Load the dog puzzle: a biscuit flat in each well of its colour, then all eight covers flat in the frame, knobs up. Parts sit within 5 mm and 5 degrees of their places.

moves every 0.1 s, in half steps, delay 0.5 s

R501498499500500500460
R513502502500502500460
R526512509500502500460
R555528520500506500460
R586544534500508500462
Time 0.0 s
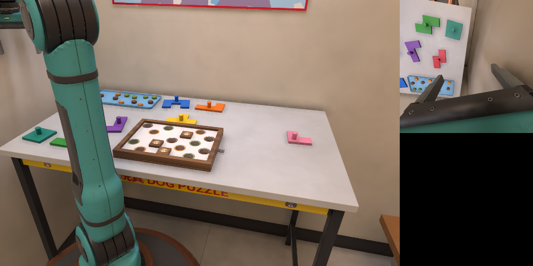C529 R347561497500600500401500485110

R609558545500510500500
R620564549501512501500
R623568552501514499500
R624568550501514499500
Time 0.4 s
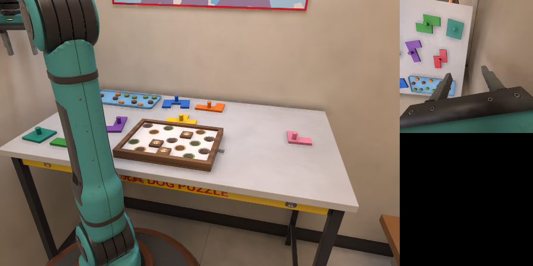C529 R351564499500600500401500487046

R626568552501514499500
R626568552501514499500
R626568552501516499500
R626570552501516499500
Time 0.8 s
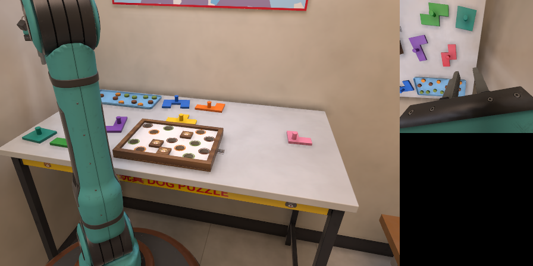C529 R371576508499600499400499494030

R626568552501516499500
R626568552503514497500
R624570553502512496500
R623572552500512497500
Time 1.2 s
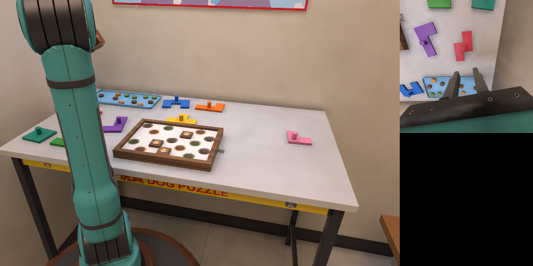C529 R394589518499600499400499504030

R615572548501512499500
R601570542501510499500
R572560530501508499500
R543552518
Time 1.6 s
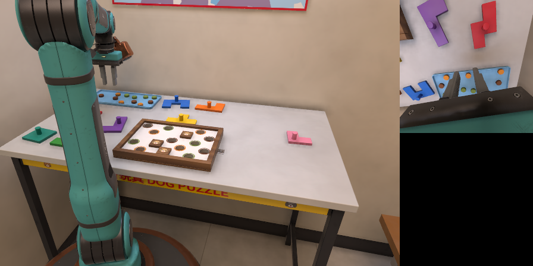C529 R417601528499600500401499513030

R518534508
R506518500
hold
hold
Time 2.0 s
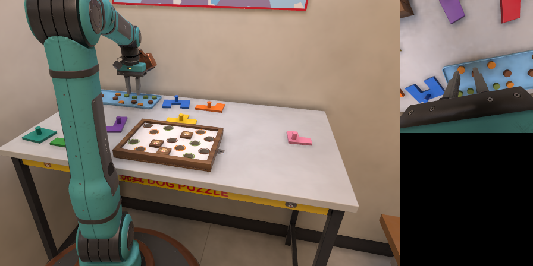C529 R435614536499600500402499520030

hold
hold
hold
hold
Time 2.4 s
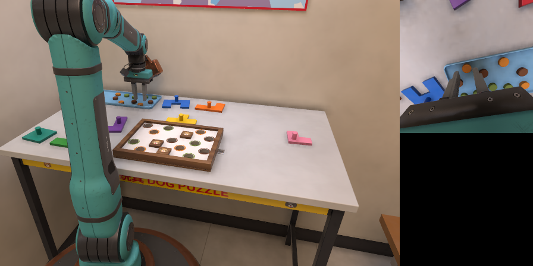C529 R437619537499600500402499520030

hold
R499496499
hold
hold
R500496497
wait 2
R499502499
R499518499
R497534497
R497534497
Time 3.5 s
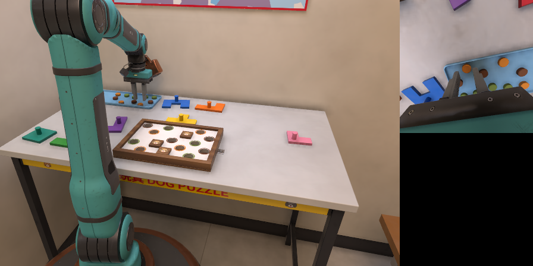C529 R437619537500600500402500520030

R497524497
R500510497
hold
hold
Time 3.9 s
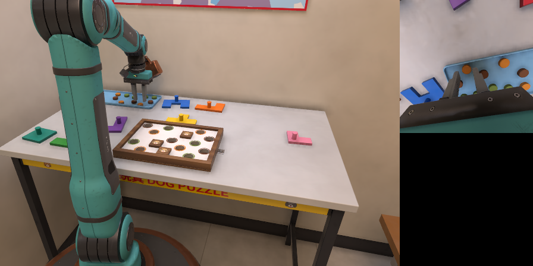C529 R437622537500600500402500520030

hold
R499498499500500500497
R499498499500500500496
hold
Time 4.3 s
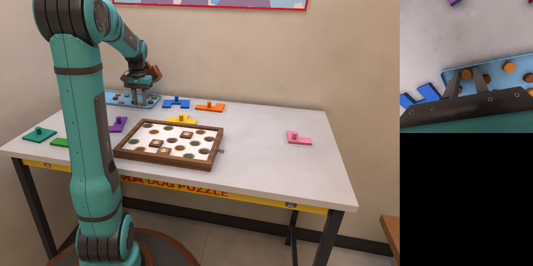C529 R437625537500600500402500520030

R500498500501500499497
hold
R500498497500500500497
R500498497
hold
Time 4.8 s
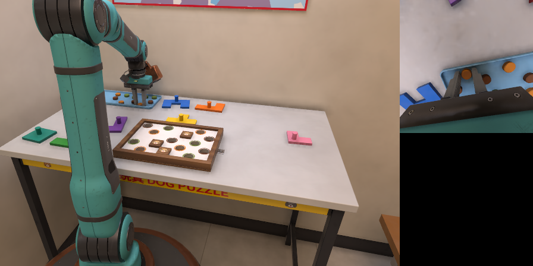C529 R437625537499600500402500520026

hold
hold
R499484499
R500470497
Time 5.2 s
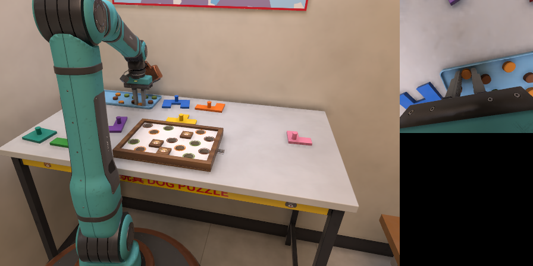C529 R437625537500600500402500520022

R502456490
R507452478
R514454458
R522460438
R531470414
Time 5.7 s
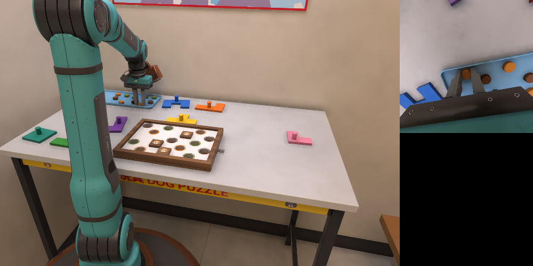C529 R437624537500600500402500520021

R538478395
R544486378
R549492368
R551498361
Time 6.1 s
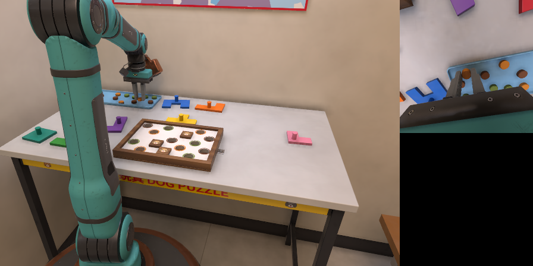C529 R439616532500600500402500520021

R551498361
R551500361
R549502366
R543508379
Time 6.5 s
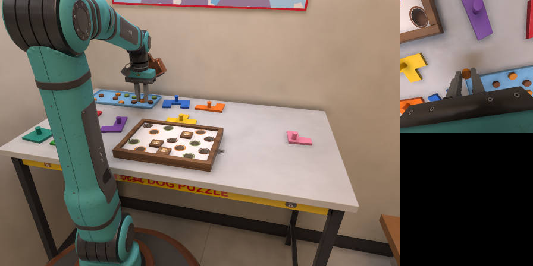C529 R445613516499600500402499520021

R536512402
R525520435
R515524463
R505518485
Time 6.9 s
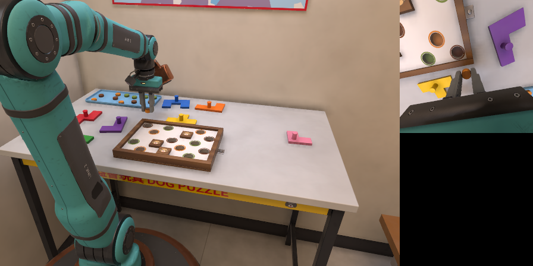C529 R456613488499600501402499520021

hold
R501500499
hold
hold
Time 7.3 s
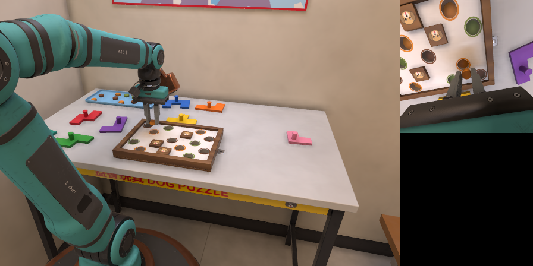C529 R462616471499600501402499520021

hold
hold
R500508500
R500518500
R499522499
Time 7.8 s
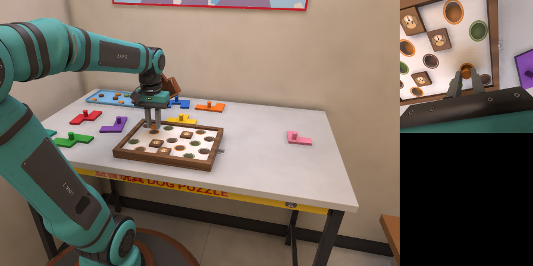C529 R462618470500600500402500520021

R499518499
R499510499
hold
hold
hold
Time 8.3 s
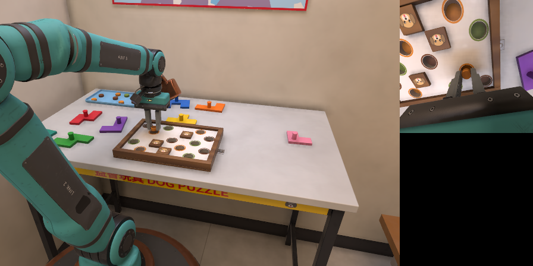C529 R462620470500600500402500520021

R501498499500500500509
hold
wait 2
R499492499
R499480499
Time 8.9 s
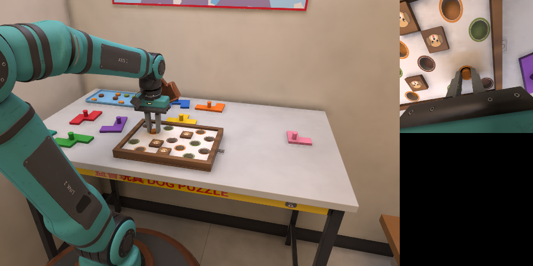C529 R462622470500600500402500520021

R495468507
R489460518
R473462539500498500500
R456470565
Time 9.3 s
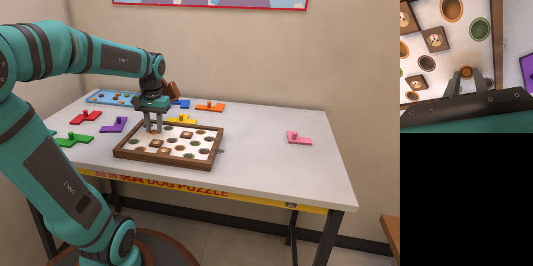C529 R462622470500600500402500520030

R441480590500496500500
R431488609500496500500
R425494617500496500500
R422498620501496501500
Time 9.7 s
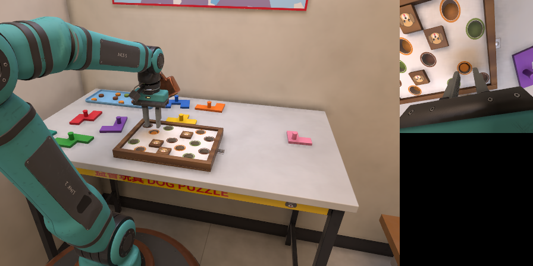C529 R460615474500600500402500520030

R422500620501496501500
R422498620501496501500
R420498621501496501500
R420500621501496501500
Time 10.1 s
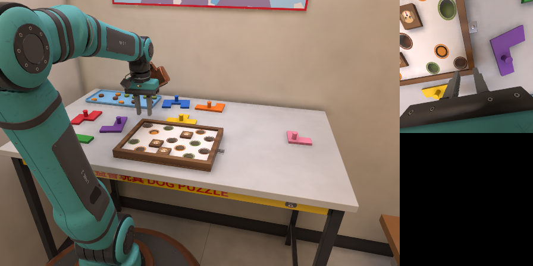C529 R448613492501600500402501518030

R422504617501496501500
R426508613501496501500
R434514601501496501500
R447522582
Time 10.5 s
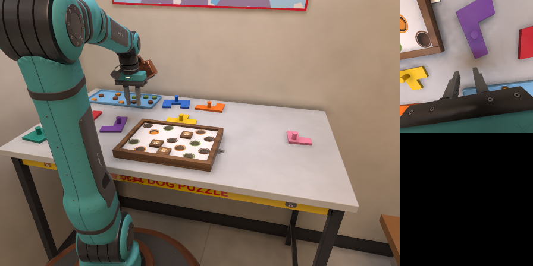C529 R435613511501600500401501516030

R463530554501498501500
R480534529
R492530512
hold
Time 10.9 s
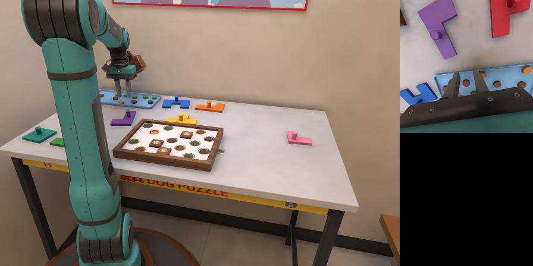C529 R420614535501600500401501512030

hold
hold
hold
hold
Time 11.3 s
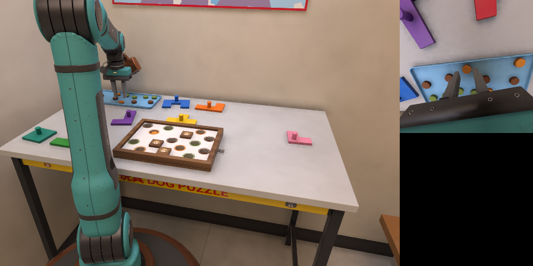C529 R414620542500600500401500512030

R501510499
R501520499
R501524499
R500518497
R500510497
hold
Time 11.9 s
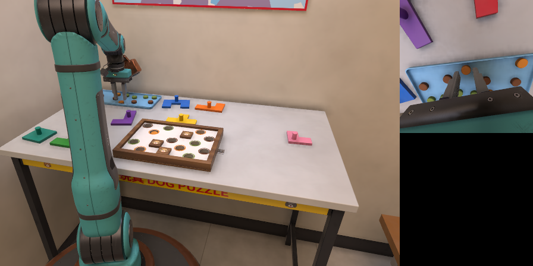C529 R414621543500600500401500512030

hold
hold
R500496500500500500497
R500496500500500500496
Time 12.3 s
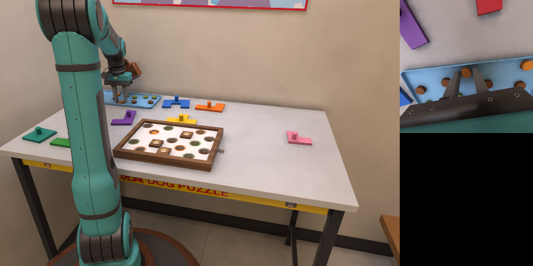C529 R415625543500600500401500512030

hold
R500498497500500500497
hold
R500498497500500500497
hold
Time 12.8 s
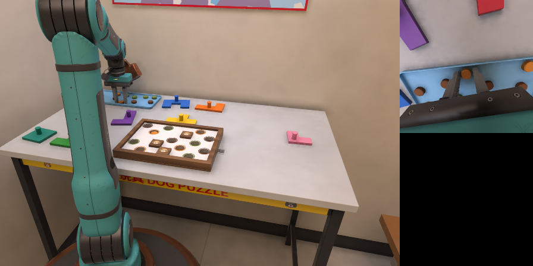C529 R415625543500600500401500512026

hold
hold
hold
R501484499
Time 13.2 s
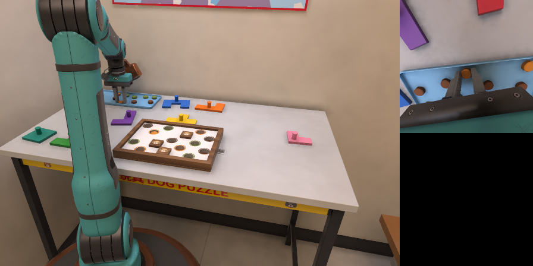C529 R415625543500600500401500512023

R502470496
R508452488
R517446474
R536448453500502500500
R551458431
R570472407500504500500
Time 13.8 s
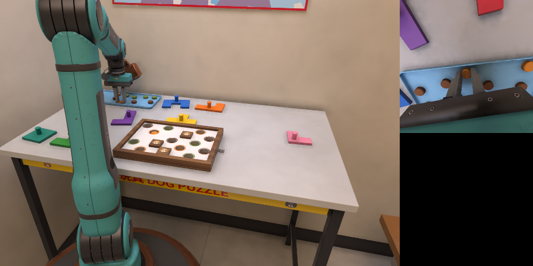C529 R415625543500600500401500512021

R579482390
R588492379500504500500
R588496377
R590498375499504499500
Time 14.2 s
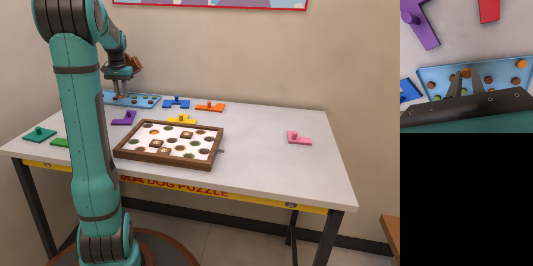C529 R419615537500600500401500512021

R590498375499504499500
R591498377
R591498377499504499500
R591498377
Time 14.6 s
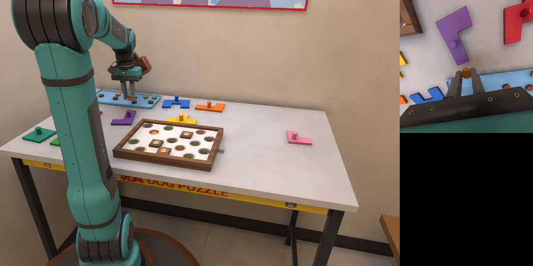C529 R434613517499600500401499514021

R590498375500504497500
R590500378
R587502381499504499500
R579506393
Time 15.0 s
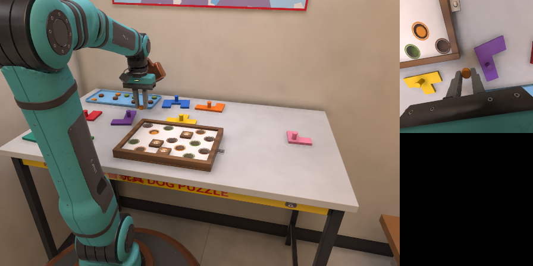C529 R448613498499600500401499516021

R570512407
R550520432
R531526459
R514520482
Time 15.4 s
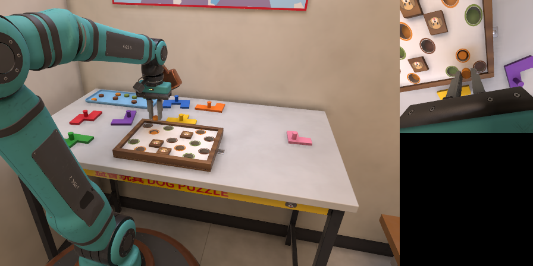C529 R467613473499600501402499519021

hold
R503500497499502499500
hold
hold
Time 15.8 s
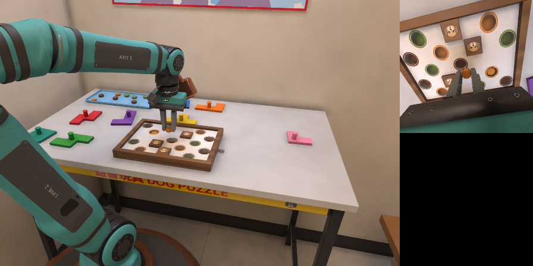C529 R478616458499600501402499520021

hold
hold
hold
hold
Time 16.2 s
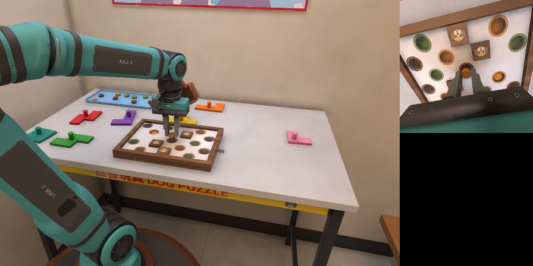C529 R479618456500600500402500520021

R501500499
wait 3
R500508500
R500518500
R500522500
R500518500
R500512500
hold
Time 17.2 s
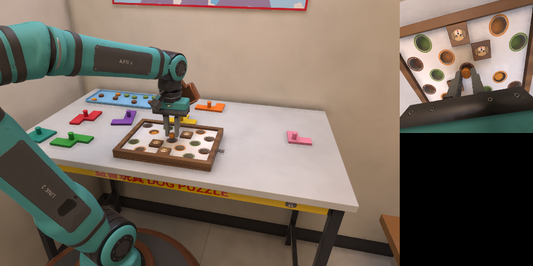C529 R479618456500600500402500520021

hold
hold
R501498499501500499509
hold
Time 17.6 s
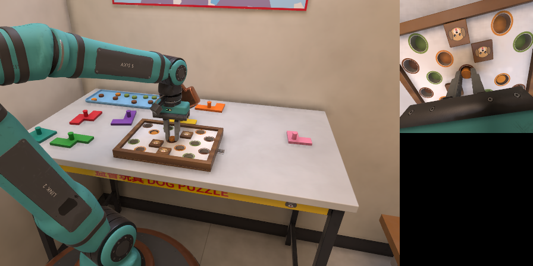C529 R479622457500600500402500521021

hold
hold
R499496499
R499486499
R499472501500498500500
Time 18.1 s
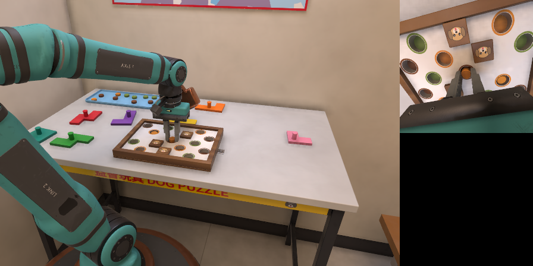C529 R479622457500600500402500521030

R493462514500492500500
R482460532499484501500
R468466563500472500500
R455474591500462500500
R444484611501454501500
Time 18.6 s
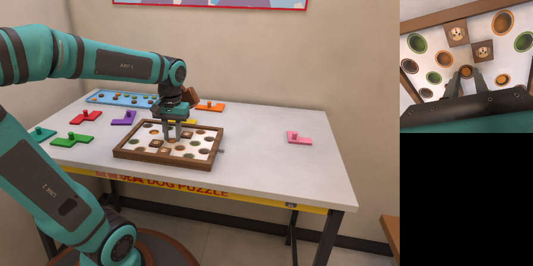C529 R479621457501600500402500520030

R439492621500448503500
R436496626500444503500
R434498628501440501500
R434500628501438501500
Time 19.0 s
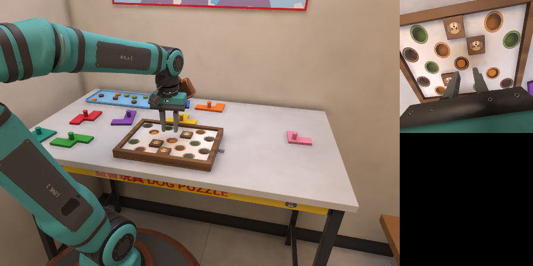C529 R475614464501600500400501508030

R436500626501434501500
R436500626501434501500
R436498626501434501500
R434498628501434501500
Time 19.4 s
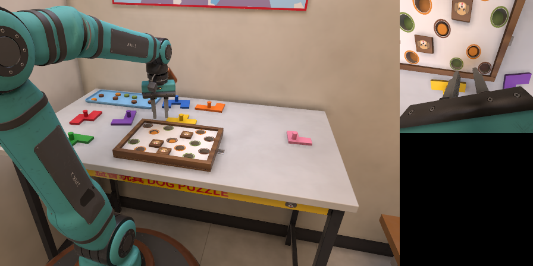C529 R464613486501600499403501475030

R434500628501436501500
R434500628501438501500
R434500625500440503500
R436504624500444503500
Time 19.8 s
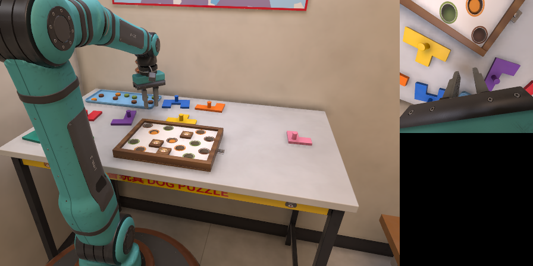C529 R452613510501600500421501438030

R439510621501450501500
R448518604501458501500
R458526582501464501500
R474534549501478501500
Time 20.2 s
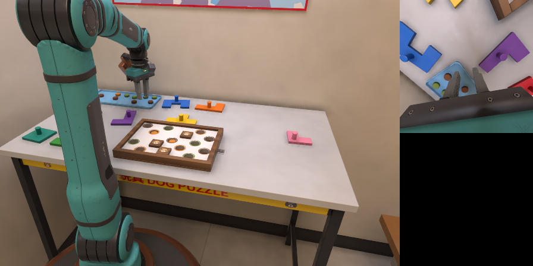C529 R440613533501600500452500412030

R486534523
R495524507
hold
hold
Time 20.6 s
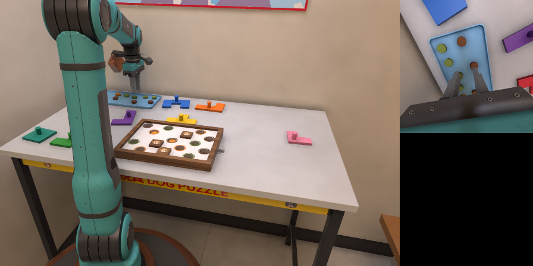C529 R429615554500600499481499402030

R500498497
hold
R500498497500498500500
hold
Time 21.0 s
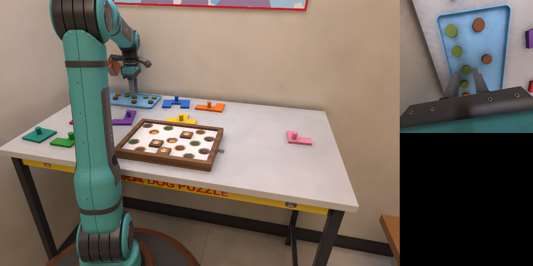C529 R426621559500600500488500401030

hold
hold
R499508499
R499520499
R499524499
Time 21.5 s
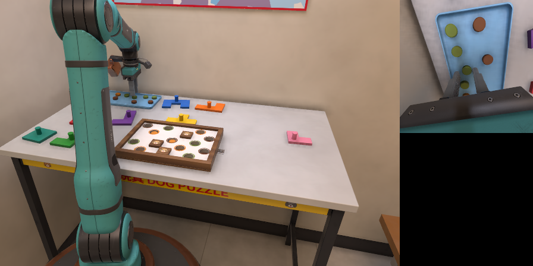C529 R426621559500600500488500401030

R500518497
R500508497
hold
hold
hold
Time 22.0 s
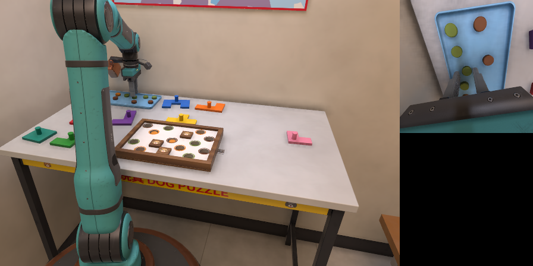C529 R426623559500600500489500401030

R500498497500500500497
hold
R499498499500500500497
hold
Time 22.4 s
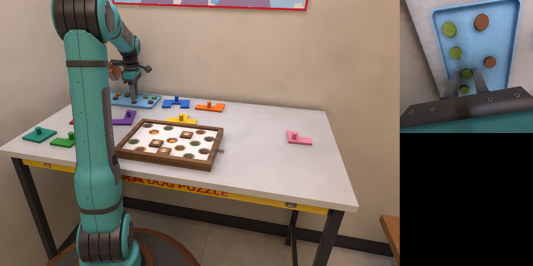C529 R426625559500600500489500401030

R500498500500500500497
hold
hold
hold
hold
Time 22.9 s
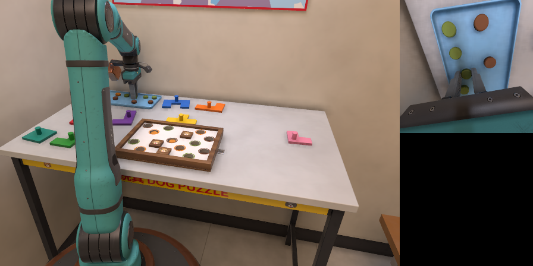C529 R426625558500600500489500401024

hold
R500484497
R502468496
R505452488501506499500
R513446475501514499500
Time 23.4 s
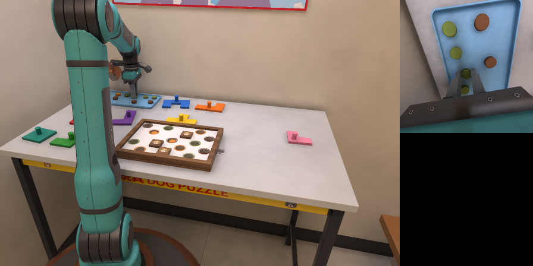C529 R426626559500600500489500401021

R526450453500526500500
R540458430500538500500
R554472404500550500500
R565482386500558500500
R573490374500562500500
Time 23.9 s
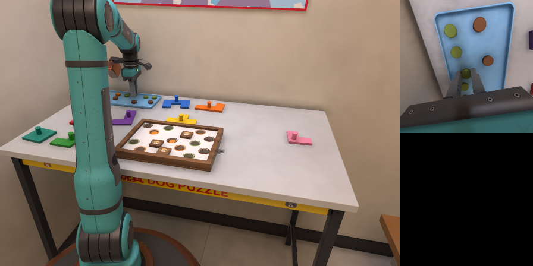C529 R427621558500600500488500401021

R576496369500566500500
R578498365500568500500
R578498365499568499500
R578498365499568499500
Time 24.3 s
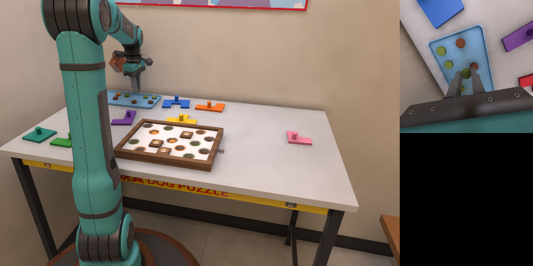C529 R435613544500600500462500408021

R578498365499566499500
R578500365499564499500
R576502366499560499500
R568506378499552499500
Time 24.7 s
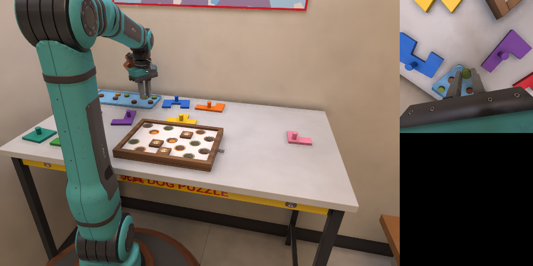C529 R447613524499600501431500427021

R559510397499544499500
R541520429499530499500
R525524459497518497500
R511520479
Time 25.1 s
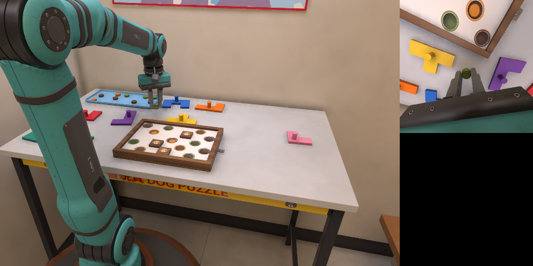C529 R462613499499600501407499462021

R505508493
hold
hold
hold
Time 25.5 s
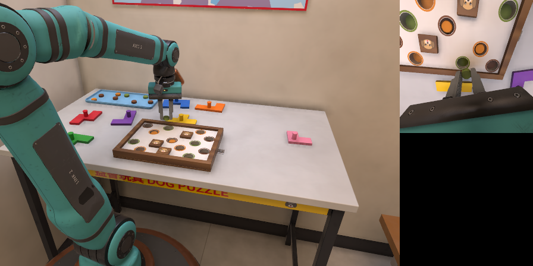C529 R473615480499600501400499491021

R500508497
R500518497
R499522499
R500518500
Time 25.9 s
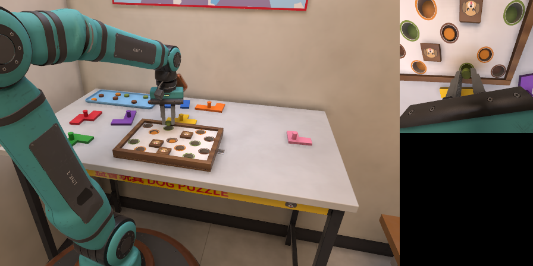C529 R474618478500600500400500494021

R500510500
hold
hold
R500498497
hold
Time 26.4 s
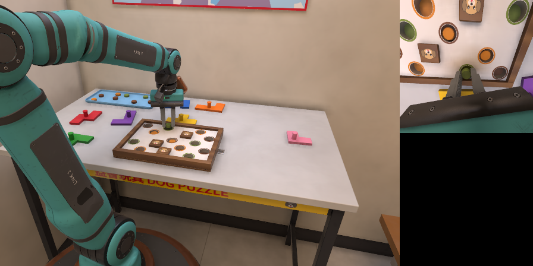C529 R474621478500600499400500494021

hold
hold
R499498499500500500509
hold
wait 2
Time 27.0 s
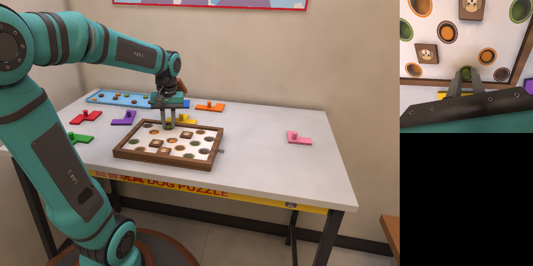C529 R474622478500600500400500494021

R501490499
R501478499
R495466507501494499500
R483460520500486500500
R467462545500470500500
R450470573500456500500
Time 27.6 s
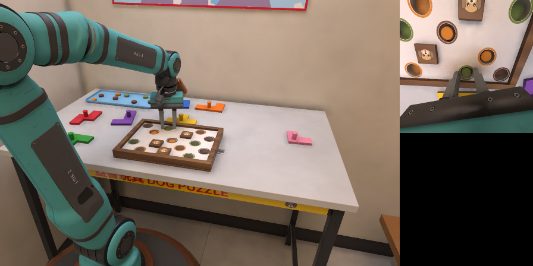C529 R474622478500600499400500494030

R433478596501442501500
R422488611501432501500
R419494617500424503500
R419498620499418501500
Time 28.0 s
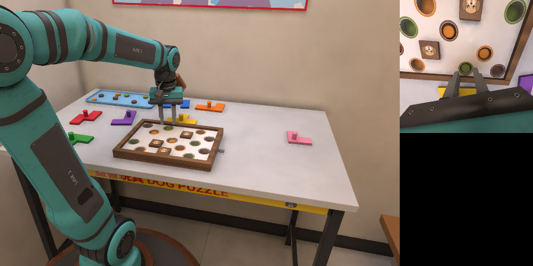C529 R472616480501600500401501488030

R417498621501414501500
R416500620501412501500
R416500620501410501500
R417500621500410503500
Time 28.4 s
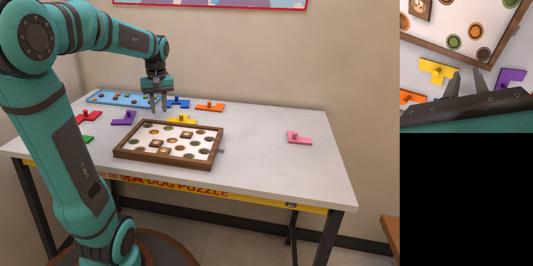C529 R462613496501600500409501458030

R417498621500412503500
R417498621501416501500
R418502618501420501500
R419506617501426501500
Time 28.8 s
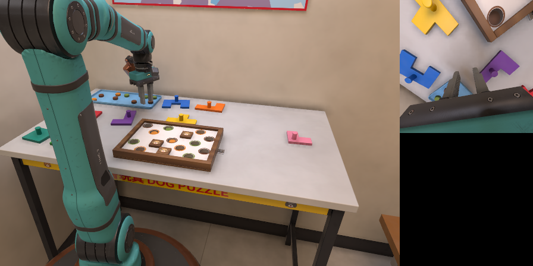C529 R445613520501600500449500414030

R428514606501434501500
R442524586501444501500
R461530559501458501500
R477534531
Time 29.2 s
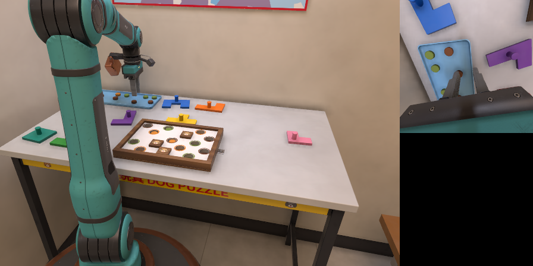C529 R430613542501600500502500400030

R489528512500492500500
R499516501
hold
R501500499
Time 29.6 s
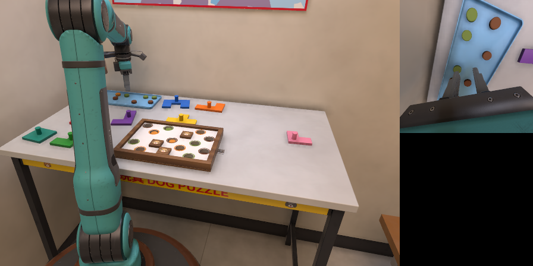C529 R417616561500600500542500409030

hold
hold
R503500500
R506504500
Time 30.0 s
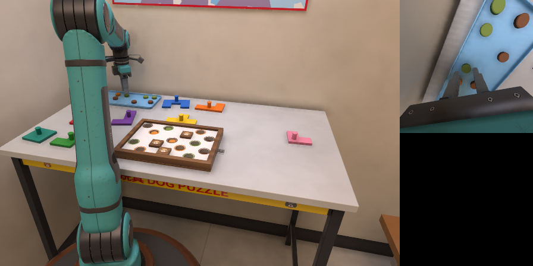C529 R415621563500600500547500412030

R506512500
R503518497
R500518497
R500514497
R500508500
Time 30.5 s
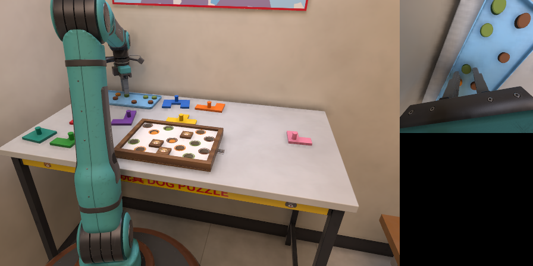C529 R415621564500600500547500412030

hold
hold
hold
R500496497
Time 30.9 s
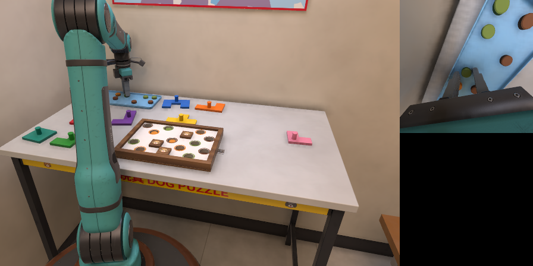C529 R416625564500600500547500412030

hold
R500496497
R500496497
hold
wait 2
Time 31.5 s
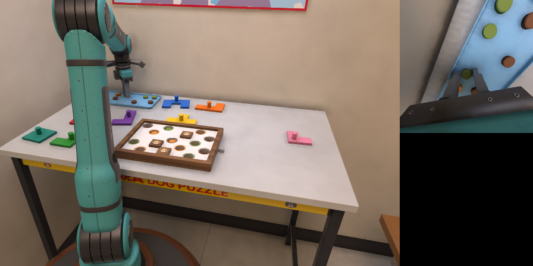C529 R416625564500600500547500412030

R499498499500500500497
hold
R500496497500500500497
hold
R501496499501500501497
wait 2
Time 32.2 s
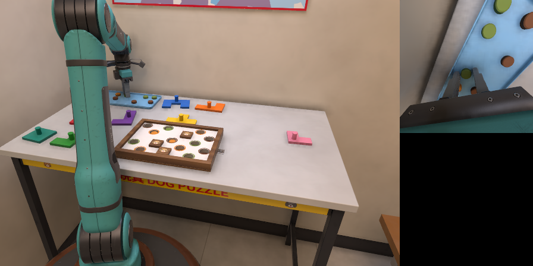C529 R416625564500600500547500412027

hold
hold
hold
hold
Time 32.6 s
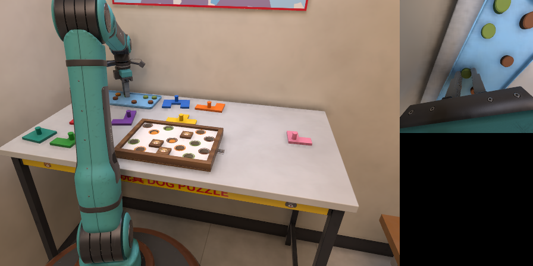C529 R416625563500600500547500412022

R499498499500500500497
R499500499500500500496
R499500499500500500509
R500500500500500500497
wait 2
R500498497500500500496
R500498497500500500509
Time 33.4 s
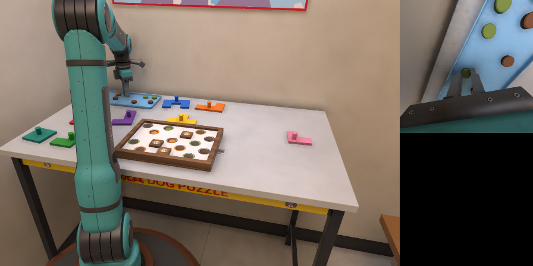C529 R416625564500600500547500412020

hold
R500498500500500500497
R500498500500500500509
hold
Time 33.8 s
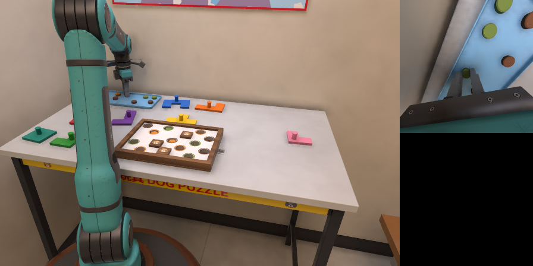C529 R416625564500600500547500412018

R500490497
R500478497
R502462490
R504450480500504500500
R511448458500510500500
R518454433500516500500
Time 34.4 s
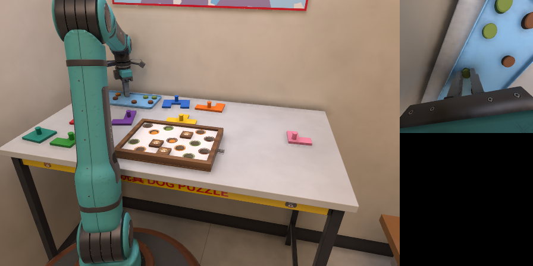C529 R416625564500600500547500412018

R526464405500522500500
R533476383500524500500
R538486368500528500500
R540494361500530500500
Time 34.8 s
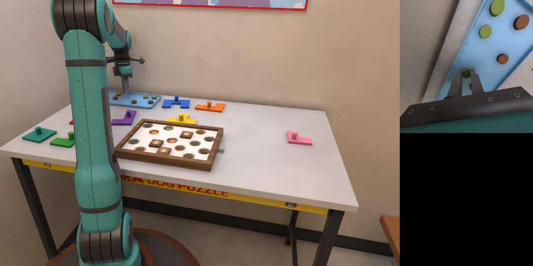C529 R416619562500600500546500411019

R538496359499532499500
R538498359499532499500
R538498359499534499500
R538498359500534500500
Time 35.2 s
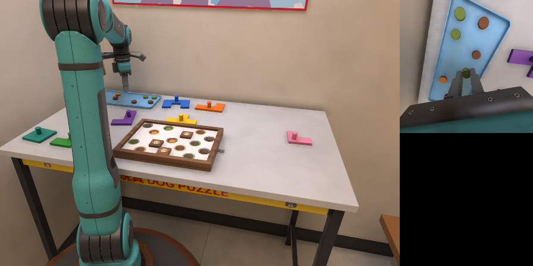C529 R420613547500600500535500406019

R538498359500534500500
R540498361500534500500
R540498361497534500500
R540498361497532500500
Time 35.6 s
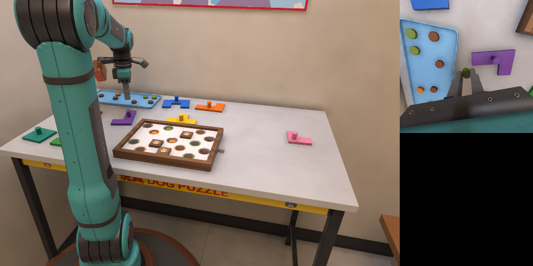C529 R429613519500600501514501401019

R537500361499530499500
R537500361499528499500
R535504370499526499500
R533508386499522499500
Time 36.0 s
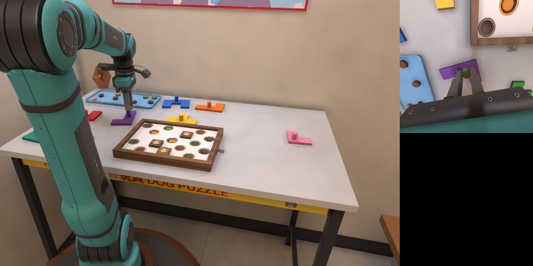C529 R435613496500600501495501400019

R524516415499516499500
R516522449499510499500
R509522476
R503514492500502500500
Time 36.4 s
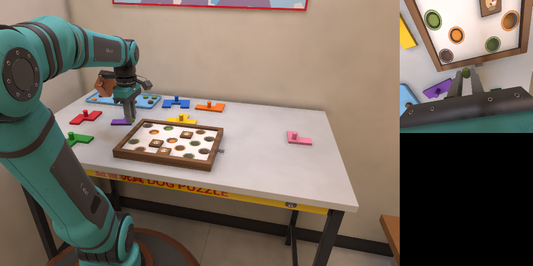C529 R443613468500600500473500404019

hold
hold
hold
hold
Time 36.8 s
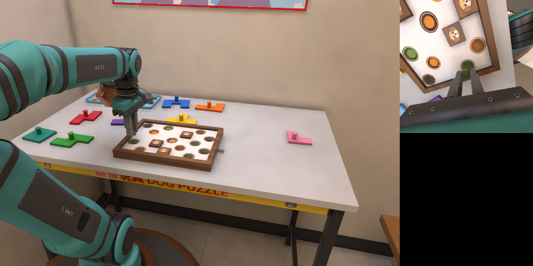C529 R447616454500600500464500407019

hold
hold
R501500501
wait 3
R501508501
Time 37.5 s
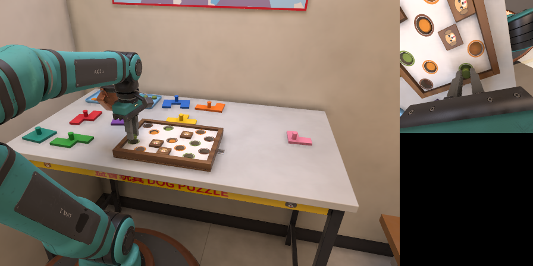C529 R448618453500600500463500407019

R500518500
R500522500
R500520500
hold
hold
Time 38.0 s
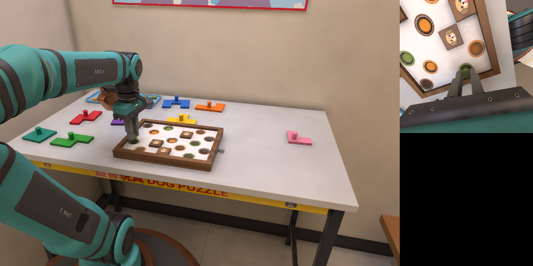C529 R448618453500600500463500407019

hold
R500500500500500500511
hold
hold
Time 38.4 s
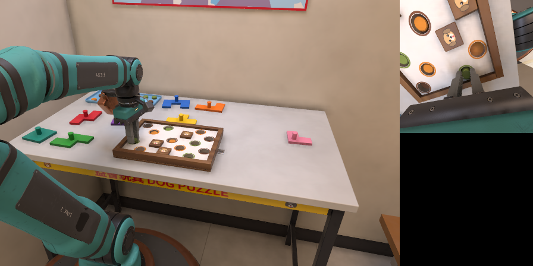C529 R448622453500600500463500407019

hold
R501496499
R501486499
R500472503
R489462515500506500500
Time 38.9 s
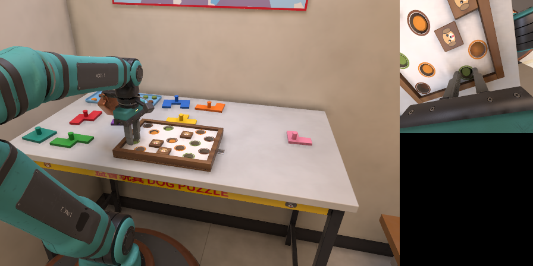C529 R448622453500600500463500407030

R477460534500514500500
R458466564500526500500
R443474590499534501500
R431486609500540503500
R423494619501546501500
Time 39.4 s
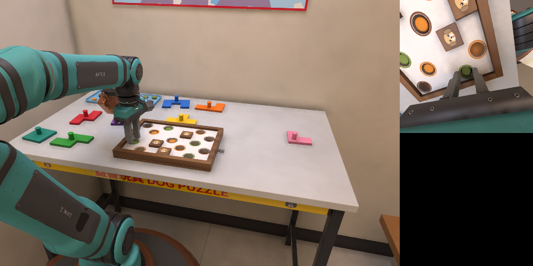C529 R448620453500600500463500407030

R419498620501550501500
R419498620501554501500
R420498618501556501500
R420498618501558501500
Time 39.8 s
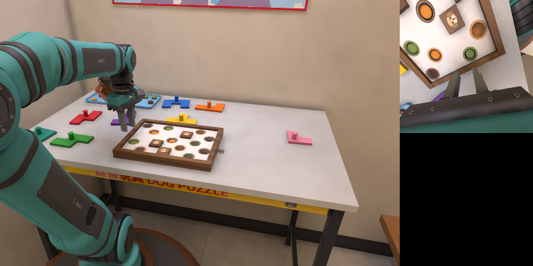C529 R441613463501600500451500413030

R420500618501558501500
R422500620501560501500
R420500618501558501500
R420498618501558501500
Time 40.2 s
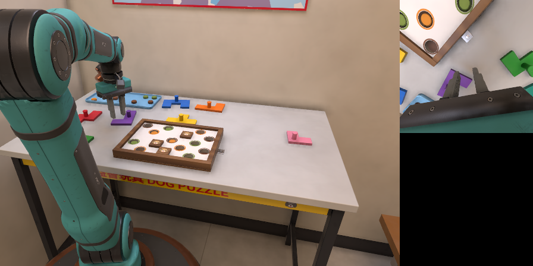C529 R425613488501600500424500436030

R420498618501554501500
R420498618503552500500
R422502617503548500500
R424508613501546501500
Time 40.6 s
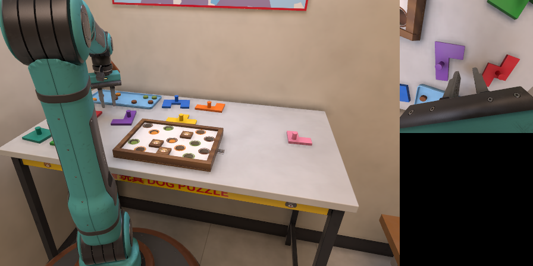C529 R410613510500600499405500468030

R434518601501540501500
R447528582500532500500
R469534549500520500500
R484534522501510501500
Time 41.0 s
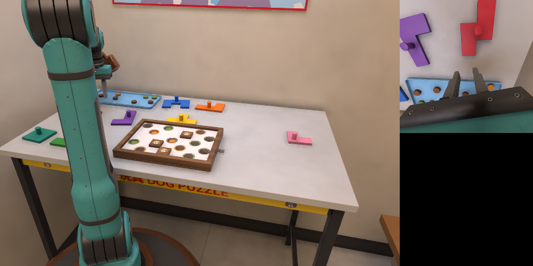C529 R395613532500600500400500502030

R496522504
hold
hold
hold
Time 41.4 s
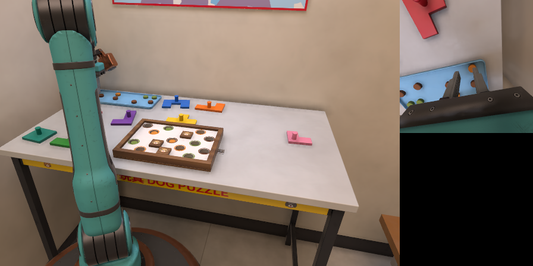C529 R383617549501600500404501526030

R501498499
hold
hold
hold
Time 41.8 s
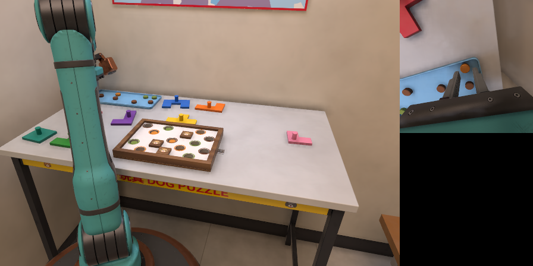C529 R382621551500600500404500529030

hold
R500496497
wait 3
R503510497
R504520496
R503524497
R501516499
R501508499
hold
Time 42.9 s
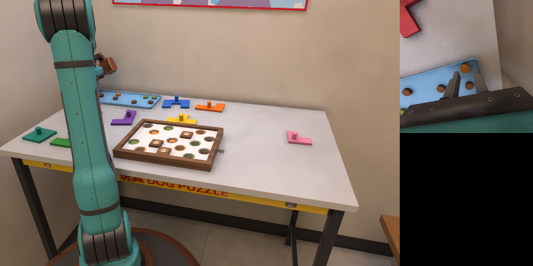C529 R382621551500600500404500529030

hold
hold
R501498499500500500497
hold
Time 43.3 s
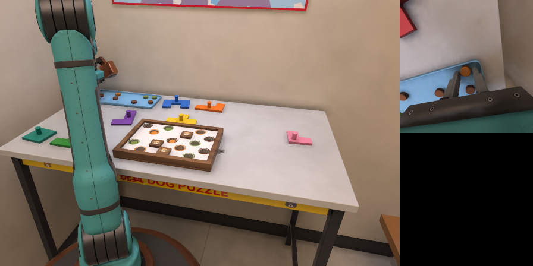C529 R382625551500600500404500529030

R501498499500500500497
hold
R499496499500500500497
hold
hold
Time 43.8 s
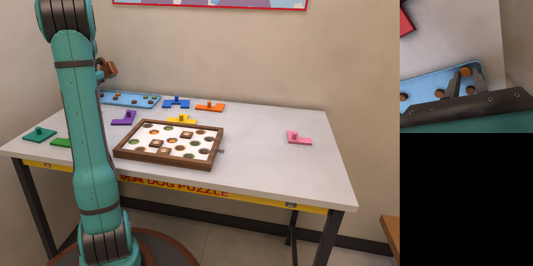C529 R382625551500600500404500529027

R501498499
hold
hold
R501484499
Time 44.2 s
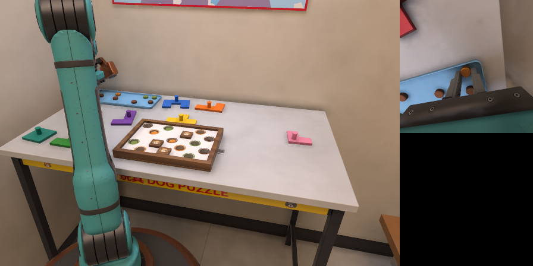C529 R382625551500600500404500529022

R502468496
R509452486500502500500
R520444471500504500500
R537448446500508500500
R552458422500512500500
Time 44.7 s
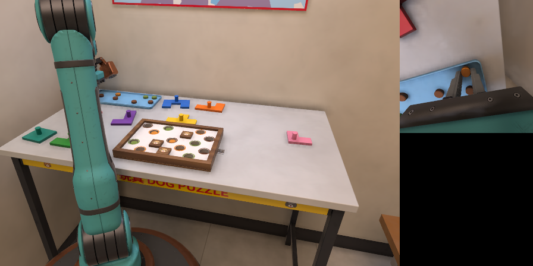C529 R382625551500600500404500529021

R567474401500514500500
R576484387500516500500
R581492380500518500500
R581496378499520499500
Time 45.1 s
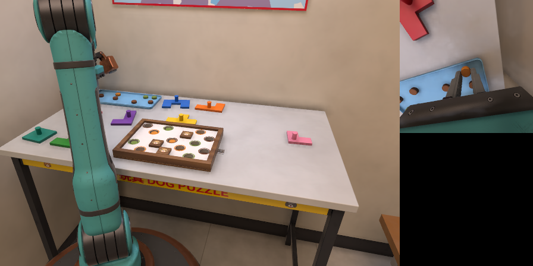C529 R384617548500600500405500530021

R581498378499520499500
R581498378499520499500
R583498376500522500500
R583498376499522499500
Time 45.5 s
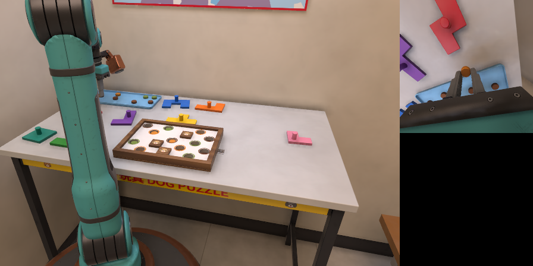C529 R399613527499600500409499540021

R581498378499522499500
R581498378499520499500
R581498378499520499500
R581498378499520499500
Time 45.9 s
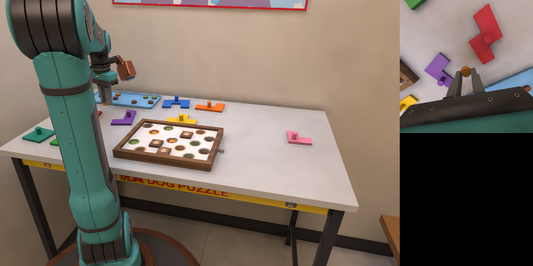C529 R412613507500600500414500551021

R581498378500520497500
R583498379500520497500
R578500383499518499500
R573502390499516499500
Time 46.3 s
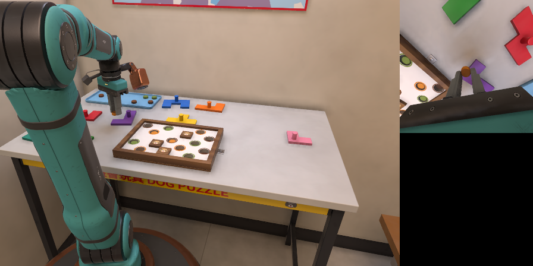C529 R427613485499600500422499562021

R567506401499514499500
R561510412497512497500
R545516433497508497500
R529524461
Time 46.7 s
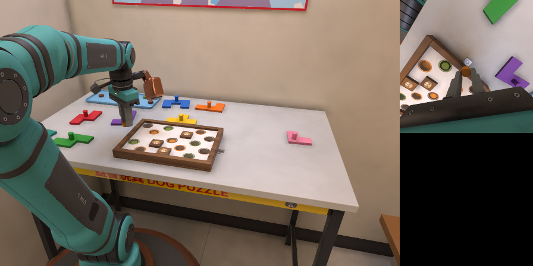C529 R444613461499600501431499573021

R515520481500502497500
hold
hold
hold
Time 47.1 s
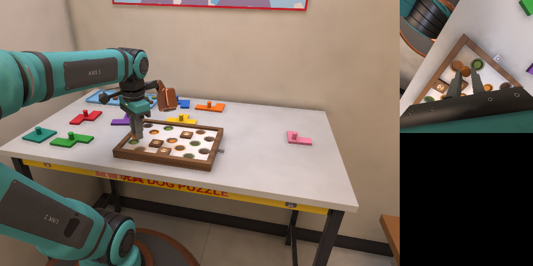C529 R454615444499600500437499578021

hold
hold
hold
R501500501
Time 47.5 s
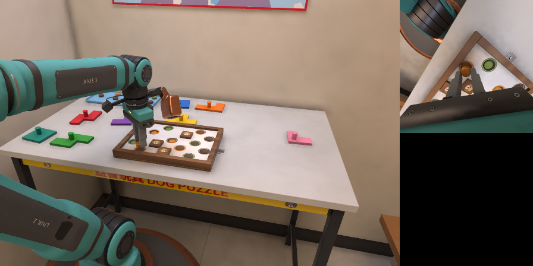C529 R456618442500600501438500578021

R503500503
hold
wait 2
R500506500
R500512500
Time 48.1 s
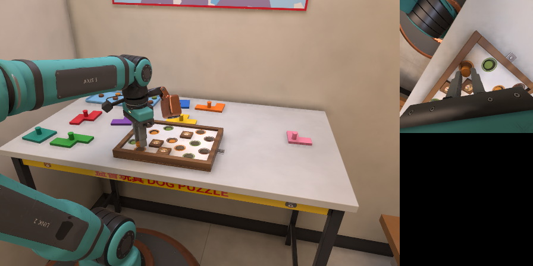C529 R456618442500600500438500578021

R500516500
R500516500
R501516501
R501512501
hold
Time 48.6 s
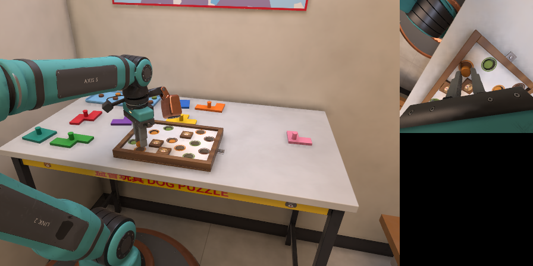C529 R456618442500600500438500578021

R500502500
hold
hold
hold
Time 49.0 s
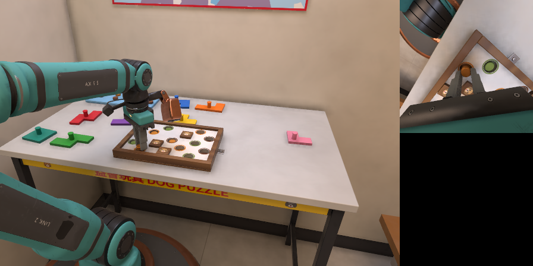C529 R456621442500600500438500578021

R501498499499500501505
hold
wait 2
R501492501
R501480501
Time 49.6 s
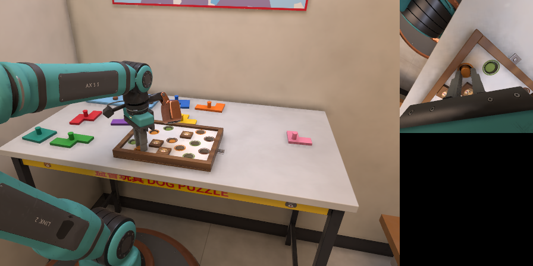C529 R456622442500600500438500578022

R496468511500494500500
R487460530500484500500
R477460558500470500500
R467470583500458500500
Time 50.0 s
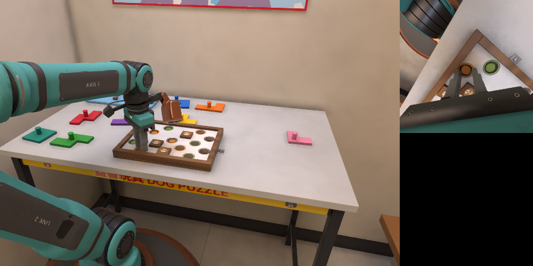C529 R456622442500600500438500578026

R460482600500448500500
R456492608501440501500
R455496612501432501500
R453498610501428501500
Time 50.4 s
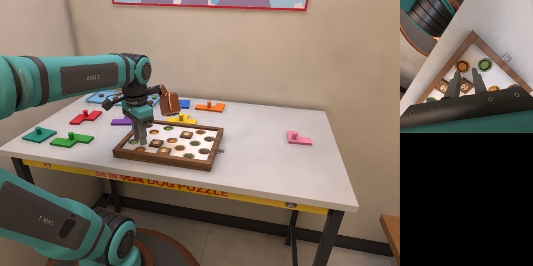C529 R455616446500600500433500575026

R453498610500422503500
R453498610500420503500
R453500610501416501500
R455500609501414501500
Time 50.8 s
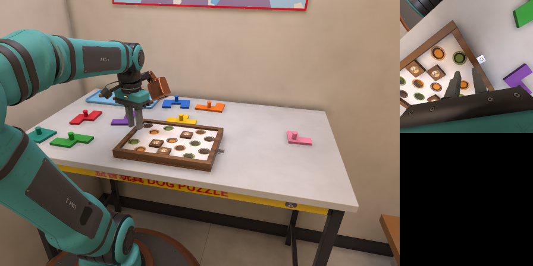C529 R448613463501600500412501548026

R455500609501410501500
R455500609501410501500
R455500609501408501500
R455498609501410501500
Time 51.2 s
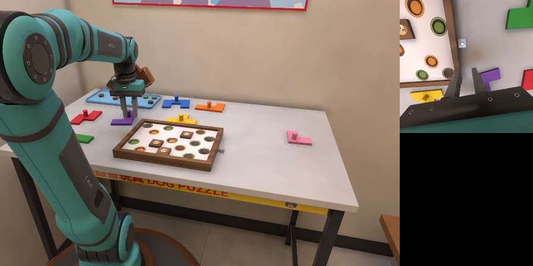C529 R438613486501600499400501494026

R455498609501410501500
R455498609501412501500
R454498608500414500500
R454498608500418500500
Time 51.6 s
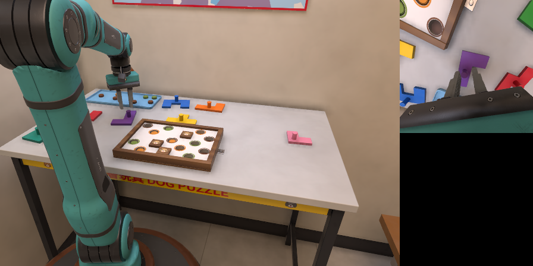C529 R429613506501600500419500441026

R454500608499422501500
R456500608500426503500
R456502608501430501500
R455502606501434501500
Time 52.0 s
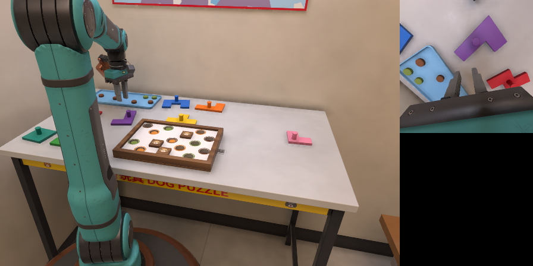C529 R421613526501600500464500407026

R457510602500442500500
R460520594500448500500
R469532573501462501500
R482536543501478501500
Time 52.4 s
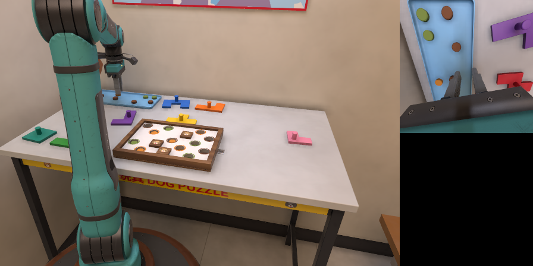C529 R413613544500600499506499400026

R492530518
R498516504
hold
hold
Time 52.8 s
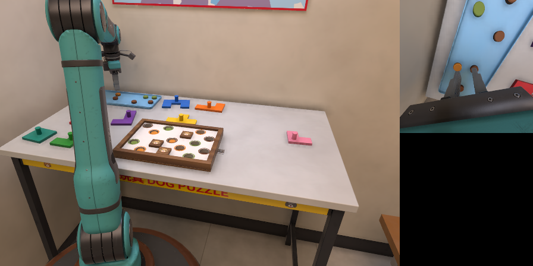C529 R405616563500600499542499409026

R500498497
hold
hold
hold
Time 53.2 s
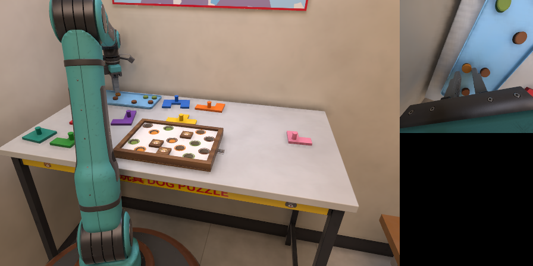C529 R404621567500600500547500412026

hold
hold
R500496497
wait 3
R503510497500500500504
R504520499
R504524499
R501518499
hold
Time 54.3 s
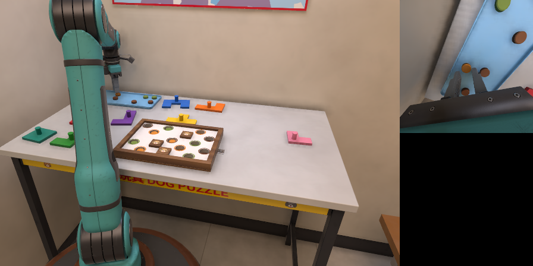C529 R404621566500600500547500412026

R500502497
hold
hold
hold
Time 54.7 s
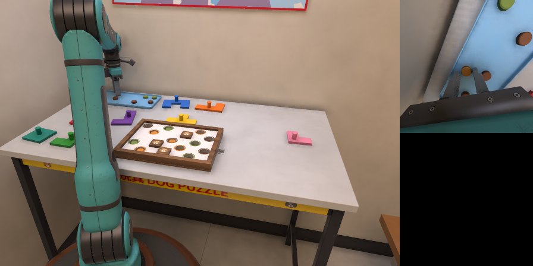C529 R404624566500600500547500412030

R501496499500500500497
R501496499500500500496
hold
R499498499500500500497
hold
R500498497500500500497
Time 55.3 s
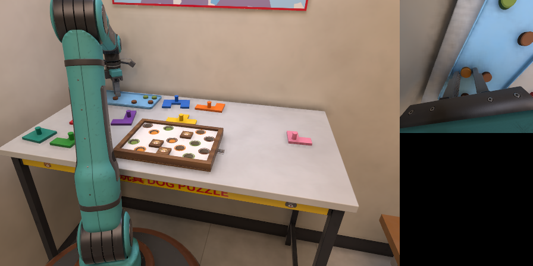C529 R404625566500600500547500412029

hold
R501498499
hold
hold
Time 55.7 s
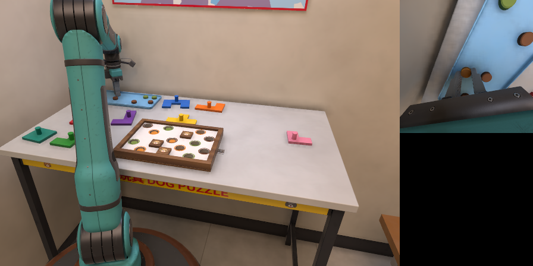C529 R404625566500600500547500412023

R500484497
R502470496
R512450487501506499500
R527442473500516500500
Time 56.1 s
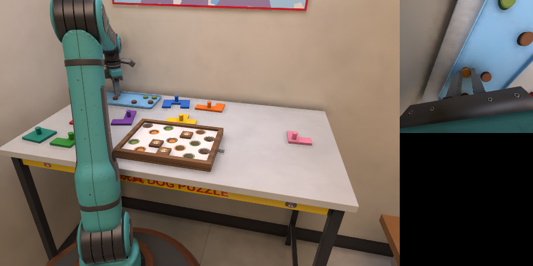C529 R404625566500600500547500412021

R553446448500530500500
R574458427500540500500
R593474409500548500500
R602486401500554500500
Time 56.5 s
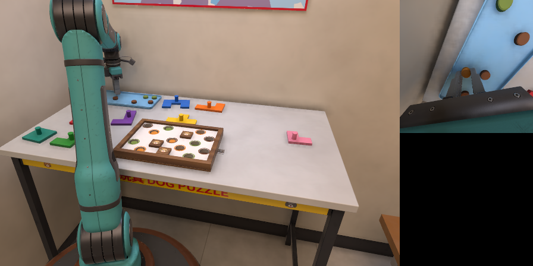C529 R405621566500600500546500411021

R608494396500562500500
R607496395501566499500
R607498395500570497500
R607498395499572499500
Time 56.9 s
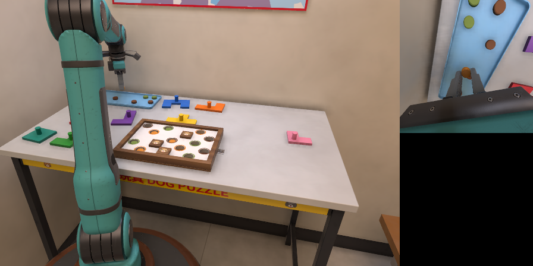C529 R417613554500600500525500403021

R609498393499574499500
R609498393500574500500
R607498395500574497500
R607498395499574499500
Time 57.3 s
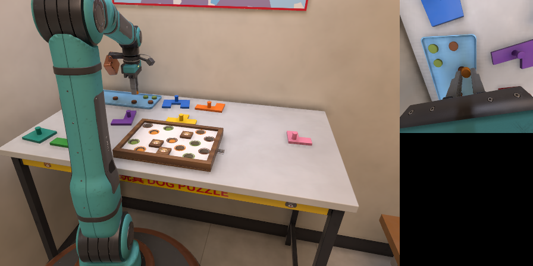C529 R437613535500600500484500401021

R607498395499574499500
R609498393499572499500
R610498395500568497500
R610498395499566496500
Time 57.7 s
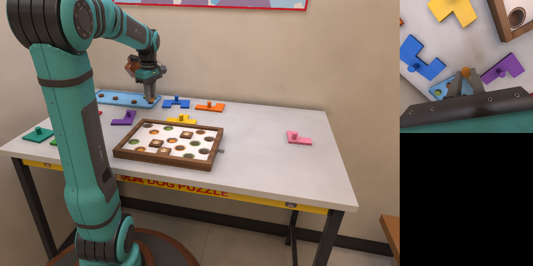C529 R457613517499600500441500419021

R608498396497562497500
R604502397499556499500
R595506408499550499500
R580512421499542499500
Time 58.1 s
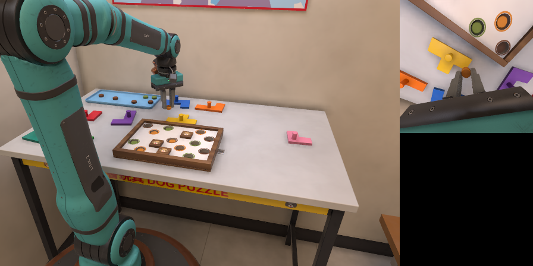C529 R474613500499600500414499449021

R556520445497528497500
R533524468497516497500
R515518487
hold
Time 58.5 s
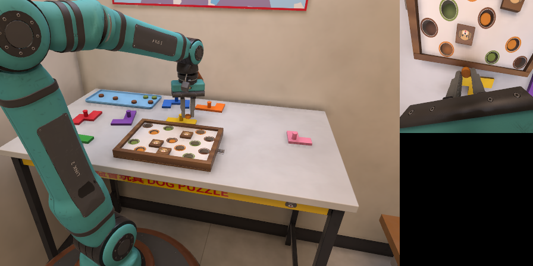C529 R495613479499600501401499489021

hold
hold
hold
R499508499
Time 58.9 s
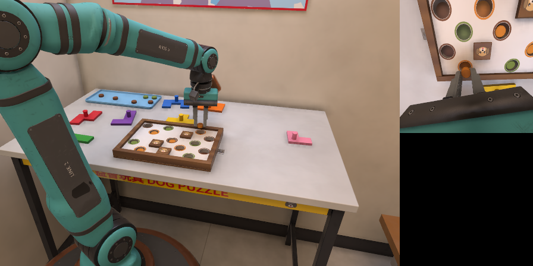C529 R503617472499600500400499503021

R500518497
R500522497
R500518497
R499510499
hold
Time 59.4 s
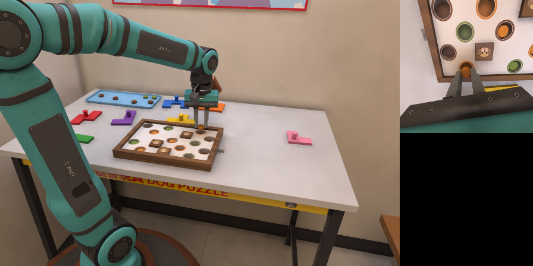C529 R503618472500600500400500503021

hold
hold
R499498499500500500505
hold
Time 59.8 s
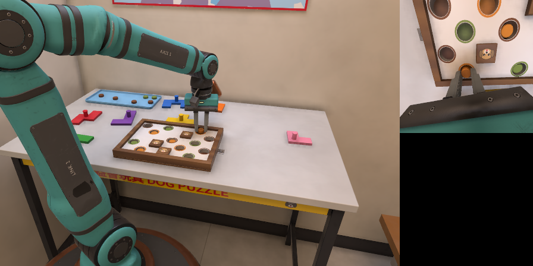C529 R503622472500600499400500503021

hold
hold
R500492497
R500480497
R494466505501496499500
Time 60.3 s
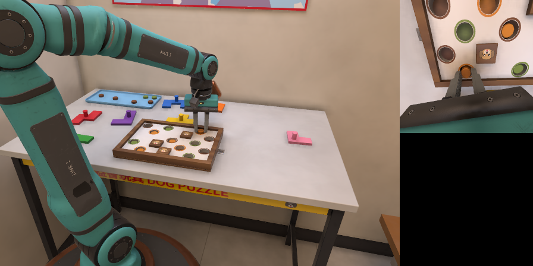C529 R503622472500600499400500503026

R481458517501492499500
R459460539500484500500
R434468564500476500500
R414478587500468500500
R400488602501462501500
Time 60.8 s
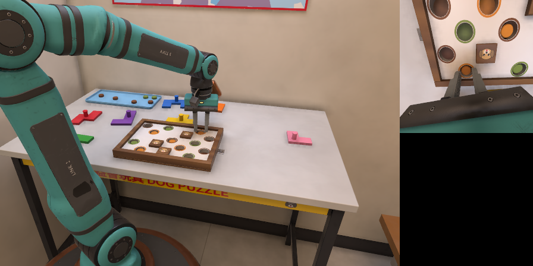C529 R503620472500600499400500503026

R393496608501458501500
R391498612501456501500
R390498611501454501500
R390498611500452503500
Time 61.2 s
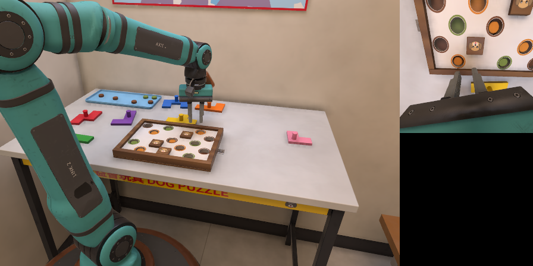C529 R495613481501600500400501492026

R390498611501452504500
R390498614503452503500
R390500611503454503500
R391506609501458501500
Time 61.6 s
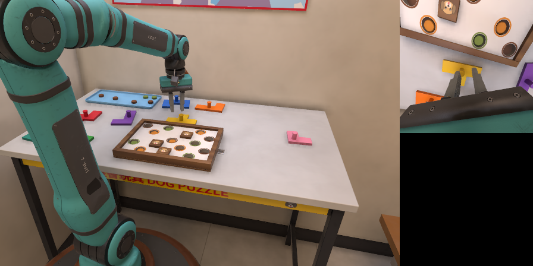C529 R476613500501600499406501466026

R402514597501462501500
R420522581501468501500
R443530556501476501500
R468536531501486501500
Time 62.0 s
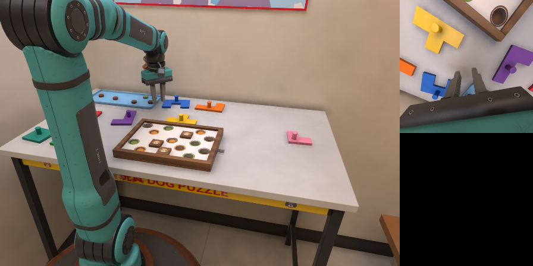C529 R458612518501600499419500442026

R485532513
R497518503
hold
hold
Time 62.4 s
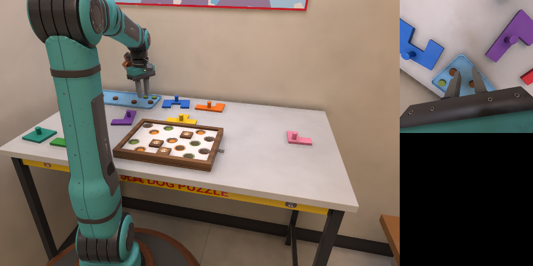C529 R439616538501600500437500422026

hold
hold
R496492501
R490486504
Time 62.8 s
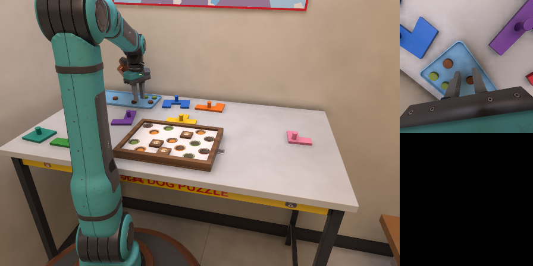C529 R436621541501600500440500420026

R480486507
R474492510
R478504509
R486510505
R493510501
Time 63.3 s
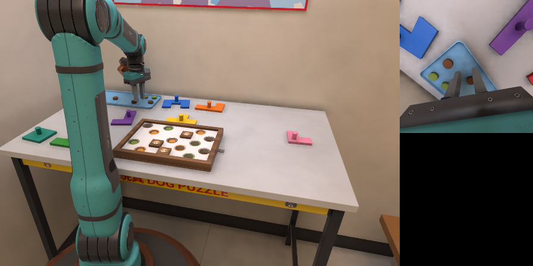C529 R436621541500600500440500420026

hold
hold
hold
hold
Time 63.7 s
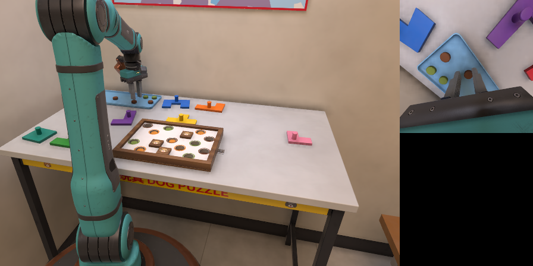C529 R431620543500600500440500420026

R500508500
R499518499
R499524499
R499518499
R496510501
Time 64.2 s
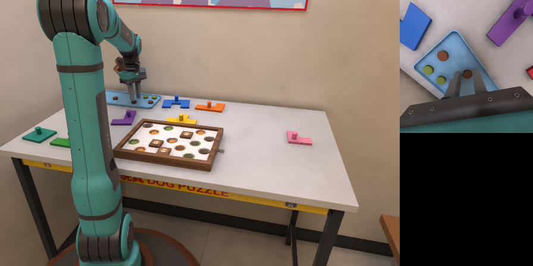C529 R431621543500600500440500420026

R493504504
hold
hold
hold
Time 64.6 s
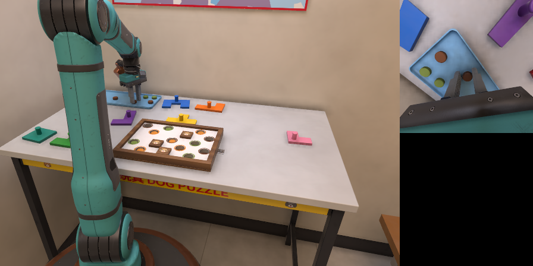C529 R431625543500600500440500420026

R499496499500500500497
hold
hold
R501498499500500500497
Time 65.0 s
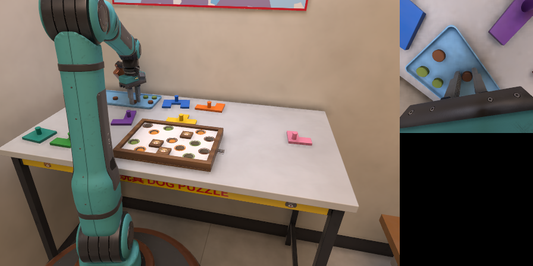C529 R430626544500600500440500420026

hold
hold
hold
hold
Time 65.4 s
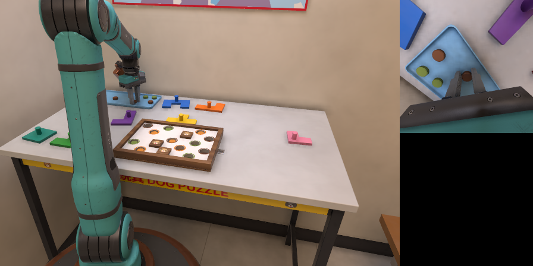C529 R430625544500600500440500420023

R499484499
R500470497
R504454489501502501500
R507450478500504500500
R515454460500508500500
R522462443500510500500
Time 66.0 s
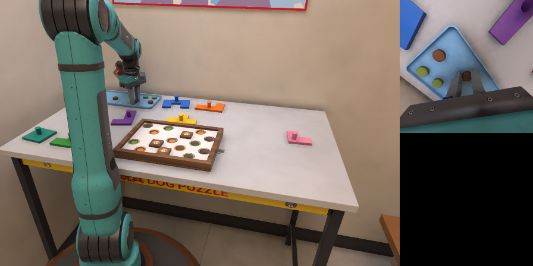C529 R430625544500600500440500420021

R530472423500514500500
R537478406500516500500
R542486388500520500500
R549492377500520500500
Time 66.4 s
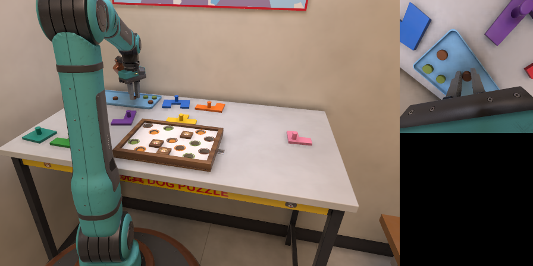C529 R431618542500600500439500421021

R552496369500520500500
R552498366499520499500
R552500366499518499500
R551502370499518499500
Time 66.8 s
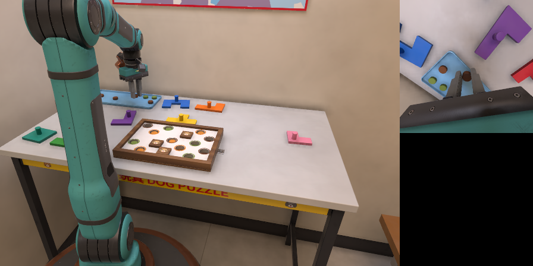C529 R436614530500600500433500426021

R545506385499516499500
R536512404499514499500
R524520436
R514524464499504499500
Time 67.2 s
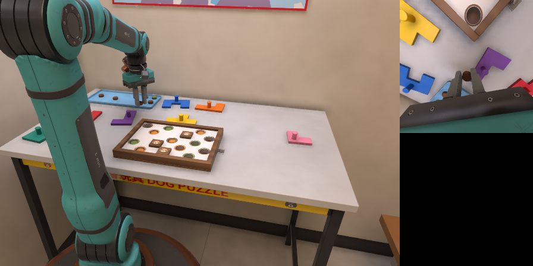C529 R445613507499600501424500435021

R507518486
R503508495
hold
hold
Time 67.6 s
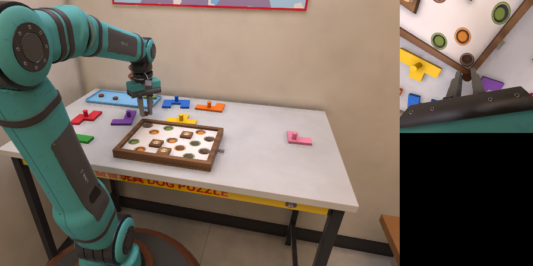C529 R454615484500600501417500444021

hold
R500504497
R500510497
R500514497
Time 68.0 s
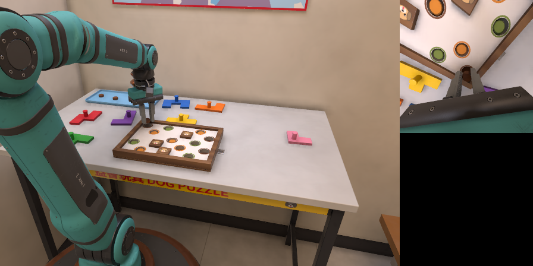C529 R455618481500600500417500445021

R500516497
R500514497
R500512497
hold
hold
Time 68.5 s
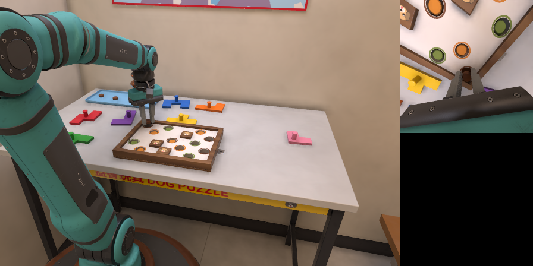C529 R455619481500600500417500445021

hold
R500498500501500501505
hold
hold
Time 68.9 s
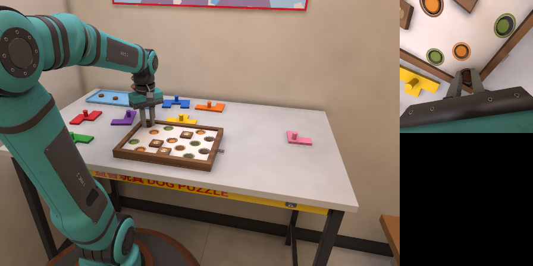C529 R455622481500600500417500445021

R500498497
R500496497
R500486497
R500474500
R498464510500498500500
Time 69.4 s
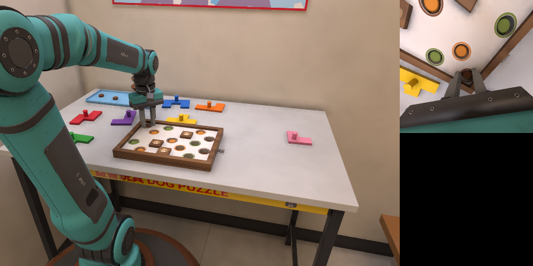C529 R455622481500600500417500445026

R497462524500494500500
R494466551500486500500
R491474575500478500500
R487482603500472500500
R486488620500468500500
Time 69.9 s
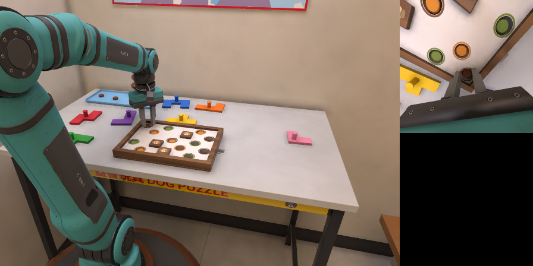C529 R455619481500600500417500445026

R485494631500466500500
R483498635500464500500
R482500636500464500500
R482502633501466501500
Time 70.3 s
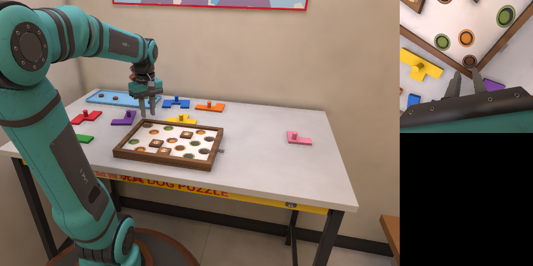C529 R454614489500600500421500438026

R484506624501468501500
R486510608501470501500
R489518584503474500500
R493524562503478500500
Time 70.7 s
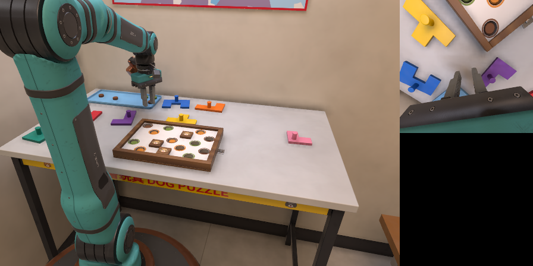C529 R451613516500600499438500421026

R494530535
R496530517500494500500
R498522504
hold
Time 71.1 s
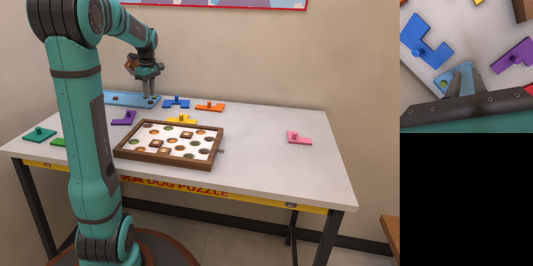C529 R448614538500600499456499410026

hold
hold
hold
R499508499500500500504
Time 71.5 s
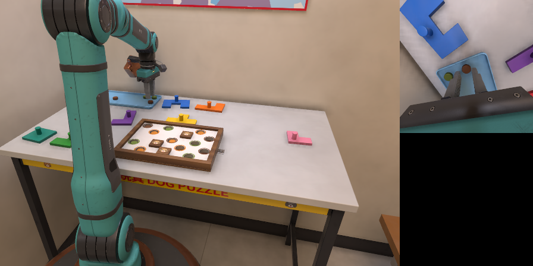C529 R447619545500600500463500407026

R499520499
R499524499
R500518497
R500508497
R500502497
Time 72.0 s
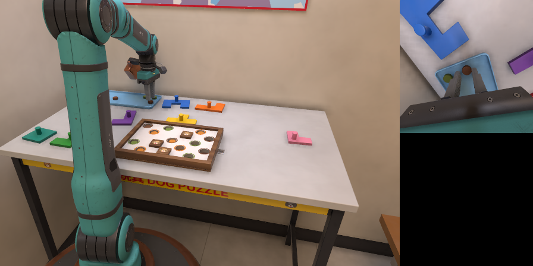C529 R447621545500600500463500407026

hold
hold
hold
R499498499501500499497
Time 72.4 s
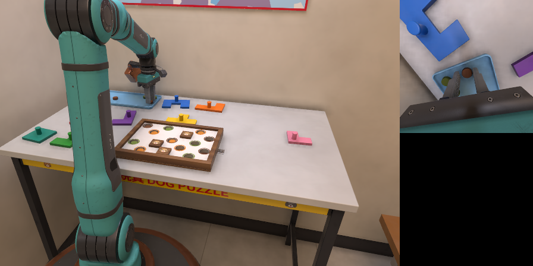C529 R447625545500600499463499407030

R499498499500500500496
hold
R499496499500500500497
hold
hold
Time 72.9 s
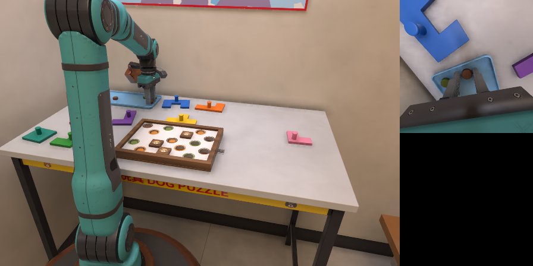C529 R447625545500600500463500407027

R500498497500500500497
hold
hold
hold
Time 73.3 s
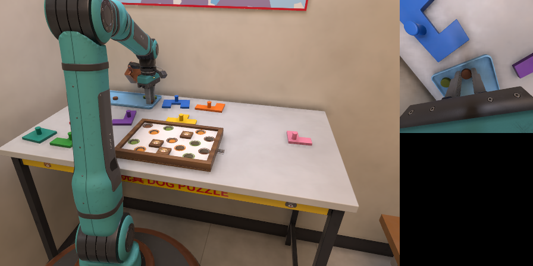C529 R447625545500600500463500407023

R500484500
R500470497
R508452488
R516446473500502500500
R534448451501504501500
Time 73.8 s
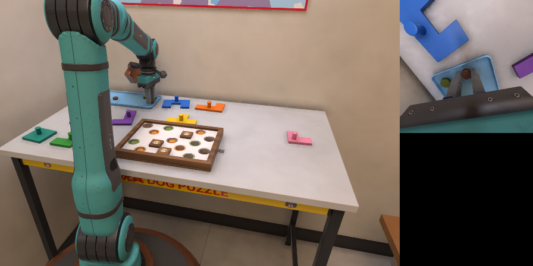C529 R447625545500600500463500407021

R551460428500504500500
R570472404500506500500
R579484390500506500500
R585492382500506500500
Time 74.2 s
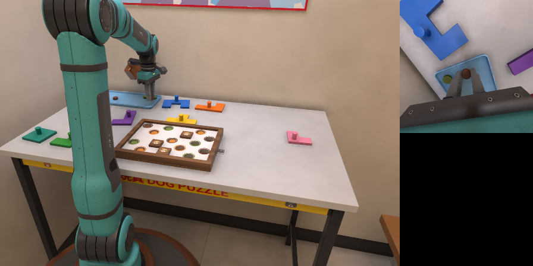C529 R448620544500600500463500407021

R588496379499506499500
R588498377499508499500
R588498377499508499500
R588498377499508499500
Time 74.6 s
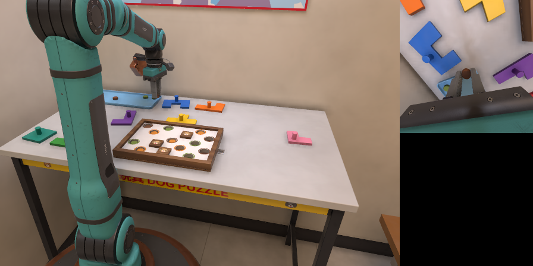C529 R460613528499600500460500409021

R588500377499508499500
R590500378499508499500
R590500378499508499500
R588500377497506497500
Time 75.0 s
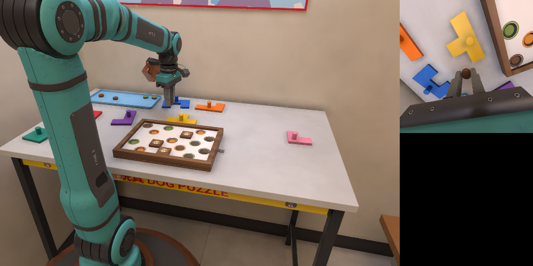C529 R476613506499600501456500410021

R587500378497506497500
R579506390497506497500
R568512408
R546520438
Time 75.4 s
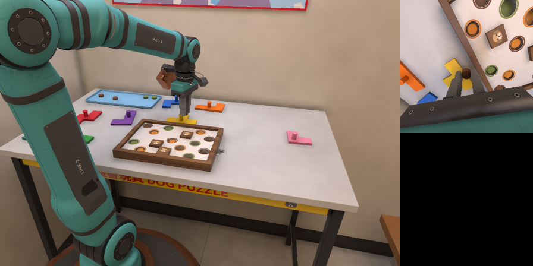C529 R491613487498600501452500412021

R528526462499502499500
R511520482
hold
hold
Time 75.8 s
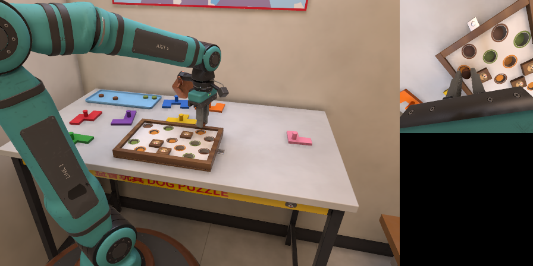C529 R507614464499600501448500414021

hold
hold
R500508497
R500518497
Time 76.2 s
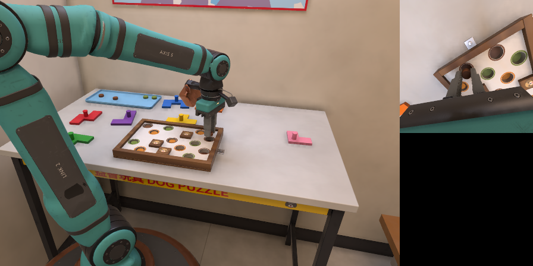C529 R511618459499600500447500415021

R500522497
R499518499
R499510499
hold
hold
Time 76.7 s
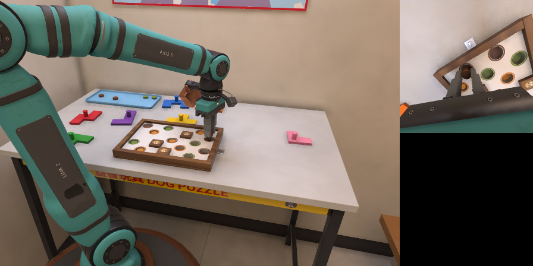C529 R511618459500600500447500415021

hold
R499498499500500500505
hold
hold
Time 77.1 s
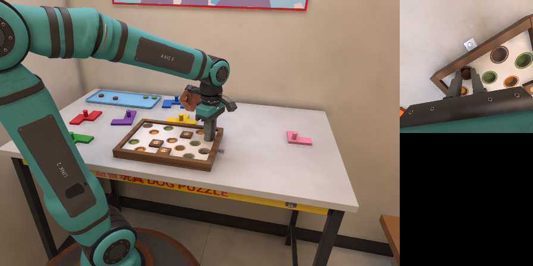C529 R511622459500600500447500415021

hold
R501492499
R501480499
R490466506
R472456522
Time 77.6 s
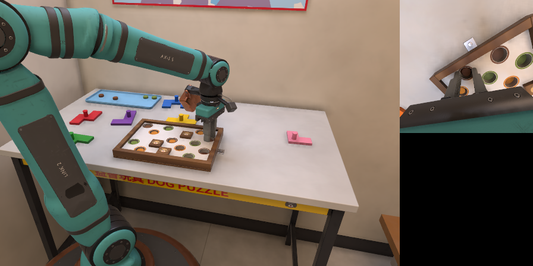C529 R511622459500600500447500415026

R446458545500498500500
R421468570500496500500
R401480590
R388490599501496501500
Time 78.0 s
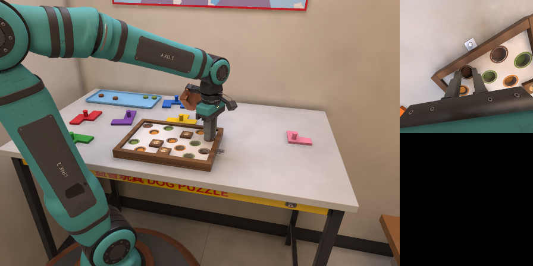C529 R511619460500600500447500415026

R385496602501494501500
R385498602501494501500
R386498603501494501500
R387498602501494501500
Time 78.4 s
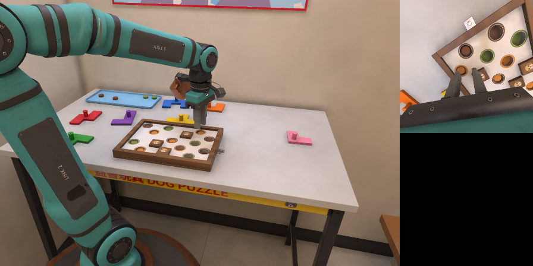C529 R498613471500600499449500414026

R385498602503494503500
R385500602503494503500
R385500602503494503500
R386498603501494501500
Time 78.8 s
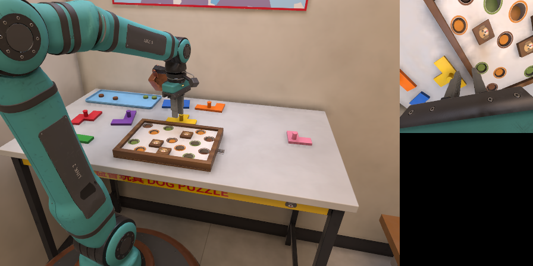C529 R477613490501600499452499412026

R386498603501494501500
R386500603501494501500
R386500603503494503500
R386500603503494503500
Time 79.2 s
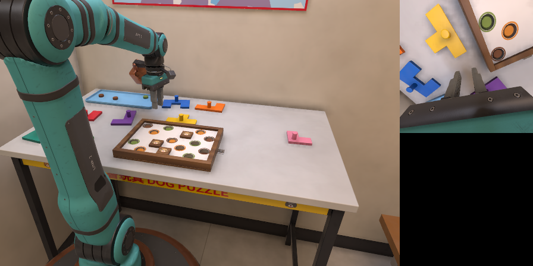C529 R456613509501600499455500411026

R385500602501494501500
R385502602501494501500
R393510597
R407522585501496501500
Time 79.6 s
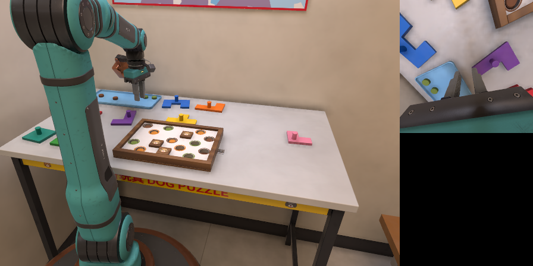C529 R435613528501600499459500409026

R432532562
R460540536
R484532515
R496518504
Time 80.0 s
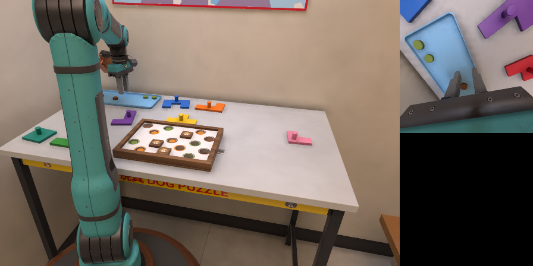C529 R414613546501600500462500408026

hold
hold
hold
hold
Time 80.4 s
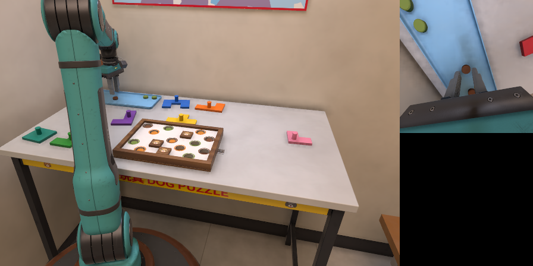C529 R405620554501600499463500407026

R501510499500500500504
R501522499
R501526499
R500518500
R499508499
R500502497
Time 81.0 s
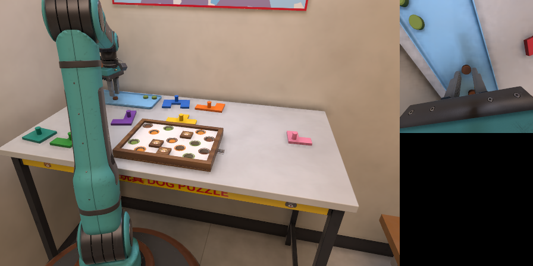C529 R405621555500600500463500407027

hold
R501498499
hold
R500498500500500500497
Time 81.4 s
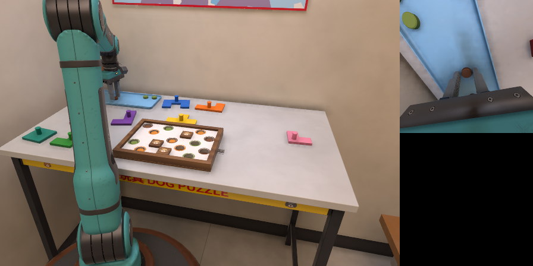C529 R405625555500600500463500407030

hold
hold
R500498497500500500497
hold
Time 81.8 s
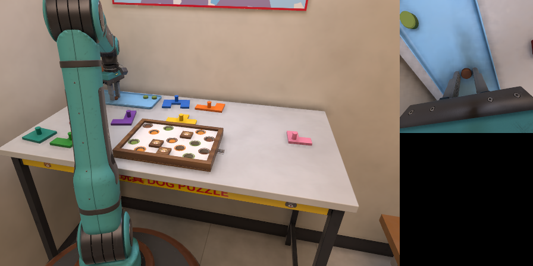C529 R405625555500600500463500407030

R500498497501500501497
hold
hold
hold
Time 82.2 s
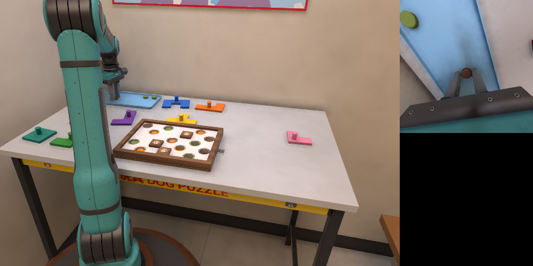C529 R405625555500600500463500407024

hold
R501484499
R503468497
R512448484
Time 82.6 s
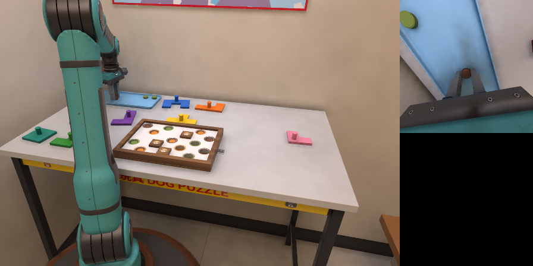C529 R405625555500600500463500407022

R528440468
R554444437500502500500
R575458413
R590476394499504499500
R596488388499504499500
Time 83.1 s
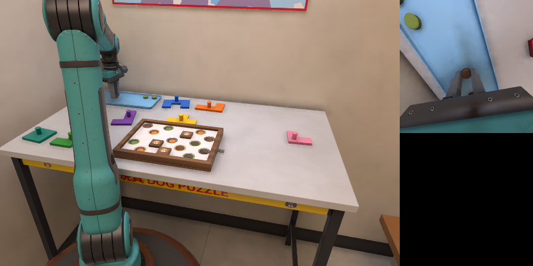C529 R405621554500600500463500407021

R599496386499506499500
R599498386
R598498384500506500500
R598498384
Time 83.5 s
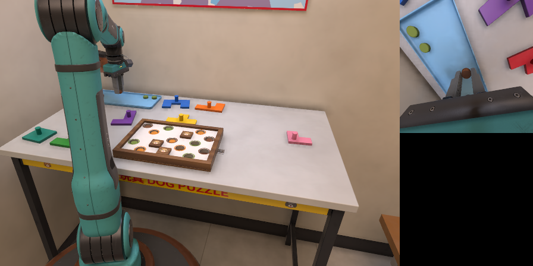C529 R418613540499600500462500408021

R598498384499506499500
R599498386499506499500
R599498386499506499500
R601498384500506497500
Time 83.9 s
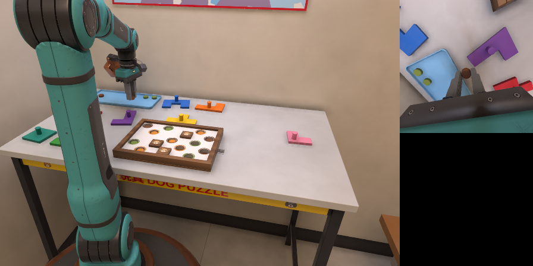C529 R436613520499600500459500409021

R599500383500506497500
R599500383497506497500
R598498387497506497500
R597498390
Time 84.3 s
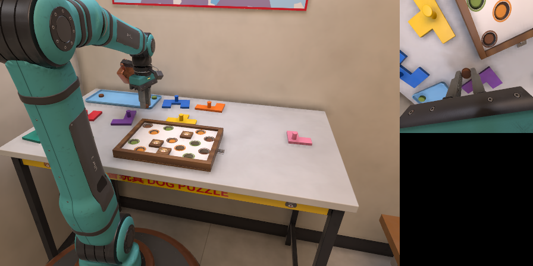C529 R454613499499600500455500411021

R592498392499504499500
R589498395499504499500
R589500398499506499500
R589502398
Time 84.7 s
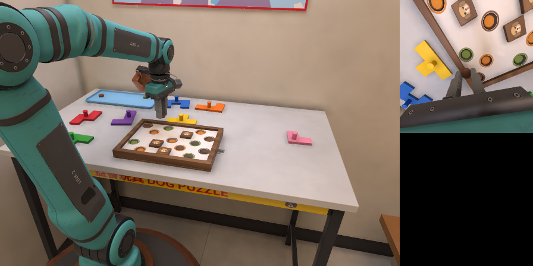C529 R472613478499600500452500412021

R585504403497504497500
R579508409
R567514425497504497500
R547522448
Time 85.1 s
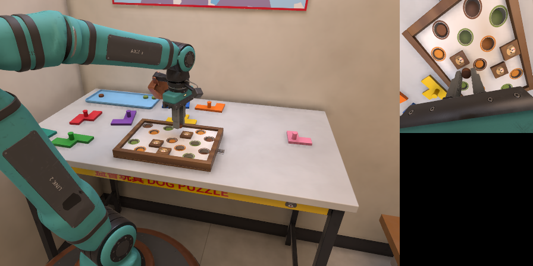C529 R487613462499600501450500413021

R526522472
R512516487
hold
hold
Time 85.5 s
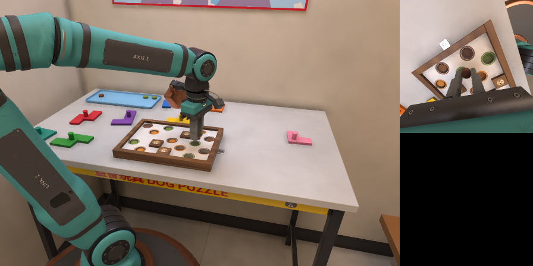C529 R503614443499600501448500415021

hold
hold
R500508500
R499518499
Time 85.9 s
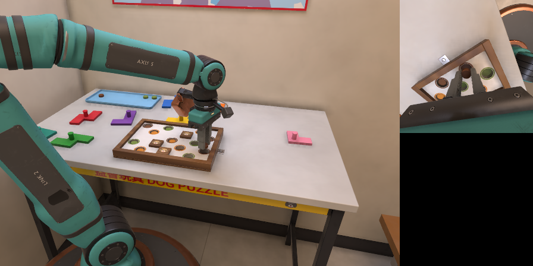C529 R506618440500600500447500415021

R499522499
R501518499
R501510499
hold
R499500499
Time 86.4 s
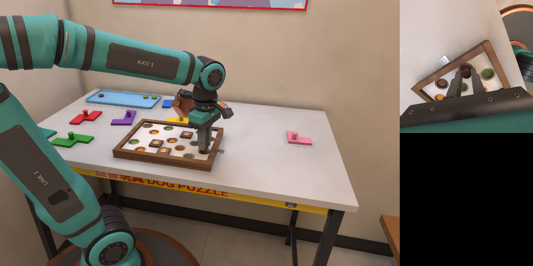C529 R506619440500600500447500415021

hold
hold
R500498497500500500509
hold
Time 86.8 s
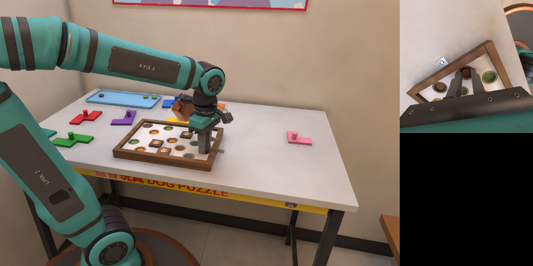C529 R506622440500600500447500415021

hold
hold
R500496500
R500486500
R499474501
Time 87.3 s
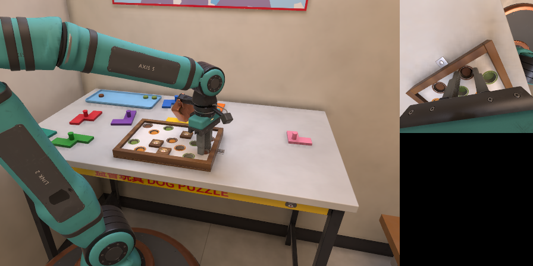C529 R506622440500600500447500415030

R489462518500494500500
R476456540499488499500
R460464570499482499500
R449476590500478497500
R441486605499474496500
R436492612499470496500
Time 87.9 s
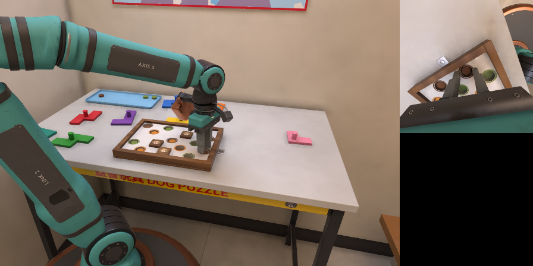C529 R506620440500600500447500415030

R433498618499468496500
R430500623500464497500
R428500627502460496500
R427500629502458496500
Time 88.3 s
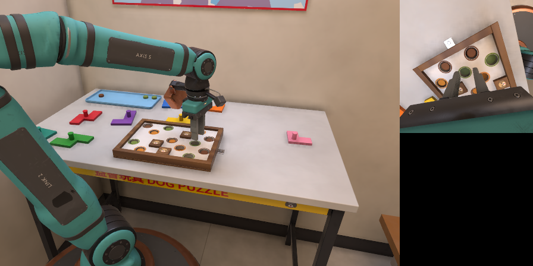C529 R498613453502600499458500409030

R427498629500456494500
R427498629500456494500
R425498630503456495500
R427498629503456495500
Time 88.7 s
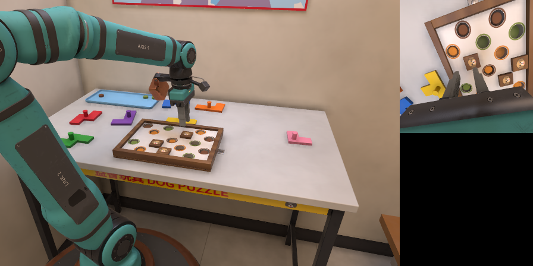C529 R486613475506600498477499403030

R427500629503456495500
R427500631503456495500
R427500631503458495500
R427498631504460496500
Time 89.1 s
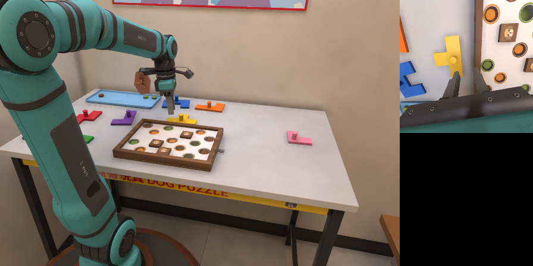C529 R472613499511599499505499400030

R425500630504464496500
R427504629504466496500
R432512619504468496500
R441522603504472496500
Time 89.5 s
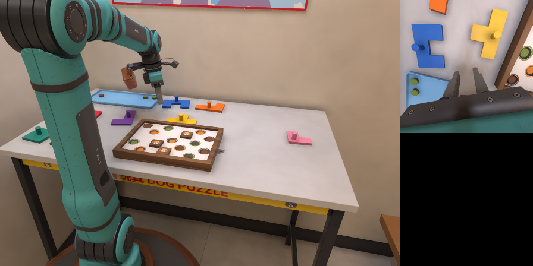C529 R459613522515599504532499405030

R457530575504480499500
R475536544503488500500
R490532516
R498518504
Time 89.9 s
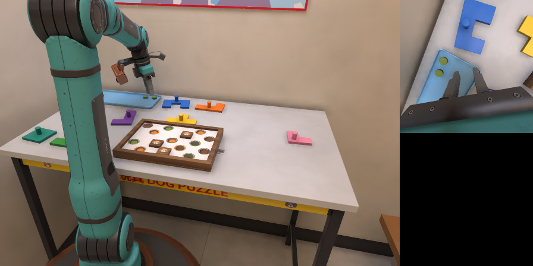C529 R447613543516598508550499413030

R500504500
hold
hold
hold
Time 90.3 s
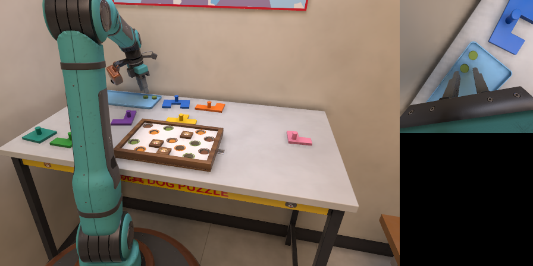C529 R438618558516598512561500421030

R501510499
R503520500
R503524500
R501518501
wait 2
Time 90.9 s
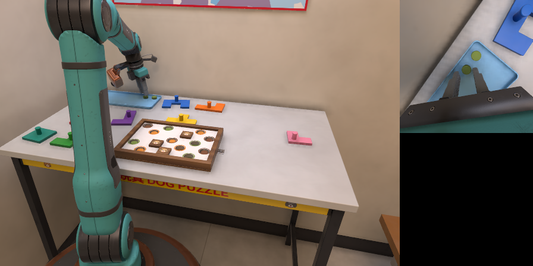C529 R438621559516598513562500422030

hold
R500498497500500500497
hold
R500498497500500500497
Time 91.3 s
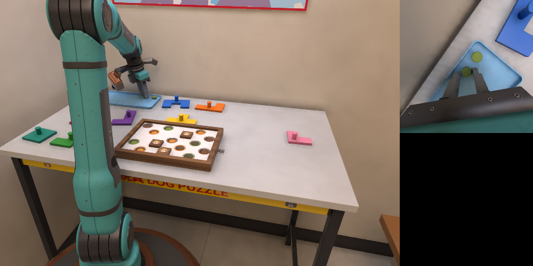C529 R438625559516598513562500422030

hold
R499498499500500500497
hold
hold
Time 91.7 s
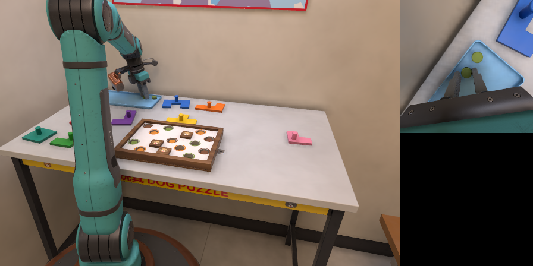C529 R438625559516598513562500422027

hold
R500484497
R502470496
R508452485501504499500
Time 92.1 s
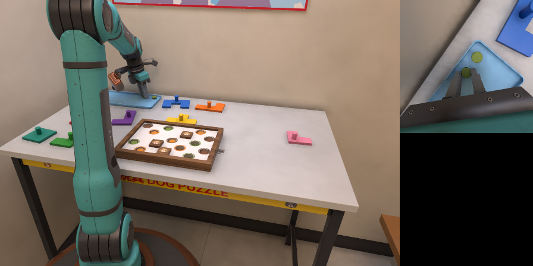C529 R438625559516598513562500422023

R516444470501508499500
R532448442500516500497
R546458416500522500496
R559474392500528500509
R566484375500532500497
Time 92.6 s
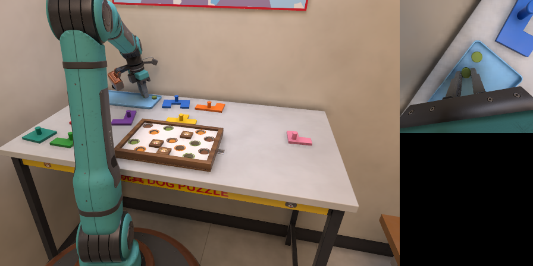C529 R439622559516598513562500422022

R572492367500534500500
R573496366499536499497
R561498388499532499500
R535500431499520499500
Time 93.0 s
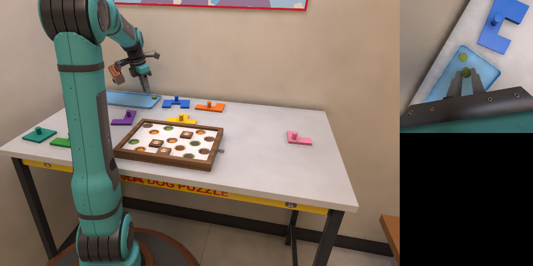C529 R445614548517598511553500415020

hold
hold
R500498500
hold
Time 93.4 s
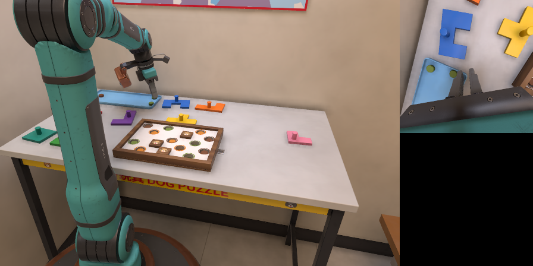C529 R457613527519598508537501407014

R496498504500502500516
R486498520498510504500
R473500542499520508500
R462502563498532515500
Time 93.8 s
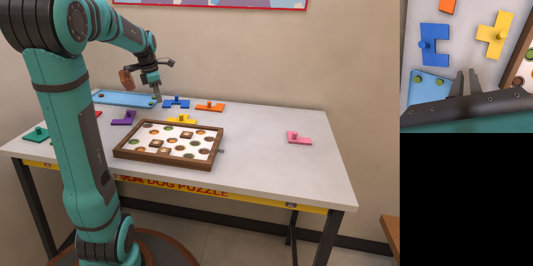C529 R461613519520598506528500404014

R456506571497542518500
R457510570499548520500
R462514560500548521500
R469516546503542519500
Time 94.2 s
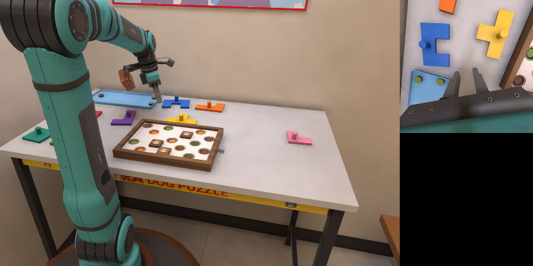C529 R460613521519598505525500403030

R477522531502532514500
R486526518502518509500
R494528508
R499518501
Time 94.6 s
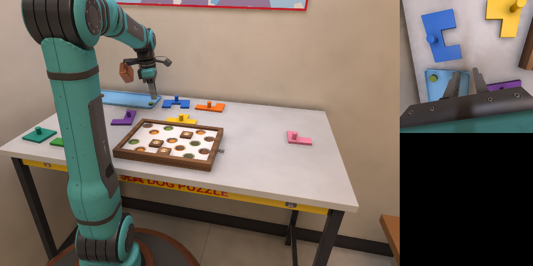C529 R452614534509600500498500400030

hold
hold
hold
hold
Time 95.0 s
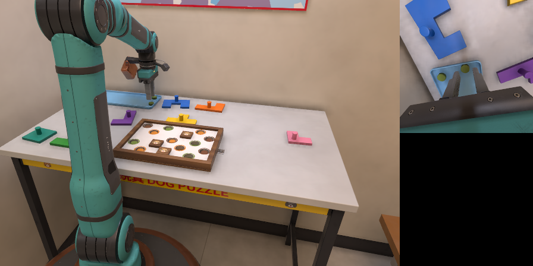C529 R448619540500600500480500402030

R499510499
R497522500
R497526500
R497518500
R499508499
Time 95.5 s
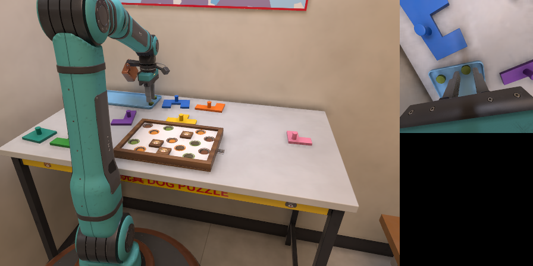C529 R448621540500600500480500402030

hold
hold
hold
R499498499500500500497
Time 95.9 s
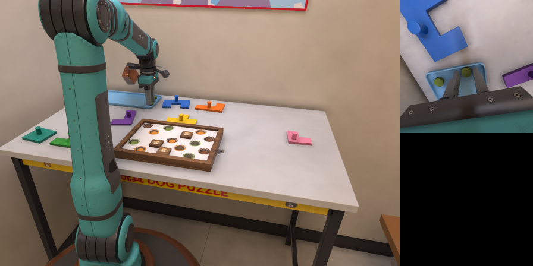C529 R448625540500600500480500402030

R499498499500500500496
hold
R500496497500500500497
hold
R500496497500500500497
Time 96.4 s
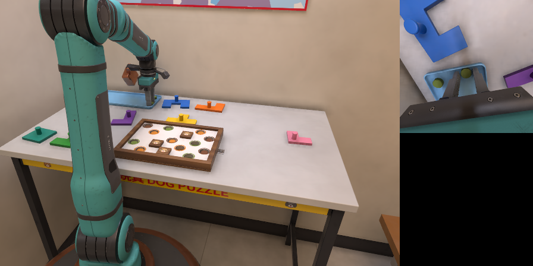C529 R448626540500600500480500402029

R500498500
hold
hold
hold
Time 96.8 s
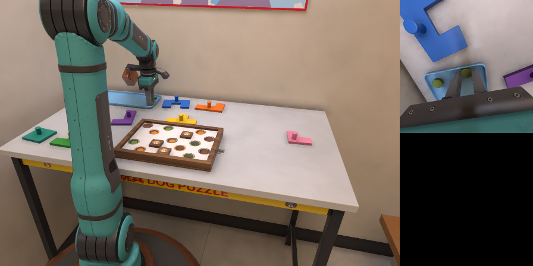C529 R448626540500600500480500402024

R499484499
R499470496
R505454488500502500500
R512448474500506500500
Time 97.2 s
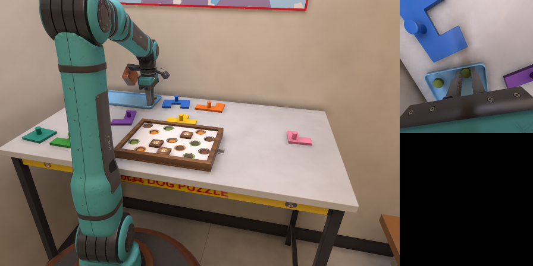C529 R448626540500600500480500402021

R526450453500512500500
R537460433500518500500
R551472407500522500500
R561482390500524500500
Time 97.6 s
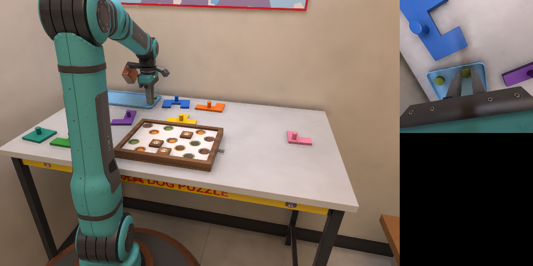C529 R448621540500600500480500402021

R568488378499526499500
R570494374499528499500
R570498371499530499500
R570498371499530499500
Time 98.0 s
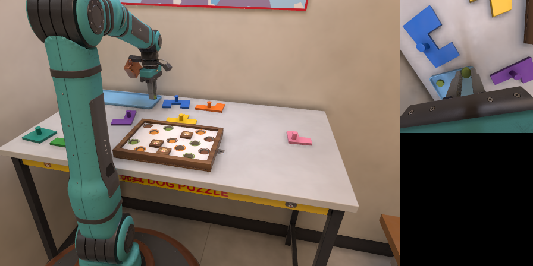C529 R454614529499600500470500405021

R570498371499530499500
R570498371499530499500
R572500370499530499500
R572500370499530499500
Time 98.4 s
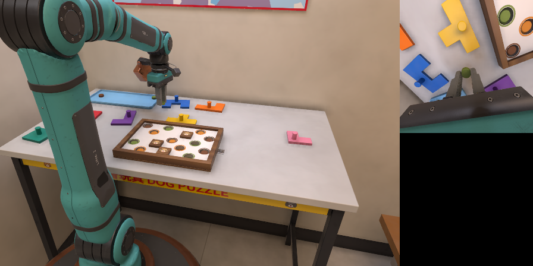C529 R466613509499600500456500410021

R572500373499528499500
R569502375499526499500
R564506388497522497500
R554512404497518497500
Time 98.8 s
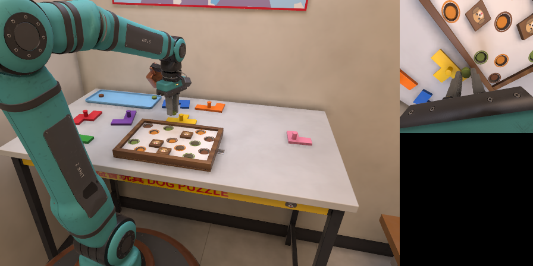C529 R479613486499600500440500420021

R538520434497512497500
R521524460499508499500
R510518484
hold
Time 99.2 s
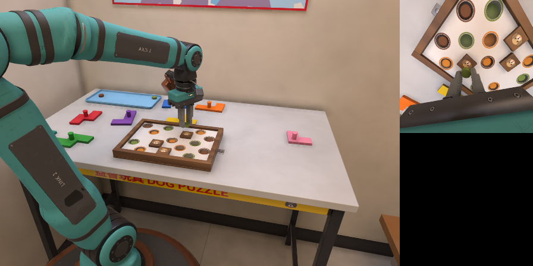C529 R493613461499600501425500433021

hold
hold
hold
R500510497
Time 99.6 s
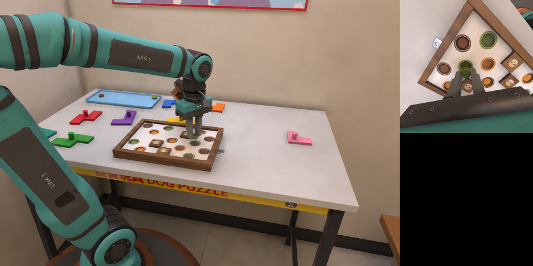C529 R498617453499600500421500438021

R500520497
R501524499
R501518499
R501510499
hold
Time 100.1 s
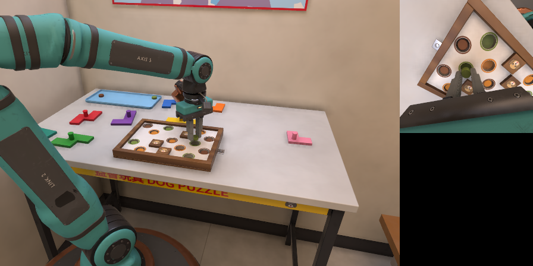C529 R498618452500600500421500438021

hold
hold
R499498499500500500509
hold
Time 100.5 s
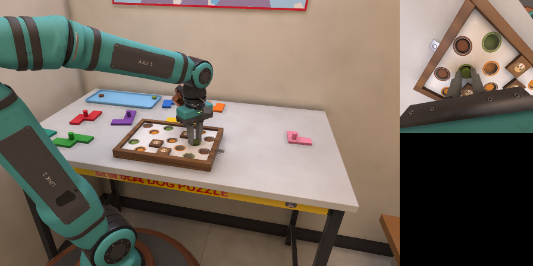C529 R498622452500600500421500438021

hold
hold
R501492499
R501480499
R495468507500496500500
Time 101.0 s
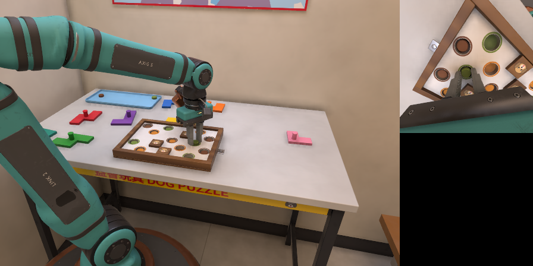C529 R498622452500600500421500438030

R487460522499490499500
R474460549497482497500
R460468581497472497500
R450478606497464497500
R443490620497458497500
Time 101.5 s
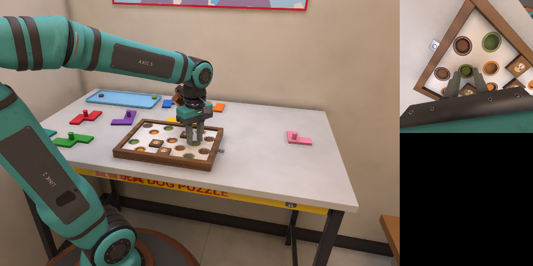C529 R498620452500600500421500438030

R440494625496454496500
R438498627498452494500
R437498628498448494500
R437500628499446496500
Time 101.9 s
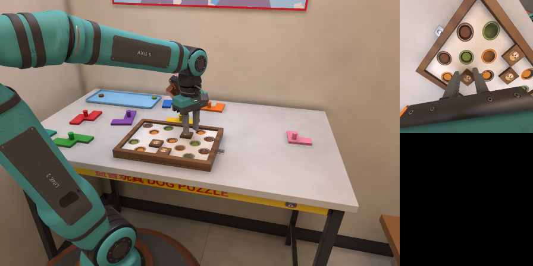C529 R494614460502600498428500431030

R437500628499444496500
R437498628500444494500
R438498629502444493500
R438498629502444493500
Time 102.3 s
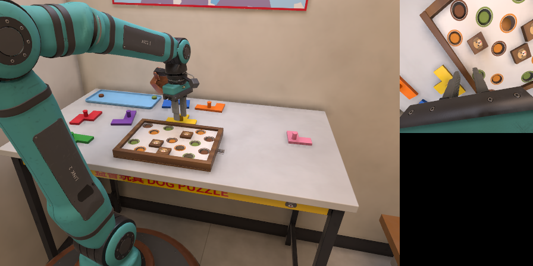C529 R482613486507600496454500411030

R438500629502446493500
R438500629502448493500
R437502628502452493500
R437504628503456495500
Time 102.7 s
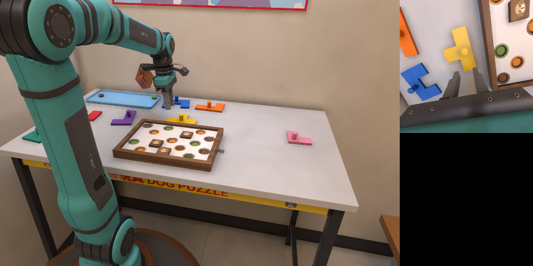C529 R470613509512599498487500401030

R442512618503460495500
R451520602503464497500
R466530573503474497500
R480536541
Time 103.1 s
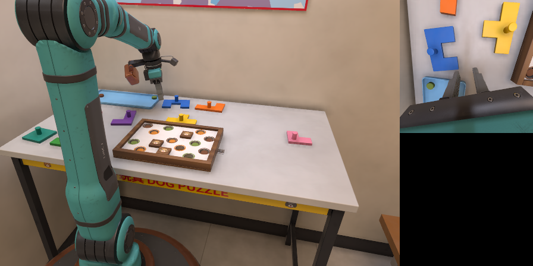C529 R460613530516599502517500401030

R492530515501494499500
hold
R500504500
hold
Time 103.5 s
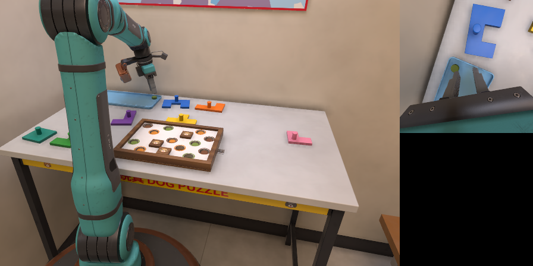C529 R449615552518598508541499409030

hold
hold
R500508497501500501496
R500518497
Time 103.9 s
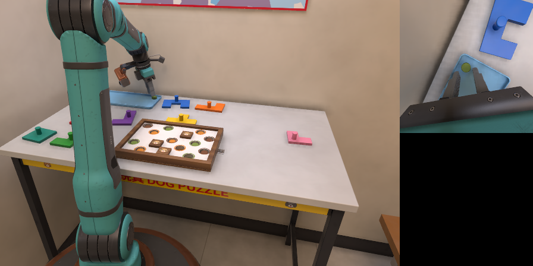C529 R447621557519598509547499412030

R500522497
R500518500
R503510500
R507504502
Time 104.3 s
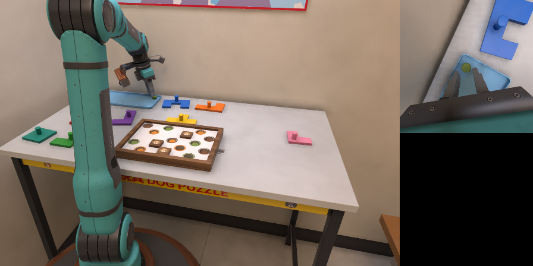C529 R447621557518598510547500412026

hold
R503498500
hold
hold
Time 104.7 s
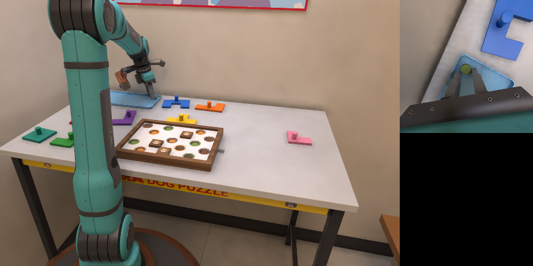C529 R447625557518598510547500412026

hold
R500498497500500500497
hold
hold
R500498500500500500497
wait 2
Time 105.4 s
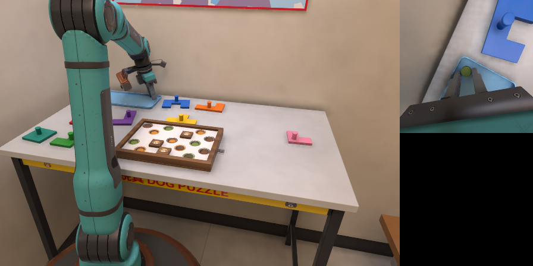C529 R448625558518598510547500412026

hold
hold
R499484499
R500468494
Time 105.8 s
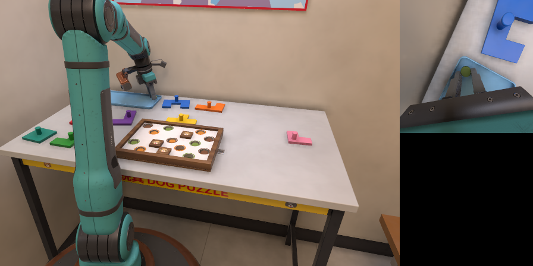C529 R448625558518598510547500412022

R504452483501506499500
R512444465500514500500
R522448438500524500500
R531458411500532500500
R541472386500538500500
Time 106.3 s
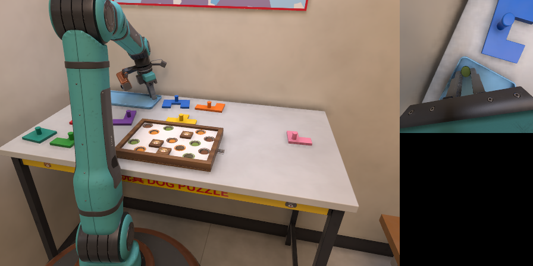C529 R448624558518598510547500412021

R548484370500544500500
R550492363499548499500
R550496360499552499500
R550498360499554499500
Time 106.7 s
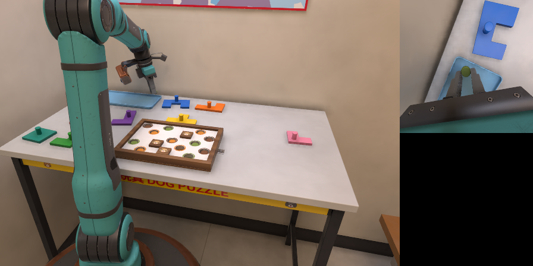C529 R450616552519598509541500409021

R551500359500558500500
R550498357500558500500
R548498358500560500500
R548498358497560500500
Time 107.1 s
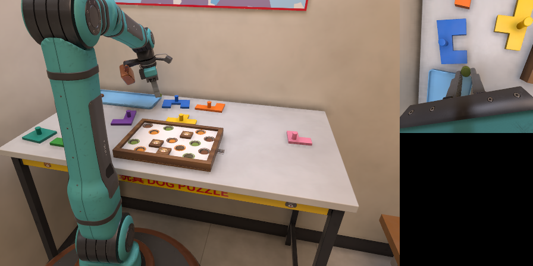C529 R460613527521598503511500401021

R550498360497560500500
R550498360499558499500
R548498358499558499500
R547498360499556499500
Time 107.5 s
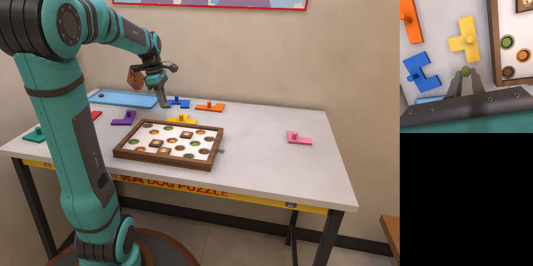C529 R469613502520598496475501403021

R547498360499552499500
R548500364499546499500
R546502368499544499500
R543506382497540500500
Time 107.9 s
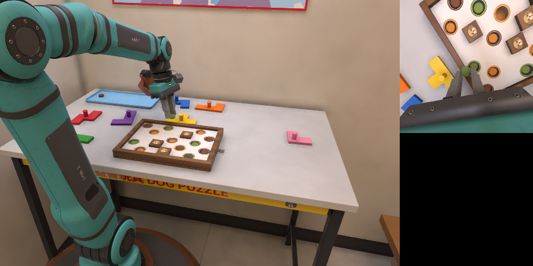C529 R477613479517598489445500416021

R535510400497534500500
R524516431499524499500
R515522460
R508516482499504499500
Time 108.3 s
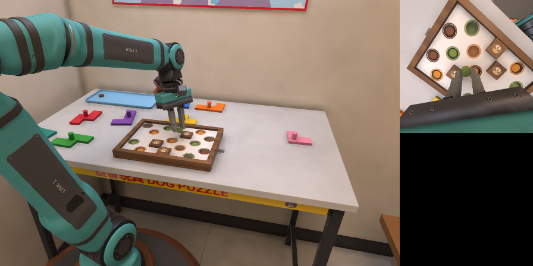C529 R486613454512598484421500439021

R505508493
hold
hold
hold
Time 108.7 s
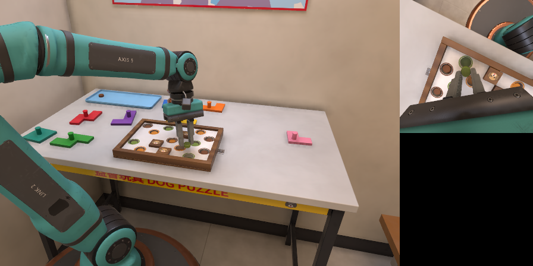C529 R493615435508598482409500460021

hold
hold
R501500499
hold
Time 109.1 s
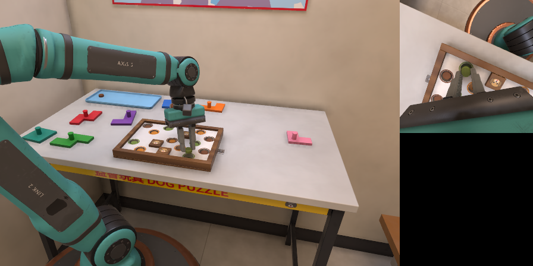C529 R494617433508598481408500460021

hold
hold
R501510499
R501518499
R501522499
R500518500
hold
R500504500
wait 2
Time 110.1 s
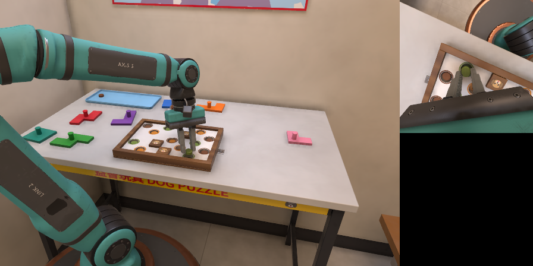C529 R494620433508598481408500460021

R501500499500500500505
hold
hold
hold
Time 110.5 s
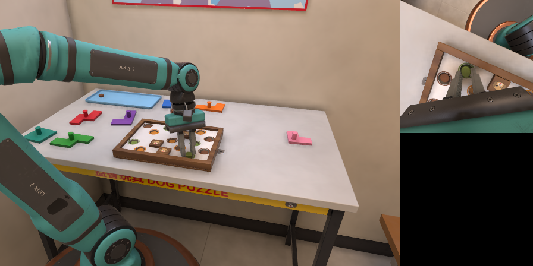C529 R494622434509598481408500460021

R500492497
R500480497
R498474504503498500500
R496478514507492502500
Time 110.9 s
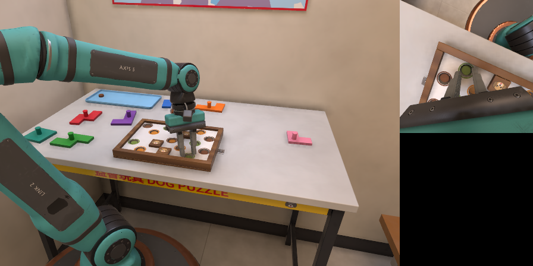C529 R494622434509598481408500460026

R494486521511486504500
R493490522514484507500
R491492529518480508500
R485494540522472513500
R483494550527464516500
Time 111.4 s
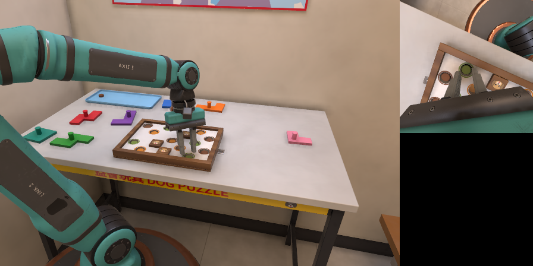C529 R494619434509598482409501459026

R481496554532462518500
R480496555531460520500
R477496555530458525500
R475496557529456527500
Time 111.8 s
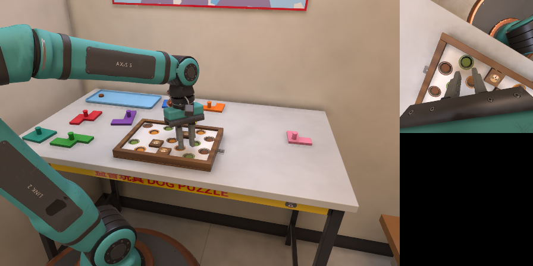C529 R492617439506600492414501449026

R474496555529456530500
R474496552526458530500
R477498547522460531500
R477498544518462529500
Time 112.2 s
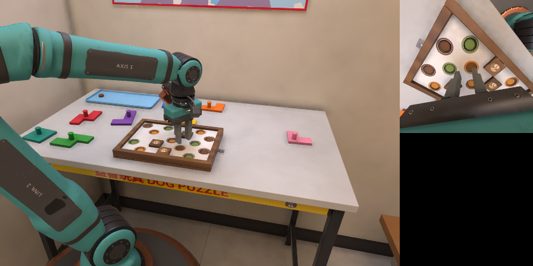C529 R488616449494599510429503430026

R476498542517464531500
R479500534513470526500
R486504523509480519500
R491506514505488512500
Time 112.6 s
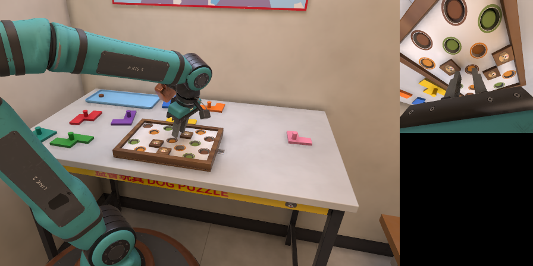C529 R484616458475594521447505415026

R492506509502492509500
R495504507502494506500
R497502503
hold
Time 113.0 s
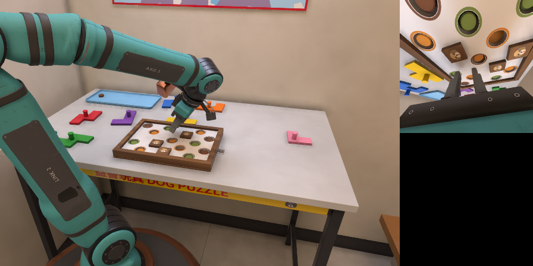C529 R479616466452585522468507405026

hold
hold
hold
hold
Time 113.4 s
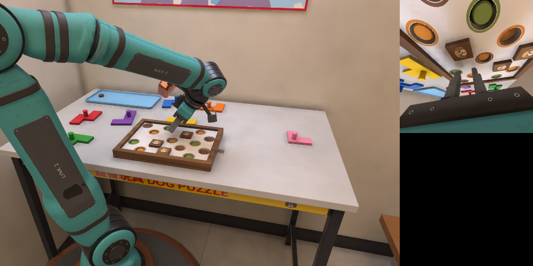C529 R478617468447582521473507404026

hold
R501502499500500500540
R500504500500500500540
R499506499500500500540
R499504499500500500526
R500502497
R500502497
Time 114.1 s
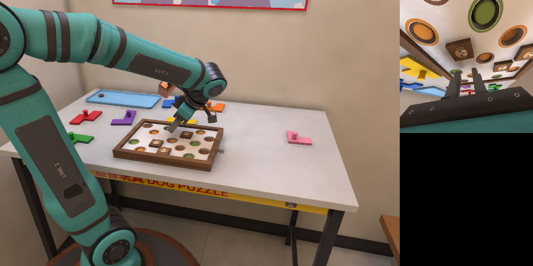C529 R478617468446582522473507404030

R499504499
R499506499
R500506500
R501504499
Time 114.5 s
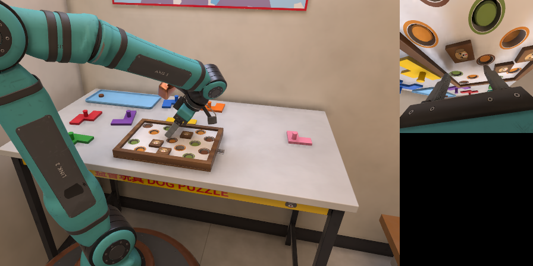C529 R478619468446582521473507404078

R500502497
hold
hold
hold
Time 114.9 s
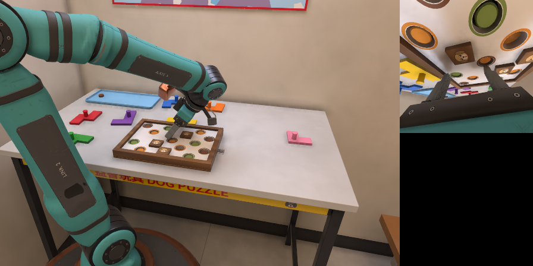C529 R478620468446582521473507404078

hold
hold
hold
hold
hold
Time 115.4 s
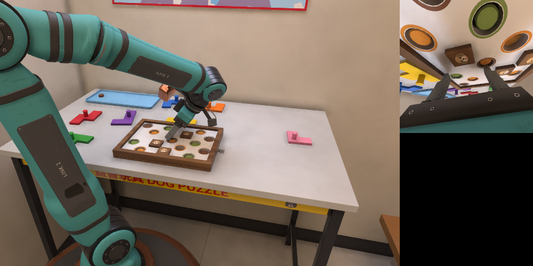C529 R478620468446582521473507404078

R499498499
hold
hold
hold
R499500499
hold
R500502497
hold
R501500499
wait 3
R500498497
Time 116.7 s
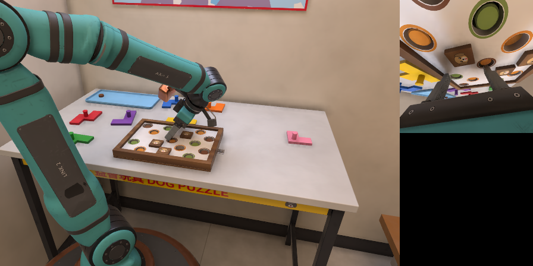C529 R478621468446582521473507404078

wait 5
R501500499
hold
R503500497
hold
R500500497
hold
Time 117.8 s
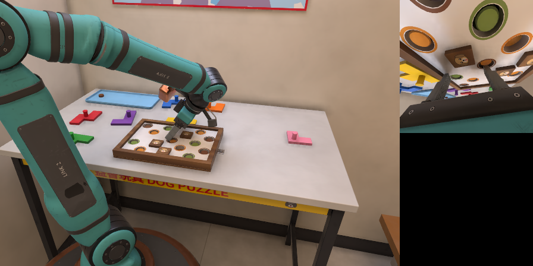C529 R478621468446582521473507404078

hold
hold
hold
hold
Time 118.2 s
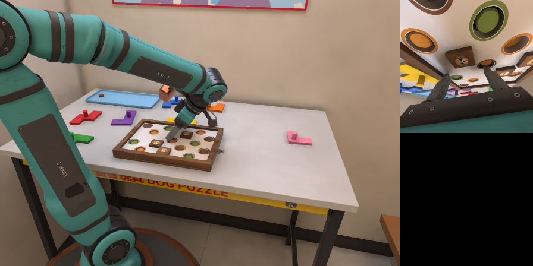C529 R478621468446582521473507404078

R501498499
hold
R503496497
hold
R501494499
hold
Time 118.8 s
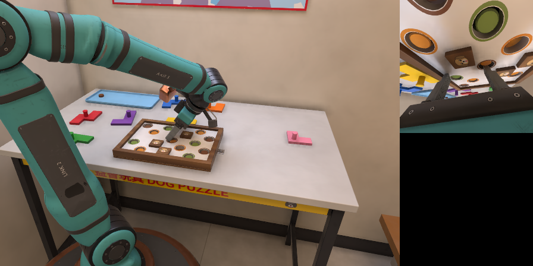C529 R478621468446582521473507404078

R499494499
hold
R500496497
hold
hold
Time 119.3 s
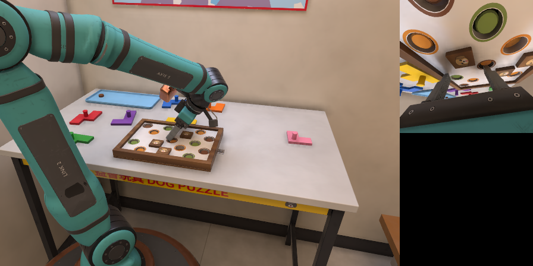C529 R479621468446582521473507404078

hold
hold
hold
hold
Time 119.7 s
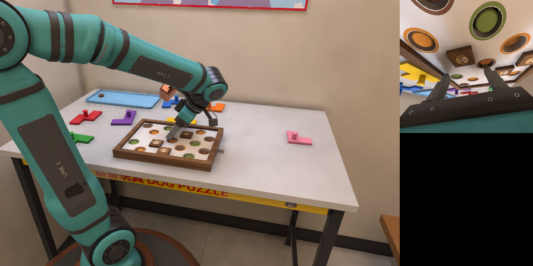C529 R479620468446582521473507404078

R497496500503500503500
R494496500504502507500
R494498500505502512500
R496500498505502514500
R499500499504500510500
R499502499
R499502499
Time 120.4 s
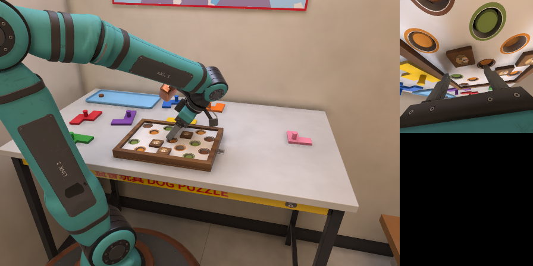C529 R479620468446581522473508404078

R500502497
hold
R500500497
hold
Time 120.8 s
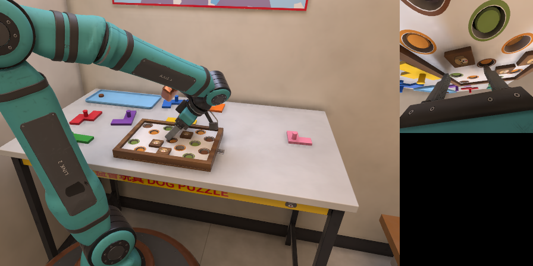C529 R478620468440576525471508405078

hold
hold
hold
hold
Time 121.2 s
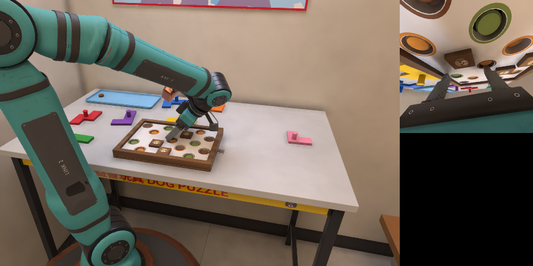C529 R478621468440576524471508405078

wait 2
R501500499499500496500
R501500499499500493500
R499498499499500490500
R499498499498500489500
R499500499498500489500
R499500499498500491500
R499500499499500493500
hold
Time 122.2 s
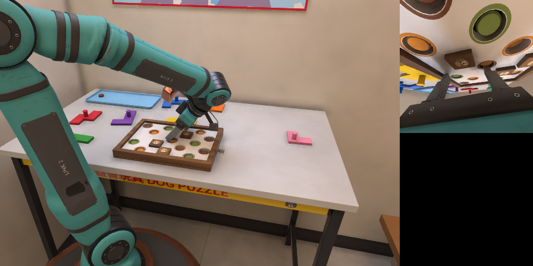C529 R478621468442578524472508404078

hold
hold
hold
hold
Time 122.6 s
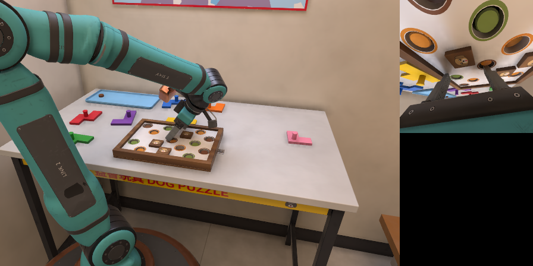C529 R478621468447582522472508404078

hold
hold
R501500499
hold
R503500497
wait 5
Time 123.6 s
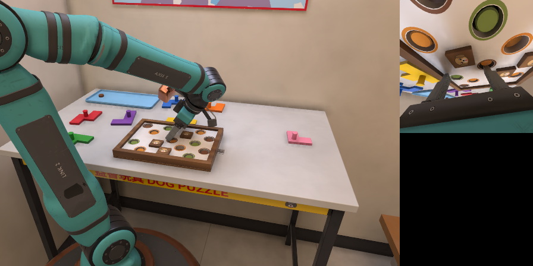C529 R478621468448582522472508404078

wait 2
R501500499499500493500
R501500499497500484500
R501498499496500480500
R500498497496500477500
R499498499496500477500
R499496499497500479500
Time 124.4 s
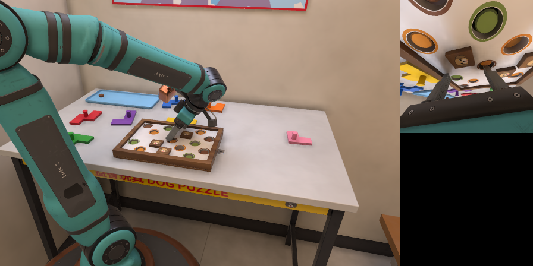C529 R479621468449583522472508404078

R500496500497500481500
R500494500498500486500
R500494497498500491500
R500494497499500493500
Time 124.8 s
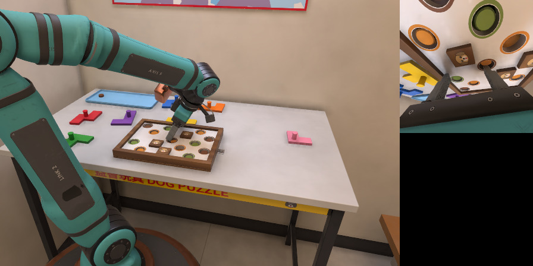C529 R479621468460590520473509404078

hold
R499498499
hold
hold
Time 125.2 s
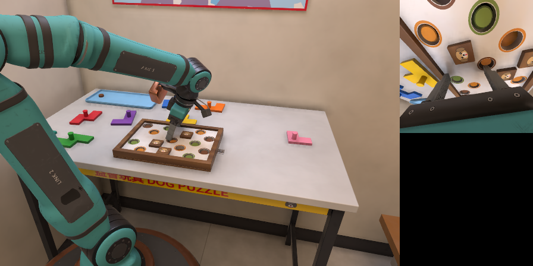C529 R479621468469593518474510404078

hold
R499496499503500513500
R499496499507500523500
R499496499508500530500
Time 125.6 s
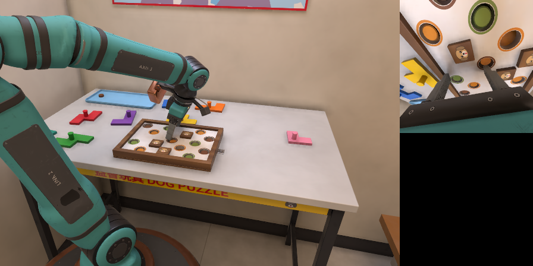C529 R479620468471594517474510404078

R497498500507500532500
R497500500505500530500
R497500500505500527500
R499502499505498517500
R500502497
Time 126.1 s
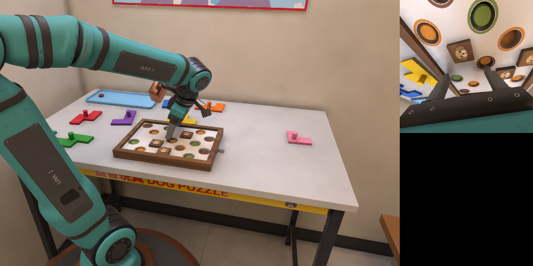C529 R478620468463591520473510404078

R500502497500500503500
hold
hold
hold
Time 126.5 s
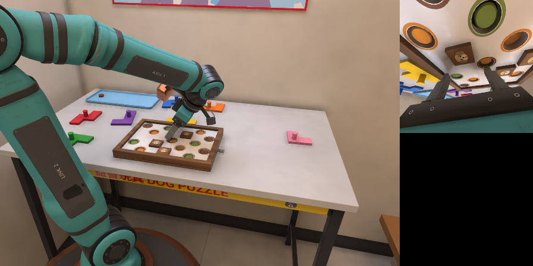C529 R478620469447582523472509405078

hold
hold
hold
R500500497
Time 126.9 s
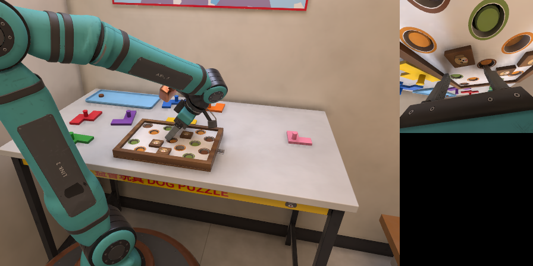C529 R478621468445580523472508404078

R503500497
hold
hold
hold
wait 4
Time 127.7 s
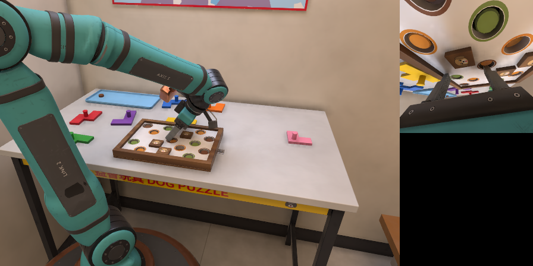C529 R478621468445580523472508404078

R499498499500500494500
R499496499498500489500
R499494499497500484500
R499494499497500484500
R500496497497500487500
R499496499498500491500
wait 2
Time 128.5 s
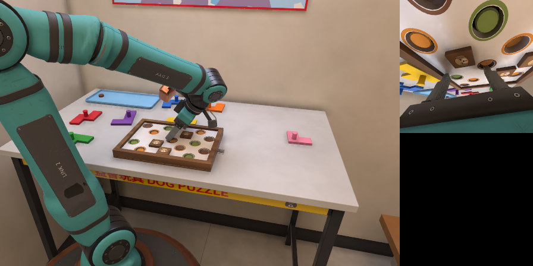C529 R478621468449583522472509404078

hold
hold
hold
R503498497
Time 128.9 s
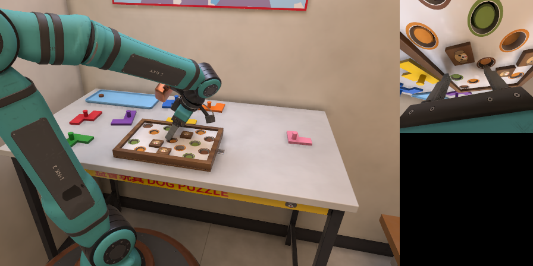C529 R478620468455587521473509404078

R504498496
R506498498
R506498498
hold
R502500496
R500500497
hold
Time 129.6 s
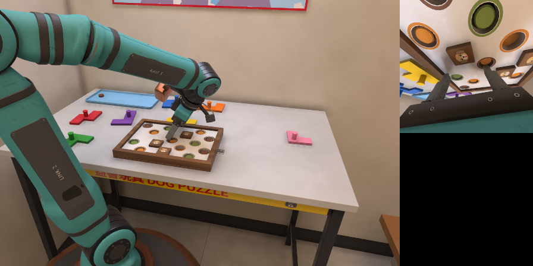C529 R479620468455587521473509404078

hold
hold
hold
hold
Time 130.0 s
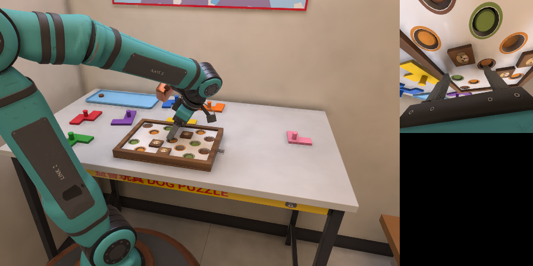C529 R479620468455587521473509404078

hold
hold
hold
R499500499
R499502499
hold
R500502497
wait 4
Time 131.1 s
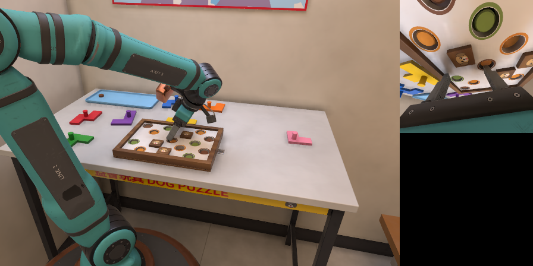C529 R479621468455587521473509404078

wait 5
R501500499
R504500499
R506500498
R507500496
hold
hold
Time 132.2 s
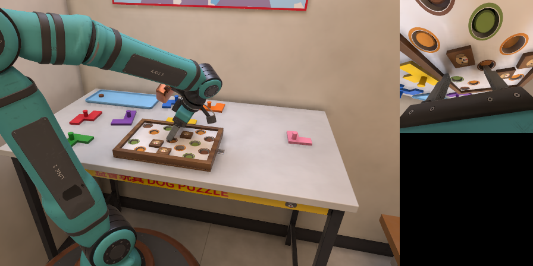C529 R479621468455587521472509404078

hold
hold
hold
hold
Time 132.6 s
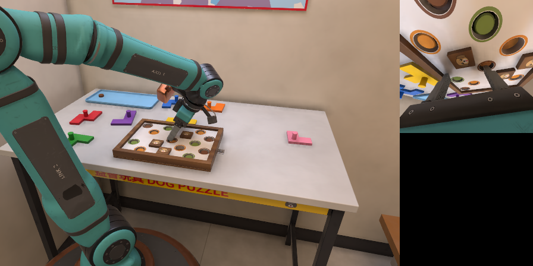C529 R480621468455587521472508404078

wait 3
R500498500
R499496499
R497494500
R497492500503498500500
R497492500504500507500
R494492500506500519500
R492496499505500527500
R490496501507500529500
R493500501507500526500
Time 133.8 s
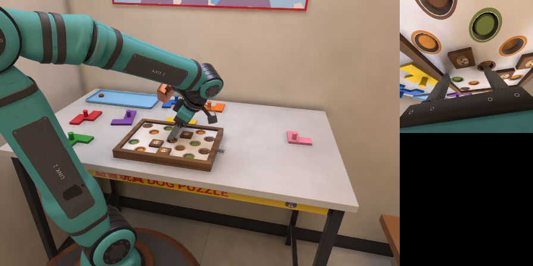C529 R480621468455587521473509404078

R494500500504500520500
R496502498503500513500
R499502499
hold
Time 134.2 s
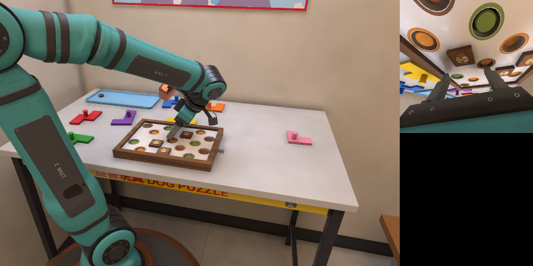C529 R479620468447582523472509404078

hold
hold
hold
hold
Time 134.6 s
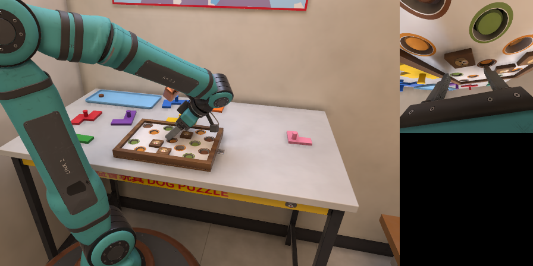C529 R478620468436573526471508405078

hold
hold
hold
hold
R500500497
hold
R500500497
R500500497
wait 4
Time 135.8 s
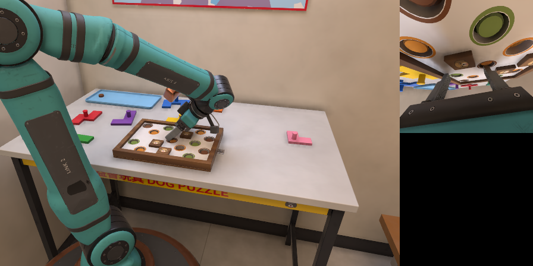C529 R478621468436573526471508405078

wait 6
R501500499
R501500499500500497500
R501500499499500493500
R501500499499500490500
R501498499499500490500
R501498499499500493500
hold
hold
hold
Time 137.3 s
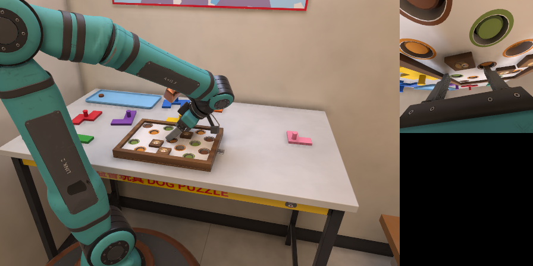C529 R479621468437574525471508405078

hold
hold
hold
hold
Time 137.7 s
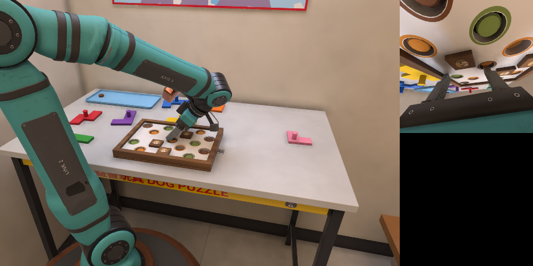C529 R479621468441577525471508405078

hold
R500498497499500493500
R500498497498500486500
R499498499496500480500
R497496497496500480500
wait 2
R501498499
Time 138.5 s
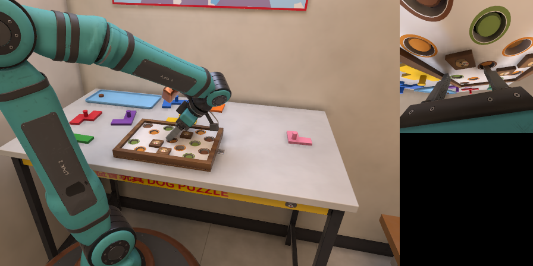C529 R479621468444579524471509405078

hold
hold
hold
hold
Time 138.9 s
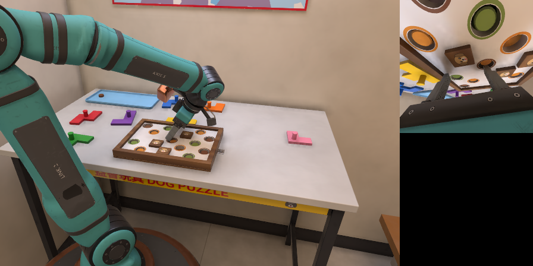C529 R479621468451584523472509405078

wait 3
R500494497
R504494499
R509494498
R511498498
R513498497
hold
R503500497
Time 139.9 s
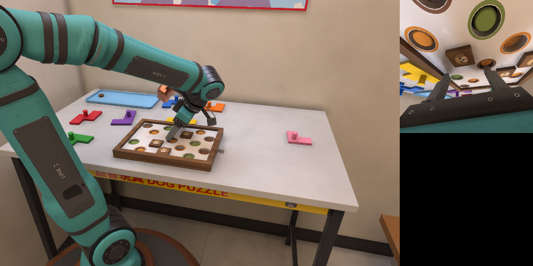C529 R479620468451584523472509405078

R500500497
hold
hold
hold
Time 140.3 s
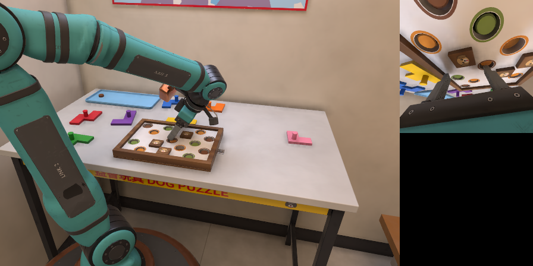C529 R481620468451584523472509405078

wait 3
R499500499
R499502499
hold
hold
R499500501
hold
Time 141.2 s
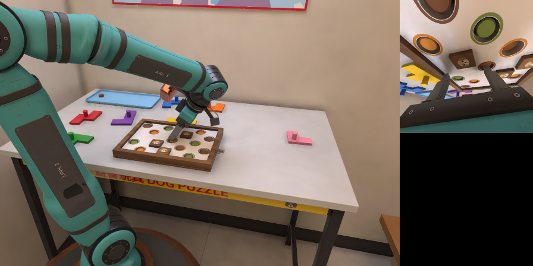C529 R481620468451584523472509405078

R497500503
R497500503
R497498503501500499500
hold
hold
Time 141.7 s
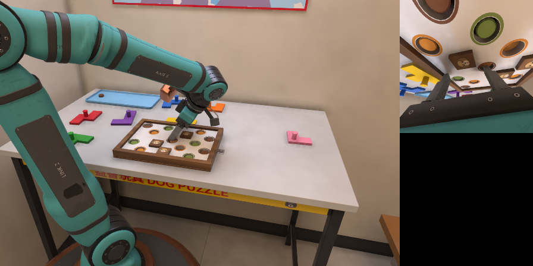C529 R481621468451584523472509404078

hold
R500500497500500500500
hold
hold
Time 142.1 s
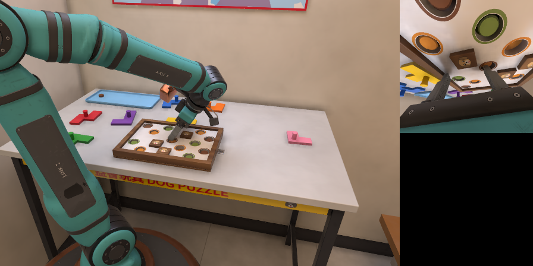C529 R481621469451584523472509404078

hold
hold
hold
R499500499
R497500497
R496500498
R495500497
R495500497
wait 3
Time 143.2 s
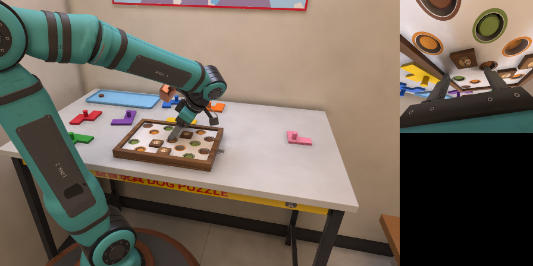C529 R480621469451584523472509404077

hold
hold
hold
hold
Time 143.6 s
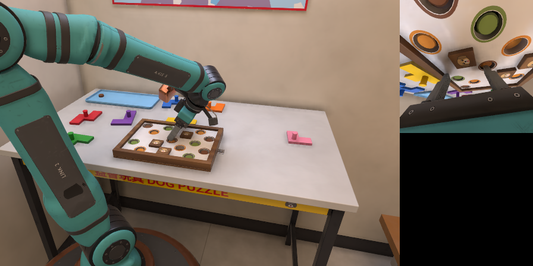C529 R480621468451584522472509404078

hold
hold
hold
R503498500
hold
R504498502
R503498503
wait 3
R499496499
R500492497
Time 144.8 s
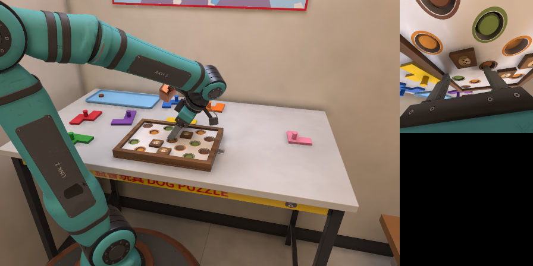C529 R480621469451584522472509404078

R499490496503500503500
R499488490502500506500
R498488486504500510500
R497490484502500511500
R495492483502500511500
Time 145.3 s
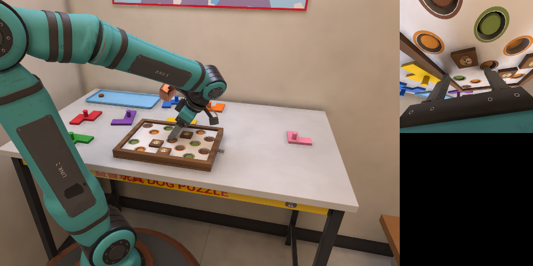C529 R480620469451584523472509404078

R496494480501500510500
R496496477501500507500
R494498478
R497498484
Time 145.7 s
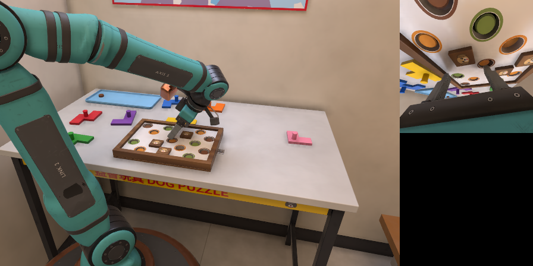C529 R480619467447581524471510405078

hold
hold
hold
hold
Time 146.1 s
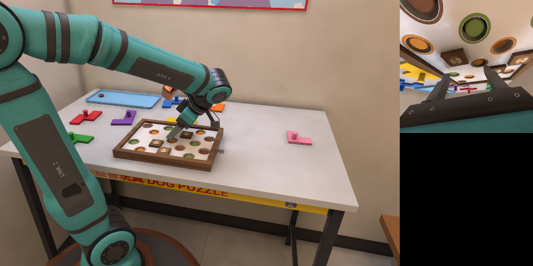C529 R480618464443578525471509405078

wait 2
R495500494504492499460
R492502491509486498460
R492500485512486495460
R494498484514494495465
R495498483514498495500
R497498484516500497500
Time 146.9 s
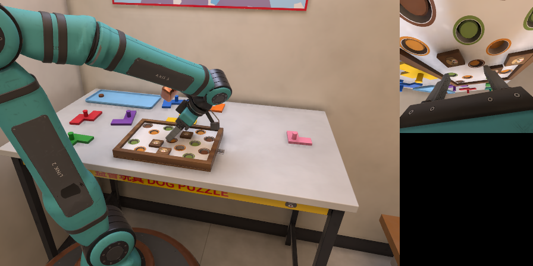C529 R479618463443578524471509405078

R497500487511500498500
R499502490509500498500
R498504494
R500506497
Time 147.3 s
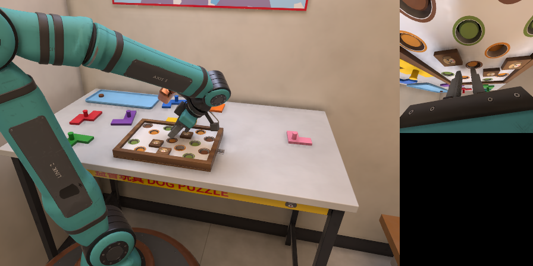C529 R478618461443578527478517404015

hold
R500502497
hold
R499500499
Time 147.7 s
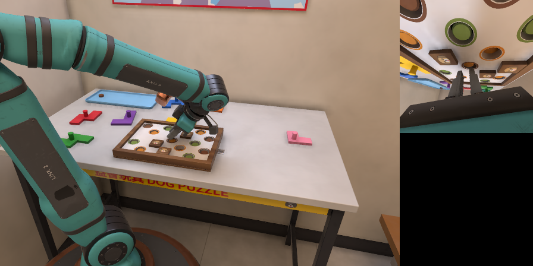C529 R478619459444577532478524405015

hold
hold
R500498497
hold
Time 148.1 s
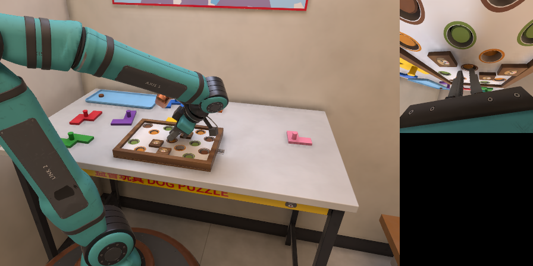C529 R478620459444577532478524405015

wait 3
R501500499
R500502497
R500504497
hold
R500500497
R499500496
hold
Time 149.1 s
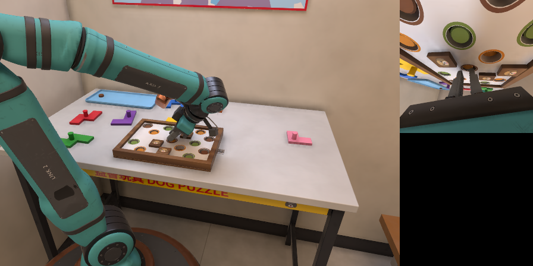C529 R478620458444577532478524405015

R500500494
hold
hold
hold
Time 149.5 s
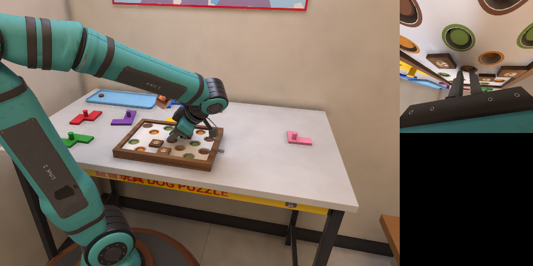C529 R478621458444577532478524405015

hold
hold
R499498499
hold
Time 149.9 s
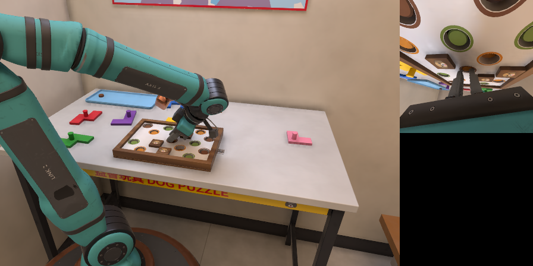C529 R478621458444577532478524405015

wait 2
R500500497496500501500
R500500497489500502500
R500500497483500505500
R500498497483500505500
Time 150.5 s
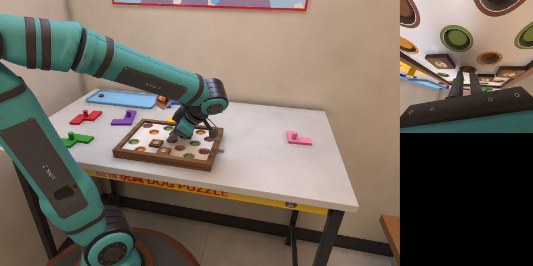C529 R478621458444577532478524405015

R500498497487500503500
hold
hold
hold
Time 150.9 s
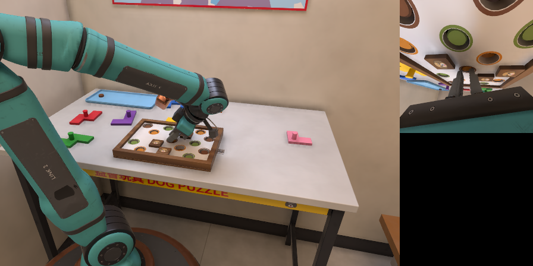C529 R478621458444577530478521405015

hold
hold
hold
hold
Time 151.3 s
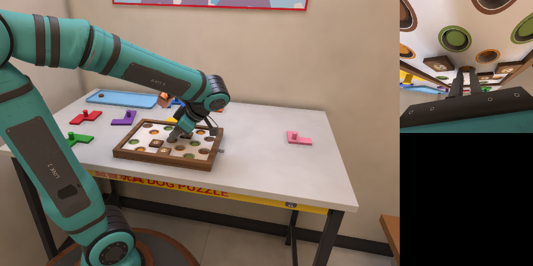C529 R478621457442578523478512403015

hold
R499496499503500500500
R500494500504500499500
R501494501511500498500
R501494504516500497500
R500494503517500495500
R500496503513500497500
R501498501
hold
R501498499501500499500
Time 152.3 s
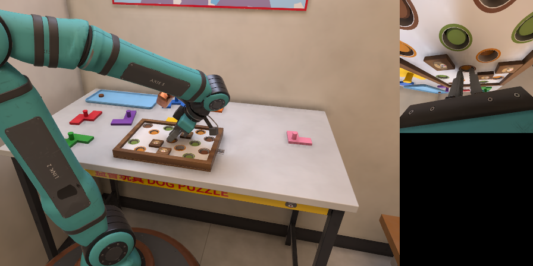C529 R478620458443578526478517404015

hold
hold
R499498499500500500503
hold
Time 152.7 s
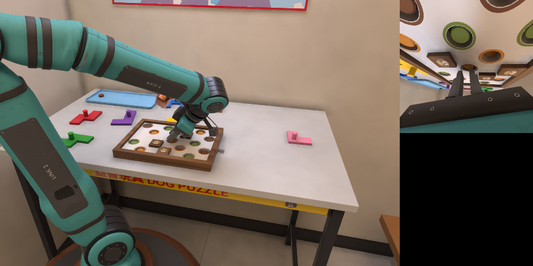C529 R478620459444577532479524405015

hold
hold
hold
hold
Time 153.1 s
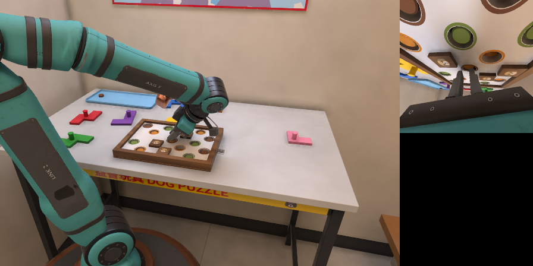C529 R478620459444577532479524405016

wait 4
R500500497
R499502496
hold
R500502497
hold
R501500501
hold
hold
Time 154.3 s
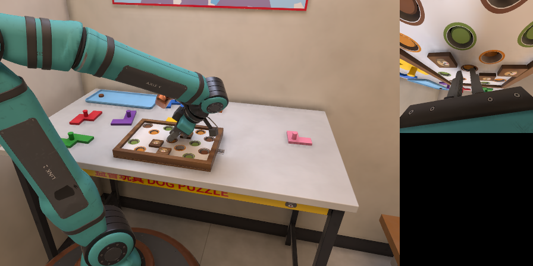C529 R478620459444577532479524405018

R500500497
R499500496
R498500494
R498500494
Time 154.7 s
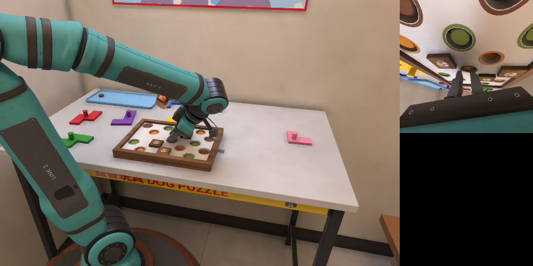C529 R478621459444577532479524405018

hold
hold
hold
hold
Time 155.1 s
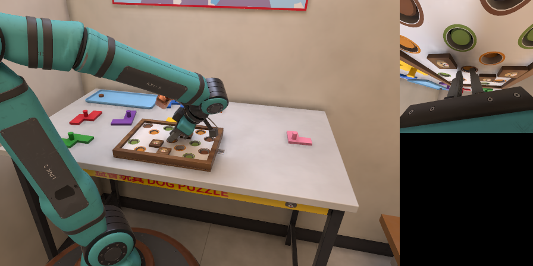C529 R478621458444577532479524405018

hold
hold
hold
R500498497496500501500
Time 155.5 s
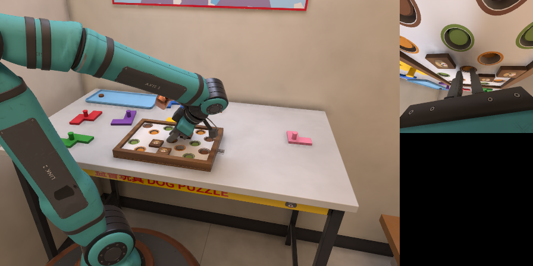C529 R478621458444577532479524405018

R500498497491500502500
hold
hold
R500498497
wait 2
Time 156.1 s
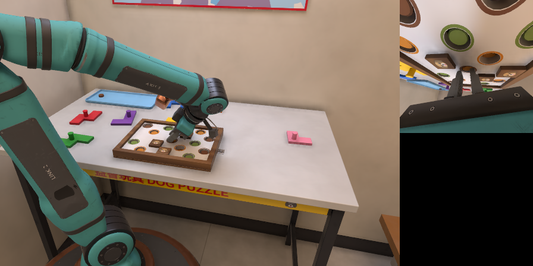C529 R478621458444577530478522405018

hold
hold
R500496500504498507500
R503492503509498513500
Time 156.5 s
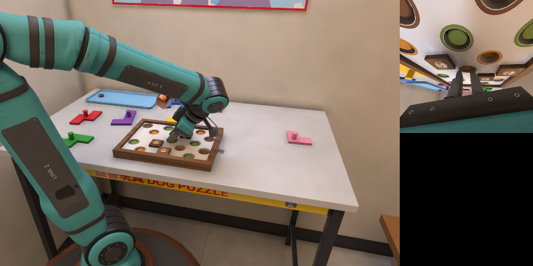C529 R478621458444577529478520404018

R504492504509498510500
R504494504507498505500
hold
R500498500503500500500
hold
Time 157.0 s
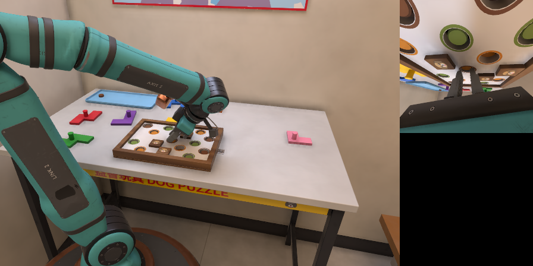C529 R477621458442576530478521405018

hold
hold
hold
hold
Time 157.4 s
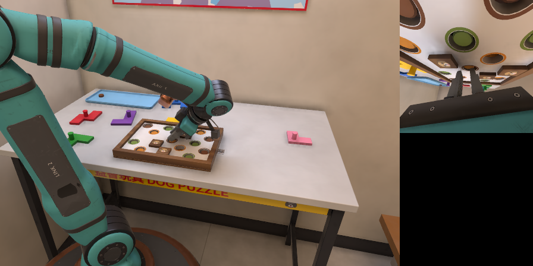C529 R478620459439572532479524405018

R499500499
R499502499
R500502500
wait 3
R499498496
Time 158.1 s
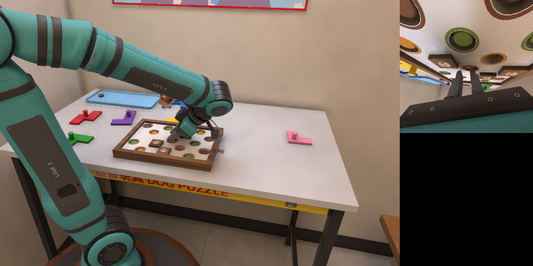C529 R478620459439572533478524405018

R499498496504500499500
R499498493513500497500
R498496491522500494500
R498496491526500493500
R498496491524500494500
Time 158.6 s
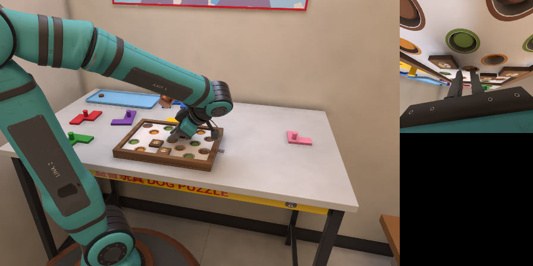C529 R478620459439572533478524405018

R500498494517500495500
R499498496
hold
hold
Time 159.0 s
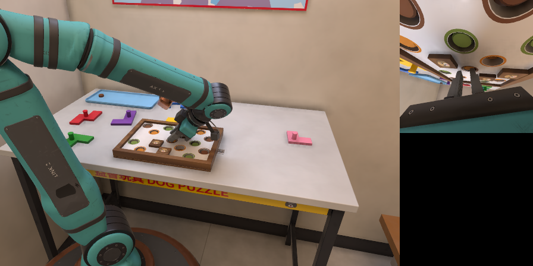C529 R478620458440571537479531407018

hold
hold
hold
R500498500490502501500
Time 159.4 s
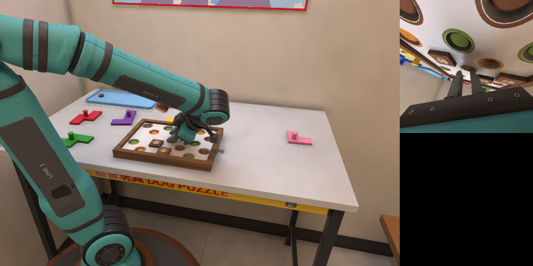C529 R478620458442568546480543412018

R500498500480502499500
R500498500472502501500
R500500500470502502500
R501500499474500504500
R501502499480500504500
hold
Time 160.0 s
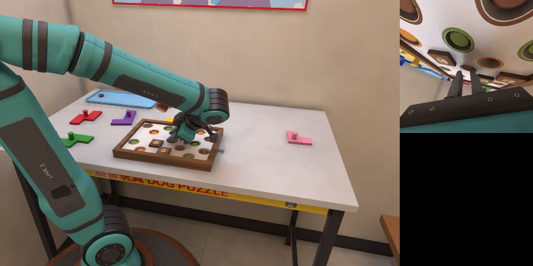C529 R478620458442570542479537410018

hold
hold
R499498499500500500500
hold
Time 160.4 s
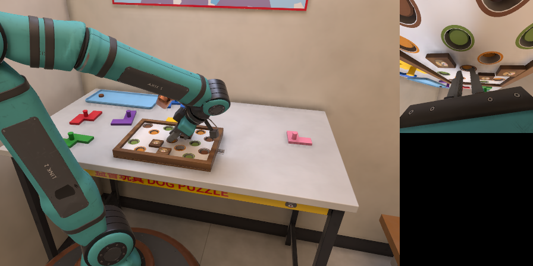C529 R478620458442575531478523405018

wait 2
R500500497
R500502497
R500502500
hold
R501500501
R500500500
hold
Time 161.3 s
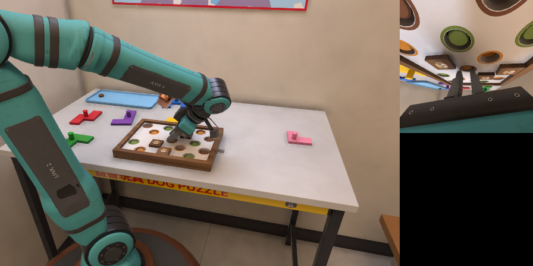C529 R478621458441575529478519404018

hold
hold
hold
hold
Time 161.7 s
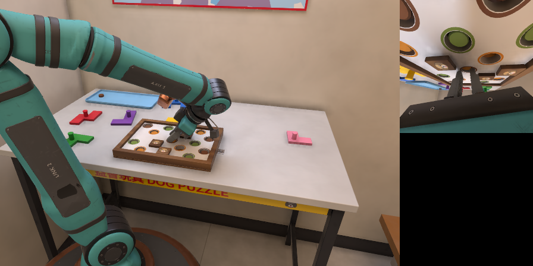C529 R478621458441575529478519404018

hold
R499500496
R498500494
R499500493
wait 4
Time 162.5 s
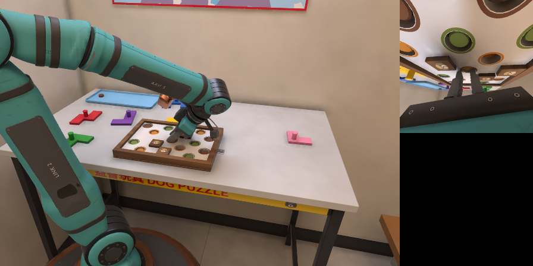C529 R478621458441575529478519404018

hold
hold
hold
R499498499499500501500
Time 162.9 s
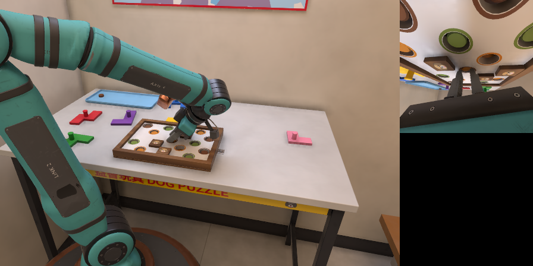C529 R478621458441575529478519404018

hold
R500500497496500501500
hold
R500500497497500500500
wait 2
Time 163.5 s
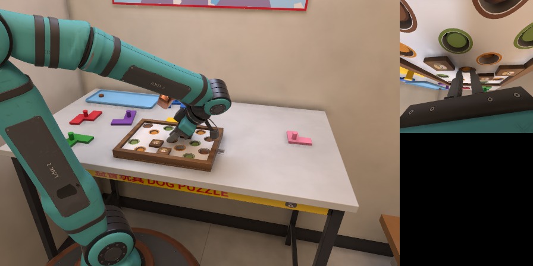C529 R478621458440575528478518404018

hold
hold
hold
hold
R499500499496500501500
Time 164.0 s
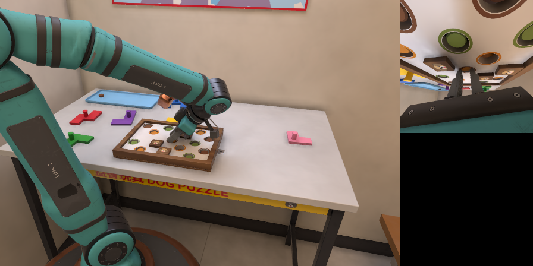C529 R478621458440575527478517404018

R499500499493500501500
hold
hold
hold
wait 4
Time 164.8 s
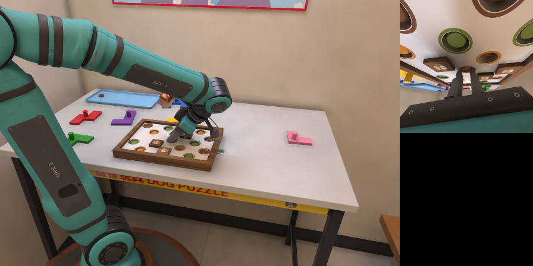C529 R478621458440576525478514403018

R499498499504500499496
R500496500509500498500
R500494503513500497500
R501494504513500497500
R501496501509500498500
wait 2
R499498499500500500503
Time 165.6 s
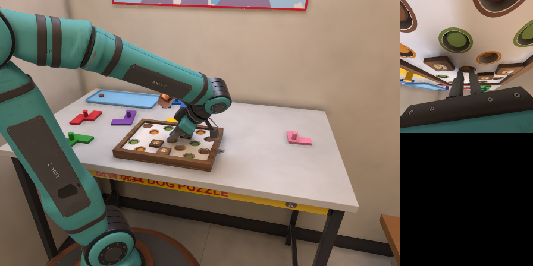C529 R478621458441575528478518404014

hold
hold
R500500497
hold
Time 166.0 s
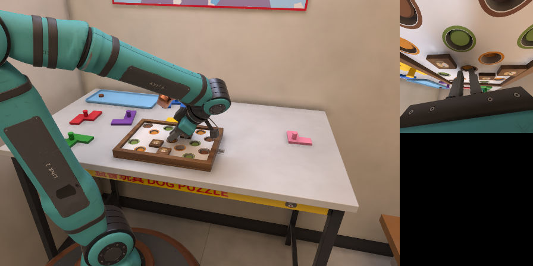C529 R478620458441575531478522405014

hold
hold
hold
hold
hold
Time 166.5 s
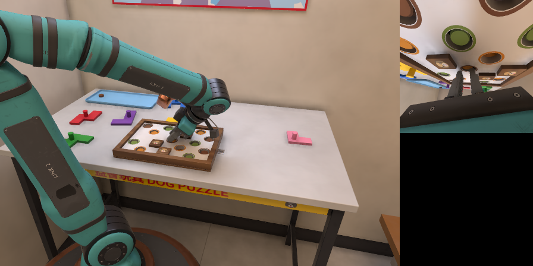C529 R478621458441575531478522405017

hold
R500500497
hold
hold
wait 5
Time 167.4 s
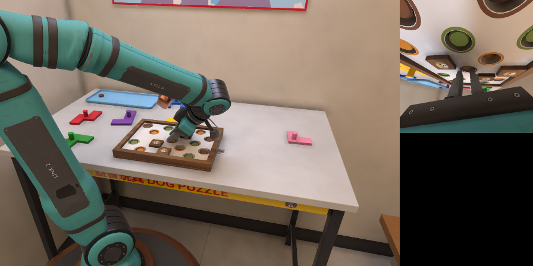C529 R478621458441575531478522405017

R500500497
hold
R499500496
hold
hold
R499500496
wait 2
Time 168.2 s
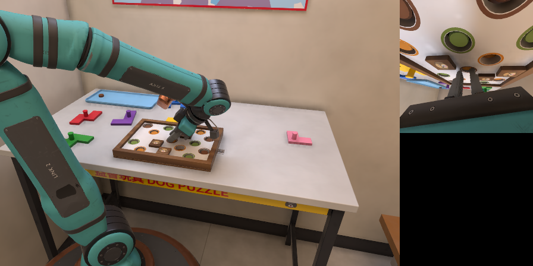C529 R478621458441575531478522405017

hold
hold
hold
hold
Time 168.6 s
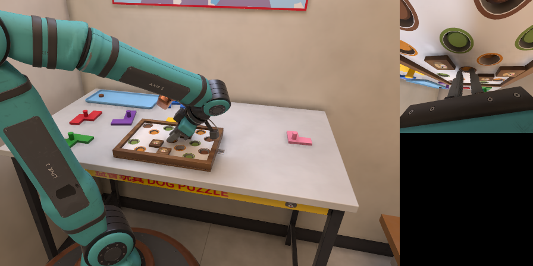C529 R478621458441575531478522405016

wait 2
R500498497499500501500
R500498497496500501500
R499498499493500501500
R499498499493500501500
R500498497493500501500
R500498497496500501500
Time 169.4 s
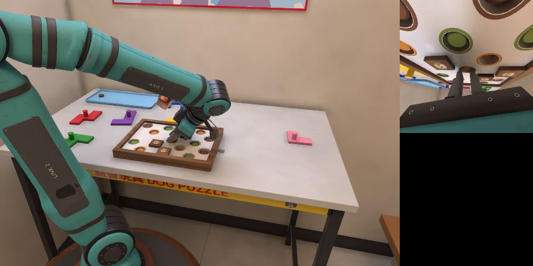C529 R478621458441575531478522405017

hold
hold
hold
hold
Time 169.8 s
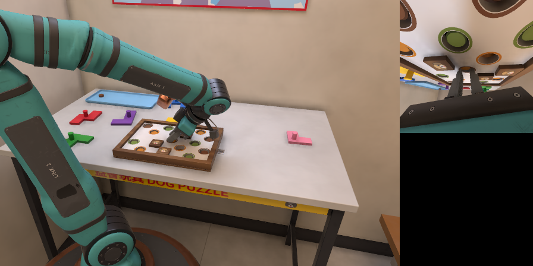C529 R477621458441575528478519404017

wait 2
R500498500503500500497
R501496501
R501496504504500499497
hold
R500496500503500500497
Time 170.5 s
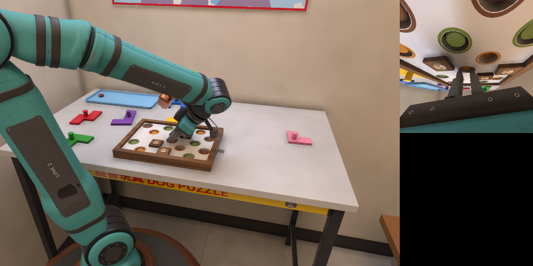C529 R477621457440576527478517404016

hold
R500498500500500500497
hold
R500498497500500500507
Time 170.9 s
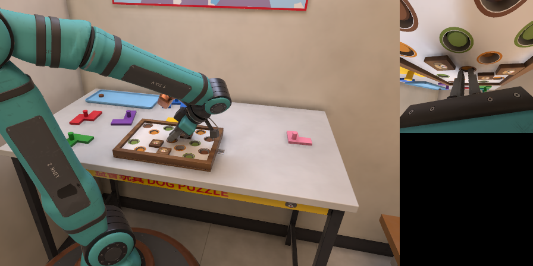C529 R478621458441575528478518404010

R500498497
R500498497500500500516
hold
hold
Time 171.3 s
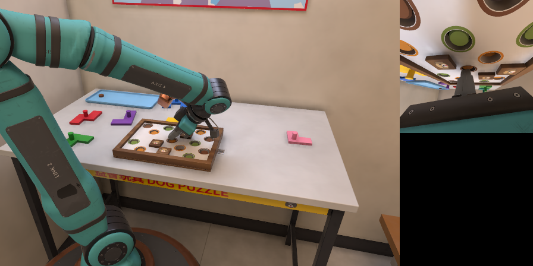C529 R478620458440575529478519404000

hold
hold
hold
hold
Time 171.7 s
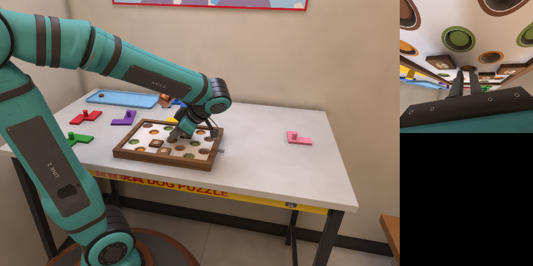C529 R478620458440575529478519404018

hold
hold
R499500496
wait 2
R500500497
hold
R500500500
hold
R500500500
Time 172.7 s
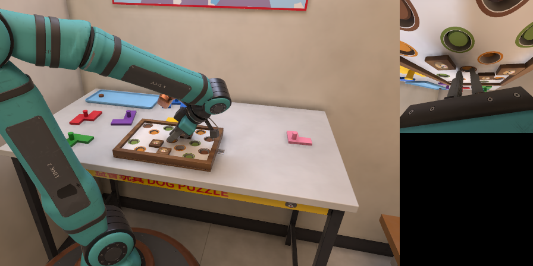C529 R478621458440575528478519404018

R500500500
hold
hold
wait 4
R500500497
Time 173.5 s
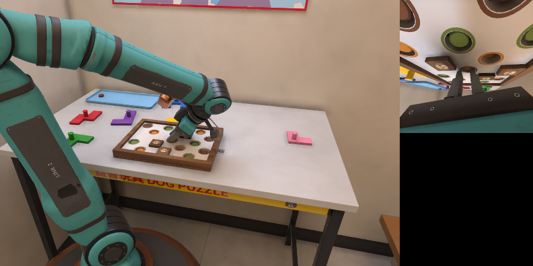C529 R478621458440575528478519404018

R499500496
hold
R498500494
hold
R499500496
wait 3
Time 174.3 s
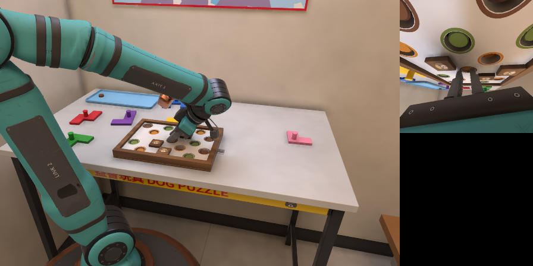C529 R478621458440575528478519404018

hold
hold
hold
hold
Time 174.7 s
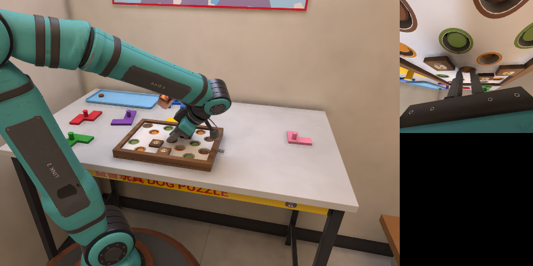C529 R478621458440575528478519404018

R500498497497500500500
hold
R500498497497500500500
hold
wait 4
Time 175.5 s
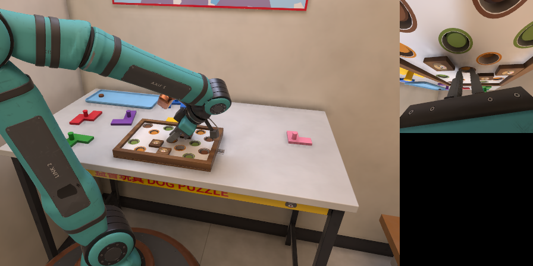C529 R478621458440576527478517404018

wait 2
R500494500496500501500
R500488503491500502500
R501480504486500505500
R501476501481500506500
R500482500484500503500
hold
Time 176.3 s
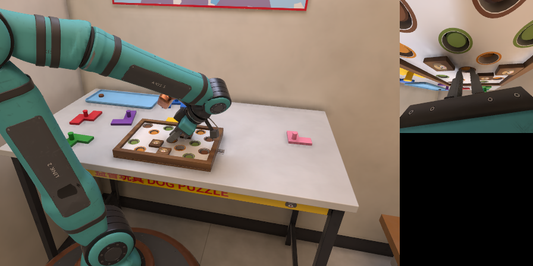C529 R478621458440576527478517404018

R499496499
hold
hold
R504498510502498493540
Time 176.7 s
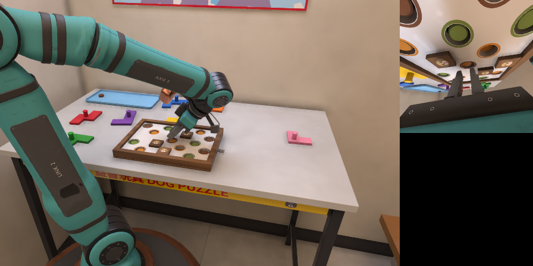C529 R478617458438577519478506403018

R507496523504494483540
R509494535504492475540
R509494537505492472540
R510494539503494470537
R510494539503494470500
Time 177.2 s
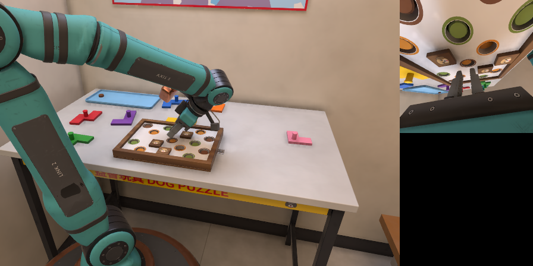C529 R478617459439577518478505403020

R508492533503494476500
R507494526503496482500
R505504514502498490500
R502512506
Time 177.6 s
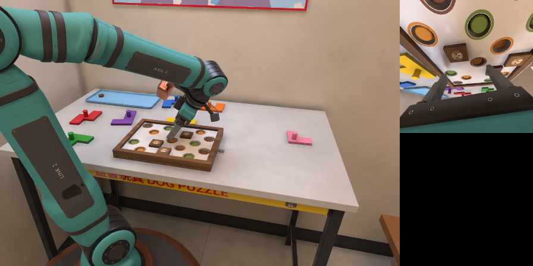C529 R479617465450585517484510402101

R501516499
R500514497
R500508497
hold
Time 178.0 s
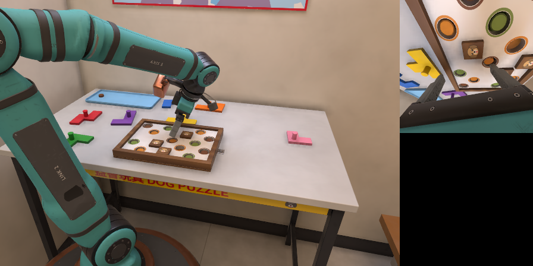C529 R481616471463591517489513402105

hold
hold
hold
hold
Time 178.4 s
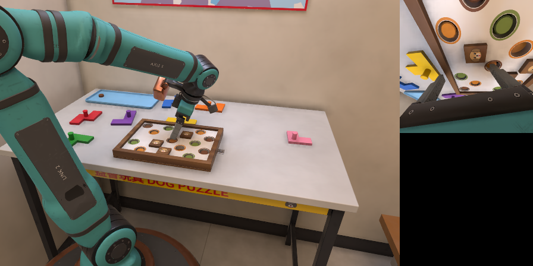C529 R481619471463591517489514402105

hold
R497500497
R497504497
R497504497
R499504499
hold
R497500497
R496500498
hold
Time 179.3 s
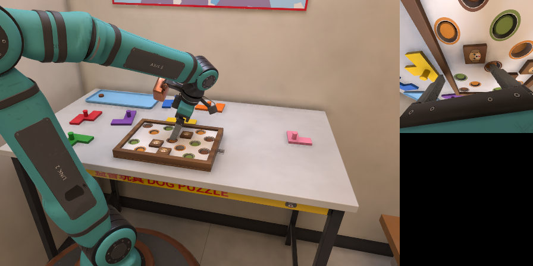C529 R481620471463591517489514402105

R496500498
R495500497
hold
hold
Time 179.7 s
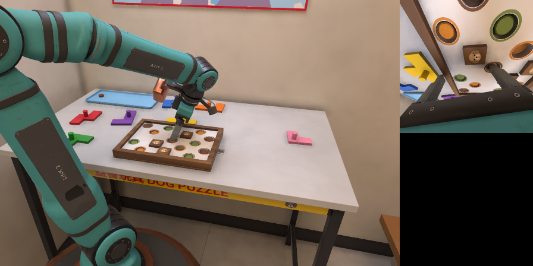C529 R481620471463591517489514402105

R499498499
hold
hold
hold
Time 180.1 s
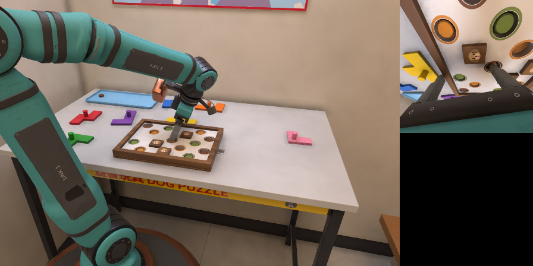C529 R480620471463591517489513402105

hold
R499496499
R499494499
R500494497
R502496496
R503498497
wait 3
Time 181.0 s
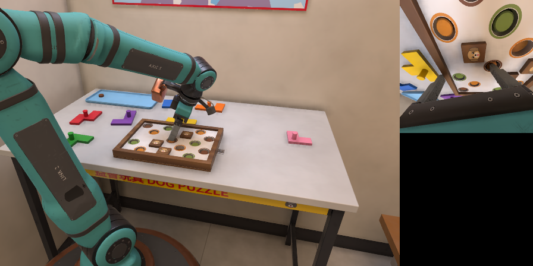C529 R480620471463591517489514402105

hold
hold
hold
R500500497
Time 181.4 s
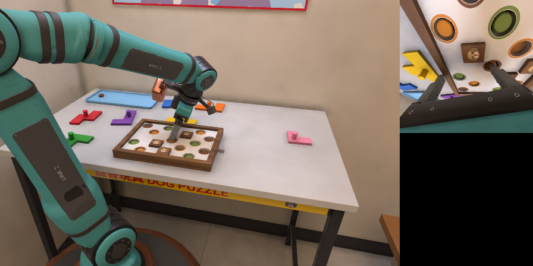C529 R480620471463591517489514402105

R500502497
hold
R499502499
hold
R501500499
hold
R503500497
hold
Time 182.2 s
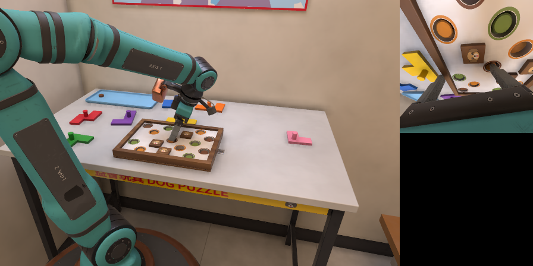C529 R480620471463591517489514402105

hold
R502500496
hold
R503500497
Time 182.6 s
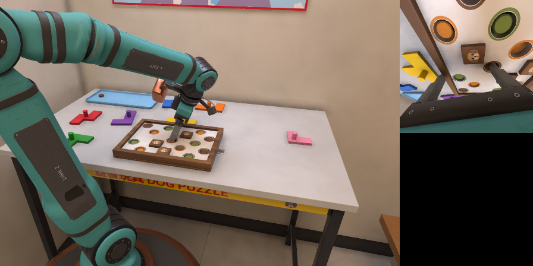C529 R480620471463591517489513402105

hold
hold
hold
hold
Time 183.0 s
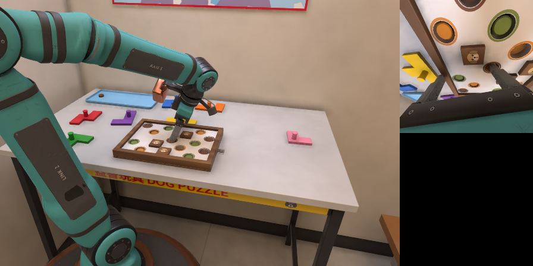C529 R481620470463591517489513402105

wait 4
R504498499503508500500
R509498498503516503500
R512498495503522503500
R512498495504522504500
R512498495503522503500
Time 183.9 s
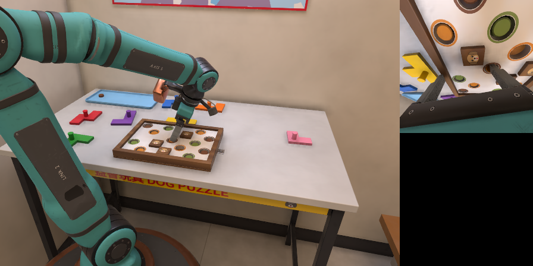C529 R481620470463591517489513402105

R513498497503522503500
R512498495503522503500
R512498495505522503500
R507498496504516502500
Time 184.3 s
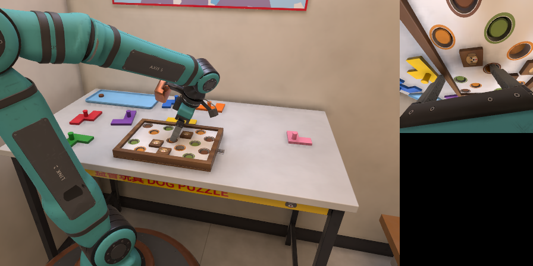C529 R483620470463591521479514403105

hold
hold
hold
hold
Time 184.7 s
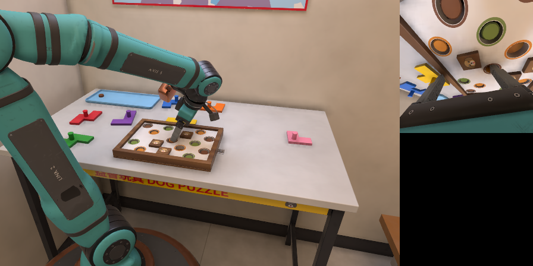C529 R485620470464589527467515407105

hold
hold
R502498496501508501500
R506498495501514501500
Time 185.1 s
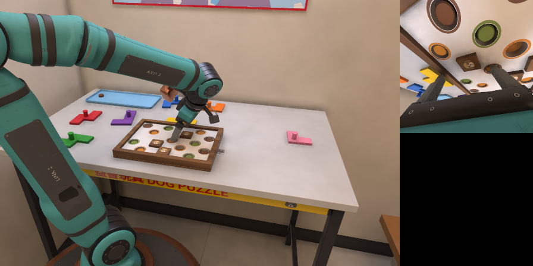C529 R486620469465589531460516410105

R509498492503520503500
R509498492504522502500
R510498491504522502500
R509498492503522500500
R509498492501522501500
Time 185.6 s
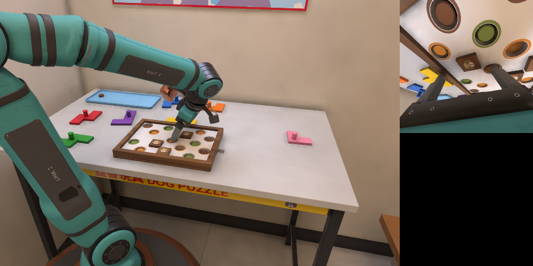C529 R486620469466589531459516410105

R509498492503522500500
hold
hold
R500500497500502500500
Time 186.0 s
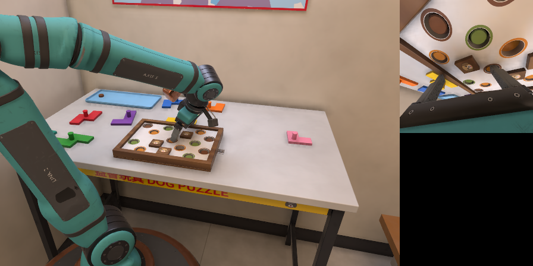C529 R488620468469587538446517417105

hold
hold
hold
hold
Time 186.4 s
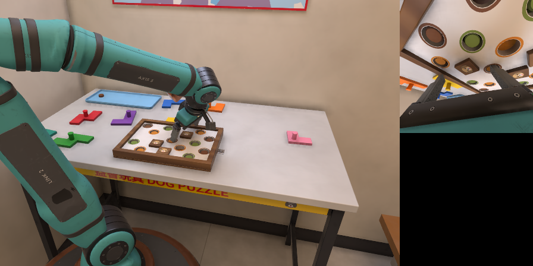C529 R489620467473587542437517424105

R500494500
R500490500500498500500
R491488502499486499500
R484492506496472496500
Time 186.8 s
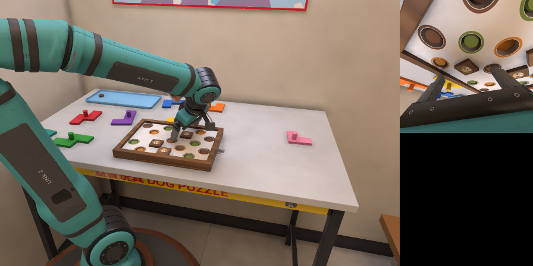C529 R489620467473587542436517425105

R478496509495462494500
R480500510495460494500
R480500510496462496500
R481500509496464496500
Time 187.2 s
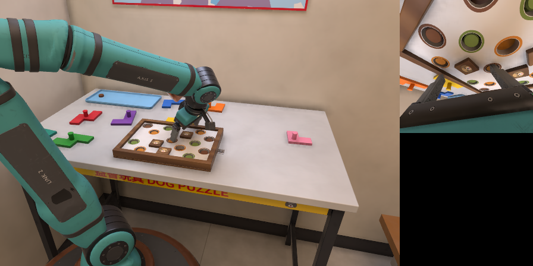C529 R489619467473587542437517424105

R484500506495470497500
R487502503496476498500
R493500501
R497500500500494500500
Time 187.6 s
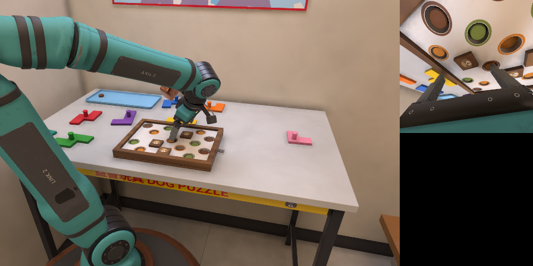C529 R486619469469589533454516413105

R499498499
hold
hold
hold
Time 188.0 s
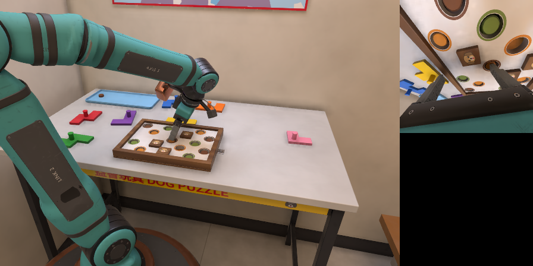C529 R482619470465591524473514405105

hold
R500500500
R500502500
hold
R501502499
R501502499
R501502499
hold
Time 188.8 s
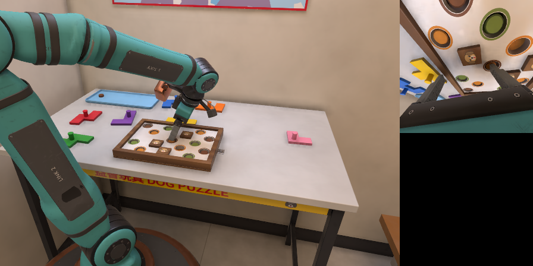C529 R482620471465591523475514404105

R500502497
hold
R503502497
hold
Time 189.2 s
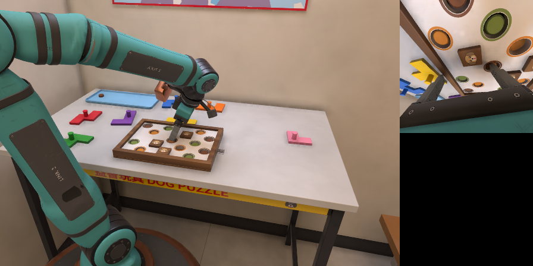C529 R482620471464591522475514404105

R503500497
hold
R501500499
R501502499
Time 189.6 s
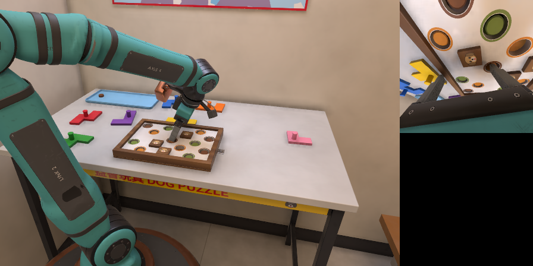C529 R482620470464591522475514404105

hold
R500502497
hold
hold
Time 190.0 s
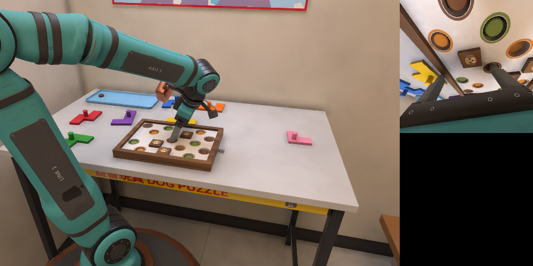C529 R483620470464591522475514404105

hold
hold
hold
R501500499
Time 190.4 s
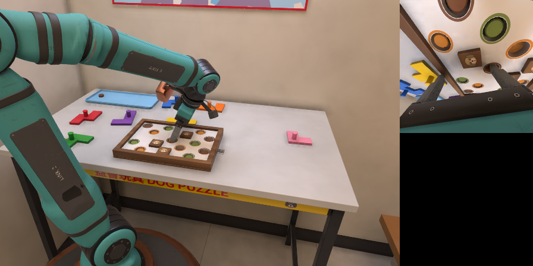C529 R483620470464591522475514404105

hold
hold
hold
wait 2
R499500499503500500500
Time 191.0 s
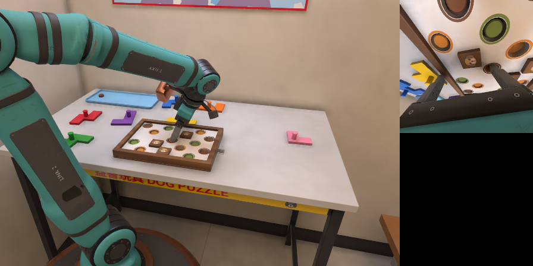C529 R483620470464591522475514404105

R499500499504500502500
hold
R500500500503500503500
R500500500504500504500
R501500499
R500500497505502503500
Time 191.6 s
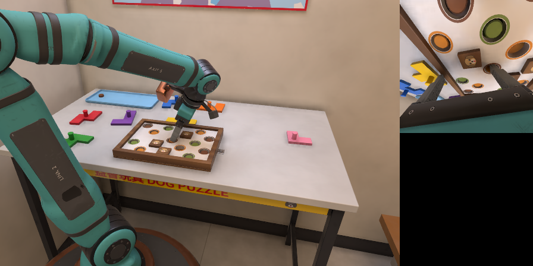C529 R483620470464590523475514404105

hold
R500500500505500503500
R500500500
R500500500503500503500
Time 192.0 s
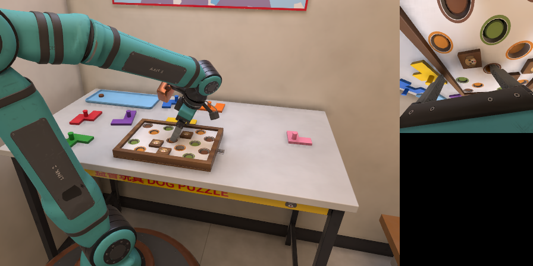C529 R483620470462589524475515404105

hold
hold
hold
hold
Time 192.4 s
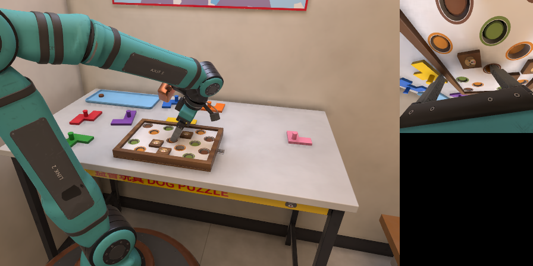C529 R483620470460588526474516405105

hold
hold
R499500499
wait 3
R497500497
hold
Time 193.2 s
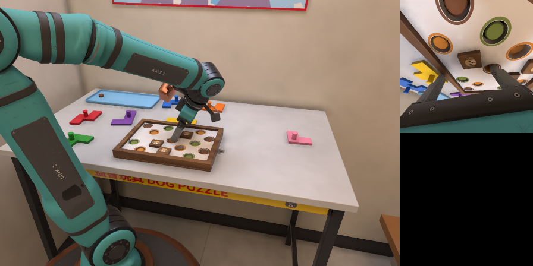C529 R483620470459588526474516405105

hold
hold
hold
R497500497
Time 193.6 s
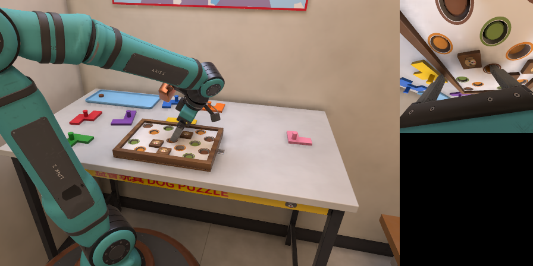C529 R483620470459588526474516405105

hold
hold
hold
hold
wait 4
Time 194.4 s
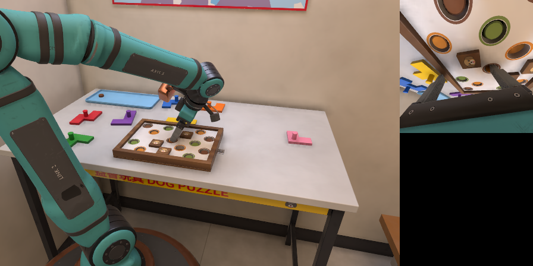C529 R483620470459588526474516405105

hold
R496502498
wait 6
R496500498
hold
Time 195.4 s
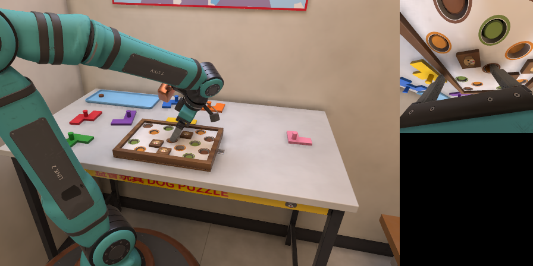C529 R483620470459588526474516405105

hold
hold
R499502499
hold
hold
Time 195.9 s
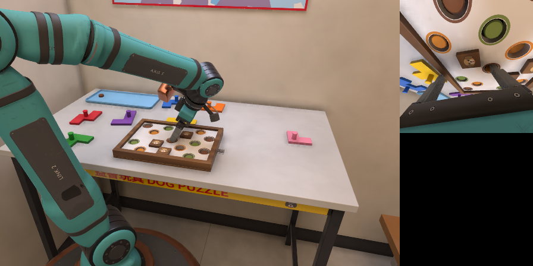C529 R483620470459588526474516405105

hold
hold
hold
R500500497503502500500
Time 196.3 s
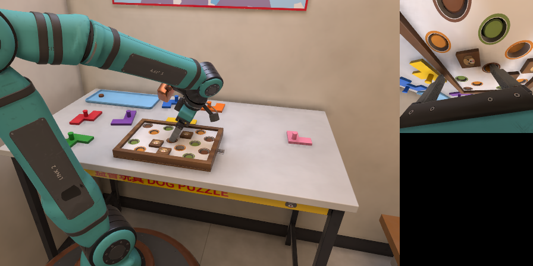C529 R483620470459588526474516405105

R502500496503504500500
R503500497503506500500
R503500497501508501500
R504500496501508501500
R504500496501510501500
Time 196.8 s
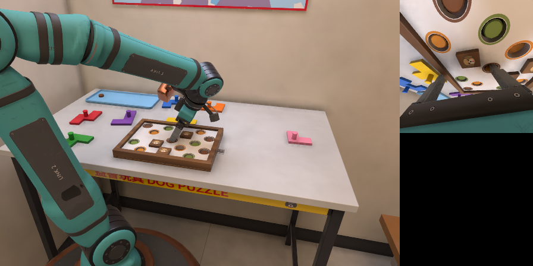C529 R483620470459588526474516405105

R504500496503510500500
R504500496503510500500
R504500496503510500500
R504500496501510501500
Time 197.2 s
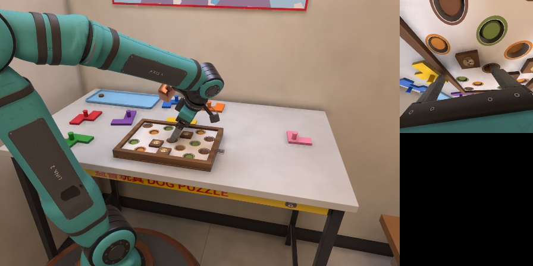C529 R483620469460587528470516406105

R504500496501510501500
R504500496501510501500
R504500496503512500500
R504500496503512500500
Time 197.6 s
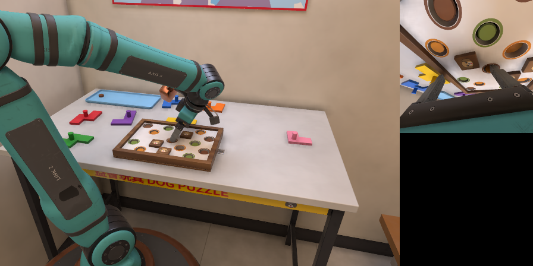C529 R484620469461587532464517408105

R504500496501510499500
R504500496501510499500
R504498496501510499500
R504498496503510500500
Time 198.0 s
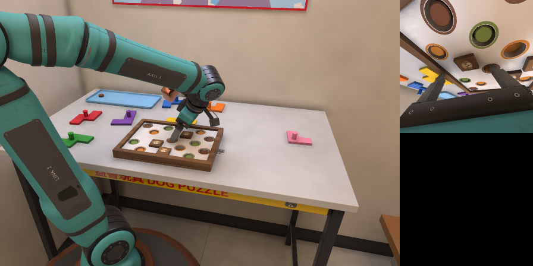C529 R485620469462586534458517411105

R504498496503510500500
R504500496501510501500
R504500496500510500500
R504500496500510500500
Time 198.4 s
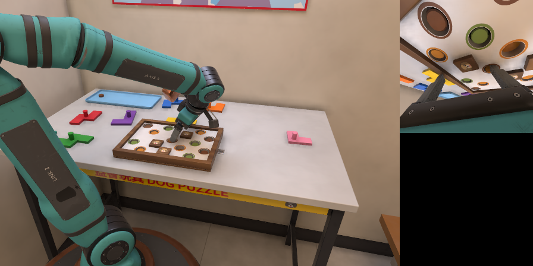C529 R486620468465586537451517414105

R504500496501510499500
R504498496501510499500
R504498496501510499500
R504498496503510500500
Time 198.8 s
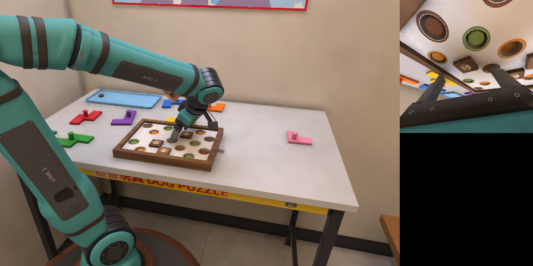C529 R487620468466585540446517418105

R504498496503510500500
R504500496501512501500
R504500496500512500500
R503500495500510500500
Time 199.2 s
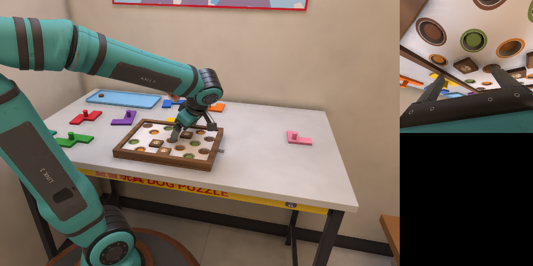C529 R488620467469585543441518421105

R503498495501510499500
R505498493501510499500
hold
hold
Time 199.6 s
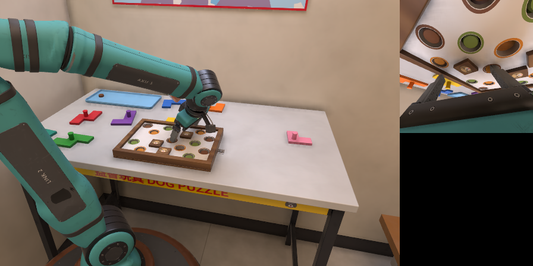C529 R489620467472585545435518426105

hold
hold
hold
hold
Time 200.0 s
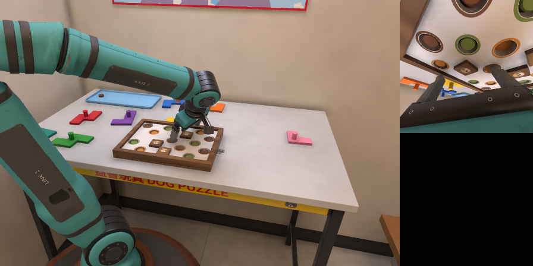C529 R489620466475584547431519430105

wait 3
R501496499
hold
R501494499
R499494499
R499494499
hold
hold
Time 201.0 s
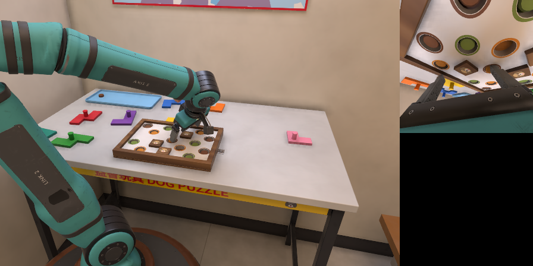C529 R489620466475584547431519430105

hold
hold
hold
hold
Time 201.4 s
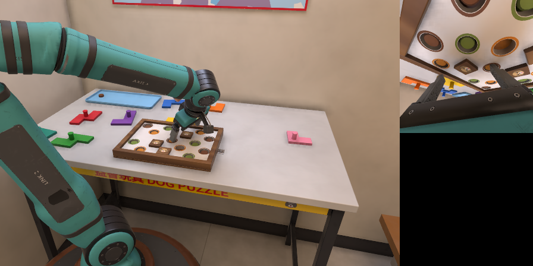C529 R489619466475585547431519430105

R501496499497504503500
R503496500494508502500
R504498499489512502500
R504502499487514501500
R503504497487514503500
R503504497489512502500
R503504497491508502500
R501504499493506501500
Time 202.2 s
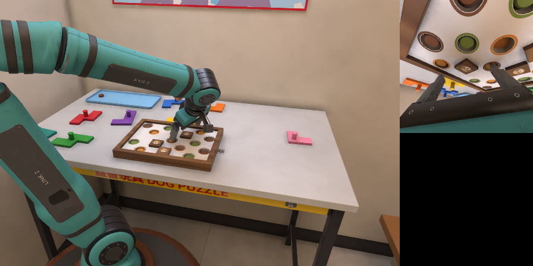C529 R490619466476586545428515432105

hold
R500500497
hold
hold
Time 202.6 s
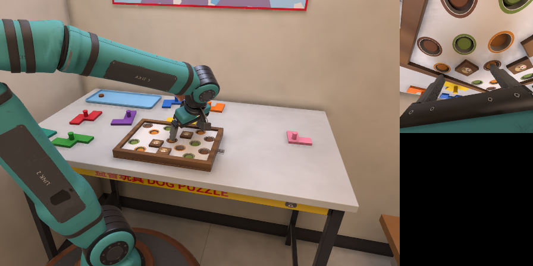C529 R490620466478589540423509437105

hold
hold
hold
R500500500
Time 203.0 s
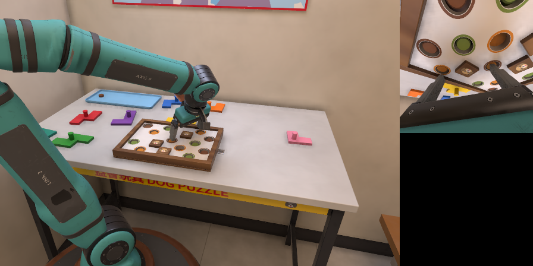C529 R490620466478590539422508438105

R500502500
hold
R500502497
R500502497
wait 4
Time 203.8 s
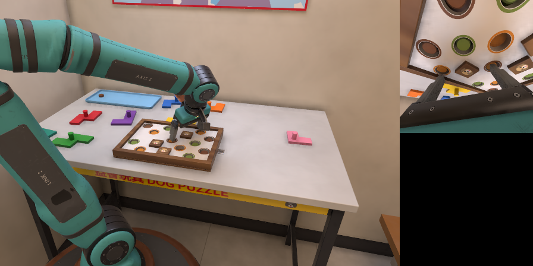C529 R490621466478590539422508438105

hold
hold
hold
R500502497
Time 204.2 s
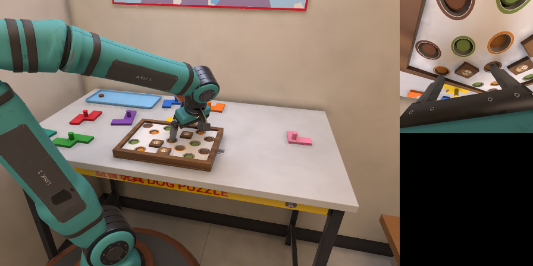C529 R490621466478590539422508438105

hold
hold
R500502497
R502502496
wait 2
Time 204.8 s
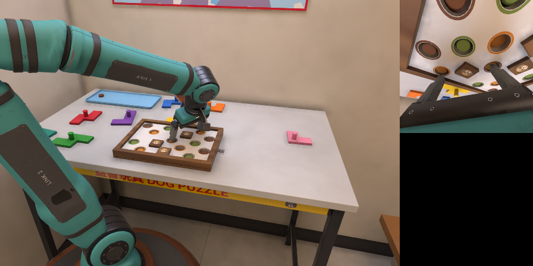C529 R490621466478590539422508438105

R501502499
R500502497
hold
R500502497
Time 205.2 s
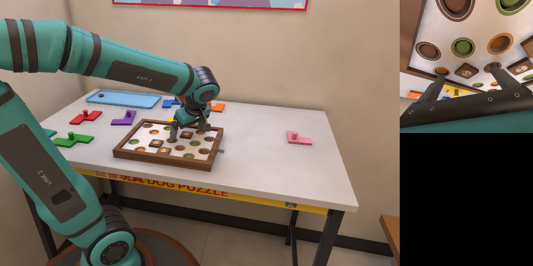C529 R491621465478590539422507438105

hold
hold
hold
R501502499
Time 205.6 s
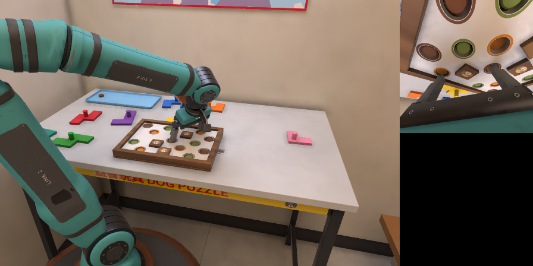C529 R491621465478590538422507438105

hold
hold
hold
hold
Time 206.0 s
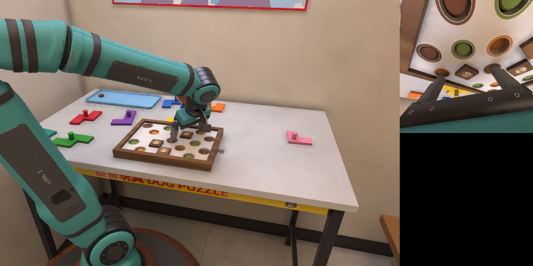C529 R491621465478590539422507438105

hold
hold
R500500500
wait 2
R499502501
hold
R497502500
hold
R497500500
hold
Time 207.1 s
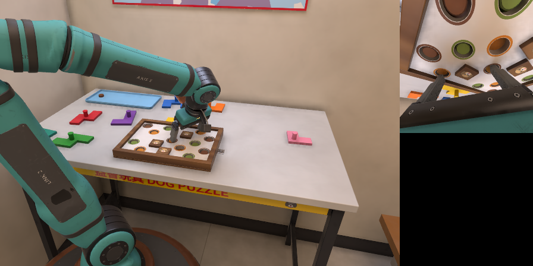C529 R491621465478590539422507438105

hold
hold
R497502500
hold
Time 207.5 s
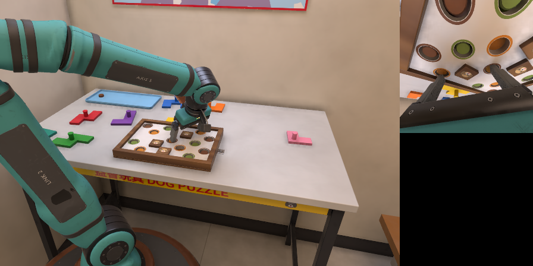C529 R491621465478590538422507438105

hold
hold
hold
hold
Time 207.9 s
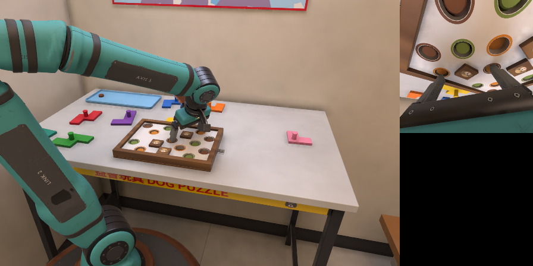C529 R491621465478590538422507438105

hold
hold
R499502499503502500500
hold
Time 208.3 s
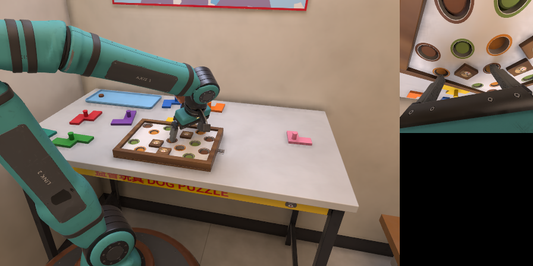C529 R490621465478590538422507438105

R499500499504500502500
R499500499506500500500
R500502497506500500500
R500502497
R501502499504500502500
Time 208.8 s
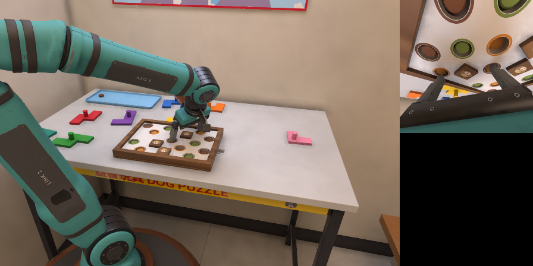C529 R490621465478589539422507438105

hold
R499502499504500502500
R499500499
R499500499503500500500
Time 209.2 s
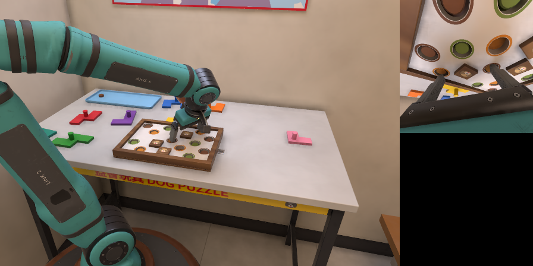C529 R490621465477588541421508439105

hold
hold
hold
hold
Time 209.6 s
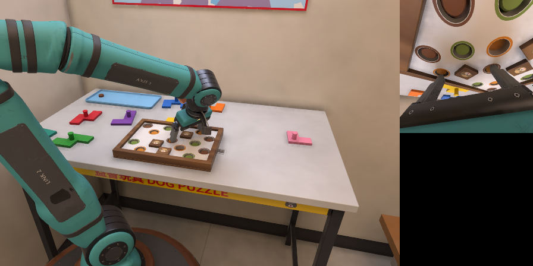C529 R491621465476587542421508439105

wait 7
R499502501
hold
hold
hold
hold
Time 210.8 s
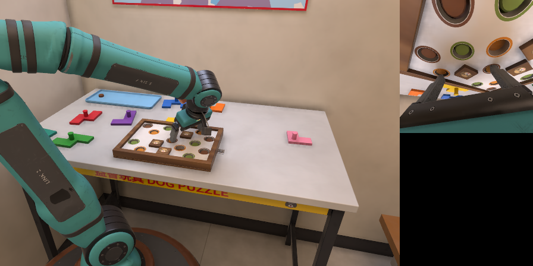C529 R491621464475587543422508439105

hold
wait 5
R497500500504500499500
hold
hold
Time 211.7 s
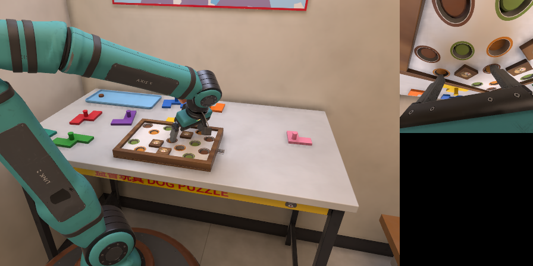C529 R490621465475587543422508438105

R499502499503502500500
R499502499504502502500
hold
R500502500504500502500
hold
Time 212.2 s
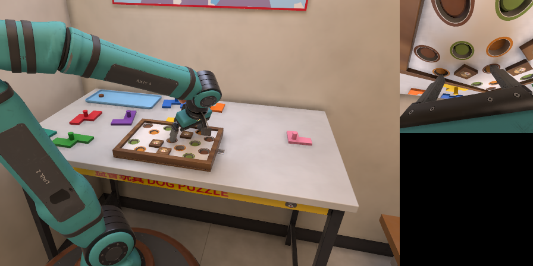C529 R490621465475586544422509438105

R500500500
R499500499504500499500
hold
hold
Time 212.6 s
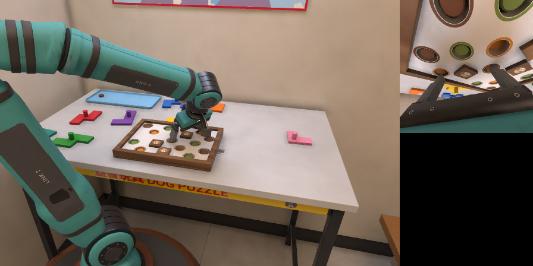C529 R490621465474585545421509439105

R500502500503500500500
hold
hold
hold
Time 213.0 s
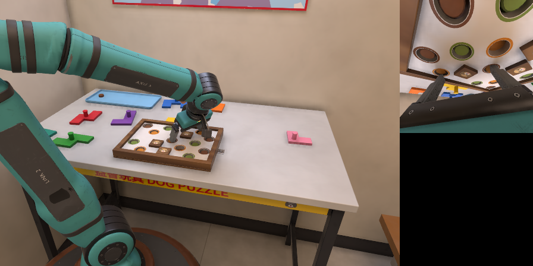C529 R490621464474584547421509439105

hold
hold
hold
hold
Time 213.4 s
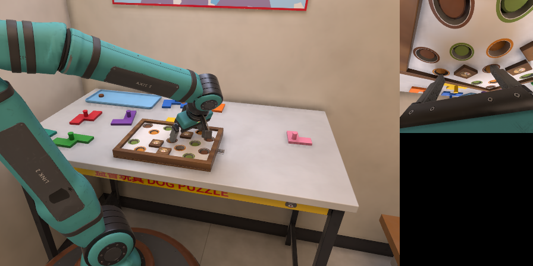C529 R490621464473584547421509439105

R500502500503502500500
R500502500504502502500
R500500500504500502500
R500500500506500500500
R500500500506500500500
hold
R499502499504500502500
hold
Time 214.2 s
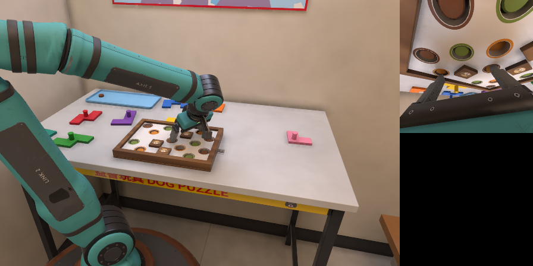C529 R490621464472583548421509439105

R500502500506500500500
hold
R500500500506500500500
hold
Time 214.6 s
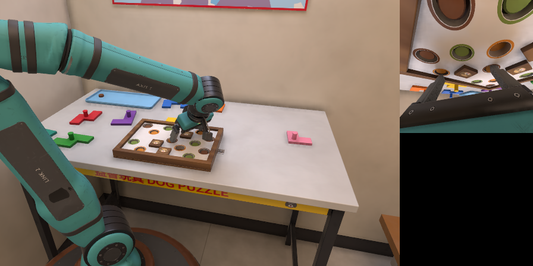C529 R490621464471582550421509439105

R500502500504502502500
hold
hold
hold
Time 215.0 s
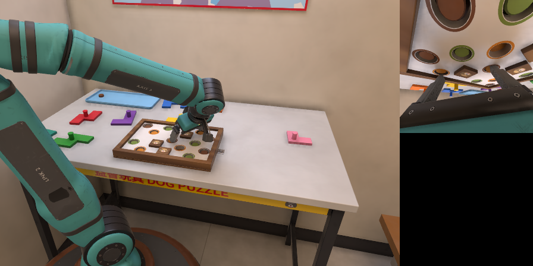C529 R490621464470580552421510439105

hold
hold
hold
hold
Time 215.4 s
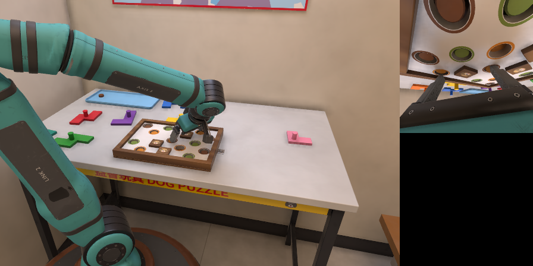C529 R490621464469579553421510440105

R500500500503500497500
R500500500504500499500
R499500501506500500500
hold
R499500501506500500500
R500500500506500500500
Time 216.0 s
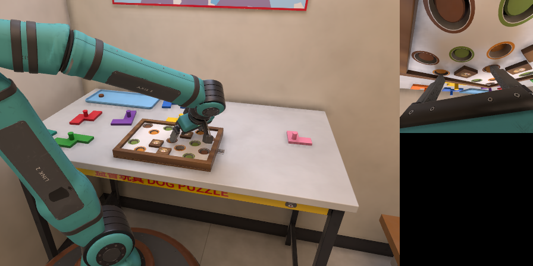C529 R490621464469579553421510440105

R500500500506500500500
R500500500504500502500
R500500500504500502500
R500500500506502500500
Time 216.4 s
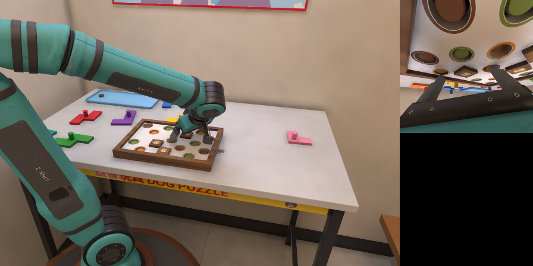C529 R490621464468577555421510440105

R500500500506502500500
hold
R500500500504500502500
R500500500506500500500
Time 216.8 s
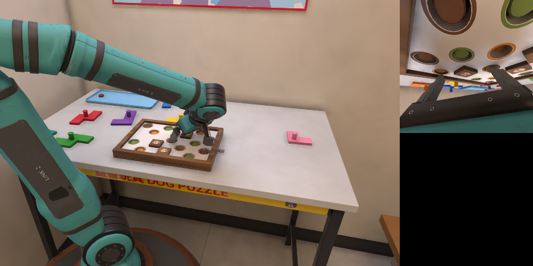C529 R490621464467576557421511440105

R500500500506500500500
R500500500506500500500
hold
R500500500504500502500
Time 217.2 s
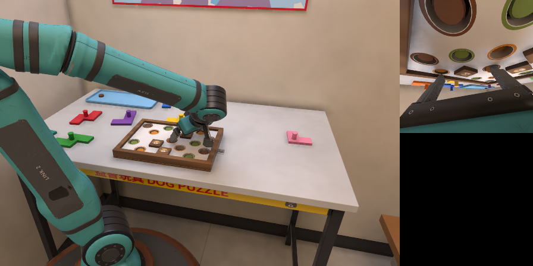C529 R490621465467574559420511441105

hold
hold
hold
hold
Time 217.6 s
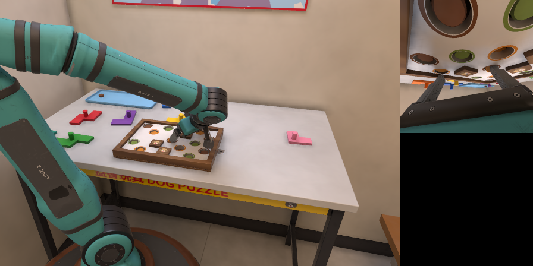C529 R490621465465572561420512441105

hold
hold
hold
hold
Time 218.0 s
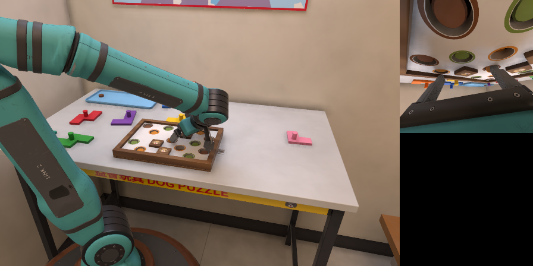C529 R490621465465571561420512441105

hold
R499498499
hold
R500496497
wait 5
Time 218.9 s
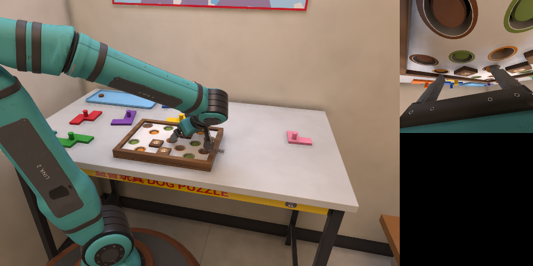C529 R490620465465571561420512441105

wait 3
R500496497
hold
R500496497
R500496497
hold
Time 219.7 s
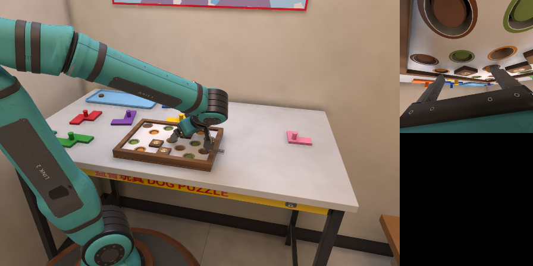C529 R490620464465571562420512441105

hold
hold
hold
hold
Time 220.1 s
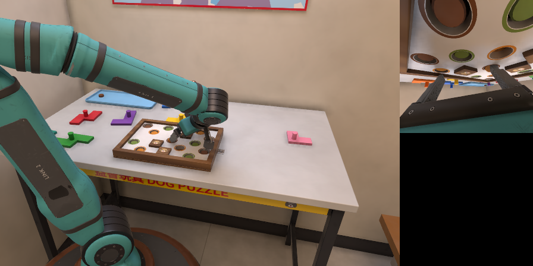C529 R490620464465571562420512441105

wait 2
R500496497
R502494496
R503490495
R503486495
R503476495
R502468493
R502474496
hold
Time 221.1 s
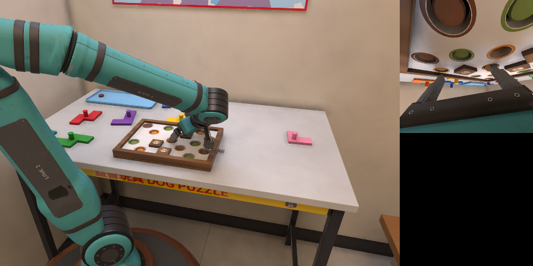C529 R491619464465571562420512441105

hold
R500498497
hold
R500498497500500500460
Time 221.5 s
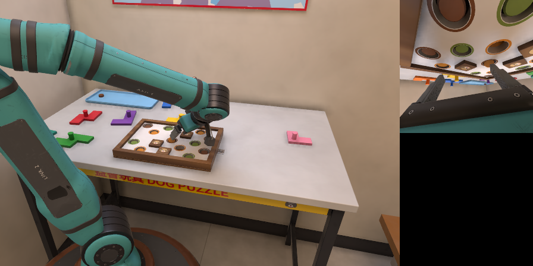C529 R491616463465571562420512441105

R496498496495502497460
R492496494486504493460
R486496491478508490460
R484496488472510490467
R482500486468510488500
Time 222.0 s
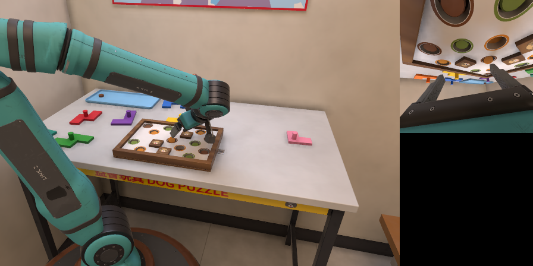C529 R491614463465571562420512441105

R481500485465512485500
R480502486464512484500
R478502484463512485500
R480506483463512485500
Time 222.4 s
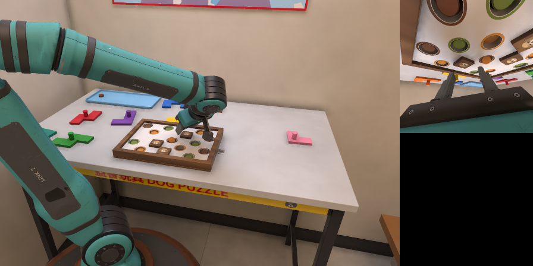C529 R489614462470578555419510442033

R481508485463512485500
R481510485464512484500
R482510486467510487500
R485508489471508488500
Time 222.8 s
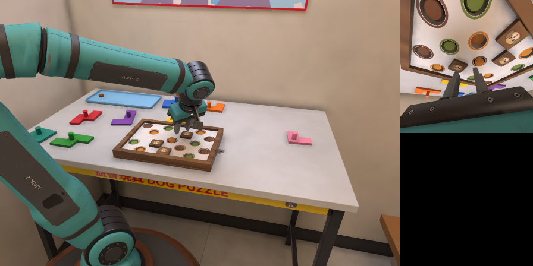C529 R486615460481591538415505447031

R488508492475508490500
R491506492482506492500
R492504494488504495500
hold
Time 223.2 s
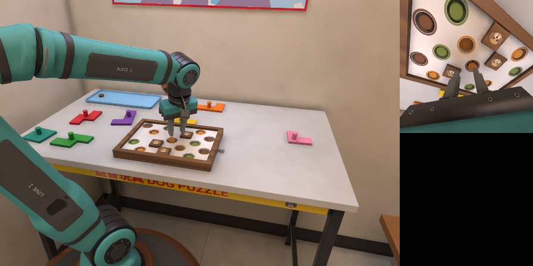C529 R482616457491598519412502452031

hold
hold
hold
hold
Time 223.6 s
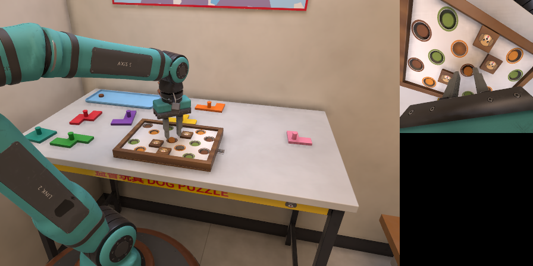C529 R480618455500600502410501457031

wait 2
R500502503500494500500
R498506507500488500500
R497508508500486500500
R497510505500488500500
R499510501
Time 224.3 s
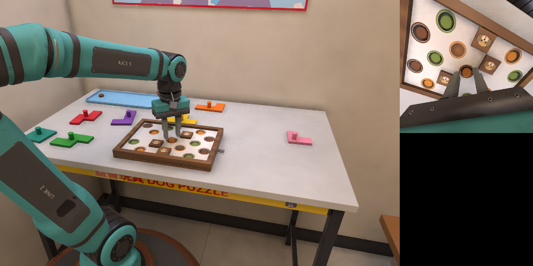C529 R479618455500600500410500457031

R500510500
R500506497
hold
hold
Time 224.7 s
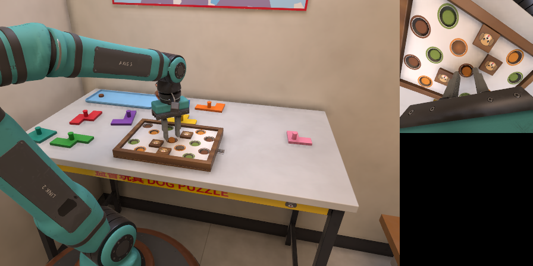C529 R479620457500600500413500451031

hold
hold
hold
hold
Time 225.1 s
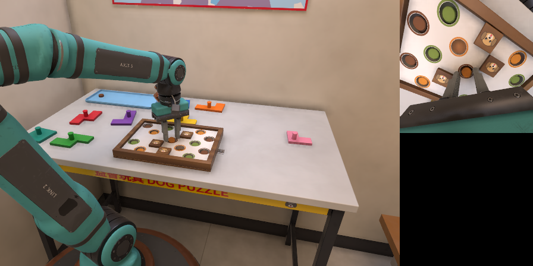C529 R479621457500600500414500450031

R500502500
hold
R500504500
hold
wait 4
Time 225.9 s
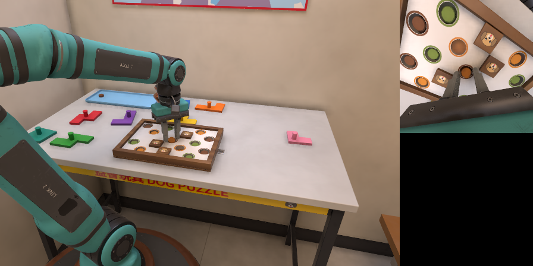C529 R479622457500600500414500450031

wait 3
R501500499500500500497
hold
R501498499500500500497
hold
R500498500500500500497
hold
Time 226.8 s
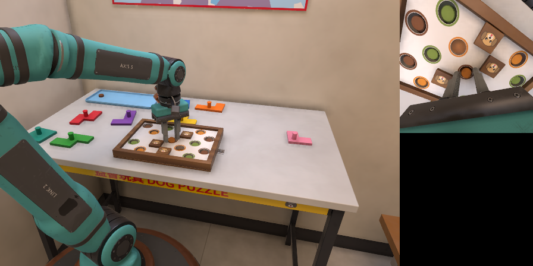C529 R479622457500600500414500450028

hold
hold
hold
hold
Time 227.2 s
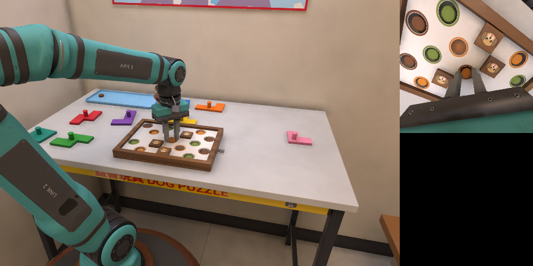C529 R479622457500600500414500450023

R501500499501500501497
R501500499501500501496
R501498499500500500509
R499498499500500500497
hold
R499500499500500500500
hold
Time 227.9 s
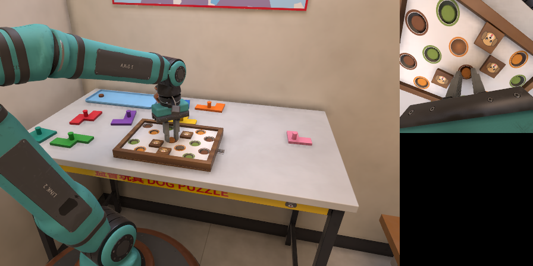C529 R479622457500600500414500450021

hold
hold
hold
R501498499
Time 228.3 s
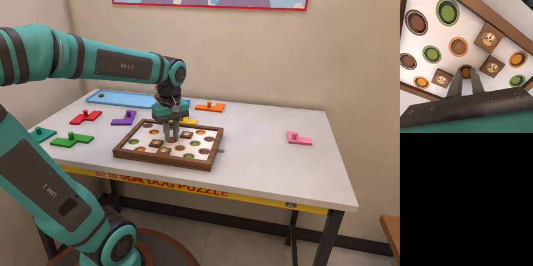C529 R479622457500600500414500450019

hold
R501496499
R500496500
R500496500
R500496500
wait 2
R500498497
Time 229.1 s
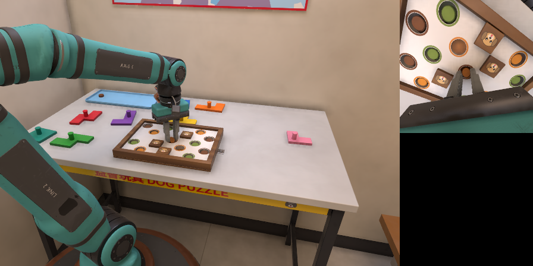C529 R479622457500600500414500450019

hold
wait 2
R500496500
R500492500
R501486499
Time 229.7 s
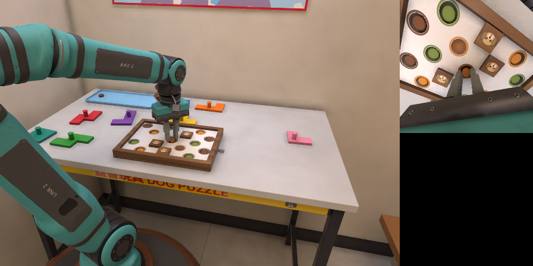C529 R479621457500600500414500450019

R500484497
R500482497
R501484499
R505486493497500497500
R508488488492500494500
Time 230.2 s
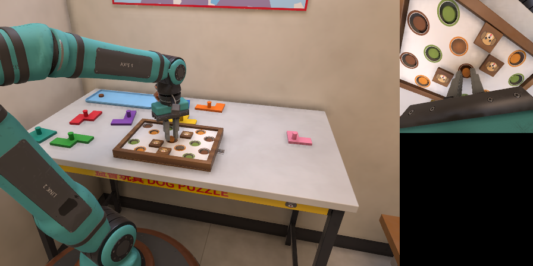C529 R479620457500600500414500450019

R514490477484500490500
R520494469479500489500
R524498463474500486500
R524498460473500484500
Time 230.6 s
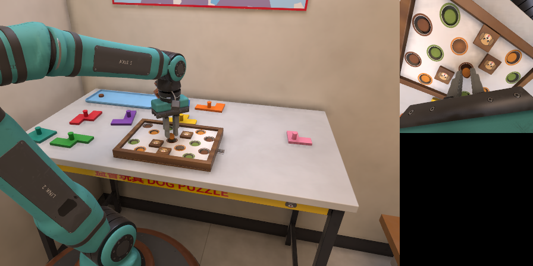C529 R479618457500600500414500450019

R522500462473500484500
R522502465477500486500
R517502474482500489500
R511502482489500494500
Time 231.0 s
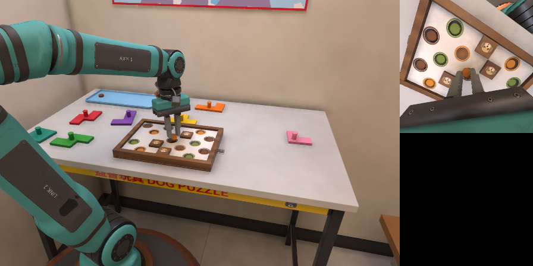C529 R482617452507599488414500450019

R505500490
R503500495496500498500
hold
hold
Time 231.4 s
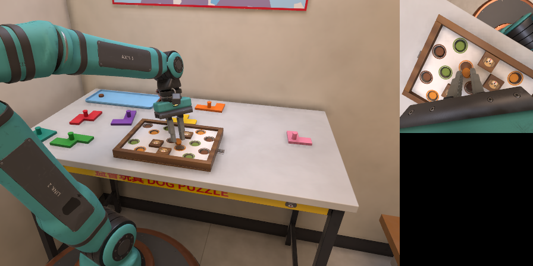C529 R486617445516595473414500450019

hold
R500504497
R500510497
R500516497
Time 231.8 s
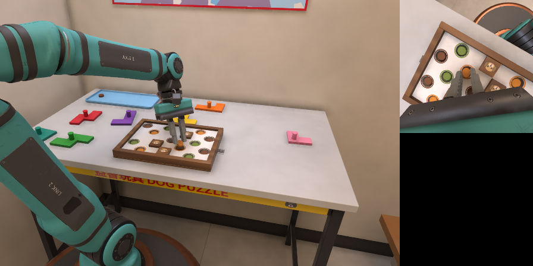C529 R487617444518594470414500450019

R500516497
R500512497
R500508500
R500504500
hold
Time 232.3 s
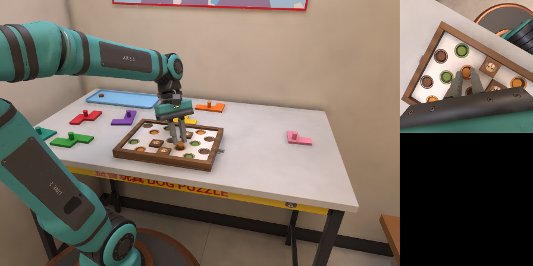C529 R487619444518594470414500450019

hold
hold
hold
R501498499501500501511
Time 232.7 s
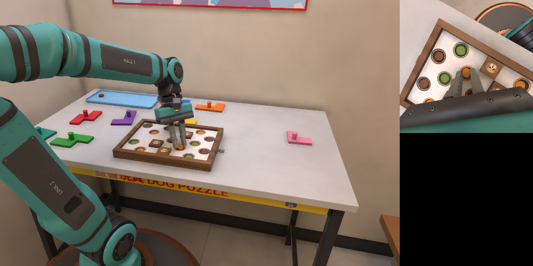C529 R487621444518594470414500450019

hold
hold
hold
R499498499
R499494499
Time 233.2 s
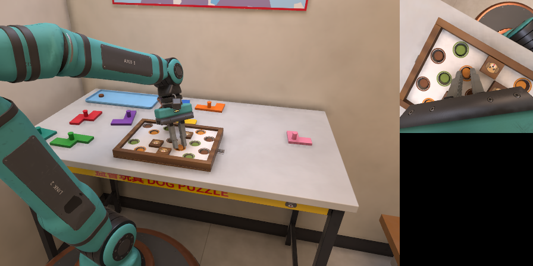C529 R487621444517594470414500450020

R499492499508500503500
R501490499519500510500
R500488497529500515500
R500484497532500518500
R501486499526500514500
hold
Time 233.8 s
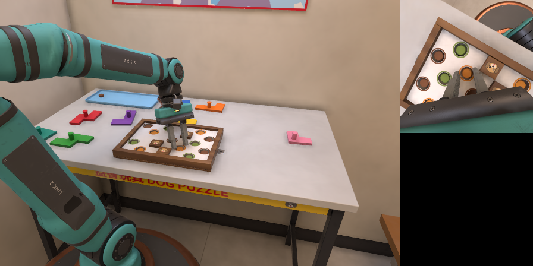C529 R487621444517594470414500450030

R500496500
hold
hold
R501500499
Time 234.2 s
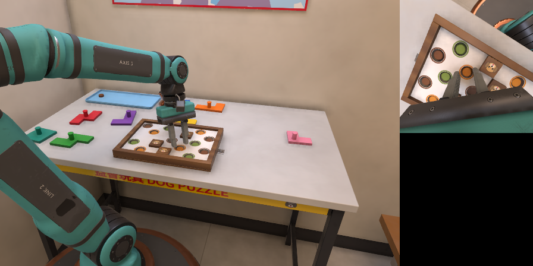C529 R487618444508599487414500450030

hold
hold
hold
R500486497
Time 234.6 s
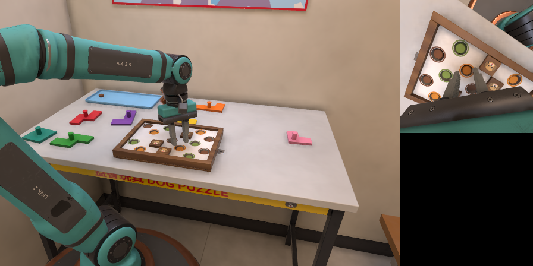C529 R487618444506599491414500450030

R497476500501502501500
R485472516501512501500
R470478535501524501500
R448484562501536501500
R431490582501546501500
R417494597503556500500
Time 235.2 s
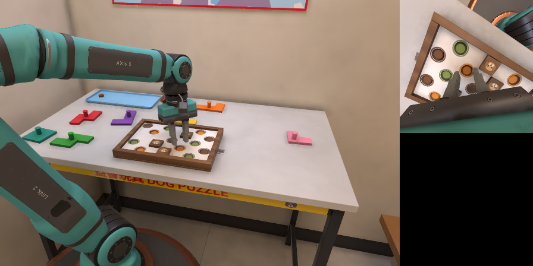C529 R487617444506599491414500450030

R411498605503562500500
R409500605504568502500
R407500606504574502500
R407498606504578502500
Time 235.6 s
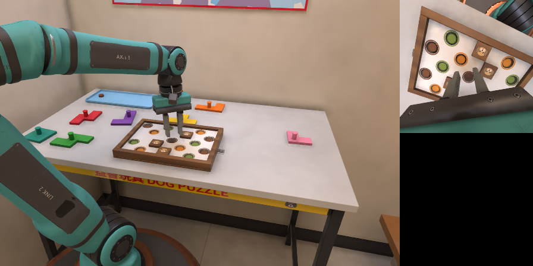C529 R478613454503600491405500468030

R407498609506582500500
R407500609506584500500
R408500608506586500500
R408500608506588500500
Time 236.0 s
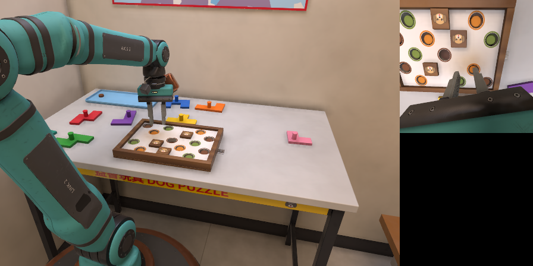C529 R462613473500600491400501510030

R408498608504590499500
R408498608503590500500
R408500608503588500500
R408500608503586500500
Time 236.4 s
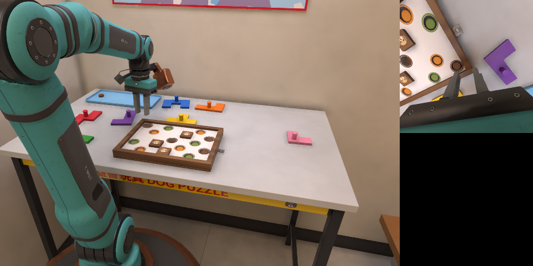C529 R445613493498600494419501559030

R410498606503586497500
R410498606501584499500
R410498606501580499500
R410500606501576499500
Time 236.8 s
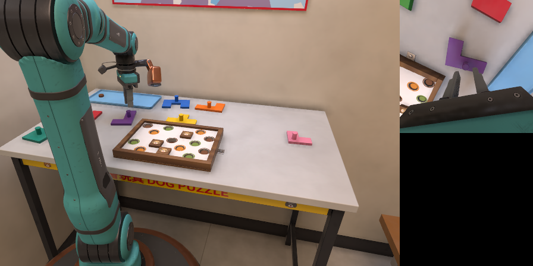C529 R428613512497600498463501593030

R410500606501572499500
R410502606500566500500
R411506605500560500500
R420518594500554500500
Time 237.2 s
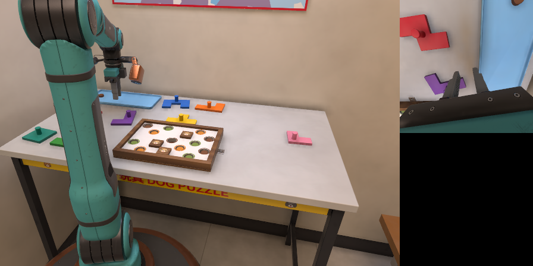C529 R412613532498600500515500599030

R434528577500548500500
R456534550500532500500
R479536524
R494524508
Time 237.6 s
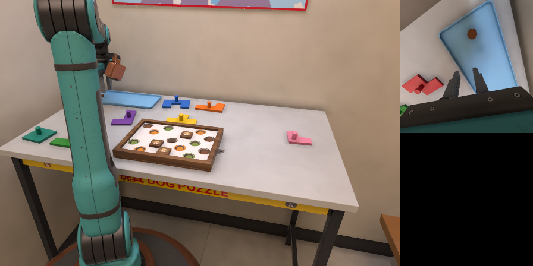C529 R395613551500600500555500583030

hold
hold
hold
hold
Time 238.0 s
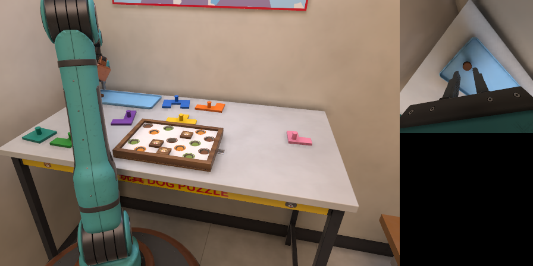C529 R386618562501600499572500569030

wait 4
R504508499
R507518499
R507524499
R504518499
R501510499
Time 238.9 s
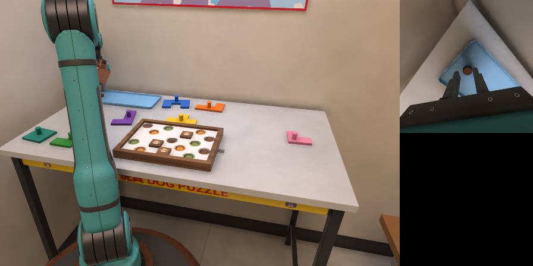C529 R386621562501600500573500569030

hold
hold
R501496499
hold
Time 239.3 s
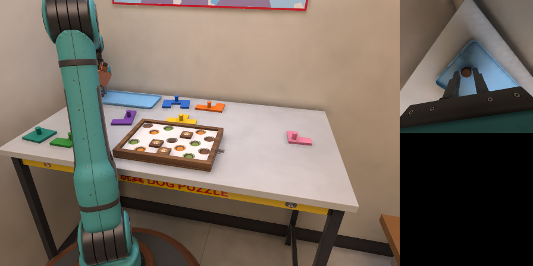C529 R386625562500600500573500569030

R501496499501500501497
R501498499501500501496
hold
R501498499500500500497
hold
R500496497500500500497
hold
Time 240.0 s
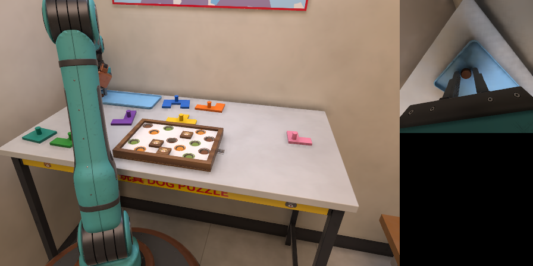C529 R386625562500600500573500569030

hold
R500498500
hold
hold
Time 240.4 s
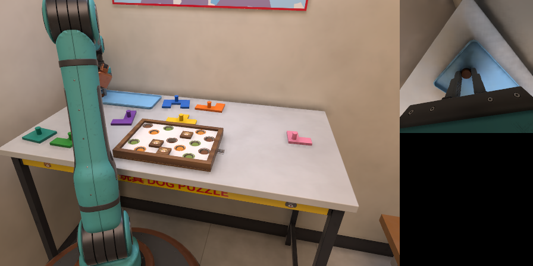C529 R387625562500600500573500569023

hold
R501484499
R504468496
R512450484500498500500
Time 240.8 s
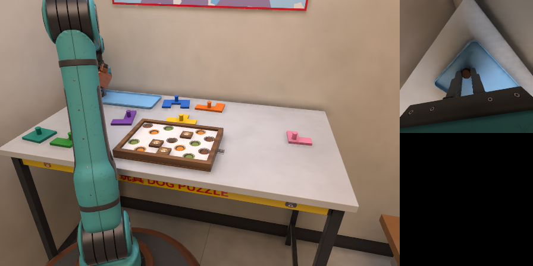C529 R386625563500600500573500569021

R526442469500494500500
R550446442500488500500
R573458417500484500500
R589474395500480500500
R598486387500476500500
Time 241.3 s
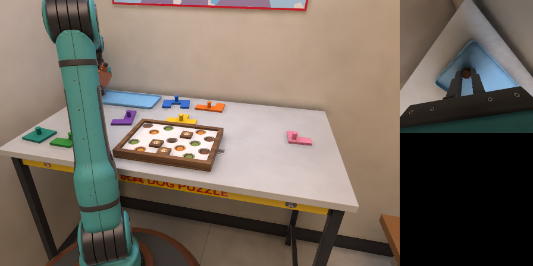C529 R387622562500600500573500569021

R599494383499474499500
R601498384499474499500
R601498382499472499500
R601498382499470499500
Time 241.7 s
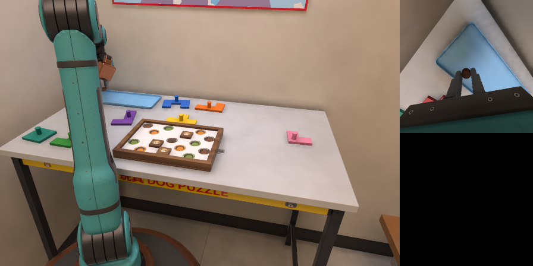C529 R397614551500600500567500574021

R601498382499470499500
R601498382499470499500
R601498382500470497500
R601498382500468497500
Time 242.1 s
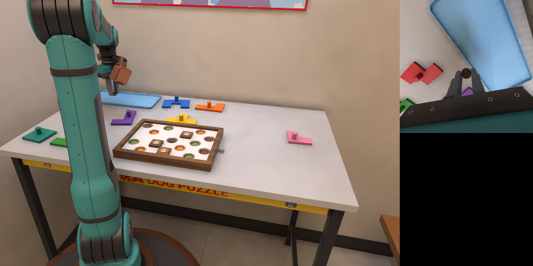C529 R415613530500600500554500584021

R602498383500470497500
R602500383499470499500
R601500382499472499500
R599498383499472499500
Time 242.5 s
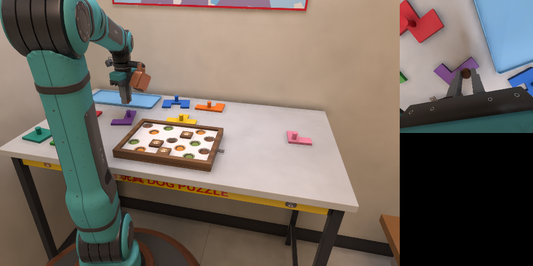C529 R433613509499600500537500593021

R596498388500476497500
R593500394499478496500
R586504400497480497500
R578508410497482497500
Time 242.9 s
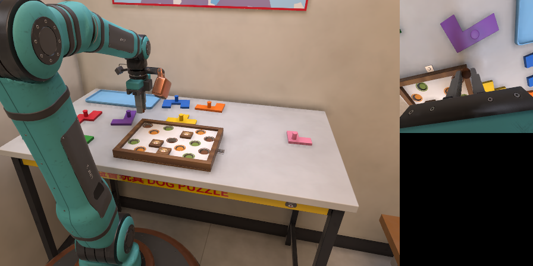C529 R452613488499600501518500598021

R559518431499486499500
R537524457
R520522480499496499500
R509512492
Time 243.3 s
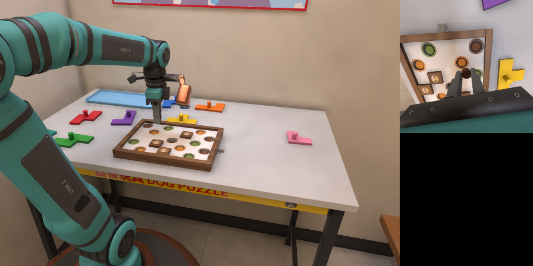C529 R469613468499600501502499600021

hold
hold
R501498499500500497500
hold
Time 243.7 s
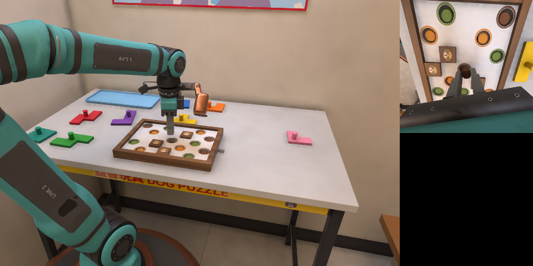C529 R479616457499600501495499600021

hold
hold
R500498500
hold
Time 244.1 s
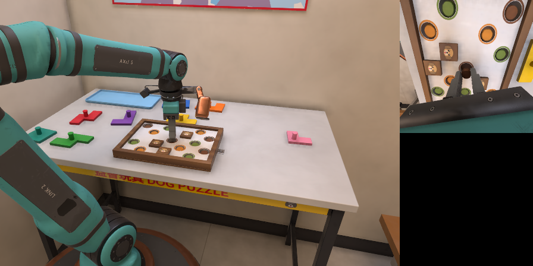C529 R480617456500600500494500600021

hold
R500500500
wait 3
R499508499
R497518497
R497522497
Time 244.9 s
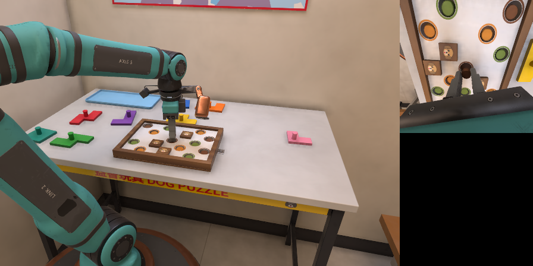C529 R480618457501600500494500600021

R499520499
hold
hold
hold
R501498499500500500509
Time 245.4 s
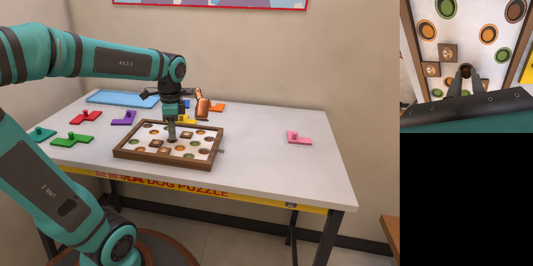C529 R479620456501600500494500600021

hold
hold
hold
hold
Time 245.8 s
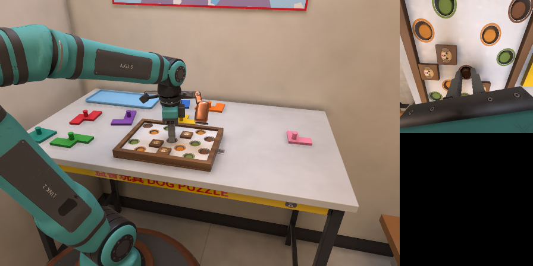C529 R479622456501600500494500600021

R499486499
R497474500
R488462505500498500500
R472460514499494501500
R446464529501490501500
R421472543501488501500
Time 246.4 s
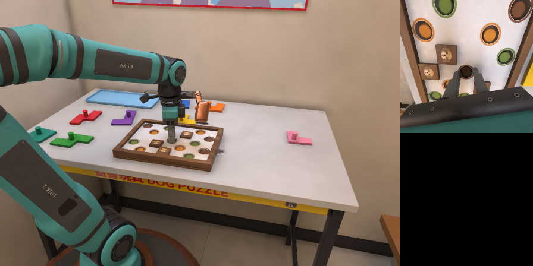C529 R479622456501600500494500600030

R405482552501486501500
R397490556499484501500
R394496559500482503500
R390498560500482503500
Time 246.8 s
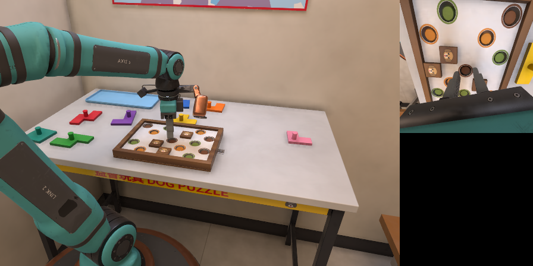C529 R476615458501600500492500600030

R387500560501482501500
R384500562501480501500
R381500565503478503500
R377498569501478504500
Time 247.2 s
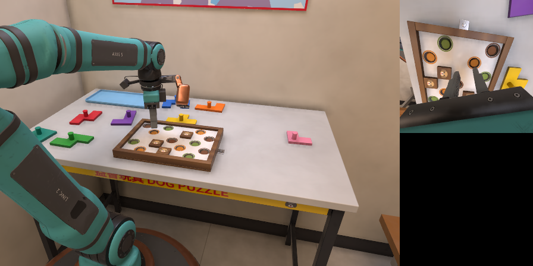C529 R459612468501600499483501599030

R374500569500478503500
R371500569500478503500
R371500569500478503500
R373500567501480504500
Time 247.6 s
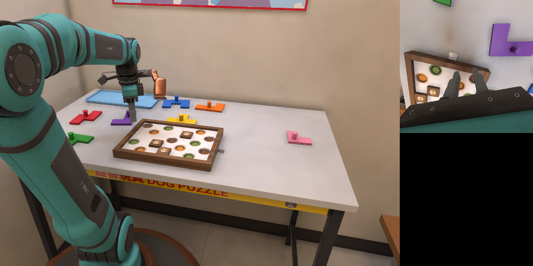C529 R441612477502600500473501596030

R380502566501480504500
R395506556501484501500
R416512544501486501500
R447518528
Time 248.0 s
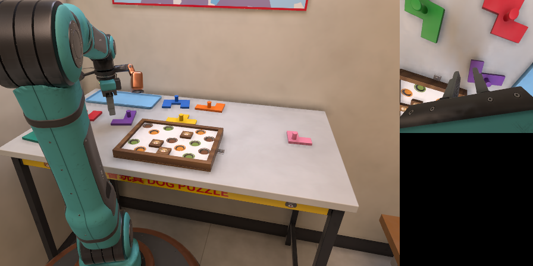C529 R415612491501600500458501591030

R474520515500496503500
R491514505500498503500
hold
hold
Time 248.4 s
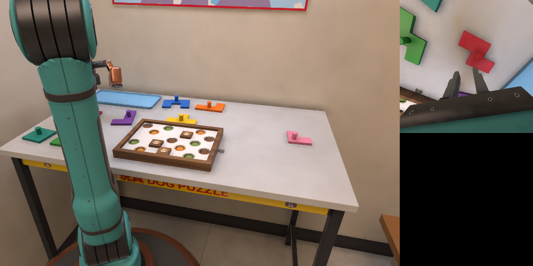C529 R394613503501600500448501585030

hold
R499498499
hold
hold
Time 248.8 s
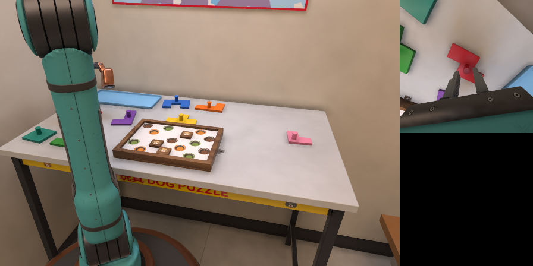C529 R389616505500600500445500584030

hold
R501508499500500500497
R501518499
R501528499
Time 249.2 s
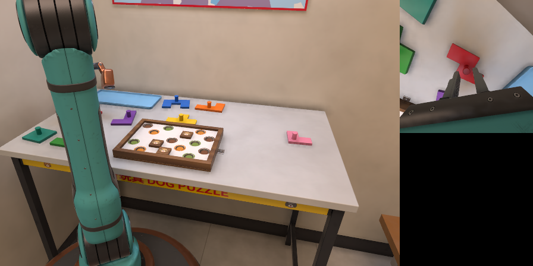C529 R389616505500600500445500583030

R501532499
R501528499
R501520499
hold
R500502497
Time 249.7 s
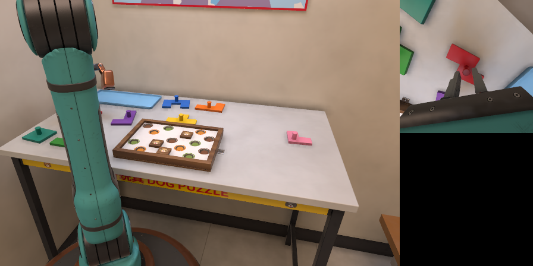C529 R389619506500600500445500583027

hold
hold
hold
hold
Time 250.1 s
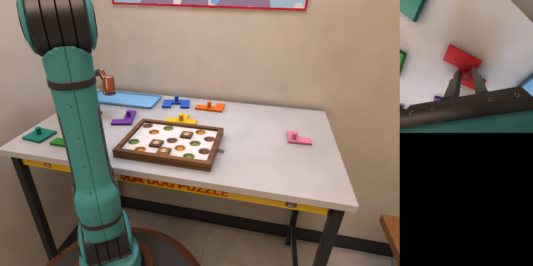C529 R389624506500600500445500583027

hold
hold
hold
R500498497500500500473
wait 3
R501488499
R501468499
R506452498500496500500
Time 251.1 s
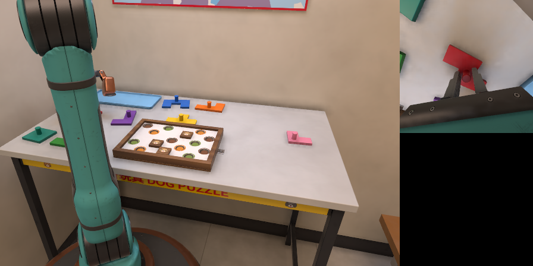C529 R389624505500600500445500583018

R513442494500492500500
R528446486500480500500
R545452479500466500500
R566462471500452500500
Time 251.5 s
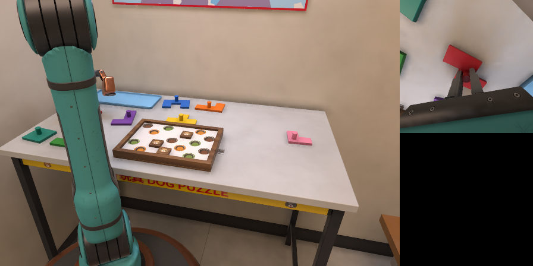C529 R389623505500600500445500583017

R584472466500444500500
R600482457501438499500
R616490451501432499500
R628494446501428499500
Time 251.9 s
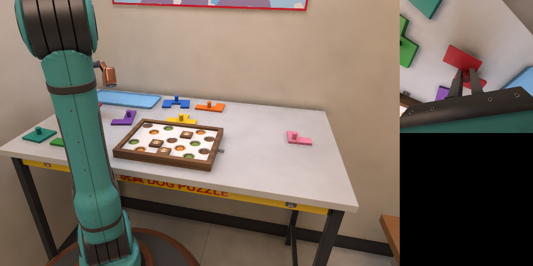C529 R393613503500600500436500576017

R634496443500426497500
R634498443500426497500
R634500443500426497500
R634500443500430497500
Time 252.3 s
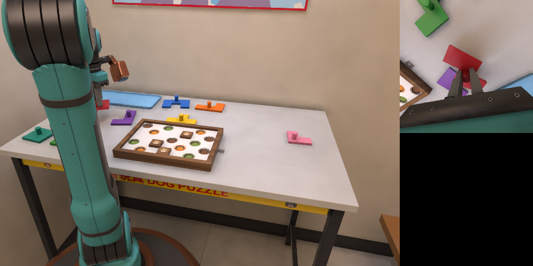C529 R411609497499600500411499546017

R631502443500434497500
R619506448500440497500
R602514455499448499500
R577522467499460499500
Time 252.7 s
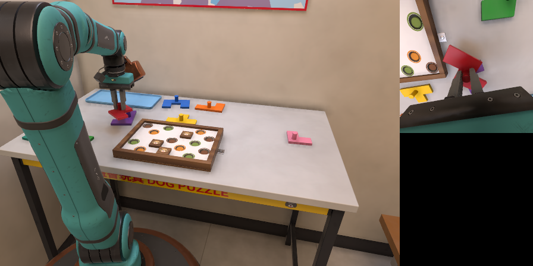C529 R435609487499600500400499501017

R548530479499476499500
R523528490
hold
hold
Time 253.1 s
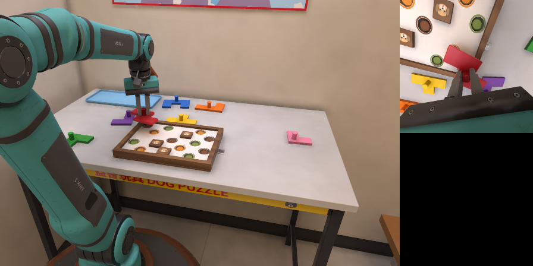C529 R457610478499600501407499462017

R501498499501500499500
hold
hold
hold
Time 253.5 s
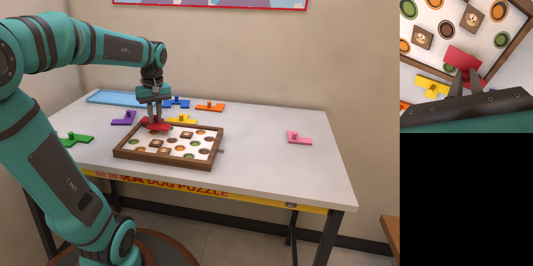C529 R463615475500600500412499453017

hold
hold
R500502497499500499500
R500506497
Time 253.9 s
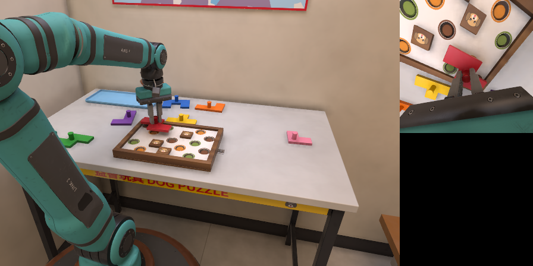C529 R463615475500600500412500453017

R500510497
R500510497
R500510497
R500510497
R500508500
R500506500
hold
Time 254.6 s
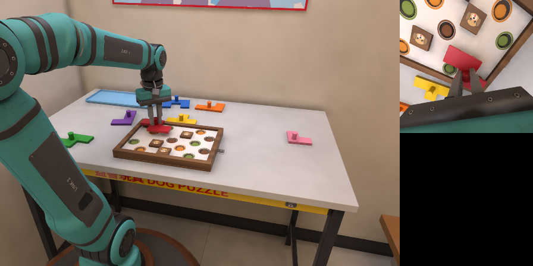C529 R463617475501600500412501453017

hold
R500498497500500500510
hold
hold
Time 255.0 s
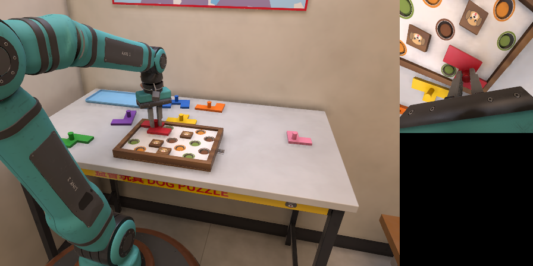C529 R463619475501600500412501453017

hold
hold
R501478499
R499452499
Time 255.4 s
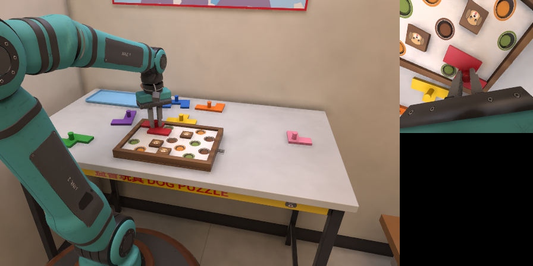C529 R463619475501600500412500453027

R485444495
R467456489500498500500
R434474483500494500500
R405484480500490500500
R385490473501488501500
R380494473501488501500
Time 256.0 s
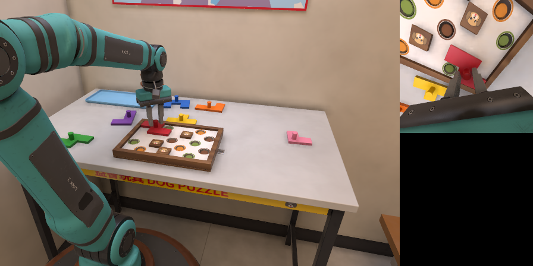C529 R463614475501600500412500453027

R381496471500488503500
R384498474500488503500
R384500474500488503500
R384500474500488503500
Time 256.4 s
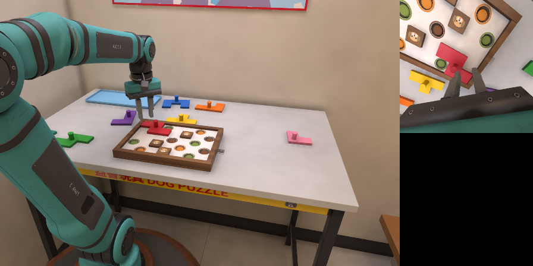C529 R453609473501600500414501450027

R384502474500488503500
R385504476500488503500
R387510477500488503500
R399516480498488504500
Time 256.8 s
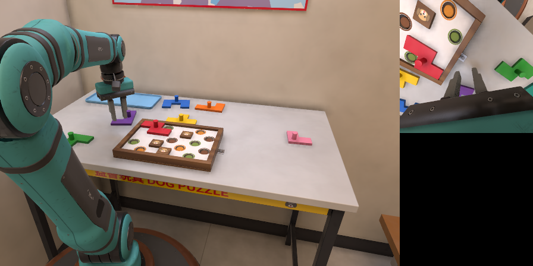C529 R429609467502600500418501442027

R418522482498488504500
R446528487
R469532492
R488526495
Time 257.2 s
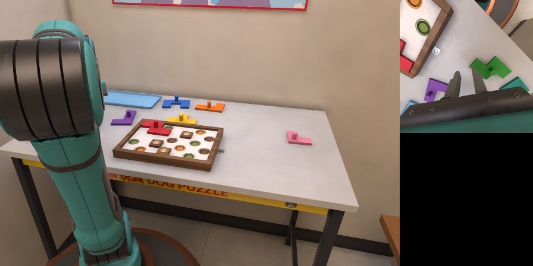C529 R408609463502600500423502436027

R496514498
hold
hold
hold
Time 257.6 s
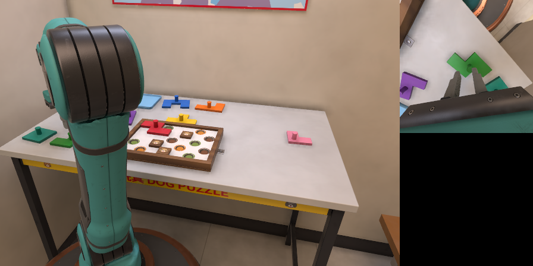C529 R394613460501600500427501431027

hold
hold
R500508500
R500518500
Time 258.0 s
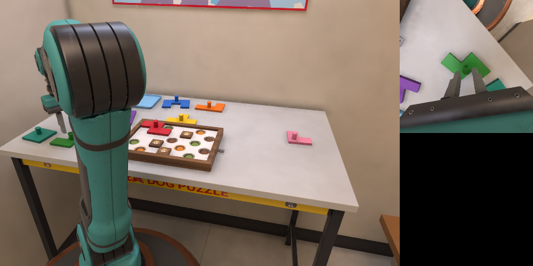C529 R393616460500600500427500432027

R500530500
R500534500
R500528500
R499520499
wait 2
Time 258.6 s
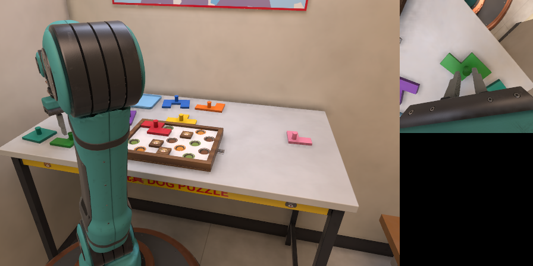C529 R393619460500600500427500432027

R501498499
hold
hold
R499498499500500500473
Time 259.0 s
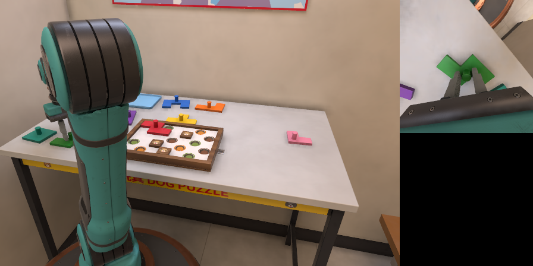C529 R393624460500600500427500432027

hold
hold
R501498499
R501496499
R501480499
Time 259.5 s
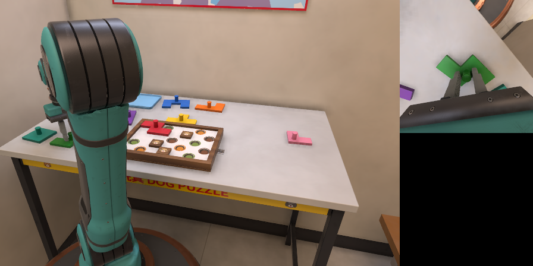C529 R393624460500600500427500432025

R501460499
R506440498500504500500
R514430498500512500500
R528432499500528500500
R544440501501546499500
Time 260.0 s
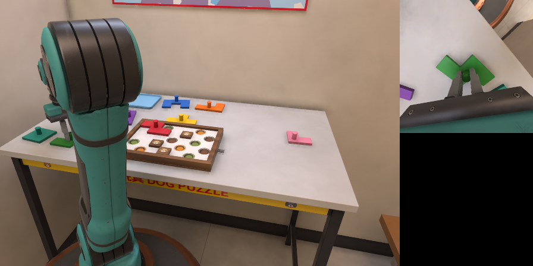C529 R393624460500600500427500432017

R561452500501562499500
R575462500501572499500
R591472500500580500500
R602482501499582499500
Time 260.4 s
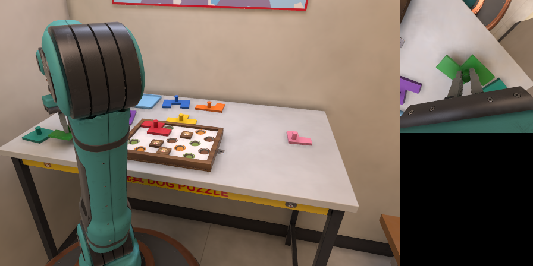C529 R394615460500600500425500434017

R608492501500578497500
R608498501499570496500
R608500501500564497500
R606500502500560497500
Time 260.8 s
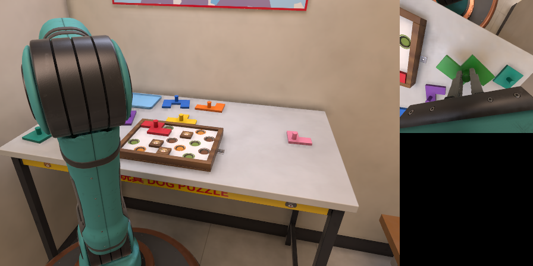C529 R404605460499600500407499464017

R606502502502558496500
R603508502499558496500
R599514503499560496500
R585524502500554497500
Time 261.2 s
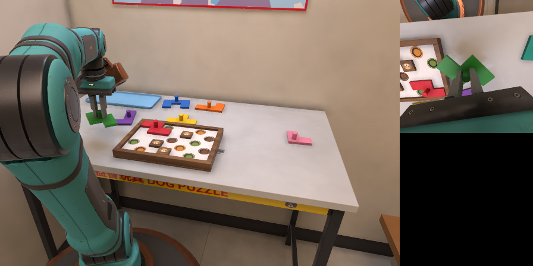C529 R423603461499600500401499513017

R559534501500538497500
R534542499500522497500
R516548500
R506542500
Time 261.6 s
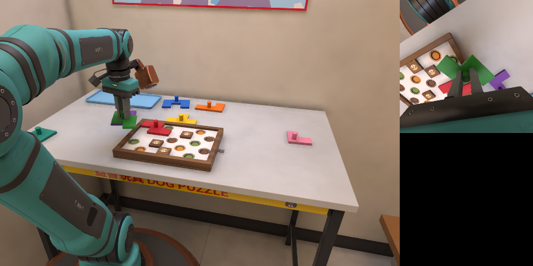C529 R444604461499600500415499553017

hold
R501508499
hold
hold
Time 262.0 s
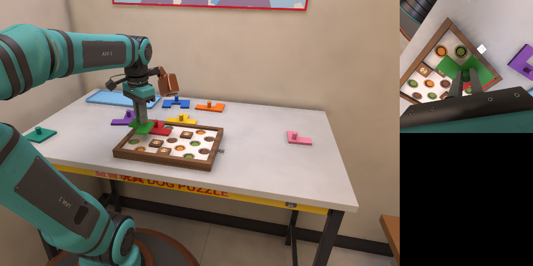C529 R454609462499600500429500570017

hold
hold
hold
R500500500
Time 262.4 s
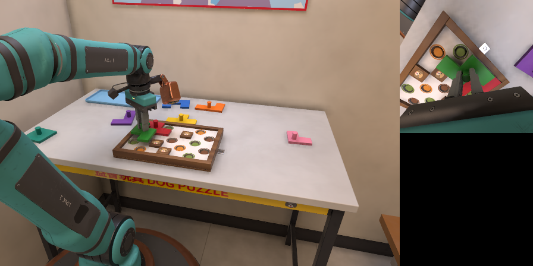C529 R455615462500600500430500571017

R500502500500502500500
R500506500
R500510500
R499512499
R499512499
R500510500
R501508499
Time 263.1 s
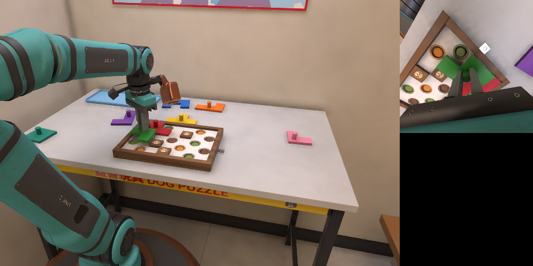C529 R455615462500600500430500571017

hold
R501502499
hold
hold
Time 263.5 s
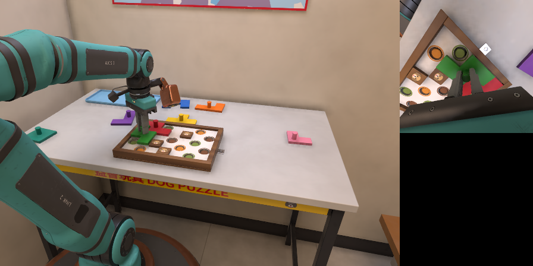C529 R455618462500600500430500572017

R500498500
hold
hold
R500500500
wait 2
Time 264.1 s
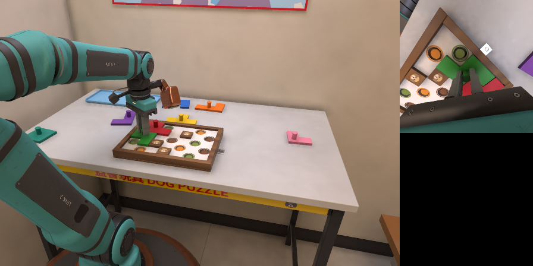C529 R455619462500600500430500571017

R500500500500500500510
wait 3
R500490500
R500466500
R501448504500498500500
R507450523500488500500
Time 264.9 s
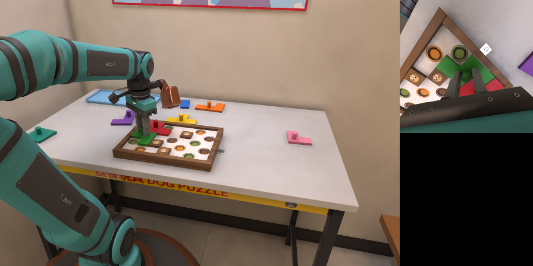C529 R455619462500600500430500571027

R511464546500474500500
R518480572500458500500
R523488589500446500500
R525494598500438500500
R526496599500430500500
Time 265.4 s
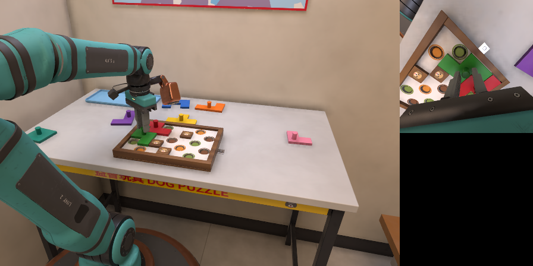C529 R455614462500600500430500571027

R525498598500424500500
R525498598500420500500
R525498598501416501500
R525498598501414501500
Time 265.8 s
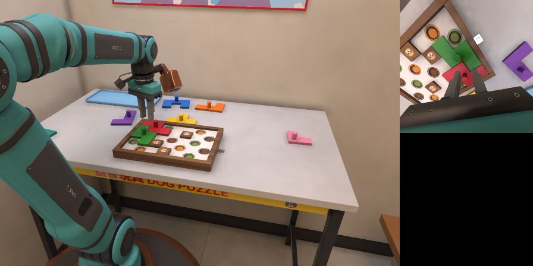C529 R458609476500600500413500549027

R527498597501412501500
R525498598500412500500
R525498598501414499500
R525498598501416499500
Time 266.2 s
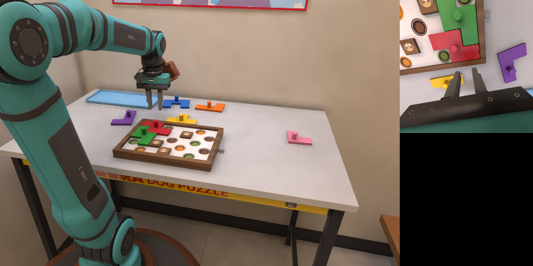C529 R462609494500600499400500502027

R525498598501418501500
R525500598501422501500
R525504598500428500500
R524508594500434500500
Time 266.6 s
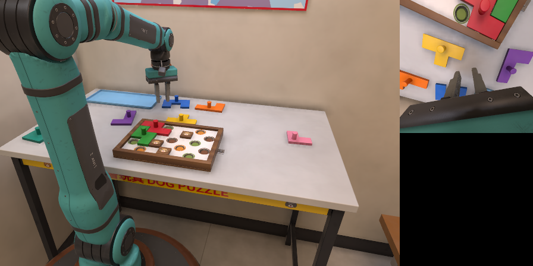C529 R467609513500600499414500448027

R520516586500442500500
R517524570500452500500
R511530546501470499500
R506530522501486499500
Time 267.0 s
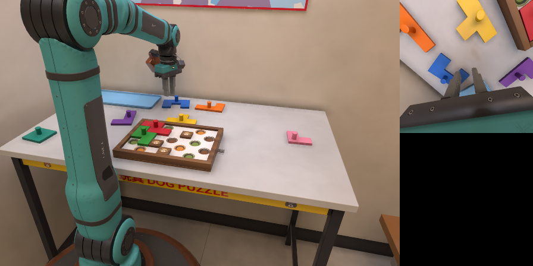C529 R472609531500600500451500413027

R500518506503496500500
hold
hold
R499498499500500500500
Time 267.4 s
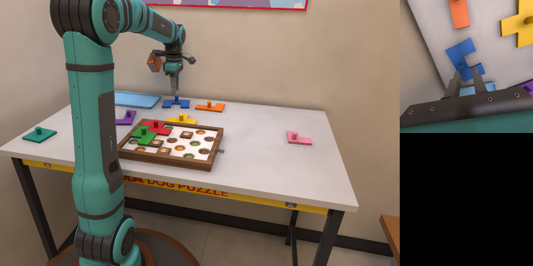C529 R475612545500600499482499402027

hold
hold
hold
hold
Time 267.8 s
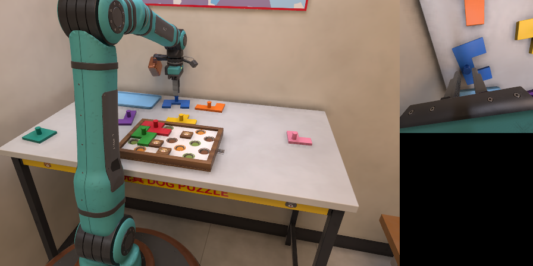C529 R476616548500600500488500401027

hold
R497496497
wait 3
R499506496
R498516494
R497528497
R499532499
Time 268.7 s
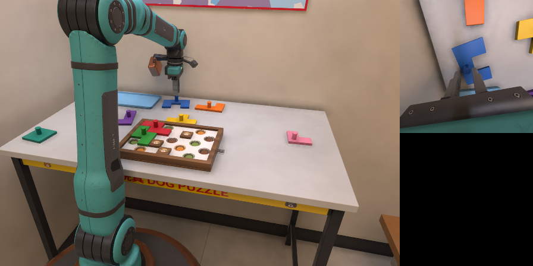C529 R476616548500600500488500401027

R499528499
R499518499
R497508497
R499502499
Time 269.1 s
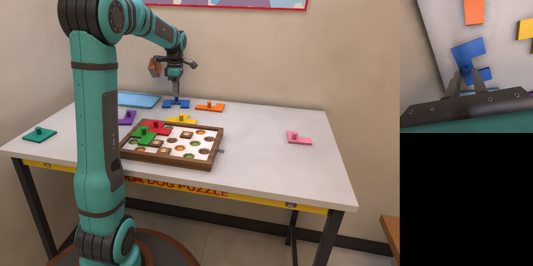C529 R475619548500600500488500401027

hold
hold
R499498499500500500473
hold
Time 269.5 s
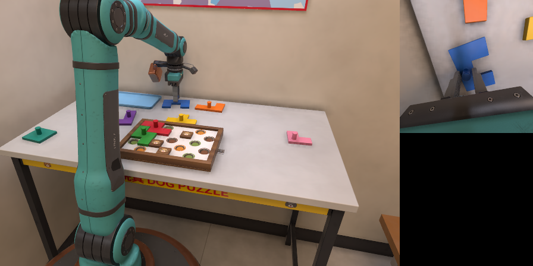C529 R475624548500600500488500401027

hold
hold
R499486499
R499468499
R499446493500502500500
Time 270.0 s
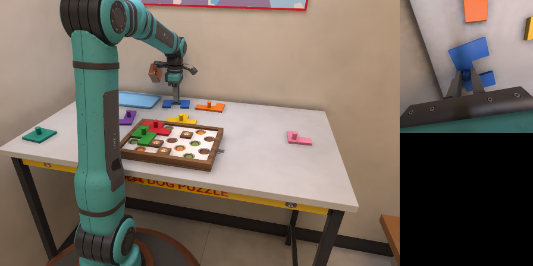C529 R475624548500600500488500401018

R499430487500508500500
R500426473500522500500
R501430456500538500500
R503444436500552500500
R502456418500564500500
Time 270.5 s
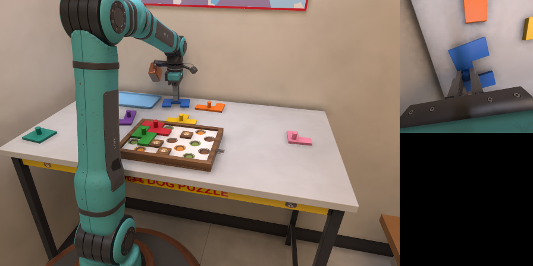C529 R475621548500600500488500401017

R505470400499574499500
R506480383499580499500
R507488369500584500500
R506492359500586500500
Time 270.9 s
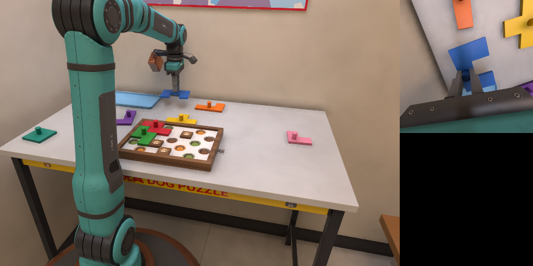C529 R476610544500600500476500403017

R508496352500588500500
R509498350499586499500
R509498348499584499500
R509500348499580499500
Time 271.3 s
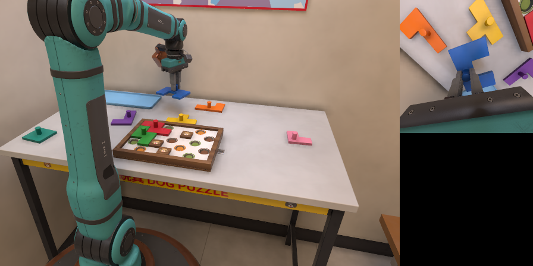C529 R477604527500600500436500423017

R507506357499574499500
R508512373499566499500
R506522401499552499500
R506534434499534499500
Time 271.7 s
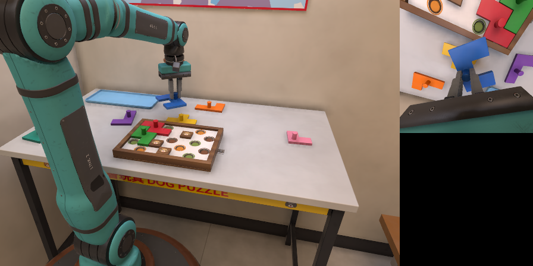C529 R479603498499600501403499475017

R502544463497518500500
R502548485497508500500
R500540494
hold
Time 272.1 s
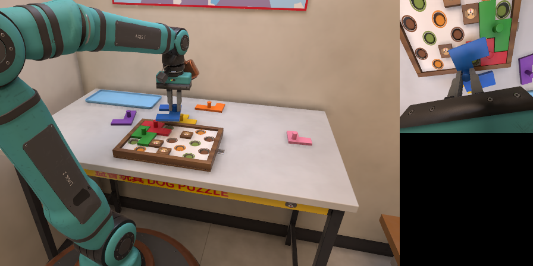C529 R481605473500600501402499521017

hold
R501498499
hold
hold
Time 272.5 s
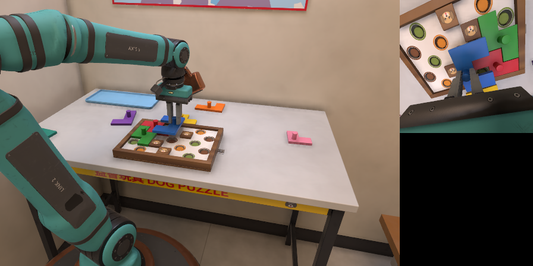C529 R481612466500600500405500533017

hold
hold
hold
hold
R501498499
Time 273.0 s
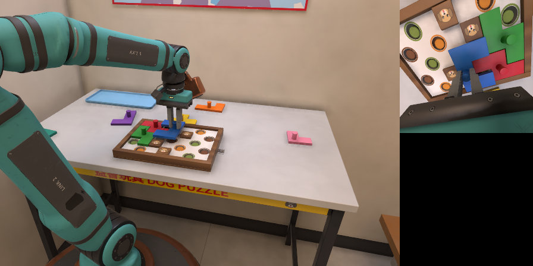C529 R481615466500600500406500533017

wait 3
R501500499
R501502499
R501506499
R499508499
R499510499
R499512499
R499510499
R499508499
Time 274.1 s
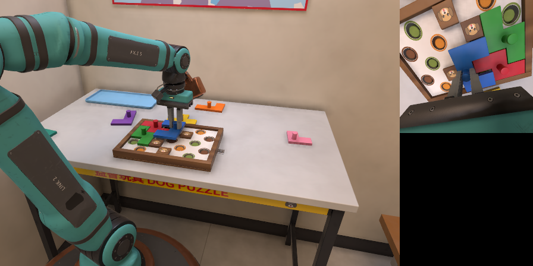C529 R482615466500600499406500533017

R500504500
R501502499
hold
hold
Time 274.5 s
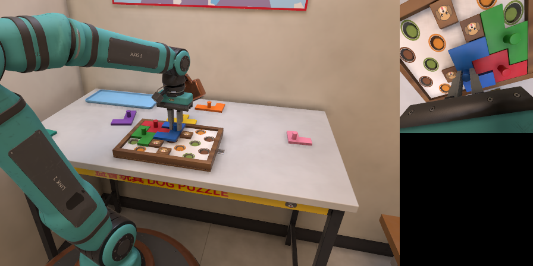C529 R481617466500600500406500533017

hold
R499498499500500500510
hold
hold
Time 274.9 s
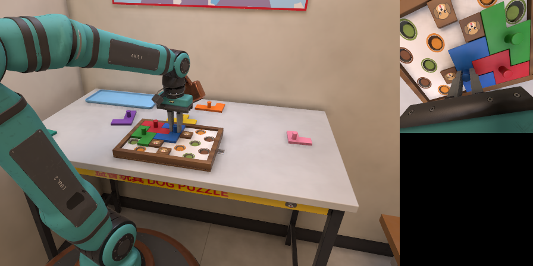C529 R481619466500600500405500533017

hold
R501490499
R501466499
R501448501500504500500
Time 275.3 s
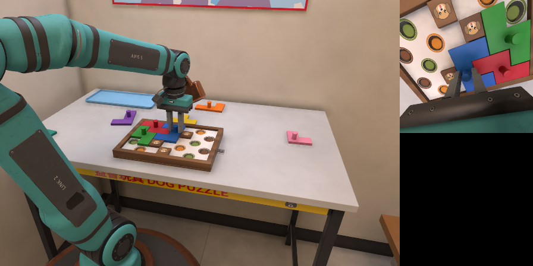C529 R481619466500600500406500533027

R501450513500510500500
R502466530500520500500
R506480558500536500500
R508486581500550500500
R509494601500562500500
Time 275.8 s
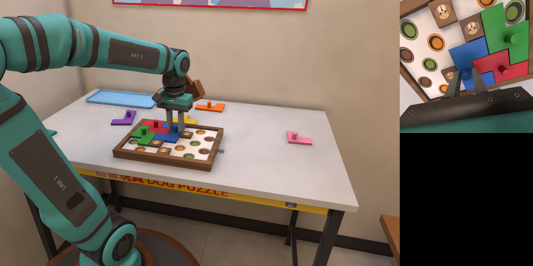C529 R481617466500600500406500533027

R509500604500568500500
R508506594501568499500
R507512577503564500500
R505518557503556500500
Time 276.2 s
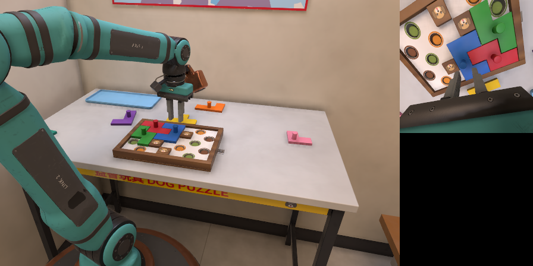C529 R482609474500600500412500548027

R503524540500542500500
R501530523500524500500
R501528510
hold
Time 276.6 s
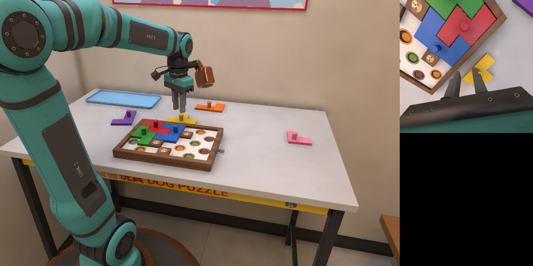C529 R484610492500600499439501580027

R499504499
hold
hold
hold
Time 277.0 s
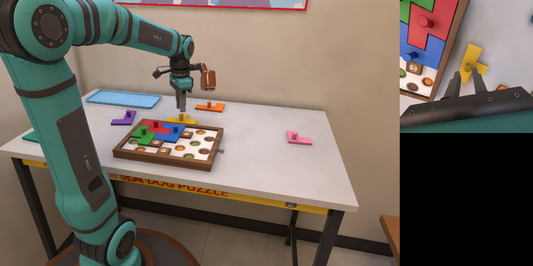C529 R484615499500600500460500592027

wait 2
R500508497
R499518499
R499530499
R499532499
R500528497
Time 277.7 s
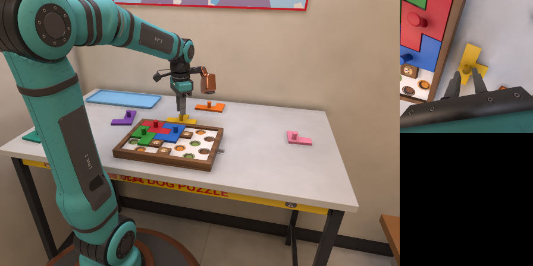C529 R484616499500600500460500592027

R500520497
hold
hold
R499498499
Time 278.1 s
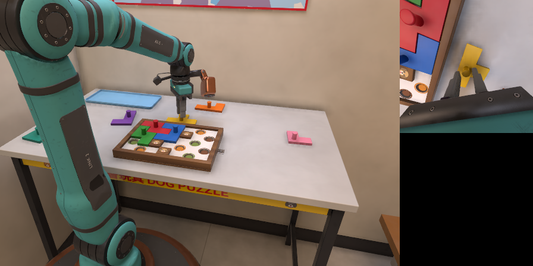C529 R484621499500600500460500592027

hold
hold
R499498499500500500473
hold
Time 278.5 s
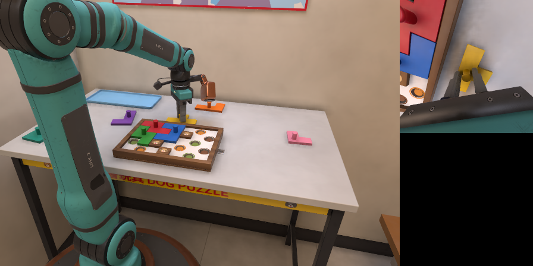C529 R484624499500600500460500592027

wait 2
R499488499
R499468499
R500450497
R502440493
R503444492500492500500
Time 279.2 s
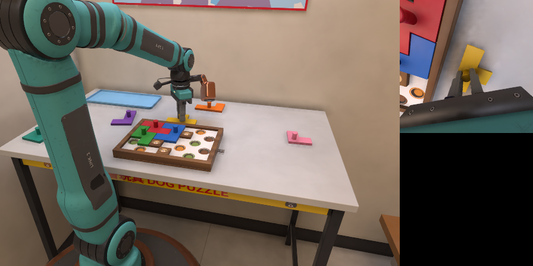C529 R484624499500600500460500592017

R505454490500478500500
R506464489500462500500
R507470486500452500500
R510472484500444500500
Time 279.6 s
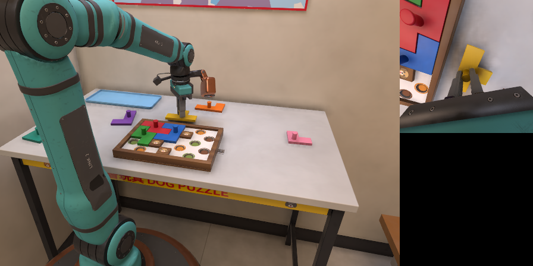C529 R484617499500600500460500592017

R510474481500438500500
R511478479500432500500
R513480478500426500500
R516484475500422500500
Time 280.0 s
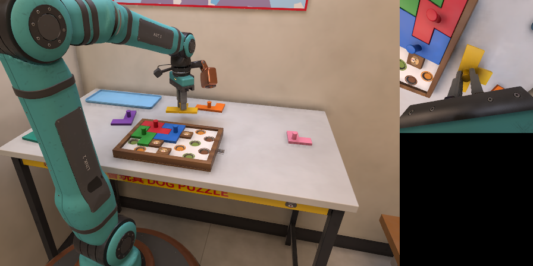C529 R486610497500600500443500582017

R514486474500418500500
R514488474500416500500
R516490473500414500500
R516492473500412500500
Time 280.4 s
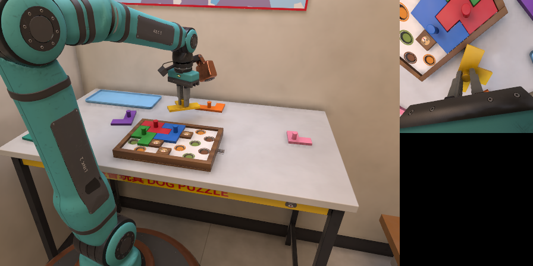C529 R487606495500600500417500556017

R516494473500410500500
R516496473500410500500
R517498471500410500500
R517498471500412500500
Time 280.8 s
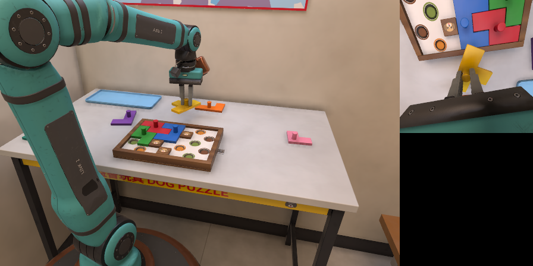C529 R491604490500600500400500500017

R517498471500412500500
R517498474499414501500
R517500474499416501500
R516500473499420499500
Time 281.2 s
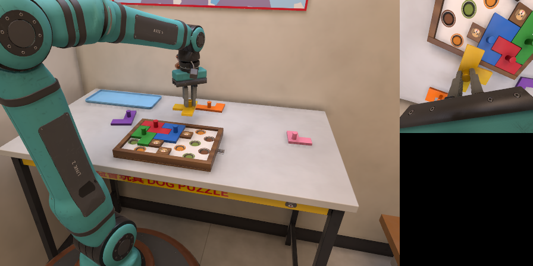C529 R494603485500600500416500445017

R516502473499424499500
R516502473500428500500
R516506473500434500500
R516508473500440500500
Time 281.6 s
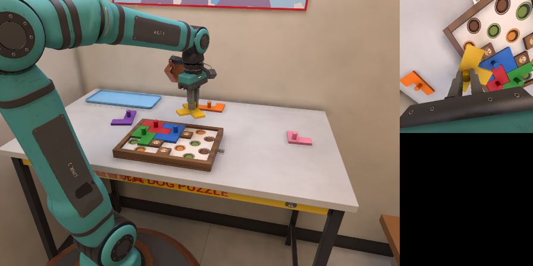C529 R497604480500600500458500409017

R514510474499446499500
R513516478499456499500
R510526484500472500500
R506538489500486500500
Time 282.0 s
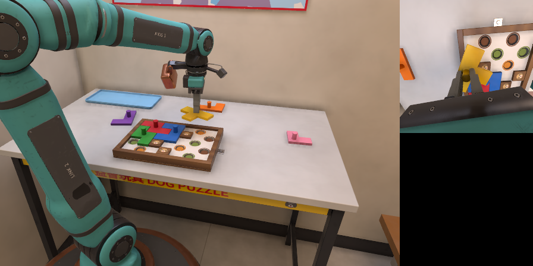C529 R500605476500600500504500400017

R503546495
R500538497
hold
R499504499
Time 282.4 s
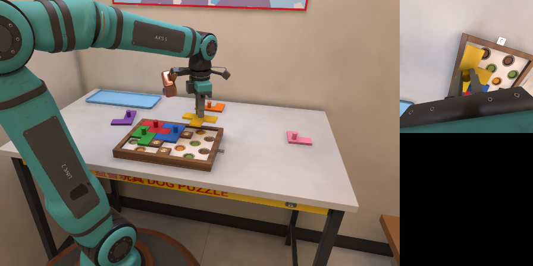C529 R503608472500600500532500405017

hold
hold
hold
hold
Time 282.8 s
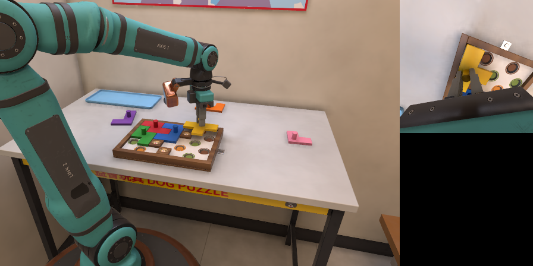C529 R503615471500600500534500406017

R500498497500498500500
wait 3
R499500499
R499502499
R499506499
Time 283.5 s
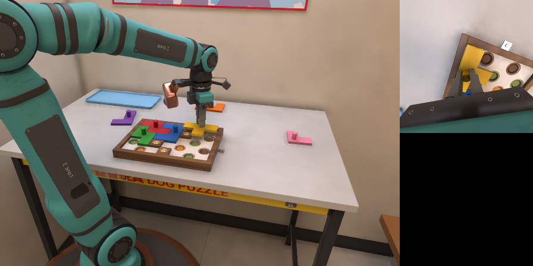C529 R503615471500600500535500406017

R499508499
R499510499
R500510497
R500510497
R500508497
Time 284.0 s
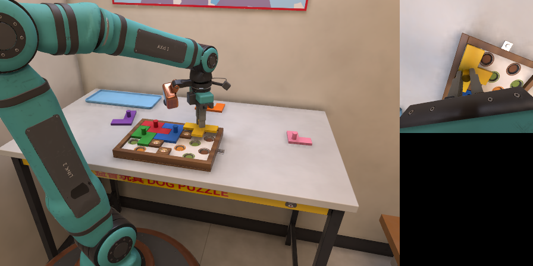C529 R503616471500600500535500406017

R499504499
hold
hold
R500500500500500500510
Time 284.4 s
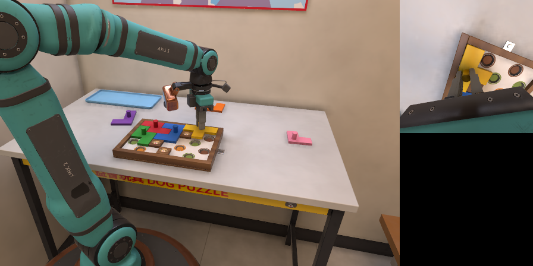C529 R503618471500600500535500406017

hold
hold
hold
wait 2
R500488497
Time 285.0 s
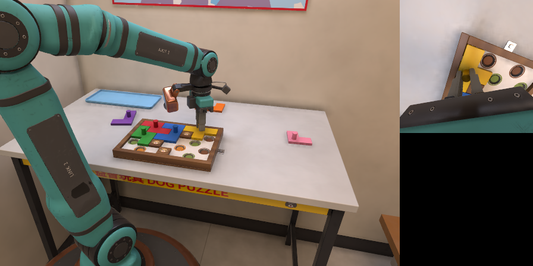C529 R503619471500600500535500406017

R500464497
R493446501500502500500
R474448510500510500500
R446462524500522500500
R414478541500534500500
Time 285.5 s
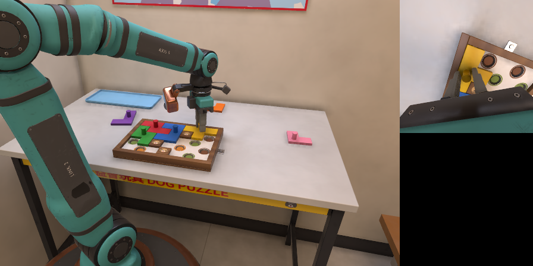C529 R503619471500600500535500406027

R388486554500546500500
R373494562501554501500
R366496563503560500500
R364498564503564500500
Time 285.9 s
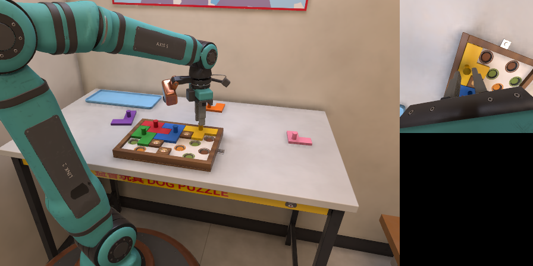C529 R500611473500600500531500405027

R364498564501566501500
R366500565503566503500
R367502564503564503500
R371506563503560503500
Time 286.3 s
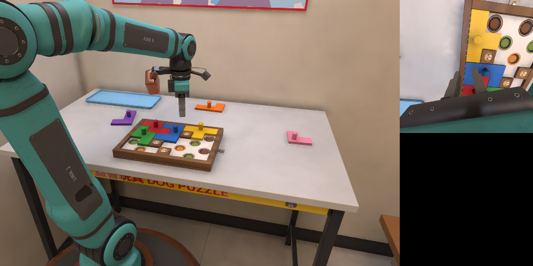C529 R480609483501600499502499400027

R380512558503556503500
R401518548501548501500
R427526535501538501500
R456532520501524501500
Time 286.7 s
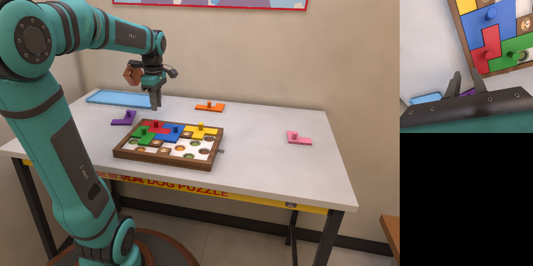C529 R456609494501600499461500408027

R478532509
hold
R499506499
R501500499501500501500
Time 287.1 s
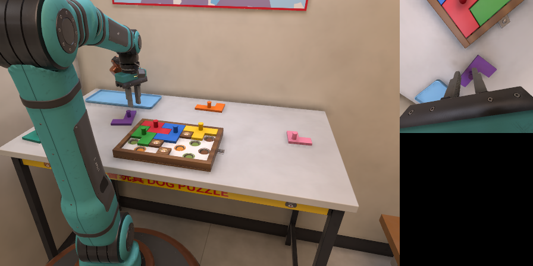C529 R437611504501600500435500424027

hold
hold
R499498499
hold
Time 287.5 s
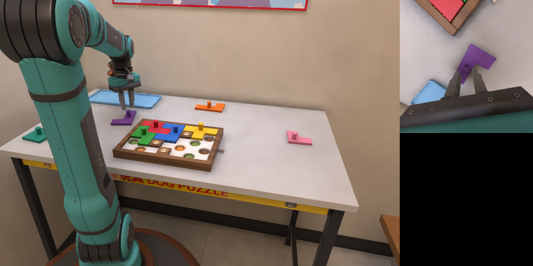C529 R431616506501600500427500431027

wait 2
R500508497
R499518499
R499530499
R499534499
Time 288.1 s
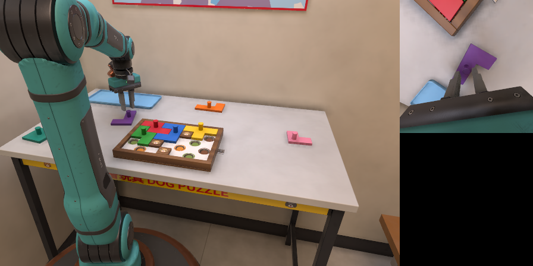C529 R431616506500600500427500431027

R500528497
R501520499
hold
hold
R499498499
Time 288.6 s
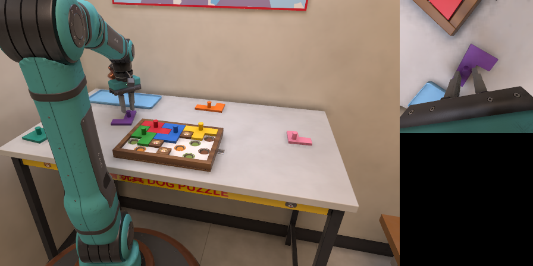C529 R431619506500600500427500431027

hold
hold
R501498499500500500473
hold
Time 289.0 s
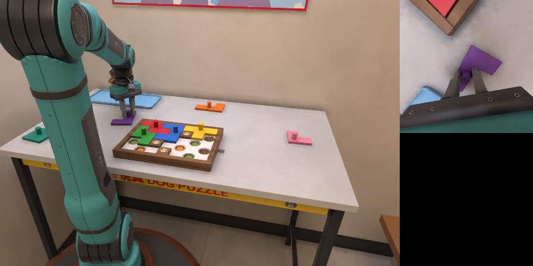C529 R431624506500600500427500431027

hold
R499498499
R499494499
R499478499
R500458497
R502442493500504500500
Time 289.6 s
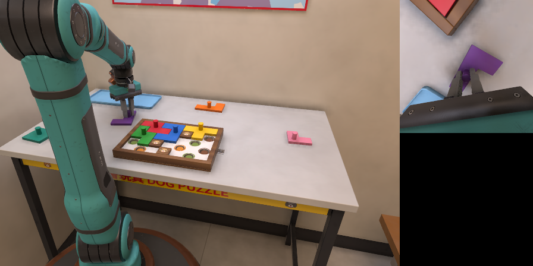C529 R431624506500600500427500431017

R505434485500512500500
R509434474500528500500
R515440460500544500500
R520452445500560500500
R524460431500570500500
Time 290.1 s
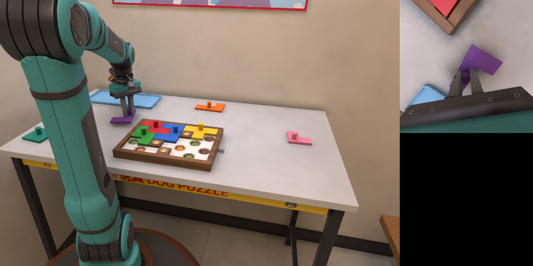C529 R431619506500600500427500431017

R529470415500578500500
R534480403500584500500
R538488392499588499500
R540494385499590499500
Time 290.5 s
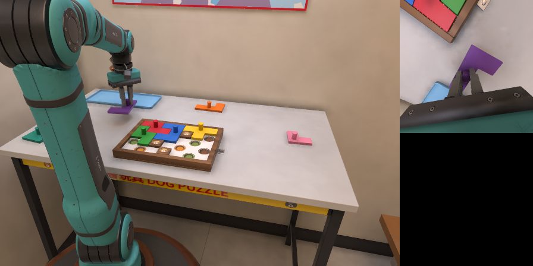C529 R433608501500600500415500447017

R541498381499590499500
R541500381499588499500
R541502381499584499500
R541504384499580499500
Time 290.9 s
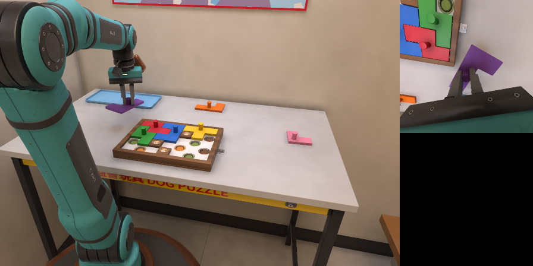C529 R439604486499600501400499495017

R539510390499572499500
R536518402499564499500
R527528428499546499500
R518540454499528499500
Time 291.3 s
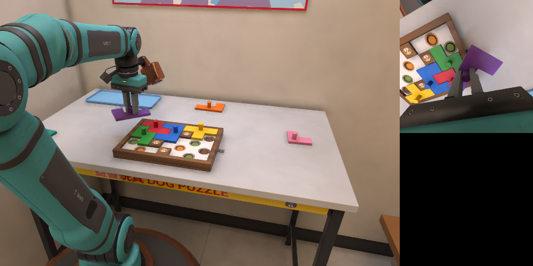C529 R447603464499600501414499550017

R511546479499512499500
R505546493
R501532499
R501514501500500500500
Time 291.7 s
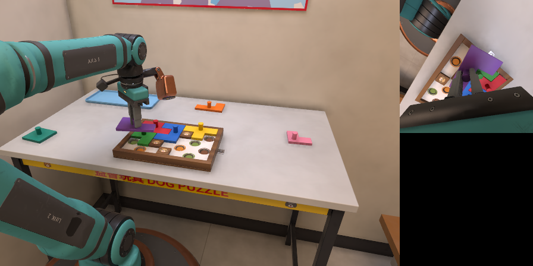C529 R453606445499600501444499583017

hold
hold
hold
hold
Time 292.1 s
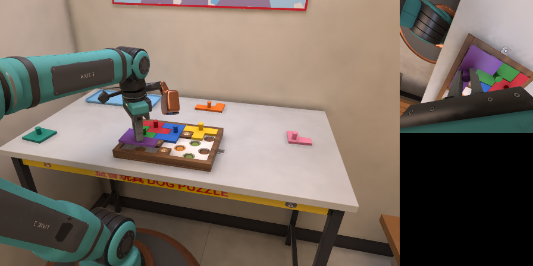C529 R455614441500600500452500588017

hold
hold
hold
R501500501
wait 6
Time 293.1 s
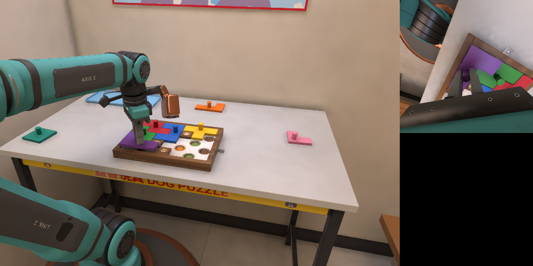C529 R455615441500600500452500588017

R501502501
R503504500497500500500
R503508500
R503510500
R501512501
R500510500
R500510500
R500508500
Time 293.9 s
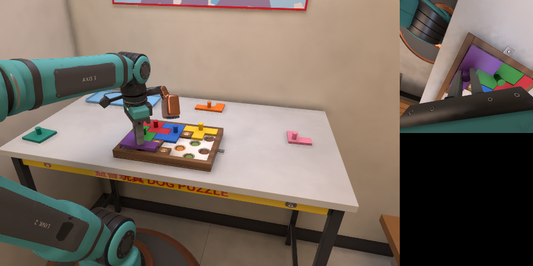C529 R455616441500600500452500588017

R501506501
hold
hold
R501500499500500500510
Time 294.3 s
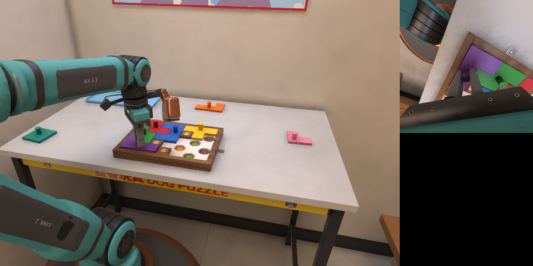C529 R455618441500600499452501588017

hold
hold
hold
R500496500
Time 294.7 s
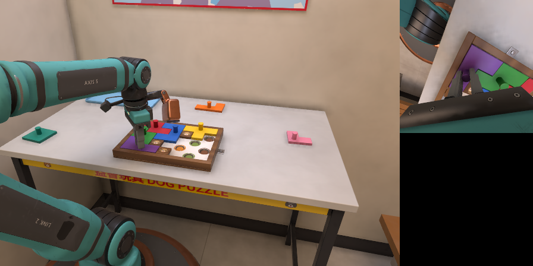C529 R455619442500600499452501588017

R500478500
R501454501
R512446516500504500500
R523456535500506500500
R544472568500512500500
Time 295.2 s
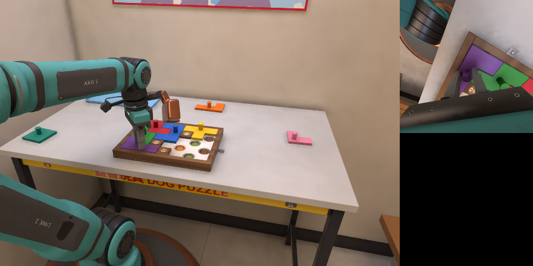C529 R455619441500600499452501588027

R561484596500516500500
R574492614500518500500
R578496621500520500500
R579498622500524500500
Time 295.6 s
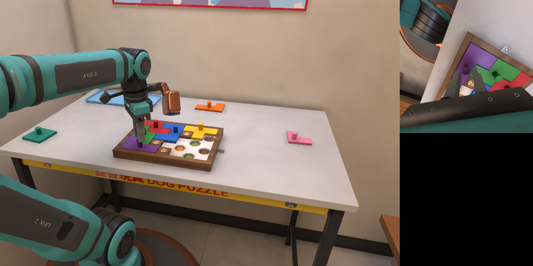C529 R457611444500600499454501589027

R579500622501526499500
R579500622501526499500
R578498621501526499500
R579498622501526499500
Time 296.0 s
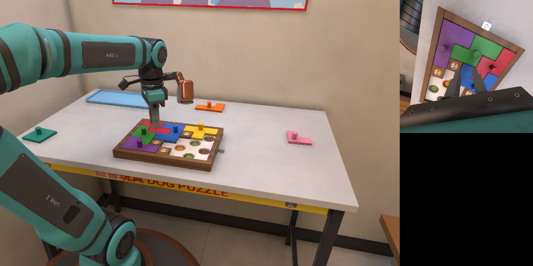C529 R469609463500600499463501593027

R578498621501526499500
R579498620501526499500
R576500619503526500500
R576502619503524500500
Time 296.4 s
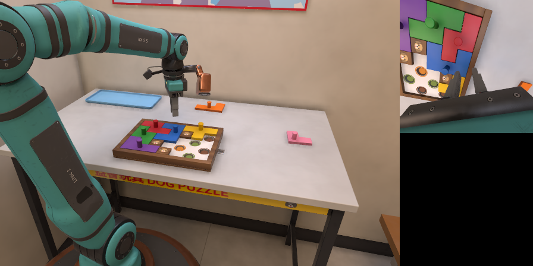C529 R483609486500600499479501598027

R574506616501522499500
R566514602501520499500
R553522581501516499500
R534528553501512499500
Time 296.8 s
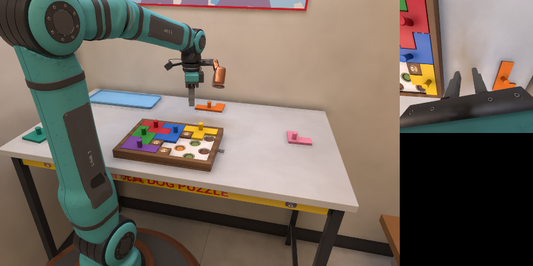C529 R496609506500600499494501600027

R517530528
R505522509
R501512501
hold
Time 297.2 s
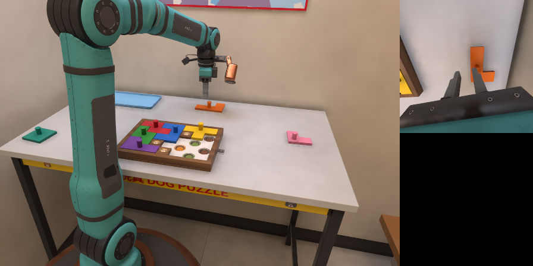C529 R510612528500600500509501600027

hold
hold
hold
hold
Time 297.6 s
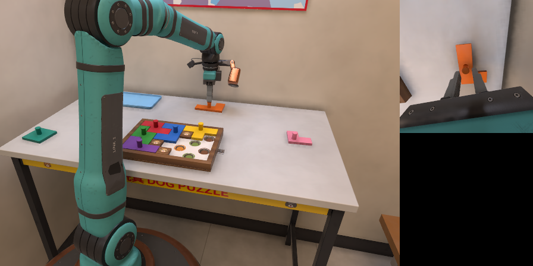C529 R512616532500600500512500599027

hold
hold
R496494496
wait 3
R497506497
R498516494
R498528494
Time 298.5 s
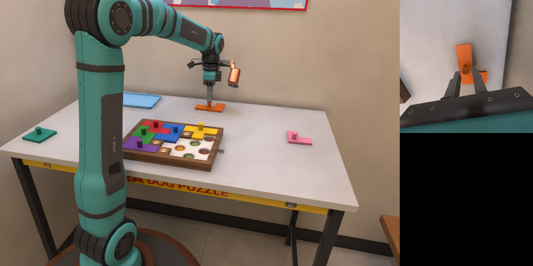C529 R512616532500600500511500599027

R497532497
R499528499
R499518499
hold
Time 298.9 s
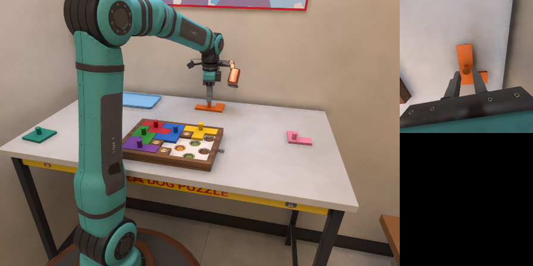C529 R512618532500600500511500599027

hold
R497498497
hold
hold
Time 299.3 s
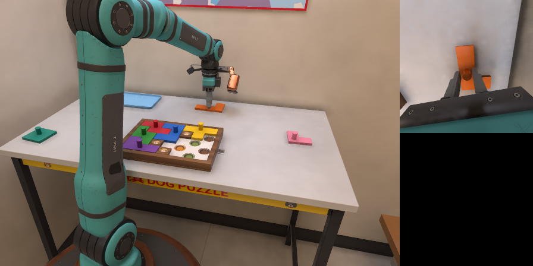C529 R512623532500600500511500599027

R499496499500500500473
hold
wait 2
R499494499
R499478499
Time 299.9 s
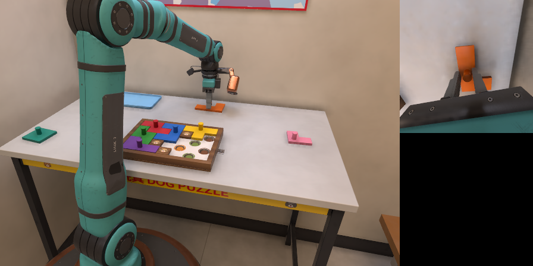C529 R512624531500600500511500599026

R500458497
R498438491
R495428483
R493430468
R490440453
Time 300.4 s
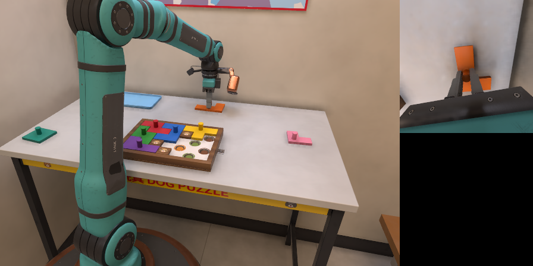C529 R512623531500600500511500599017

R487452431
R483462414500498500500
R481472394
R478482378
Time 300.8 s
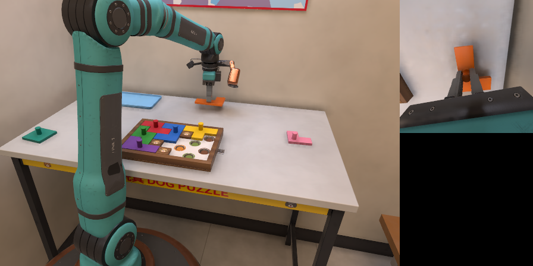C529 R512614530500600500512500599017

R476490367500498500500
R475494360
R474498355
R474498352497498500500
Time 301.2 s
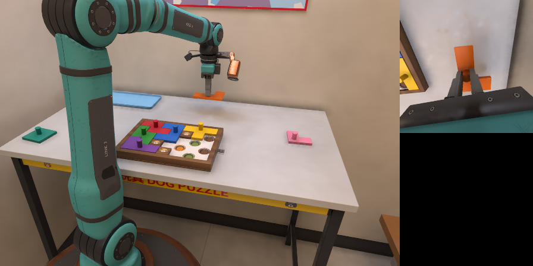C529 R509604517500600500511500599017

R474500352
R474502355
R476508367
R479516385
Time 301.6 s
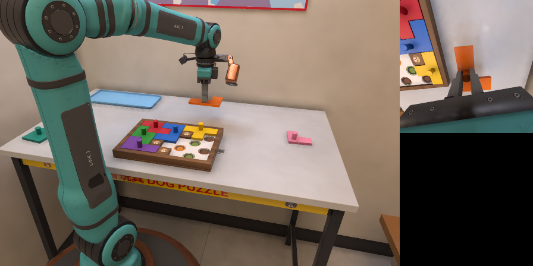C529 R505603493500600501510499599017

R485530417499498499500
R492540448
R497546476
R501544489
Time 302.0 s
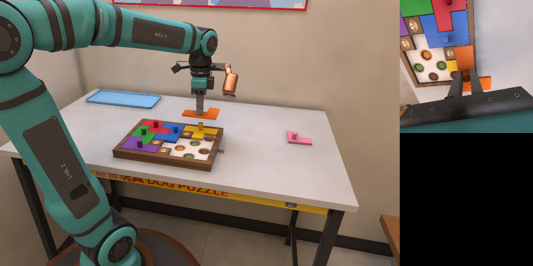C529 R501604466500600500509500600017

R502530496
hold
hold
hold
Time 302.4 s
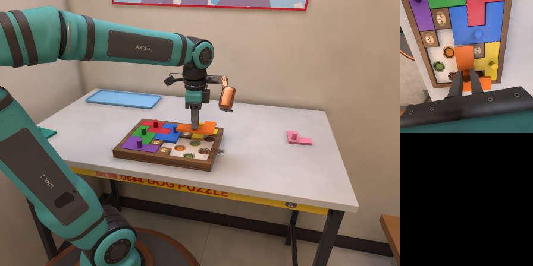C529 R498608453500600500509500600017

R500498500
hold
hold
hold
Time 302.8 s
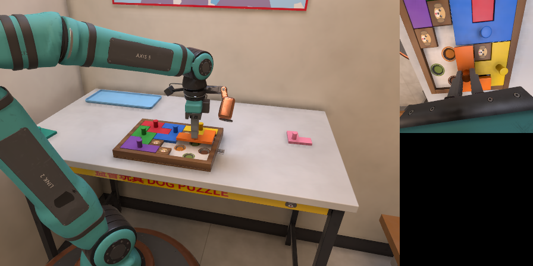C529 R498615452500600500508500600017

hold
hold
R501498499
hold
R501500499
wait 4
R499500499500502500500
R499502499501504499500
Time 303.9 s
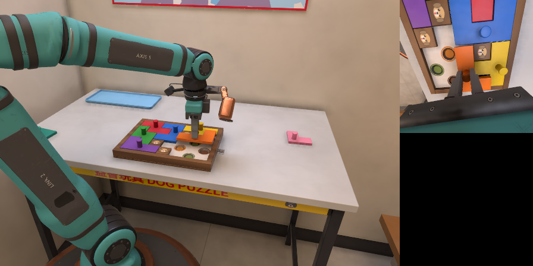C529 R499615452500600500508500600017

R499506499
R500510497
R500512497
R501512499
R500510500
R500506500
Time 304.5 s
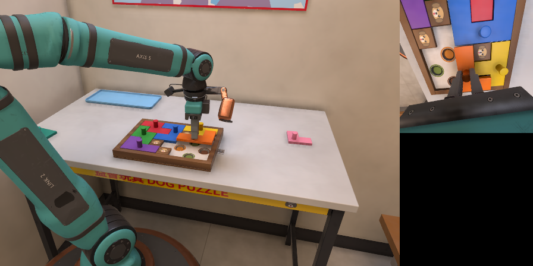C529 R498616452501600500510500599017

hold
hold
R500500497500500500510
hold
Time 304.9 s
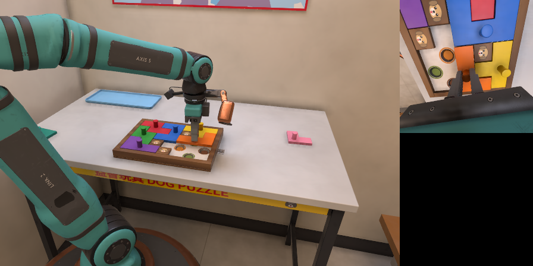C529 R499618452501600500510500599017

hold
hold
R500496500
R500476500
R501452499
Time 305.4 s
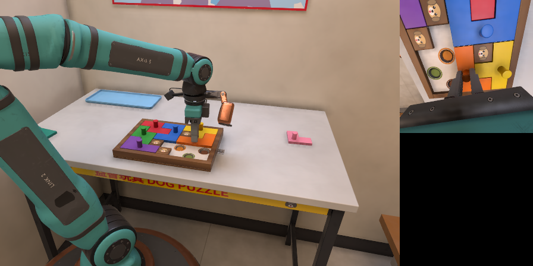C529 R498619452501600500510500599026

R516446500
R537458502500502500500
R570476510499504501500
R602484516500506500500
R626492519500506500500
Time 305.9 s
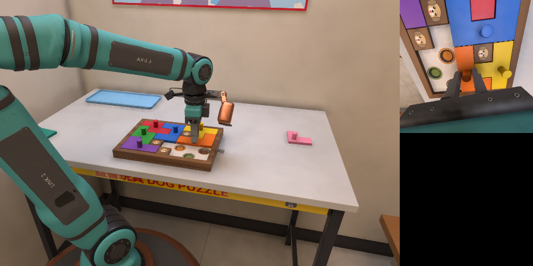C529 R499617452501600500510500599027

R636496518500508500500
R639498519500508500500
R639498519500510500500
R639498519499510499500
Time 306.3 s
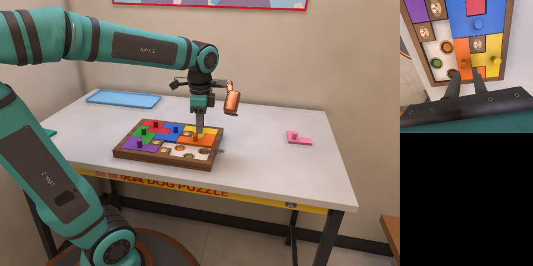C529 R504610453501600500511500599027

R639500519499510499500
R639500521500510497500
R638500520501510499500
R632502519501508499500
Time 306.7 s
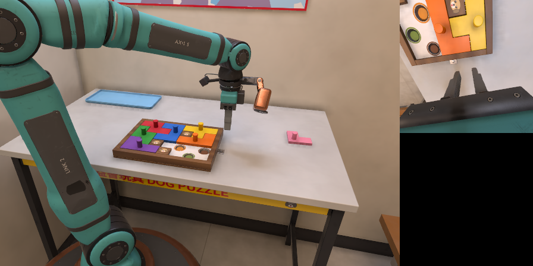C529 R531609457500600500516500599027

R628506518500508500500
R610514515499506499500
R587522511499506499500
R555528508
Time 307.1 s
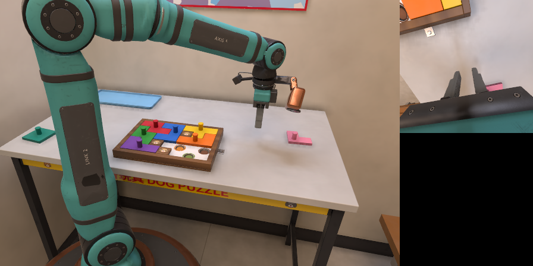C529 R554609461500600500522500598027

R528530505501502499500
R508522501
R501512499
R500502497
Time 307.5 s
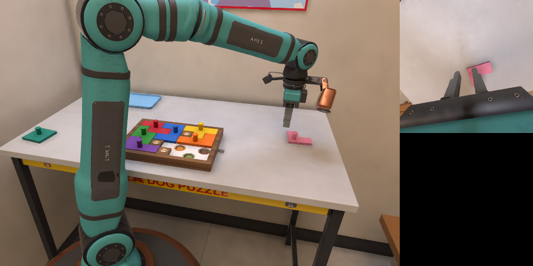C529 R578610465499600500527500596027

hold
hold
hold
hold
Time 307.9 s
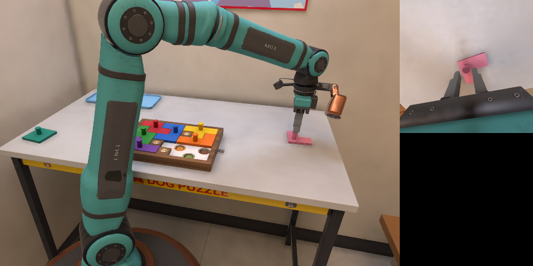C529 R585616466499600500529500596027

hold
hold
R496496498
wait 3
R496508498
R495518497
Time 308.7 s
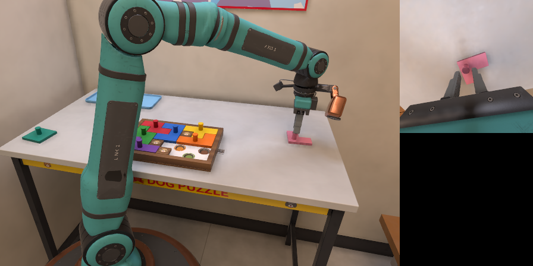C529 R585616466500600500529500596027

R496528498
R499532499
R499528499
R497518497
R497506497
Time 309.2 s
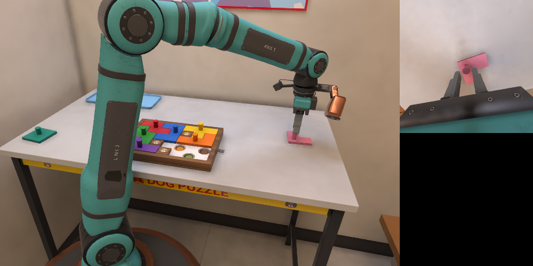C529 R585617466500600500529500596027

hold
hold
hold
R499496499500500500473
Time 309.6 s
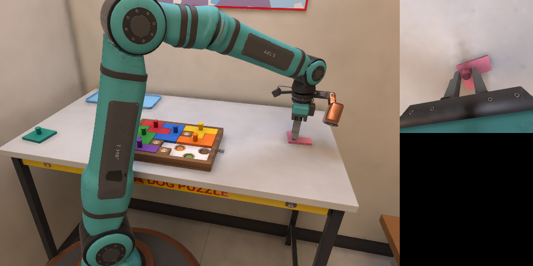C529 R585623466500600500529500596027

hold
hold
hold
R499488499
R499468499
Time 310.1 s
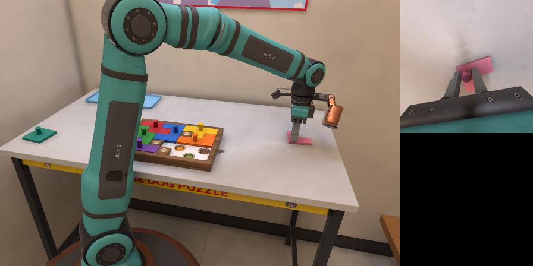C529 R584624466500600500529500596027

R495446497500498500500
R488430495500492500500
R475428493500482500500
R460432490500466500500
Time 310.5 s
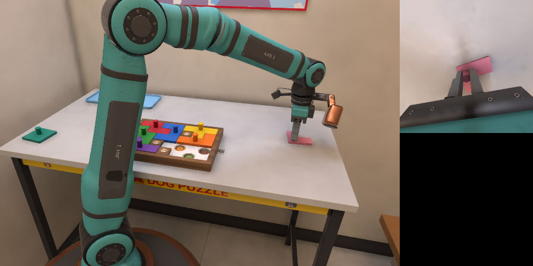C529 R584624466500600500529500596017

R440444486500452500500
R427458484500442500500
R419470481500436500500
R415480479500430500500
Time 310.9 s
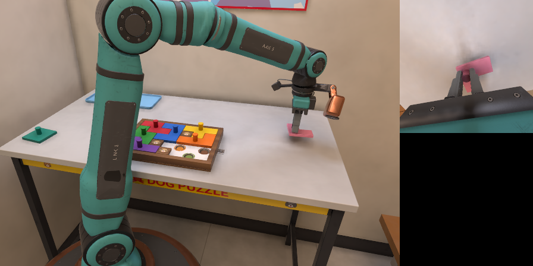C529 R583613465500600500524500597017

R412488479501424501500
R412494479501420501500
R412496479501416501500
R412496479500412500500
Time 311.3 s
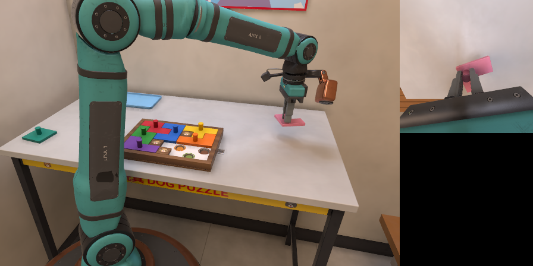C529 R573605463500600500495500600017

R412496479500410500500
R412496479500408500500
R412498482501408501500
R411498480501408501500
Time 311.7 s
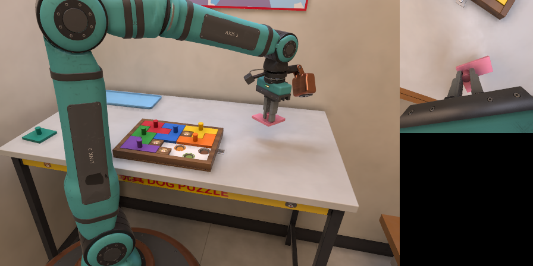C529 R557603460500600500448500586017

R412498479501408501500
R412496479501408501500
R412496479499410501500
R412498479499412501500
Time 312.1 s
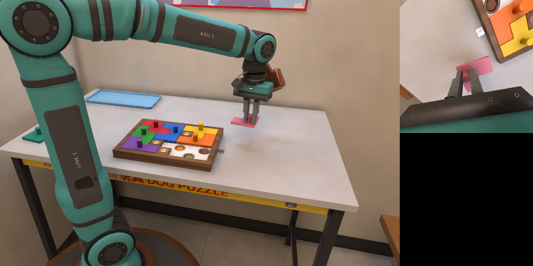C529 R541603456501600500410501543017

R411498480499416501500
R412498479501420501500
R412500479501424501500
R413502480500428503500
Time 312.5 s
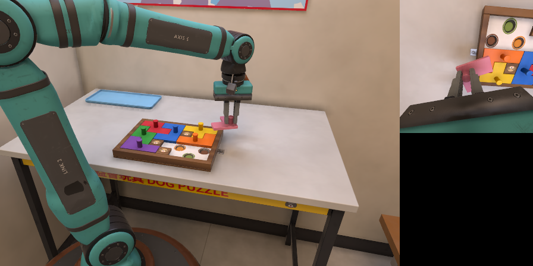C529 R523603452501600500402501478017

R413506480500434503500
R413510480500442503500
R425518481501452501500
R443532487500466500500
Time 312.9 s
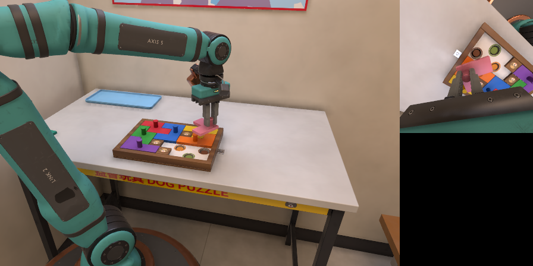C529 R507603449501600500427501432017

R466544492500480500500
R486550496
R496540498500496503500
R499522499
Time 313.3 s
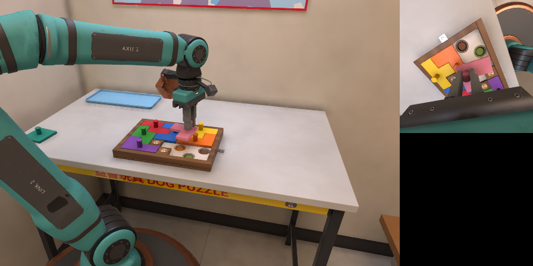C529 R493605446500600500455500411017

R500506500500500500500
R501500499
hold
hold
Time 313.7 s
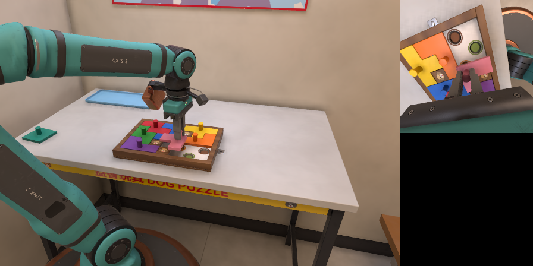C529 R487613444500600500466500406017

hold
hold
hold
hold
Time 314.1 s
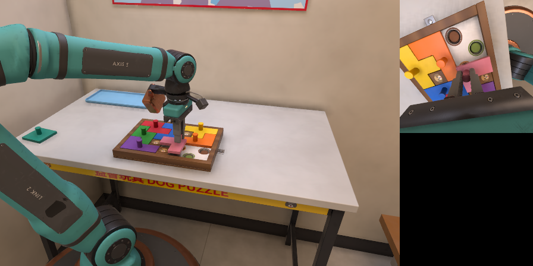C529 R486615444500600500467500406017

R503500500
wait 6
R501500499
R501502499
R501506499
R500510500
R500512500
R500512500
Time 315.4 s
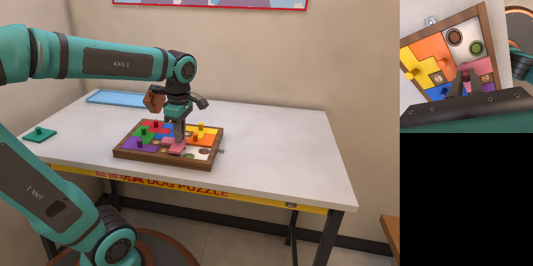C529 R487615444500600500466500406017

R501510499
R500508497
hold
R499502499
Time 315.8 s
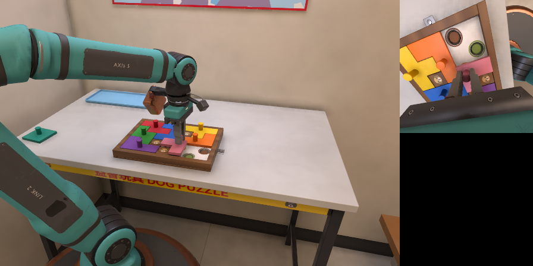C529 R487617444500600500466500406017

hold
hold
R501500499500500500510
hold
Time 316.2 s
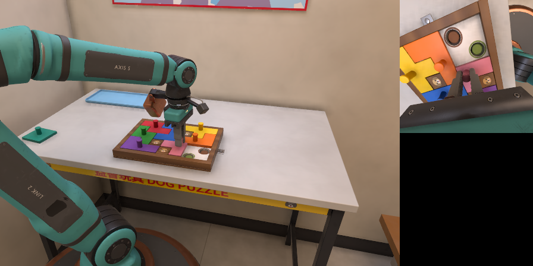C529 R487619444500600500466500406017

R501498499
R500476500
R499452499
R481446503500506500500
R456456507500514500500
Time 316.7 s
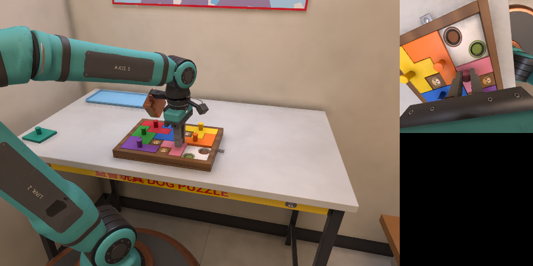C529 R487619444500600500467500406027

R428474513500520500500
R410484516500526500500
R401492518501528501500
R401496518501528501500
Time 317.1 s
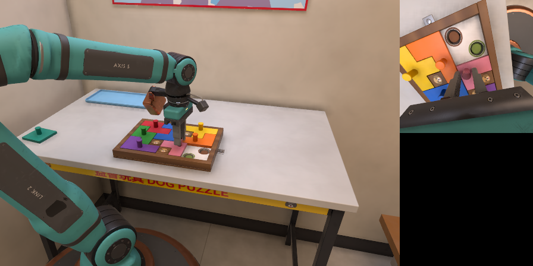C529 R487615444500600500467500406027

R405498517501530501500
R408498517501530501500
R410500518501532501500
R410500518501532501500
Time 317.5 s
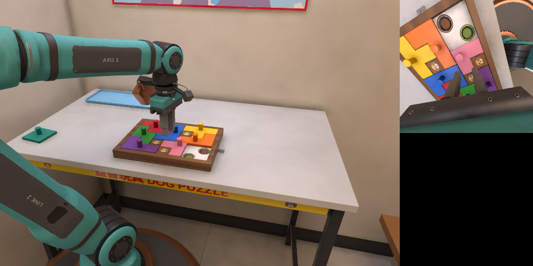C529 R473609447501600499454500411027

R410500518503534503500
R410500518503534503500
R407500518503536503500
R407500518500536503500
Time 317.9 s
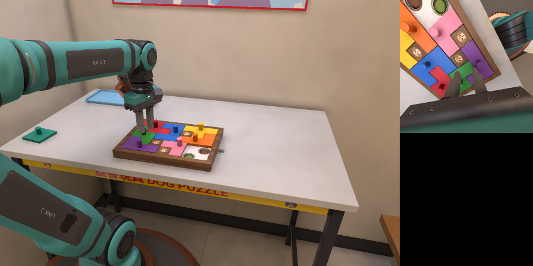C529 R456609450501600499438500422027

R405498520500536503500
R401498521500538503500
R398500521501540501500
R394500522501542501500
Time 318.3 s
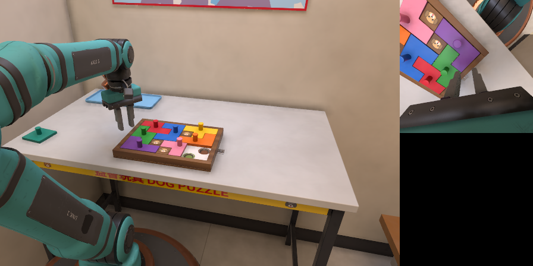C529 R439609453501600500423501437027

R387500523500546503500
R377500526500548503500
R365500526500550503500
R357502528501550501500
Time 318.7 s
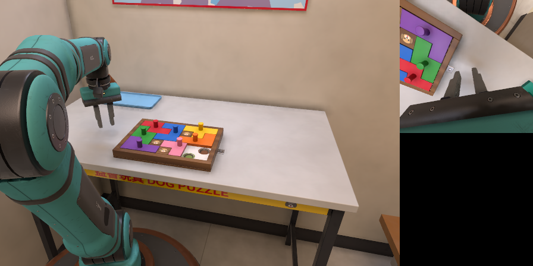C529 R424609456501600500411501454027

R349502529501550501500
R352506529500546503500
R365516526500542503500
R385524521500536503500
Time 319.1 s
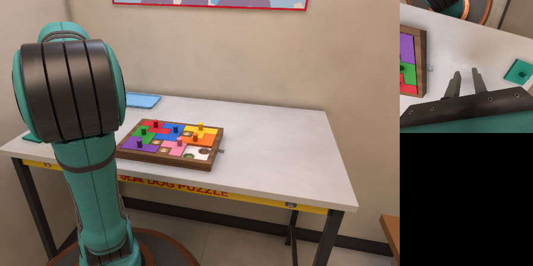C529 R404608460501600500402501480027

R421534514500524503500
R457536506500512503500
R486526502
R497512500
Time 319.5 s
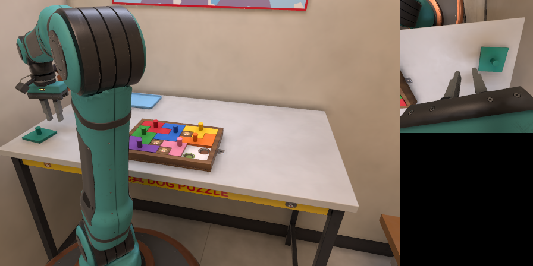C529 R374609466501600500401501515027

hold
hold
hold
hold
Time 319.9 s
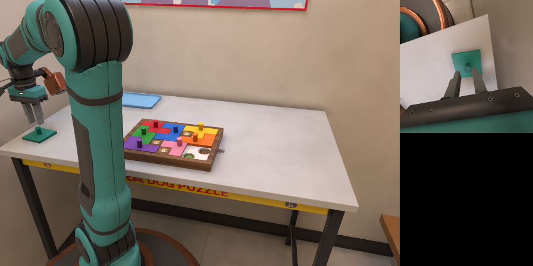C529 R361615468501600500404501528027

hold
R501508499
R503518500
R503528500
R500532500
R501528499
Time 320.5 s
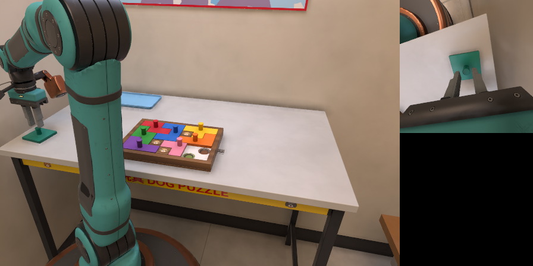C529 R361616468500600500404500528027

R501518499
R501508499
hold
hold
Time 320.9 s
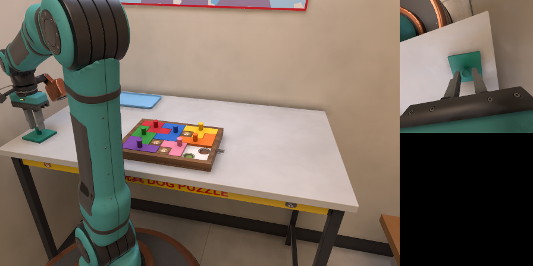C529 R361621469500600500404500528027

hold
R501498499500502500473
hold
hold
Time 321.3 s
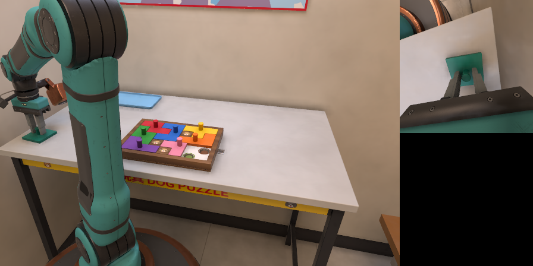C529 R361624469500600500404500528027

hold
R501494499
R501478499
R501458499
R509434495
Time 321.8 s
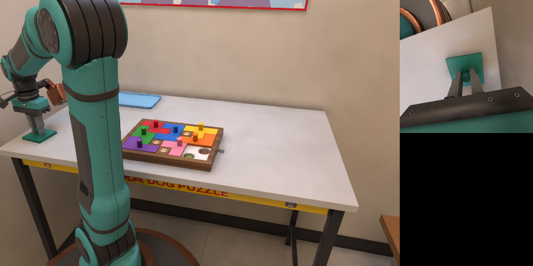C529 R361624469500600500404500529017

R520422493500498500500
R543424489
R563436484500498500500
R591452476500498500500
R611466471
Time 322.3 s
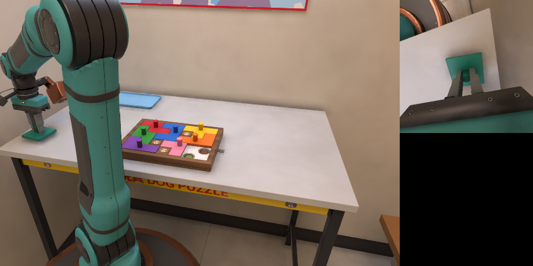C529 R361619469500600500404500529017

R629480468501496499500
R638490466
R641496463500496497500
R637498465500496497500
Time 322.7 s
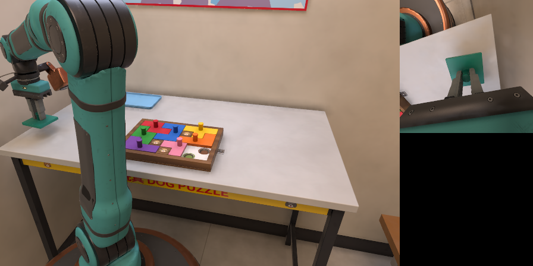C529 R367608467500600500404500528017

R627500468
R617500472500496497500
R608500474
R601498475
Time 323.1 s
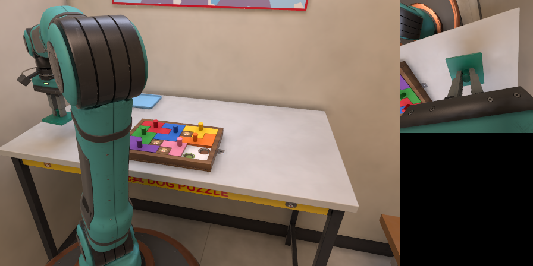C529 R393603461499600500403499526017

R596500476500498497500
R592500477500496497500
R591500479
R586498480
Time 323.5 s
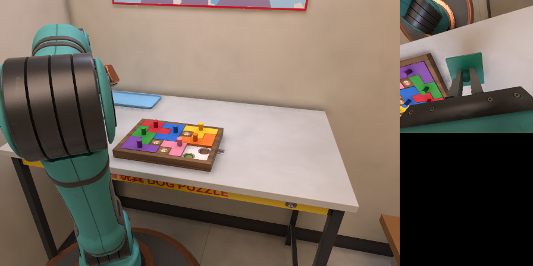C529 R416603456499600500403499524017

R586500480500498497500
R585500481
R586500480500498497500
R586500480499496496500
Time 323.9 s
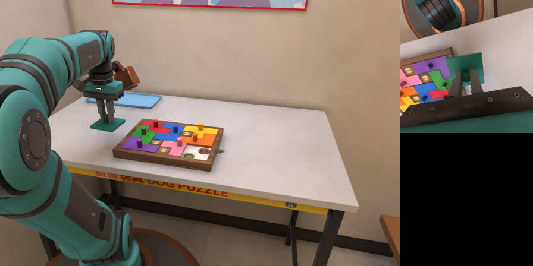C529 R431603452498600500403499523017

R588500481
R589500480
R592498480499498499500
R593500479
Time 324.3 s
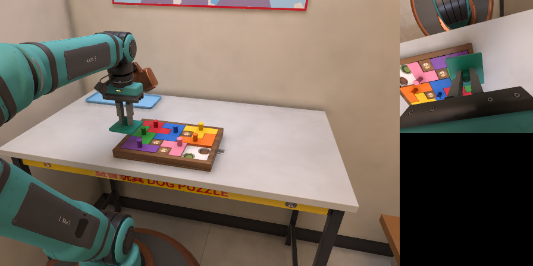C529 R448603448499600500402498521017

R599500479499498499500
R605502477
R611506474499498499500
R614512472499496499500
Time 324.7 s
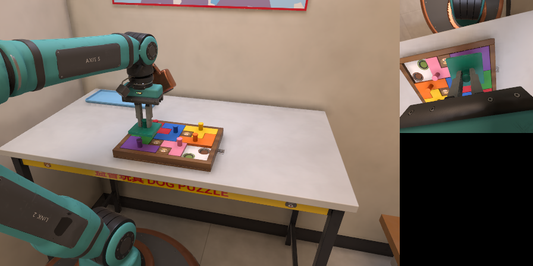C529 R462603445499600500402499520017

R605524474
R579538481
R549548489
R522550494
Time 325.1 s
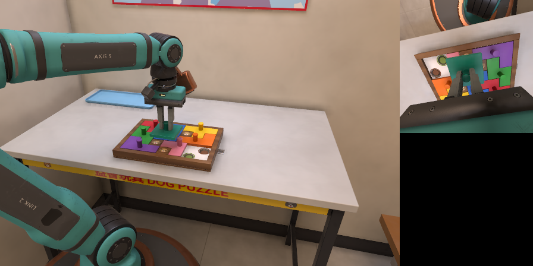C529 R479603441499600501402499519017

R509540498
R501522499
hold
hold
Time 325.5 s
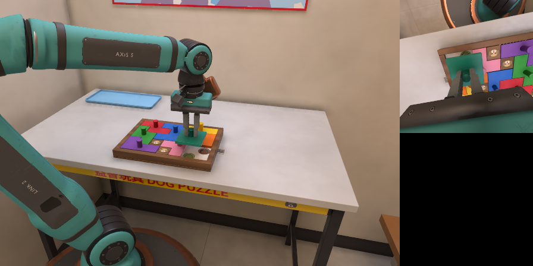C529 R498608436499600500401499517017

hold
hold
hold
hold
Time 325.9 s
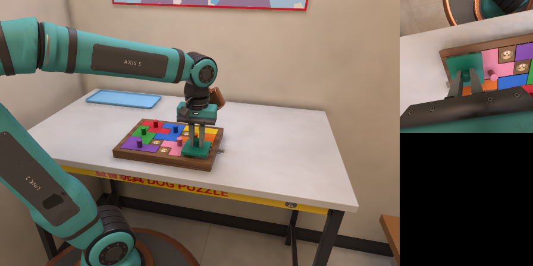C529 R500615436500600500401500517017

R501500499
R501504499
R500508497
R499510499
R499510499
R501510499
R501510499
R501508499
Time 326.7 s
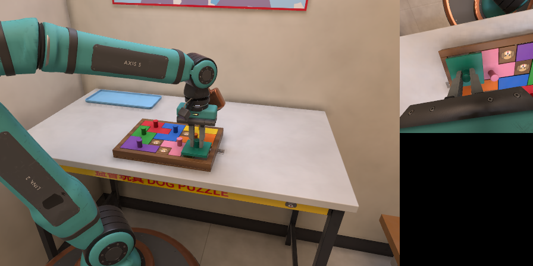C529 R500616436500600500401500517017

R499506499
hold
hold
R501498499
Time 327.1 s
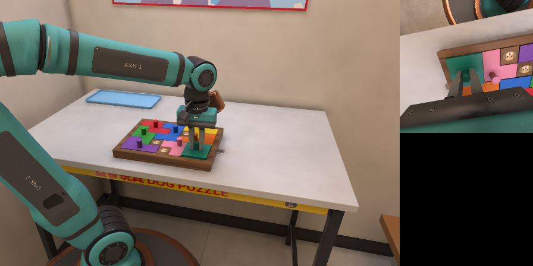C529 R500618436500600500401500517017

hold
hold
R501498499500500500519
hold
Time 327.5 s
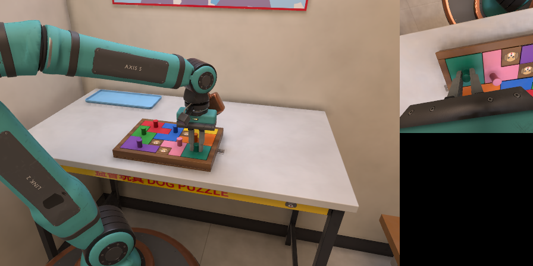C529 R500619436500600500401500517017

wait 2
R499492499
R499468499
R500444500
R499430501
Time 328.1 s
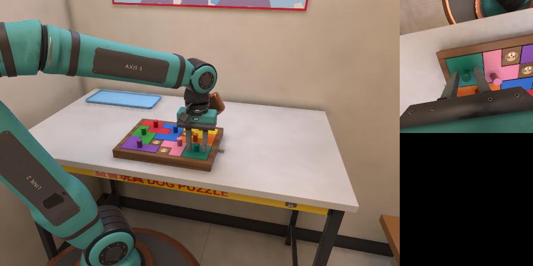C529 R500619436500600500401500517036

R497428505
R492430512
R489432518
R483436526
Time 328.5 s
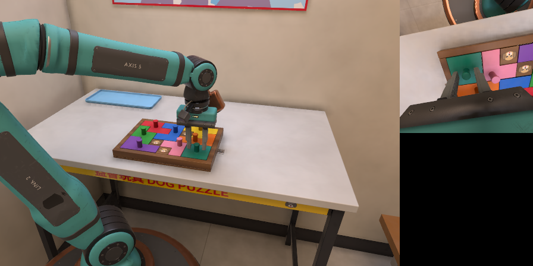C529 R500614436500600500401500517036

R478438533
R475434541
R473436542
R476448537
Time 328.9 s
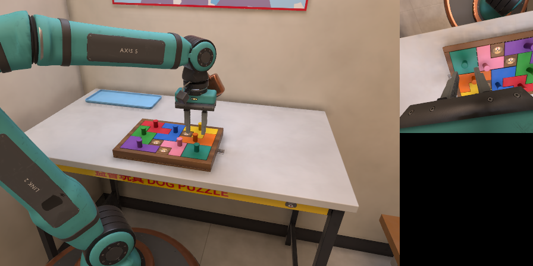C529 R499603438500600500401500517036

R484464525
R492480512
hold
hold
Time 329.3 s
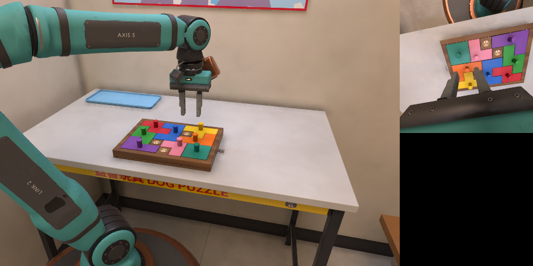C529 R494589445500600500401500517036

hold
hold
hold
hold
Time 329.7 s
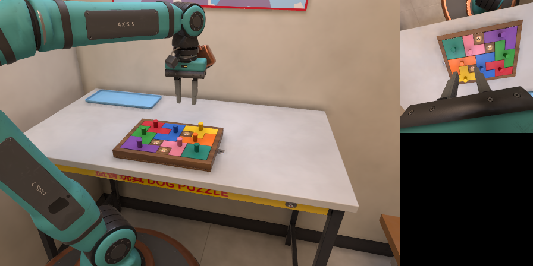C529 R492585449500600500401500517036

hold
hold
hold
hold
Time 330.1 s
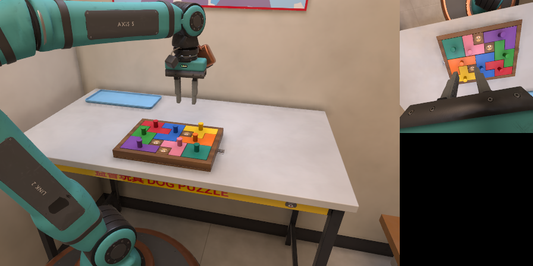C529 R492585449500600500401500517036

hold
hold
hold
hold
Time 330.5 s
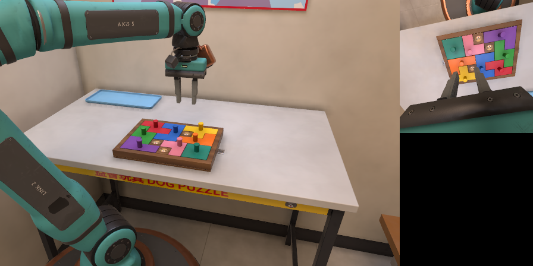C529 R492585449500600500401500517036

done
